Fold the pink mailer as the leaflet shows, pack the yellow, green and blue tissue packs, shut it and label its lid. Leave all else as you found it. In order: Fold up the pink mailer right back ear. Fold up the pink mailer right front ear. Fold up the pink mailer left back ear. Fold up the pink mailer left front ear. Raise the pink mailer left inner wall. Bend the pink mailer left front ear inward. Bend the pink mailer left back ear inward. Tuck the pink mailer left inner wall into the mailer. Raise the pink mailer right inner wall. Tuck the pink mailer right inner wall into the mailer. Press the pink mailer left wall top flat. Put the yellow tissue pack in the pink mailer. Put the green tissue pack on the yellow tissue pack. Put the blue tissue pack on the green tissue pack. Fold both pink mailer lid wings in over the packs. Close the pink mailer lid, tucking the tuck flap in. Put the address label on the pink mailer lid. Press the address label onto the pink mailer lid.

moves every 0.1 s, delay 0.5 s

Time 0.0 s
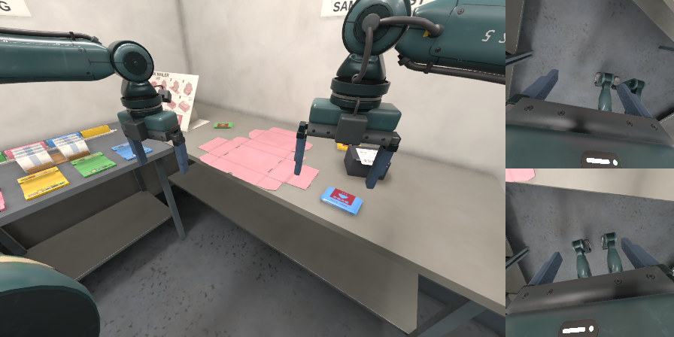C534 R534553317501600500594499467110e593508271 L446564343500600500594499467110e392505291 E519534

hold
R500498500 L500498500
R500494500e500494500 L500494500e500494500
R500488500e500487500 L500488500e500487500
R500483500e500482500 L500483500e500482500
R500478500e500480500 L500478500e500480500
R500474500e499478500 L500474500e501478499
R500476500e499478500 L500476500e500479499
R500480500e500480500 L500480500e500480500
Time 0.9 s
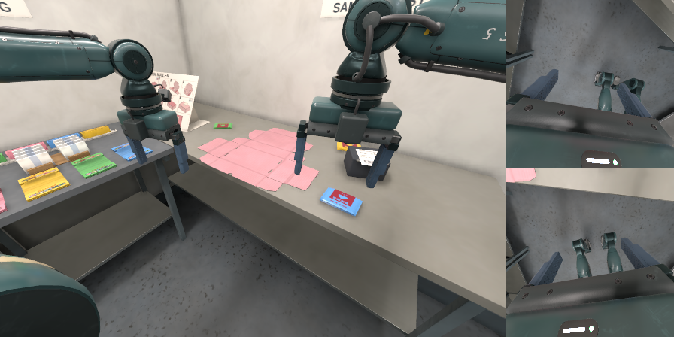C534 R534553317501600500594499467110e592508271 L446564343500600500594499467110e392505291 E519534

R500481500e500480500 L500481500e500480500
R500480500e500480500 L500480500e500480500
R500481500e500480500 L500481500e500480500
R500481500e500481500 L500481500e500480500
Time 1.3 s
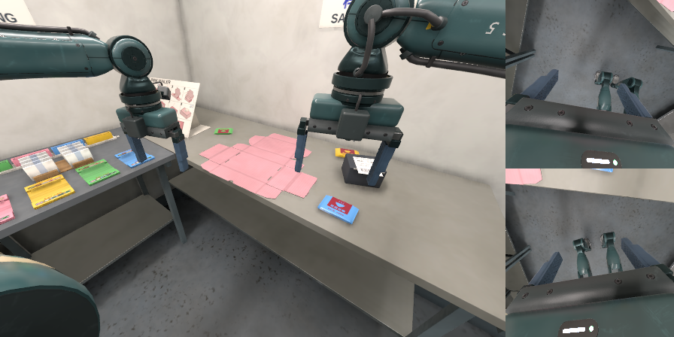C534 R534551317501600500594499467110e592509271 L446562343500600500594499467110e393506291 E519534

R500480500e500481500 L500480500e500480500
R500480500e500480500 L500480500e500480500
R500481500e500480500 L500481500e500480500
R500481500e500480500 L500481500e500481500
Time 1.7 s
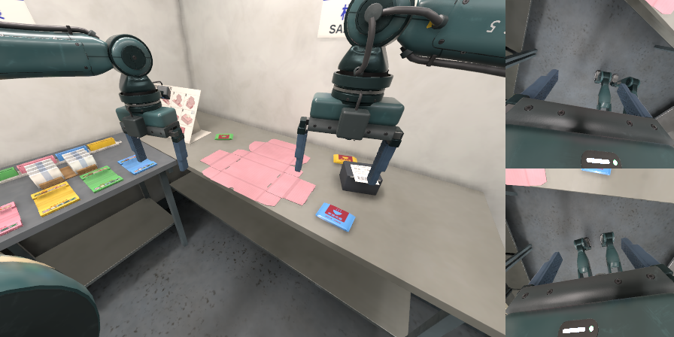C534 R534551317501600500594499467110e592507271 L446562343500600500594499467110e393505291 E519534

R500480500e500481500 L500481500e500481500
R500481500e500481500 L500481500e500481500
R500482500e500481500 L500481500e500481500
R500482500e500481500 L500482500e500481500
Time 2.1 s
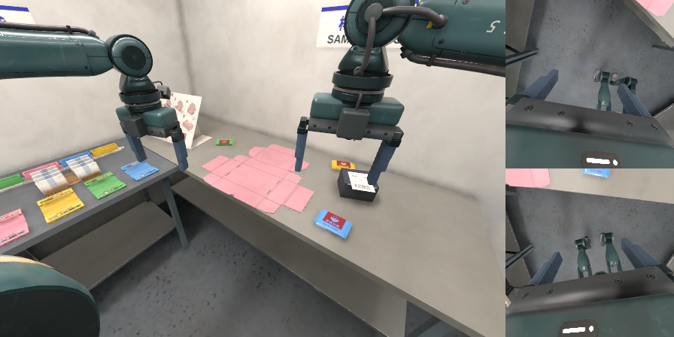C534 R534551317501600500594499467110e592507271 L446562343500600500594499467110e393504291 E519534

R500484500e501482501 L500485500e499482501
R500490500e502485501 L500489500e499485501
R500496500
hold
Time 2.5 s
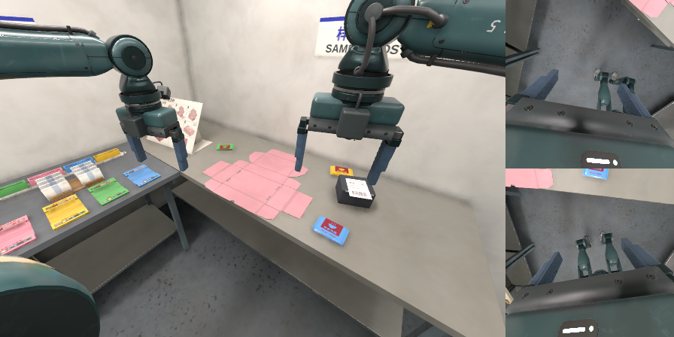C534 R534551317501600500594499467110e592507271 L446562343500600500594499467110e393504291 E519534

hold
hold
hold
hold
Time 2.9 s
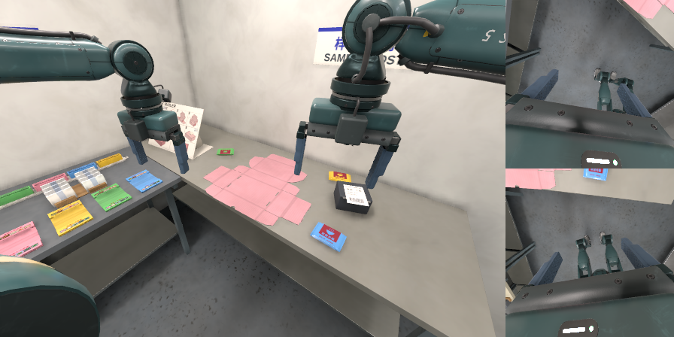C534 R534553317501600500594499467110e593508271 L446564343500600500594499467110e392505291 E519534

R499500500500500501500
R496501499499502503500
R492502498499504505500
R487502498498505508500
R483502497497507512500e504503499
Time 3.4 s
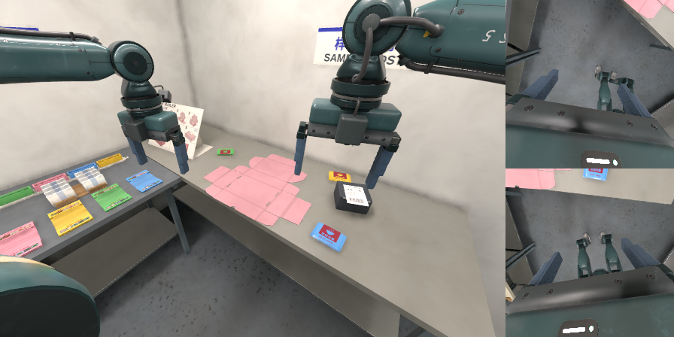C534 R534553317501600500594499467110e593508271 L446564343500600500594499467110e392505291 E519534

R479501496496510515500e506503498
R475499494494512517500e507506499
R471497494492514520500e507509500
R468493494490517522500e509510499
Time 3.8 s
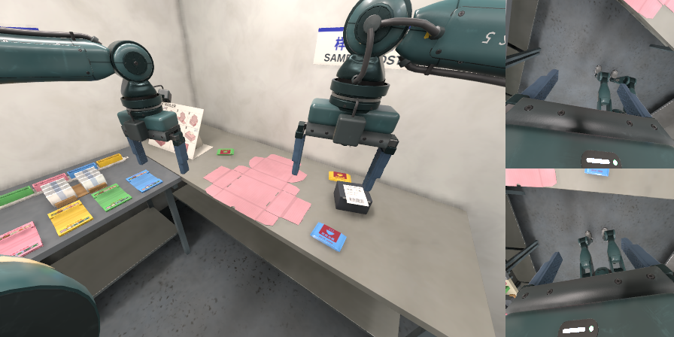C534 R532554317495600499593504464110e593510271 L446564343500600500594499467110e392505291 E519534

R467488495487520524500e510511498
R467482497484522526500e510511498
R468477499480524528500e511513498
R471471503476526529500e512514497
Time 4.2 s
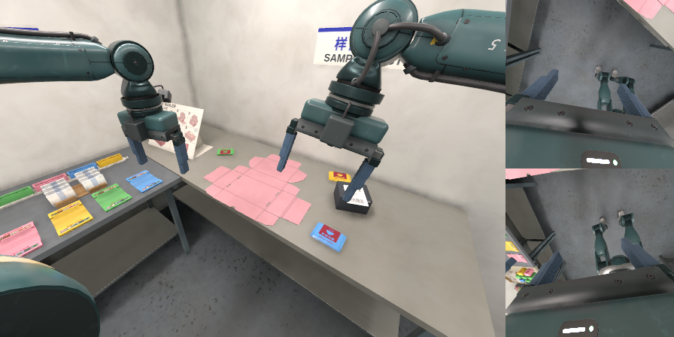C534 R522554314471596494583522448110e596512271 L446564343500600500594499467110e392505291 E519534

R476466509472527530500e512516497
R483461515468528531500e512516496
R491460522464529532500e513516495
R501461529460529533500e513517494
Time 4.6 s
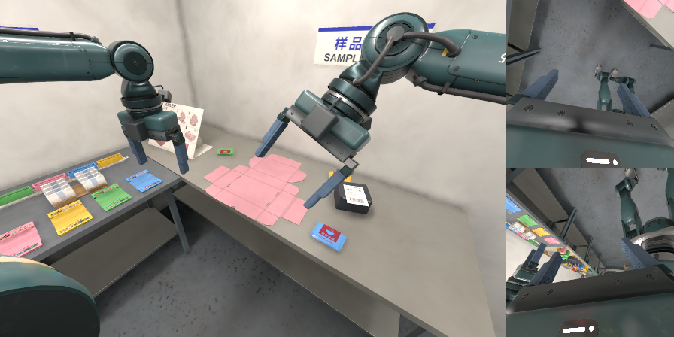C534 R507548312436576490551533420110e600517270 L446564343500600500594499467110e392505291 E519534

R512465537456528534500e513517493
R522473543454528535500
R532483547451527535500
R541495548449526536500
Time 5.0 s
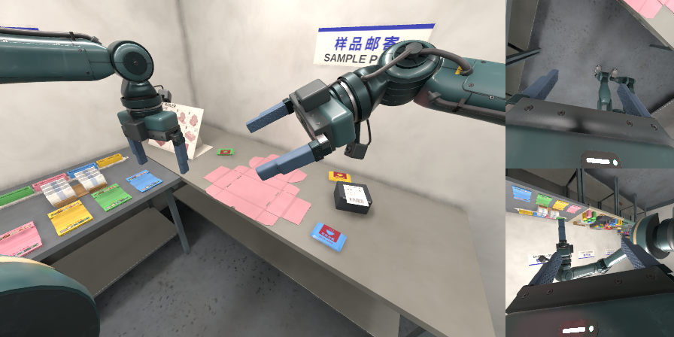C534 R497530319405530502496495400110e606523268 L446564343500600500594499467110e392505291 E519534

R548510548449526537500
R553526544448526537500
R556540537448527536500
R556552527449527535500
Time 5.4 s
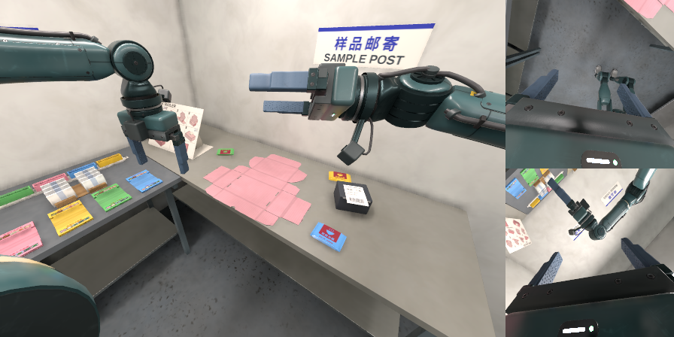C534 R504518334406496533478433429110e611531265 L446564343500600500594499467110e392505291 E519534

R554564515450527535500
R550572502451528533500e510514488
R545574489452529530500e508509488
R540573478455529526500
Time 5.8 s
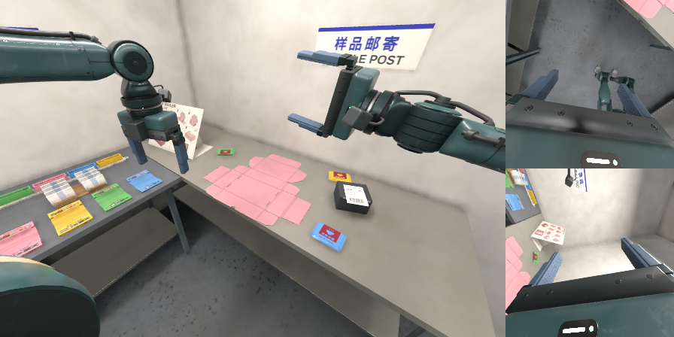C534 R528528356437496577521403512110e616539260 L446564343500600500594499467110e392505291 E519534

R536570469458528522500
R533562464461527517500
R530553460464526512500e503508493
R527544459468525508500e503509493
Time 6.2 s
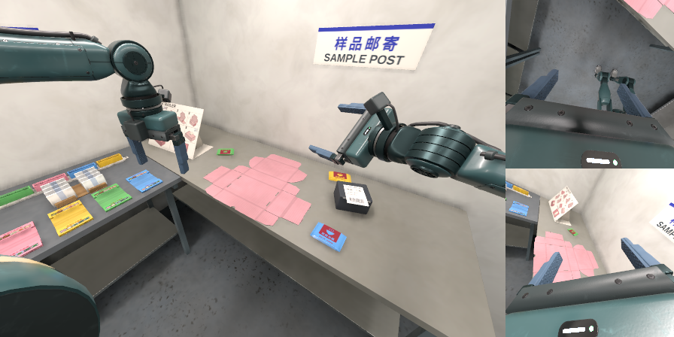C534 R550558357466536587575454548110e620545255 L446564343500600500594499467110e392505291 E519534

R525535460471523506500e503508493
R522528462474520504500e502506495
R520522464477518501500e501505497
R518518466479516500500e502506495
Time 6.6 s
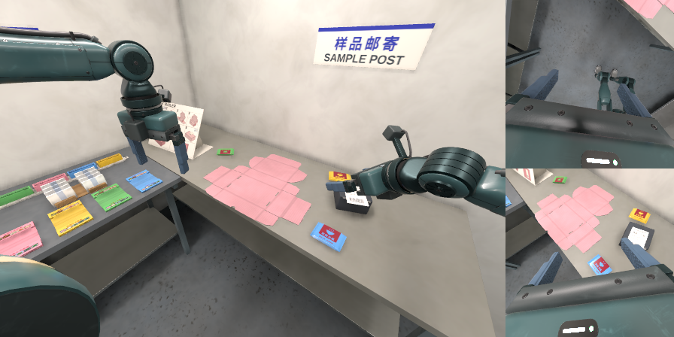C534 R564583344482571568596498528110e623550250 L446564343500600500594499467110e392505291 E519534

R515513469482514500500e501505496
R512509472484511500500e500504498
R510507476486509499500e500503499
R507505480489507499500e500503499
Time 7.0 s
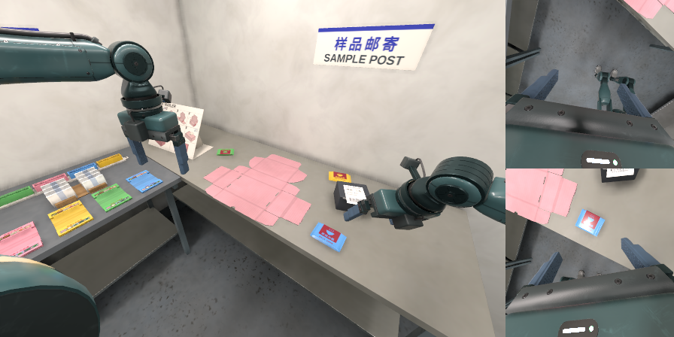C534 R574598326493593536599511492110e624553247 L446564343500600499594499467110e392505291 E519534

R505503485492506499500
R504502490495504499500
R503501494497502500500
hold
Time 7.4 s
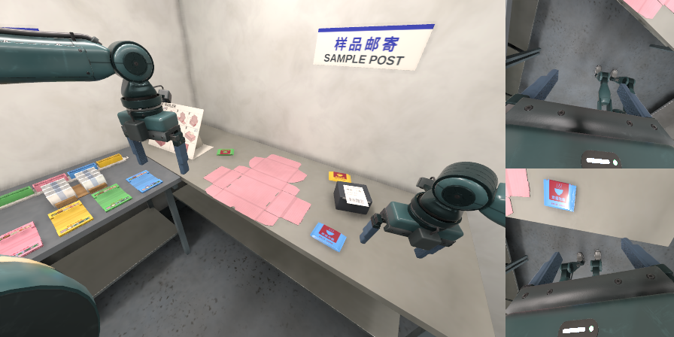C534 R581603312499600509595504468110e625555245 L446564343500600500594499467110e392505291 E519534

hold
hold
hold
L498500500500499500500
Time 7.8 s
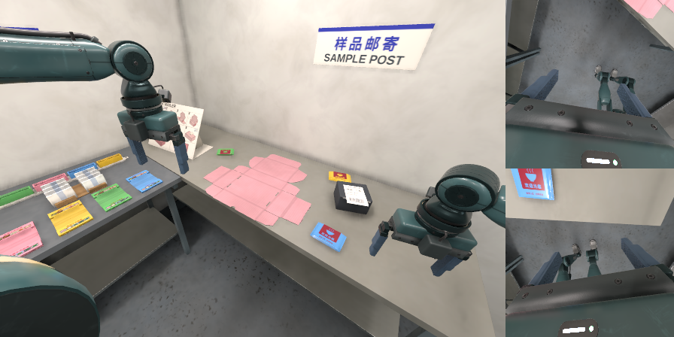C534 R583604307500600501593500462110e625555244 L446564343500600500594499467110e392505291 E519534

L495500500500497499500
L491500500501496498500
L488500501501494497500e490505491
L486501500501492496500e489506489
L485502500501491496500e487510488
L483504499500491495500e485515488
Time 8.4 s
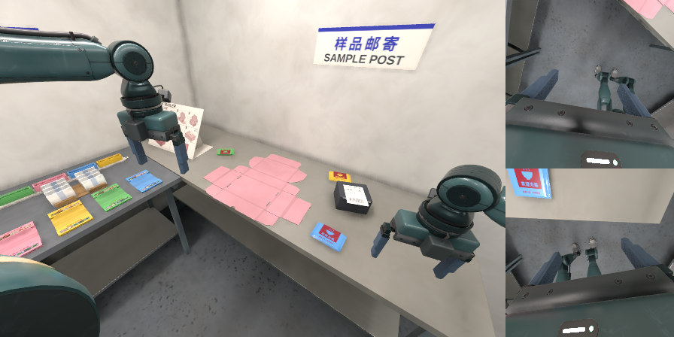C534 R583604307500600500593500462110e625555244 L445564343501600500595499468110e391506291 E519534

L483506499500490493500e483519487
L485509498500489492500e483521486
L488511497499489492500e484524487
L492513498499490491500e486527490
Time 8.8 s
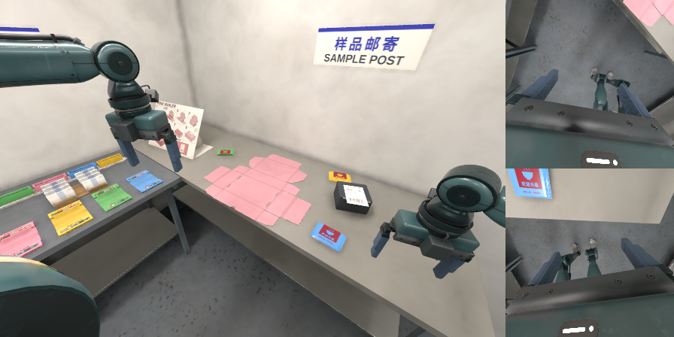C534 R583604307500600500593501462110e625555244 L440564344506600501597495478110e386509286 E519534

L497515498498491490500e487531492
L503517498497491489500e489534495
L510518499497493488500e493536500
L517519500497495489500e496537504
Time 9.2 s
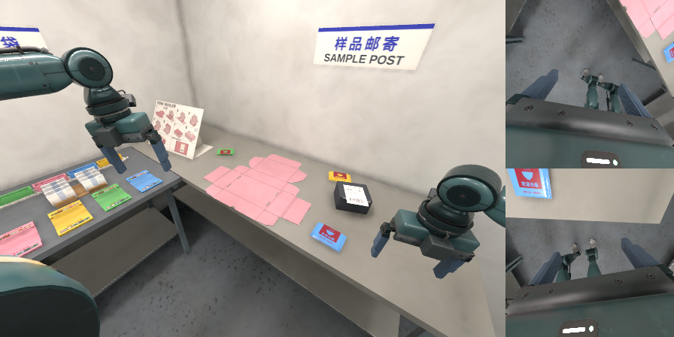C534 R583604307500600500593501462110e625555244 L433568343518598503598482496110e379519281 E519534

L523519500496497490500e501537510
Re500499501 L528519501496500491500e505536515
L532520502496502493500e510534520
L535521502497505496500e515530525
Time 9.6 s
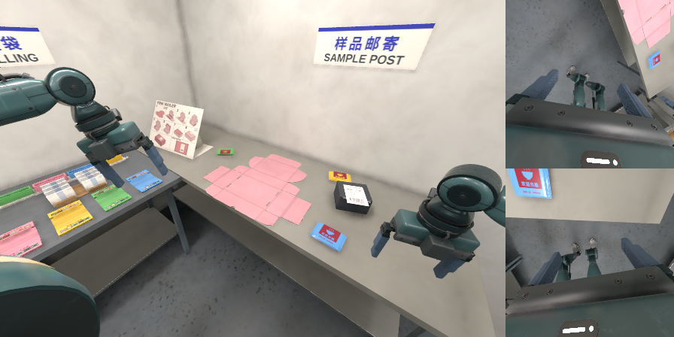C534 R583604307500600500593501462110e625555244 L434574342532595503594468508110e374534279 E519534

R500500500 L535524502497507500500e518525527
L533524502499509503500e521521528
L531523503500510505500e522514528
L529522503501511508500e524510528
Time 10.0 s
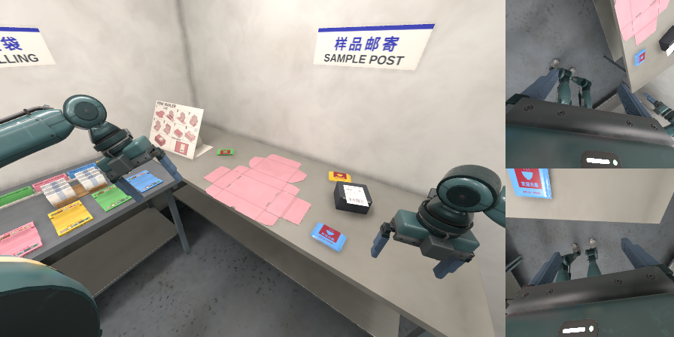C534 R583604307500600500593500462110e625555244 L447583342546589497588454512110e377550285 E519534

L527519503502511509500e525507527
L524517503503511510500e525501526
L521514503504511511500e524497524
L519510504505511511500e524495522
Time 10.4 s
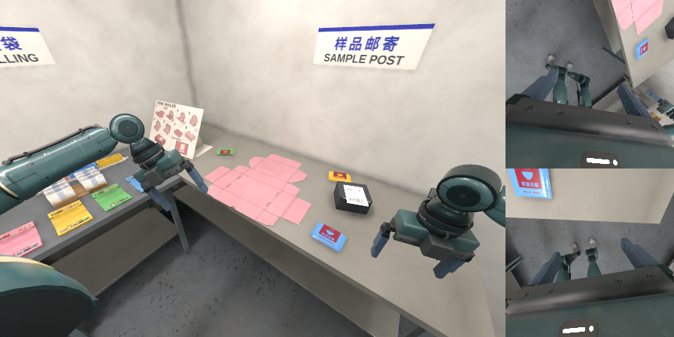C534 R583604307500600500593500462110e625555244 L460592343544589490590456503110e386559297 E519534

L516507505506510510500e522493519
L513505505506508510500e519490516
L510504505506507509500e519492514
L508502505505506508500e515491511
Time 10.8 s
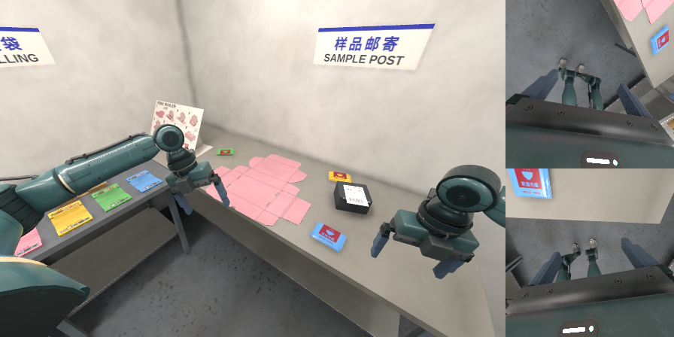C534 R583604307500600500593500462110e625555244 L473601344526596488595472483110e397560309 E519534

L506501504504505507500e513492509
L504500504504504506500e511495507
L503500503503503504500e506496504
hold
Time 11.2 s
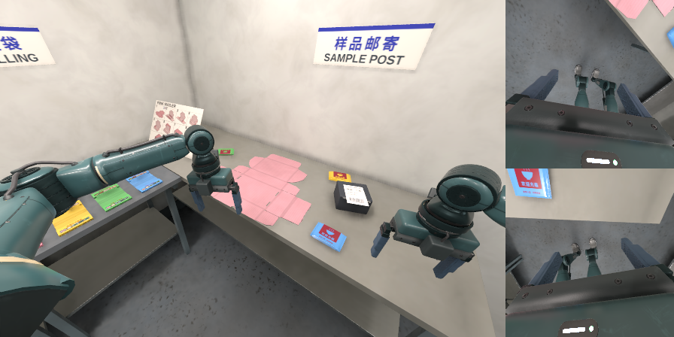C534 R583604307500600500593500462110e625555244 L479604347509599494594489469110e406557316 E519534

hold
hold
B501501500
B502503499
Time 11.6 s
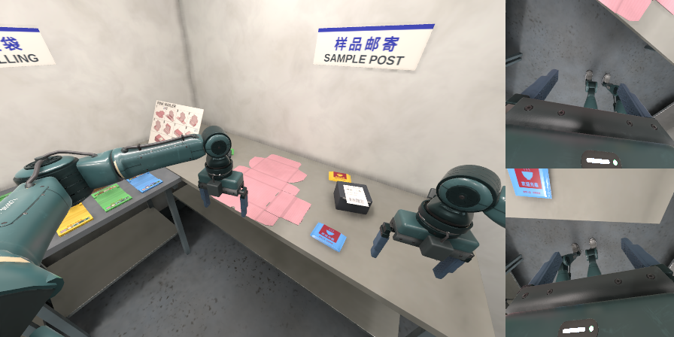C534 R583604307500600500593500462110e625555244 L481604348501600499593499463110e411554319 E519534

L500501501 B505506497
B508510496
B511514495
B513517494
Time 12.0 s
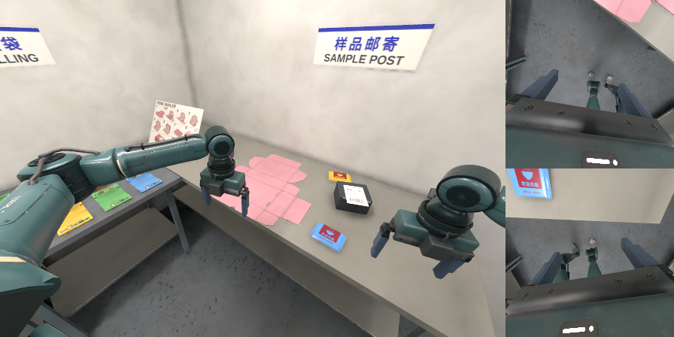C534 R583604307500600500593500462110e625555244 L481604348500600500593500462110e411554320 E519534

B515520492
B517522491
B519525490
B522528490
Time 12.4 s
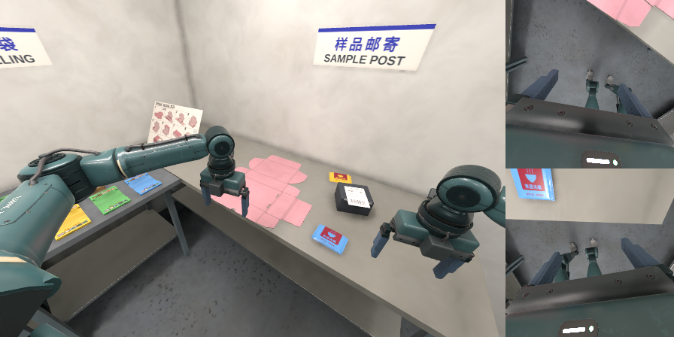C534 R583604307500600500593501462110e625555244 L481604348500600500593500462110e411554320 E519534

B524530489
B525532488
L500500500 B526534487
B527535486
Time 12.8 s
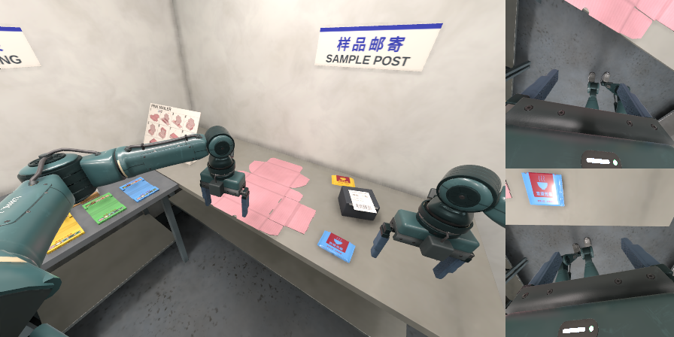C534 R583604307500600500593501462110e626555243 L481604348500600500593500462110e411554318 E519534

B529536486
B529537486
B530538486
B530538485
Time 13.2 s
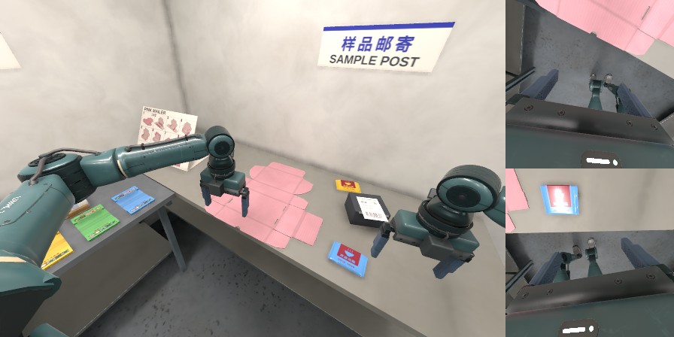C534 R583604307500600500593500462110e626555243 L481604348500600500593500462110e412554317 E519534

B530538485
B529538486
B529537486
B528536486
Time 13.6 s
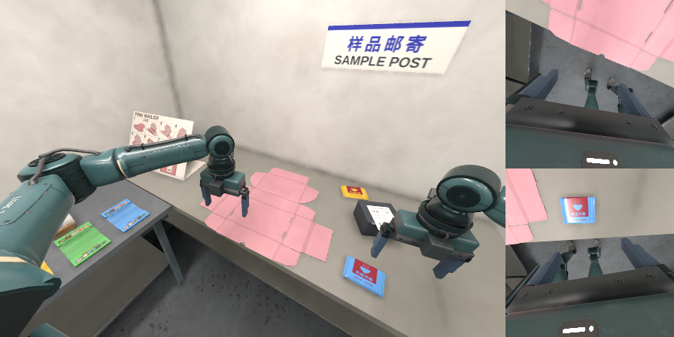C534 R583604307500600500593500462110e625555244 L481604348500600500593500462110e411554320 E519534

B527534487
B526533487
B524531488
B522529489
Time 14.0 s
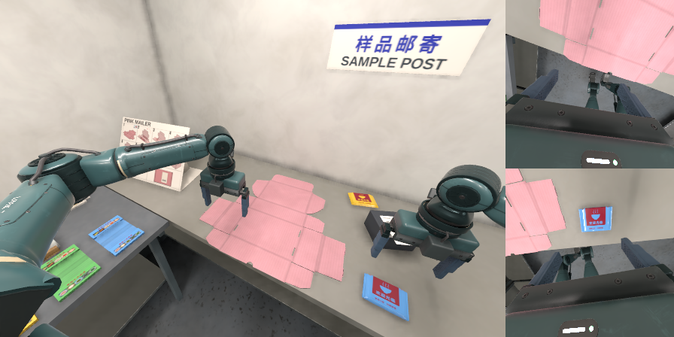C534 R583604307500600500593500462110e625555244 L481604348500600500593500462110e411554320 E519534

B521527490
B519524491
B517521492
B514519493
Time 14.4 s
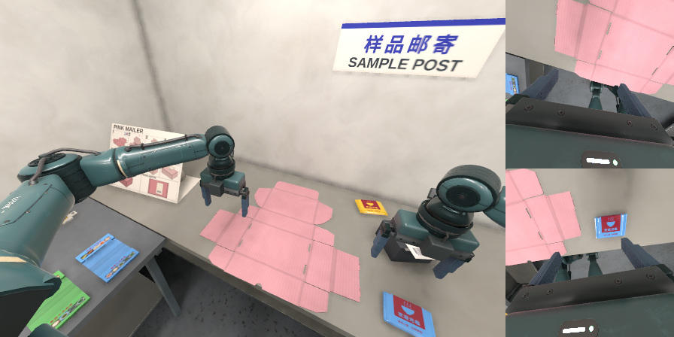C534 R583604307500600500593500462110e625555244 L481604348500600500593500462110e411554319 E519534

B512516494
B509512495
B507509496
B504505498
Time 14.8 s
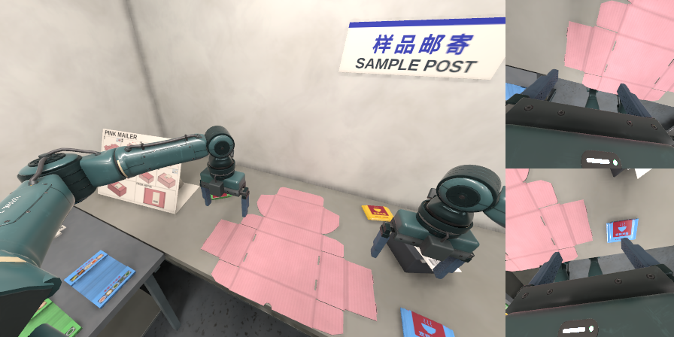C534 R583604307500600500593500462110e625555244 L481604348500600500593500462110e411554319 E519534

hold
hold
hold
hold
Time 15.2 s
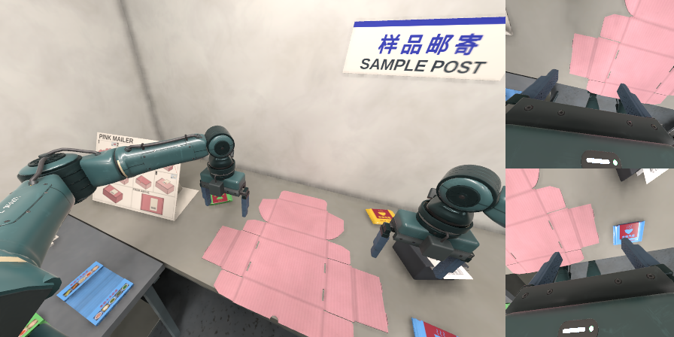C534 R583604307500600500593500462110e625555244 L481604348500600500593500462110e411554319 E519534

hold
E492507
E470524
E444544
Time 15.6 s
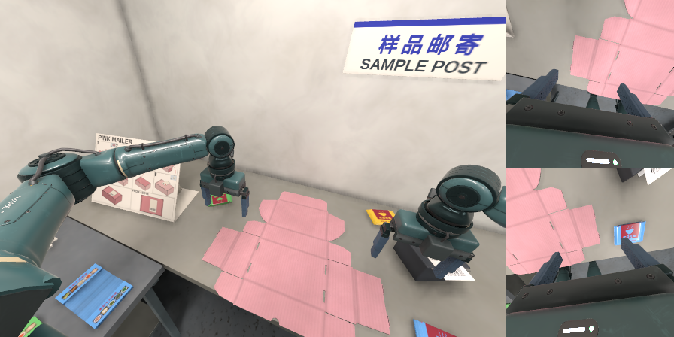C534 R583604307500600500593500462110e625555244 L481604348500600500593500462110e411554320 E519534

E430554
E439547
hold
hold
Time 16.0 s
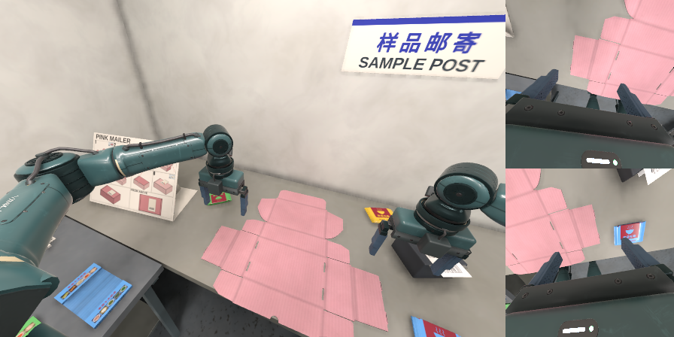C536 R580604310500600500594500466110e624554249 L476604348500600500594500466110e407553316 E517536

hold
hold
hold
hold
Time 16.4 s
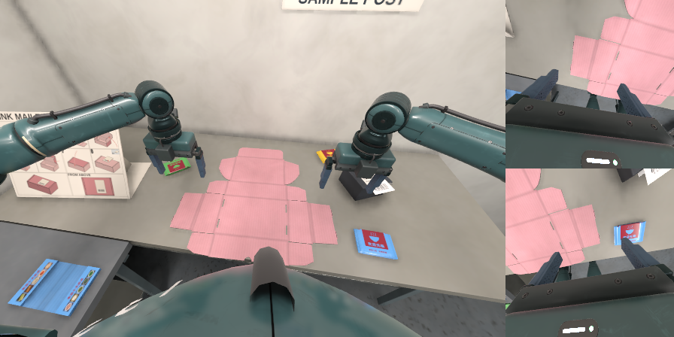C547 R556599330500600500600500491110e614550283 L446599340500600500600500491110e388549292 E502547

hold
R499503503500500500460 L509509499500500500460
R498508506500500500460 L519519498500500500460
R498512510500500500460 L528527497500500500460
R498514513500500500460 L532530496500499500460
R497517514500500500460 L533532495500499500460
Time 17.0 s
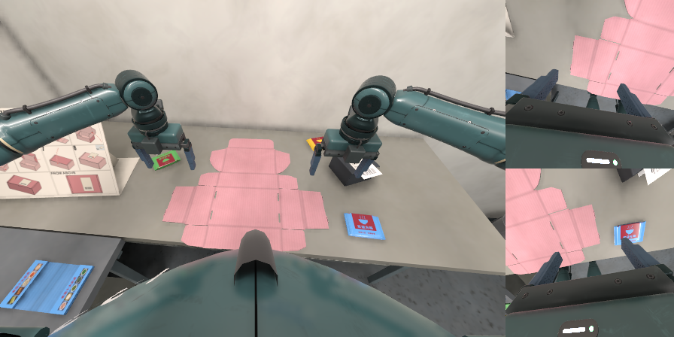C548 R554599332500600500600500493110e613550285 L444599339500600500600500493110e387549290 E501548

R496518515500499500460 L533533496500500500468
R497518516500499500460 L533532496
R497518516500500500460 L533531496
R496518515501500500460 L529528496501499500500
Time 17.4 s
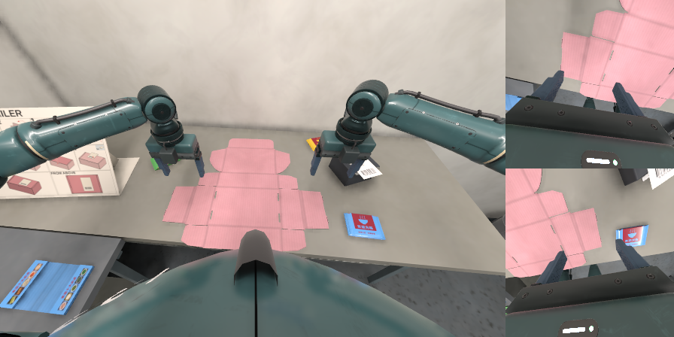C548 R553603335500600500600500493083e611551287 L455609337500600500600500494082e393554294 E501548

R496517515501500499460 L522521497e518509507
R497517516500500500463 L512511498500500500500
R496518516500500500500 L504503500
R497518515
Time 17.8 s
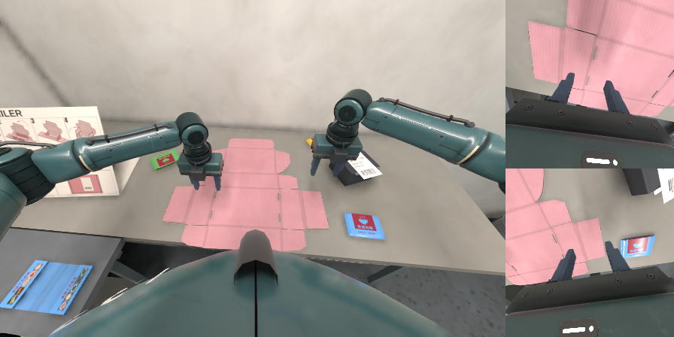C548 R551612342499600499600501494047e606555291 L470624335500600499600500494050e403562299 E501548

R497517515
R497517515
R496516513
R497512510
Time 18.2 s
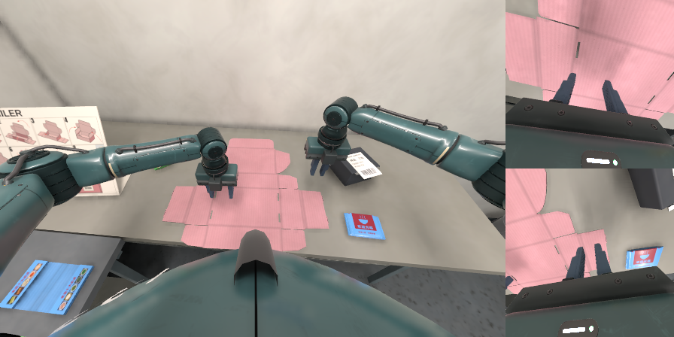C548 R549620350500600500600500494006e601558294 L476629334500600500600500495050e409565301 E501548

R499508508
R499504505
R500501501
R500500500500499500500
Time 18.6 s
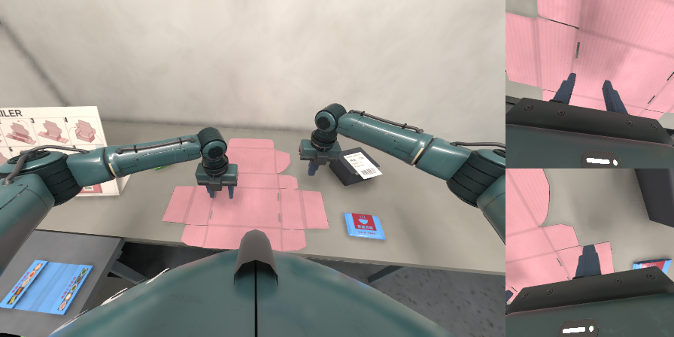C548 R548627355500600499600500494000e595561297 L476629334500600500600500495050e408565301 E501548

hold
hold
R498511499e498501500 L501512500
R496521499 L502524499
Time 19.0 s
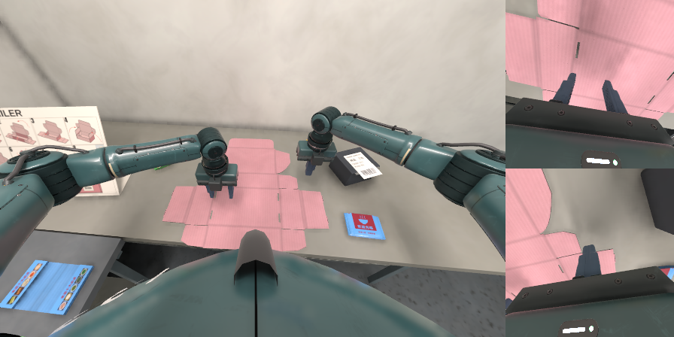C548 R548629358500600500600500494000e592562298 L476629334500600500600500495050e408565301 E501548

R496526500 L502528499
R496526499 L502525500
R497523499 L501521500
R497519500 L500516499
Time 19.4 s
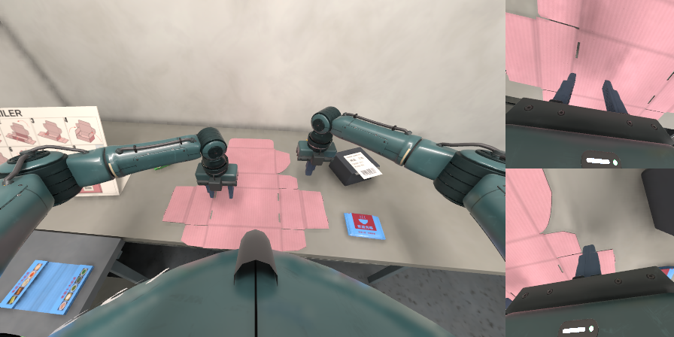C548 R547631358500600500600500495000e592563299 L476631335500600500600500495050e409566301 E501548

R499511501 L499512499
R499507501 L499512499500500501500
hold
hold
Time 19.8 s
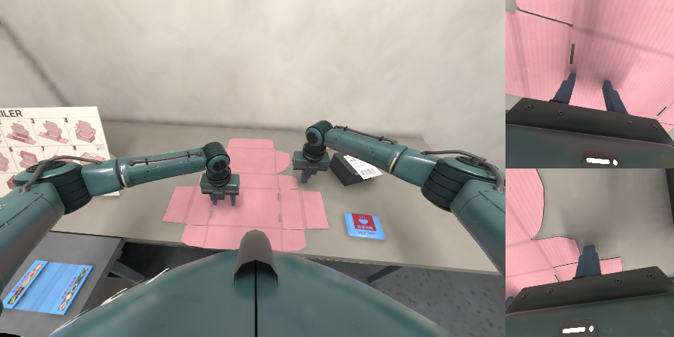C548 R546642357500600499600500495000e588568298 L477642334501600500600499495050e411571300 E501548

R498505501
R496502501
R494502501
R492502501
R491502501
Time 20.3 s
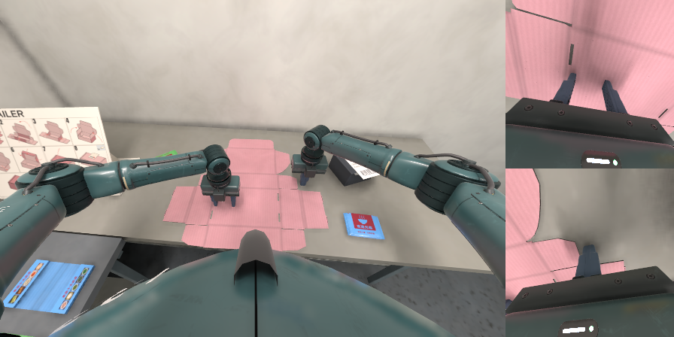C548 R545643358500600500600500495000e587568299 L477642335501600501600499495049e411571301 E501548

R492501501
R494498501
R496493501500500500500
R495488501500500498500
R493484501500500496500
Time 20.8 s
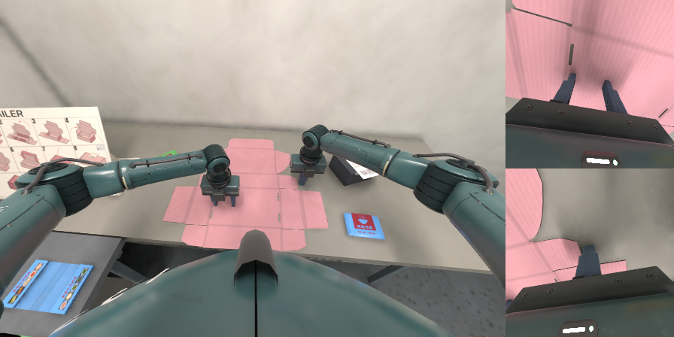C548 R544643358501600500600499495000e586569300 L477642335501600501600499495049e411571300 E501548

R491482501500500496500
R491484501499500497500
R500492501499500501500
R511503500500499505500e515498494
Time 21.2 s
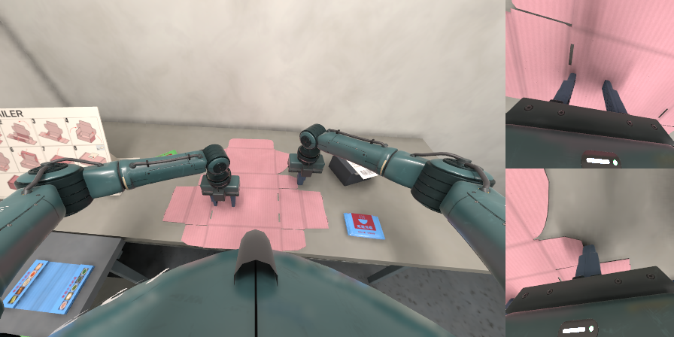C548 R542641358502600500600498494000e585567300 L477642335501600501600499495049e411571300 E501548

R516513500501500506500
R512518501500500505500
R502518501
R494514502500500502500
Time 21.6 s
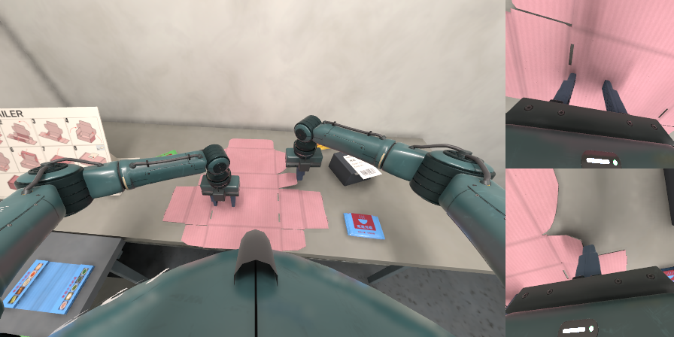C548 R541634358507600500600493494000e585565302 L477642335501600501600499495049e411571300 E501548

R488504502501500507500
R486493502501500513500
R486488502501500516500
R482485502501500518500
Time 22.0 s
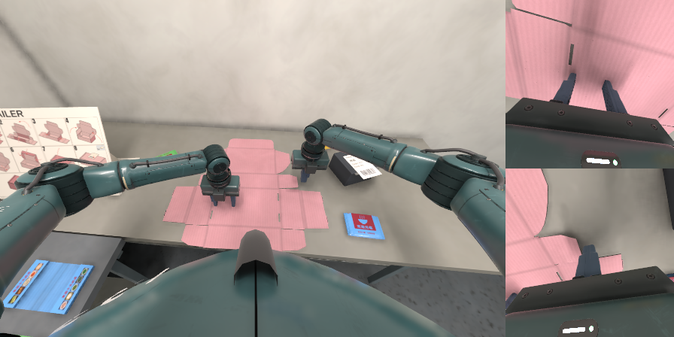C548 R545641358500600500600500495000e588567299 L477642335501600501600499495049e411571300 E501548

R476483502501500517500
R470485501500499513500
R465489500499499505500
R470491503500500497500
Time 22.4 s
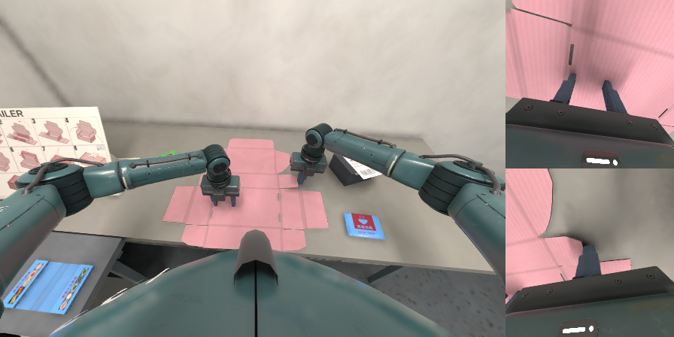C548 R541639358484599501599516495000e591569297 L477642335501600501600499495049e411571300 E501548

R469498503499500490500e472491517 L499512499
R469507503499500487500
R473516503499500489500
R479521502499500493500
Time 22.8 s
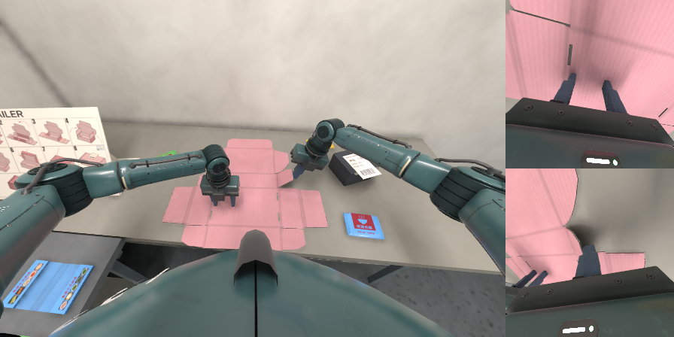C548 R531632358468595502595532495000e591569297 L477642335501600501600499495049e411571300 E501548

R486522501
R492520501500500499500
R496513501
R500503501
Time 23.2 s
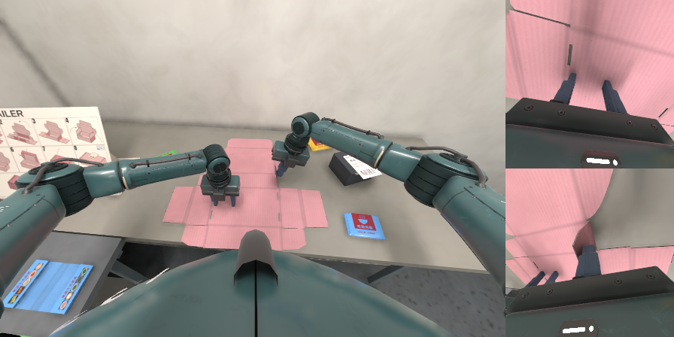C548 R519632359482598501598518495000e577567304 L477642335501600501600499495049e411571300 E501548

R505490501
R511480501
R521477501
R530478499500500499500
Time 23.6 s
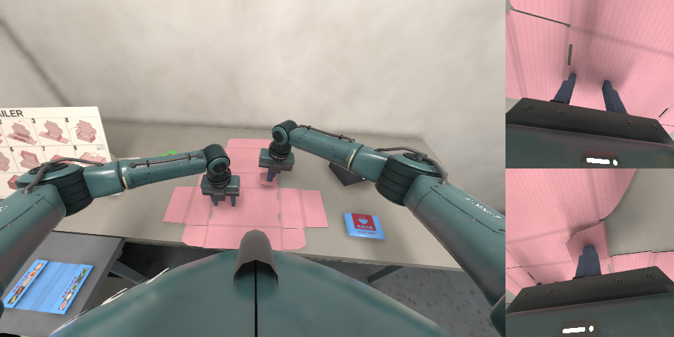C548 R513641359486599501599514495000e570570304 L477642335501600501600499495049e411571300 E501548

R540481495499500496500e534486493
R545484488499500494500e537485490
R541488475499500494500
R533491464499500495500
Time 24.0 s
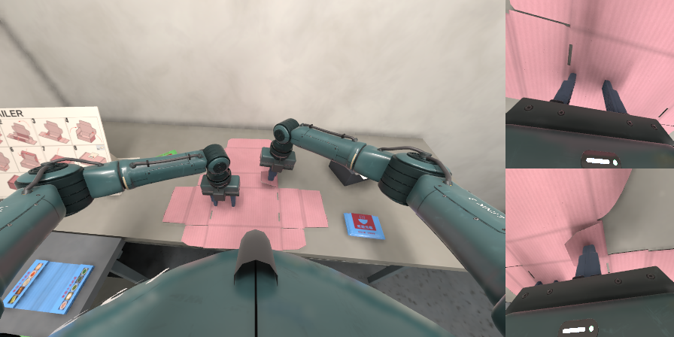C548 R518633359486599501599514495000e576567304 L477642335501600501600499495049e411571300 E501548

R522497455499500496500
R513502450499500497500
R508505448499500497500
R505506448e522499480
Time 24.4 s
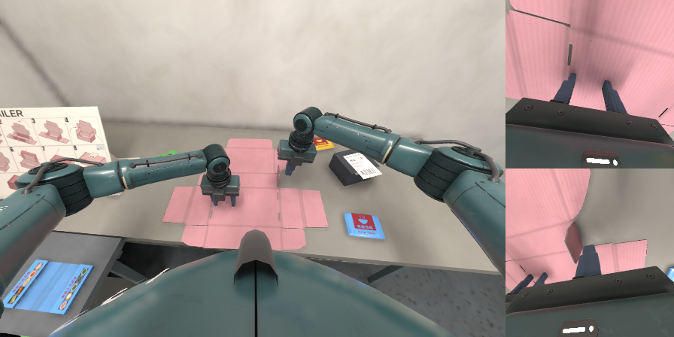C548 R534627354492600501600508495000e592562299 L477642335501600501600499495049e411571300 E501548

R503509448499500498500
R502512451
R500514458
R499514467
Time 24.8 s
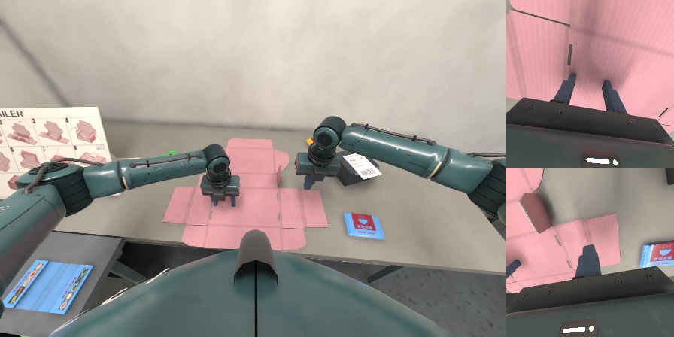C548 R543625334498600501600502495000e606562289 L477642335501600501600499495049e411571300 E501548

R499510482
hold
R500501501
hold
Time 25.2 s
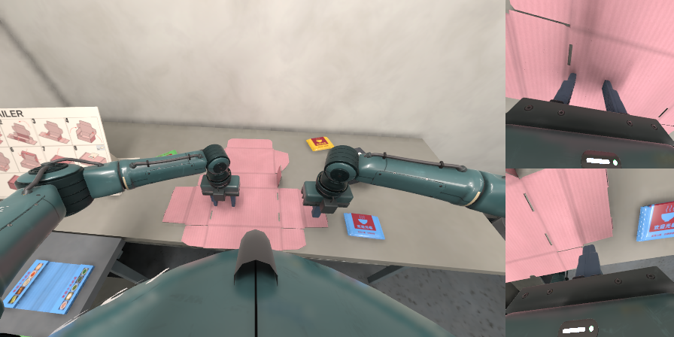C548 R545629312500600501600500495000e613563281 L477642335501600501600499495049e411571300 E501548

hold
hold
R500501502
R500502503
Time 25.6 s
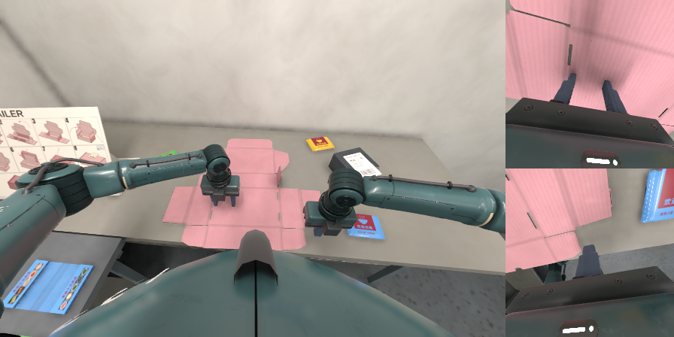C548 R544631305500600501600500495000e614564279 L477642335501600501600499495049e411571300 E501548

hold
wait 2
R499508501
R498516501
R497520502499499500500
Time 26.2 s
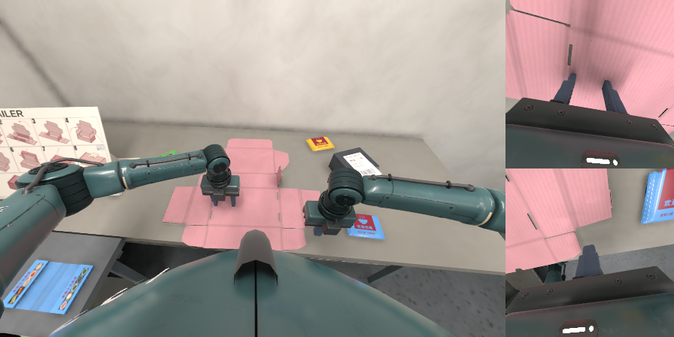C548 R544632305500600500600500495000e614565279 L477642335501600501600499495049e411571300 E501548

R497519502
R497518501
R497516501
R496510502
R494504501e495500506
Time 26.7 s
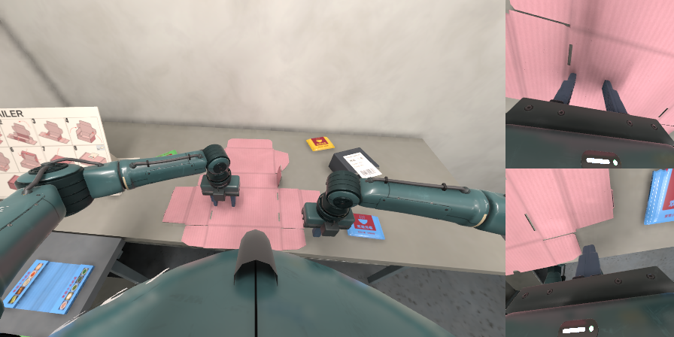C548 R544636305500600500600500495000e613567279 L477642335501600501600499495049e411571300 E501548

R491503501
R489503501
R492499501
R494495501
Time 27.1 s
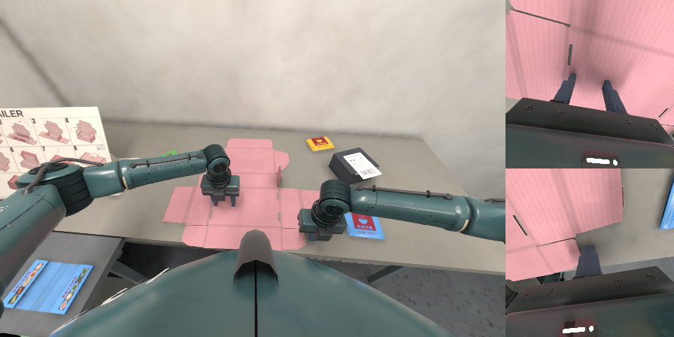C548 R542643305500600500600500496000e611570280 L477642335501600501600499495049e411571300 E501548

R494488501500500498500
R493484501500500496500
R490482501500499496500
R491483501500499498500
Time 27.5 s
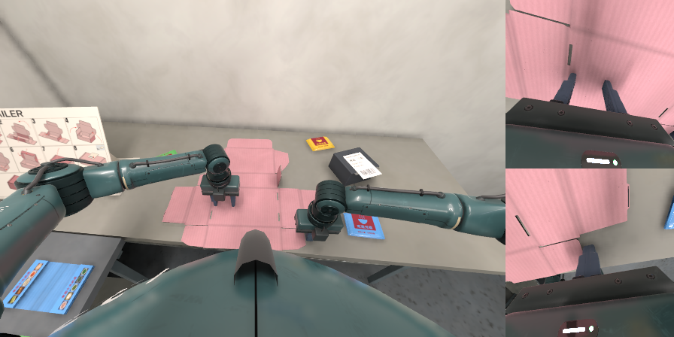C548 R540642305501600500600499496000e609570282 L477642335501600501600499495049e411571300 E501548

R500492501500500502500
R510503501500500505500
R515513501500500506500
R512518501500500505500
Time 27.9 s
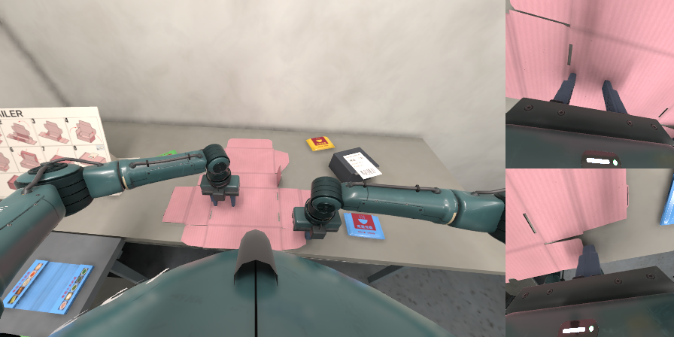C548 R539638305506600500600494495000e606569286 L477642335501600501600499495049e411571300 E501548

R502518501
R493514501500500502500
R488503501500500507500
R487493502500500513500
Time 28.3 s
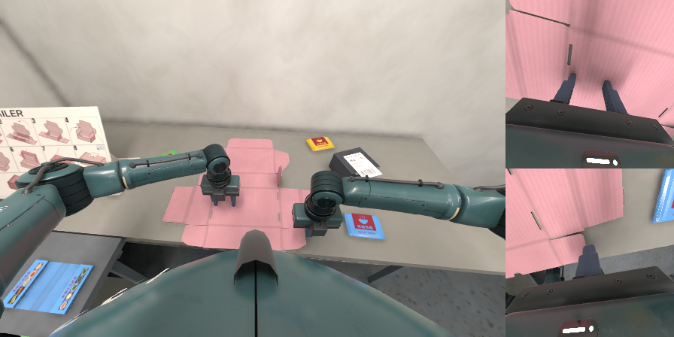C548 R541636305504600500600496496000e610567282 L477642335501600501600499494049e411571300 E501548

R486487502501500517500
R482484502501500518500
R476483503501500517500
R471484503501500513500
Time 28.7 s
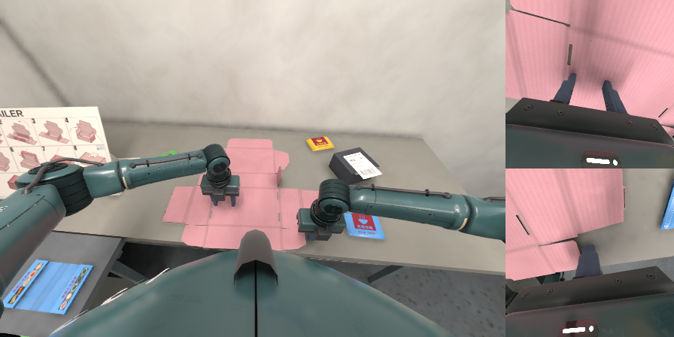C548 R540642305496600500600504496000e611570280 L477642335501600501600499494049e411571300 E501548

R466487503501499506500e487503516
R468491502499500498500
R469498502499500491500
R469507502499500488500
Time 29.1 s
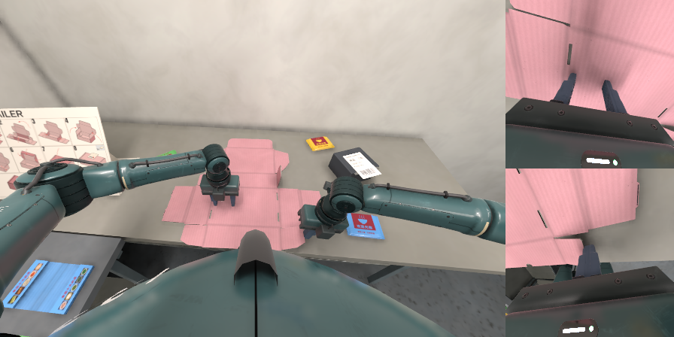C548 R536636305476597501597524496000e616567274 L477642335501600501600499495049e411571300 E501548

R473515502499500489500
R479520502500500493500
R486521501500500497500
R492520501
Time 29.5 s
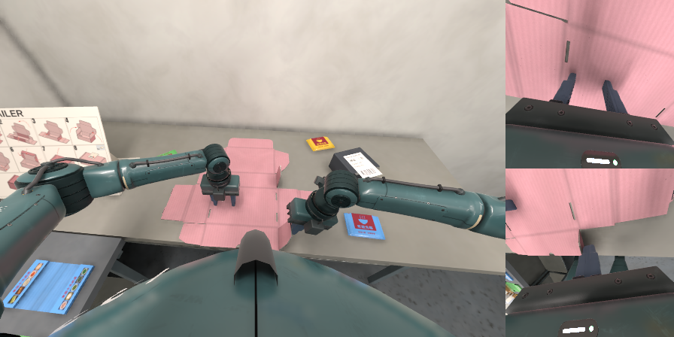C548 R521631306475597501597525496000e607570284 L477642335501600501600499494050e411571300 E501548

R496512501
R500502501
R505491501
R512480500
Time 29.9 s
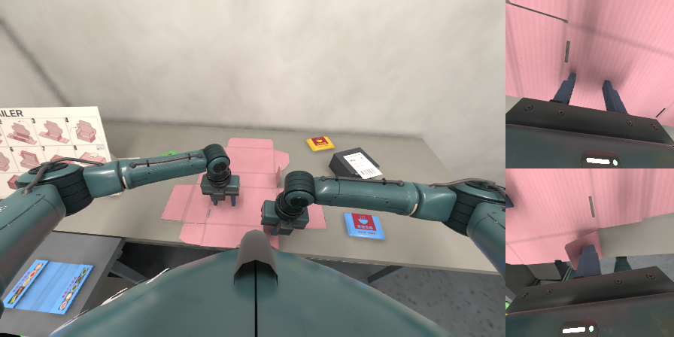C548 R512638307486599501599514496000e593576292 L477642335501600501600499494050e411571300 E501548

R522475500500500499500
R531477501500499498500e526479493
R537481507500496498500
R538486515500492497500 L500510497
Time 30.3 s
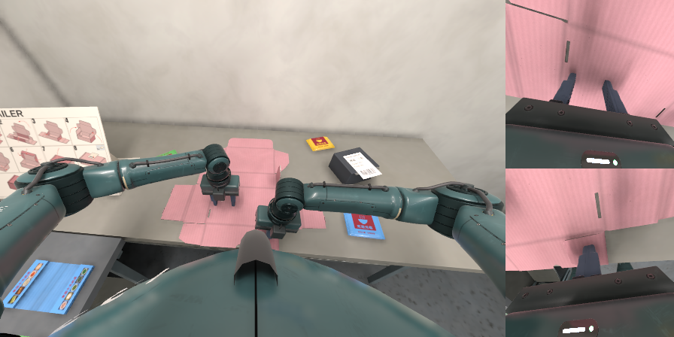C548 R512639306486599501599514496000e593576292 L477642335501600501600499494050e411571300 E501548

R526491524501487499500 L499498497499499501500
R511494530502484502540 L496485498499499501460
R500496528503482504540 L483473504500499501460
R493498524504482504540 L469471508500499500460
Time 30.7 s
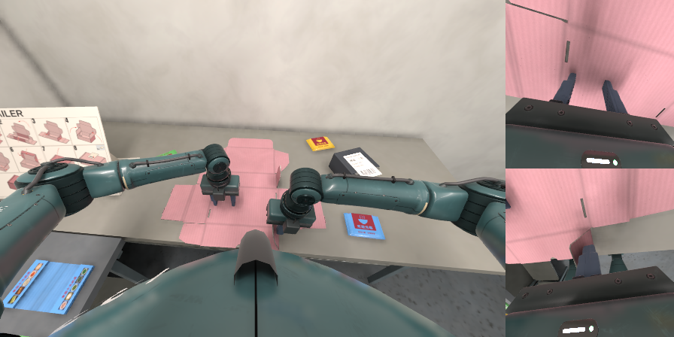C548 R522630307488599501599512497000e604568288 L477642335501600501600499494050e411571300 E501548

R486500520504482504540 L460476513500499500460e473481492
R482502516504482504540 L457482516500500500500e475483491
R480503514505482504540 L457486521e480487491
R479503512505483505540 L459490526e487490494
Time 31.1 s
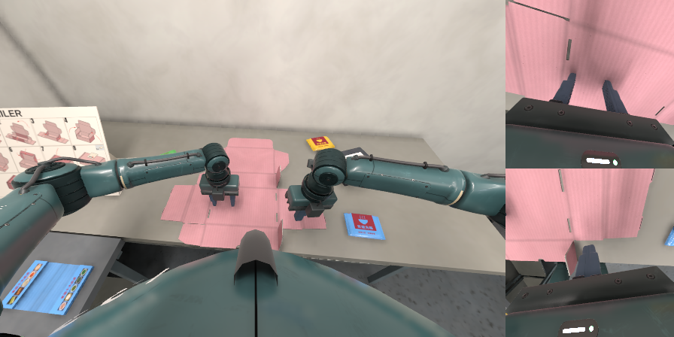C548 R531626317487599501598513518006e607563287 L475637334500600500600500495045e408568299 E501548

R478503512504483505540 L466499532e498493501
R478504512504483505535 L474506537e509499507
R479504511505482505500 L484511536
R480505509506482504500 L494514528500500500500
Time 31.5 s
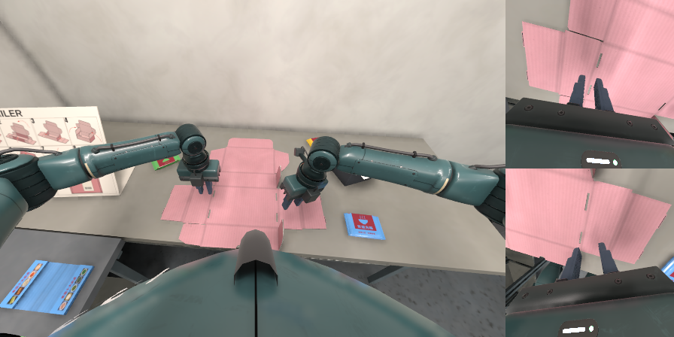C548 R524626326479598502586517548046e602564291 L455627342500600500600500496004e397561295 E501548

R481506506506483504500 L500510516
R481508505506483504500
R482509503507483504500e490504504
R483510501507483504500e491504503
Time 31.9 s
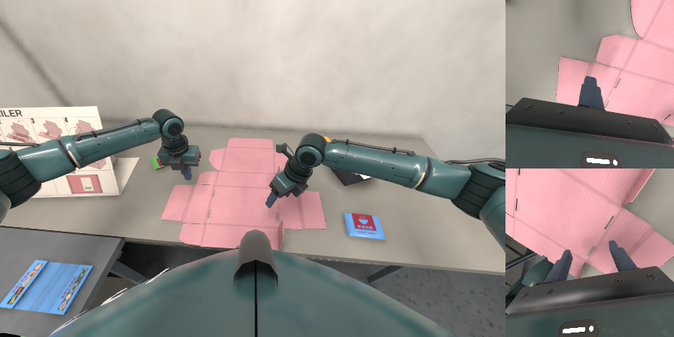C548 R515628330472596502571519567078e596566295 L444628356500600500600500496000e400560297 E501548

R484510501507484504500e492505502
R483510501507484504500
R484510501508483504500
R484510500507484504500
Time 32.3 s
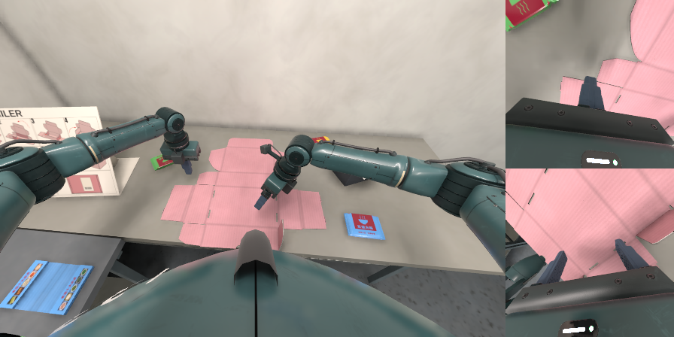C548 R507631333466594502549516585090e591568297 L444631362500600500600500496000e403561299 E501548

R486512500506486504500 L500500500
R488514501506488503500
R493515501504493501500
R498516500
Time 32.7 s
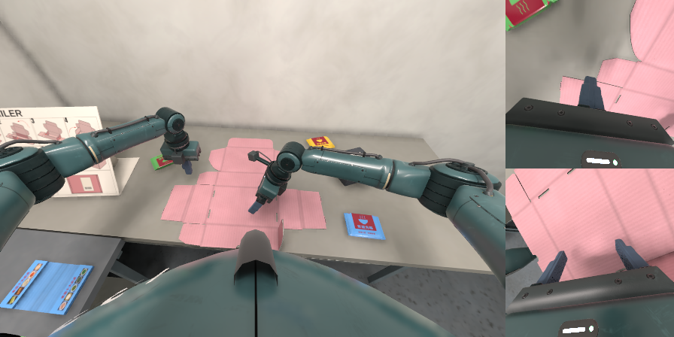C548 R498635333459591502522507597090e587571298 L444631362500600500600500496000e403561299 E501548

R500512499500500500500
hold
hold
hold
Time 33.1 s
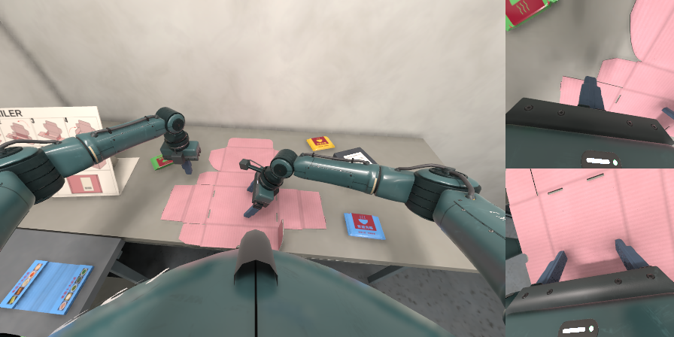C548 R493641334455589502504500600090e583574298 L444631362500600500600500496000e403561299 E501548

hold
hold
L500501502
hold
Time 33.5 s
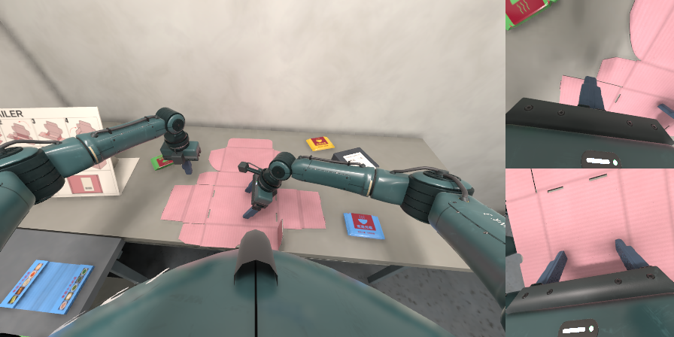C548 R493641334454589502504500600091e582575298 L444631362500600500600500496000e403561300 E501548

L500501502
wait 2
L499509503500501500500
L499518505
L500521506499502500500
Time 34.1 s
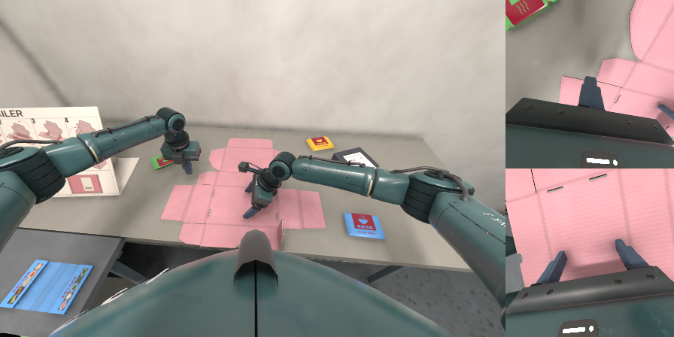C548 R493641334454589502504500600091e582575298 L444631362500600500600500496000e403561300 E501548

L500520505
L501519503500501500500
L502516502
L504510501
L506504501
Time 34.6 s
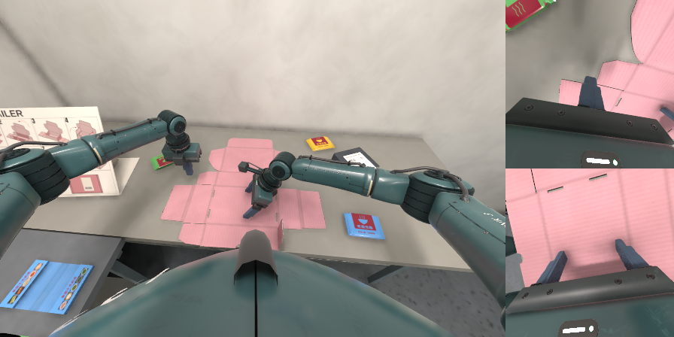C548 R493641334454589502504500600091e582575298 L444637364500600500600500494000e406564301 E501548

L508502500
L509502500
L507498500
L505494500
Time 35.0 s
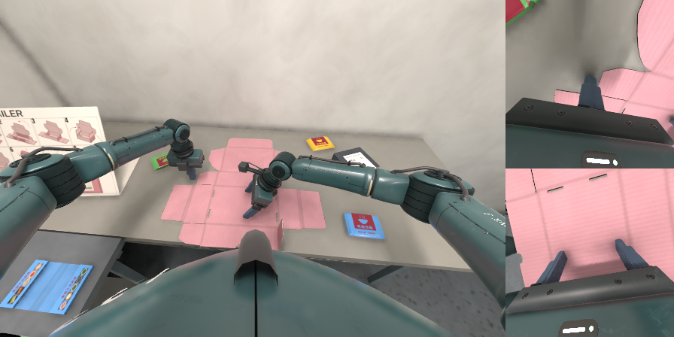C548 R493641334454589502504500600091e582575298 L445643364500600500600500493000e409567301 E501548

L506488500500500501500
L507484500500500503500
L509483500500501504500e503489506
L509485500500501504500e504489506
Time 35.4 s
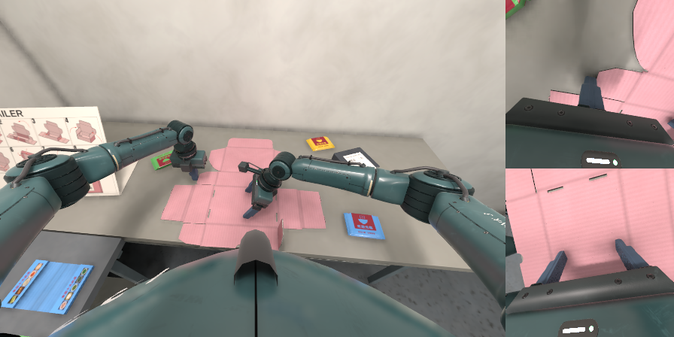C548 R493641334454589502504500600091e582575298 L447643364499600500600501493000e410567302 E501548

L501493501499500499500
L490503501499500494500
L485513502500500494500
L488519502500500495500
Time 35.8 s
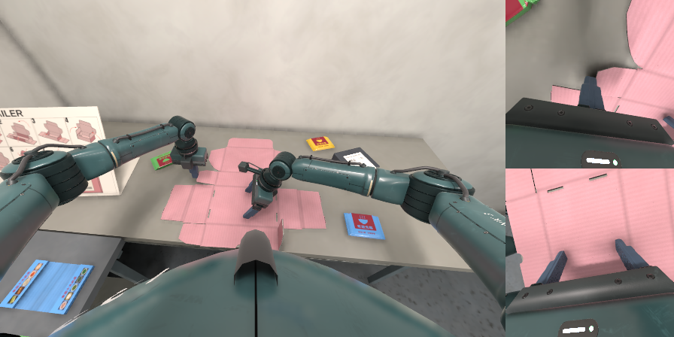C548 R493641334454589502504500600091e582575298 L448636364494600501600506493000e410563303 E501548

L497519501
L506514500500500498500
L513504500500500493500
L514493500499500487500
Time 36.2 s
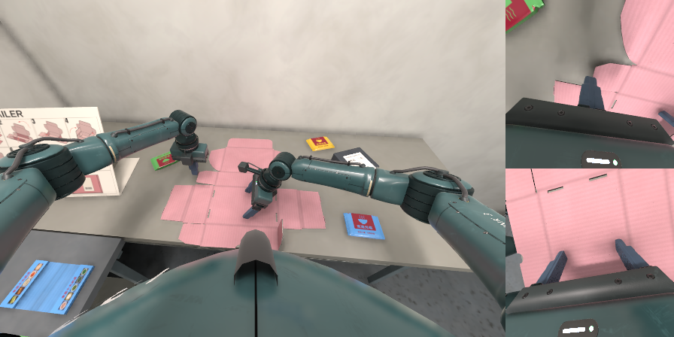C548 R493641334454589502504500600091e582575298 L446636364497600500600503493000e408563302 E501548

L514487500499500483500
L519485500499500482500
L525485500499501484500
L530486499499501487500
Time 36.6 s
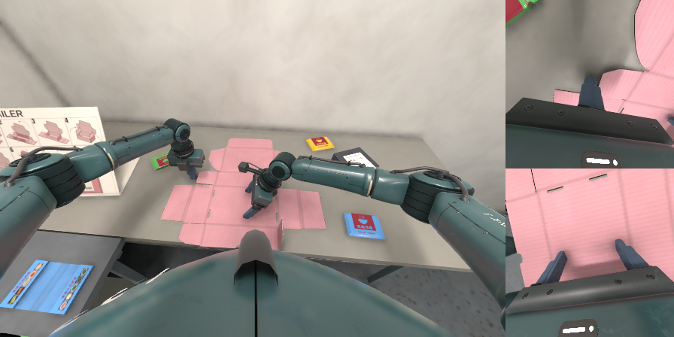C548 R493641334454589502504500600091e582575298 L447642364504600500600496493000e408567301 E501548

L534490498499501495500e506497504
L529491499500500503500
L530498500501500509500
L531507499500500512500
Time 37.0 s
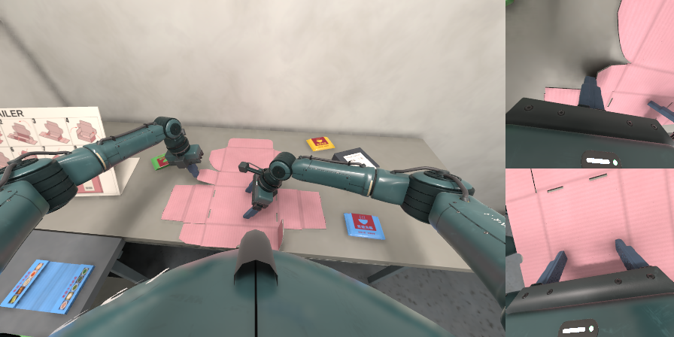C548 R493641334454589502504500600091e583575298 L451636364525597499597475494000e405567299 E501548

L527515499500500511500
L520520500500500508500
L513522501
L508520500
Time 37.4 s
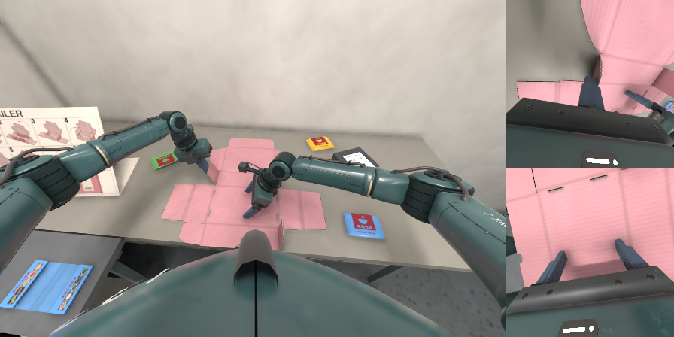C548 R493641334454589502504500600090e582575298 L464631363528596498596472493000e410565302 E501548

L504513500
L500503501500500500500
L495491502
L489480502
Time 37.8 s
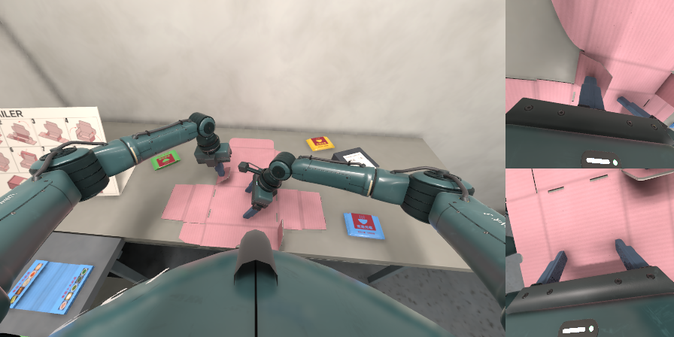C548 R493641334454589502504500600090e582575298 L475638362514599499599486493000e421568306 E501548

L479476502
L469478502500500501500e475485497
L459481499500500504500
L453484493500500506500
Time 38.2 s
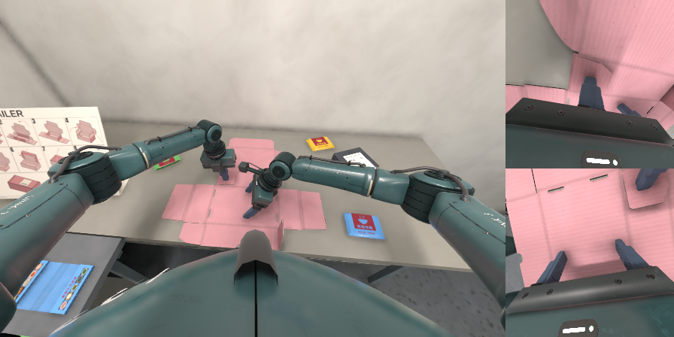C548 R493641334454589502504500600090e582575298 L476640362514599499599486493000e422568305 E501548

L456488480500500506500
L464491467500500505500
L473497457499500504500
L481502452499500503500e466495473
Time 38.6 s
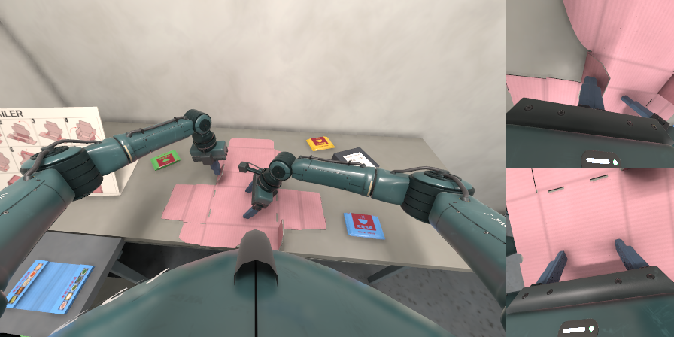C548 R493641334454589502504500600090e582575298 L465630363512599500599488493000e411562304 E501548

L486504450e469494472
L488506449499500502500
L490510449
L492512451499500501500
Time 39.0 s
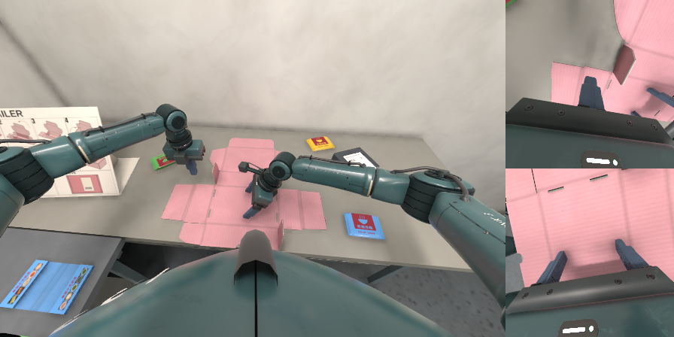C548 R493641334454589502504500600090e582575298 L447624352504600501600496493000e393559294 E501548

L495513458
L497514467
L499509482
L499504495
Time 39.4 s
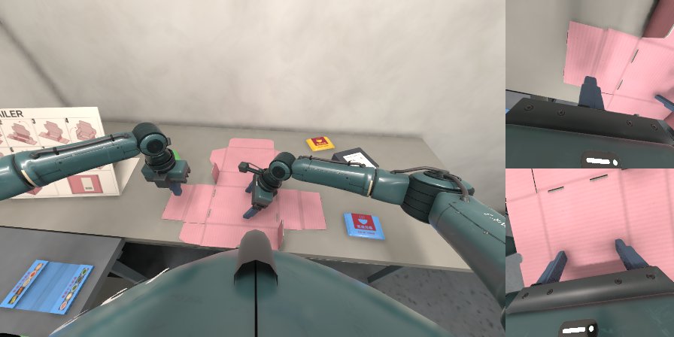C548 R493641334454589502504500600090e582575298 L441626329500600500600500493000e381558281 E501548

L500501501
hold
L500502502500500500500
L501509501
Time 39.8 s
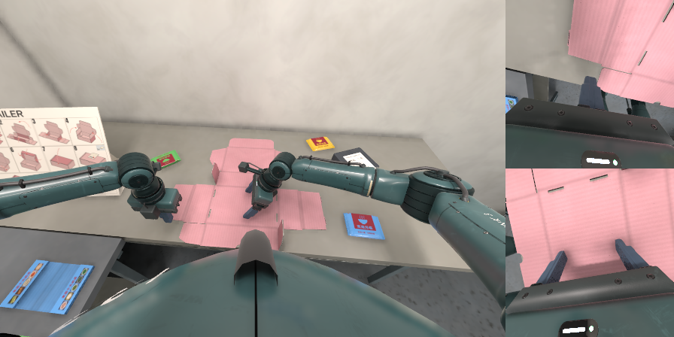C548 R493641334454589502504500600090e582575298 L439631312500600500600500493000e376558273 E501548

L502516501
L503519502500501500500
L503519501
L503518501
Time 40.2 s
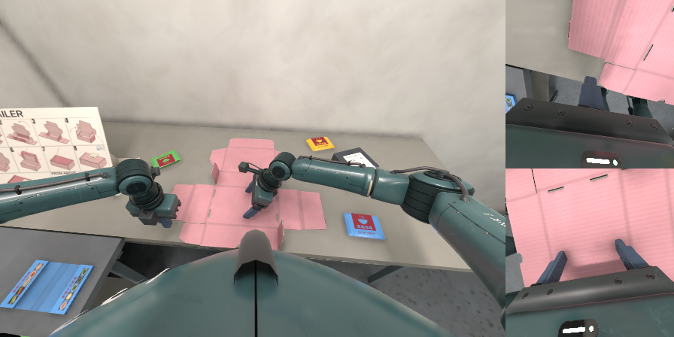C548 R493641334454589502504500600090e582575298 L439632312500600500600500493000e376558273 E501548

L503516501
L504510501e504503505
L506503500e503499506
L508503500e504502505
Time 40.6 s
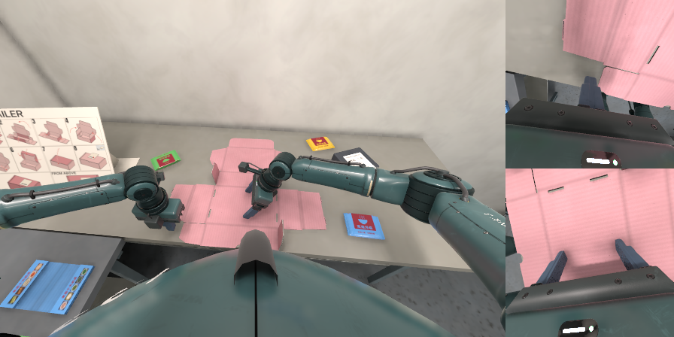C548 R493641334454589502504500600090e582575298 L440640312500600500600500492000e378562275 E501548

L509502500
L508499500
L506494500
L506488500500500501500
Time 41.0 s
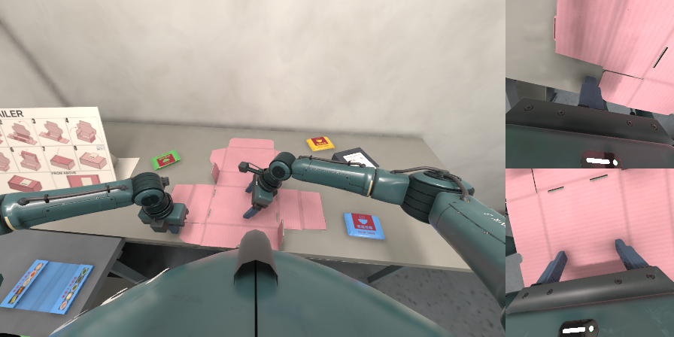C548 R493641334454589502504500600090e582575298 L442642312500600500600500492000e379563276 E501548

L508484500500501503500
L510482500500501504500
L509484500500500503500
L500492501500500499500
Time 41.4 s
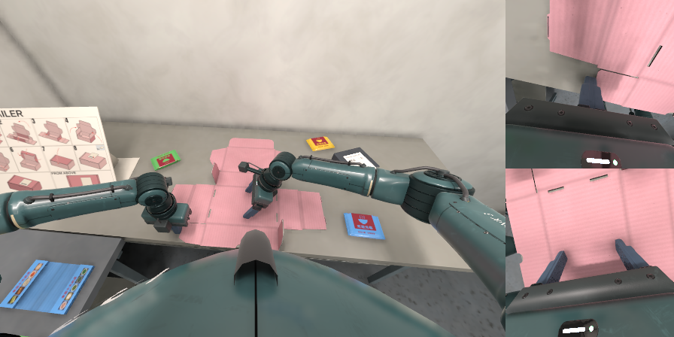C548 R493641334454589502504500600090e583574298 L443641312499600500600501492000e380563277 E501548

L490503501499500495500
L485513502499500494500
L488518502500500495500
L497518501500500497500
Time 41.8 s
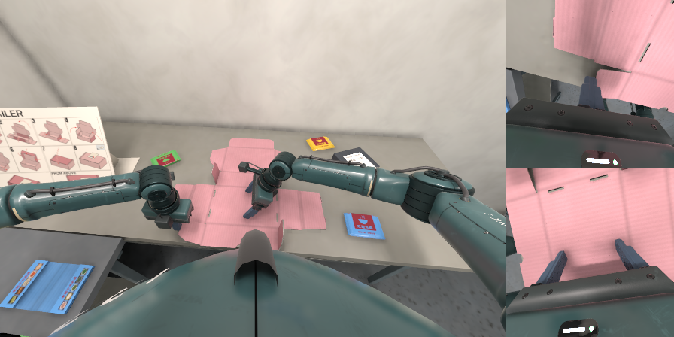C548 R493641334454589502504500600090e582575298 L445634311492600501599508492000e382562281 E501548

L506514500500500498500
L512504500499500493500
L514494500499500487500
L514487500499500483500
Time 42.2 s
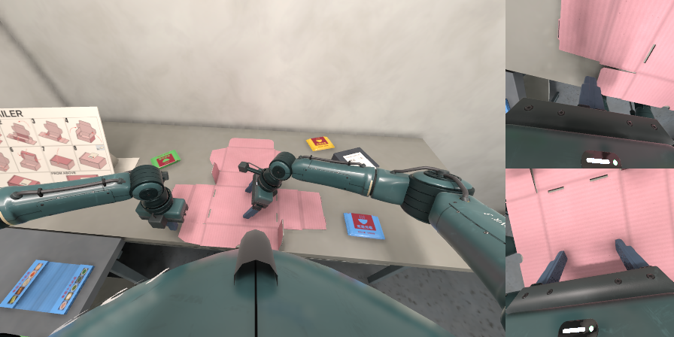C548 R493641334454589502504500600090e582575298 L440639312500600500600500492000e378562275 E501548

L519484500499500481500
L525483500499500483500
L530484500500500487500
L534488500500500494500e509503514
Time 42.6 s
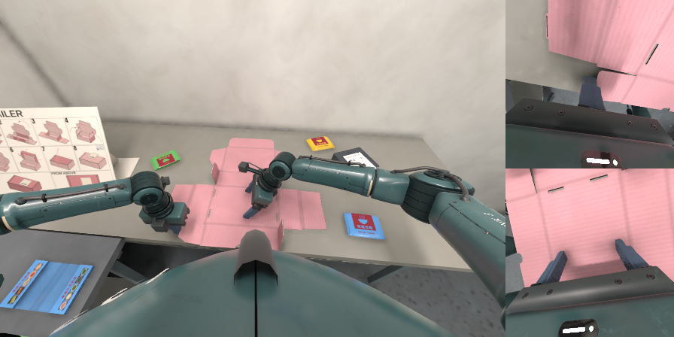C548 R493641334454589502504500600090e582575298 L444641311509600499599491492000e378562274 E501548

L530491499500500503500
L530498499500500509500
L531507499500500512500
L527515499501500511500
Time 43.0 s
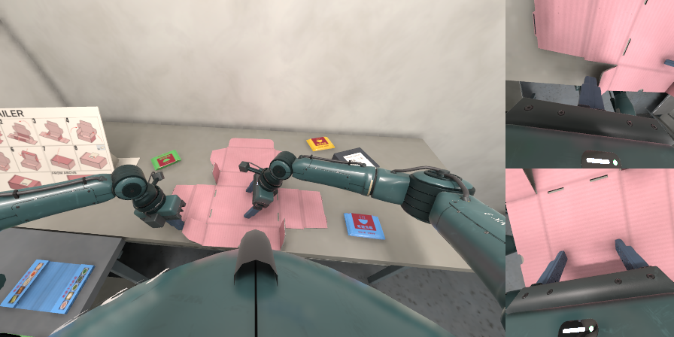C548 R493641334454589502504500600090e583574298 L452633311531595498595469492000e375560271 E501548

L520520499501500507500
L513521499500500503500
L508520500
L503512501
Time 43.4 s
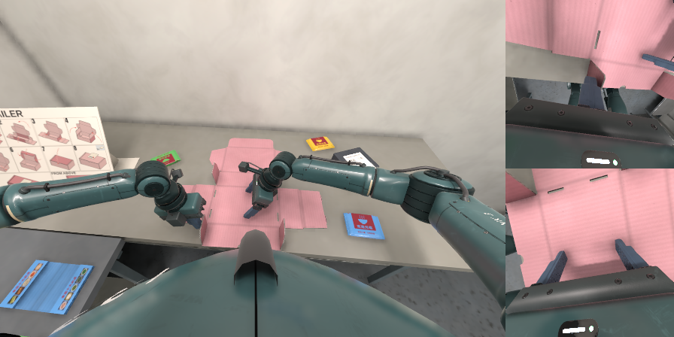C548 R493641334454589502504500600090e582574298 L465632310521598498597479492000e385565283 E501548

L500503501
L495492501
R498510498 L489481501
R497501499 L479476503500500501500
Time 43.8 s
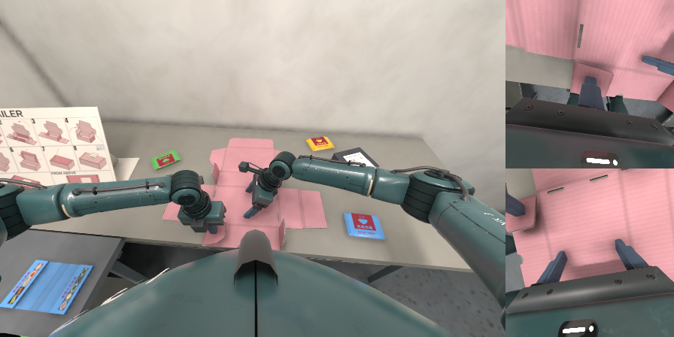C548 R493641334454589502504500600090e582574298 L472640309514599499599486492000e393571288 E501548

R492492499500501501500 L470477504e479478489
R477490501501502506500 L460480505500500503500
R465494503501503509500 L453484507500500506500
R465502503500503509500 L451490514500500506500
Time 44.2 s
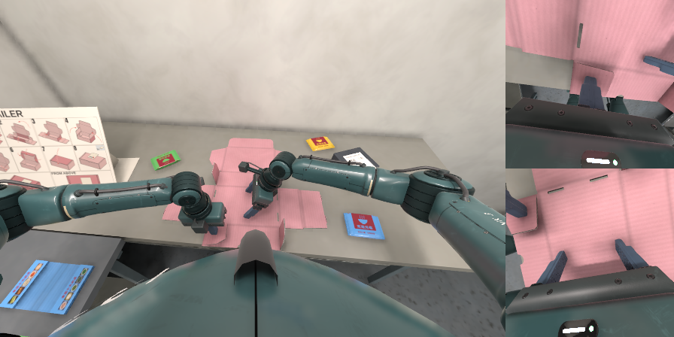C548 R493641334454589502504500600090e582574298 L470636309514599499599486492000e391569287 E501548

R473506503501502508500 L452494521500500505500
R485512501 L456499529500500504500
R495514500e494505499 L462504535500500503500
R500512500e498502500 L466508540500500502500
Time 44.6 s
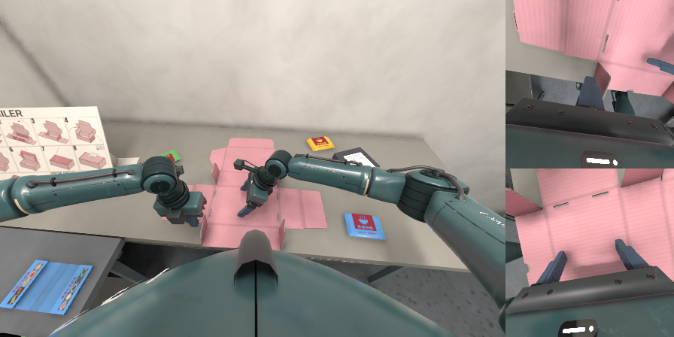C548 R484638334448586503506500600090e578576299 L454627311509600500599491492000e381560280 E501548

L470511542500500502500
L473511539500500502500e509500513
L479509531
L488505518501500501500
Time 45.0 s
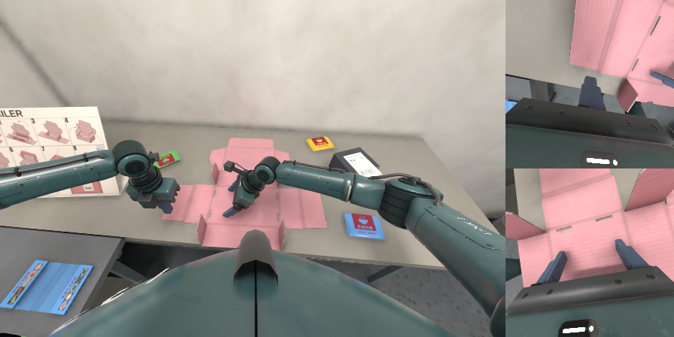C548 R476641335442581504508500600090e573579298 L434627324503600500600497492000e377556276 E501548

L496502506
hold
L500501501
L500503501
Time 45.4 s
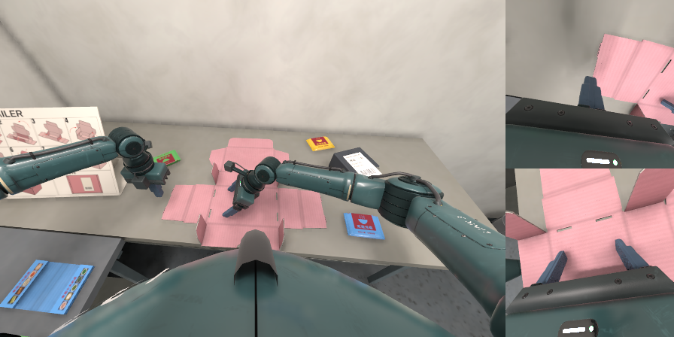C548 R476641335441581504508500600090e573579298 L423631340501600499600499492000e380556281 E501548

L501510501
L501517500
L501520500499499500500
L501520500
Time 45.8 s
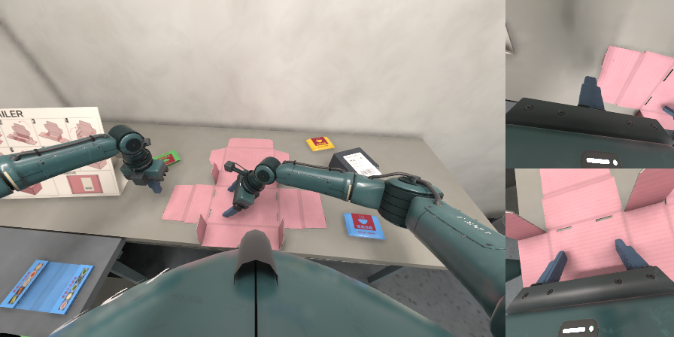C548 R476641335441581504508500600090e573579298 L422631342500600500600500492000e381557281 E501548

L502519500
L503516500
L504510501
L506504501
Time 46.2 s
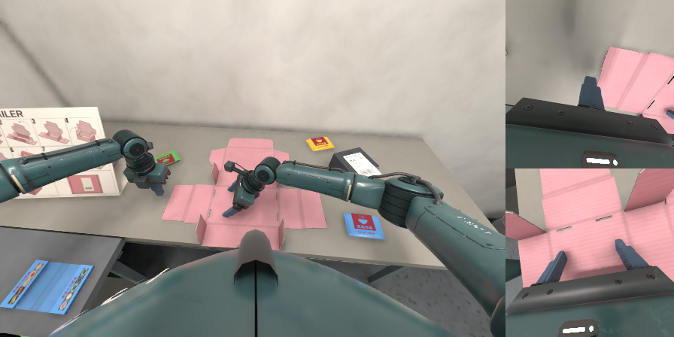C548 R476641335441581504508500600090e573579298 L423637342500600500600500493000e382559282 E501548

L508502501
L508502500500500500500
L506498500
L505494500
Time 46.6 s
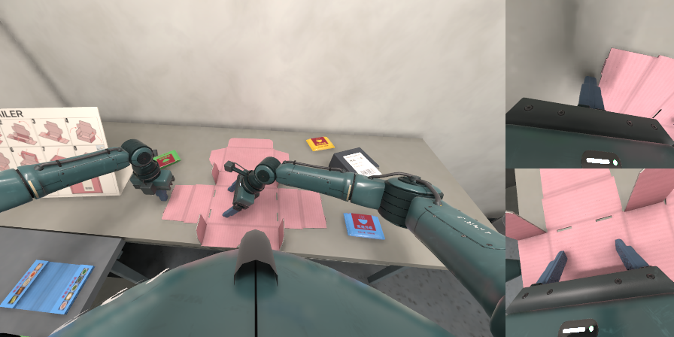C548 R476641335441581504508500600090e573579298 L424643341500600500600500493000e384562283 E501548

L506489500500500501500
L508486500500500503500
L510484500500500504500
L512483500500500504500
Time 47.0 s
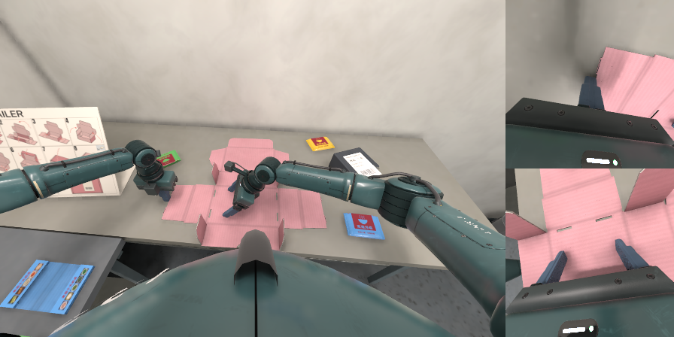C548 R477641335441581504508500600090e573579298 L426643341499600500600501493000e384562284 E501548

L514484500500501503500
L513487500499501502500
L500496501499501497500e497495499
L486506502499500492500e488496488
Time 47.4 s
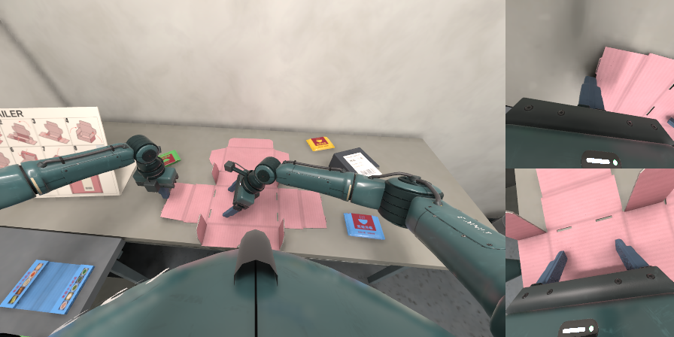C548 R477641335441581504508500600090e573579298 L427637341493600501600507494000e385560285 E501548

L480516502500500491500
L484523501500500493500
L495524501
L505520501500500498500
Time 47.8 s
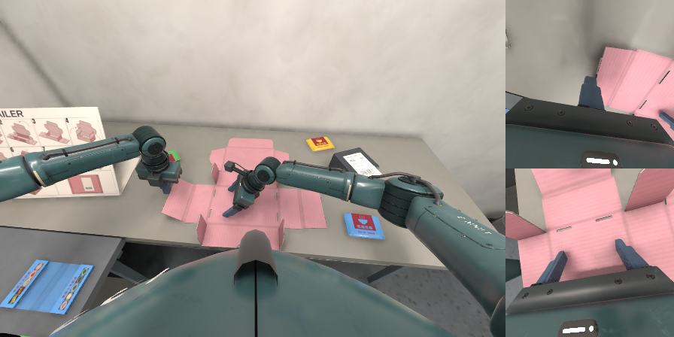C548 R476641335441581504508500600090e573579298 L429631341490599501599510493000e385558287 E501548

L511509501499500494500
L513496501499500488500
L513487500499500485500
L515482500499500484500
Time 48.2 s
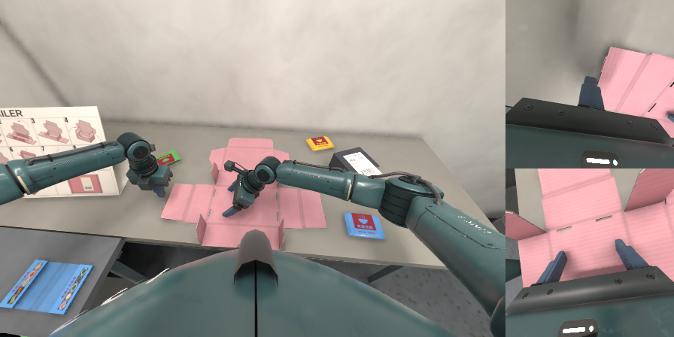C548 R476640335441581504508500600090e573579299 L424639341500600500600500493000e383560283 E501548

L519480500499500483500
L522480499500500483500
L526481499500501487500
L526483499499501491500
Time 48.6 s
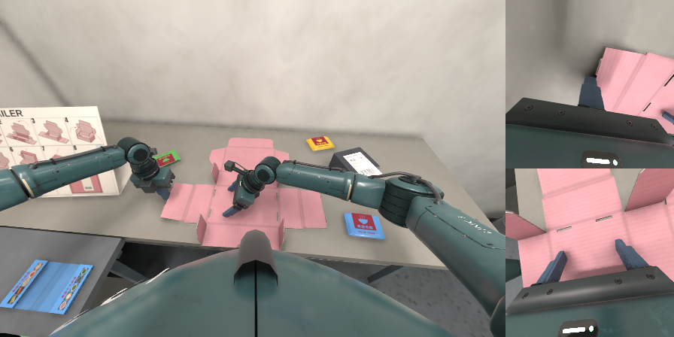C548 R477640335441581504508500600090e574579299 L427639341514599499599486493000e382561281 E501548

L529482499499500493500e502496505
L531483499499499493500
L534486499500499493500
L535490499502499492500
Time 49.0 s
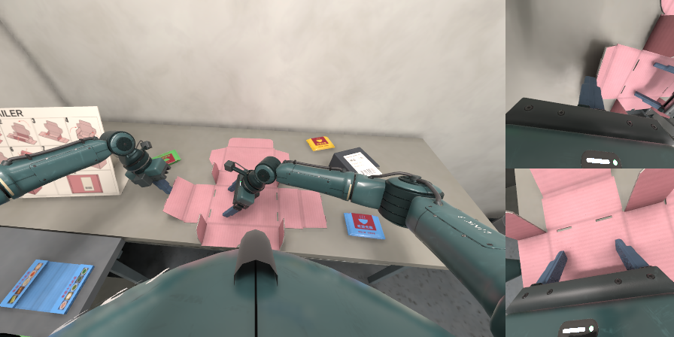C548 R477640335441581504508500600090e573579299 L435629341535594498594465493000e379560278 E501548

L534495500503499492500
L527499500504498494500
L504501501501499498500
L479502502497501502500
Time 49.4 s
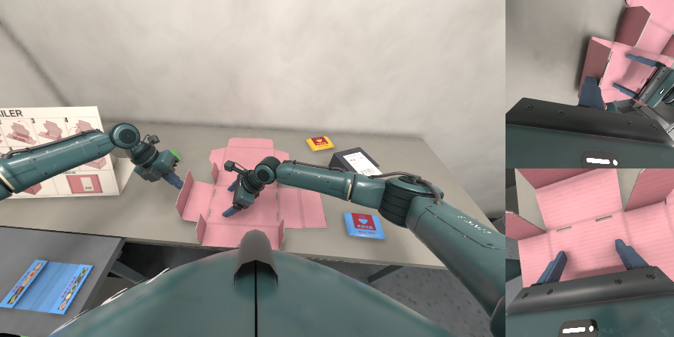C548 R476640335441581504508500600090e573579299 L448622340544590498590456494000e381559280 E501548

L460504500496502506500
L452505496497502509500
L450505491498501512500e487486486
L454505485500500514500
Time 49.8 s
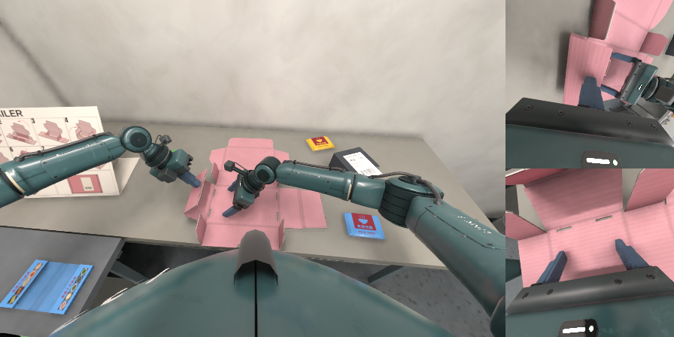C548 R476640335441581504508500600090e573579299 L457620339551586502586449494000e381561281 E501548

L471505472501500513500
L490506460500500512500
L502505455500500511500
L508506455500500511500
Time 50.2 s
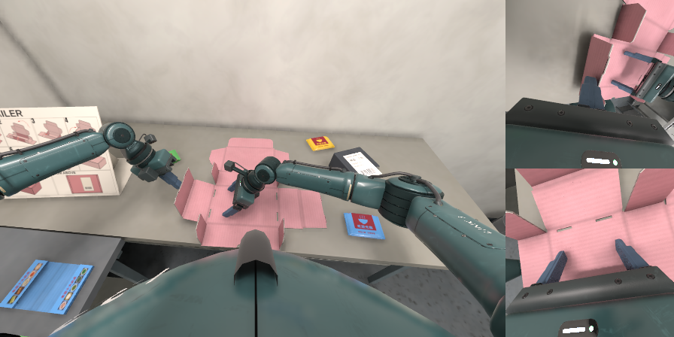C548 R476640335441581504508500600090e573579298 L438622337539592497592461494000e377557276 E501548

L515508458500500510500
L522510461499500509500
L529512466499500508500
L532513470500500508500e514516523
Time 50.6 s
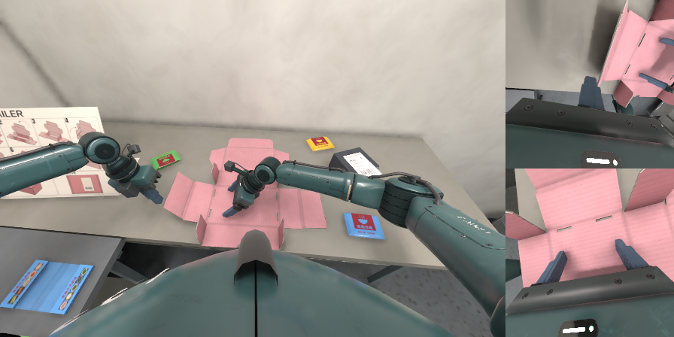C548 R476641335441581504508500600090e573579298 L432624319520598499598480493000e371553266 E501548

L529511476500500506500
L524509481500500505500
L514506489
L504502497
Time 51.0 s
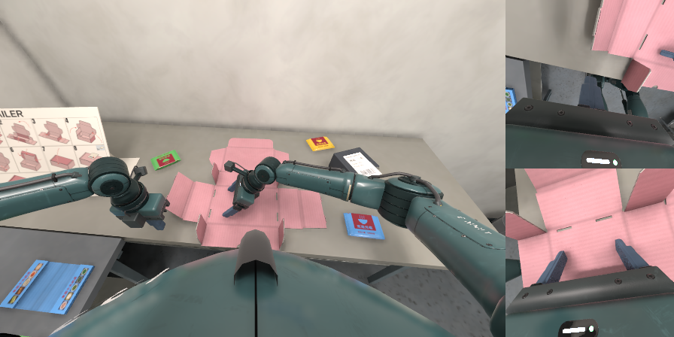C548 R476641335441581504508500600090e573579298 L440627303508600500599492493000e372556267 E501548

hold
hold
L512505502498500500500
L524509504497500500500
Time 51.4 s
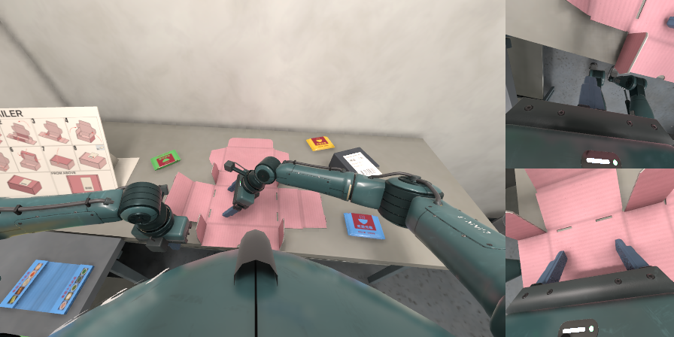C548 R476640335441581504508500600090e573579298 L451630294500600500600500493000e378562275 E501548

L526508506
L520506508498500500500
L511501511
L504495513
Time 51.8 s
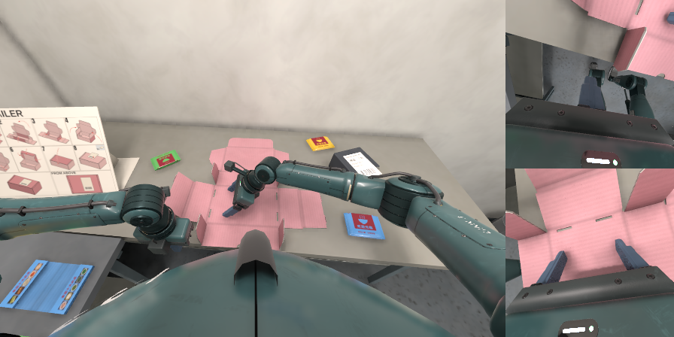C548 R477640336441581504508500600090e573579299 L453631295500600499600500493000e380564277 E501548

L501490514
L500486515
L501484520
L501485524
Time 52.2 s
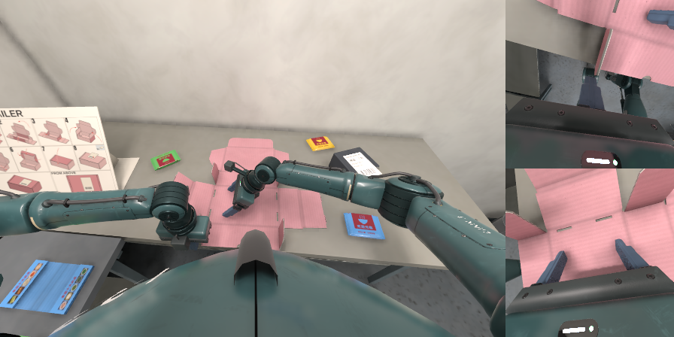C548 R476640335441581504508500600090e573579298 L461633297500600496600500493000e388568284 E501548

L501487528
R501512497500500498500 L501491529
L500496530
L500501530e508495509
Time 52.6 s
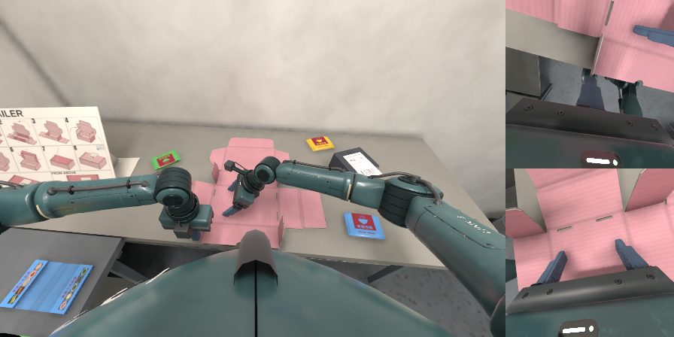C548 R476640336441581505508500600090e573579299 L462627303500600495600500493000e389566287 E501548

L500506530
L500511528
L500514524
L500514517
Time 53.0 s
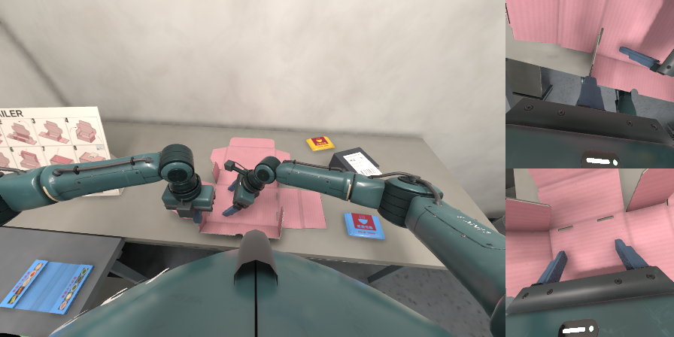C548 R476640336441581505508500600090e573579299 L463622315500600496600500493000e392563291 E501548

L499507498
L498500479
L497497466
L497496464
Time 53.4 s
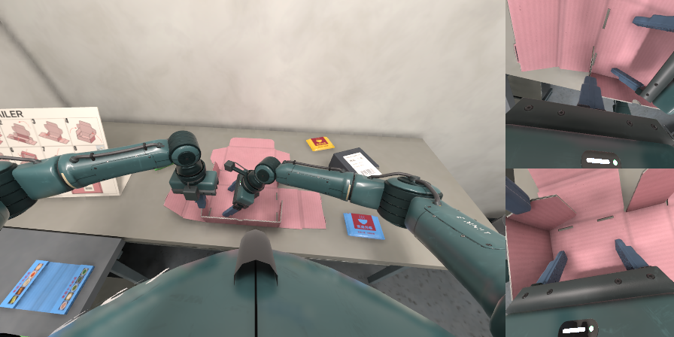C548 R476641336441581505508500600090e573579298 L463625326500600497600500493000e396563294 E501548

L498485484500500500500
L499472510503500499500
L501477533504500499500e505486510
L502491548505500500500e512491514
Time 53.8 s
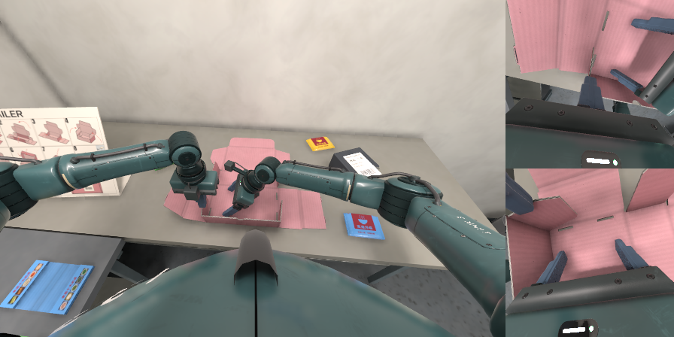C548 R476641336441581505508500600090e573579298 L463623319500600498600500493000e393563292 E501548

L502499554505500500500e515496514
L502502555505500500500e518499514
L502503554505500500500e521499515
L503503555505500499500e522498515
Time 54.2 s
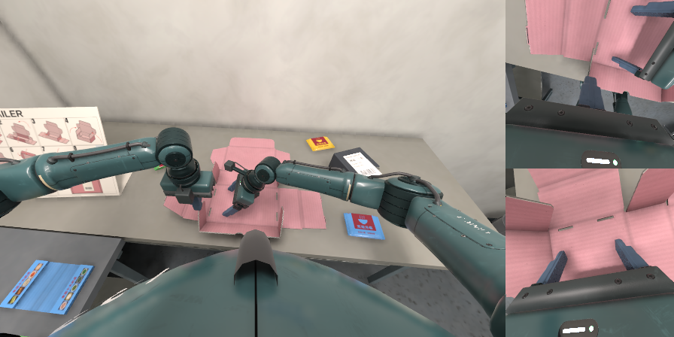C548 R476641336441581505508500600090e573579298 L463614321500600502600500493000e392559293 E501548

L503503555505500499500
L502504554505500500500
L502511552505500500500
L502520547504500500500
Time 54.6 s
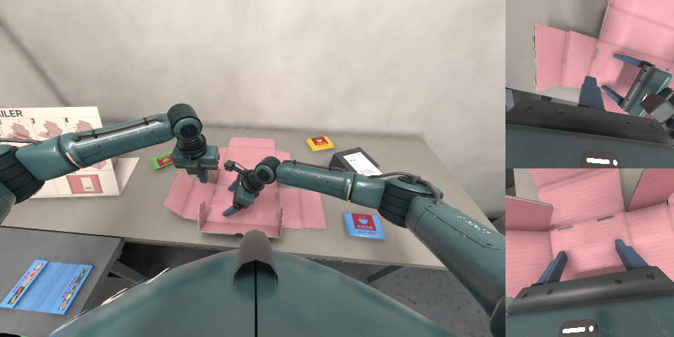C548 R476641336441581505508500600090e573579298 L464614345500600508600500493000e400558299 E501548

L501529534
L501533522
L500533511
L500529504501501500500
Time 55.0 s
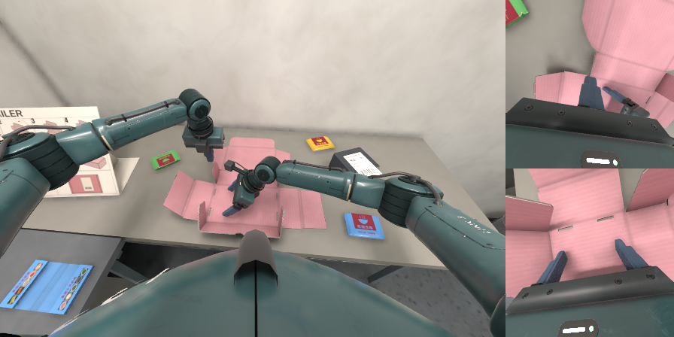C548 R476640336441581505508500600090e573579298 L466616368501599515600500494000e413558306 E501548

L499517501
L500506500
hold
hold
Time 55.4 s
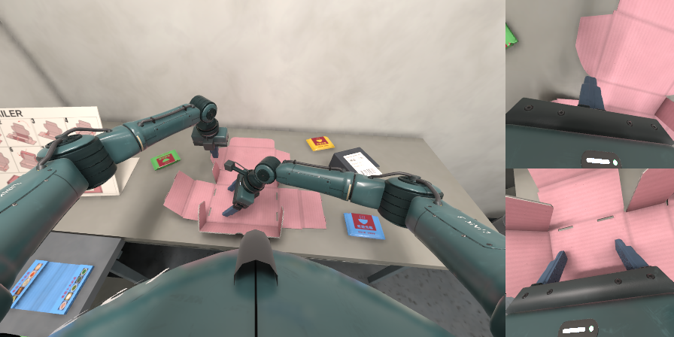C548 R476640336441581505508500600090e573579298 L467631379501599516600500494000e424563308 E501548

hold
hold
L499502500
hold
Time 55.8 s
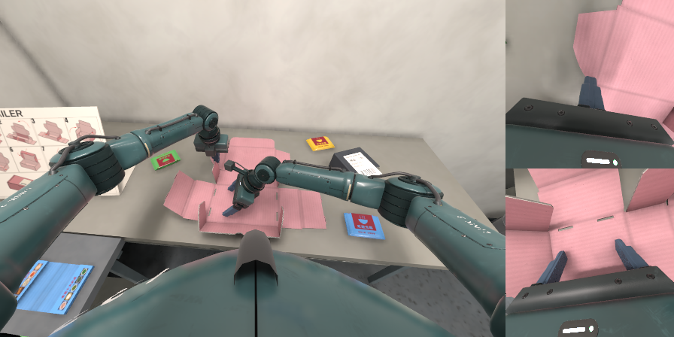C548 R476640336441581505508500600090e573579298 L467633378501599517600500493000e425565307 E501548

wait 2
L502501497500501500500
L504500494e494497499
L503497491501501500500
L500491490502501500500
L499488488503500500500
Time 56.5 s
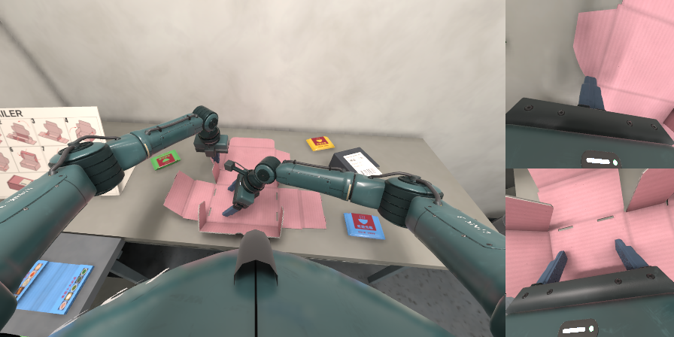C548 R476640336441581505508500600090e573579298 L467633378501599517600500493000e425565307 E501548

L499486486503500500500
L498486481503500499500
L497489477503500499500
L497493474503500500500
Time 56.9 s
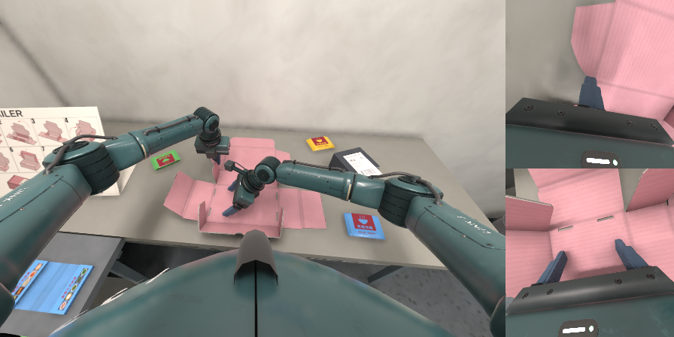C548 R476640336441581505508500600090e573579298 L468632375501598519600500491000e420564306 E501548

L498499472502500500500
L498504470502500500500
L497508470502500500500
L497513471502500501500e485503489
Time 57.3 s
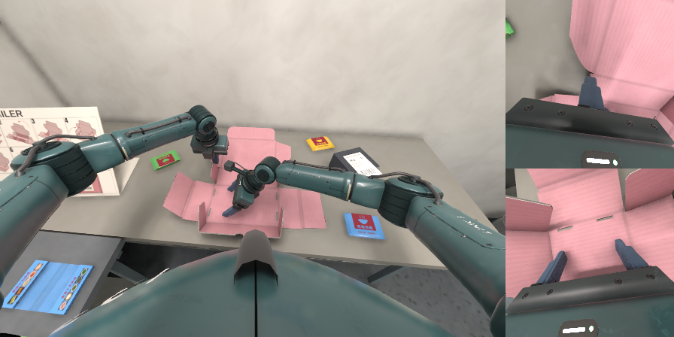C548 R476640335441581504508500600090e573579298 L467623368503596527600499492000e409562303 E501548

L497517474502500501500
L497521477501500500500
R502510499 L497522482
R506500500500501497500 L497519491
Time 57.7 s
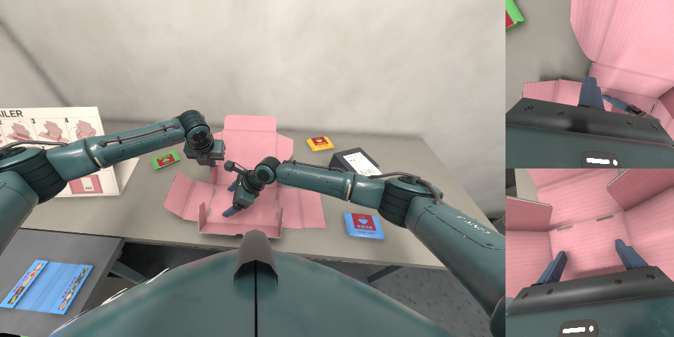C548 R476641336441581504508500600090e573579299 L466620359503594534600500492000e400562298 E501548

R512487500499501495492
R519475499499501490500
R526471496499500485500
R528475492499500483500
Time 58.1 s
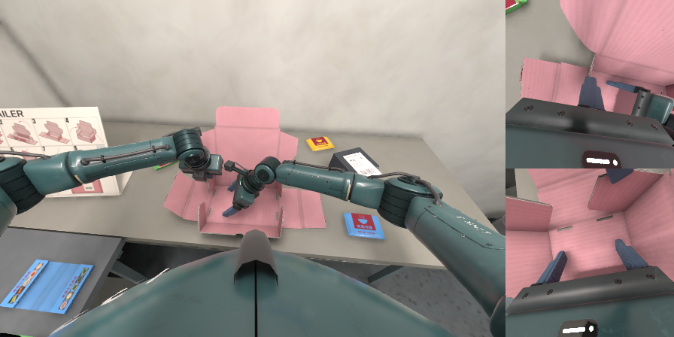C548 R476641336441581505508500600090e573579299 L466623348503592538600500491000e396564294 E501548

R529478491498500483500
R529479488498500483500
R529479484498500483500
R528478479498499483500e503474507
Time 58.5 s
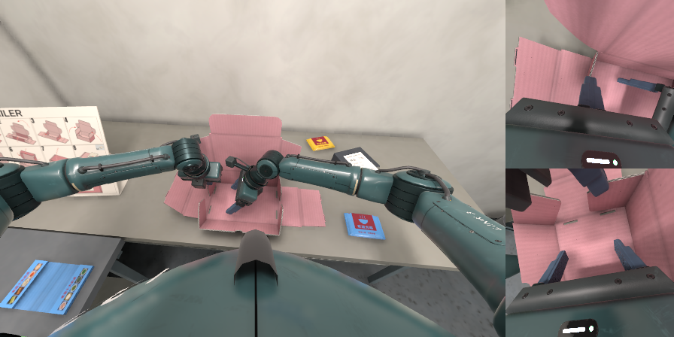C548 R483633335450587504509500600082e578572301 L465626346503593537600500492000e396564293 E501548

R529478475497499483500
R535484473497500485500
R539491475498500488500
R537503481499500493500
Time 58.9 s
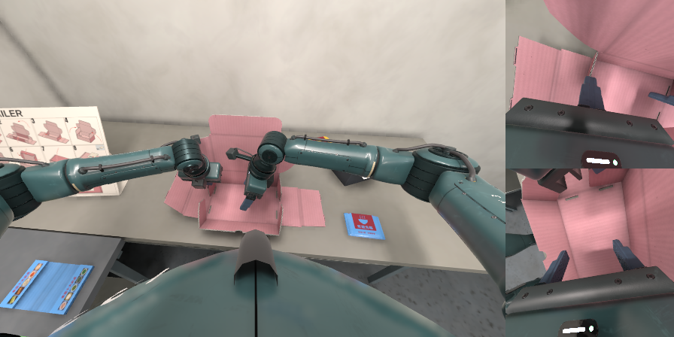C548 R497622329477597503509499600082e581562304 L465626346504593538600500492000e396564293 E501548

R530514489
R517522495
R505523498
R500515500
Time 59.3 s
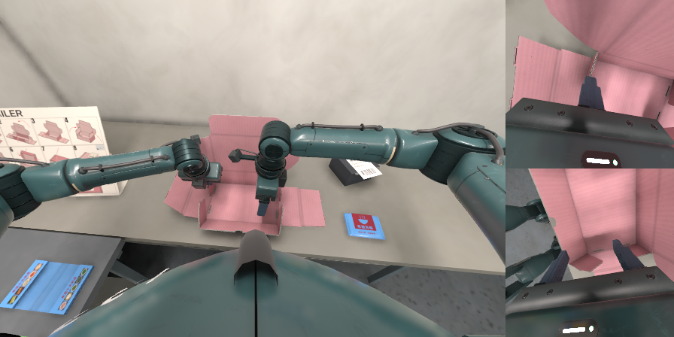C548 R512615318498600501509500600082e587553304 L465626346504593538600500492000e396564293 E501548

hold
hold
R500500501
hold
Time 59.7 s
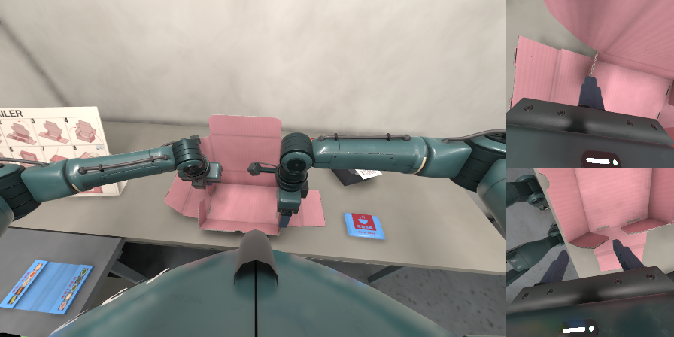C548 R520621315500600500509500600082e593557300 L465626346503593538600500492000e395564293 E501548

hold
R500500500
hold
R500500500
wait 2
R500499509
R500499518500500500486
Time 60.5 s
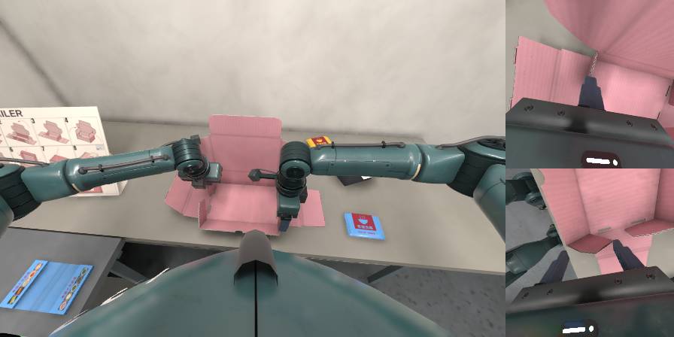C548 R520624315500600500509500600082e593557300 L465626346503593538600500492000e396564293 E501548

R501498522
R501498522500500500484
R502500523e495495504
R502504523
R502508522
R502511520
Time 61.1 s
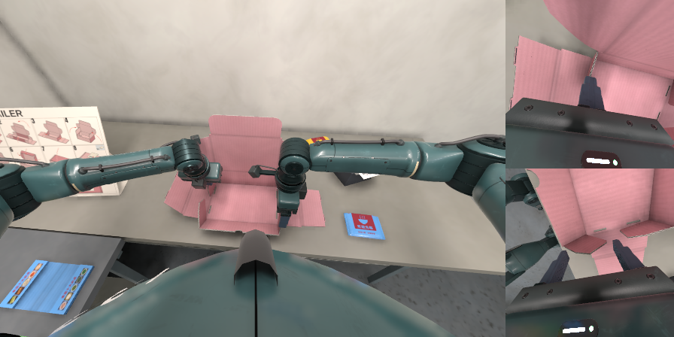C548 R520623320500600500509500600075e592557301 L465626346503593538600500492000e396564293 E501548

R502513514
R501513507 L499502501
R501511502 L499491500
L498477499499500499500
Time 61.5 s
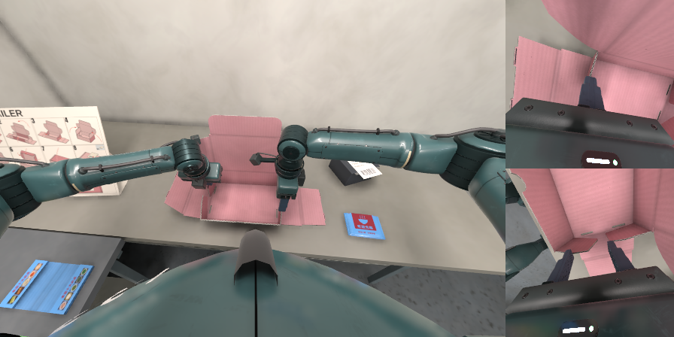C548 R521623329500600500509500600064e589555302 L465626346503593537600500492000e396564293 E501548

L488473498496500495500
L475477496492501491500
L464486496490501489500
L459493497491501487500
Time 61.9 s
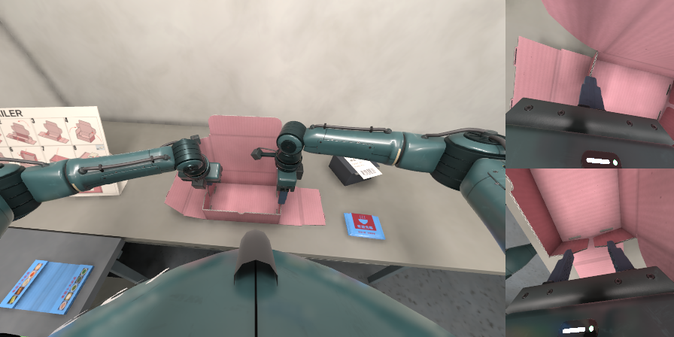C548 R521625335500600500509500600063e588556303 L465625346503593537600500492000e395564293 E501548

L454498500494500487500e470488465
L452501503498500487500e474488465
L456506503500500486500
L462511502500500485500
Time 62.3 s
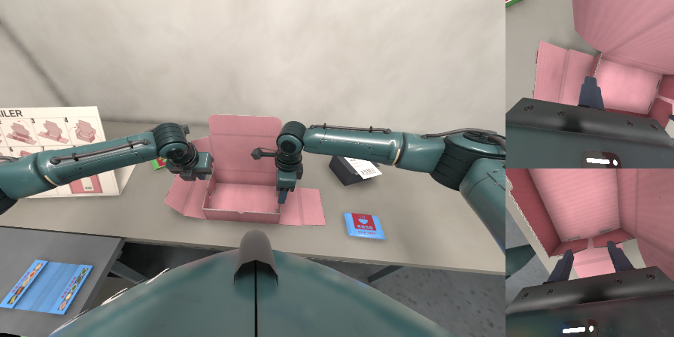C548 R521625335500600500509500600063e588556303 L458615344512595530599490491000e385558286 E501548

L475517501499500485500
L487519501499500486500
L495513501500500492500
L499505500500500498500
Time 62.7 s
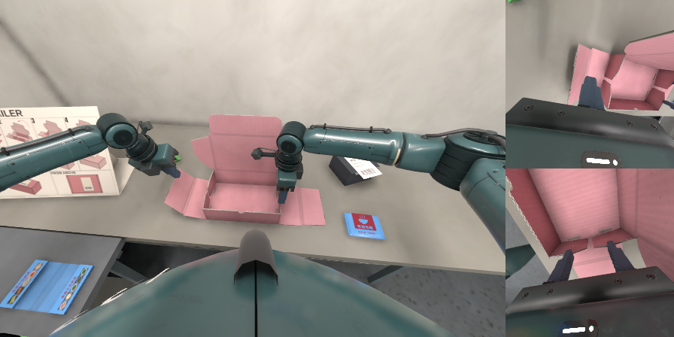C548 R521626335500600501509499600063e588556303 L435615345534591523594467492000e374554271 E501548

hold
hold
hold
hold
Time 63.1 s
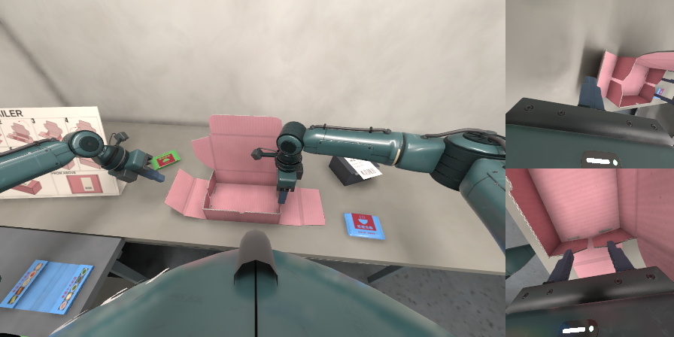C548 R521626335500600501509499600063e588556303 L428621345550584522587451493000e372556266 E501548

L501500501
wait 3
L508511499500500496500
L515523498499499493500
L520530498499499494500
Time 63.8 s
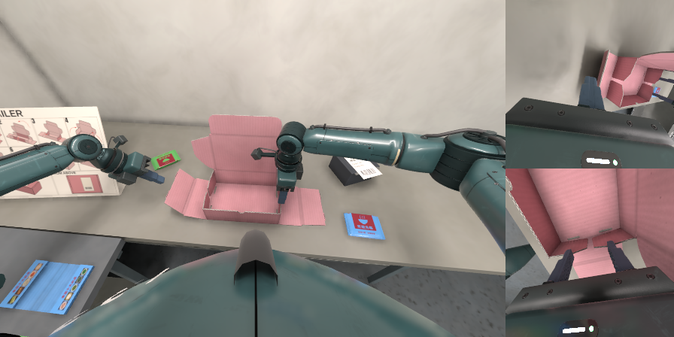C548 R521626335500600501509499600063e588556303 L428621345550584522586450493000e372556266 E501548

L523528499
L524518499
L523504499
L521492501
L519485503500500500514
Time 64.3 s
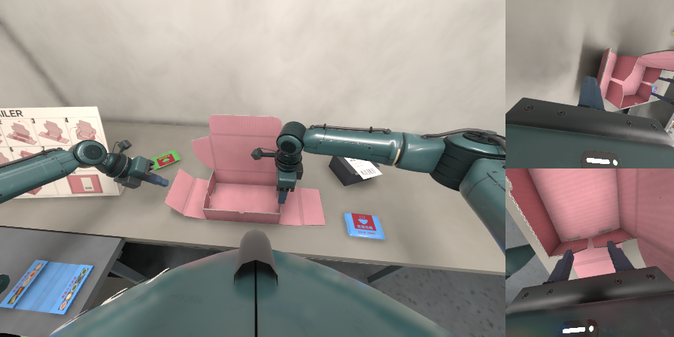C548 R521626335500600501509499600063e588556303 L434629344556580522582444494000e374560267 E501548

L520484504500500498500
L520486505500500495527
L518490505499500494500e504500507
L516494505499500494540
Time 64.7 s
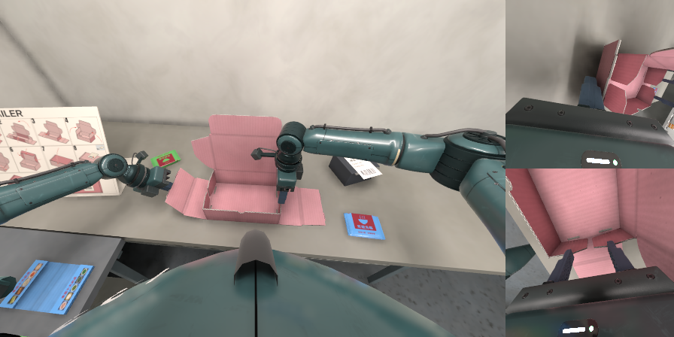C548 R521626335500600501509499600063e588556303 L444632343556580522582444494000e376563270 E501548

L516498505500500493500
L516500504500500493540
L518500504500500493540
L518501504500500494532
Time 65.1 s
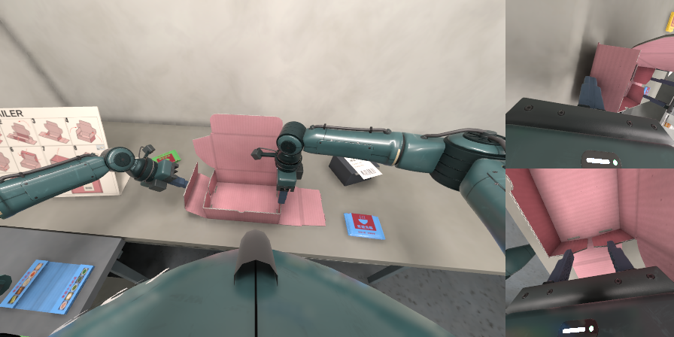C548 R521626335500600501509499600063e588556303 L450626344560577522580440494000e377563273 E501548

L512501503499500496500
hold
hold
hold
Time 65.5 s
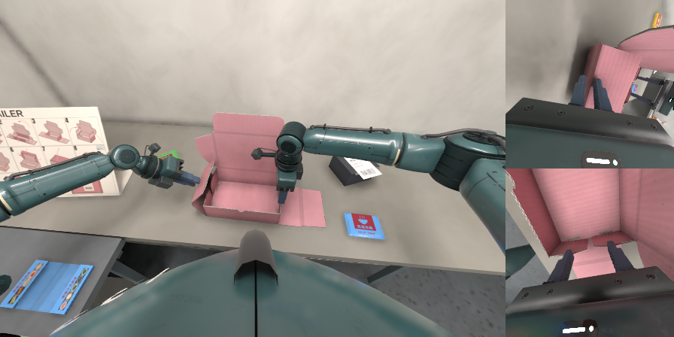C548 R521626335500600501509499600063e588556303 L458625346568570521573432494029e379566274 E501548

L511499504501502504496
L521498507501504507500
L523500507501503511500
L518503505502502515496
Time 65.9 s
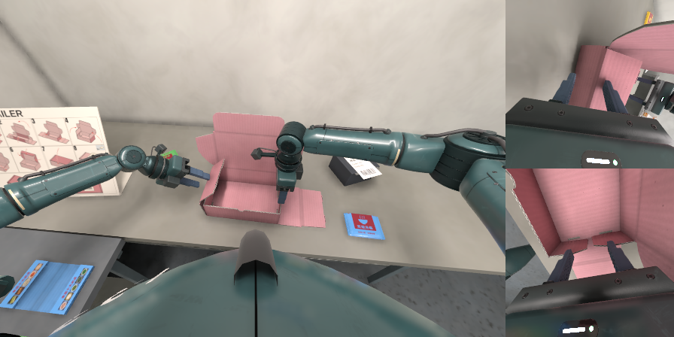C548 R521626335500600501509499600063e588556303 L461625346570568520570429495052e381567275 E501548

L512506503504500518500
L505508502505499519500
L502510501507498518500e509493513
L500511501508497517496
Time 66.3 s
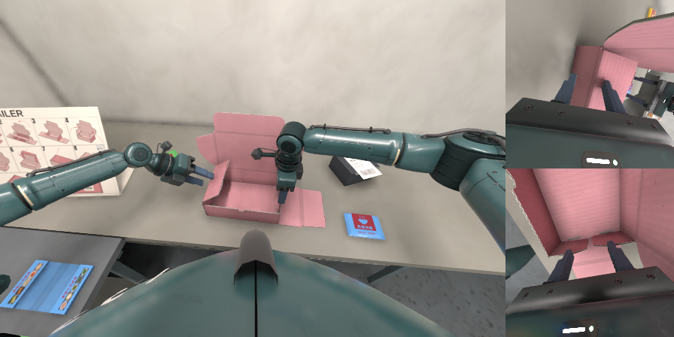C548 R521626335500600501509499600063e588556303 L466624348566573519575434491048e385566281 E501548

R501510497 L499513501510497516500
L498514501512497515494
L497517502514497512500
L497520503514497510500
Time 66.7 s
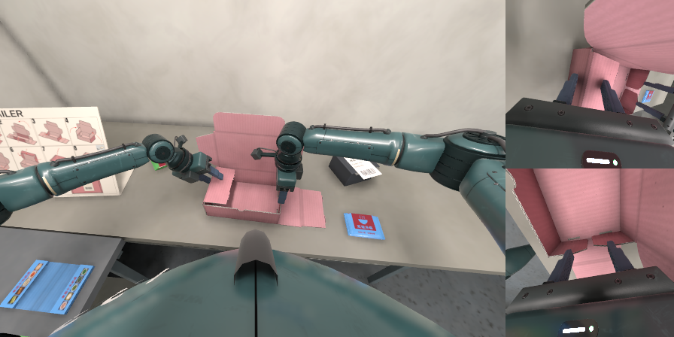C548 R521626335500600501509499600063e588556303 L470626349545586525589456488044e389563288 E501548

L496522503511498507500
L495521503508499504500
L495517502504500505500
L495516501501500509500
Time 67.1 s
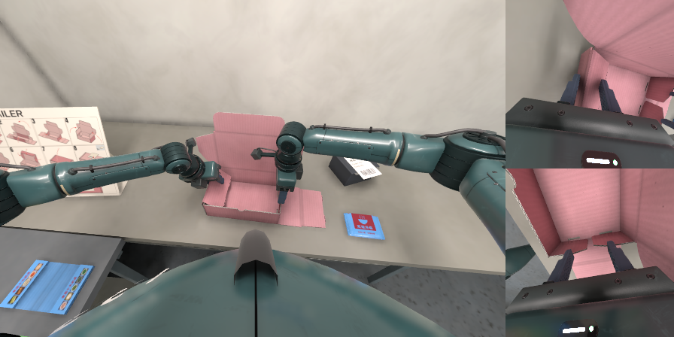C548 R521626335500600501509499600063e588556303 L470630349524588542597480487034e393566290 E501548

L496518501501500511500
L497517501502500511466
L497516501
R500507497 L496514501502499501500
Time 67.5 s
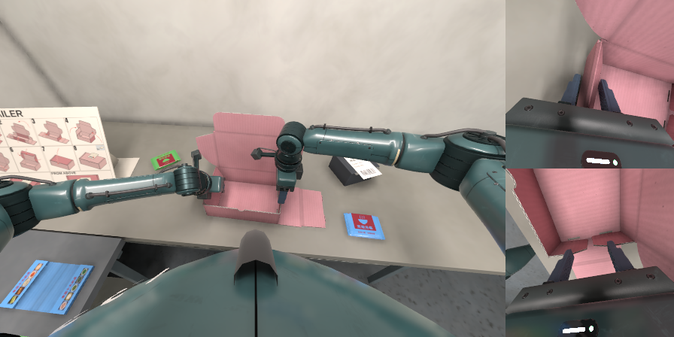C548 R521626336500600501509499600063e588557303 L469637351515582556599491486034e395571290 E501548

R500495496499501500500
R501481495499504500467
R507475497500511500500 L497515501
R514482496499516500500 L498515501502500503500
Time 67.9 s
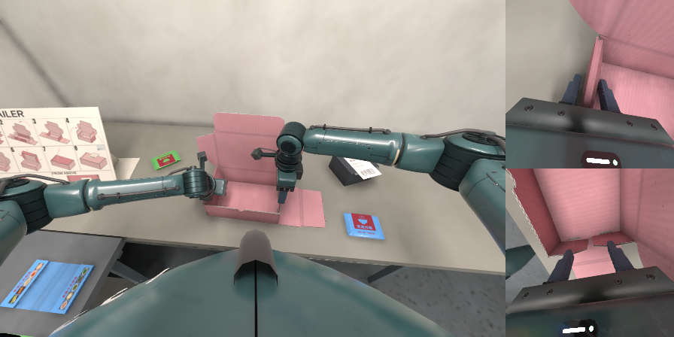C548 R521626336500600501509499600063e588557303 L469638350506583556599503485022e399572292 E501548

R518492496499518500500
R520499497500519500500
R521502497500519500500
R521502497499518500470e516497490
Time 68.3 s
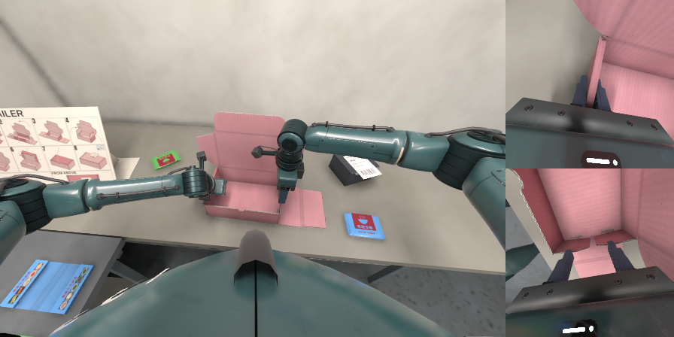C548 R523619334500600500517500598051e591554303 L468638351508583556599500486009e398571291 E501548

R521502499499518500500
R520503501500519500500
R520504502500519500500
R520503502499519500500
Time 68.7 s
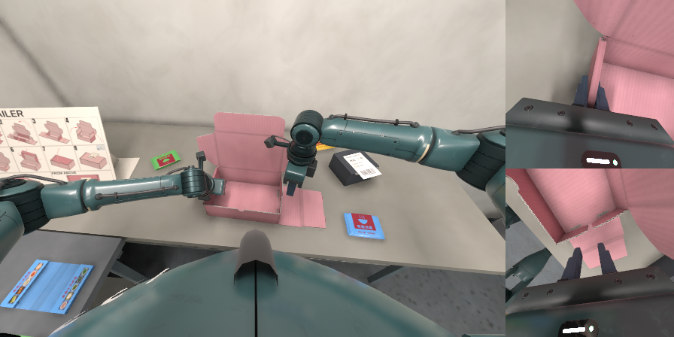C548 R530617332500600500541500591030e598553298 L468638351508583556599500485009e397571291 E501548

R520503502499519500500
R520504502500518500500
R520505503500518500500
R519505503499519500500
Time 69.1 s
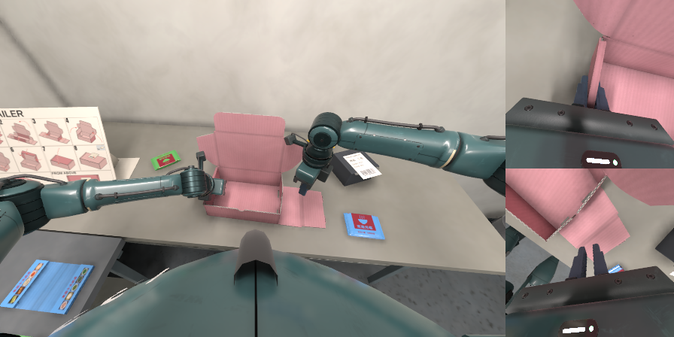C548 R539617331500600500565500576004e605553293 L468638351508583556599500485009e397571291 E501548

R518507503499519499500
R517510502500519499500
R516513502500519500500
R514515503500518500500e505502494
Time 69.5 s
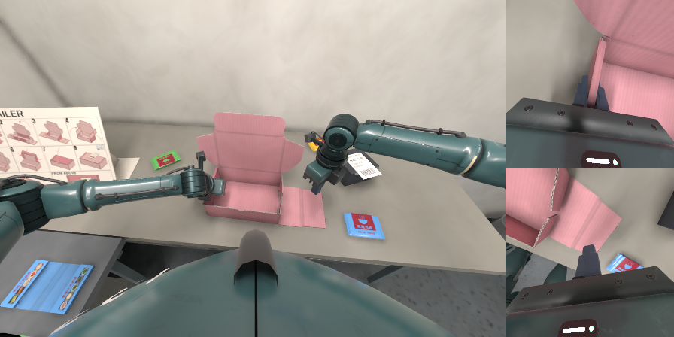C548 R549619331500600500586500551000e610553288 L468638351508583556599500485009e397571291 E501548

R513517503500518500500e504502495
R513517503500519500500
R513518502499519500500
R511516502499517500500
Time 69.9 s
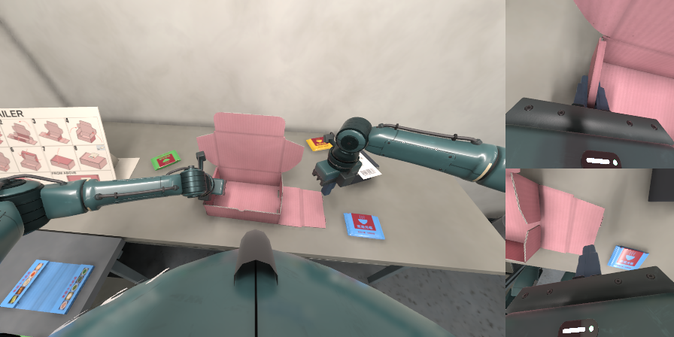C548 R555622331500600500596500528000e614555284 L468638351508583556599500485009e397571291 E501548

R506510502500510500500
R502504502
hold
hold
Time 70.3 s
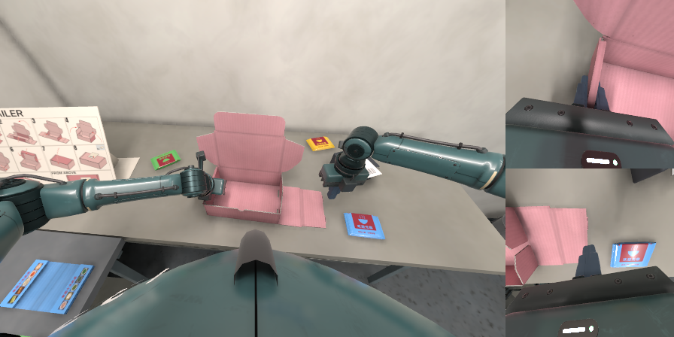C548 R562629332500600500600500495000e615556282 L468638351508583556599500485009e397571291 E501548

hold
hold
R500502502
hold
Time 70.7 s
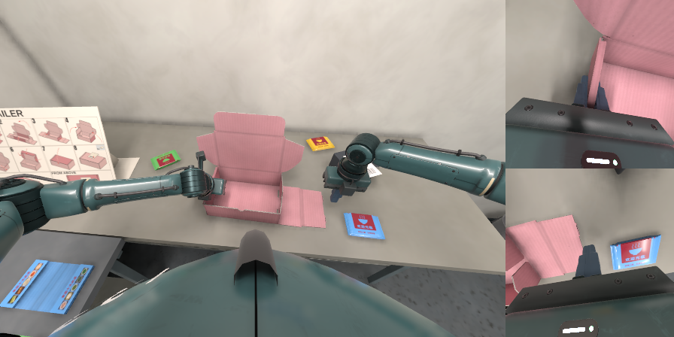C548 R564632332500600500599500487000e615557281 L468638351508583556599500485009e397571291 E501548

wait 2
L499516501502499504507
L499517502e507506502
Le507505502
L499516501501499502512
hold
L500515502502499502500
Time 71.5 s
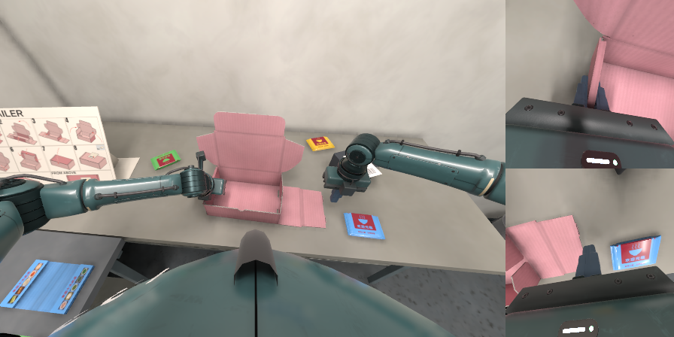C548 R564632332500600500599500487000e615557281 L468638351508583556599501485010e397571291 E501548

hold
hold
L500515502
L500517502
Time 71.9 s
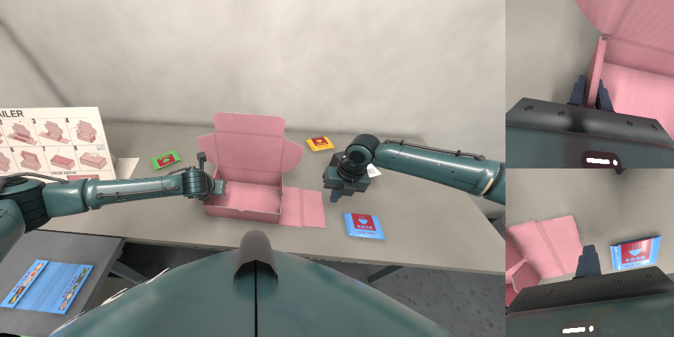C548 R564632332500600500599500487000e615557281 L468639351507583555599502485022e398571292 E501548

hold
L500516502
L500510502
L500505502
L500504502
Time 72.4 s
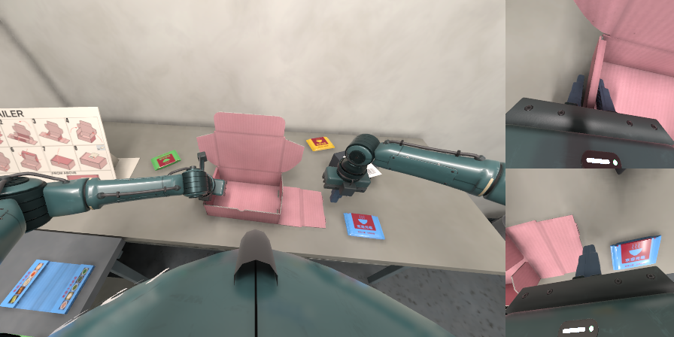C548 R564632332500600500599500487000e615557282 L468639351507583555599502485022e398571292 E501548

L500504502
hold
hold
L500512501501499502500
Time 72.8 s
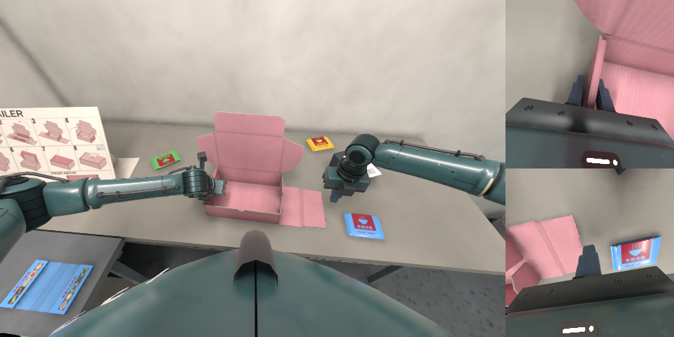C548 R564632332500600500599500487000e615557281 L468639350506583555599503485022e398571292 E501548

L500518501501500503500
L500518500
L500518500
L500517500502499501500
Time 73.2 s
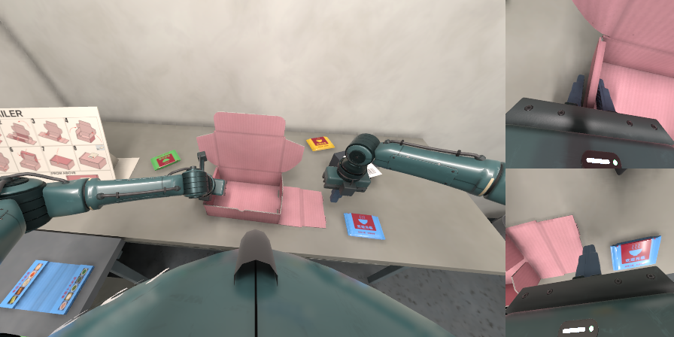C548 R564632332500600500599500487000e615557281 L468638351506582557599503485022e398571292 E501548

hold
hold
R500509501 L500510501502499499478
R500517500 L500505501502499498500
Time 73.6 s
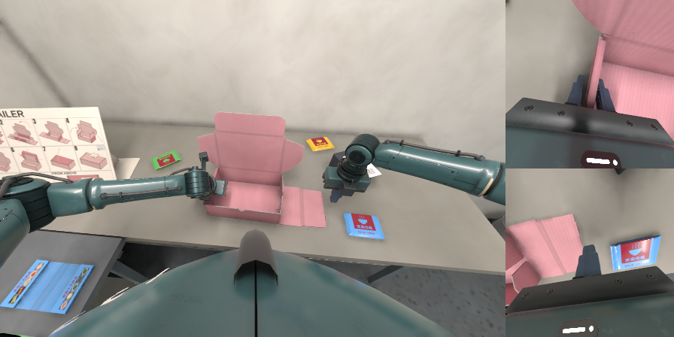C548 R564632332500600500599500487000e615557281 L468639351504583556599505485022e399571293 E501548

R500520499499501500500 L500503501
R500518499500501500500
R499518500
R498516501 L498504502503499502500
R495509501
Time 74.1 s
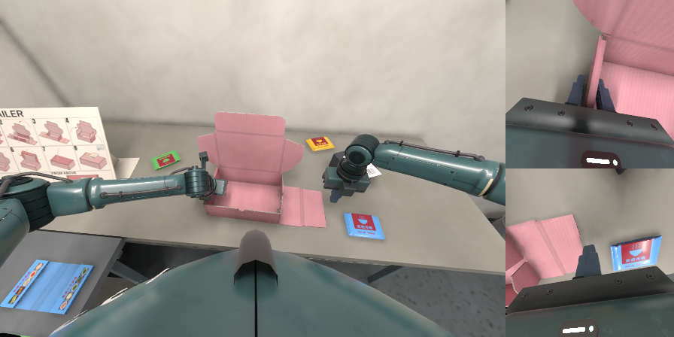C548 R563635332500600500599500487000e615559281 L468639350506583555599503485012e398571292 E501548

R493503501
R491503501
R490503501
R491499501
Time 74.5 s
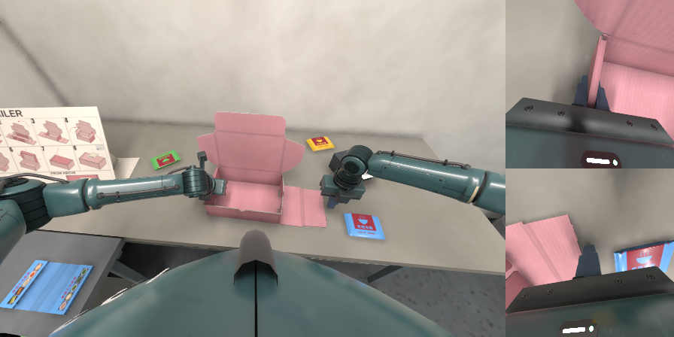C548 R563642331500600500599500486000e613562282 L469639350508583555599501485009e398571291 E501548

R493495501
R492489501500500499500
R491484501500500497500
R489483501499500497500
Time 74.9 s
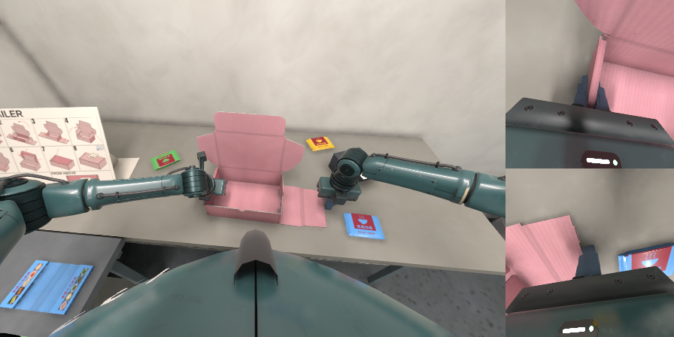C548 R562643332501600500599499486000e612563283 L468639350508583555599501485009e398571291 E501548

R488483501499500497500e493492511
R486484501499500497500
R487486501500499498500
R500494499500499503500
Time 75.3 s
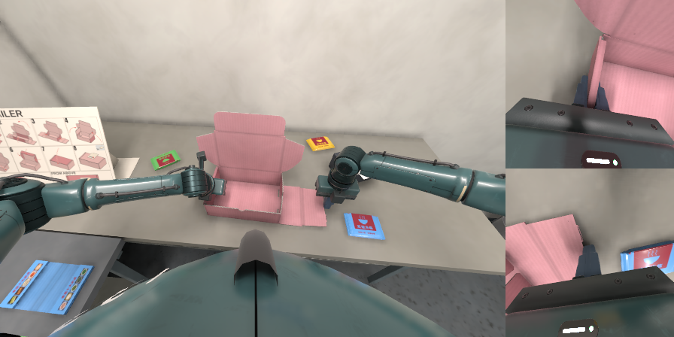C548 R560640332504600500599496485000e611561284 L468639350508583555599500485009e397571291 E501548

R514504498501500508500
R519515497501500508500
R515522498501500506500 L499504501
R504524500
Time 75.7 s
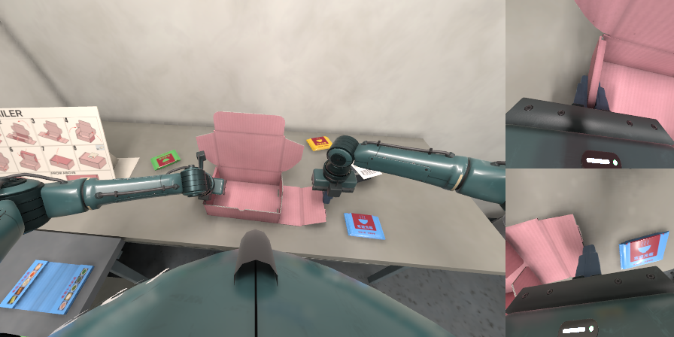C548 R557633332511599498598489485000e608558288 L468639350508584554599500485009e397571291 E501548

R495520501500500502500
R489508502501500507500
R487496503502501512500
R487486503503500515500
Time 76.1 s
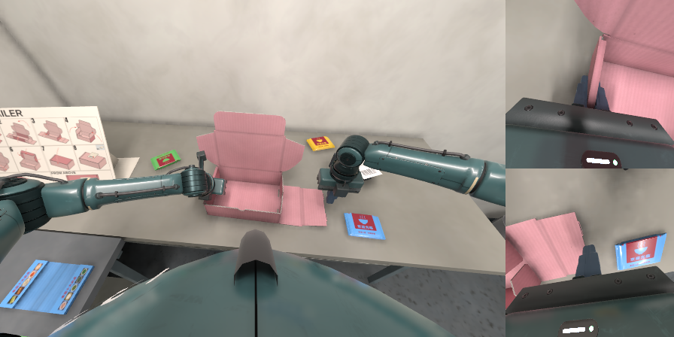C548 R562636331502600499599498486000e614559282 L468638350508583555599500485009e397571291 E501548

R485480502503500516500
R482479502503500516500
R479479503502499516500e507494493
R476480503502500513500
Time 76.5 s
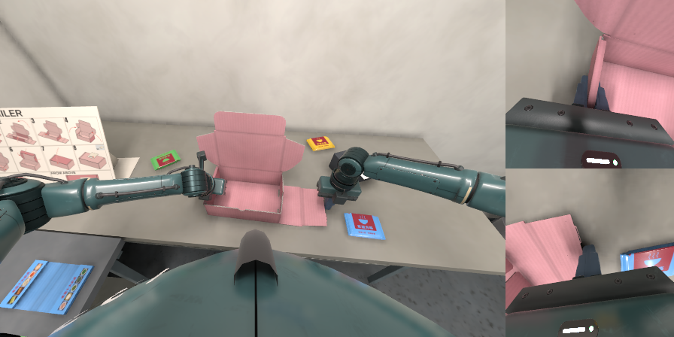C548 R560641332492600501599508485000e614562280 L468638350508583555599500485009e397571291 E501548

R474481503501500509500
R472481504501500507500
R470481505501500506500
R466485506502500507500
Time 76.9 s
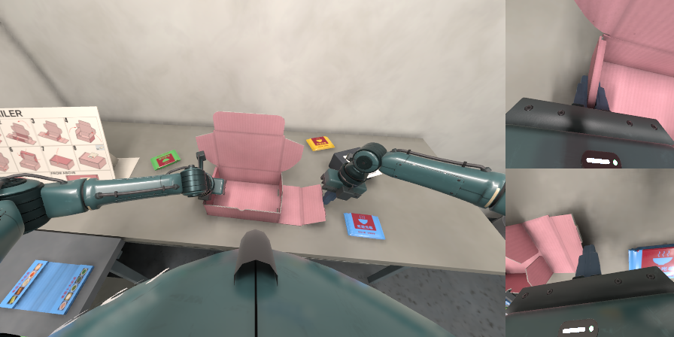C548 R554632333469595504594531486000e618560276 L468639350508584554599500486009e397571291 E501548

R464489506503501508500
R466494505505502507500
R473497504506503505500
R497500501506504503500
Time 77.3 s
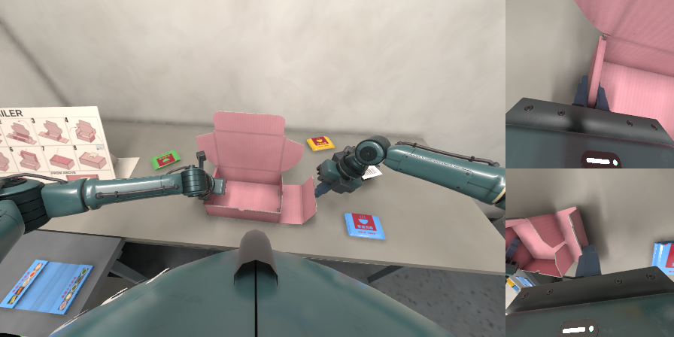C548 R543624334459591506590542487000e617559278 L468638350508583555599500486009e397571291 E501548

R522503498507504502500
R539508495509505503500e526492466
R544514494509506503500e526490462
R541521494507505502500
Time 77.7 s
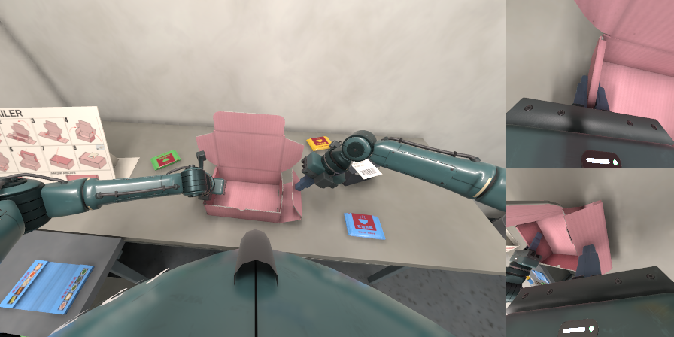C548 R530620336451586512586550488000e613562281 L468638350508583555599500486009e397571291 E501548

R533527496505503501500
R513527499503502500500
R494522501
R483510503500500499500
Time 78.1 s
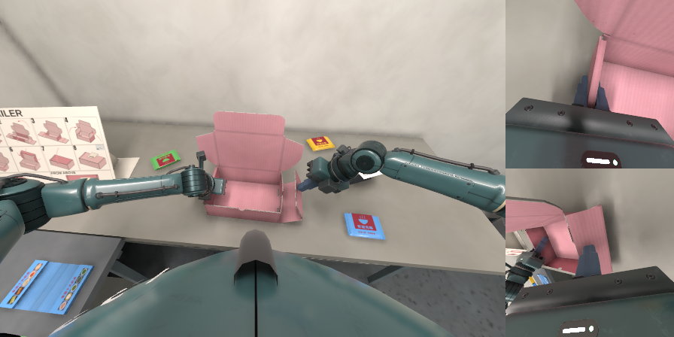C548 R540622335449582526582555488000e623559268 L468638350508583555599500486009e397571291 E501548

R480498504500500498510
R480487505500500499507
R483483506500500501515
R483484507500500503500
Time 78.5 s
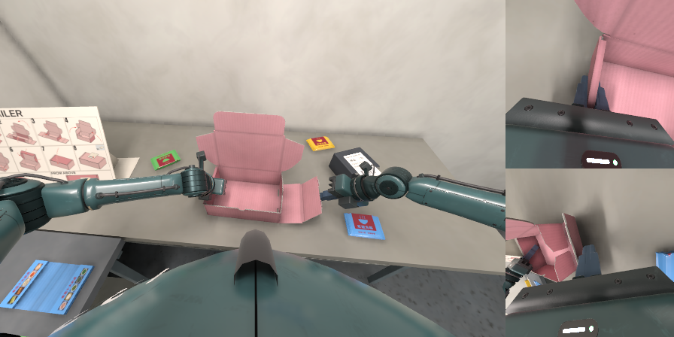C548 R549633333449579533581557488000e624562264 L468638350508583555599500485009e397571291 E501548

R484488508500500505522
R485492508501500506500
R487495508501500506516
R488498508501500506500
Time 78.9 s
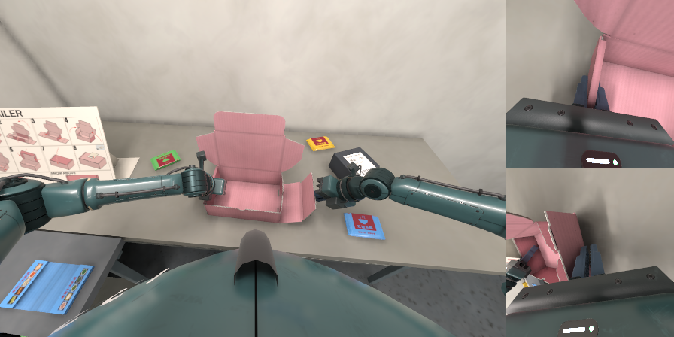C548 R542631335450580533582556488004e621563268 L468639350508583555599500486009e397571291 E501548

R487499508501501506515
R485500507501501506500
R484499506501500506500
R490500505
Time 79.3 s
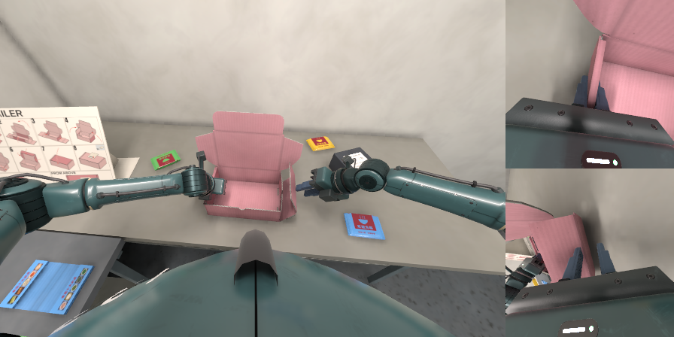C548 R536626338444576534578562489032e620564270 L468639351507583555599501487009e398571291 E501548

R497501502
hold
hold
R490499505499499497496
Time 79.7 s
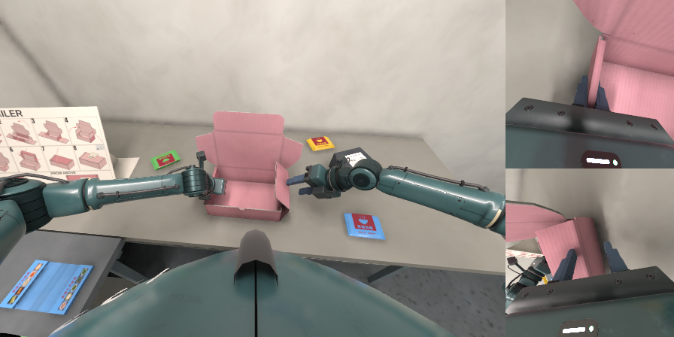C548 R529625340438570535572569490052e617567272 L468639350507583555599501487009e398571291 E501548

R480498508499498493500e484500522
R479500509499498488500
R484503506499499484496
R490506503500501482500
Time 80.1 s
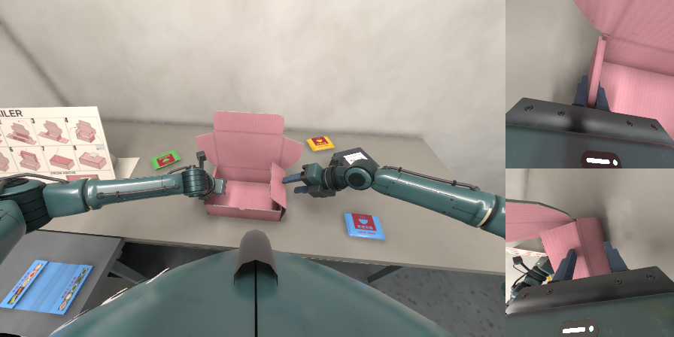C548 R528625341436569535570571490052e617568273 L468639350507583555599501487009e398571291 E501548

R495509501501502481500
R498510501502502481500
R500511500504502481496
R501513500506503482500
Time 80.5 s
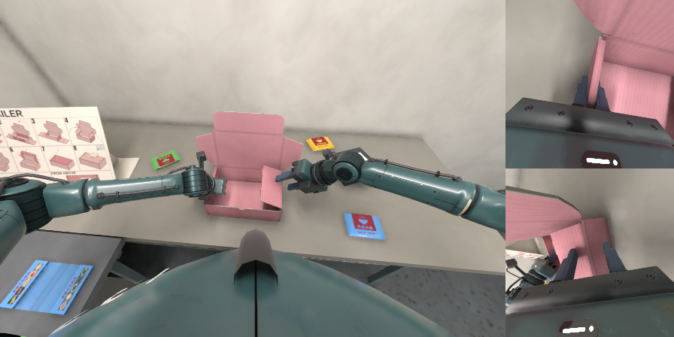C548 R521625344445577533579561491044e609568283 L468639350507583555599501487009e398571291 E501548

R502514501508503483494
R503517502511503485500
R504520502512503488500e486511504
R505522501510502491500
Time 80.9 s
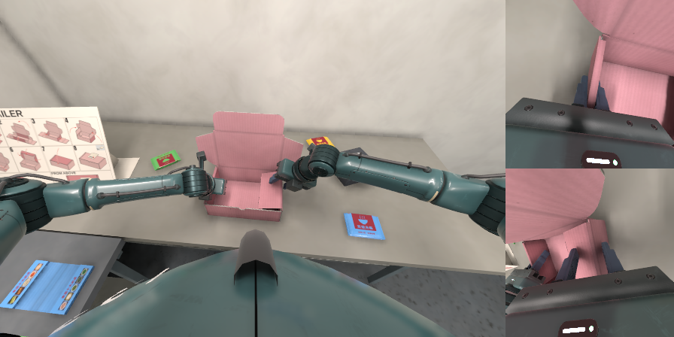C548 R519627345469588536592537490040e601568290 L468639351507583555599501487009e398571291 E501548

R506520501507501494500
R504516501503501494500
R504518500499500491500
R503519499499500489500
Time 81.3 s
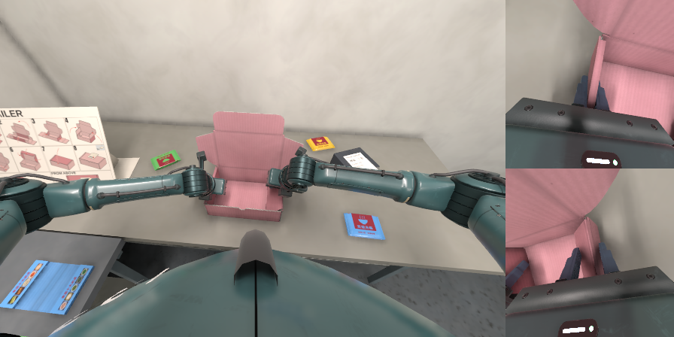C548 R519633345491586550598516490034e594572293 L468639350507583555599501486009e398571291 E501548

R503518500500501489466
R504516500
R503515500
hold
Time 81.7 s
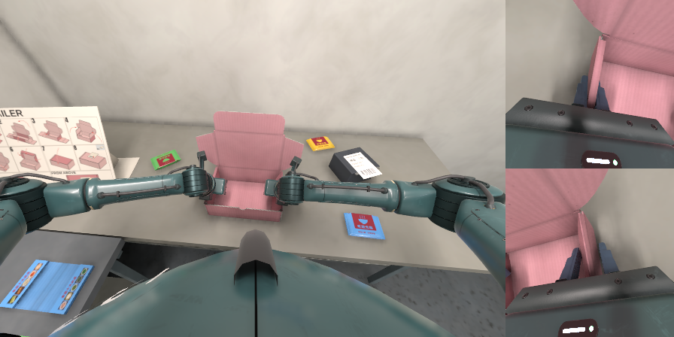C548 R521638346501582557599505490034e590574295 L468639351507583555599501487009e398571292 E501548

R505515500502501498500
hold
hold
hold
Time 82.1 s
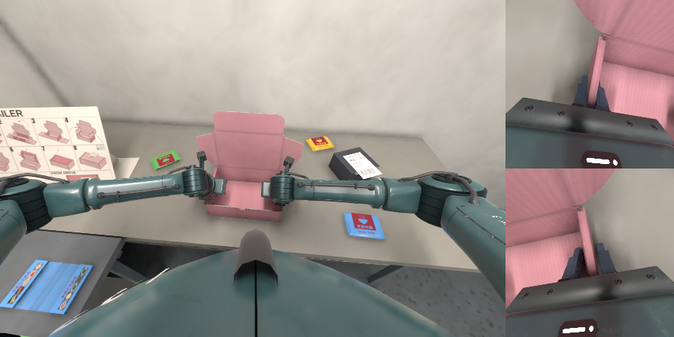C548 R521639346507583555599498490021e587574296 L468639351507583555599501487009e398571292 E501548

hold
hold
hold
R500517500502500497497
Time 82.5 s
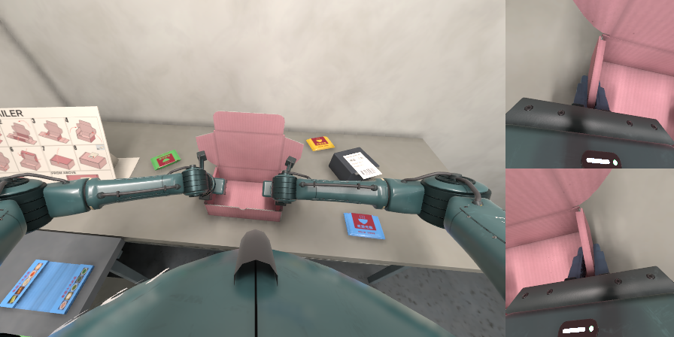C548 R522639346507583555599499489013e588574296 L468638351507583555599501487009e398571292 E501548

R500518500
hold
R500518500502500496513
hold
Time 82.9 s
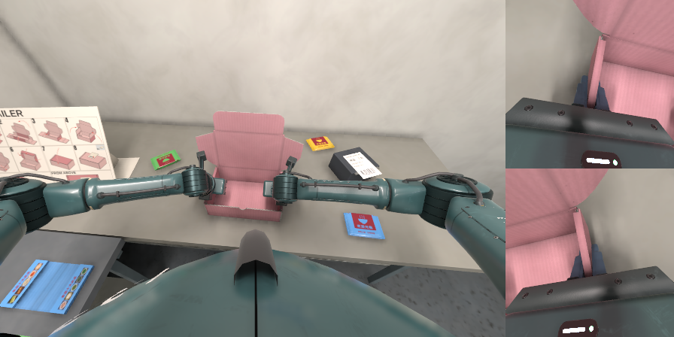C548 R522639346507583555599499489009e588574296 L468638351507583555599501487009e398571292 E501548

R500517501
hold
hold
R500518501
R500519501503501497500
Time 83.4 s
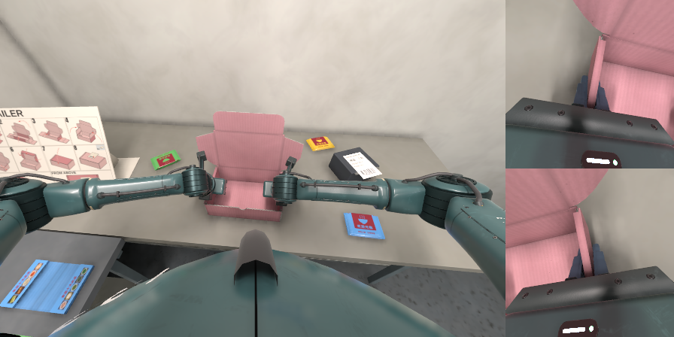C548 R522639346508583555599498489022e588574296 L468638351507583555599501487009e398571292 E501548

hold
R500518501503501497500
hold
hold
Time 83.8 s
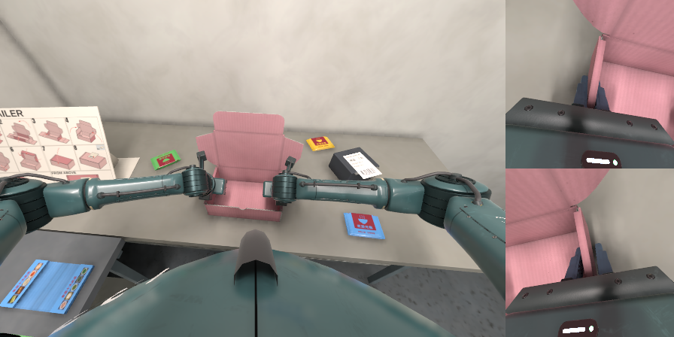C548 R522639346508584554599498490022e588574296 L468638351507583555599501487009e398571292 E501548

L499504502503501503516
hold
hold
hold
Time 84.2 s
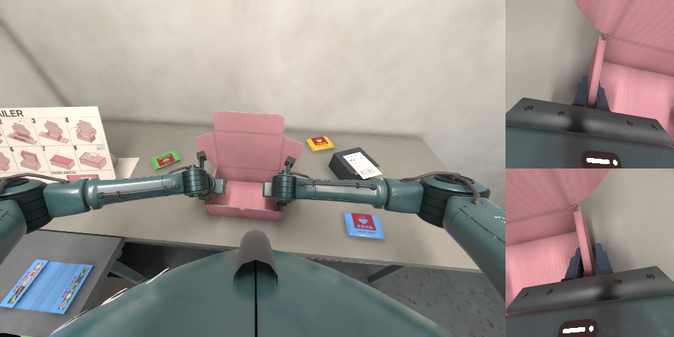C548 R522639346509584554599496490022e587574296 L468638351507583555599501487009e398571292 E501548

hold
hold
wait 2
R499515501504501498503
R499510501
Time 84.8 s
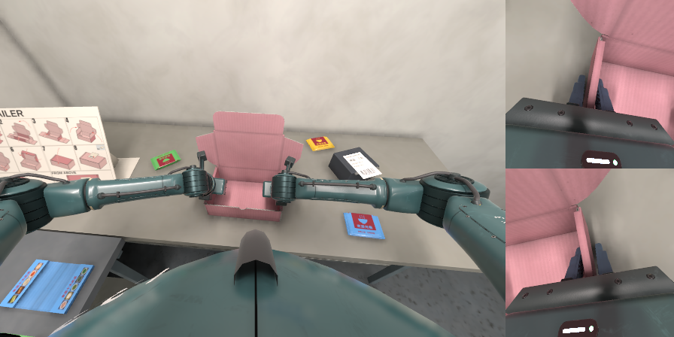C548 R522639346508584554599496490022e587574296 L468638351506583556599502486025e398571292 E501548

R499504501504501499500e497500501 L500503500
R499498501 L500498500
R499496501503501500500 L500495500
hold
hold
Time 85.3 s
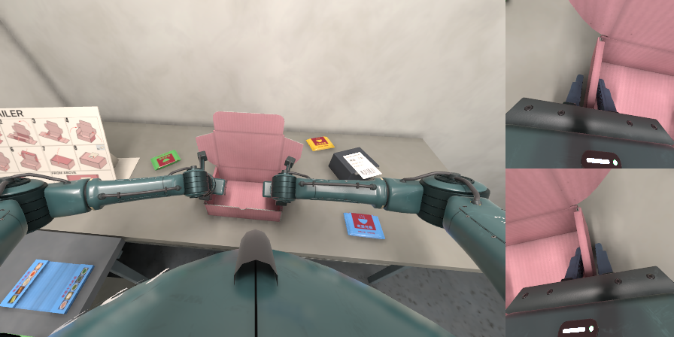C548 R522639346508584554599496490025e588574296 L468638351505582557599503486025e398571292 E501548

hold
hold
hold
hold
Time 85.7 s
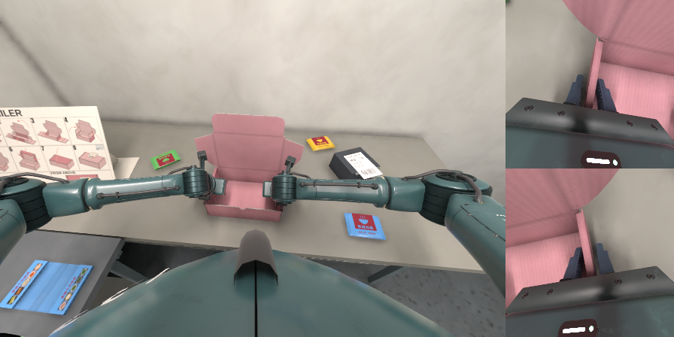C548 R522638345509583556599497489025e588573296 L468637350505582557599503486025e398571291 E501548

R500500499
hold
R500500499
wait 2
L498505501501498504500e506500505
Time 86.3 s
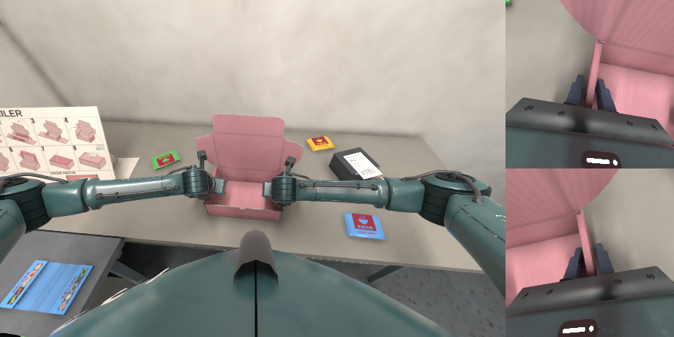C548 R522638345509582556599497489025e588574296 L468637350505582557599504486025e398571291 E501548

L497510502501497508500
L499511502501498506500
L499514501500499503500
L499517500
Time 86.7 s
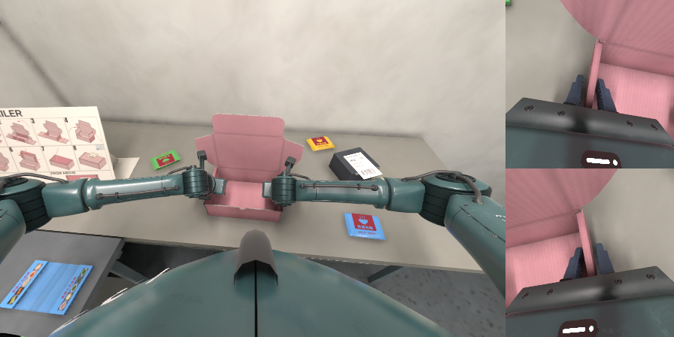C548 R522638345509582556599497489025e588574296 L468637350505582557599504486025e398571291 E501548

L499520500
L499520500
hold
L499519501
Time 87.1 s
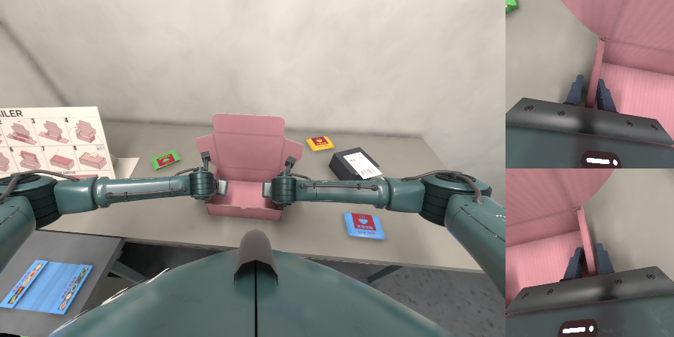C548 R522637345509582557599497489025e588574296 L467639352497582557599511489025e401571294 E501548

hold
L499517502
L500509502503499497500
R500500501 L501500502503499494500
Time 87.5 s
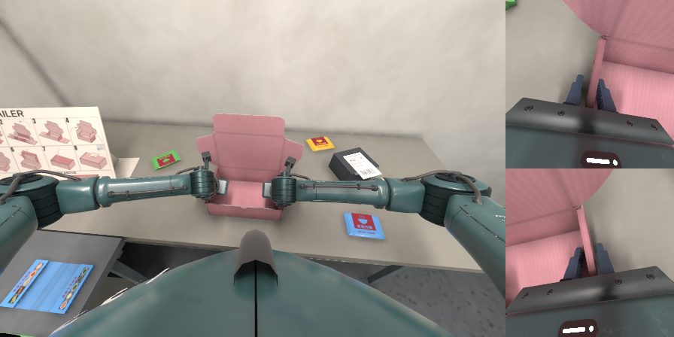C548 R522638345509582557599497489025e588574296 L467639351498583556599511488025e401571294 E501548

R499490494 L501488496504499495500
R498478486 L500477489504499497500
R499471480 L500469482502499498500e487487496
R503470481499501500540 L498468478500500499535
R515471488497506501540 L492469476495500500500
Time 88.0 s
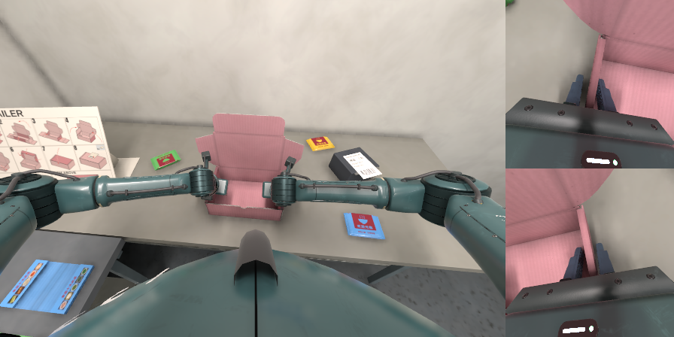C548 R522637345509582556599497489025e588574296 L468639351500584555599507488025e400571293 E501548

R528474494495510503540e522484494 L484470475490499500500
R538479501494513504540e527482490 L478473476486499500500
R542483506493515504540 L475477477483500500500
R543484509493515505540 L475480479482500499500
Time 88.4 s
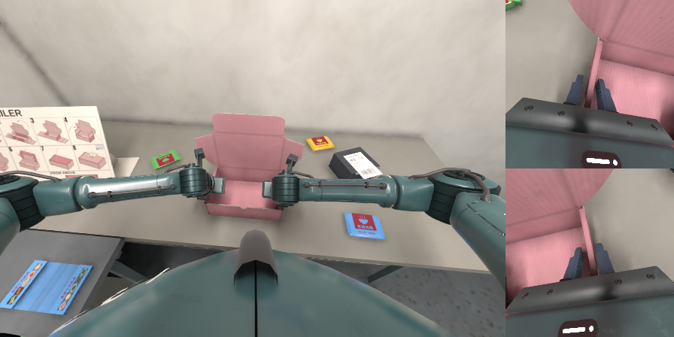C548 R522626337509582556599497489030e591570296 L467627343504583556599503489030e394567290 E501548

R543485511493515505537 L478482481484500499500
R540487515492516504500 L487489489491500500500
R537488521492516504500 L496497496
R531490529493515505500 L500501500499500500500
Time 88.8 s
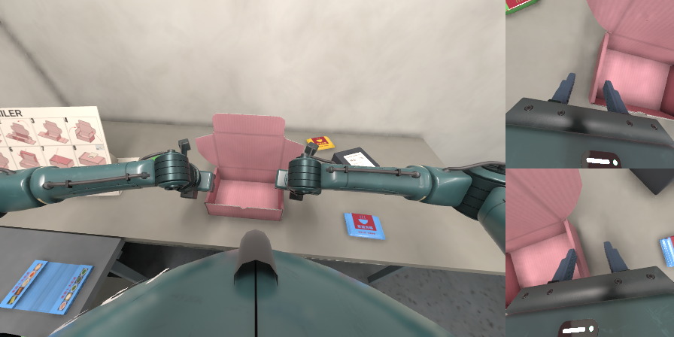C548 R535617337513587548596500473061e602564291 L460616334503590543599502490060e385558286 E501548

R525493535493515505500e493491510
R517497542493514504500
R512499545494513503500
R508500541496511503500
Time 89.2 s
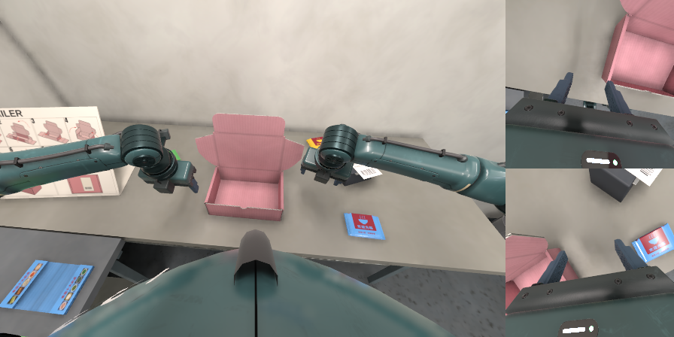C548 R553611342517593534587502451097e610559287 L452610328503596526599500489060e381553282 E501548

R506500534497508502500
R503500520498504501500
hold
hold
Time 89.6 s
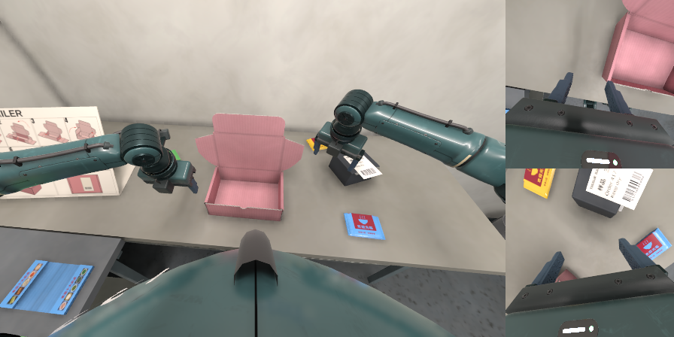C548 R563608359516597520574501433103e603556294 L452610327503597526599500489060e381553282 E501548

hold
R501501500
hold
R502500500500501500500 B500500501
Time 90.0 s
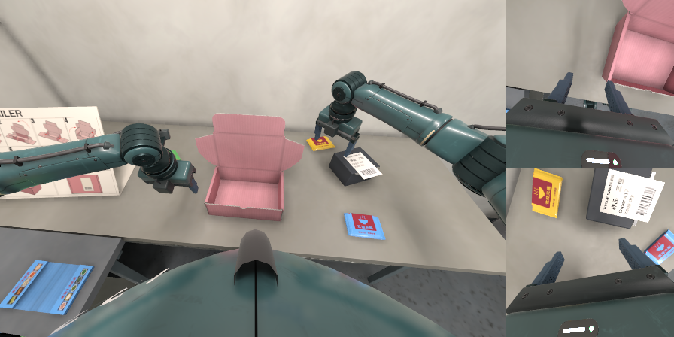C548 R565608371515598513567499426103e595555299 L452610327503597526599500489060e381553282 E501548

R503500499 B500500503
R503500499 B500499504
R503500498500501500500 B500499504
R505501498 B499500505
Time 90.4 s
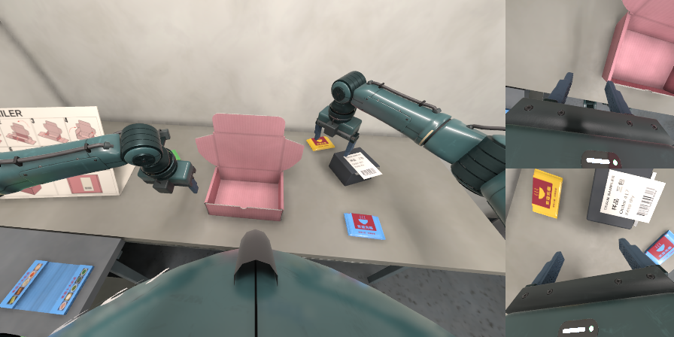C548 R565608371515598513567500426103e596555299 L452610327503597526599500489060e381553282 E501548

R506501497500501500500 B499500506
R506500497500501500500 B500499507
R508500497500502500500 B500499508
R509500496500502500500 B500499509
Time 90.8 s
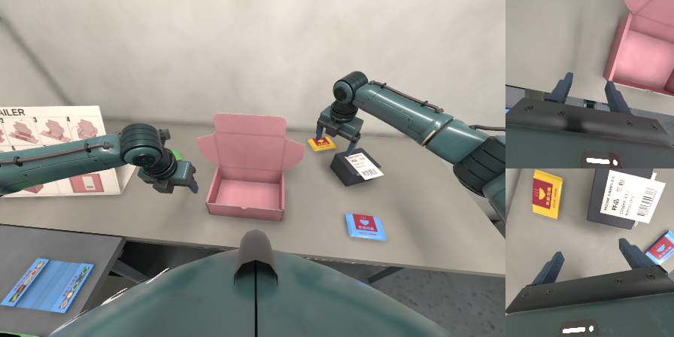C548 R567608370516598513566500425103e597555298 L452610327503597526599500489060e381553282 E501548

R509499495500502500500 B499499510
R510500495500502500500 B499499511
R511501495500502500500 B499499511
R511500494500503500500 B500499512
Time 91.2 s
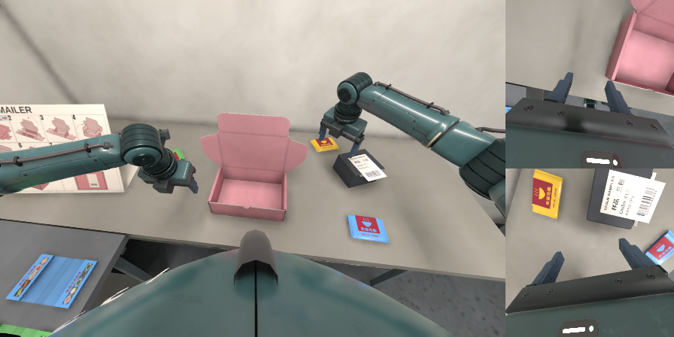C548 R570608369516598513564500423103e599556296 L452610327503597526599500489060e381553283 E501548

R512500493500503500500 B500499513
R512500493500503500500 B499499514
R513500493500503500500e510495493 B499499515
R514500492500503500500e511496491 B499498516
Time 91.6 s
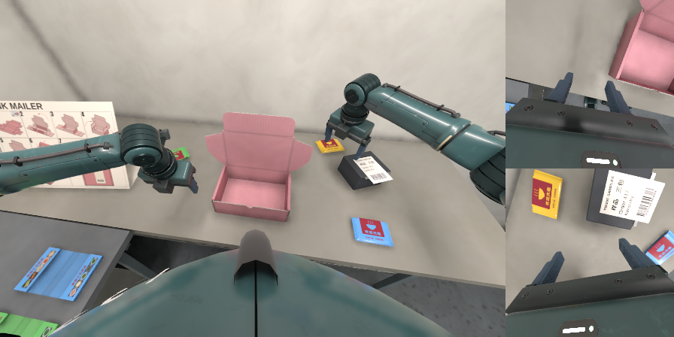C548 R574608367516598513562500422103e602556294 L452610327503597526599500489060e381553282 E501548

R515500491500503500500 B500498516
R516500491500503500500 B499498517
R515500491500504500500 B499499518
R515500489500504500500 B499499519
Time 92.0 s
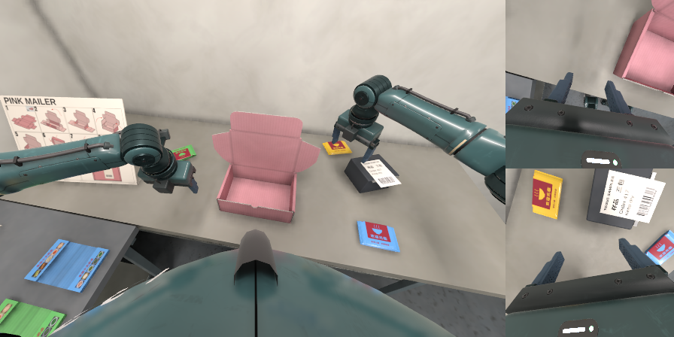C548 R580608363517598512558500418103e607555290 L452610328503597526599500489060e381553283 E501548

R516500489500504500500 B499498519
R517500489500504500500 B499498519
R518500488500504500500 B499498520
R517500487500504500500 B499498521
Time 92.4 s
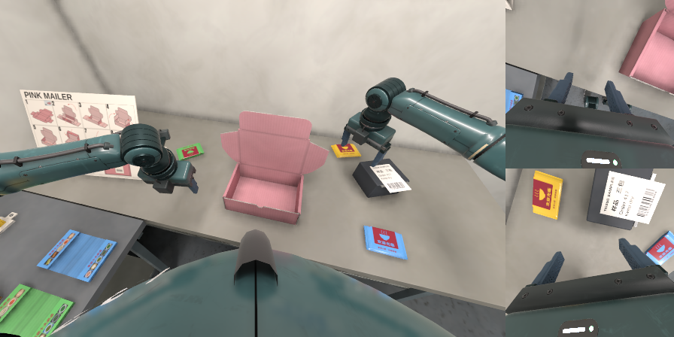C548 R586608360517598511554500416103e611555286 L452610327503597526599500489060e381553282 E501548

R517500487500504500500 B499498521
R518500486500504500500 B499498521
R518500485499505500500 B499498522
R517500485499505500500 B499498523
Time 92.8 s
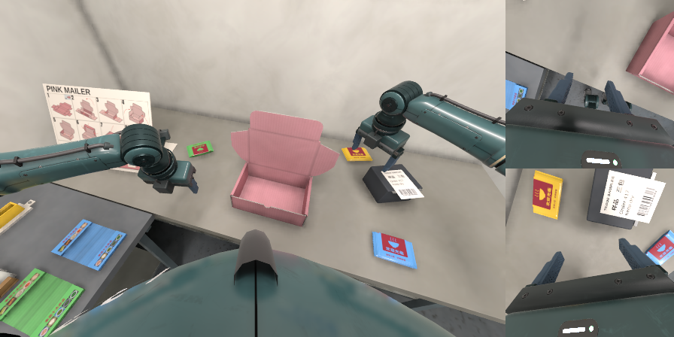C548 R594608355518598510549500413103e616554281 L452610327503597526599500489060e381553282 E501548

R518500485500504500500 B499498523
R518500484500504500500 B499498523
R518500483500505500500 B499498524
R517500482500505500500 B499498524
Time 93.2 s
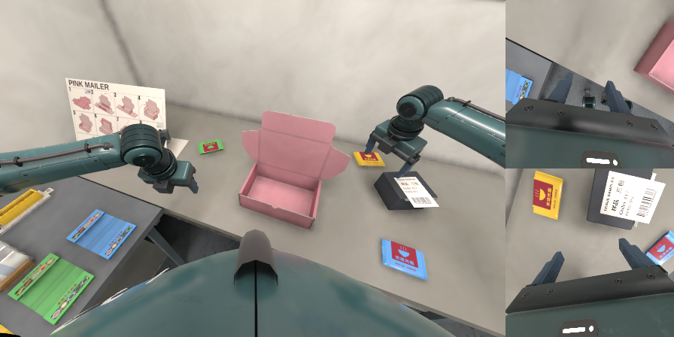C548 R602608347519598508542500409103e621553273 L452610327503597526599499489060e382553284 E501548

R517500482500505500500 B499498524
R518500482500505500500 B499498525
R517500482500505500500 B499497525
R517500481500505500500 B499497525
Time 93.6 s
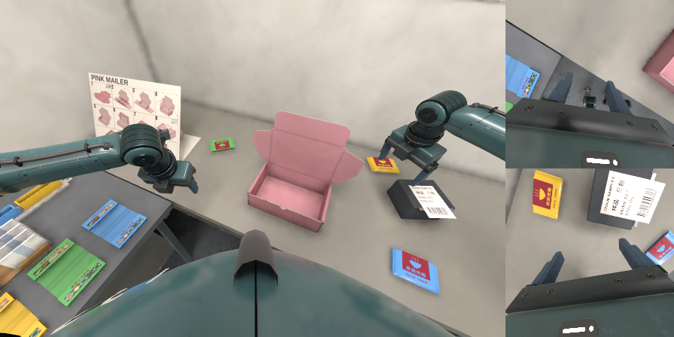C548 R609608341519598508537500407103e625552267 L452610327503597526599499489060e381553282 E501548

R517500480500505500500 B499498525
R516500480500505500500 B499498525
R515500480500505500500 B499498524
R516500479499505500500 B499498524
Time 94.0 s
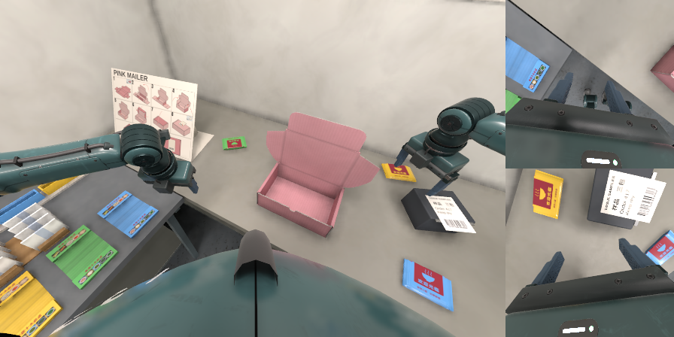C548 R618608332520598506528500404103e629549257 L452610327503597526599499489060e382553284 E501548

R515500479500505500500 B499498525
R514500479500505500500 B499497525
R514500479500505500500 B499497525
R514500479500505500500 B499498525
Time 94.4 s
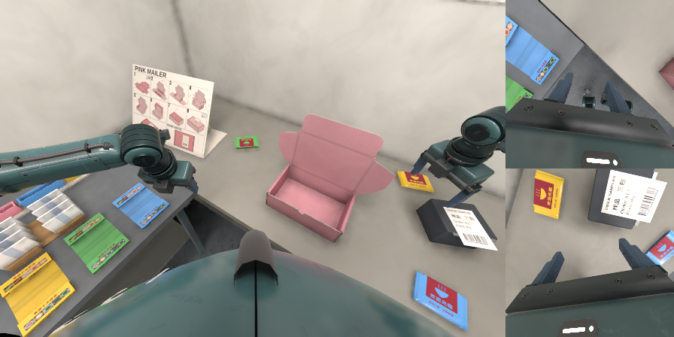C548 R625608323520598504521500402103e632546248 L452610327503597526599499489060e382553283 E501548

R513500479500505500500 B499498524
R512500479500504500500 B499498524
R513500478500504500500 B498498524
R512500478499505500500 B498498523
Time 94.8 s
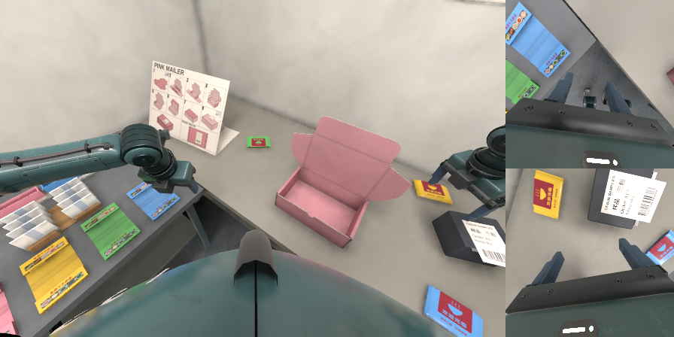C548 R630608315520598503514500401103e633541240 L452610327503597526599499489060e381553282 E501548

R511500479500505500500 B499498523
R510500480500504500500e498491482 B499498523
R510500480500504500500e498494483 B499498522
R510499479500505500500e497491483 L500499500 B499498522
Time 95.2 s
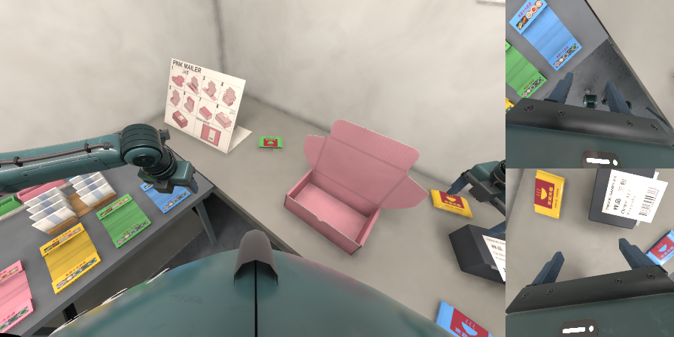C548 R636608305521598502508500400103e633536232 L452610327503597526599500489060e381553282 E501548

R509500480500505500500e497490485 B499498522
R508501480499504500500 B499498521
R508499481500504500500 B499498520
R507500480500504500500 B499498520
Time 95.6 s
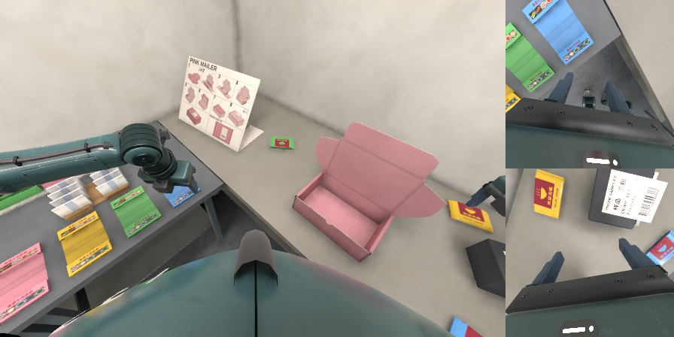C548 R641608296521598500501500400103e633532224 L452610327503597526599499489060e381553282 E501548

R507500481500504500500 B499498519
R506500482500504500500 B500498518
R506500483500503500500 B500498518
R506500483500503500500 B499499518
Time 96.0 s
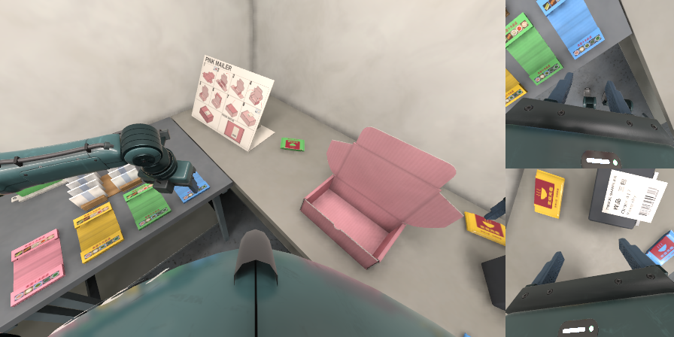C548 R644608287521598499494500400103e631528218 L452610328503597526599500489060e381553282 E501548

R505500484500503500500 B499499517
R504500484500503500500 B499499516
R504500485500503500500 B499498515
R504500486500503500500 B499498514
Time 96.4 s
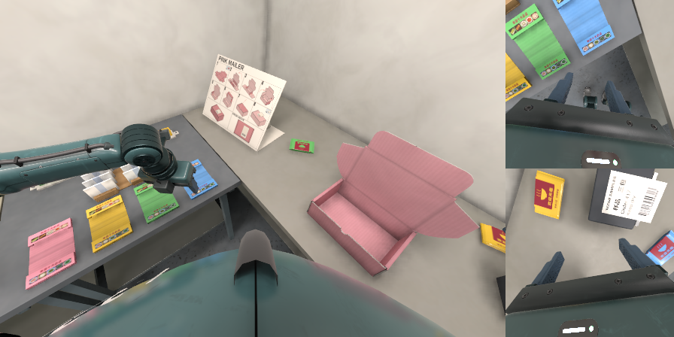C548 R647608279521598498488500401103e629524212 L452610328503597526599500489060e381553282 E501548

R503500486500503500500 B500499513
R503500487500503500500 B500499512
R503500489500502500500 B499499512
R503500489500502500500 B499499511
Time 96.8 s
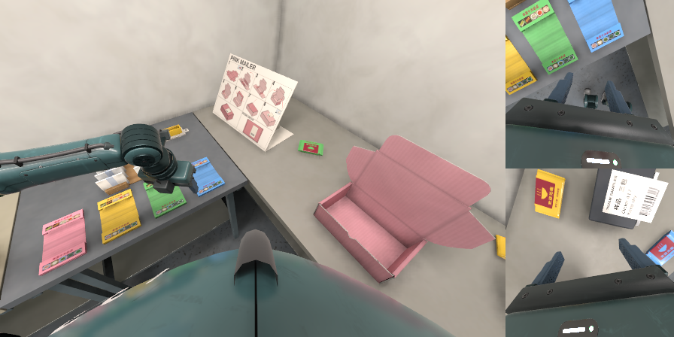C548 R649608272520598497483500401103e627521207 L452610327503597526599499489060e381553283 E501548

R502500489500502500500 B500499510
R501500491499502500500 B500499509
R502500493 B499499509
R502500493500501500500 B499500508
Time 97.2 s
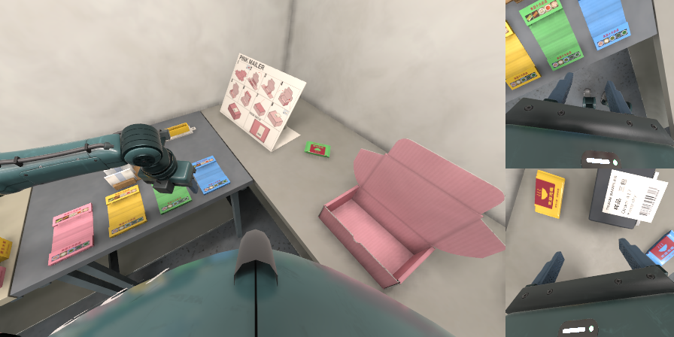C548 R651608267520598496479500402103e625519204 L452610327503597526599499489060e381553282 E501548

R501500493 B500500506
R500500495500501500500 B500499505
R501500496500502500500 B500499505
R501500496 B500500504
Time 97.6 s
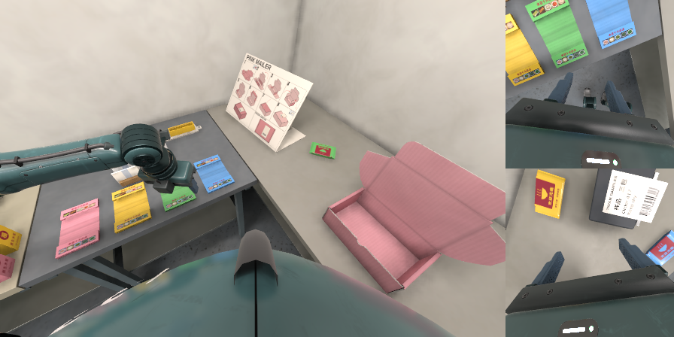C548 R651608263520598495477499403103e624518202 L452610327503597526599500489060e381553282 E501548

R501500497 B500500502
R500500498 B500500501
hold
hold
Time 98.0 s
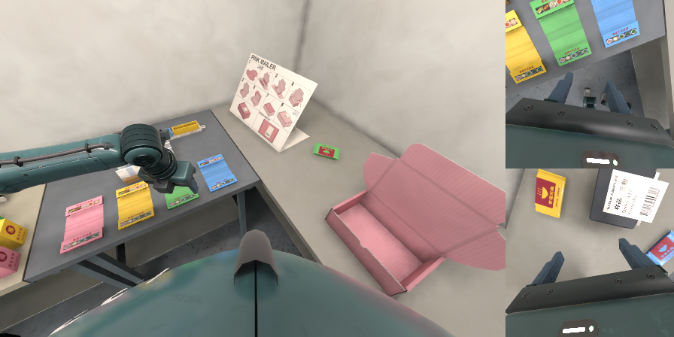C548 R652608260520598495475500403103e622517200 L452610327503597526599500489060e381553282 E501548

hold
R516505508500507500500
R533510516500514499500
R541513520499517499500
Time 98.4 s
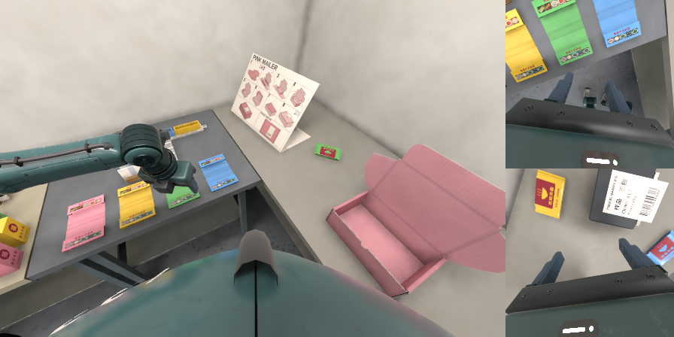C548 R652609259520598495475500403103e622516200 L452610328503597526599500489060e381553282 E501548

R543512521499518499500
R543512521500519499500
R543513522500518498500
R541512521500517498500
R536510518500515499500
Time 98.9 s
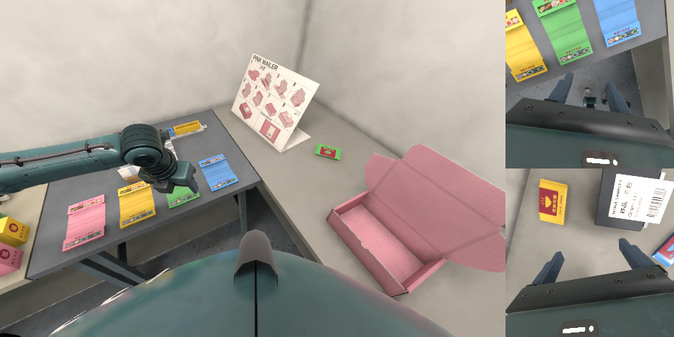C548 R661611264520598492462500408103e627522209 L452610328503597526599500489060e381553282 E501548

R522506510500509499500
hold
R501499500
hold
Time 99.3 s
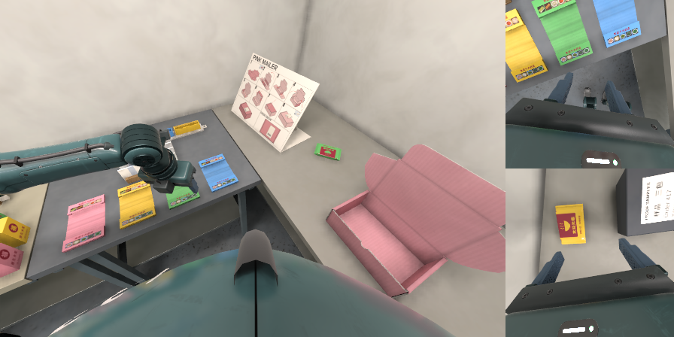C548 R680617273518597485438499422103e633533226 L452610328503597526599500489060e381553282 E501548

hold
hold
hold
R500499500
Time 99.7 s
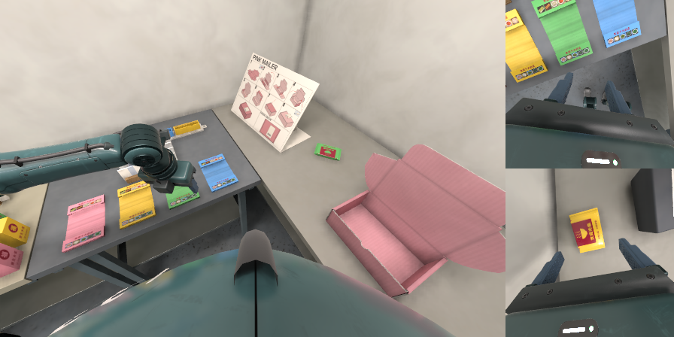C548 R688619277517597483429500429103e634538233 L452610328503597526599500489060e381553282 E501548

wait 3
R505512497
R510523494
R511530493
R509531493500499499500
R506529495
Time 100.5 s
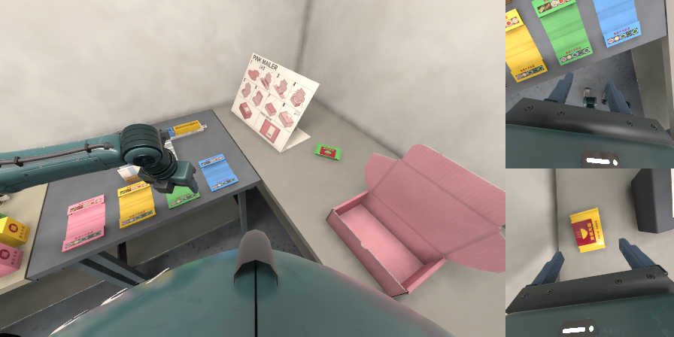C548 R688619277517597483429500429103e634538232 L452610328503597526599500489060e381553282 E501548

R504526497
R502524499
R501522499
R501513500
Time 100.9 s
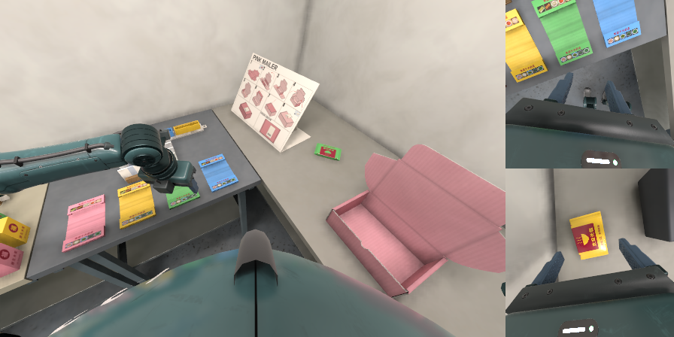C548 R691629274517597483429500429103e633542238 L452610328503597526599500489060e381553282 E501548

hold
hold
R500500500500500500460
hold
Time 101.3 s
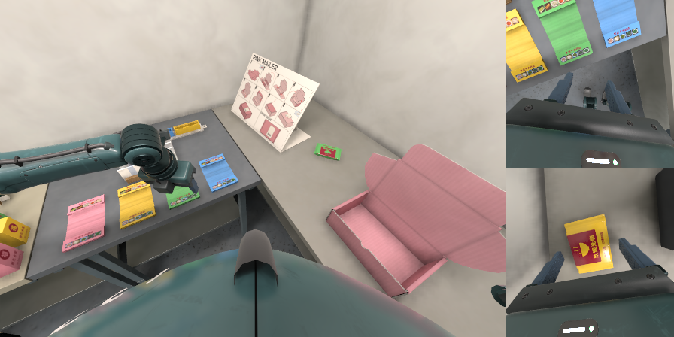C548 R693641273518597483430500429103e632549243 L452610328503597526599500489060e381553282 E501548

hold
hold
hold
hold
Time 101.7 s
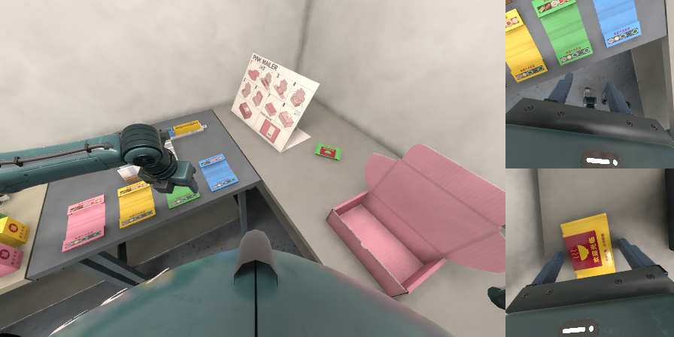C548 R693643273517597483430500429103e632550244 L452610328503597526599500489060e381553282 E501548

R500500500500500500497
hold
hold
hold
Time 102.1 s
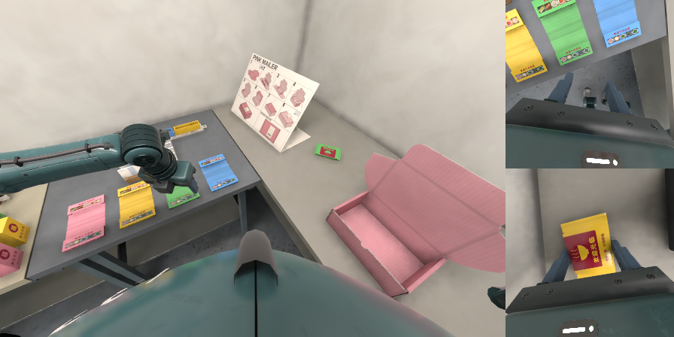C548 R693643273517597483430500429064e632550244 L452610328503597526599500489060e381553282 E501548

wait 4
R500498500
R500489500
R500479500
R498471501
R497466502
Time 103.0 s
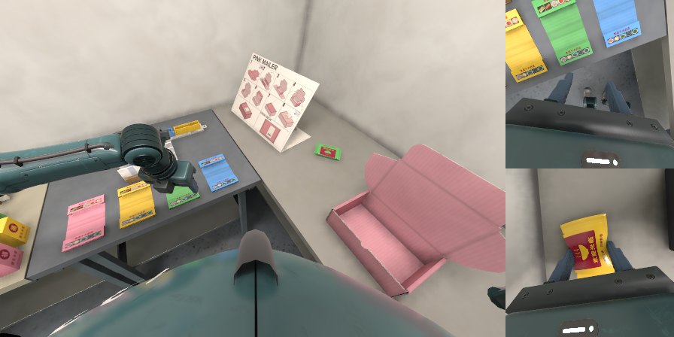C548 R693643273517597483430500429061e632550244 L452610328503597526599500489060e381553282 E501548

R494462503
R490462503500499501500
R481465501500497501500
R471471499500495500500e499482471
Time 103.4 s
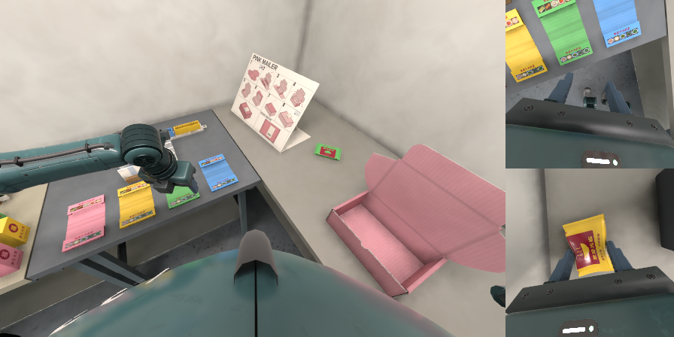C548 R692633273518597483430500429061e633545240 L452610328503597526599500489060e381553282 E501548

R463480496499493500500
R458487495500492500500
R456491494500492501500
R456492494500492501500
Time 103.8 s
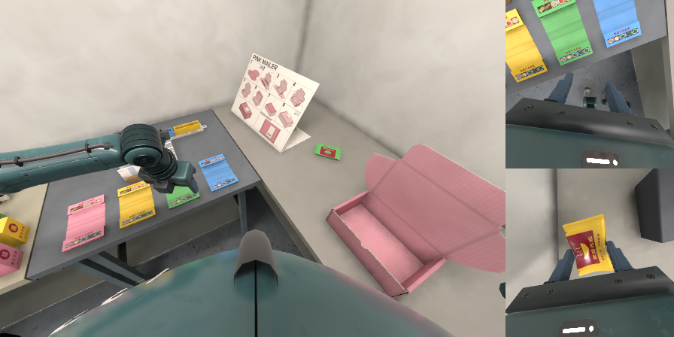C548 R688618274518597484432500427061e633536230 L452610328503597526599500489060e381553282 E501548

R459492495499492501500
R465493496499493501500
R479496497
hold
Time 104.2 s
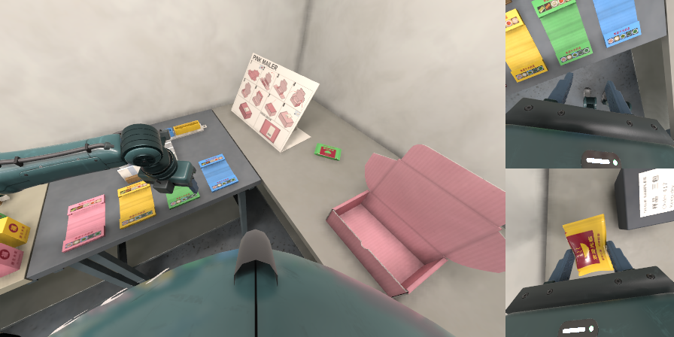C548 R670611272520597486440501420061e631528217 L452610328503597526599500489060e381553282 E501548

R500501500
R500501500500500500500
hold
R500500500
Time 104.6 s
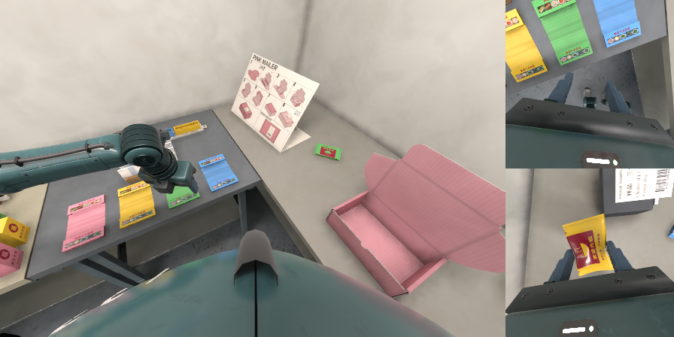C548 R656608270521597487448500414061e629523211 L452610328503597526599500489060e381553282 E501548

hold
B501501495
B501501487
B502502478
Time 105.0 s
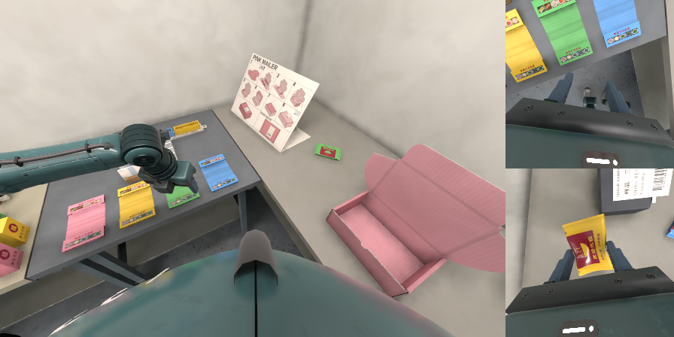C548 R656608270521597487448500414061e628523211 L452610328503597526599500489060e381553282 E501548

B503503470
B505505461
B506506453
B506506446
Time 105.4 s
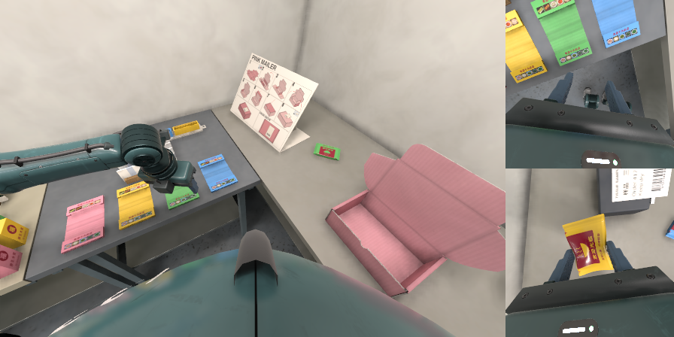C548 R656608270521597487448500415061e629523211 L452610327503597526599499489060e381553282 E501548

B507506439
B507507433
B508508429
B509508425
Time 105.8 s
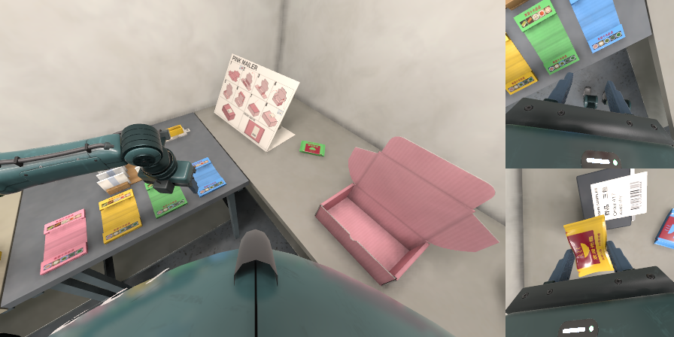C548 R656608270521597487448500415061e629523213 L452610327503597526599500489060e380553280 E501548

B509508422
B509508420
B509509420
R500500500 B509509420
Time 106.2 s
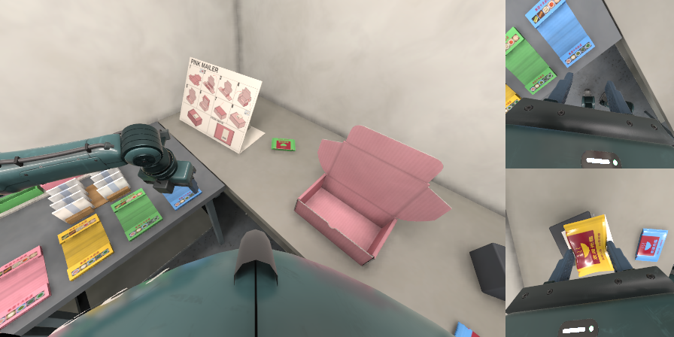C548 R656608270521597487448500415061e628523211 L452610328503597526599500489060e381553282 E501548

B509508421
B509508424
B509508427
B508508430
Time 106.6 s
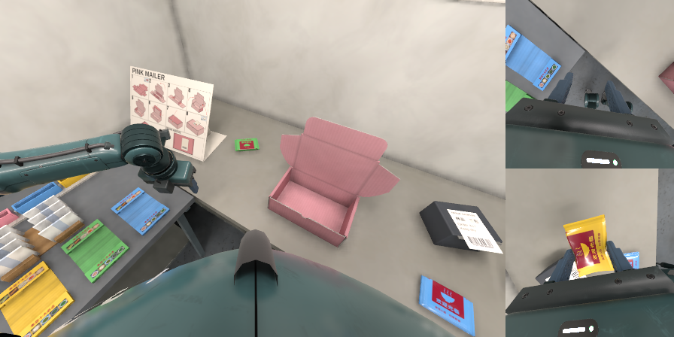C548 R656608270521597487448500415061e628523211 L452610328503597526599500489060e381553283 E501548

B507507436
B507506442
B506505450
B505505457
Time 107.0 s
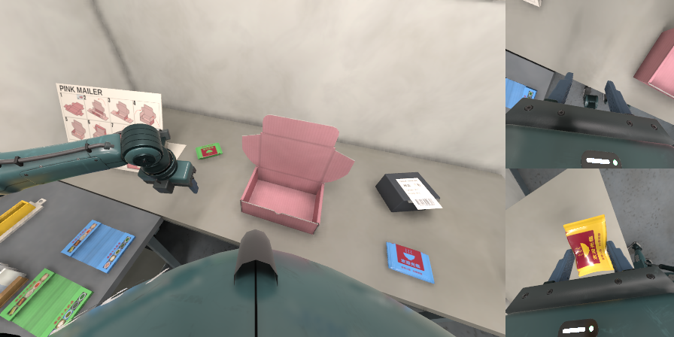C548 R656608270521597487448500415061e629523214 L452610328503597525599500489060e380553279 E501548

B504504464
B503503472
B502502482
B501501491
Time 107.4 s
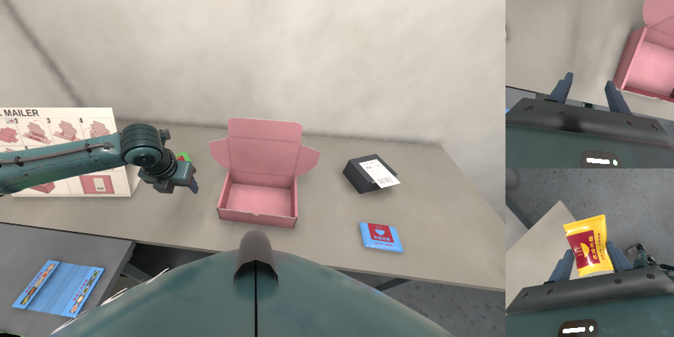C548 R656608270521597487448500414061e628523211 L452610327503597525599500489060e381553282 E501548

hold
hold
hold
hold
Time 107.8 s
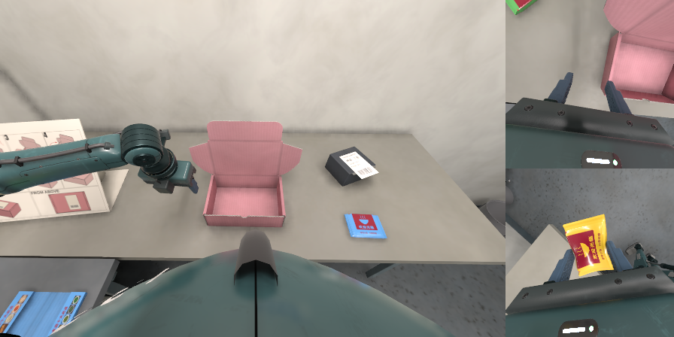C548 R656608270521597487448500414061e628523211 L452610328503597526599500489060e381553282 E501548

R480501508500494500500 L487502511498506501540
R461502515500487500500 L474504522497511501540
R453502518500485500500 L469505528497513501540
R453503519500485500500 L468505528496515502536
R454504519500484500500 L468505528496515502500
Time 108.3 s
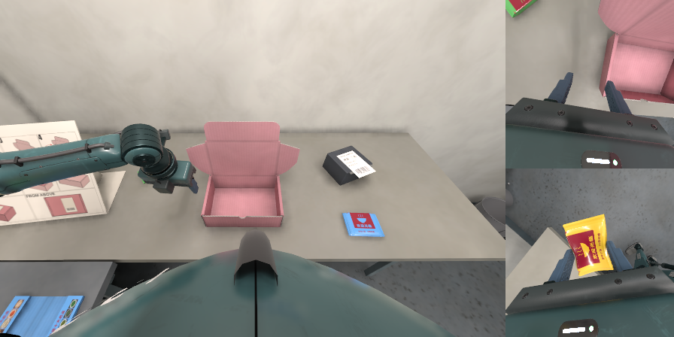C548 R656608271521597487448500415061e628523211 L452610328503597526599500489060e381553282 E501548

R454503518500484500500 L467505528496515502500
R453503518499483500500 L466505528496515502500
R454503518499483501500 L467505528497516502500
R454503518500483501500 L468505529497516503500
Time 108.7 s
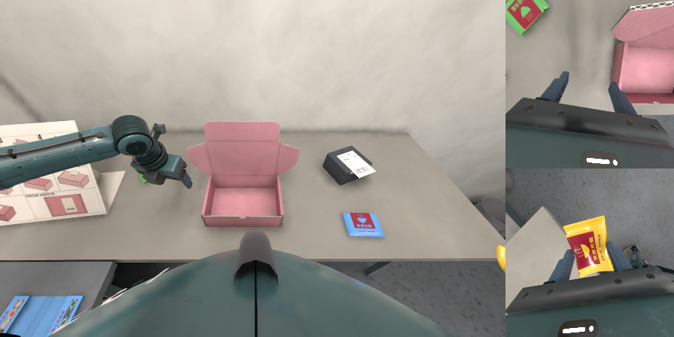C548 R640609277523597491464500407061e630524214 L442612337505598521596501473083e379552280 E501548

R454503518500482500500 L467505528496515503500
R453503518500482500500 L467505528496515502500
R453503518500482500500 L467505528497515502500e517498519
R453503518500482500500 L468505527497514503500
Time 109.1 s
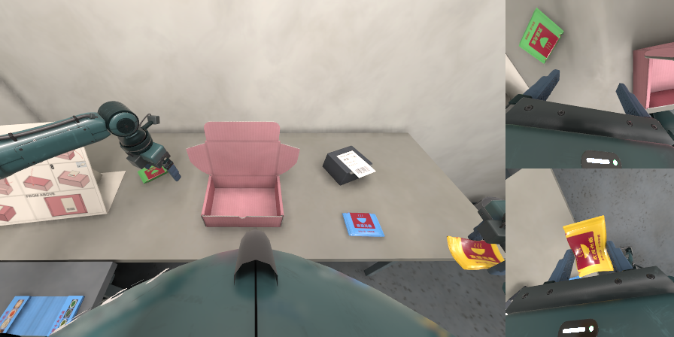C548 R619610285525597497489500401061e632530223 L427615350506599513588501452105e380552282 E501548

R453503518500481501500 L471504525497513503500
R454503518500481501500e488525544 L483503515498508501500
R454503518500482500500e484524546 L494501505
R454502518500482500500 L498500500501500501500
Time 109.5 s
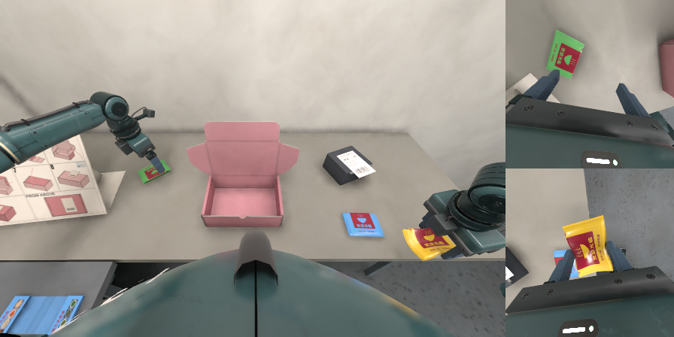C548 R596611294524597505520500402061e634541238 L411617364505600505572500431105e387552289 E501548

R454503517499481500500
R454503517500481500500
R453503518500482501500
R453503518500482501500
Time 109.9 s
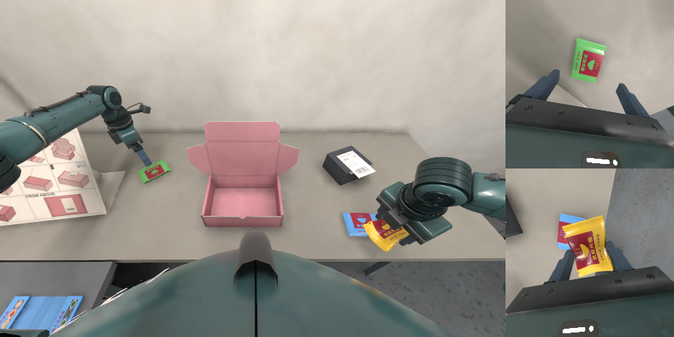C548 R578612301522597511544500410061e629552257 L403618371504600501563499423105e394552296 E501548

R453503517500482500500e466510536
R453502517500482500500
R452502518500482500500
R452503518500482501500
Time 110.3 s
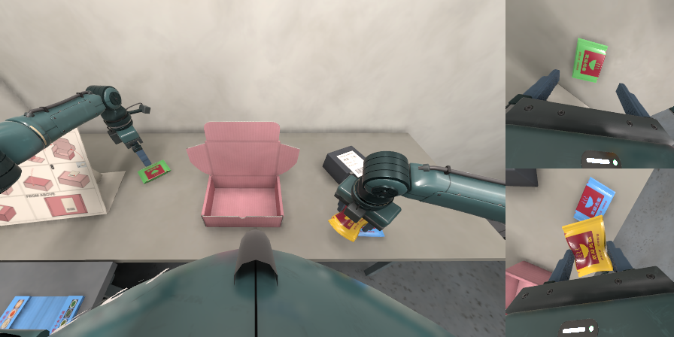C548 R555614309518597517569500428061e617562276 L403619371503600502563500423105e394552296 E501548

R453503517500483501500
R453502517501483501500
R453502517501483501500e462497520
R453502517500484500500
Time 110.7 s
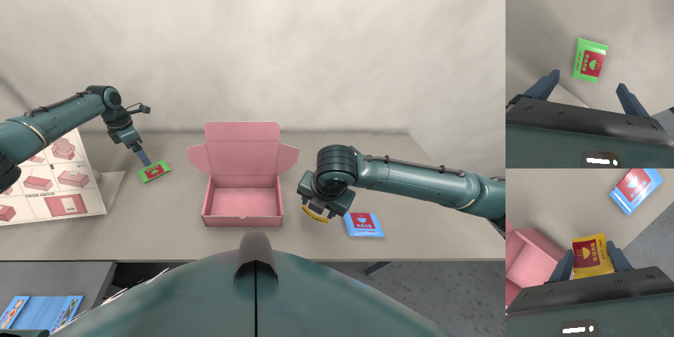C548 R537615316513597520585499447061e601567291 L403619371503600502563500423105e394552296 E501548

R453502518500485500500
R453503517500485501500
R456502515500486501500
R473501509501492501500
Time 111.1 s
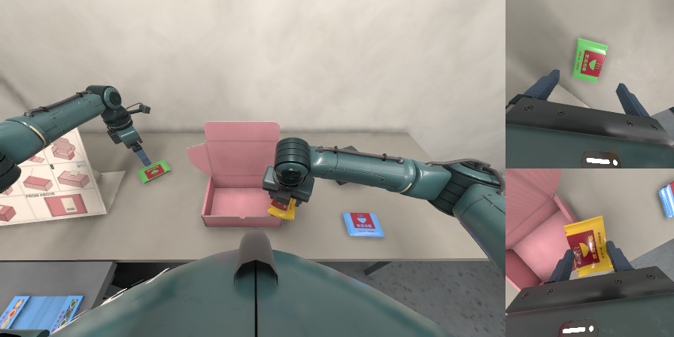C548 R516616324507597523596500471061e584567300 L403618371503600502563500423105e394552296 E501548

R491500503
R500500501500500501500
R501500500
R501500500500500500500
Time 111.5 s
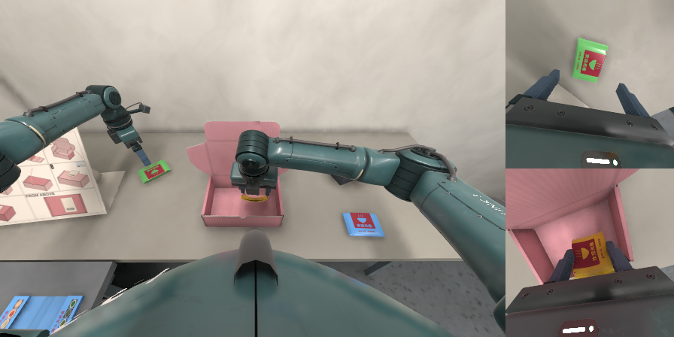C548 R495617331502597524600499494061e567566306 L403618371503600502563500423105e394552296 E501548

hold
R501508500
R501519501
R501526502e499508497
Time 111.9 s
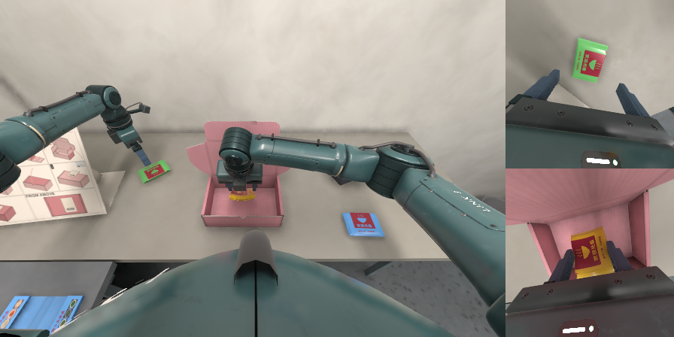C548 R491617333500597524600500499061e565566306 L403618371503600502563500423105e394552296 E501548

R500527502
R500525501
R501523499
R500520497
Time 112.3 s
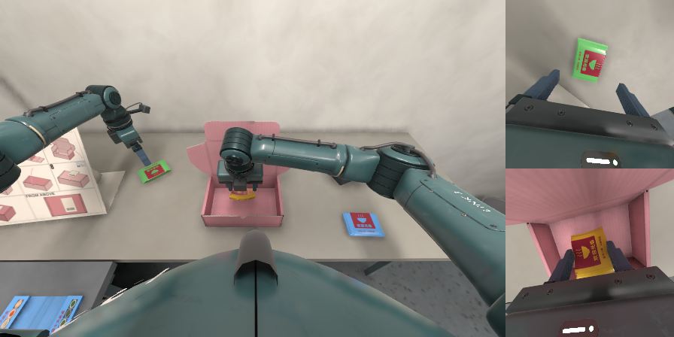C548 R491619333500597524600500499061e565568305 L403618371503600502563500423105e394552296 E501548

R500518496
R500517496
R500515496500500500536
R500510497
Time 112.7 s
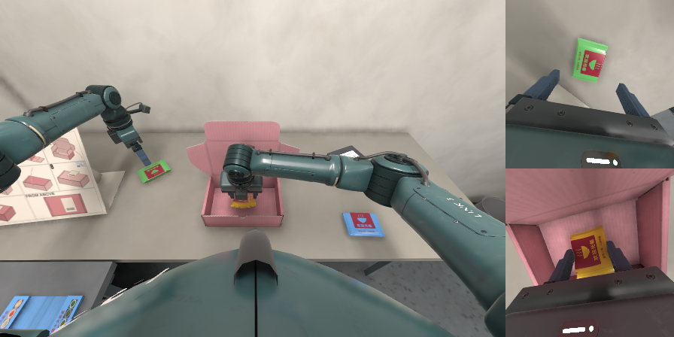C548 R491631334500597524600500499061e564572303 L403618371503600502563500423105e394552296 E501548

hold
R500501499
hold
R500500500
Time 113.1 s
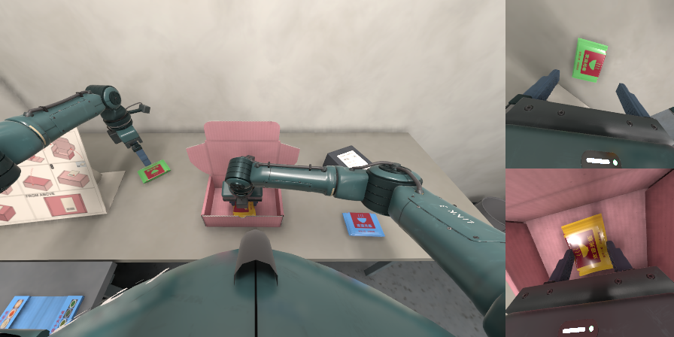C548 R491639332500597524600500499062e564576302 L403618371503600502563500423105e394552296 E501548

hold
hold
hold
hold
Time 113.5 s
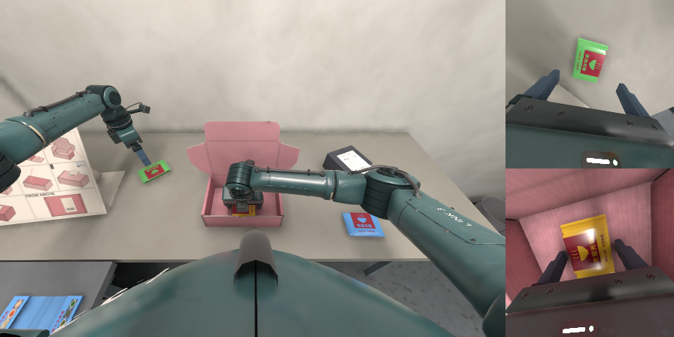C548 R491641331500597524600500499097e564577301 L403618371503600502563500423105e394552296 E501548

R500499500
R500490501
R500476502e502487506
R500466502e503482508
R500460501
R500461501
R500465502
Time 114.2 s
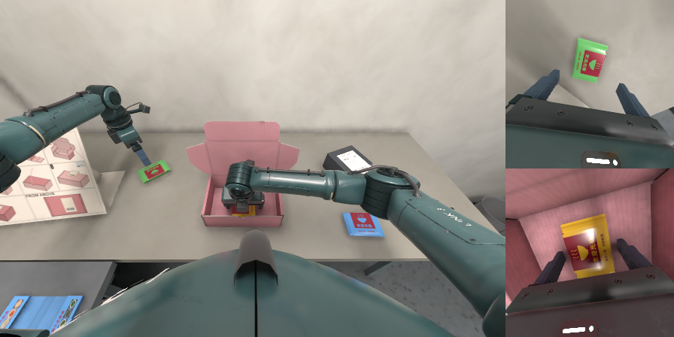C548 R491639332500597524600500499097e564576302 L403618371503600502563500423105e394552296 E501548

R500477502
hold
hold
hold
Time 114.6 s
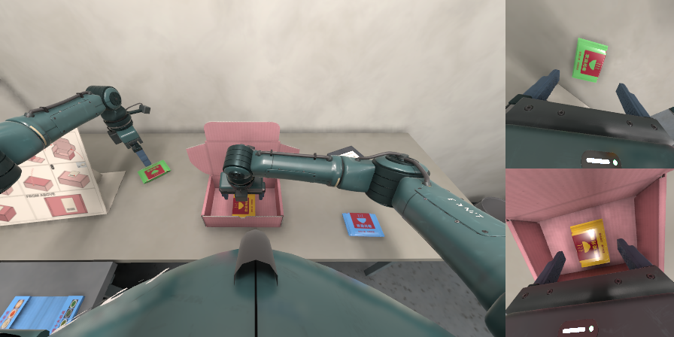C548 R491623332500597524600500499097e565569305 L403619371503600502563500423105e394552296 E501548

hold
hold
hold
R499500500
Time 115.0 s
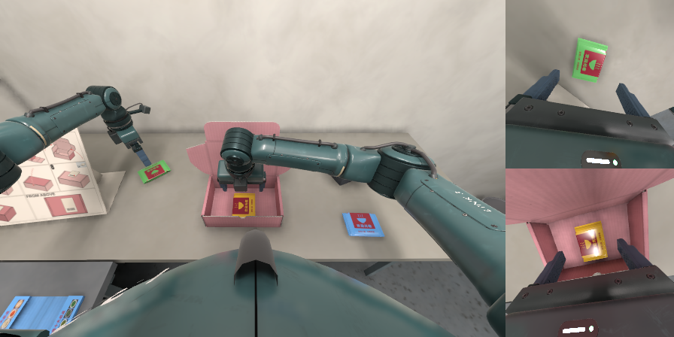C548 R491617333500597524600500499097e565566306 L403619371503600502563500423105e394552296 E501548

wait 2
L500512502
L501525504500501500500
L502533504
L501534504500501500500
L500531503
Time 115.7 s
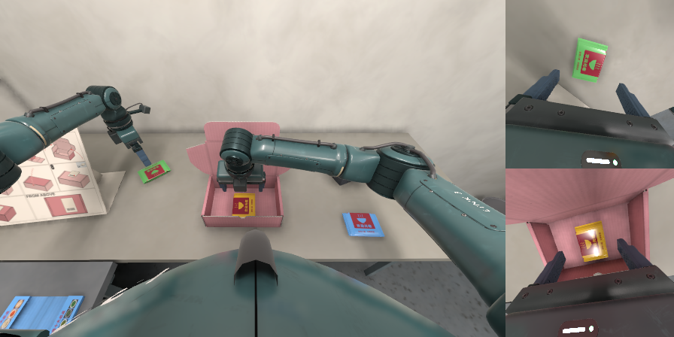C548 R491617333500597524600500499097e565567306 L403619371503600502563500423105e394552296 E501548

L500527502
L500524501
L500521500
L500512500
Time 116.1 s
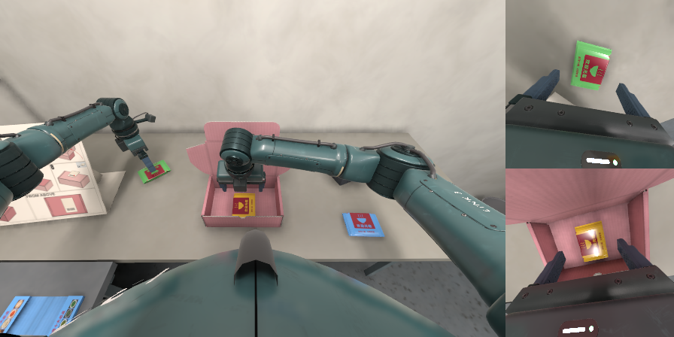C548 R491617333500597524600500499097e565566306 L403632373503600502562500422105e400558298 E501548

L500504500
hold
L500500500500500501460
L500500500500500500460
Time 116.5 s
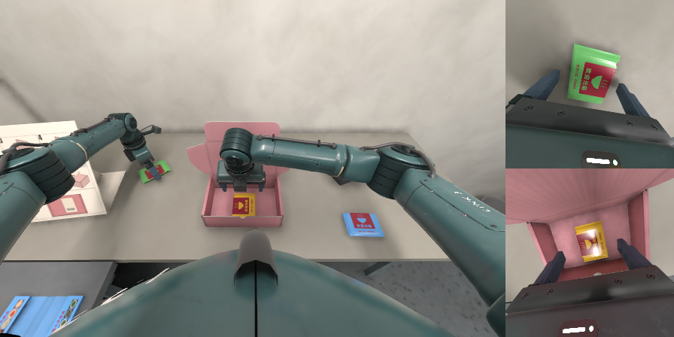C548 R491617333500597524600500499097e565567306 L403643373503600502562499422105e407564301 E501548

L499500500500500500460
hold
hold
hold
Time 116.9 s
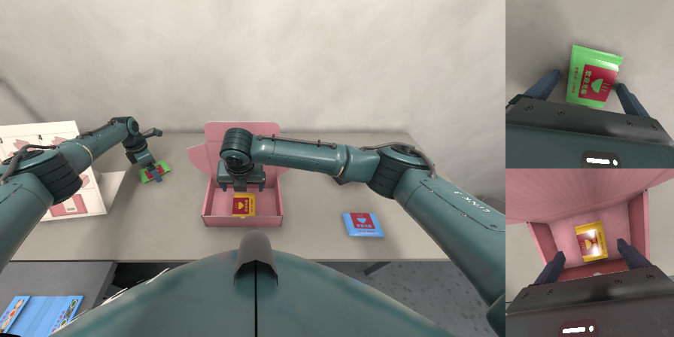C548 R491617333500597524600500499097e565567306 L404643373503600502562500422101e408564301 E501548

hold
hold
hold
hold
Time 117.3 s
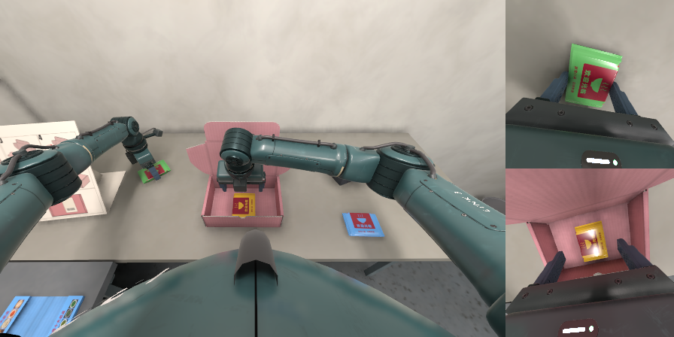C548 R491617333500597524600500499097e565567306 L403643373503600502562500422065e408564301 E501548

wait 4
L500499500
L500489501
L500477501
L500467500
L500463499e480479494
L500462499
L500467499
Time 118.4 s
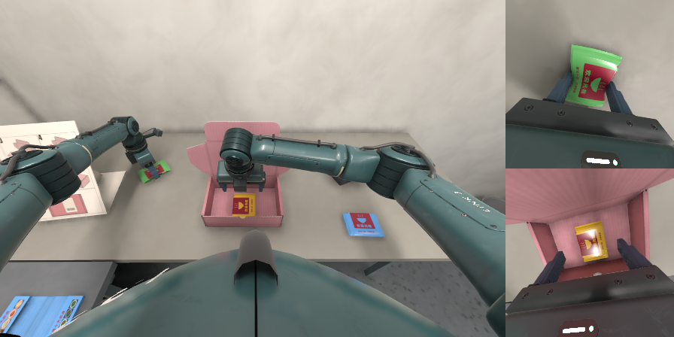C548 R491617333500597524600500499097e565567306 L403642373503600502562500422062e406563301 E501548

L500480499
hold
hold
hold
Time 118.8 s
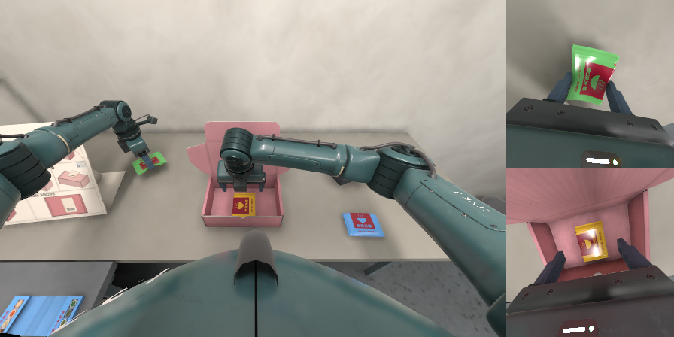C548 R491617333500597524600500499097e565566306 L403626373502600502562500422062e398555298 E501548

hold
hold
R517501497499507501510 L512497490500495500500
R534501494498515502500e530502494 L524494478500490500500
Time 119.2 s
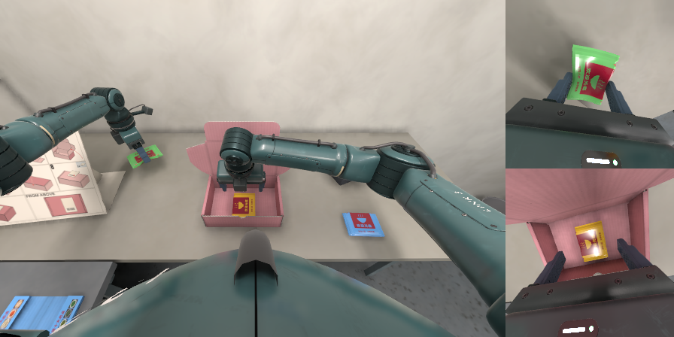C548 R491617333500597524600500499097e565566306 L403621373502600502562500422062e396553297 E501548

R540501492498517502500 L532491469500486500500
R538500493498517502500 L536490466500484500500
R536501493498517502500 L537491465500483500500
R536501494498517502500 L537491465500483499500
R536501494498518502500 L538491465500483499500e492496492
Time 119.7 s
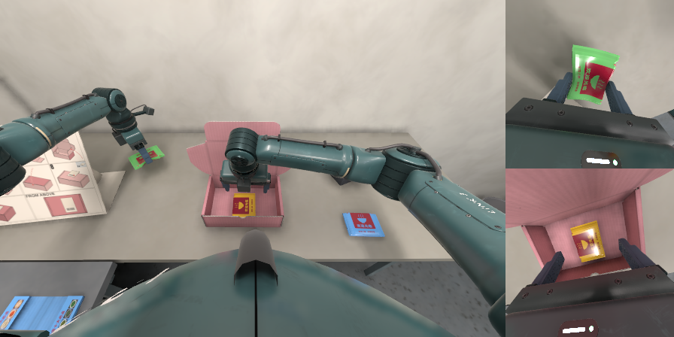C548 R500617331502597522599502485107e571567305 L410619367502600503570500428062e392552294 E501548

R535501494498518502500 L539491466499483500500e496496496
R534501494498517502500 L541492468499484500500e501497502
R534501493497517501500 L542494470499485500500e505501506
R534500493497517501500 L545498475499486500500e512506512
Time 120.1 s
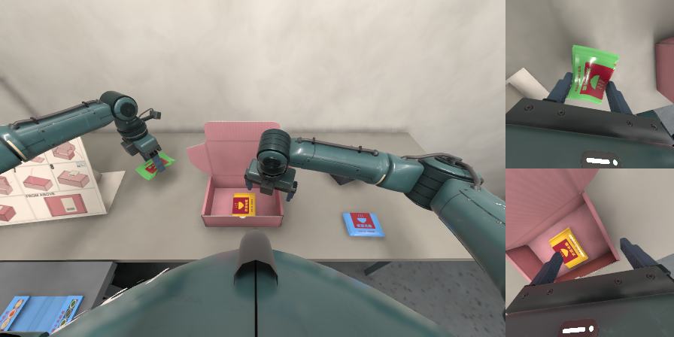C548 R515617328503598519593504463107e586569299 L424615353502600504584501445062e384551286 E501548

R534501494498517502500 L548501482500487499500e519507518
R534501494498517502500 L550504489500489499500e526507523
R533501494498517502500 L550505494500491500500
R533500494498517502500 L549506499500492500500
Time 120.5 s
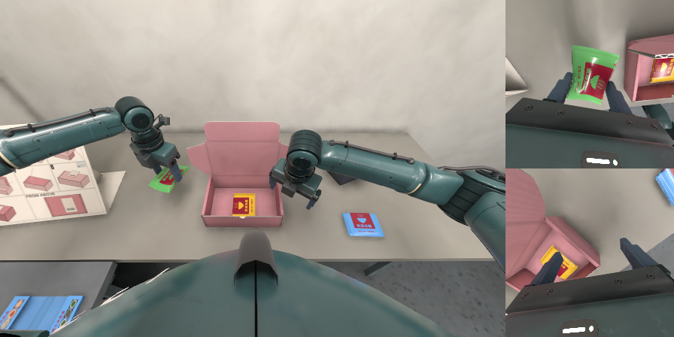C548 R530618326505599515579505439107e598569292 L441612338500600504594501467062e384550287 E501548

R534501494498517502500 L548506501500493500500
R534501494498517502500e522489477 L547506503500493500500
R534500494498517502500 L546505503500493500500
R535500493498517502500 L542505503500494499500
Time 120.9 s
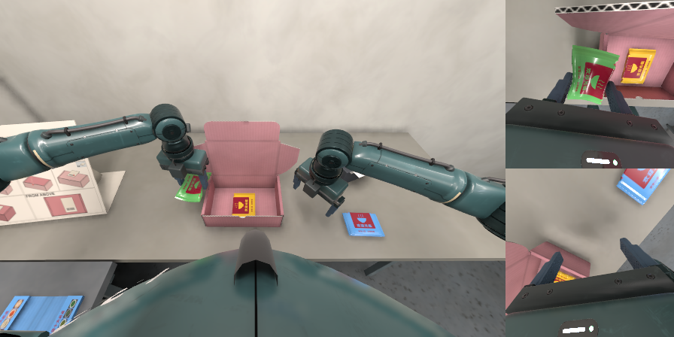C548 R545618323505599510560505420107e609568283 L463613332500600504599500484062e395554296 E501548

R535501494498517502500 L535504502500495499500
R536501494498517502500 L521502501
R537500494498517502500 L507501501
R537500493498517502500 L500500501501500500500
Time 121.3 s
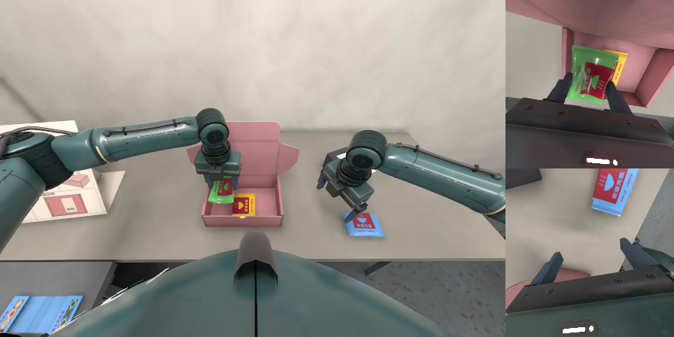C548 R560618320504600506537504407107e619564272 L484615333500600503600501495062e413558305 E501548

R534500494498516502500
R522500496499510501500 L499500500
hold
hold
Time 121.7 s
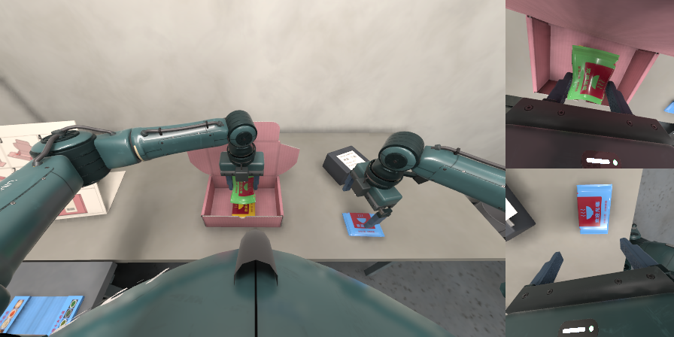C548 R576619317502600502512502401107e626559261 L494617333500600503600500499062e422559308 E501548

hold
hold
hold
L500499500
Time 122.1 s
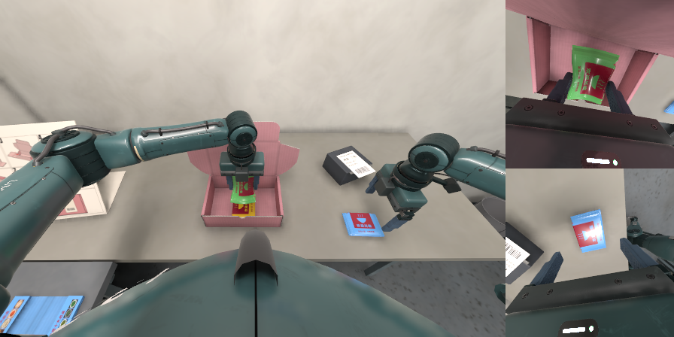C548 R585619315500600500496500400107e629554255 L494617333500600504600500499062e421559308 E501548

hold
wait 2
R500513500 L500511500
R500526499499499500500 L500523499
R500533499 L500530499e502511497
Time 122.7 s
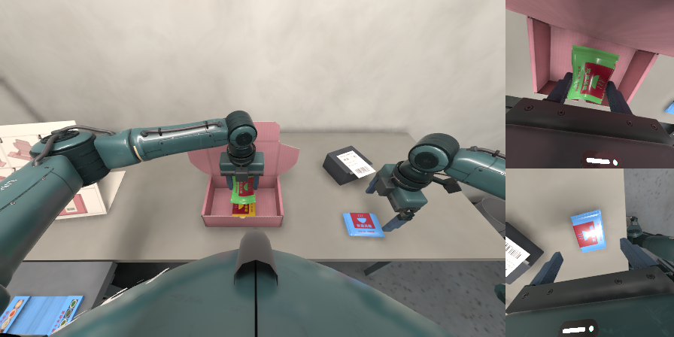C548 R585619315500600500496500400107e629555255 L494616333500600504600500499062e421559308 E501548

R500535500500499500500 L500530499e502510497
R501532500 L499528499
R500527499 L499526499
R500523500 L500521499
R500521500 L500515499
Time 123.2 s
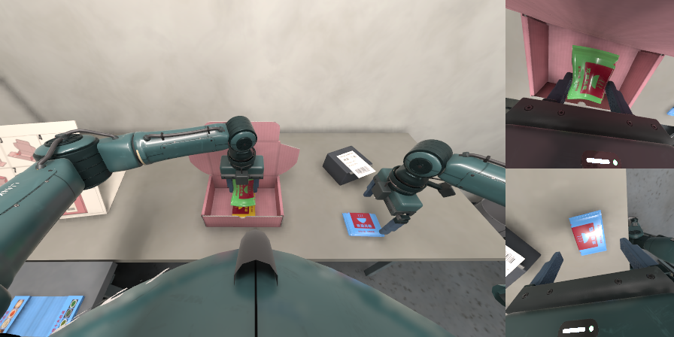C548 R585626315500600499497499400107e628558256 L494623333500600504600500499062e422563307 E501548

R500513500 L500508500
hold
hold
R500503499500499500460 L501500500500500500534
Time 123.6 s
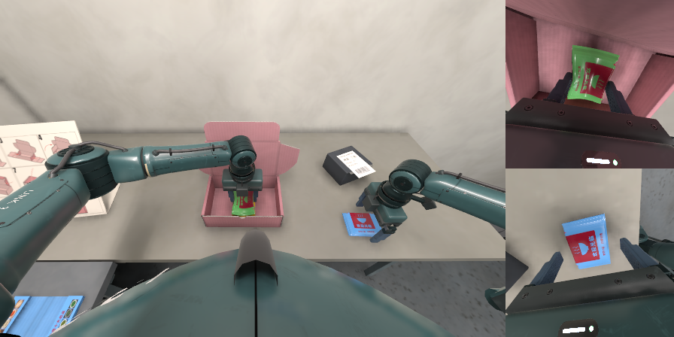C548 R585639315500600499498499400107e626563257 L493635333500600504600500499062e423568305 E501548

R500503499500499500460
R501503500500500500461
hold
L500500501
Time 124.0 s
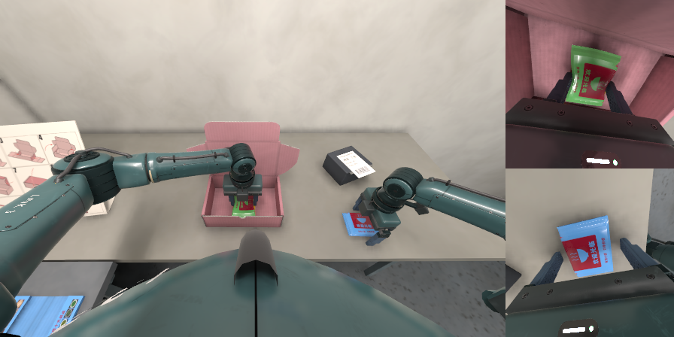C548 R585643315500600500498500400107e626564257 L494638333500600504600500499062e424569305 E501548

R500503499
hold
R500503499500500500497
hold
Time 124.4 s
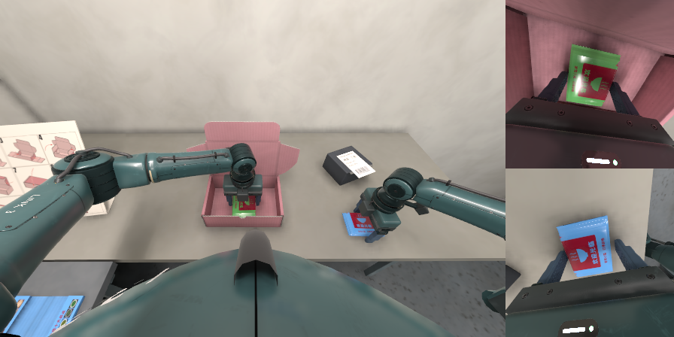C548 R585643316500600500498500400079e626564257 L494638333500600504600500499088e424569305 E501548

hold
hold
hold
hold
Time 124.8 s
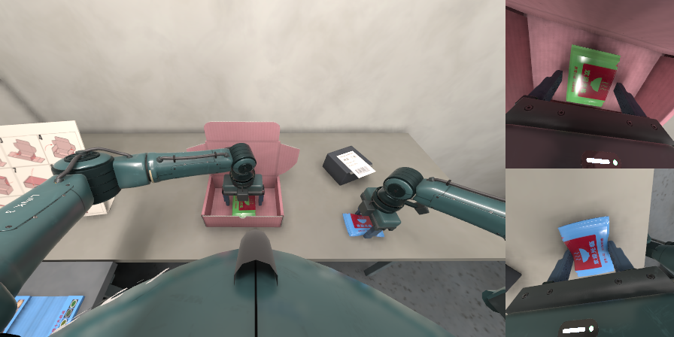C548 R585643315500600500498500400061e626564257 L494638333500600504600500499096e424569305 E501548

hold
L500498500
L500488500
R500501500 L501476500
R500491500 L501467500
R500479500e505488498 L500463500
R500467500 L500465500
R499462500 L500471500e499483505
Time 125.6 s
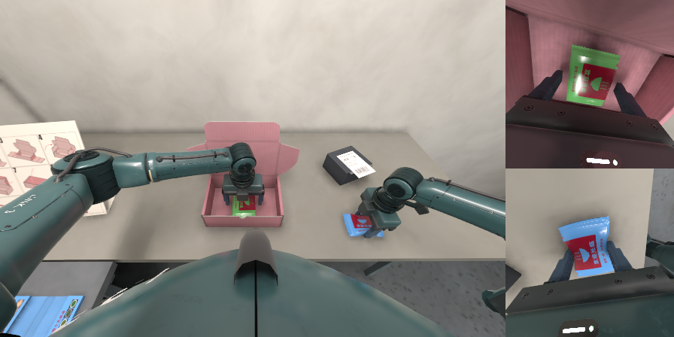C548 R585643315500600500498500400061e626564257 L494636333500600504600500499096e423568305 E501548

R500462500 L500483500
R500467500 L500495500
R500480500
R499493500500500500503
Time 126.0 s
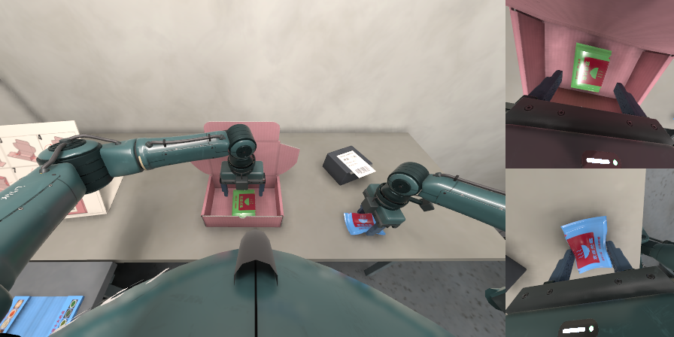C548 R585635315500600500498500400061e627560256 L494621333500600504600500499096e421562307 E501548

R500500500
hold
R500501500500500500497
hold
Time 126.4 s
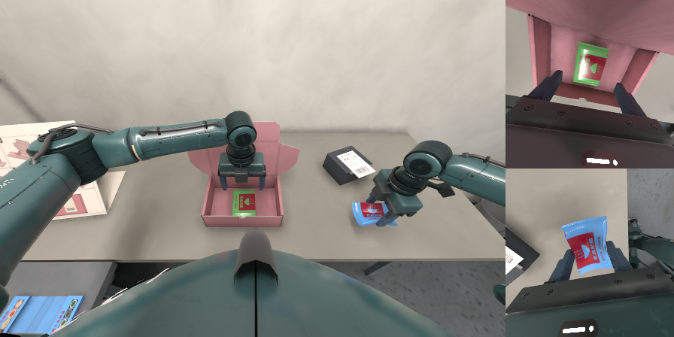C548 R585621315500600500498500400061e629555255 L493616333500600504600500499096e421559308 E501548

hold
hold
hold
hold
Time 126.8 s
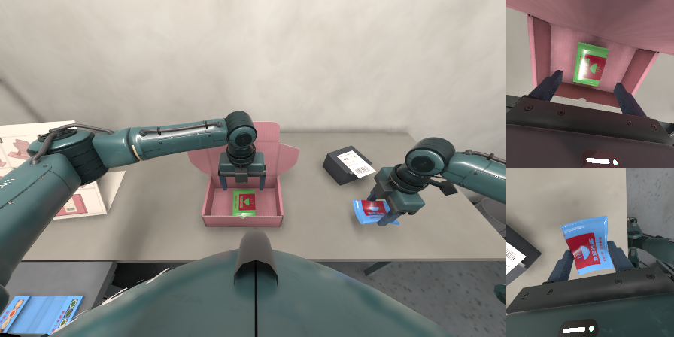C548 R585621315500600500498500400061e629555255 L494616333500600504600500499096e421559308 E501548

R482499503500492500500 L483497497501500500500
R464498507500484500500 L465495494502500500500
R457498508500481500500 L455494494503500500500
R459498508500481500500 L453494493503500500500
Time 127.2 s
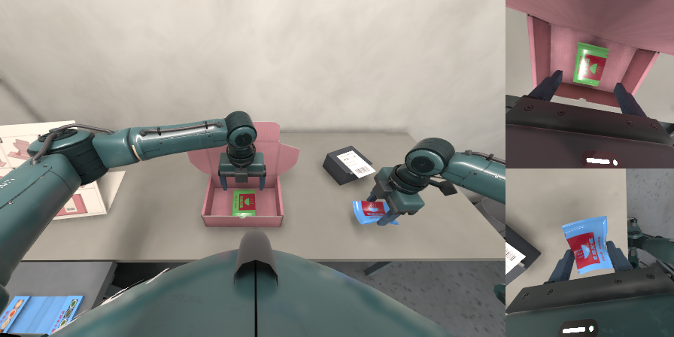C548 R585621315500600500498500400061e629555255 L494616333500600504600500499096e421559308 E501548

R461498508500481500500 L453493492503500500500
R461498508500482500500e480509529 L453493492503500500500
R461499507500482500500 L452493493503500500500
R463498507500481500500 L452493493502500501500
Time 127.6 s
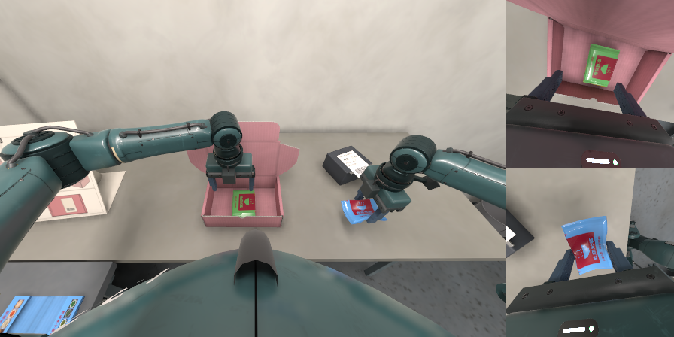C548 R573621317500600500517500402061e625560263 L481615331500600507600500499096e409557304 E501548

R463498507500481501500 L452493492502500501500e465486466
R463499507500482501500 L453493492503500500500
R463498507500482500500 L455494493503500500500
R463498507500481500500 L460494494502500500500
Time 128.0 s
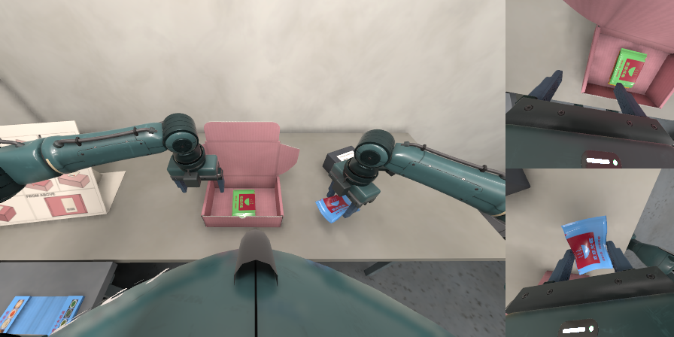C548 R556620321500600500544500410061e616566275 L460612328501599512600499499096e390554292 E501548

R464498508500481500500 L477497496501500500500
R463499508500482500500 L493499498
R463499507500482500500e470498520
R463498507500481501500e470496519
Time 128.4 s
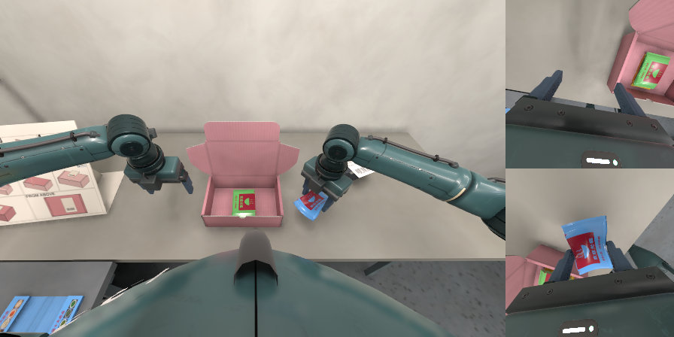C548 R539619324500600500568500427061e605569287 L439608325501599516600500499096e375549275 E501548

R462498507500481501500
R461498507500482500500
R461498507501482500500
R460498508501481501500
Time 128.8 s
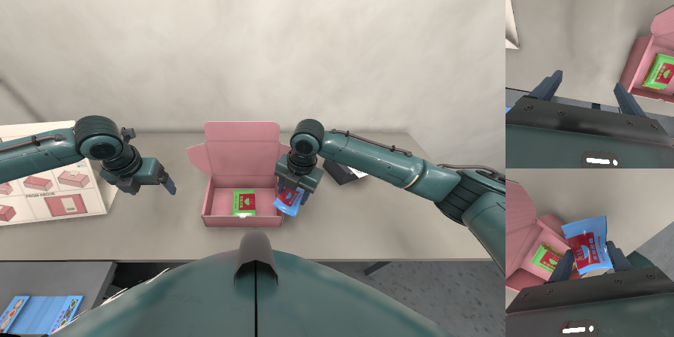C548 R523619327500600499586499449061e591569296 L433608324501598517600500499096e372547270 E501548

R459498508500481501500
R462498507500483500500
R476498505500490500500
R492499502
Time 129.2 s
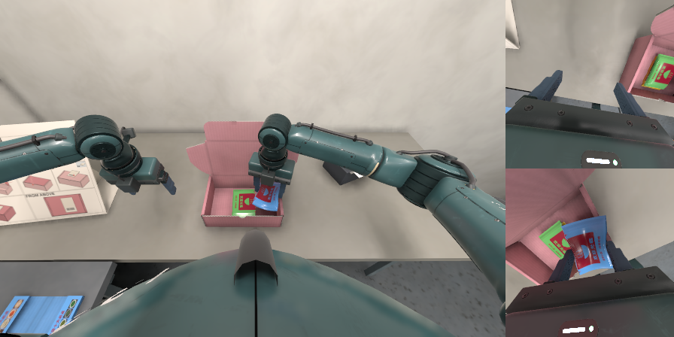C548 R506618330501600500597499475061e576568303 L434607324500598517600500499096e372547270 E501548

hold
hold
hold
hold
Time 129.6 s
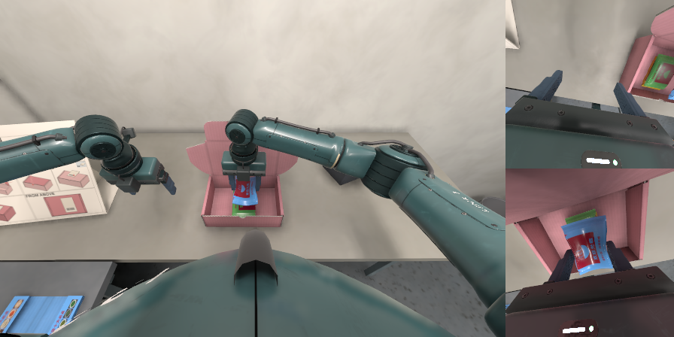C548 R491617333501600499600499499061e561566306 L434607324501599517600500499096e372547270 E501548

R501514500
R500528500e500509496
R500534500
R500532500
R500527500
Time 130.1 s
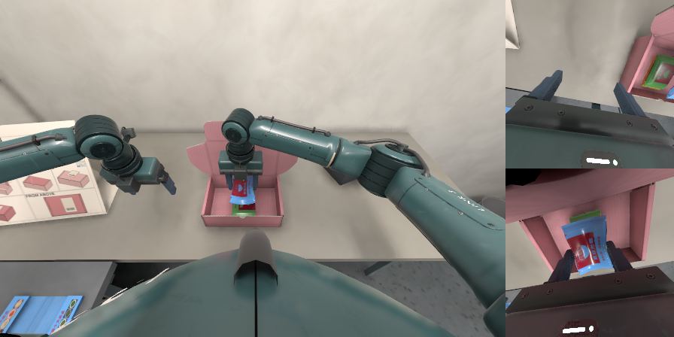C548 R491617334500600500600500499061e561566306 L434607324501599517600500499096e372547270 E501548

R500519500501500500535
R500510500
hold
hold
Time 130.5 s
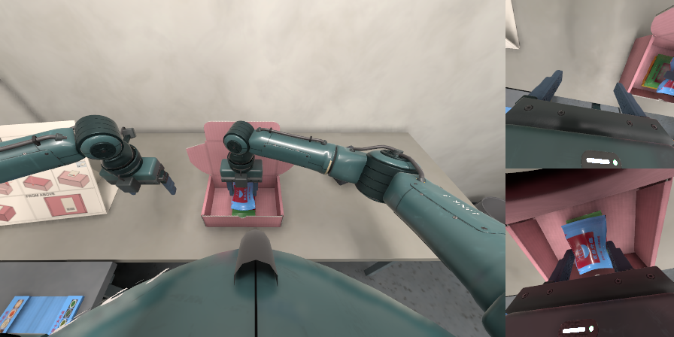C548 R491630333500600499600500499061e560571304 L434608324500599517600500499096e372547270 E501548

hold
hold
hold
hold
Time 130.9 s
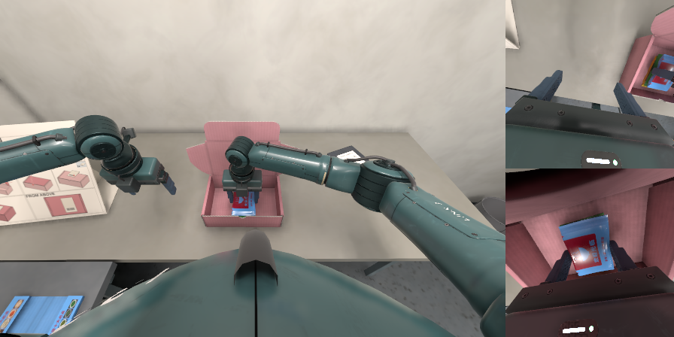C548 R491635333500600500600500499078e560574303 L434608324500599517600500499096e372547270 E501548

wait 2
R500497500
R500482500
R500466500
R500459500
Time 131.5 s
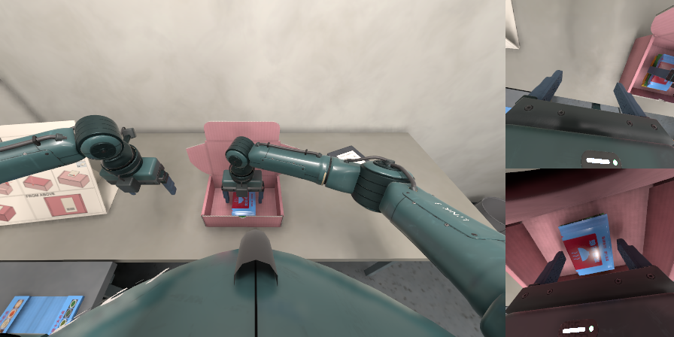C548 R491635333500600500600500499096e560573303 L434608324501599517600500499096e372547270 E501548

R500462500e503481507
R500476500
hold
hold
hold
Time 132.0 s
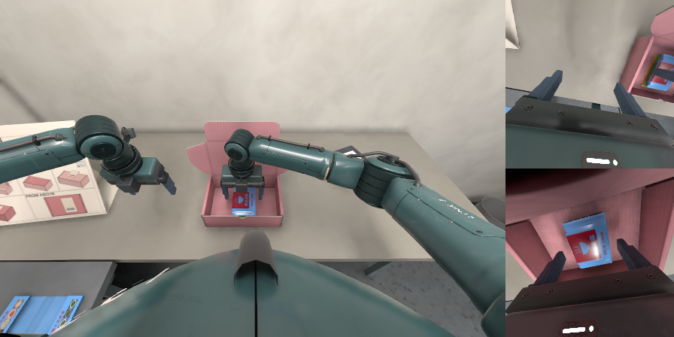C548 R491625334500600500600500499096e561569305 L434608324501599517600500499096e372547270 E501548

R501500499500498501460 L500498500500501500460
R505499497502492502460 L502490500499507501460
R510499495504487504460 L504481500497514501460
R512499494505484505460 L505477500496517501460
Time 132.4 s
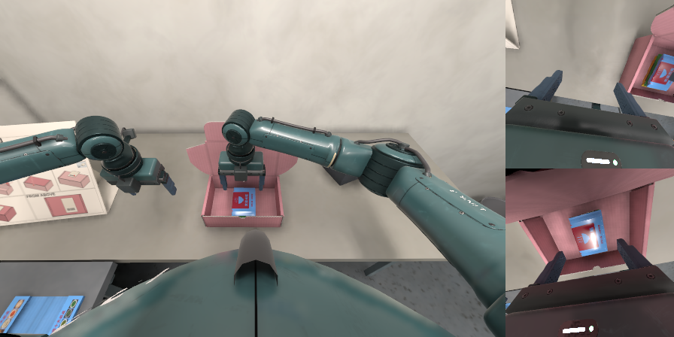C548 R491617333500600500600500499096e562566307 L434608324501599517600500499096e372548270 E501548

R511498494505483505460 L505477500496518502468
R511498494505484505466 L505476501496518502500
R511498494505484506500 L504476501496518501500
R510498494506483506500 L505477501496518501500
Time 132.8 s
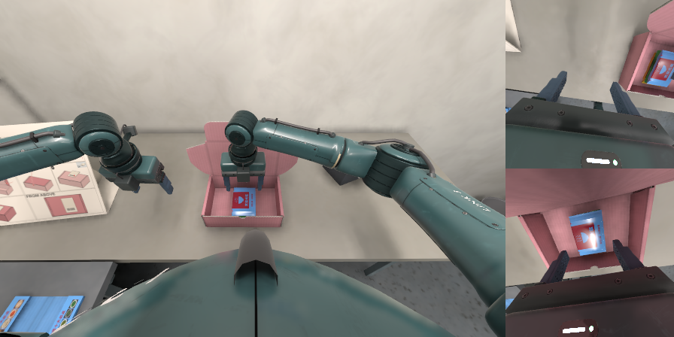C548 R494617332496600504599504513068e566566306 L434602324502599514599501485067e373546271 E501548

R510498493506483505500 L507478501496517501500
R510499493505484505500 L509478503497517501500
R510499494505484505500 L511478505497518501500
R510498494505484505500 L514479508497518501500e513490520
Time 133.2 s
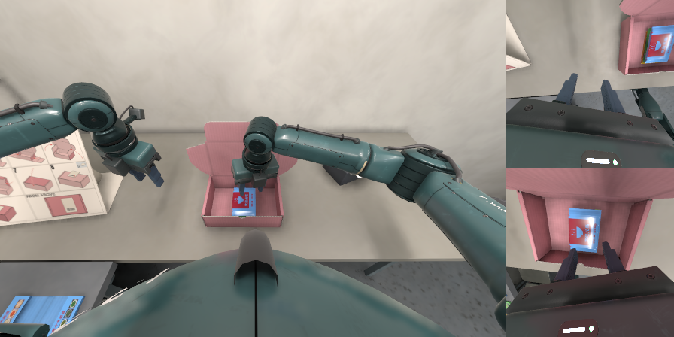C548 R498616329487599509593509535037e578567303 L436593324502600509592502461040e374543274 E501548

R510498494505484505500e522496490 L517481510497518501500e516489522
R510498494505484505500 L521482513498518501500
R510498493505483505500 L525483516498518501500
R509498493505483505500 L530484519499518500500
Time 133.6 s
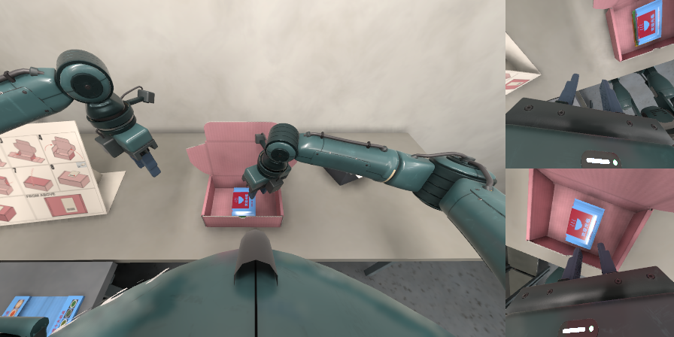C548 R503615326475596513578512561030e588567299 L441582326502600503576500435040e378541280 E501548

R510498493505484505500 L534486522499518500500
R510498493505484505500 L536487524499518500500e534482525
R510498493506484505500 L538487525499517499500e537480523
R510498492506483506500 L538486525500517499500e539486521
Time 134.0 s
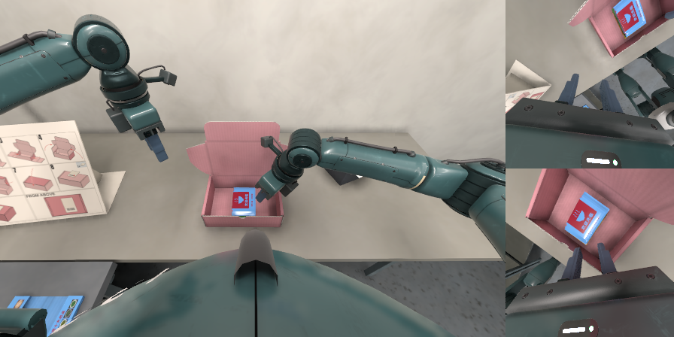C548 R507614323464593512559512579030e598566294 L451574332500600499555499417040e387537291 E501548

R511498492505483506500 L538488525500518499500
R511497492505484505500 L537488526500518499500
R510498492505484505500 L536490524500518500500
R507504492505484505500 L528500518500514500500
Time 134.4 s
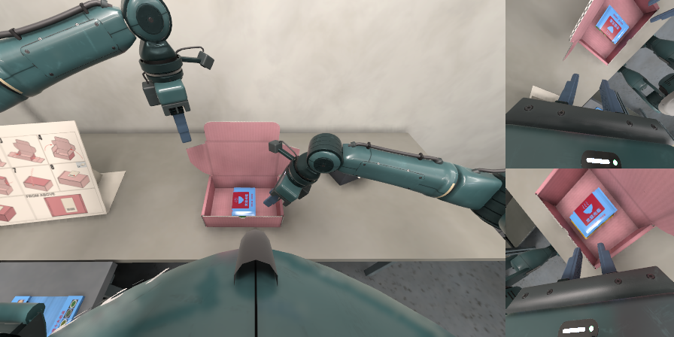C548 R512613320454588510537509592030e606565287 L467568342500600497531497405040e402530302 E501548

R502511492505486504500 L518510512500508500500
R492519495503491502500 L508510506500504499500
R486523498 L502504502
R489515500500499500500
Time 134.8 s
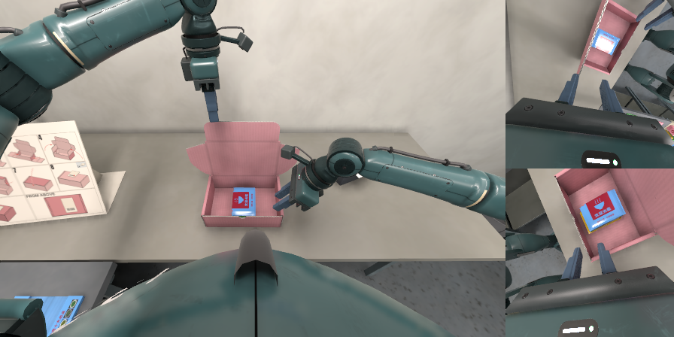C548 R516612316445584504512504599030e613564281 L483564352500600496504496400040e422527310 E501548

R497506500
hold
hold
hold
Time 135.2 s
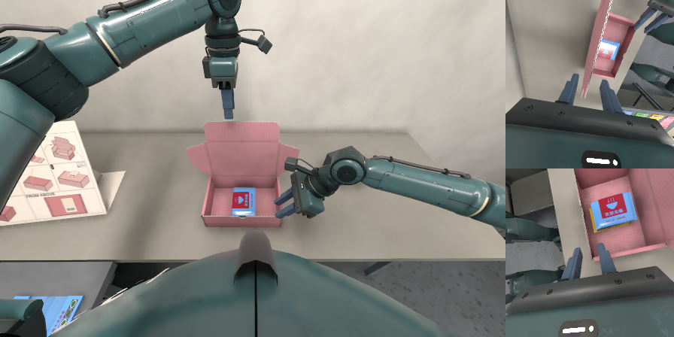C548 R513619314443582500501500600030e612568280 L486567355500600495499495400040e428528311 E501548

hold
R500499500
hold
R500499500
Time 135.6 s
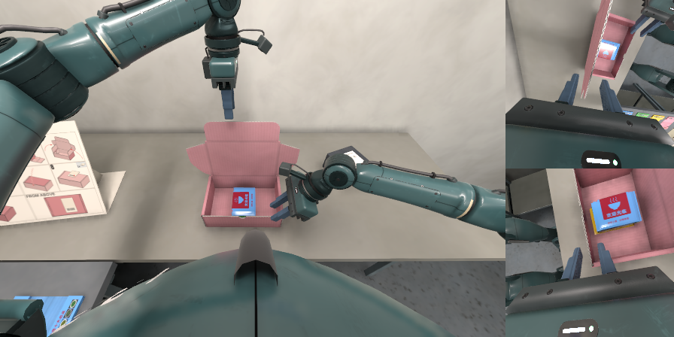C548 R512621314443582500501500600030e611568280 L486567355500600495499495400040e428528311 E501548

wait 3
R493509500 L500511500
R487518499 L500523499
R484522499 L499528499500500501500
R486520499e488509506 L499524499e496509499
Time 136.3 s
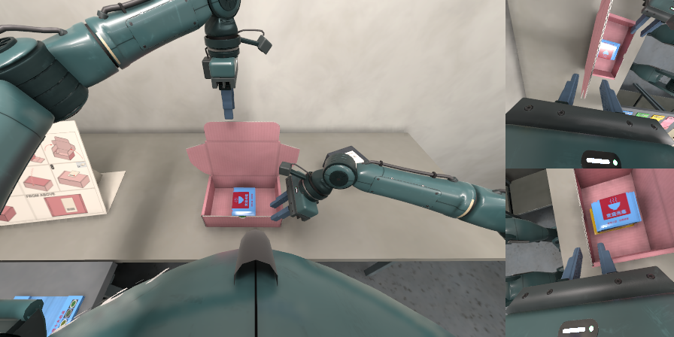C548 R512621314443582500501500600030e611568280 L486567355500600495499495400040e428528311 E501548

R492512499 L499514499
hold
R500501500
R500500500500500500483 L500500500500500500473
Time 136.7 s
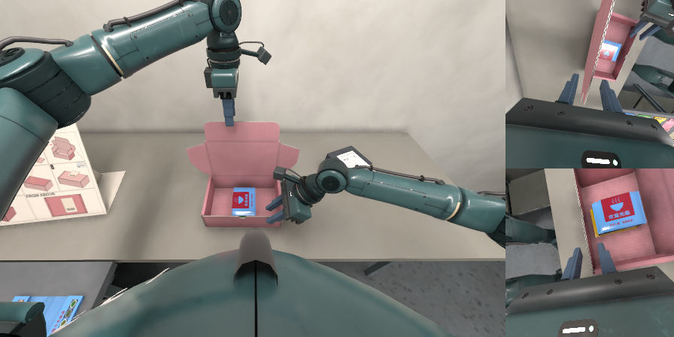C548 R507628314443582500501500600030e607572282 L486576354500600495499495400040e427532312 E501548

hold
L500500500
hold
hold
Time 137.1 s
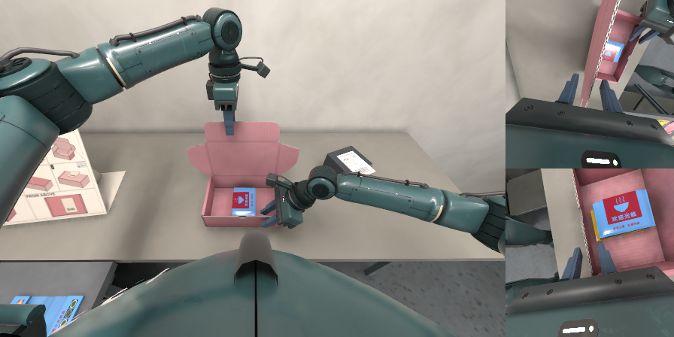C548 R506630314443582500501500600030e605573283 L486578354500600495499495400040e426533312 E501548

hold
R500500500500500500487 L500500500500500500487
hold
hold
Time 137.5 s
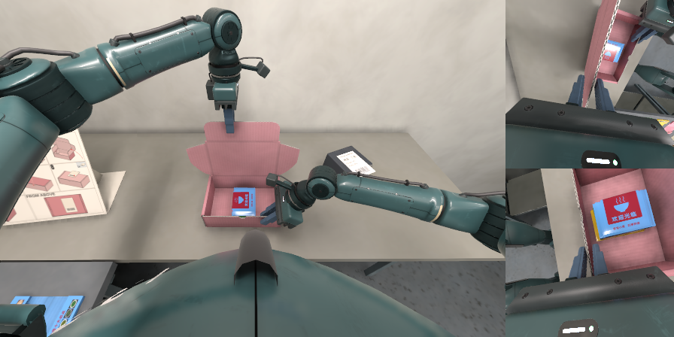C548 R506630314443582500501500600013e605573283 L486578354500600495499495400013e426533312 E501548

hold
hold
hold
hold
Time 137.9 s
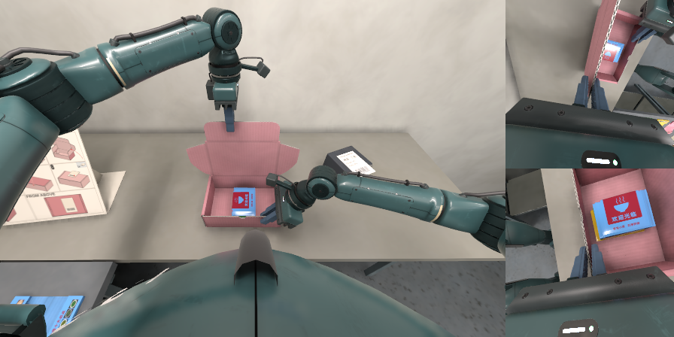C548 R506630314443582500501500600003e605573283 L486578354500600495499495400002e426533312 E501548

hold
L500500502
L500502509498499500500
L500504515
L500505513506499500500
L500507507514499500500
L500508503518500500500
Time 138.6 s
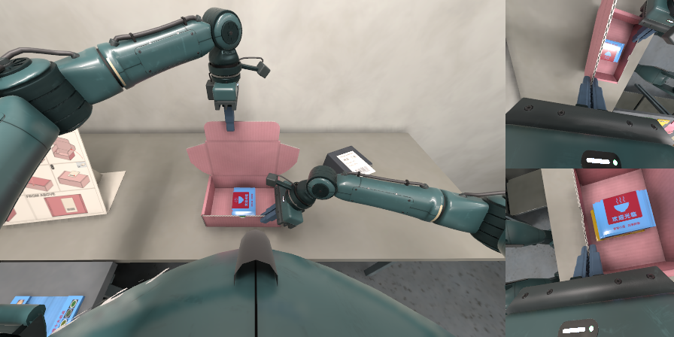C548 R506630314443582500500500600003e605573283 L486578354500600495498495400002e426533312 E501548

L500509501519500500500
R500501500500501500500 L499511500519499501500
L499512498518499501500e481500494
L499512497518499501500
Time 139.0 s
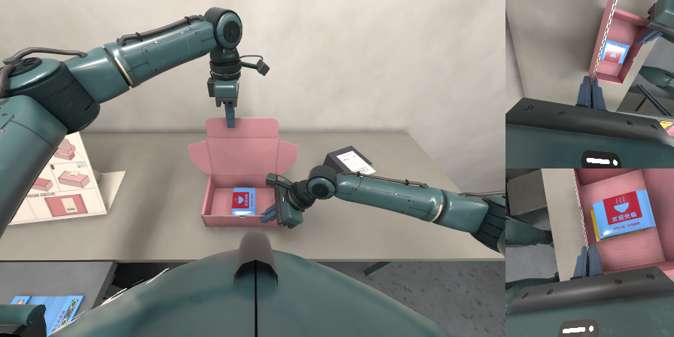C548 R506630314443582500500500600003e605573283 L486579359500600506499506400002e426534312 E501548

L499512497517499501500
L499513497517499501500
L499513497516499501500
L499514496516499501500
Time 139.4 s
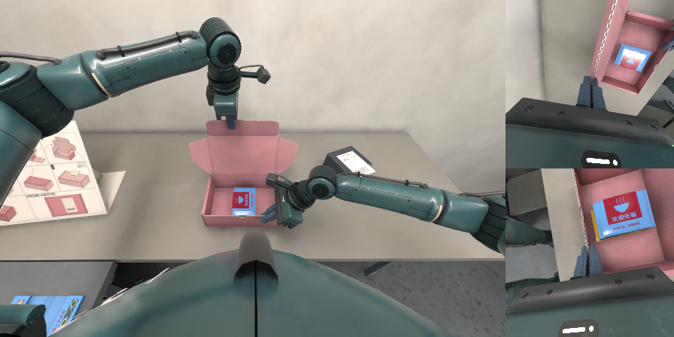C548 R506630314443582500501500600003e605573283 L486580359501595532499532405002e417533310 E501548

L499514496516499501500
L499514496515499502500
L498514496514499502500
L498514496515499501500
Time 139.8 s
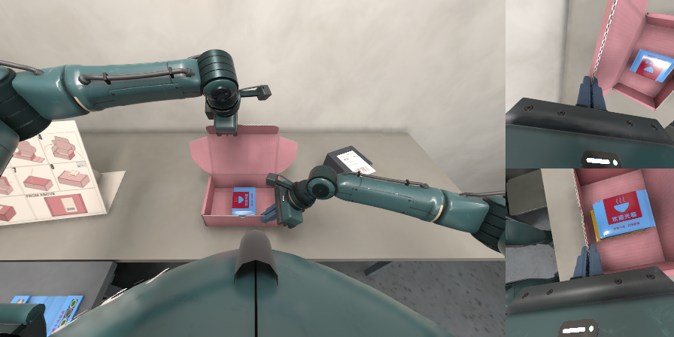C548 R506630314443582500501500600003e605573283 L486582358502579561499561421002e412534308 E501548

L498514496515499501500
L498513495514499501500
L498511494511499501500e508510502
L498506493499499501500
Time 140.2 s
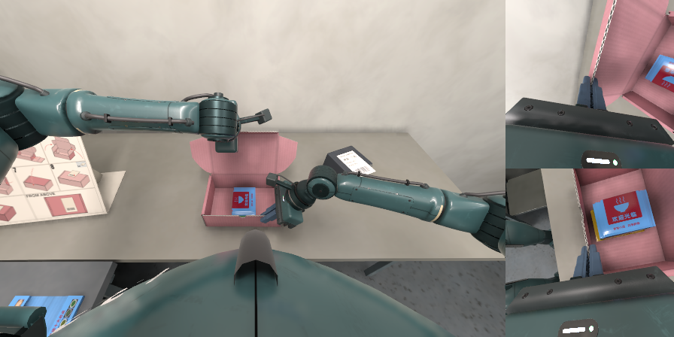C548 R506630314443582500501500600003e605573283 L486584356502559581499581441002e410538307 E501548

L498500493486499501500
L499496492481498501500
L499495492481498501538
L499495494483499500500
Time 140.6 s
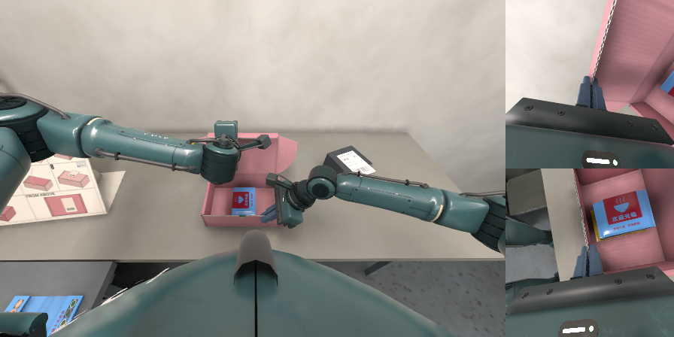C548 R506630314443582500501500600003e605573283 L486586354502539592500592461002e412544308 E501548

R500500501500501500527 L499493496485499500500
R500500500500500500500 L500486492490499500500
L501482486494500500500
R500500500 L500480483495500500500
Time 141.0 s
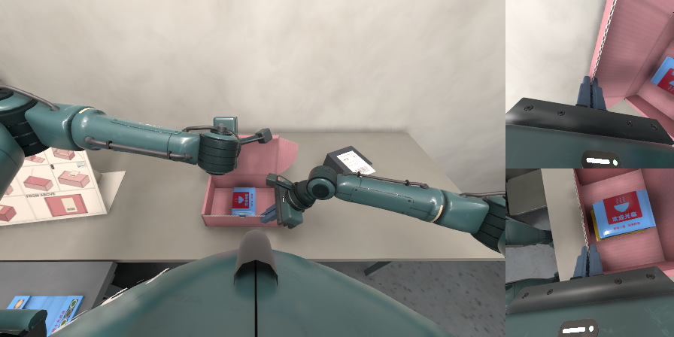C548 R506630314443582500501500600003e605573283 L486583351501561579499579439007e411539307 E501548

R501498501 L498481483494500499500e497485497
R508488501 L490489483492501496500
R518476501500500500510 L479496481489501493500
R526468505 L472499479487501491500
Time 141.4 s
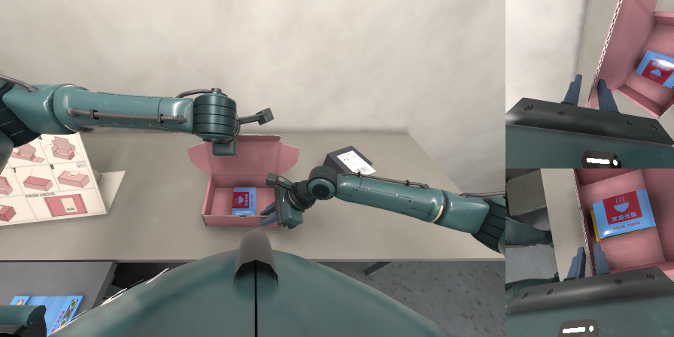C548 R506630314443582500501500600026e605573283 L486578348501571570499570429038e410534307 E501548

R533465511 L471500478486502490500
R537467516 L471500480485503490500
R538470519 L471501484485503490500
R537471521 L471502492486502490500
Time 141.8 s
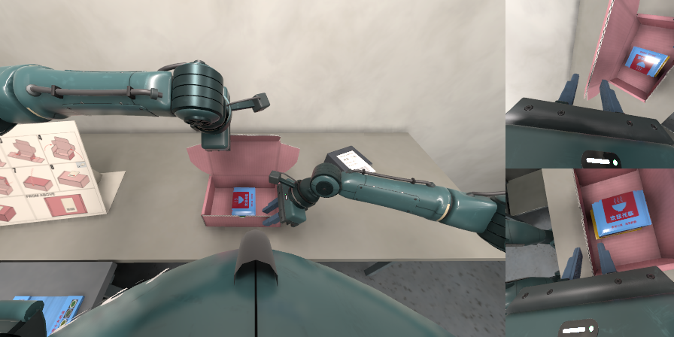C548 R510625314443582501501500600035e609570281 L481572340506579561502561421040e402531302 E501548

R535471524 L472505501486503489500
R527471531 L473507513486504489500
R517472538499500500500e492490516 L474509524487505489500
R507473543e484490526 L475511531487505488500
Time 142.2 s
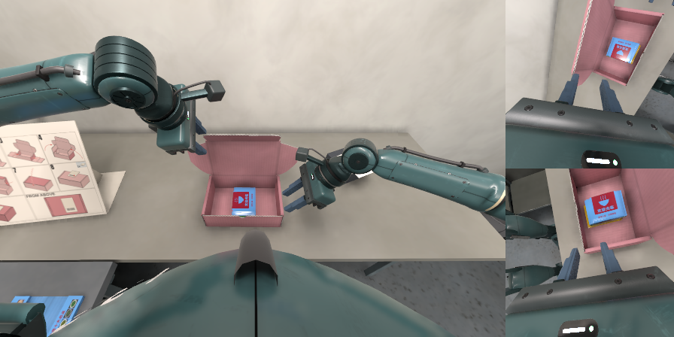C548 R525610320443582501501500600040e618561276 L468572331520589542506541409040e385534289 E501548

R500475544498500499500e478490531 L475512533488505488500
R497478540 L476512534488505488500
R497483533499500499500 L479514532489505489500
R499491519 L492520522492503493500
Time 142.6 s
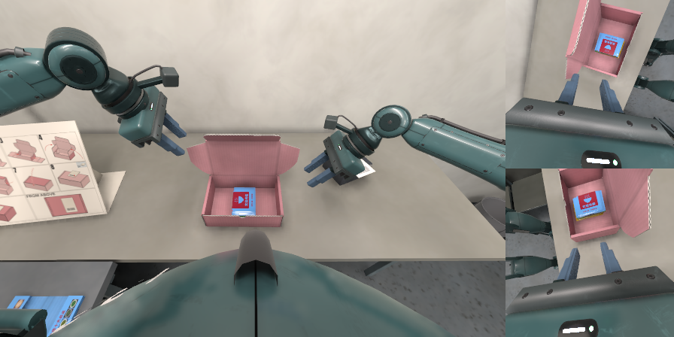C548 R538596336443582500501501600040e618555277 L455575338539590518505518402040e377539280 E501548

R500497506 L504523511496501497500e510507511
L506515504
L502505501
L500501500500500500500
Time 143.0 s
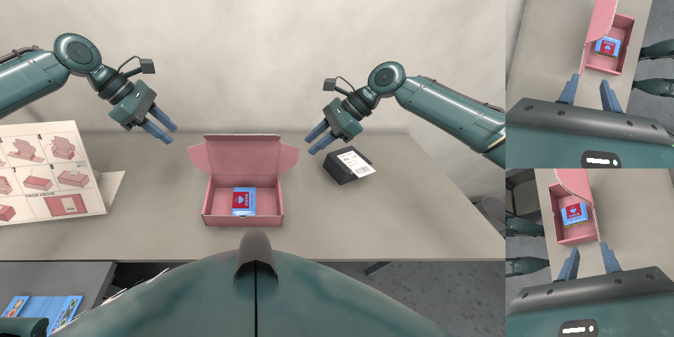C548 R537588351444583497501503600040e609551290 L446580351553585501500501400040e381543285 E501548

R500500500
hold
R499502500 L502502500
R493511501499500500500 L508511501
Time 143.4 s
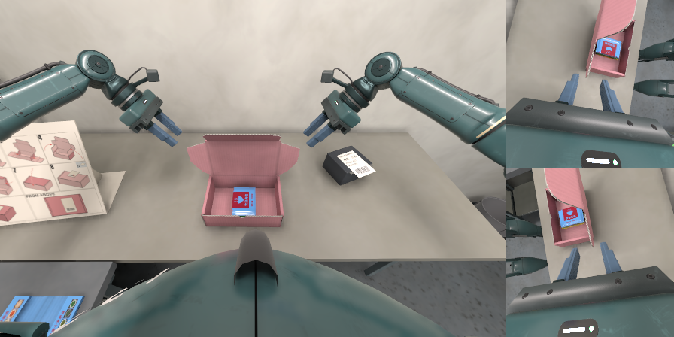C548 R537587353444583498501503600040e607551291 L448587354556583497499497400040e384546288 E501548

R487521503499499500500 L514521502499500500500
R485525503499499500500 L516525502
R485524502499499500500 L516524501499500500500
R486522500 L514521500
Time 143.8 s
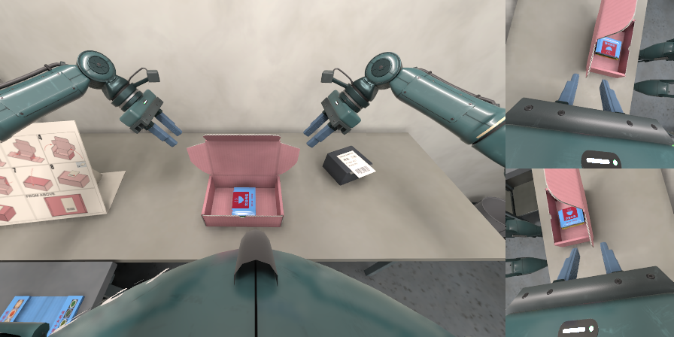C548 R536588353444583498501503600040e608551291 L448587354556583497499497400040e384546288 E501548

R488518499 L512518500
R493510499 L507510499
hold
R500500500
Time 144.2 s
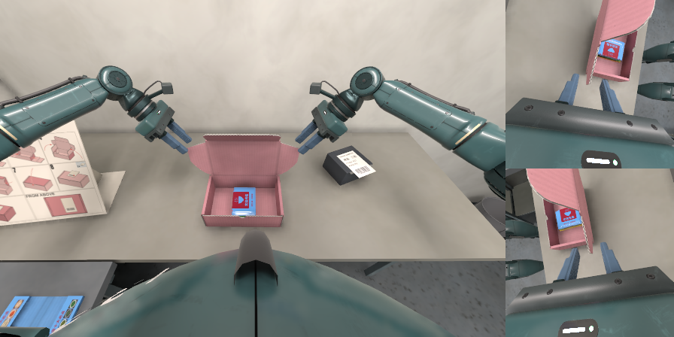C548 R530598354444583495499505600040e603556293 L455598355556583495499495400040e388550291 E501548

R500500500500500500473 L500500500500500501473
hold
L500500500500500500500
hold
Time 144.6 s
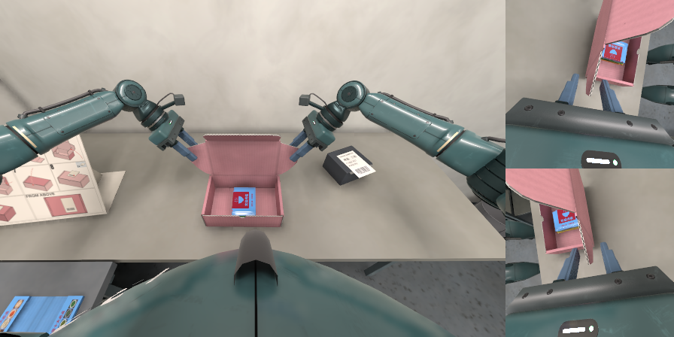C548 R527602353444583495499505600040e601558294 L458601354556583495499495400040e389552291 E501548

hold
hold
R500500500500500500487 L500500500500500500487
hold
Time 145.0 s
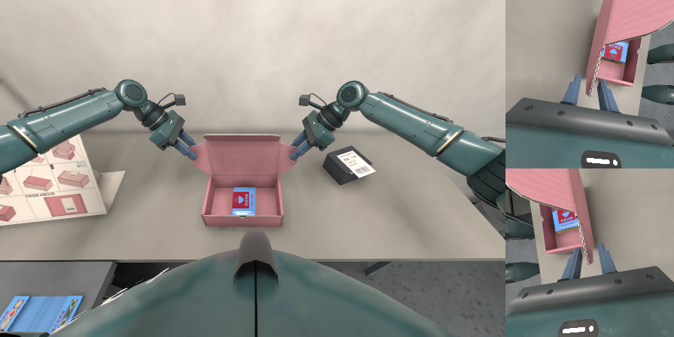C548 R527602353444583495499505600021e601558294 L458601354556583495499495400022e389552292 E501548

hold
hold
hold
hold
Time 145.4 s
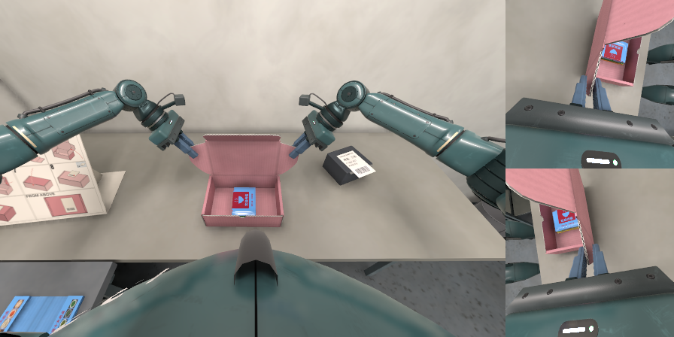C548 R527602353444583495499505600008e601558294 L458601354556583495499495400004e389552291 E501548

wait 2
R500500500500501500500 L500500500500498500500
R500500497501508500500 L500500497501493500500
R499501494502514500500 L501501494503487501500
R499501492503517500500 L501501492503483501500e483494483
R499501492503518500500 L501502492503482500500
R499502492502518500500e514495488 L501502493503482500500
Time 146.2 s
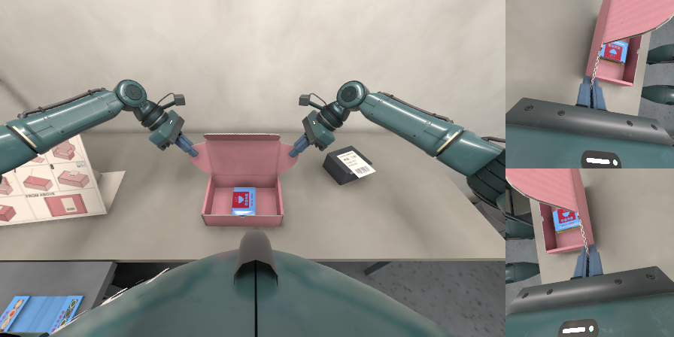C548 R527602353444583496500505600002e601558294 L458601354556583496500495400002e389552291 E501548

R498502492502518500500 L501502493503482500500
R498502493502518500500 L502503493503482500500
R498503493502517500500 L502503493502483500500
R497503493502517500500 L502504493502483500500
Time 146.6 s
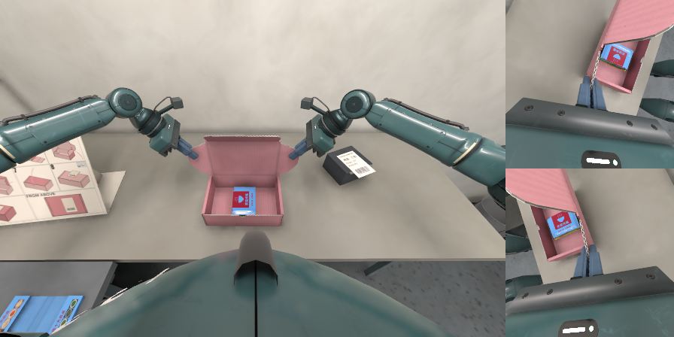C548 R527602350446583515527500596002e608558288 L458601351554583515526500403002e382551285 E501548

R497504493501518500500 L502504493502482500500
R497504493501518500500 L503504494502482500500
R496505494501518500500 L503505495502483500500
R496505494501518501500 L503505495502483500500
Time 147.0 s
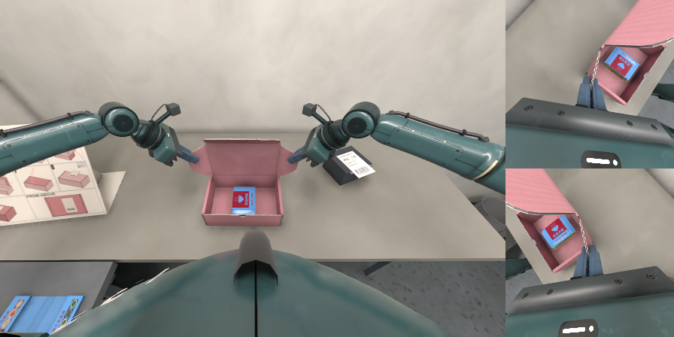C548 R526602347451581531548496587002e613557284 L459602348550581531548504412002e378550279 E501548

R496505494501517501500 L503505495502482499500
R496505495501517501500 L504505495502482499500
R495506495501518501500 L504505496502482499500
R495506496501518501500 L504506496502483499500e510510511
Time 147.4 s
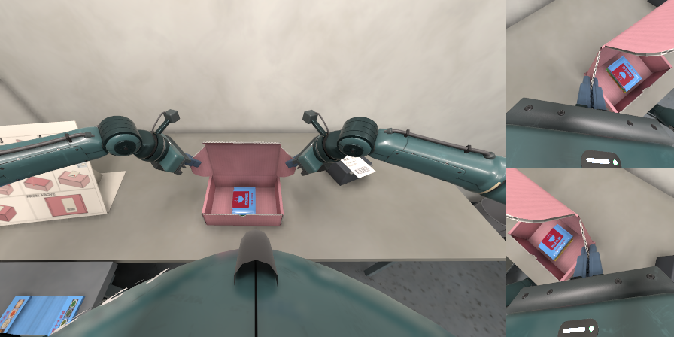C548 R525602344460578547570493571002e613559282 L461602345541578546569506428002e376551276 E501548

R495506496500518502500e483512511 L504506497502483499500
R495506496500517502500 L504506497501483499500
R495506496500517502500 L504506497501482499500
R495506497501517502500 L504506498502482498500
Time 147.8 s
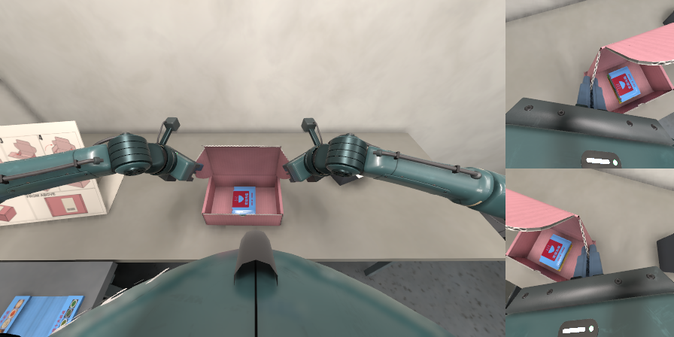C548 R522603341473574562588493546002e609565284 L463603342528574561588506452002e378555278 E501548

R495506497501518503500 L504505498502483498500
R494506498500518503500 L505505498501483498500
R495506498501517503500 L505506498502483498500
R496508496504514502500 L503508496505486498500
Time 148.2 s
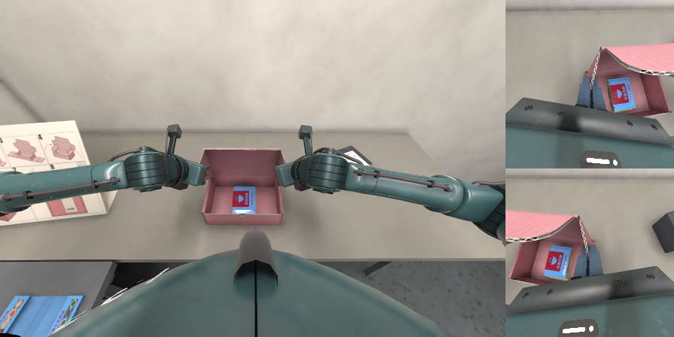C548 R520603339487570570598496521002e602571288 L465603340514570570597503477002e383560282 E501548

R497510494507510502500 L502510494509490499500
R499513491511506501500e493512495 L500513492512495501500
R500515490514502499500e498510493 L499515491515498502500e504515493
R500516490515501498500 L499516491515499502500
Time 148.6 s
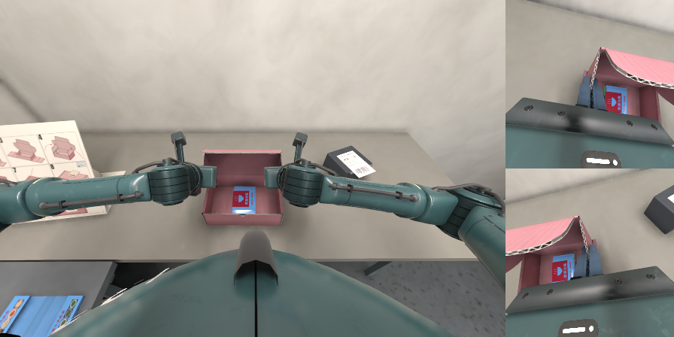C548 R518604338501566575600501498002e592578291 L467604339502567574600498499002e391568288 E501548

R501516490515500498500 L499516491515499502500
R501516491515500498500 L499516492515499502500
R501516492515501499500 L499516492515499502500
R500516493515501499500e492511494 L499516493515499502500
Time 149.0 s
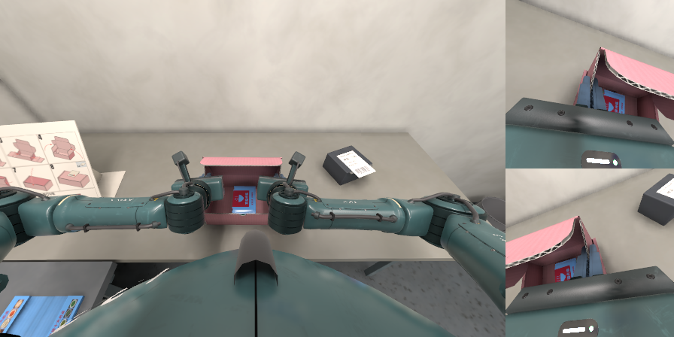C548 R517607334506550586599506489002e589583289 L468607335497550587600494507002e394575286 E501548

R500515494514501498500 L499515494514499502500
R500510496508501498500 L499509497508499502500
hold
hold
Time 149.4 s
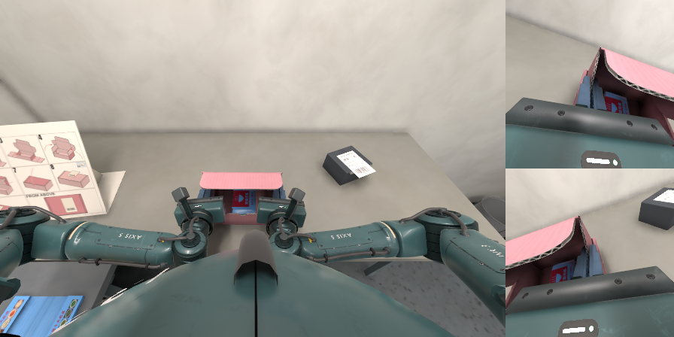C548 R517613330506526596599508491002e588589284 L468613331497526597599492506002e396583281 E501548

hold
L500501500499499501522
hold
hold
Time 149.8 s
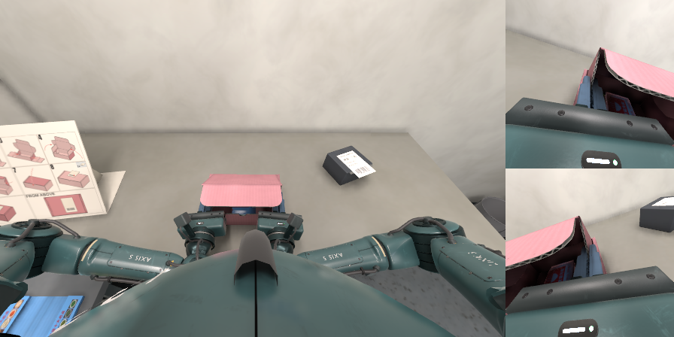C548 R517617329507511599599509492002e586592282 L468617329497511599600491504002e398586279 E501548

L500500501
hold
hold
L500500500
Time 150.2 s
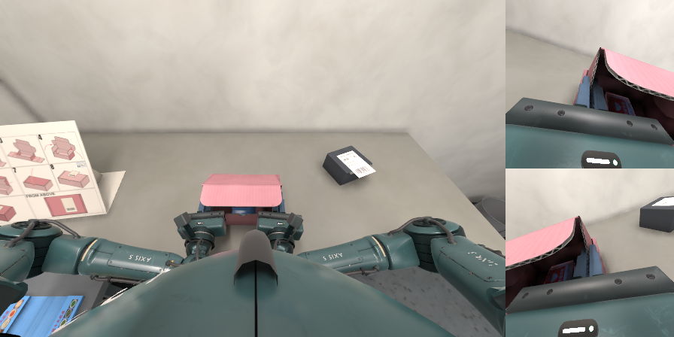C548 R517617328507511599599509492002e586592282 L468617329496512599600492505013e398586279 E501548

Le501498503
L500500497
L499498484498500500500
L499497470496500500500
L501496464494500500500e496511482
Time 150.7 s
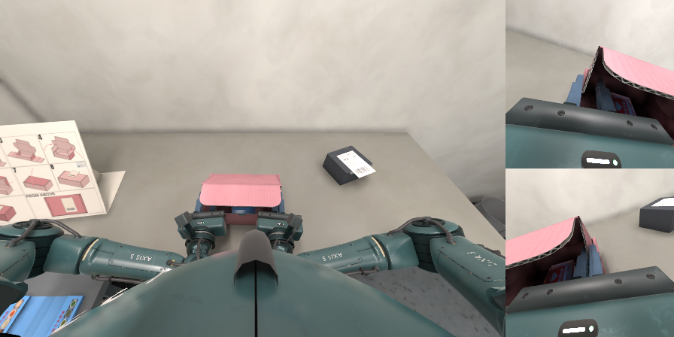C548 R517617328507511599599508492002e586592282 L468617329496512599600492505024e398587279 E501548

L498497466494500502500e492513474
L483498481496502505500e478497475
L467498497498505509500
L456498506498506513500
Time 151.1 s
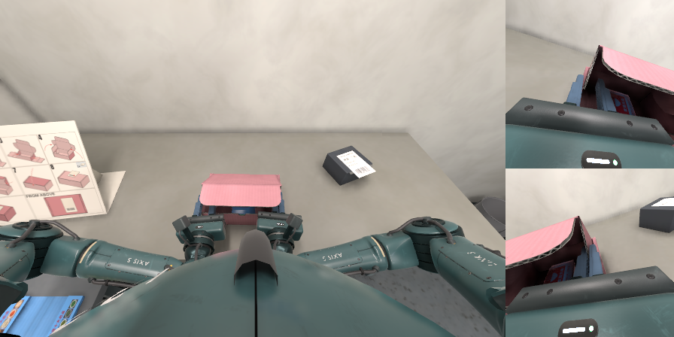C548 R517617328507511599599508492002e586592282 L468616321496516599600492505024e397587277 E501548

L454496510496507514500
L465493518492506513500
L478491526488505512500
L488489529485504511500e489468506
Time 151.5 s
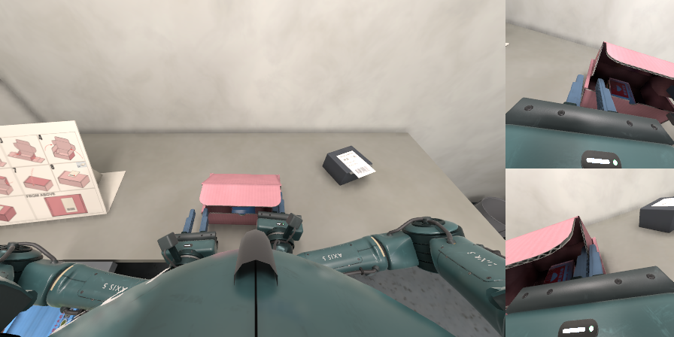C548 R517617328507512599599508492002e585592282 L460615314498521598600500502024e388585267 E501548

L493487528485504510500
L498487524485505510500
L501486520485506510500
L504485514485506509500
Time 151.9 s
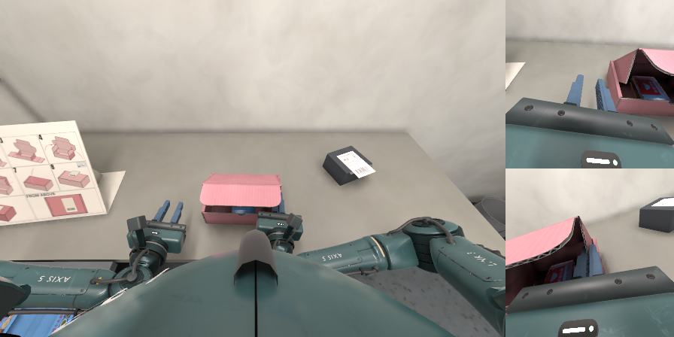C548 R517617328507511599599508492002e585592282 L444612323502535594597522490024e374567262 E501548

L506485509485507509500
L508485504485508509500
L510484502486509508500
L511484500486509508500
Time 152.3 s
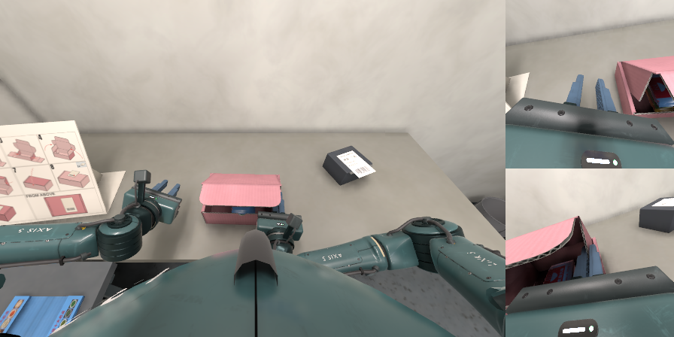C548 R517617328507511599599508492002e585592282 L444606332503552585592532477024e372556266 E501548

L511484499486509509500e509483520
L512484499486510509500e511483521
L513485498486510508520e513483521
L516487496487511508500e515486522
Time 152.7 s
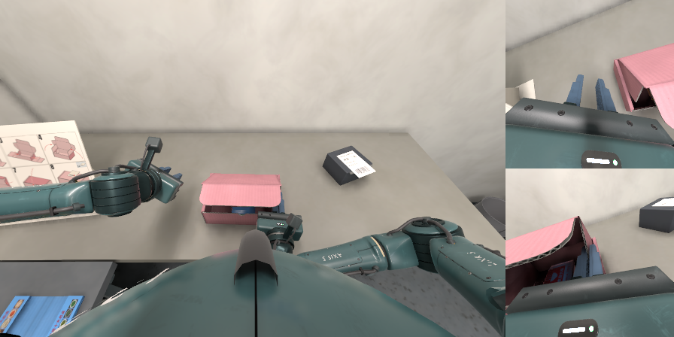C548 R517617328507511599599508492002e585592282 L448598335504571570582538456024e374550272 E501548

L519489495489513509500
L523492493491514508500
L527495491492514508500
L529498490493515508500
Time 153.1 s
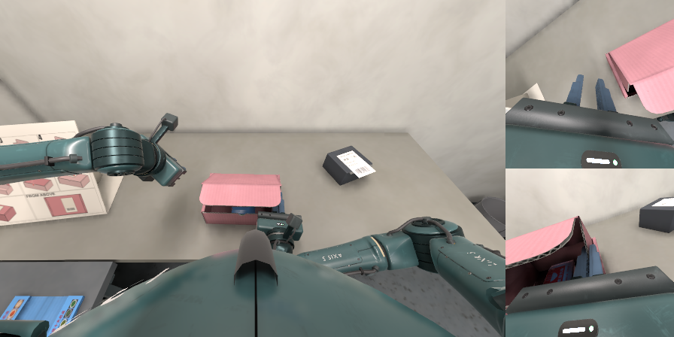C548 R517617328507511599599508492002e585592282 L452592334503583556570538439027e378543281 E501548

L530500489494516507500
L531501489495517507500
L533502490495516507500
L535504491494516506500e533496521
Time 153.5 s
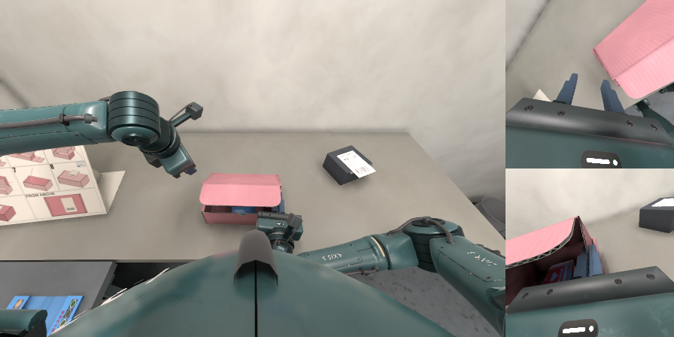C548 R517617328507511599599508492002e586592282 L464588330501591542547536420044e387538291 E501548

L535506493494516505500e532495518
L533506495494515505500
L529506496495513504500
L517503498497508502500
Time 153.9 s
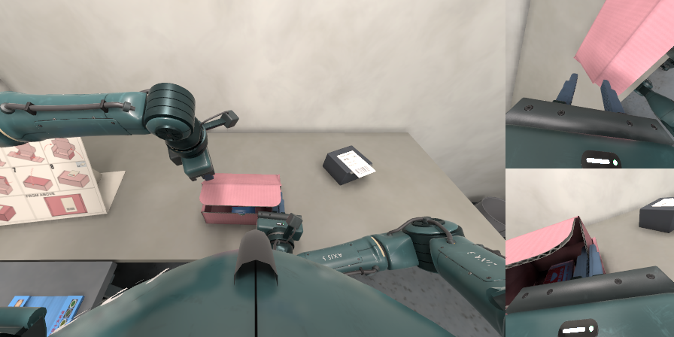C548 R517617328507511599599508492002e586592282 L476588326500594535524534409044e400537301 E501548

hold
hold
hold
hold
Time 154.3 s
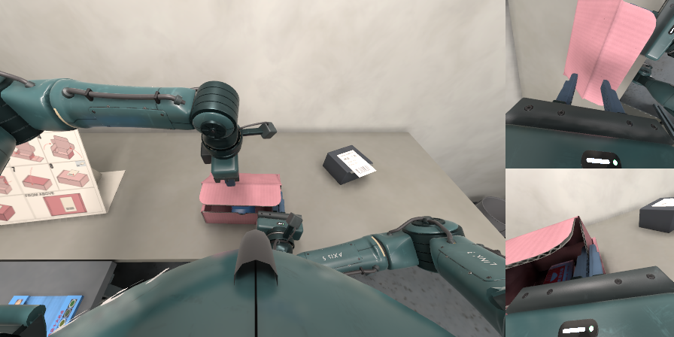C548 R517616328507511599599508492002e585592282 L490590323500596527501527404044e414535308 E501548

L499509500
L498519499500501500500
L497522499500502500500
R501502501499500500522 L498520499
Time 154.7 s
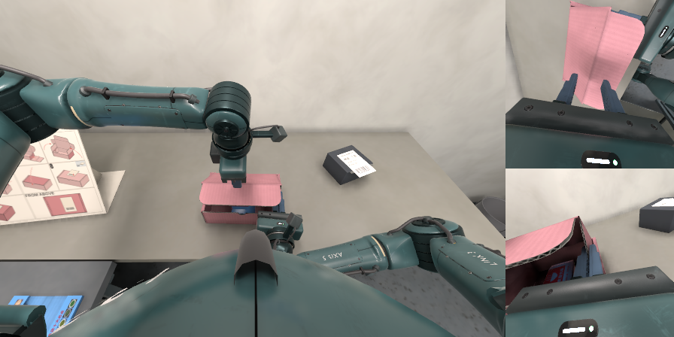C548 R517616328507511599599508492002e586592282 L491591323500597526498526403044e415535309 E501548

L499513499
hold
hold
hold
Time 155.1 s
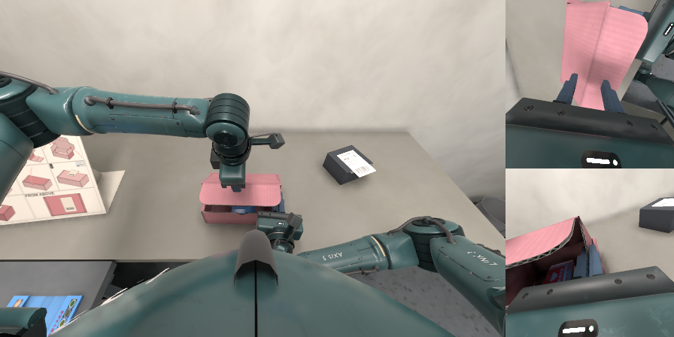C548 R517616328507511599599508492002e586592282 L490598323501597526497526403044e414539309 E501548

R500499500
hold
hold
R500500498
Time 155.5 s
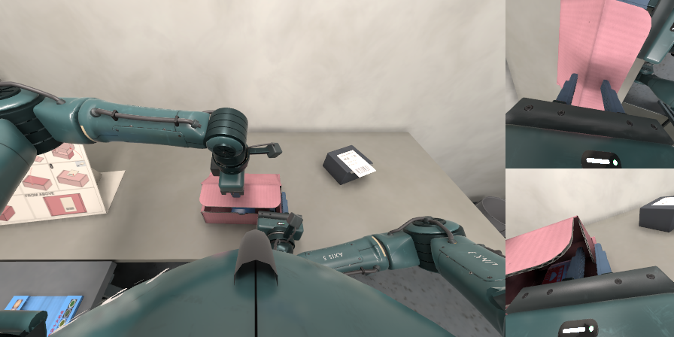C548 R517617328507512599599508492024e586592282 L490600322501597526497526403044e414540308 E501548

R500499485498500500500e502507488
R500497471496500500500e505515475
R500496464494500500500e504519469
R501496465494500500500e504519468
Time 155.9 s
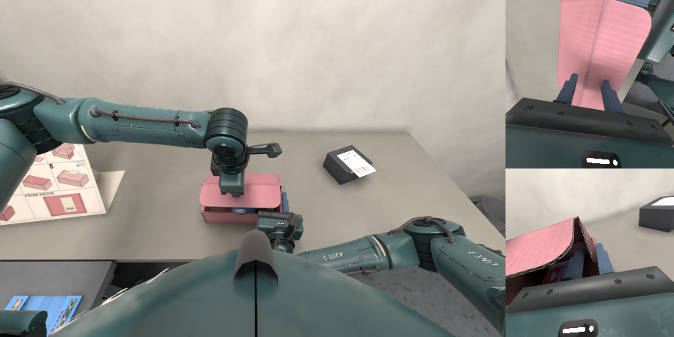C548 R517616328507512599599508492024e586592282 L490600322501597526497526403044e414540308 E501548

R514498479496499497500e517508470
R529499495498497493500e533492479
R542499505498496490500e545476488
R546499510496495491500e548465493
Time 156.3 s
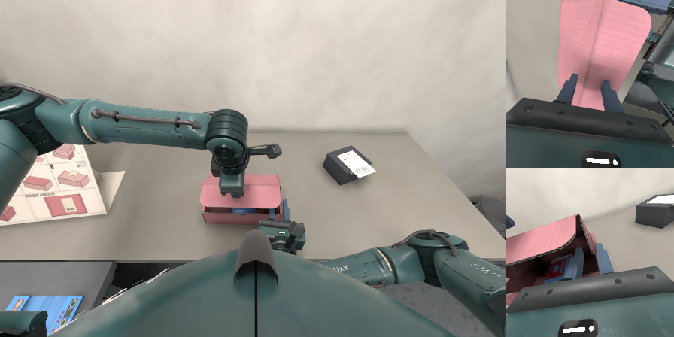C548 R517616318507518598599508492024e587598274 L490601322501597526497526403044e414541308 E501548

R537498521491495496500e541461499
R525497531486497501500e529464505
R516496535483498504500e520468509
R510496534483498506500e514471511
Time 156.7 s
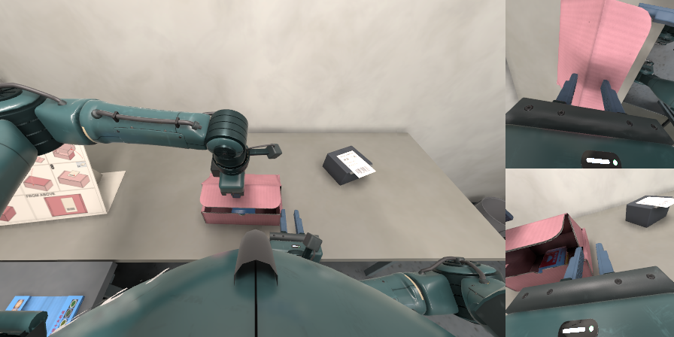C548 R528615313505522597600498495024e600595264 L490601322501597526497526403044e414541308 E501548

R506496532483499507500
R504497530483499506536
R502498528482499505500
R500499527482499504500
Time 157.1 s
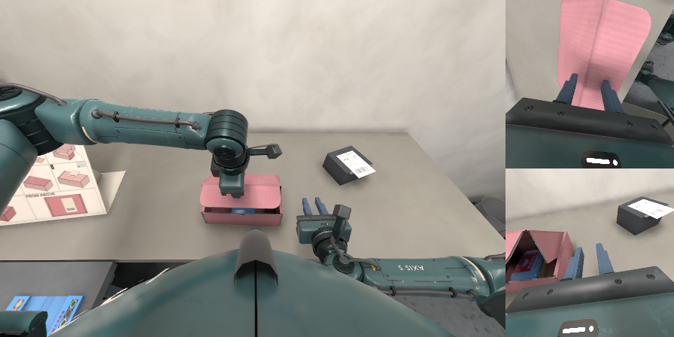C548 R540614325500540592600496502024e614579265 L490601322501597526497526403044e414541308 E501548

R498499525482499504500
R497500523482499504500
R496500522482499503500e489486523
R495500521482499502500
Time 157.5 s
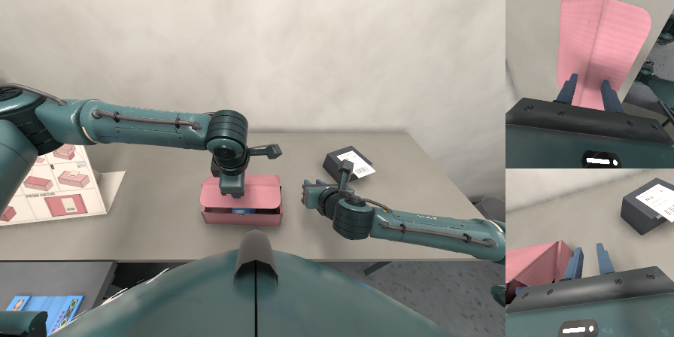C548 R542613339494562578600506504035e617570271 L490601322501597526497526403044e414541308 E501548

R493500521482499503500
R491500520482499503540
R485501519482499502500
R478502518482499502500
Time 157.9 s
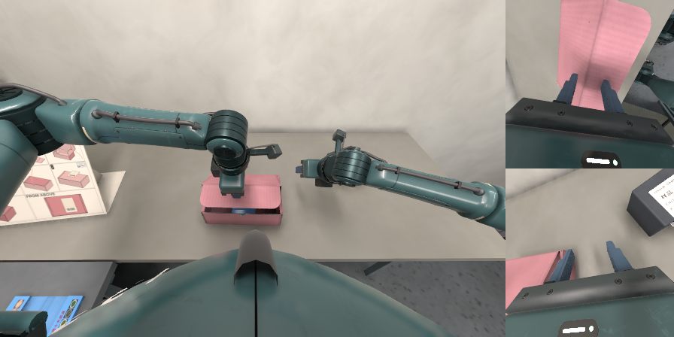C548 R541613350489580559599511503060e613564280 L490601322501597526497526403044e414541308 E501548

R467505513484499502500
R457507508487500501500
R451509505490500499500
R449509502492500499500e449499520
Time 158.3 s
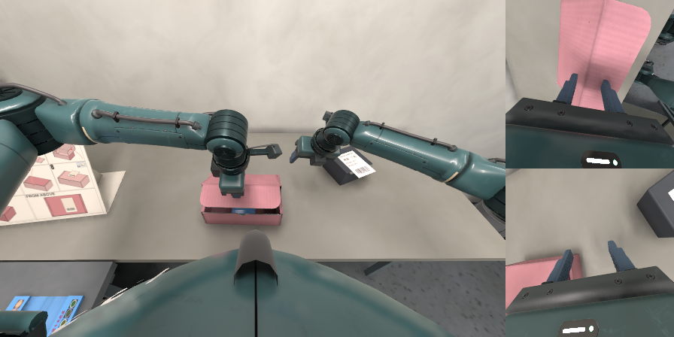C548 R537613359486593535599515501075e603561292 L490601322501597526497526403044e414541308 E501548

R449509501492501499500e447498515
R451509501493501499500e445498511
R454508500494500499500
R462507501495500500500
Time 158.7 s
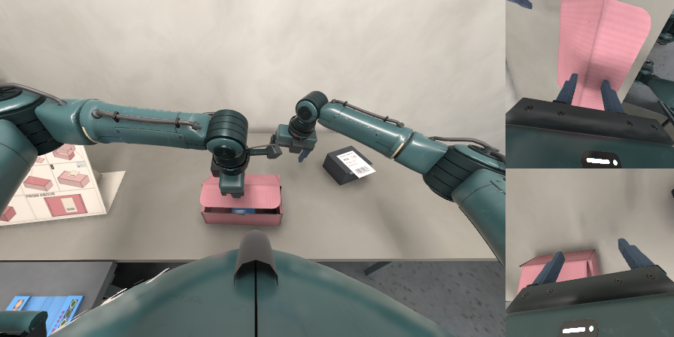C548 R519615363484598515599516499100e582562303 L490601322501597526497526403044e414541308 E501548

R477504501497500500500
R493502500499500500500
hold
R501500501
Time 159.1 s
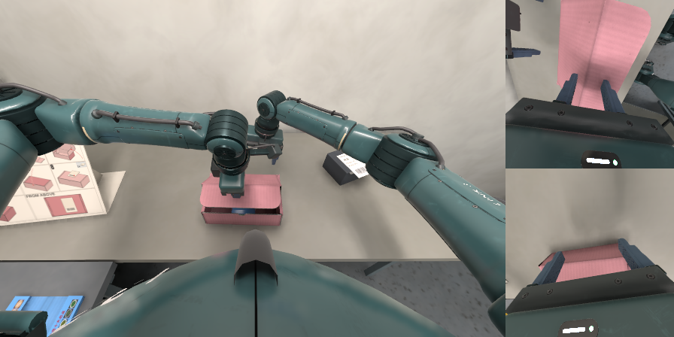C548 R498619364486599503599514497100e559561308 L490601322501597526497526403044e414541308 E501548

hold
hold
R500510495
R500521490
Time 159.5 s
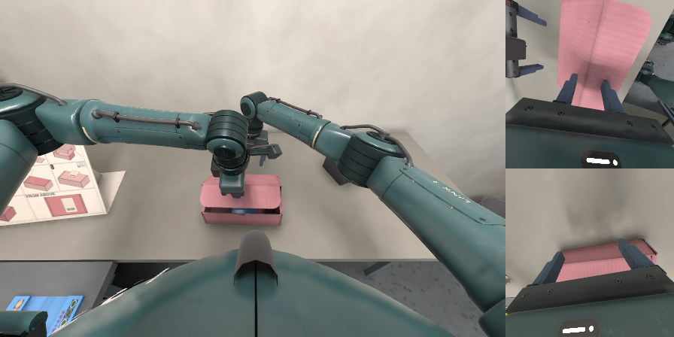C548 R492621364486599500599514496100e551561308 L490601322501597526497526403044e414541308 E501548

R500525488
R500522489 L500501500
R500516489 L499508503502500500500
R500510490 L499516505504500500500
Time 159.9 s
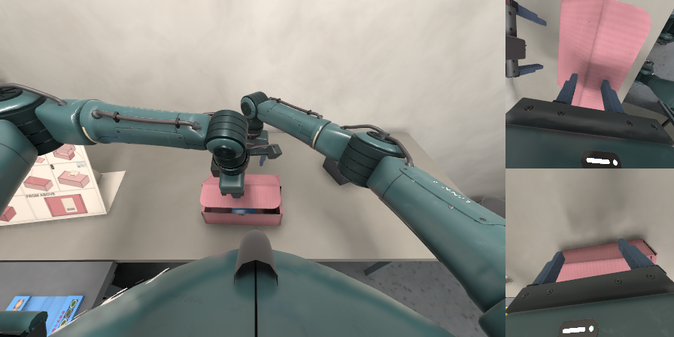C548 R492622363486599501599514496100e551562308 L490601322501597526497526403044e414541308 E501548

R500504495 L499519506507500500500
L500519507507500500500
L500518509502500500500
L500515511499500500500
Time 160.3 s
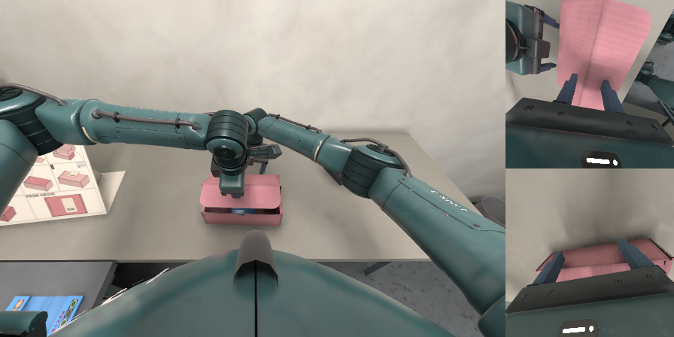C548 R492631358486599500599514496100e554567306 L490602323501596527496527404044e414542308 E501548

L500512507502499500500
L499511502507499500500
L499511499511500500500
L499511498512500500500
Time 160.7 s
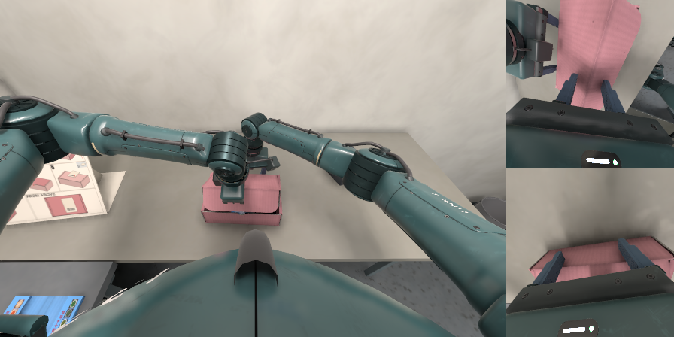C548 R492632357486599501599514496100e555568306 L490610325501595532496532405045e415546308 E501548

L499511496511500500500
L499509495510500500500
L500506497506499500497
L500503499502499500508
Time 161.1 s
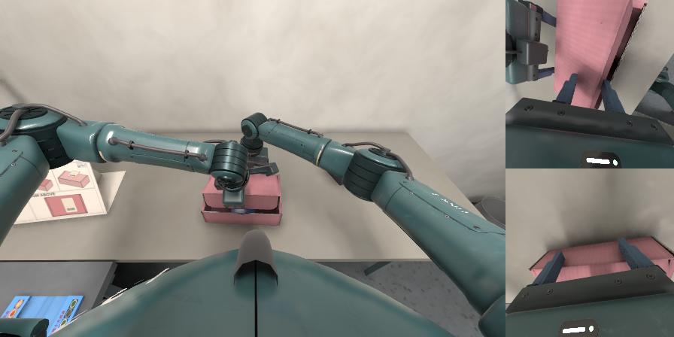C548 R492632357486599501599514496100e555568306 L490614325502592539496539408045e415549308 E501548

hold
hold
L500500501500500500490
hold
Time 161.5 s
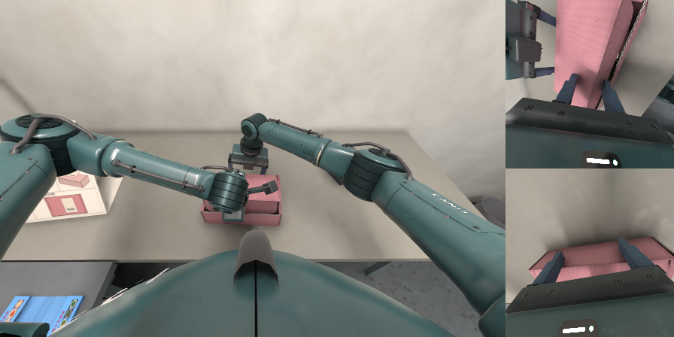C548 R492632357486599501599514496100e555568306 L490618323502586551497551414043e416552308 E501548

hold
L500501501500500500507
hold
hold
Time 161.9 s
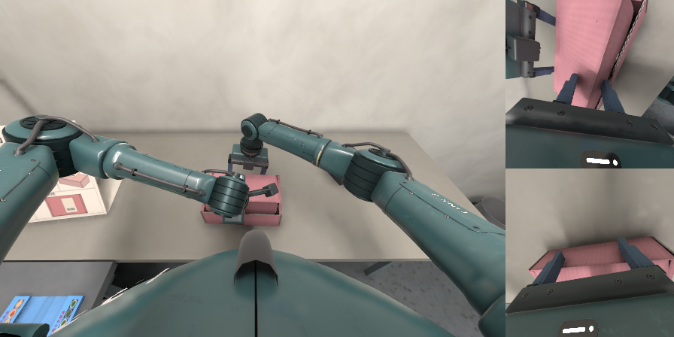C548 R492632357486599501599514496100e555568306 L490618323502586551497551414040e416552308 E501548

L499503494497500500521
L499507487495499500500
L500512487492499500500
L500517491490500500500
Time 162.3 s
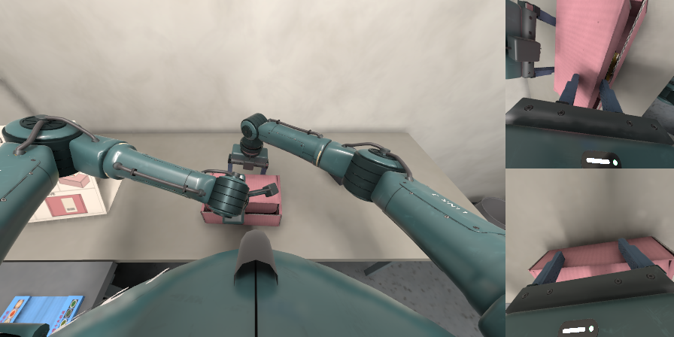C548 R492632357486599501599514496100e555568306 L490618322502586550497550414044e416552308 E501548

L500518495492501500500e501505499
L500517497e503504500
L500516498e503507499
L500513499499500500500
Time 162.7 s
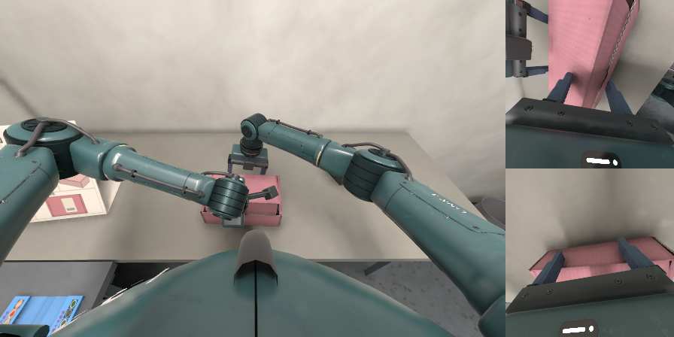C548 R492632356486599501599514496100e555568306 L490620319502590544497544410065e416554308 E501548

L500508499
hold
hold
hold
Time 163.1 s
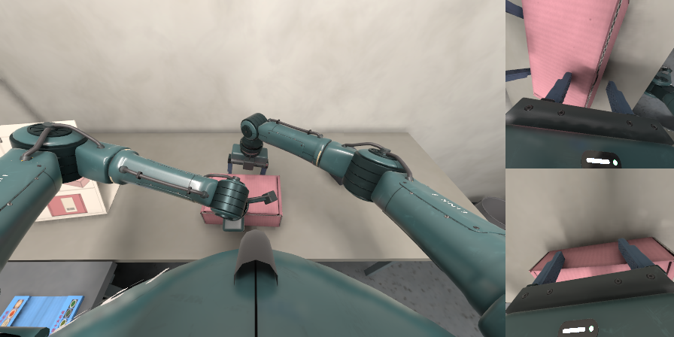C548 R492632356486599500599514496100e555568306 L490627317502592538497539408065e417556307 E501548

R501491506 L500493499
R504481512500500500460 L499481500498499500460
R515472511e512483506 L494472507498498500460
R527467506 L486471513497496499460
R535465503500500501500 L478474521496493498460
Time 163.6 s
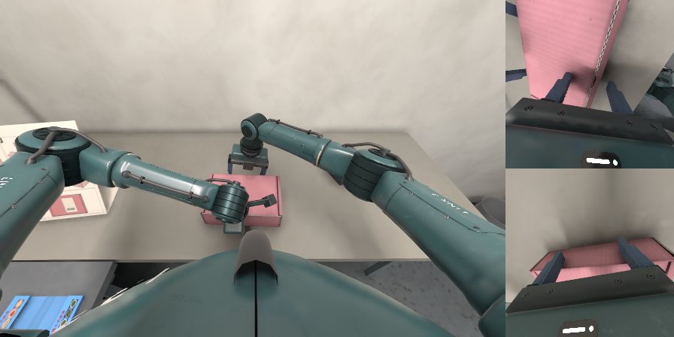C548 R492632357486599501599514496100e555568306 L490628317502592539497539408065e417557307 E501548

R538466500500501502460 L472478527495491497460
R542472497502503505467 L469480530495489497464
R545477495503505509500 L469480531495489497500
R546483493503507512500 L470479530495490497500
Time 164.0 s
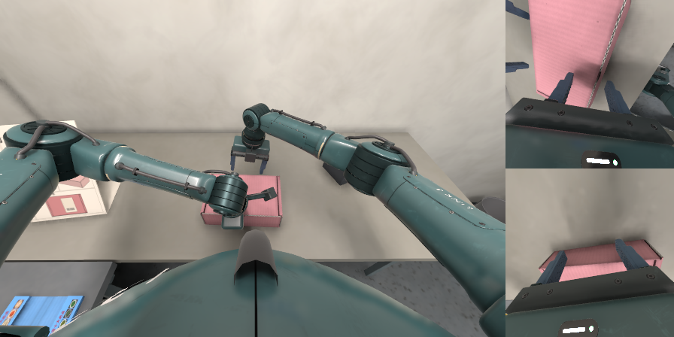C548 R496623360486599501599514496082e560562308 L488620319501593537499537407050e412551307 E501548

R547486492504508513500e558502471 L469480530495490497500
R547488492505509514500 L471482527495491497500
R548487492505509514500 L476484523496492497500
R549488492504509514500 L486490513498495499500
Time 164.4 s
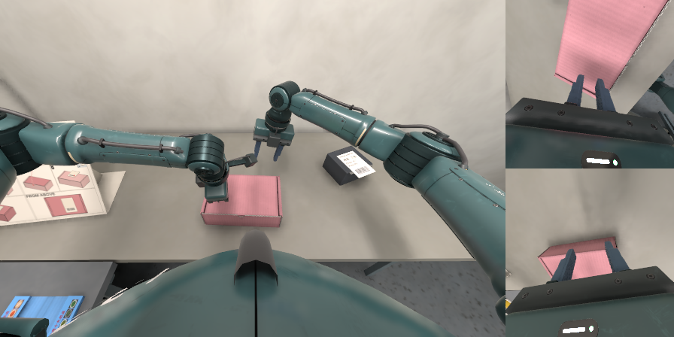C548 R514609360480598504598520493046e582560304 L476610331500595530514529405014e401545301 E501548

R548489492504509514500 L496497504
R549491491505509515500 L500500501
R549493491505508515500 L500500500500500500500
R549495492505509514500
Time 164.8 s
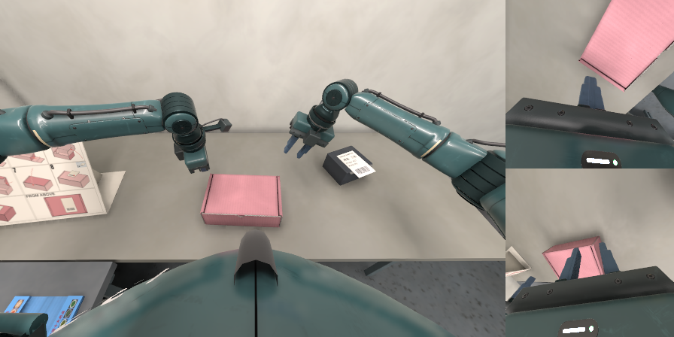C548 R535603356462591514590540484035e606562289 L463602343501598522528521406000e394541297 E501548

R549496492505509514500
R549498492505509515500
R548500492505509515500
R548501492505509515500e510486472
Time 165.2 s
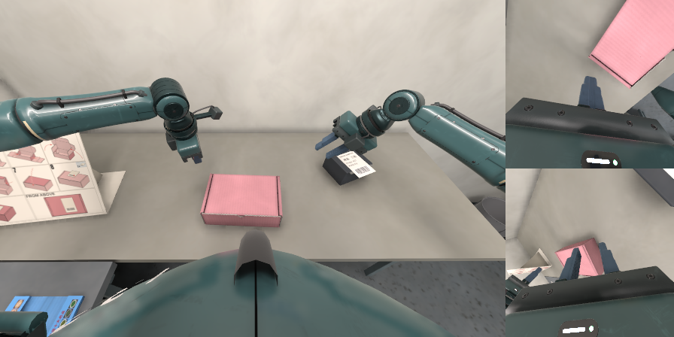C548 R559598352443578528574563475035e622561269 L461600346501598521531520407000e394541297 E501548

R548502492506509515500
R547502492506509514500
R546504492505509514500
R541511493505509515500e498515489
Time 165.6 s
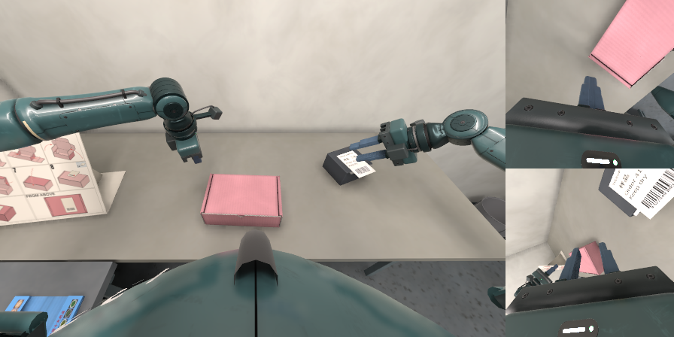C548 R577597349434563540557577472035e630556251 L461600346501598521531519407000e394541297 E501548

R533521494505508515500e493531492
R518529496504507512500e490539497
R505530499503505508500e487538498
R499520500501503504500e491525499
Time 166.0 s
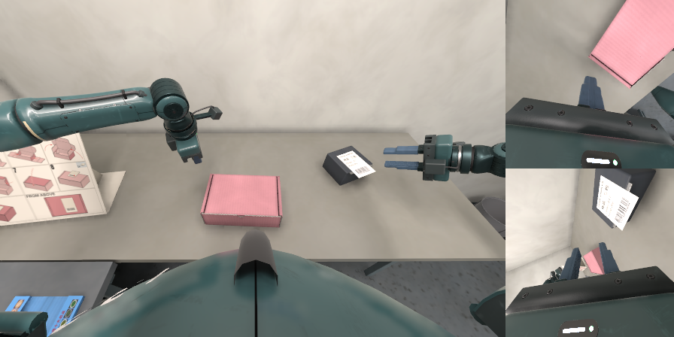C548 R601598344428542556531591472035e632553243 L461600346501598521531520407000e394541297 E501548

R499507500 Le501496501
R500500500500500500500
hold
hold
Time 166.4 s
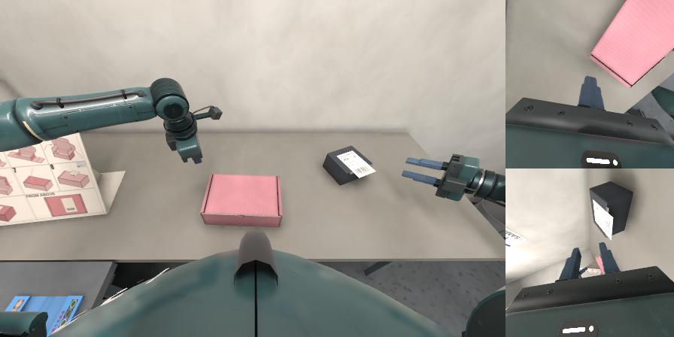C548 R610609343428525565511596476035e628568240 L461600346501598521531520407000e394541297 E501548

R492510505500499500495e493513505
R485519511e485526510
R480524514e481531512
R480523515500499500500e480529514
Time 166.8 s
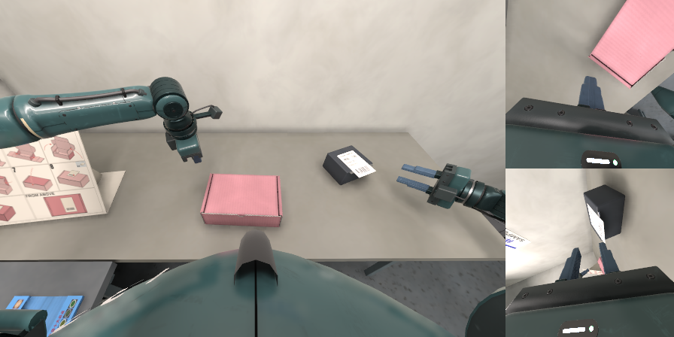C548 R610610343429524566510597476035e627569240 L461600346501598521531520407000e394540297 E501548

R481519514
R483512514
R484508513
R486505512
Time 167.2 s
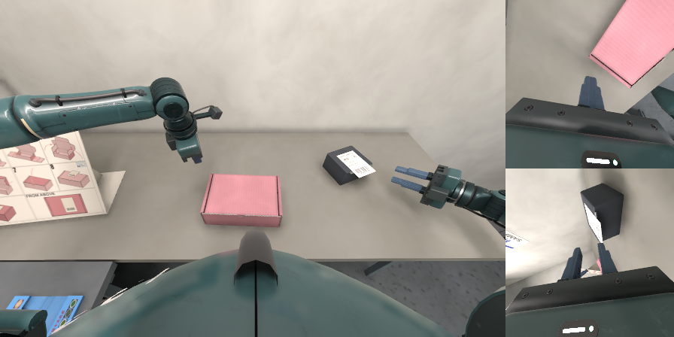C548 R606616346428524565510597476030e622579244 L461600346501598521531520407000e394540297 E501548

R492503508
hold
hold
R500500499500500500470
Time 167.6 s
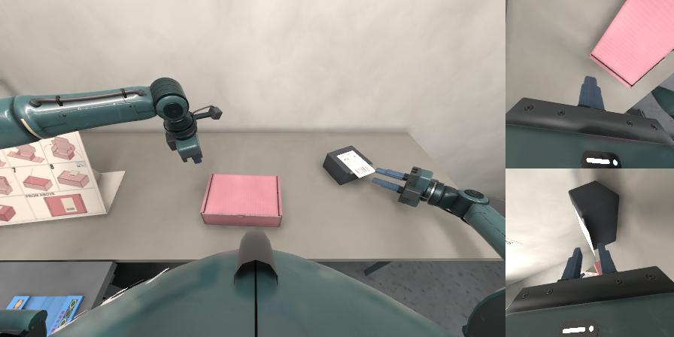C548 R598623352427523565510597477030e616585250 L461600346501598521531520407000e394540297 E501548

hold
hold
hold
hold
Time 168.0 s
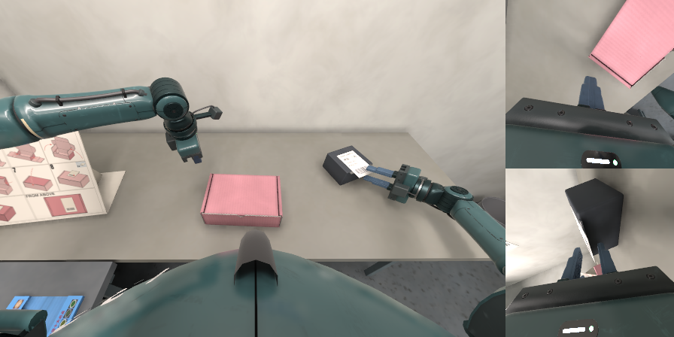C548 R595624355427524565510597477030e615586251 L461600346501598521531520407000e394540297 E501548

hold
hold
R500505500
hold
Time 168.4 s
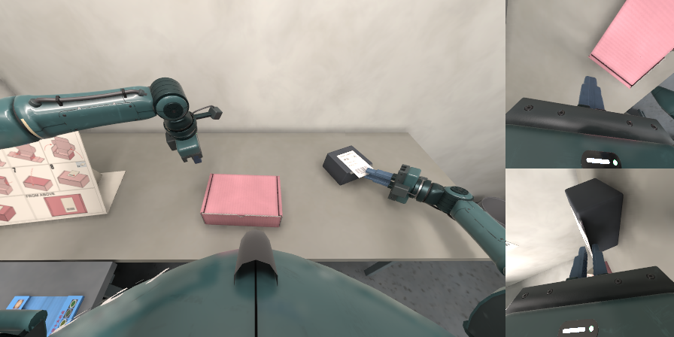C548 R595624355427524565510597477003e615586251 L461600346501598521531520407000e394540297 E501548

hold
hold
hold
R500504499
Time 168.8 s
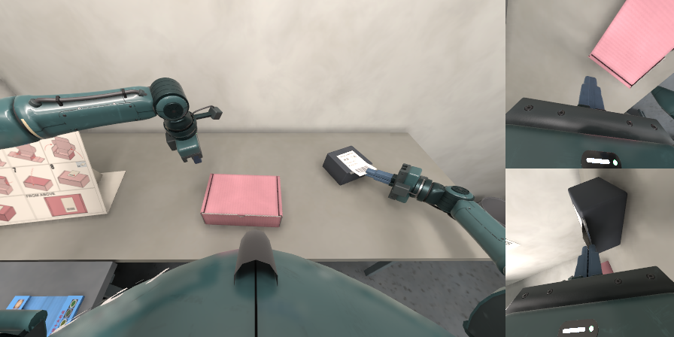C548 R595623355427522565509597478000e615586251 L461600346501598521531520407000e394540298 E501548

R501500497
R503495493
R504490490
R504486491
R504483490
R506479488e508492484
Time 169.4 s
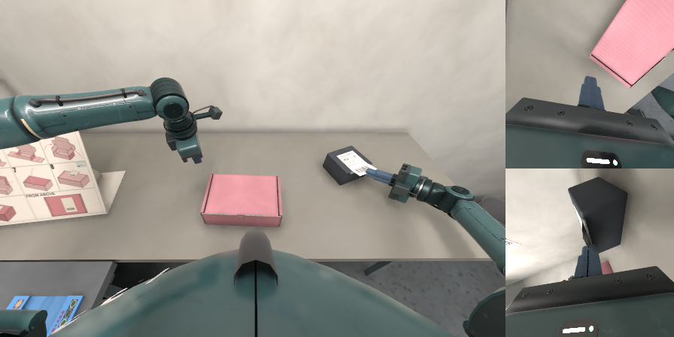C548 R595622354427523565510597477000e615586250 L461600346501598521531519407000e394540297 E501548

R506478487
R505480489
R503488494
hold
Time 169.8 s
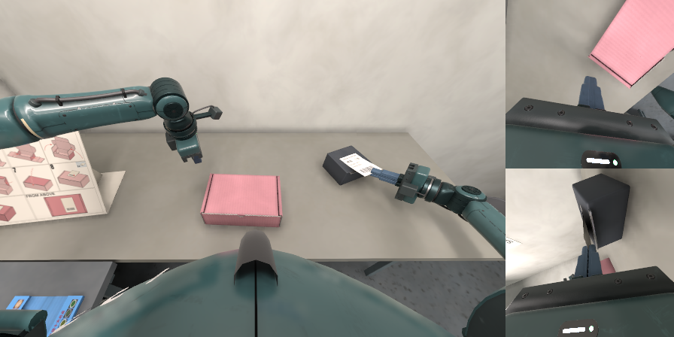C548 R597617350428524565510597476000e619582245 L461600346501598521531519407000e394540297 E501548

hold
hold
R483498496500502500500e497506489
R467496493500504500500e497507479
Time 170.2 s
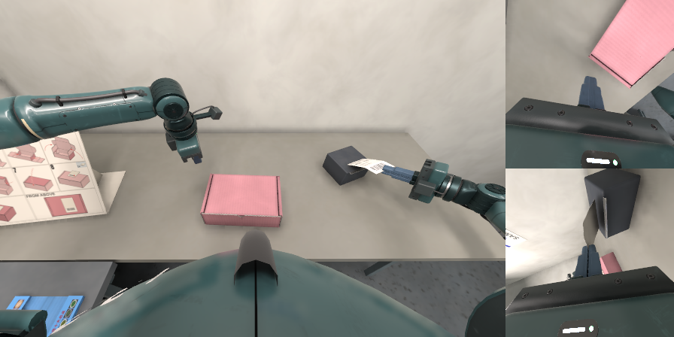C548 R599609346428524565511597476000e622579239 L461600346501598521531520407000e394540297 E501548

R458496490500505500500
R454495489500506500500
R452495488500506500500
R451495488500506500500
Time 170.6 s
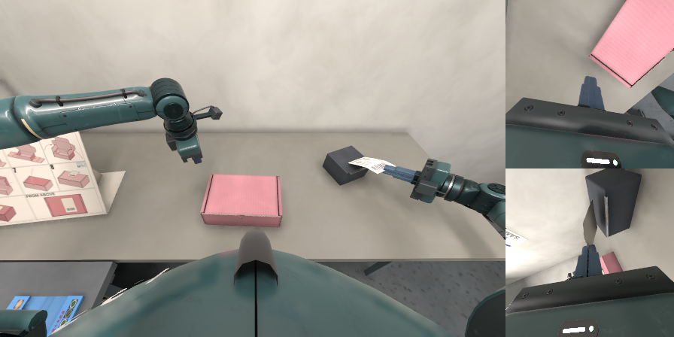C548 R596609345428524566510597476000e622580237 L461600346501598521531519407000e394540297 E501548

R451496489500506500500
R452497490500506500500e511481511
R456497491500505500500
R461497492501505500500e510479528
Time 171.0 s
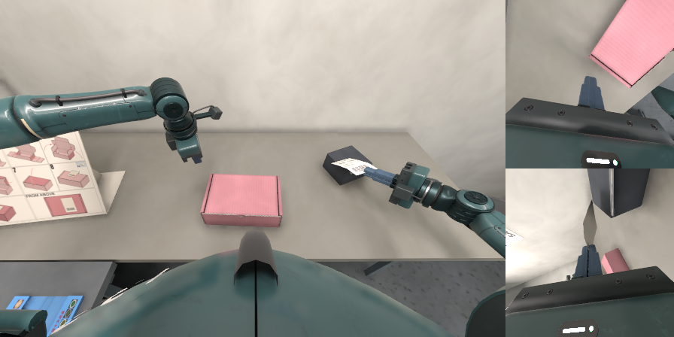C548 R576606341434524572508597475000e622579228 L461600346501598521531520407000e394540297 E501548

R462498493501506500500e503492528
R458501491499506500500
R454504490499506500500
R452504490499506499500
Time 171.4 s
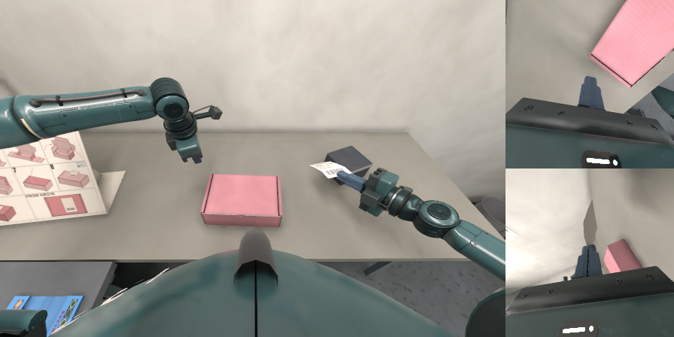C548 R555605336441524577506597474000e626571232 L461600346501598521531520407000e394540297 E501548

R450504490499506499500
R450504490500506500500
R450505490500506500500
R451505491500506500500
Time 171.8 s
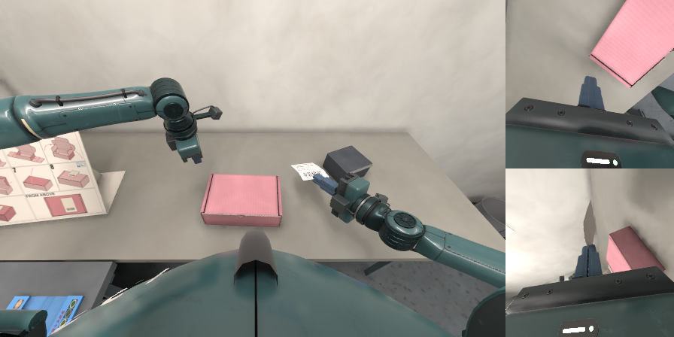C548 R537604332448523582503597475000e625574244 L461600346501598521531520407000e394540297 E501548

R452504492500505500500e447540504
R457504492499505500500e448534497
R467503493499504500500
R484501496500502500500
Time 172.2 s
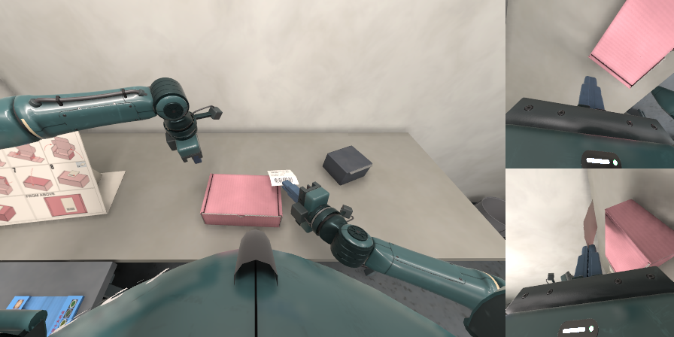C548 R515606328456524587501597474000e609593252 L461600346501598521531520407000e394540297 E501548

hold
hold
R500500501
hold
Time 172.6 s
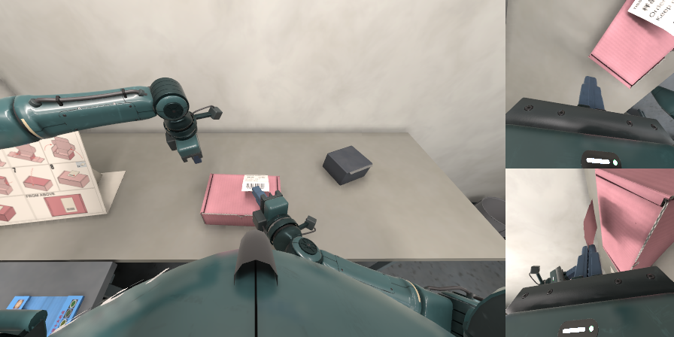C548 R496607325464524590499597474000e588607253 L461600346501598521531520407000e394540297 E501548

R500507500
R500516499 L501501500
R500520498 L514505499
R501519498 L531509498
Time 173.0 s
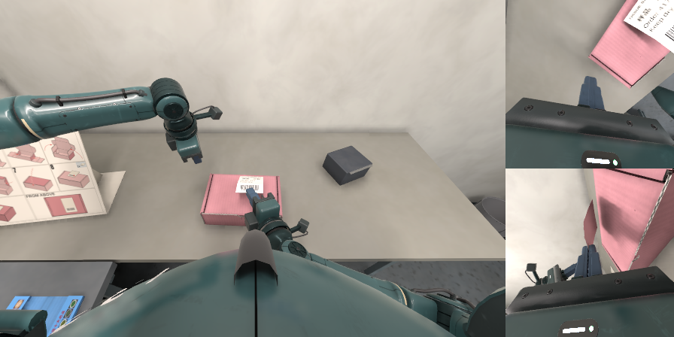C548 R496607325464524590499597474000e586608253 L461600346501598521531520407000e394540297 E501548

R501517498 L544513498
R500515498 L550516497500501500500
R500513498 L551517497
R500512498 L549518497
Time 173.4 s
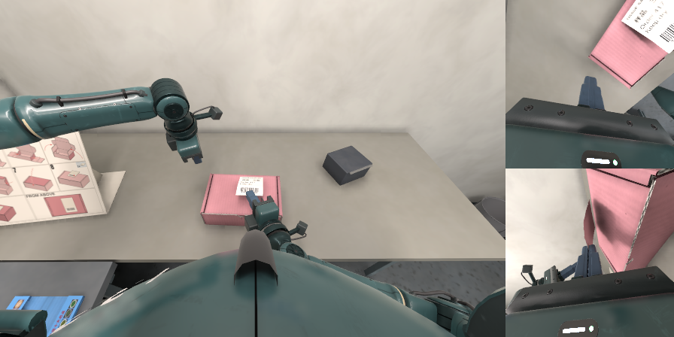C548 R496612324464524590499597474000e587608251 L463601346501598521531519407000e396540299 E501548

R500509498 L540521497e538510512
L529526498
L518525500501501500500
L509523500
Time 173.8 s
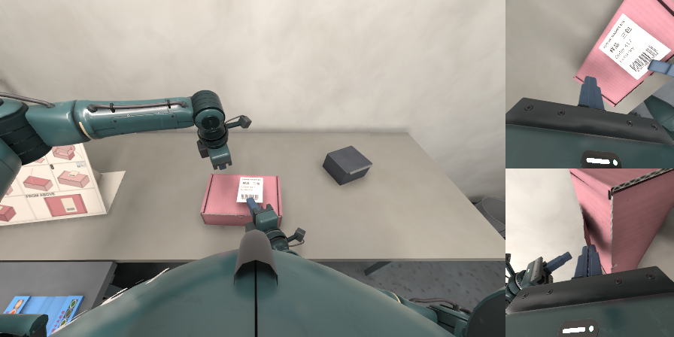C548 R496619324464524590499597474000e586609248 L484608344501598520530519407000e412545307 E501548

R500500500 L504519501
R500500500500500500516 L501516500
R500498500 L500510500
R500495500
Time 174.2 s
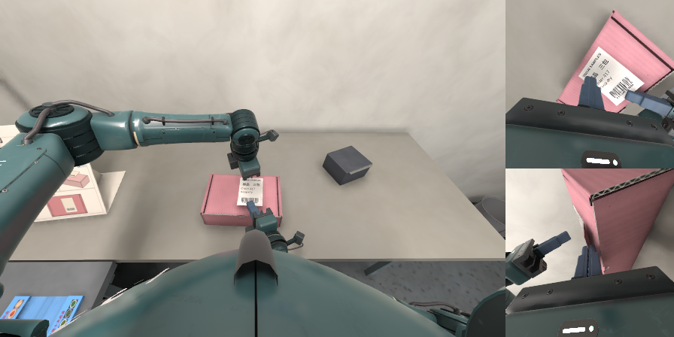C548 R496621323464524590499597474000e586609247 L497618343501598521530520407000e425550311 E501548

R500498500
R500501498
R503498492
R506496483499500500524
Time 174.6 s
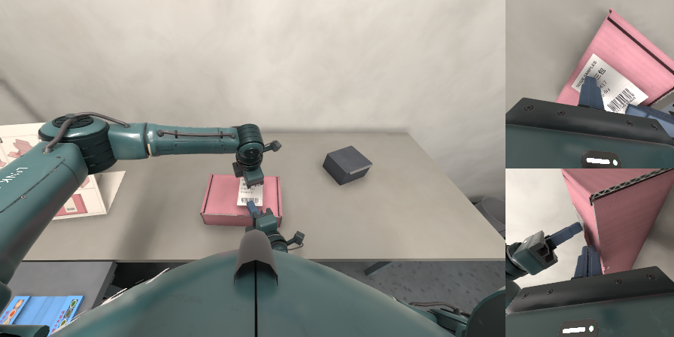C548 R496620324464523590498597475014e586609247 L499624343501598521530520407000e427554311 E501548

R511493481
R515492482
R527491486 L500498499
R541491492 L500492497
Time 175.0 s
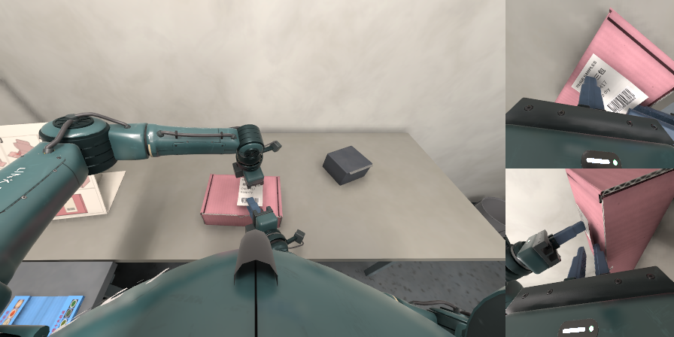C548 R497619321464524590499597474016e587609247 L499624343501598521530520407000e427554311 E501548

R549489495 L500491490
R550488496e547460493 L499494481
R550488497501500500500 L499500480
R550488498 L499505484
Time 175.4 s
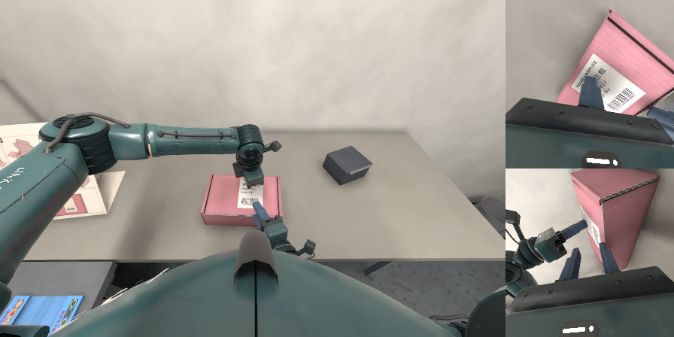C548 R504616314464524590498597474040e595605241 L499624343501598521529520407000e427554311 E501548

R548490498 L499509490
R542490498 L500511496
R526494498 L500508500
R510498500 L500503500
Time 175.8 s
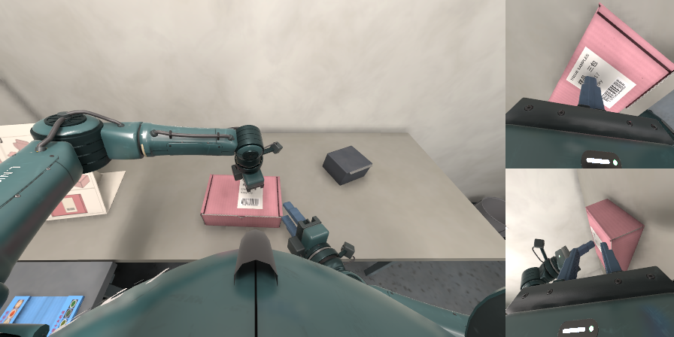C548 R528611312463524590498597474040e616588237 L498622336501598521529520407000e425553310 E501548

L500498499
L500492497e500491502
L500490490e498493501
L500494481e495499499
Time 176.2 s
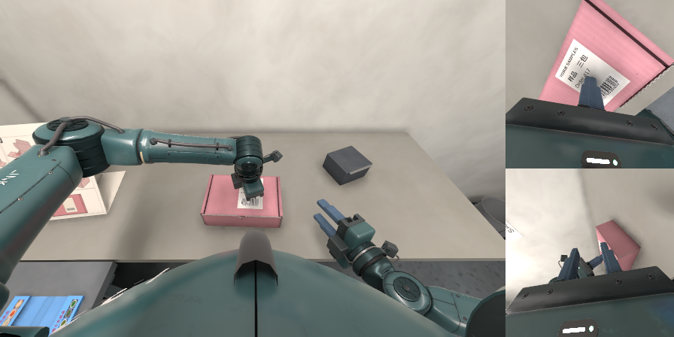C548 R542607311463524590499597474040e628568234 L498625334501598521529520407000e424555310 E501548

L499500480e497501499
L499505483
L500509490
L500511496
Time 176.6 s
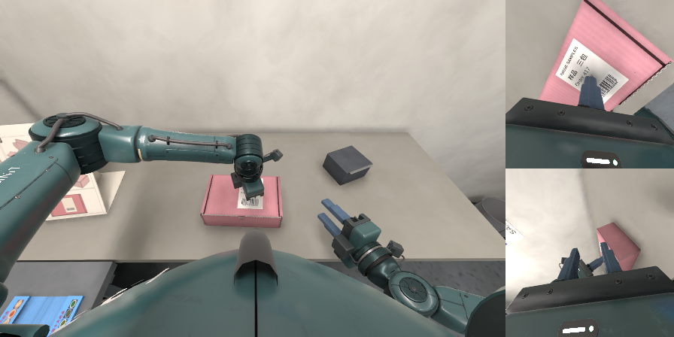C548 R543607311463524590498597474040e628568234 L498622330501598521529520407000e424552310 E501548

L500508500
L500503500
L500495500
L500484500500500500540
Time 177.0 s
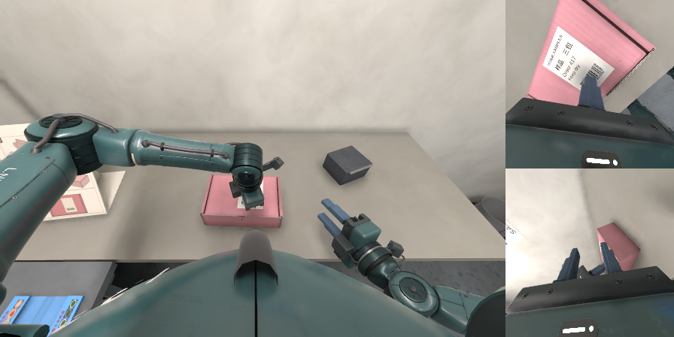C548 R543607311463524590498597474040e628568234 L498623324501598521530520407000e423554310 E501548

L495475501
L487473501
L473476502
L459482503
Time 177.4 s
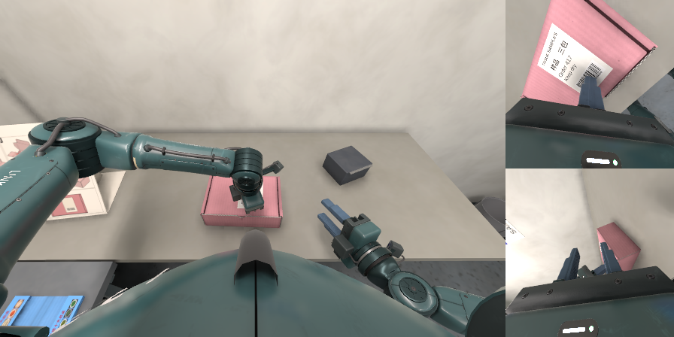C548 R543607311463524590498597474040e628568234 L498624324501598521530520406000e423554310 E501548

L452485503e454486481
L451485503e457485478
L452485503
L452485503499500500500
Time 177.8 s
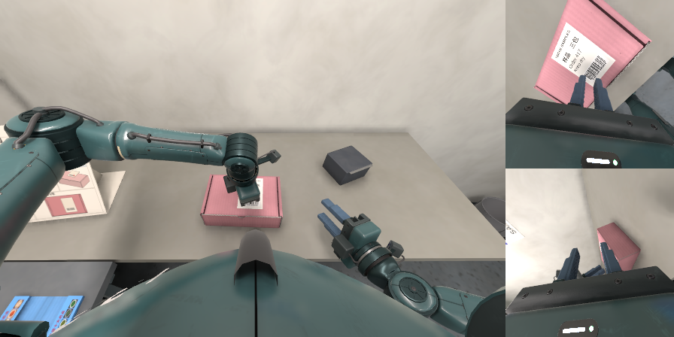C548 R543607311463524590498597474040e628568234 L491613325501598521530520407025e416548308 E501548

L452485502
L452485502
L454486502
L459488502
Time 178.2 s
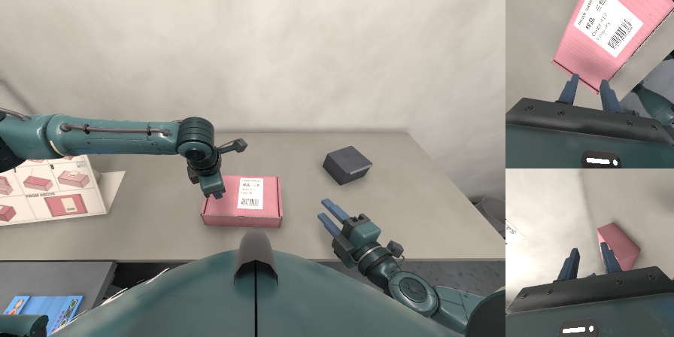C548 R543607311463524590498597474040e628568234 L468606327501598521529520407040e396543299 E501548

L473492502
hold
R500500500
hold
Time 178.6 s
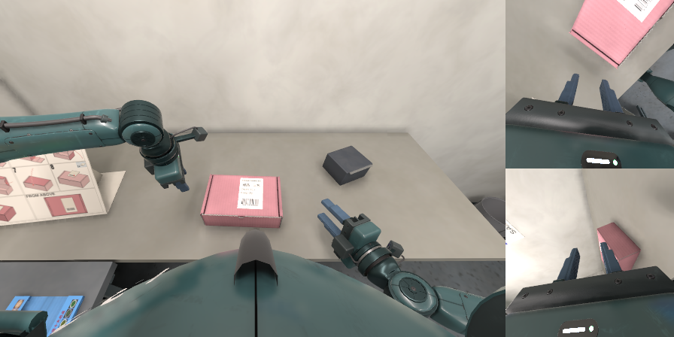C548 R543607311463524590498597474040e628568234 L449600328501598521529520406040e380540284 E501548

L500500500
hold
hold
hold
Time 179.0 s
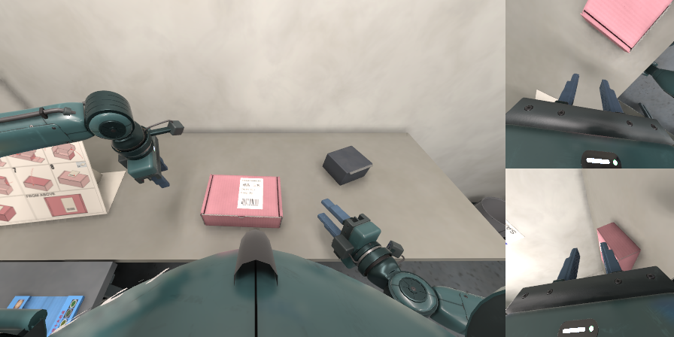C548 R543607311463524590499597474040e628568234 L442598328501598521529520406040e377539279 E501548

hold
hold
hold
hold
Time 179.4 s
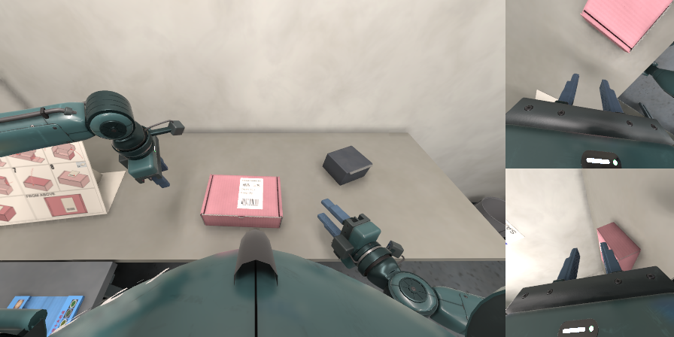C548 R543607311463524590498597474040e628568234 L442598328501598521529520406040e377539279 E501548

hold
hold
hold
hold
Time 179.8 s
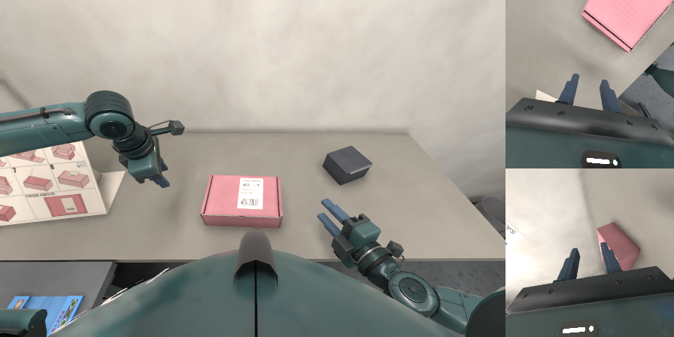C548 R543607311463524590498597474040e628568234 L442598328501598521529520406040e377539279 E501548

done
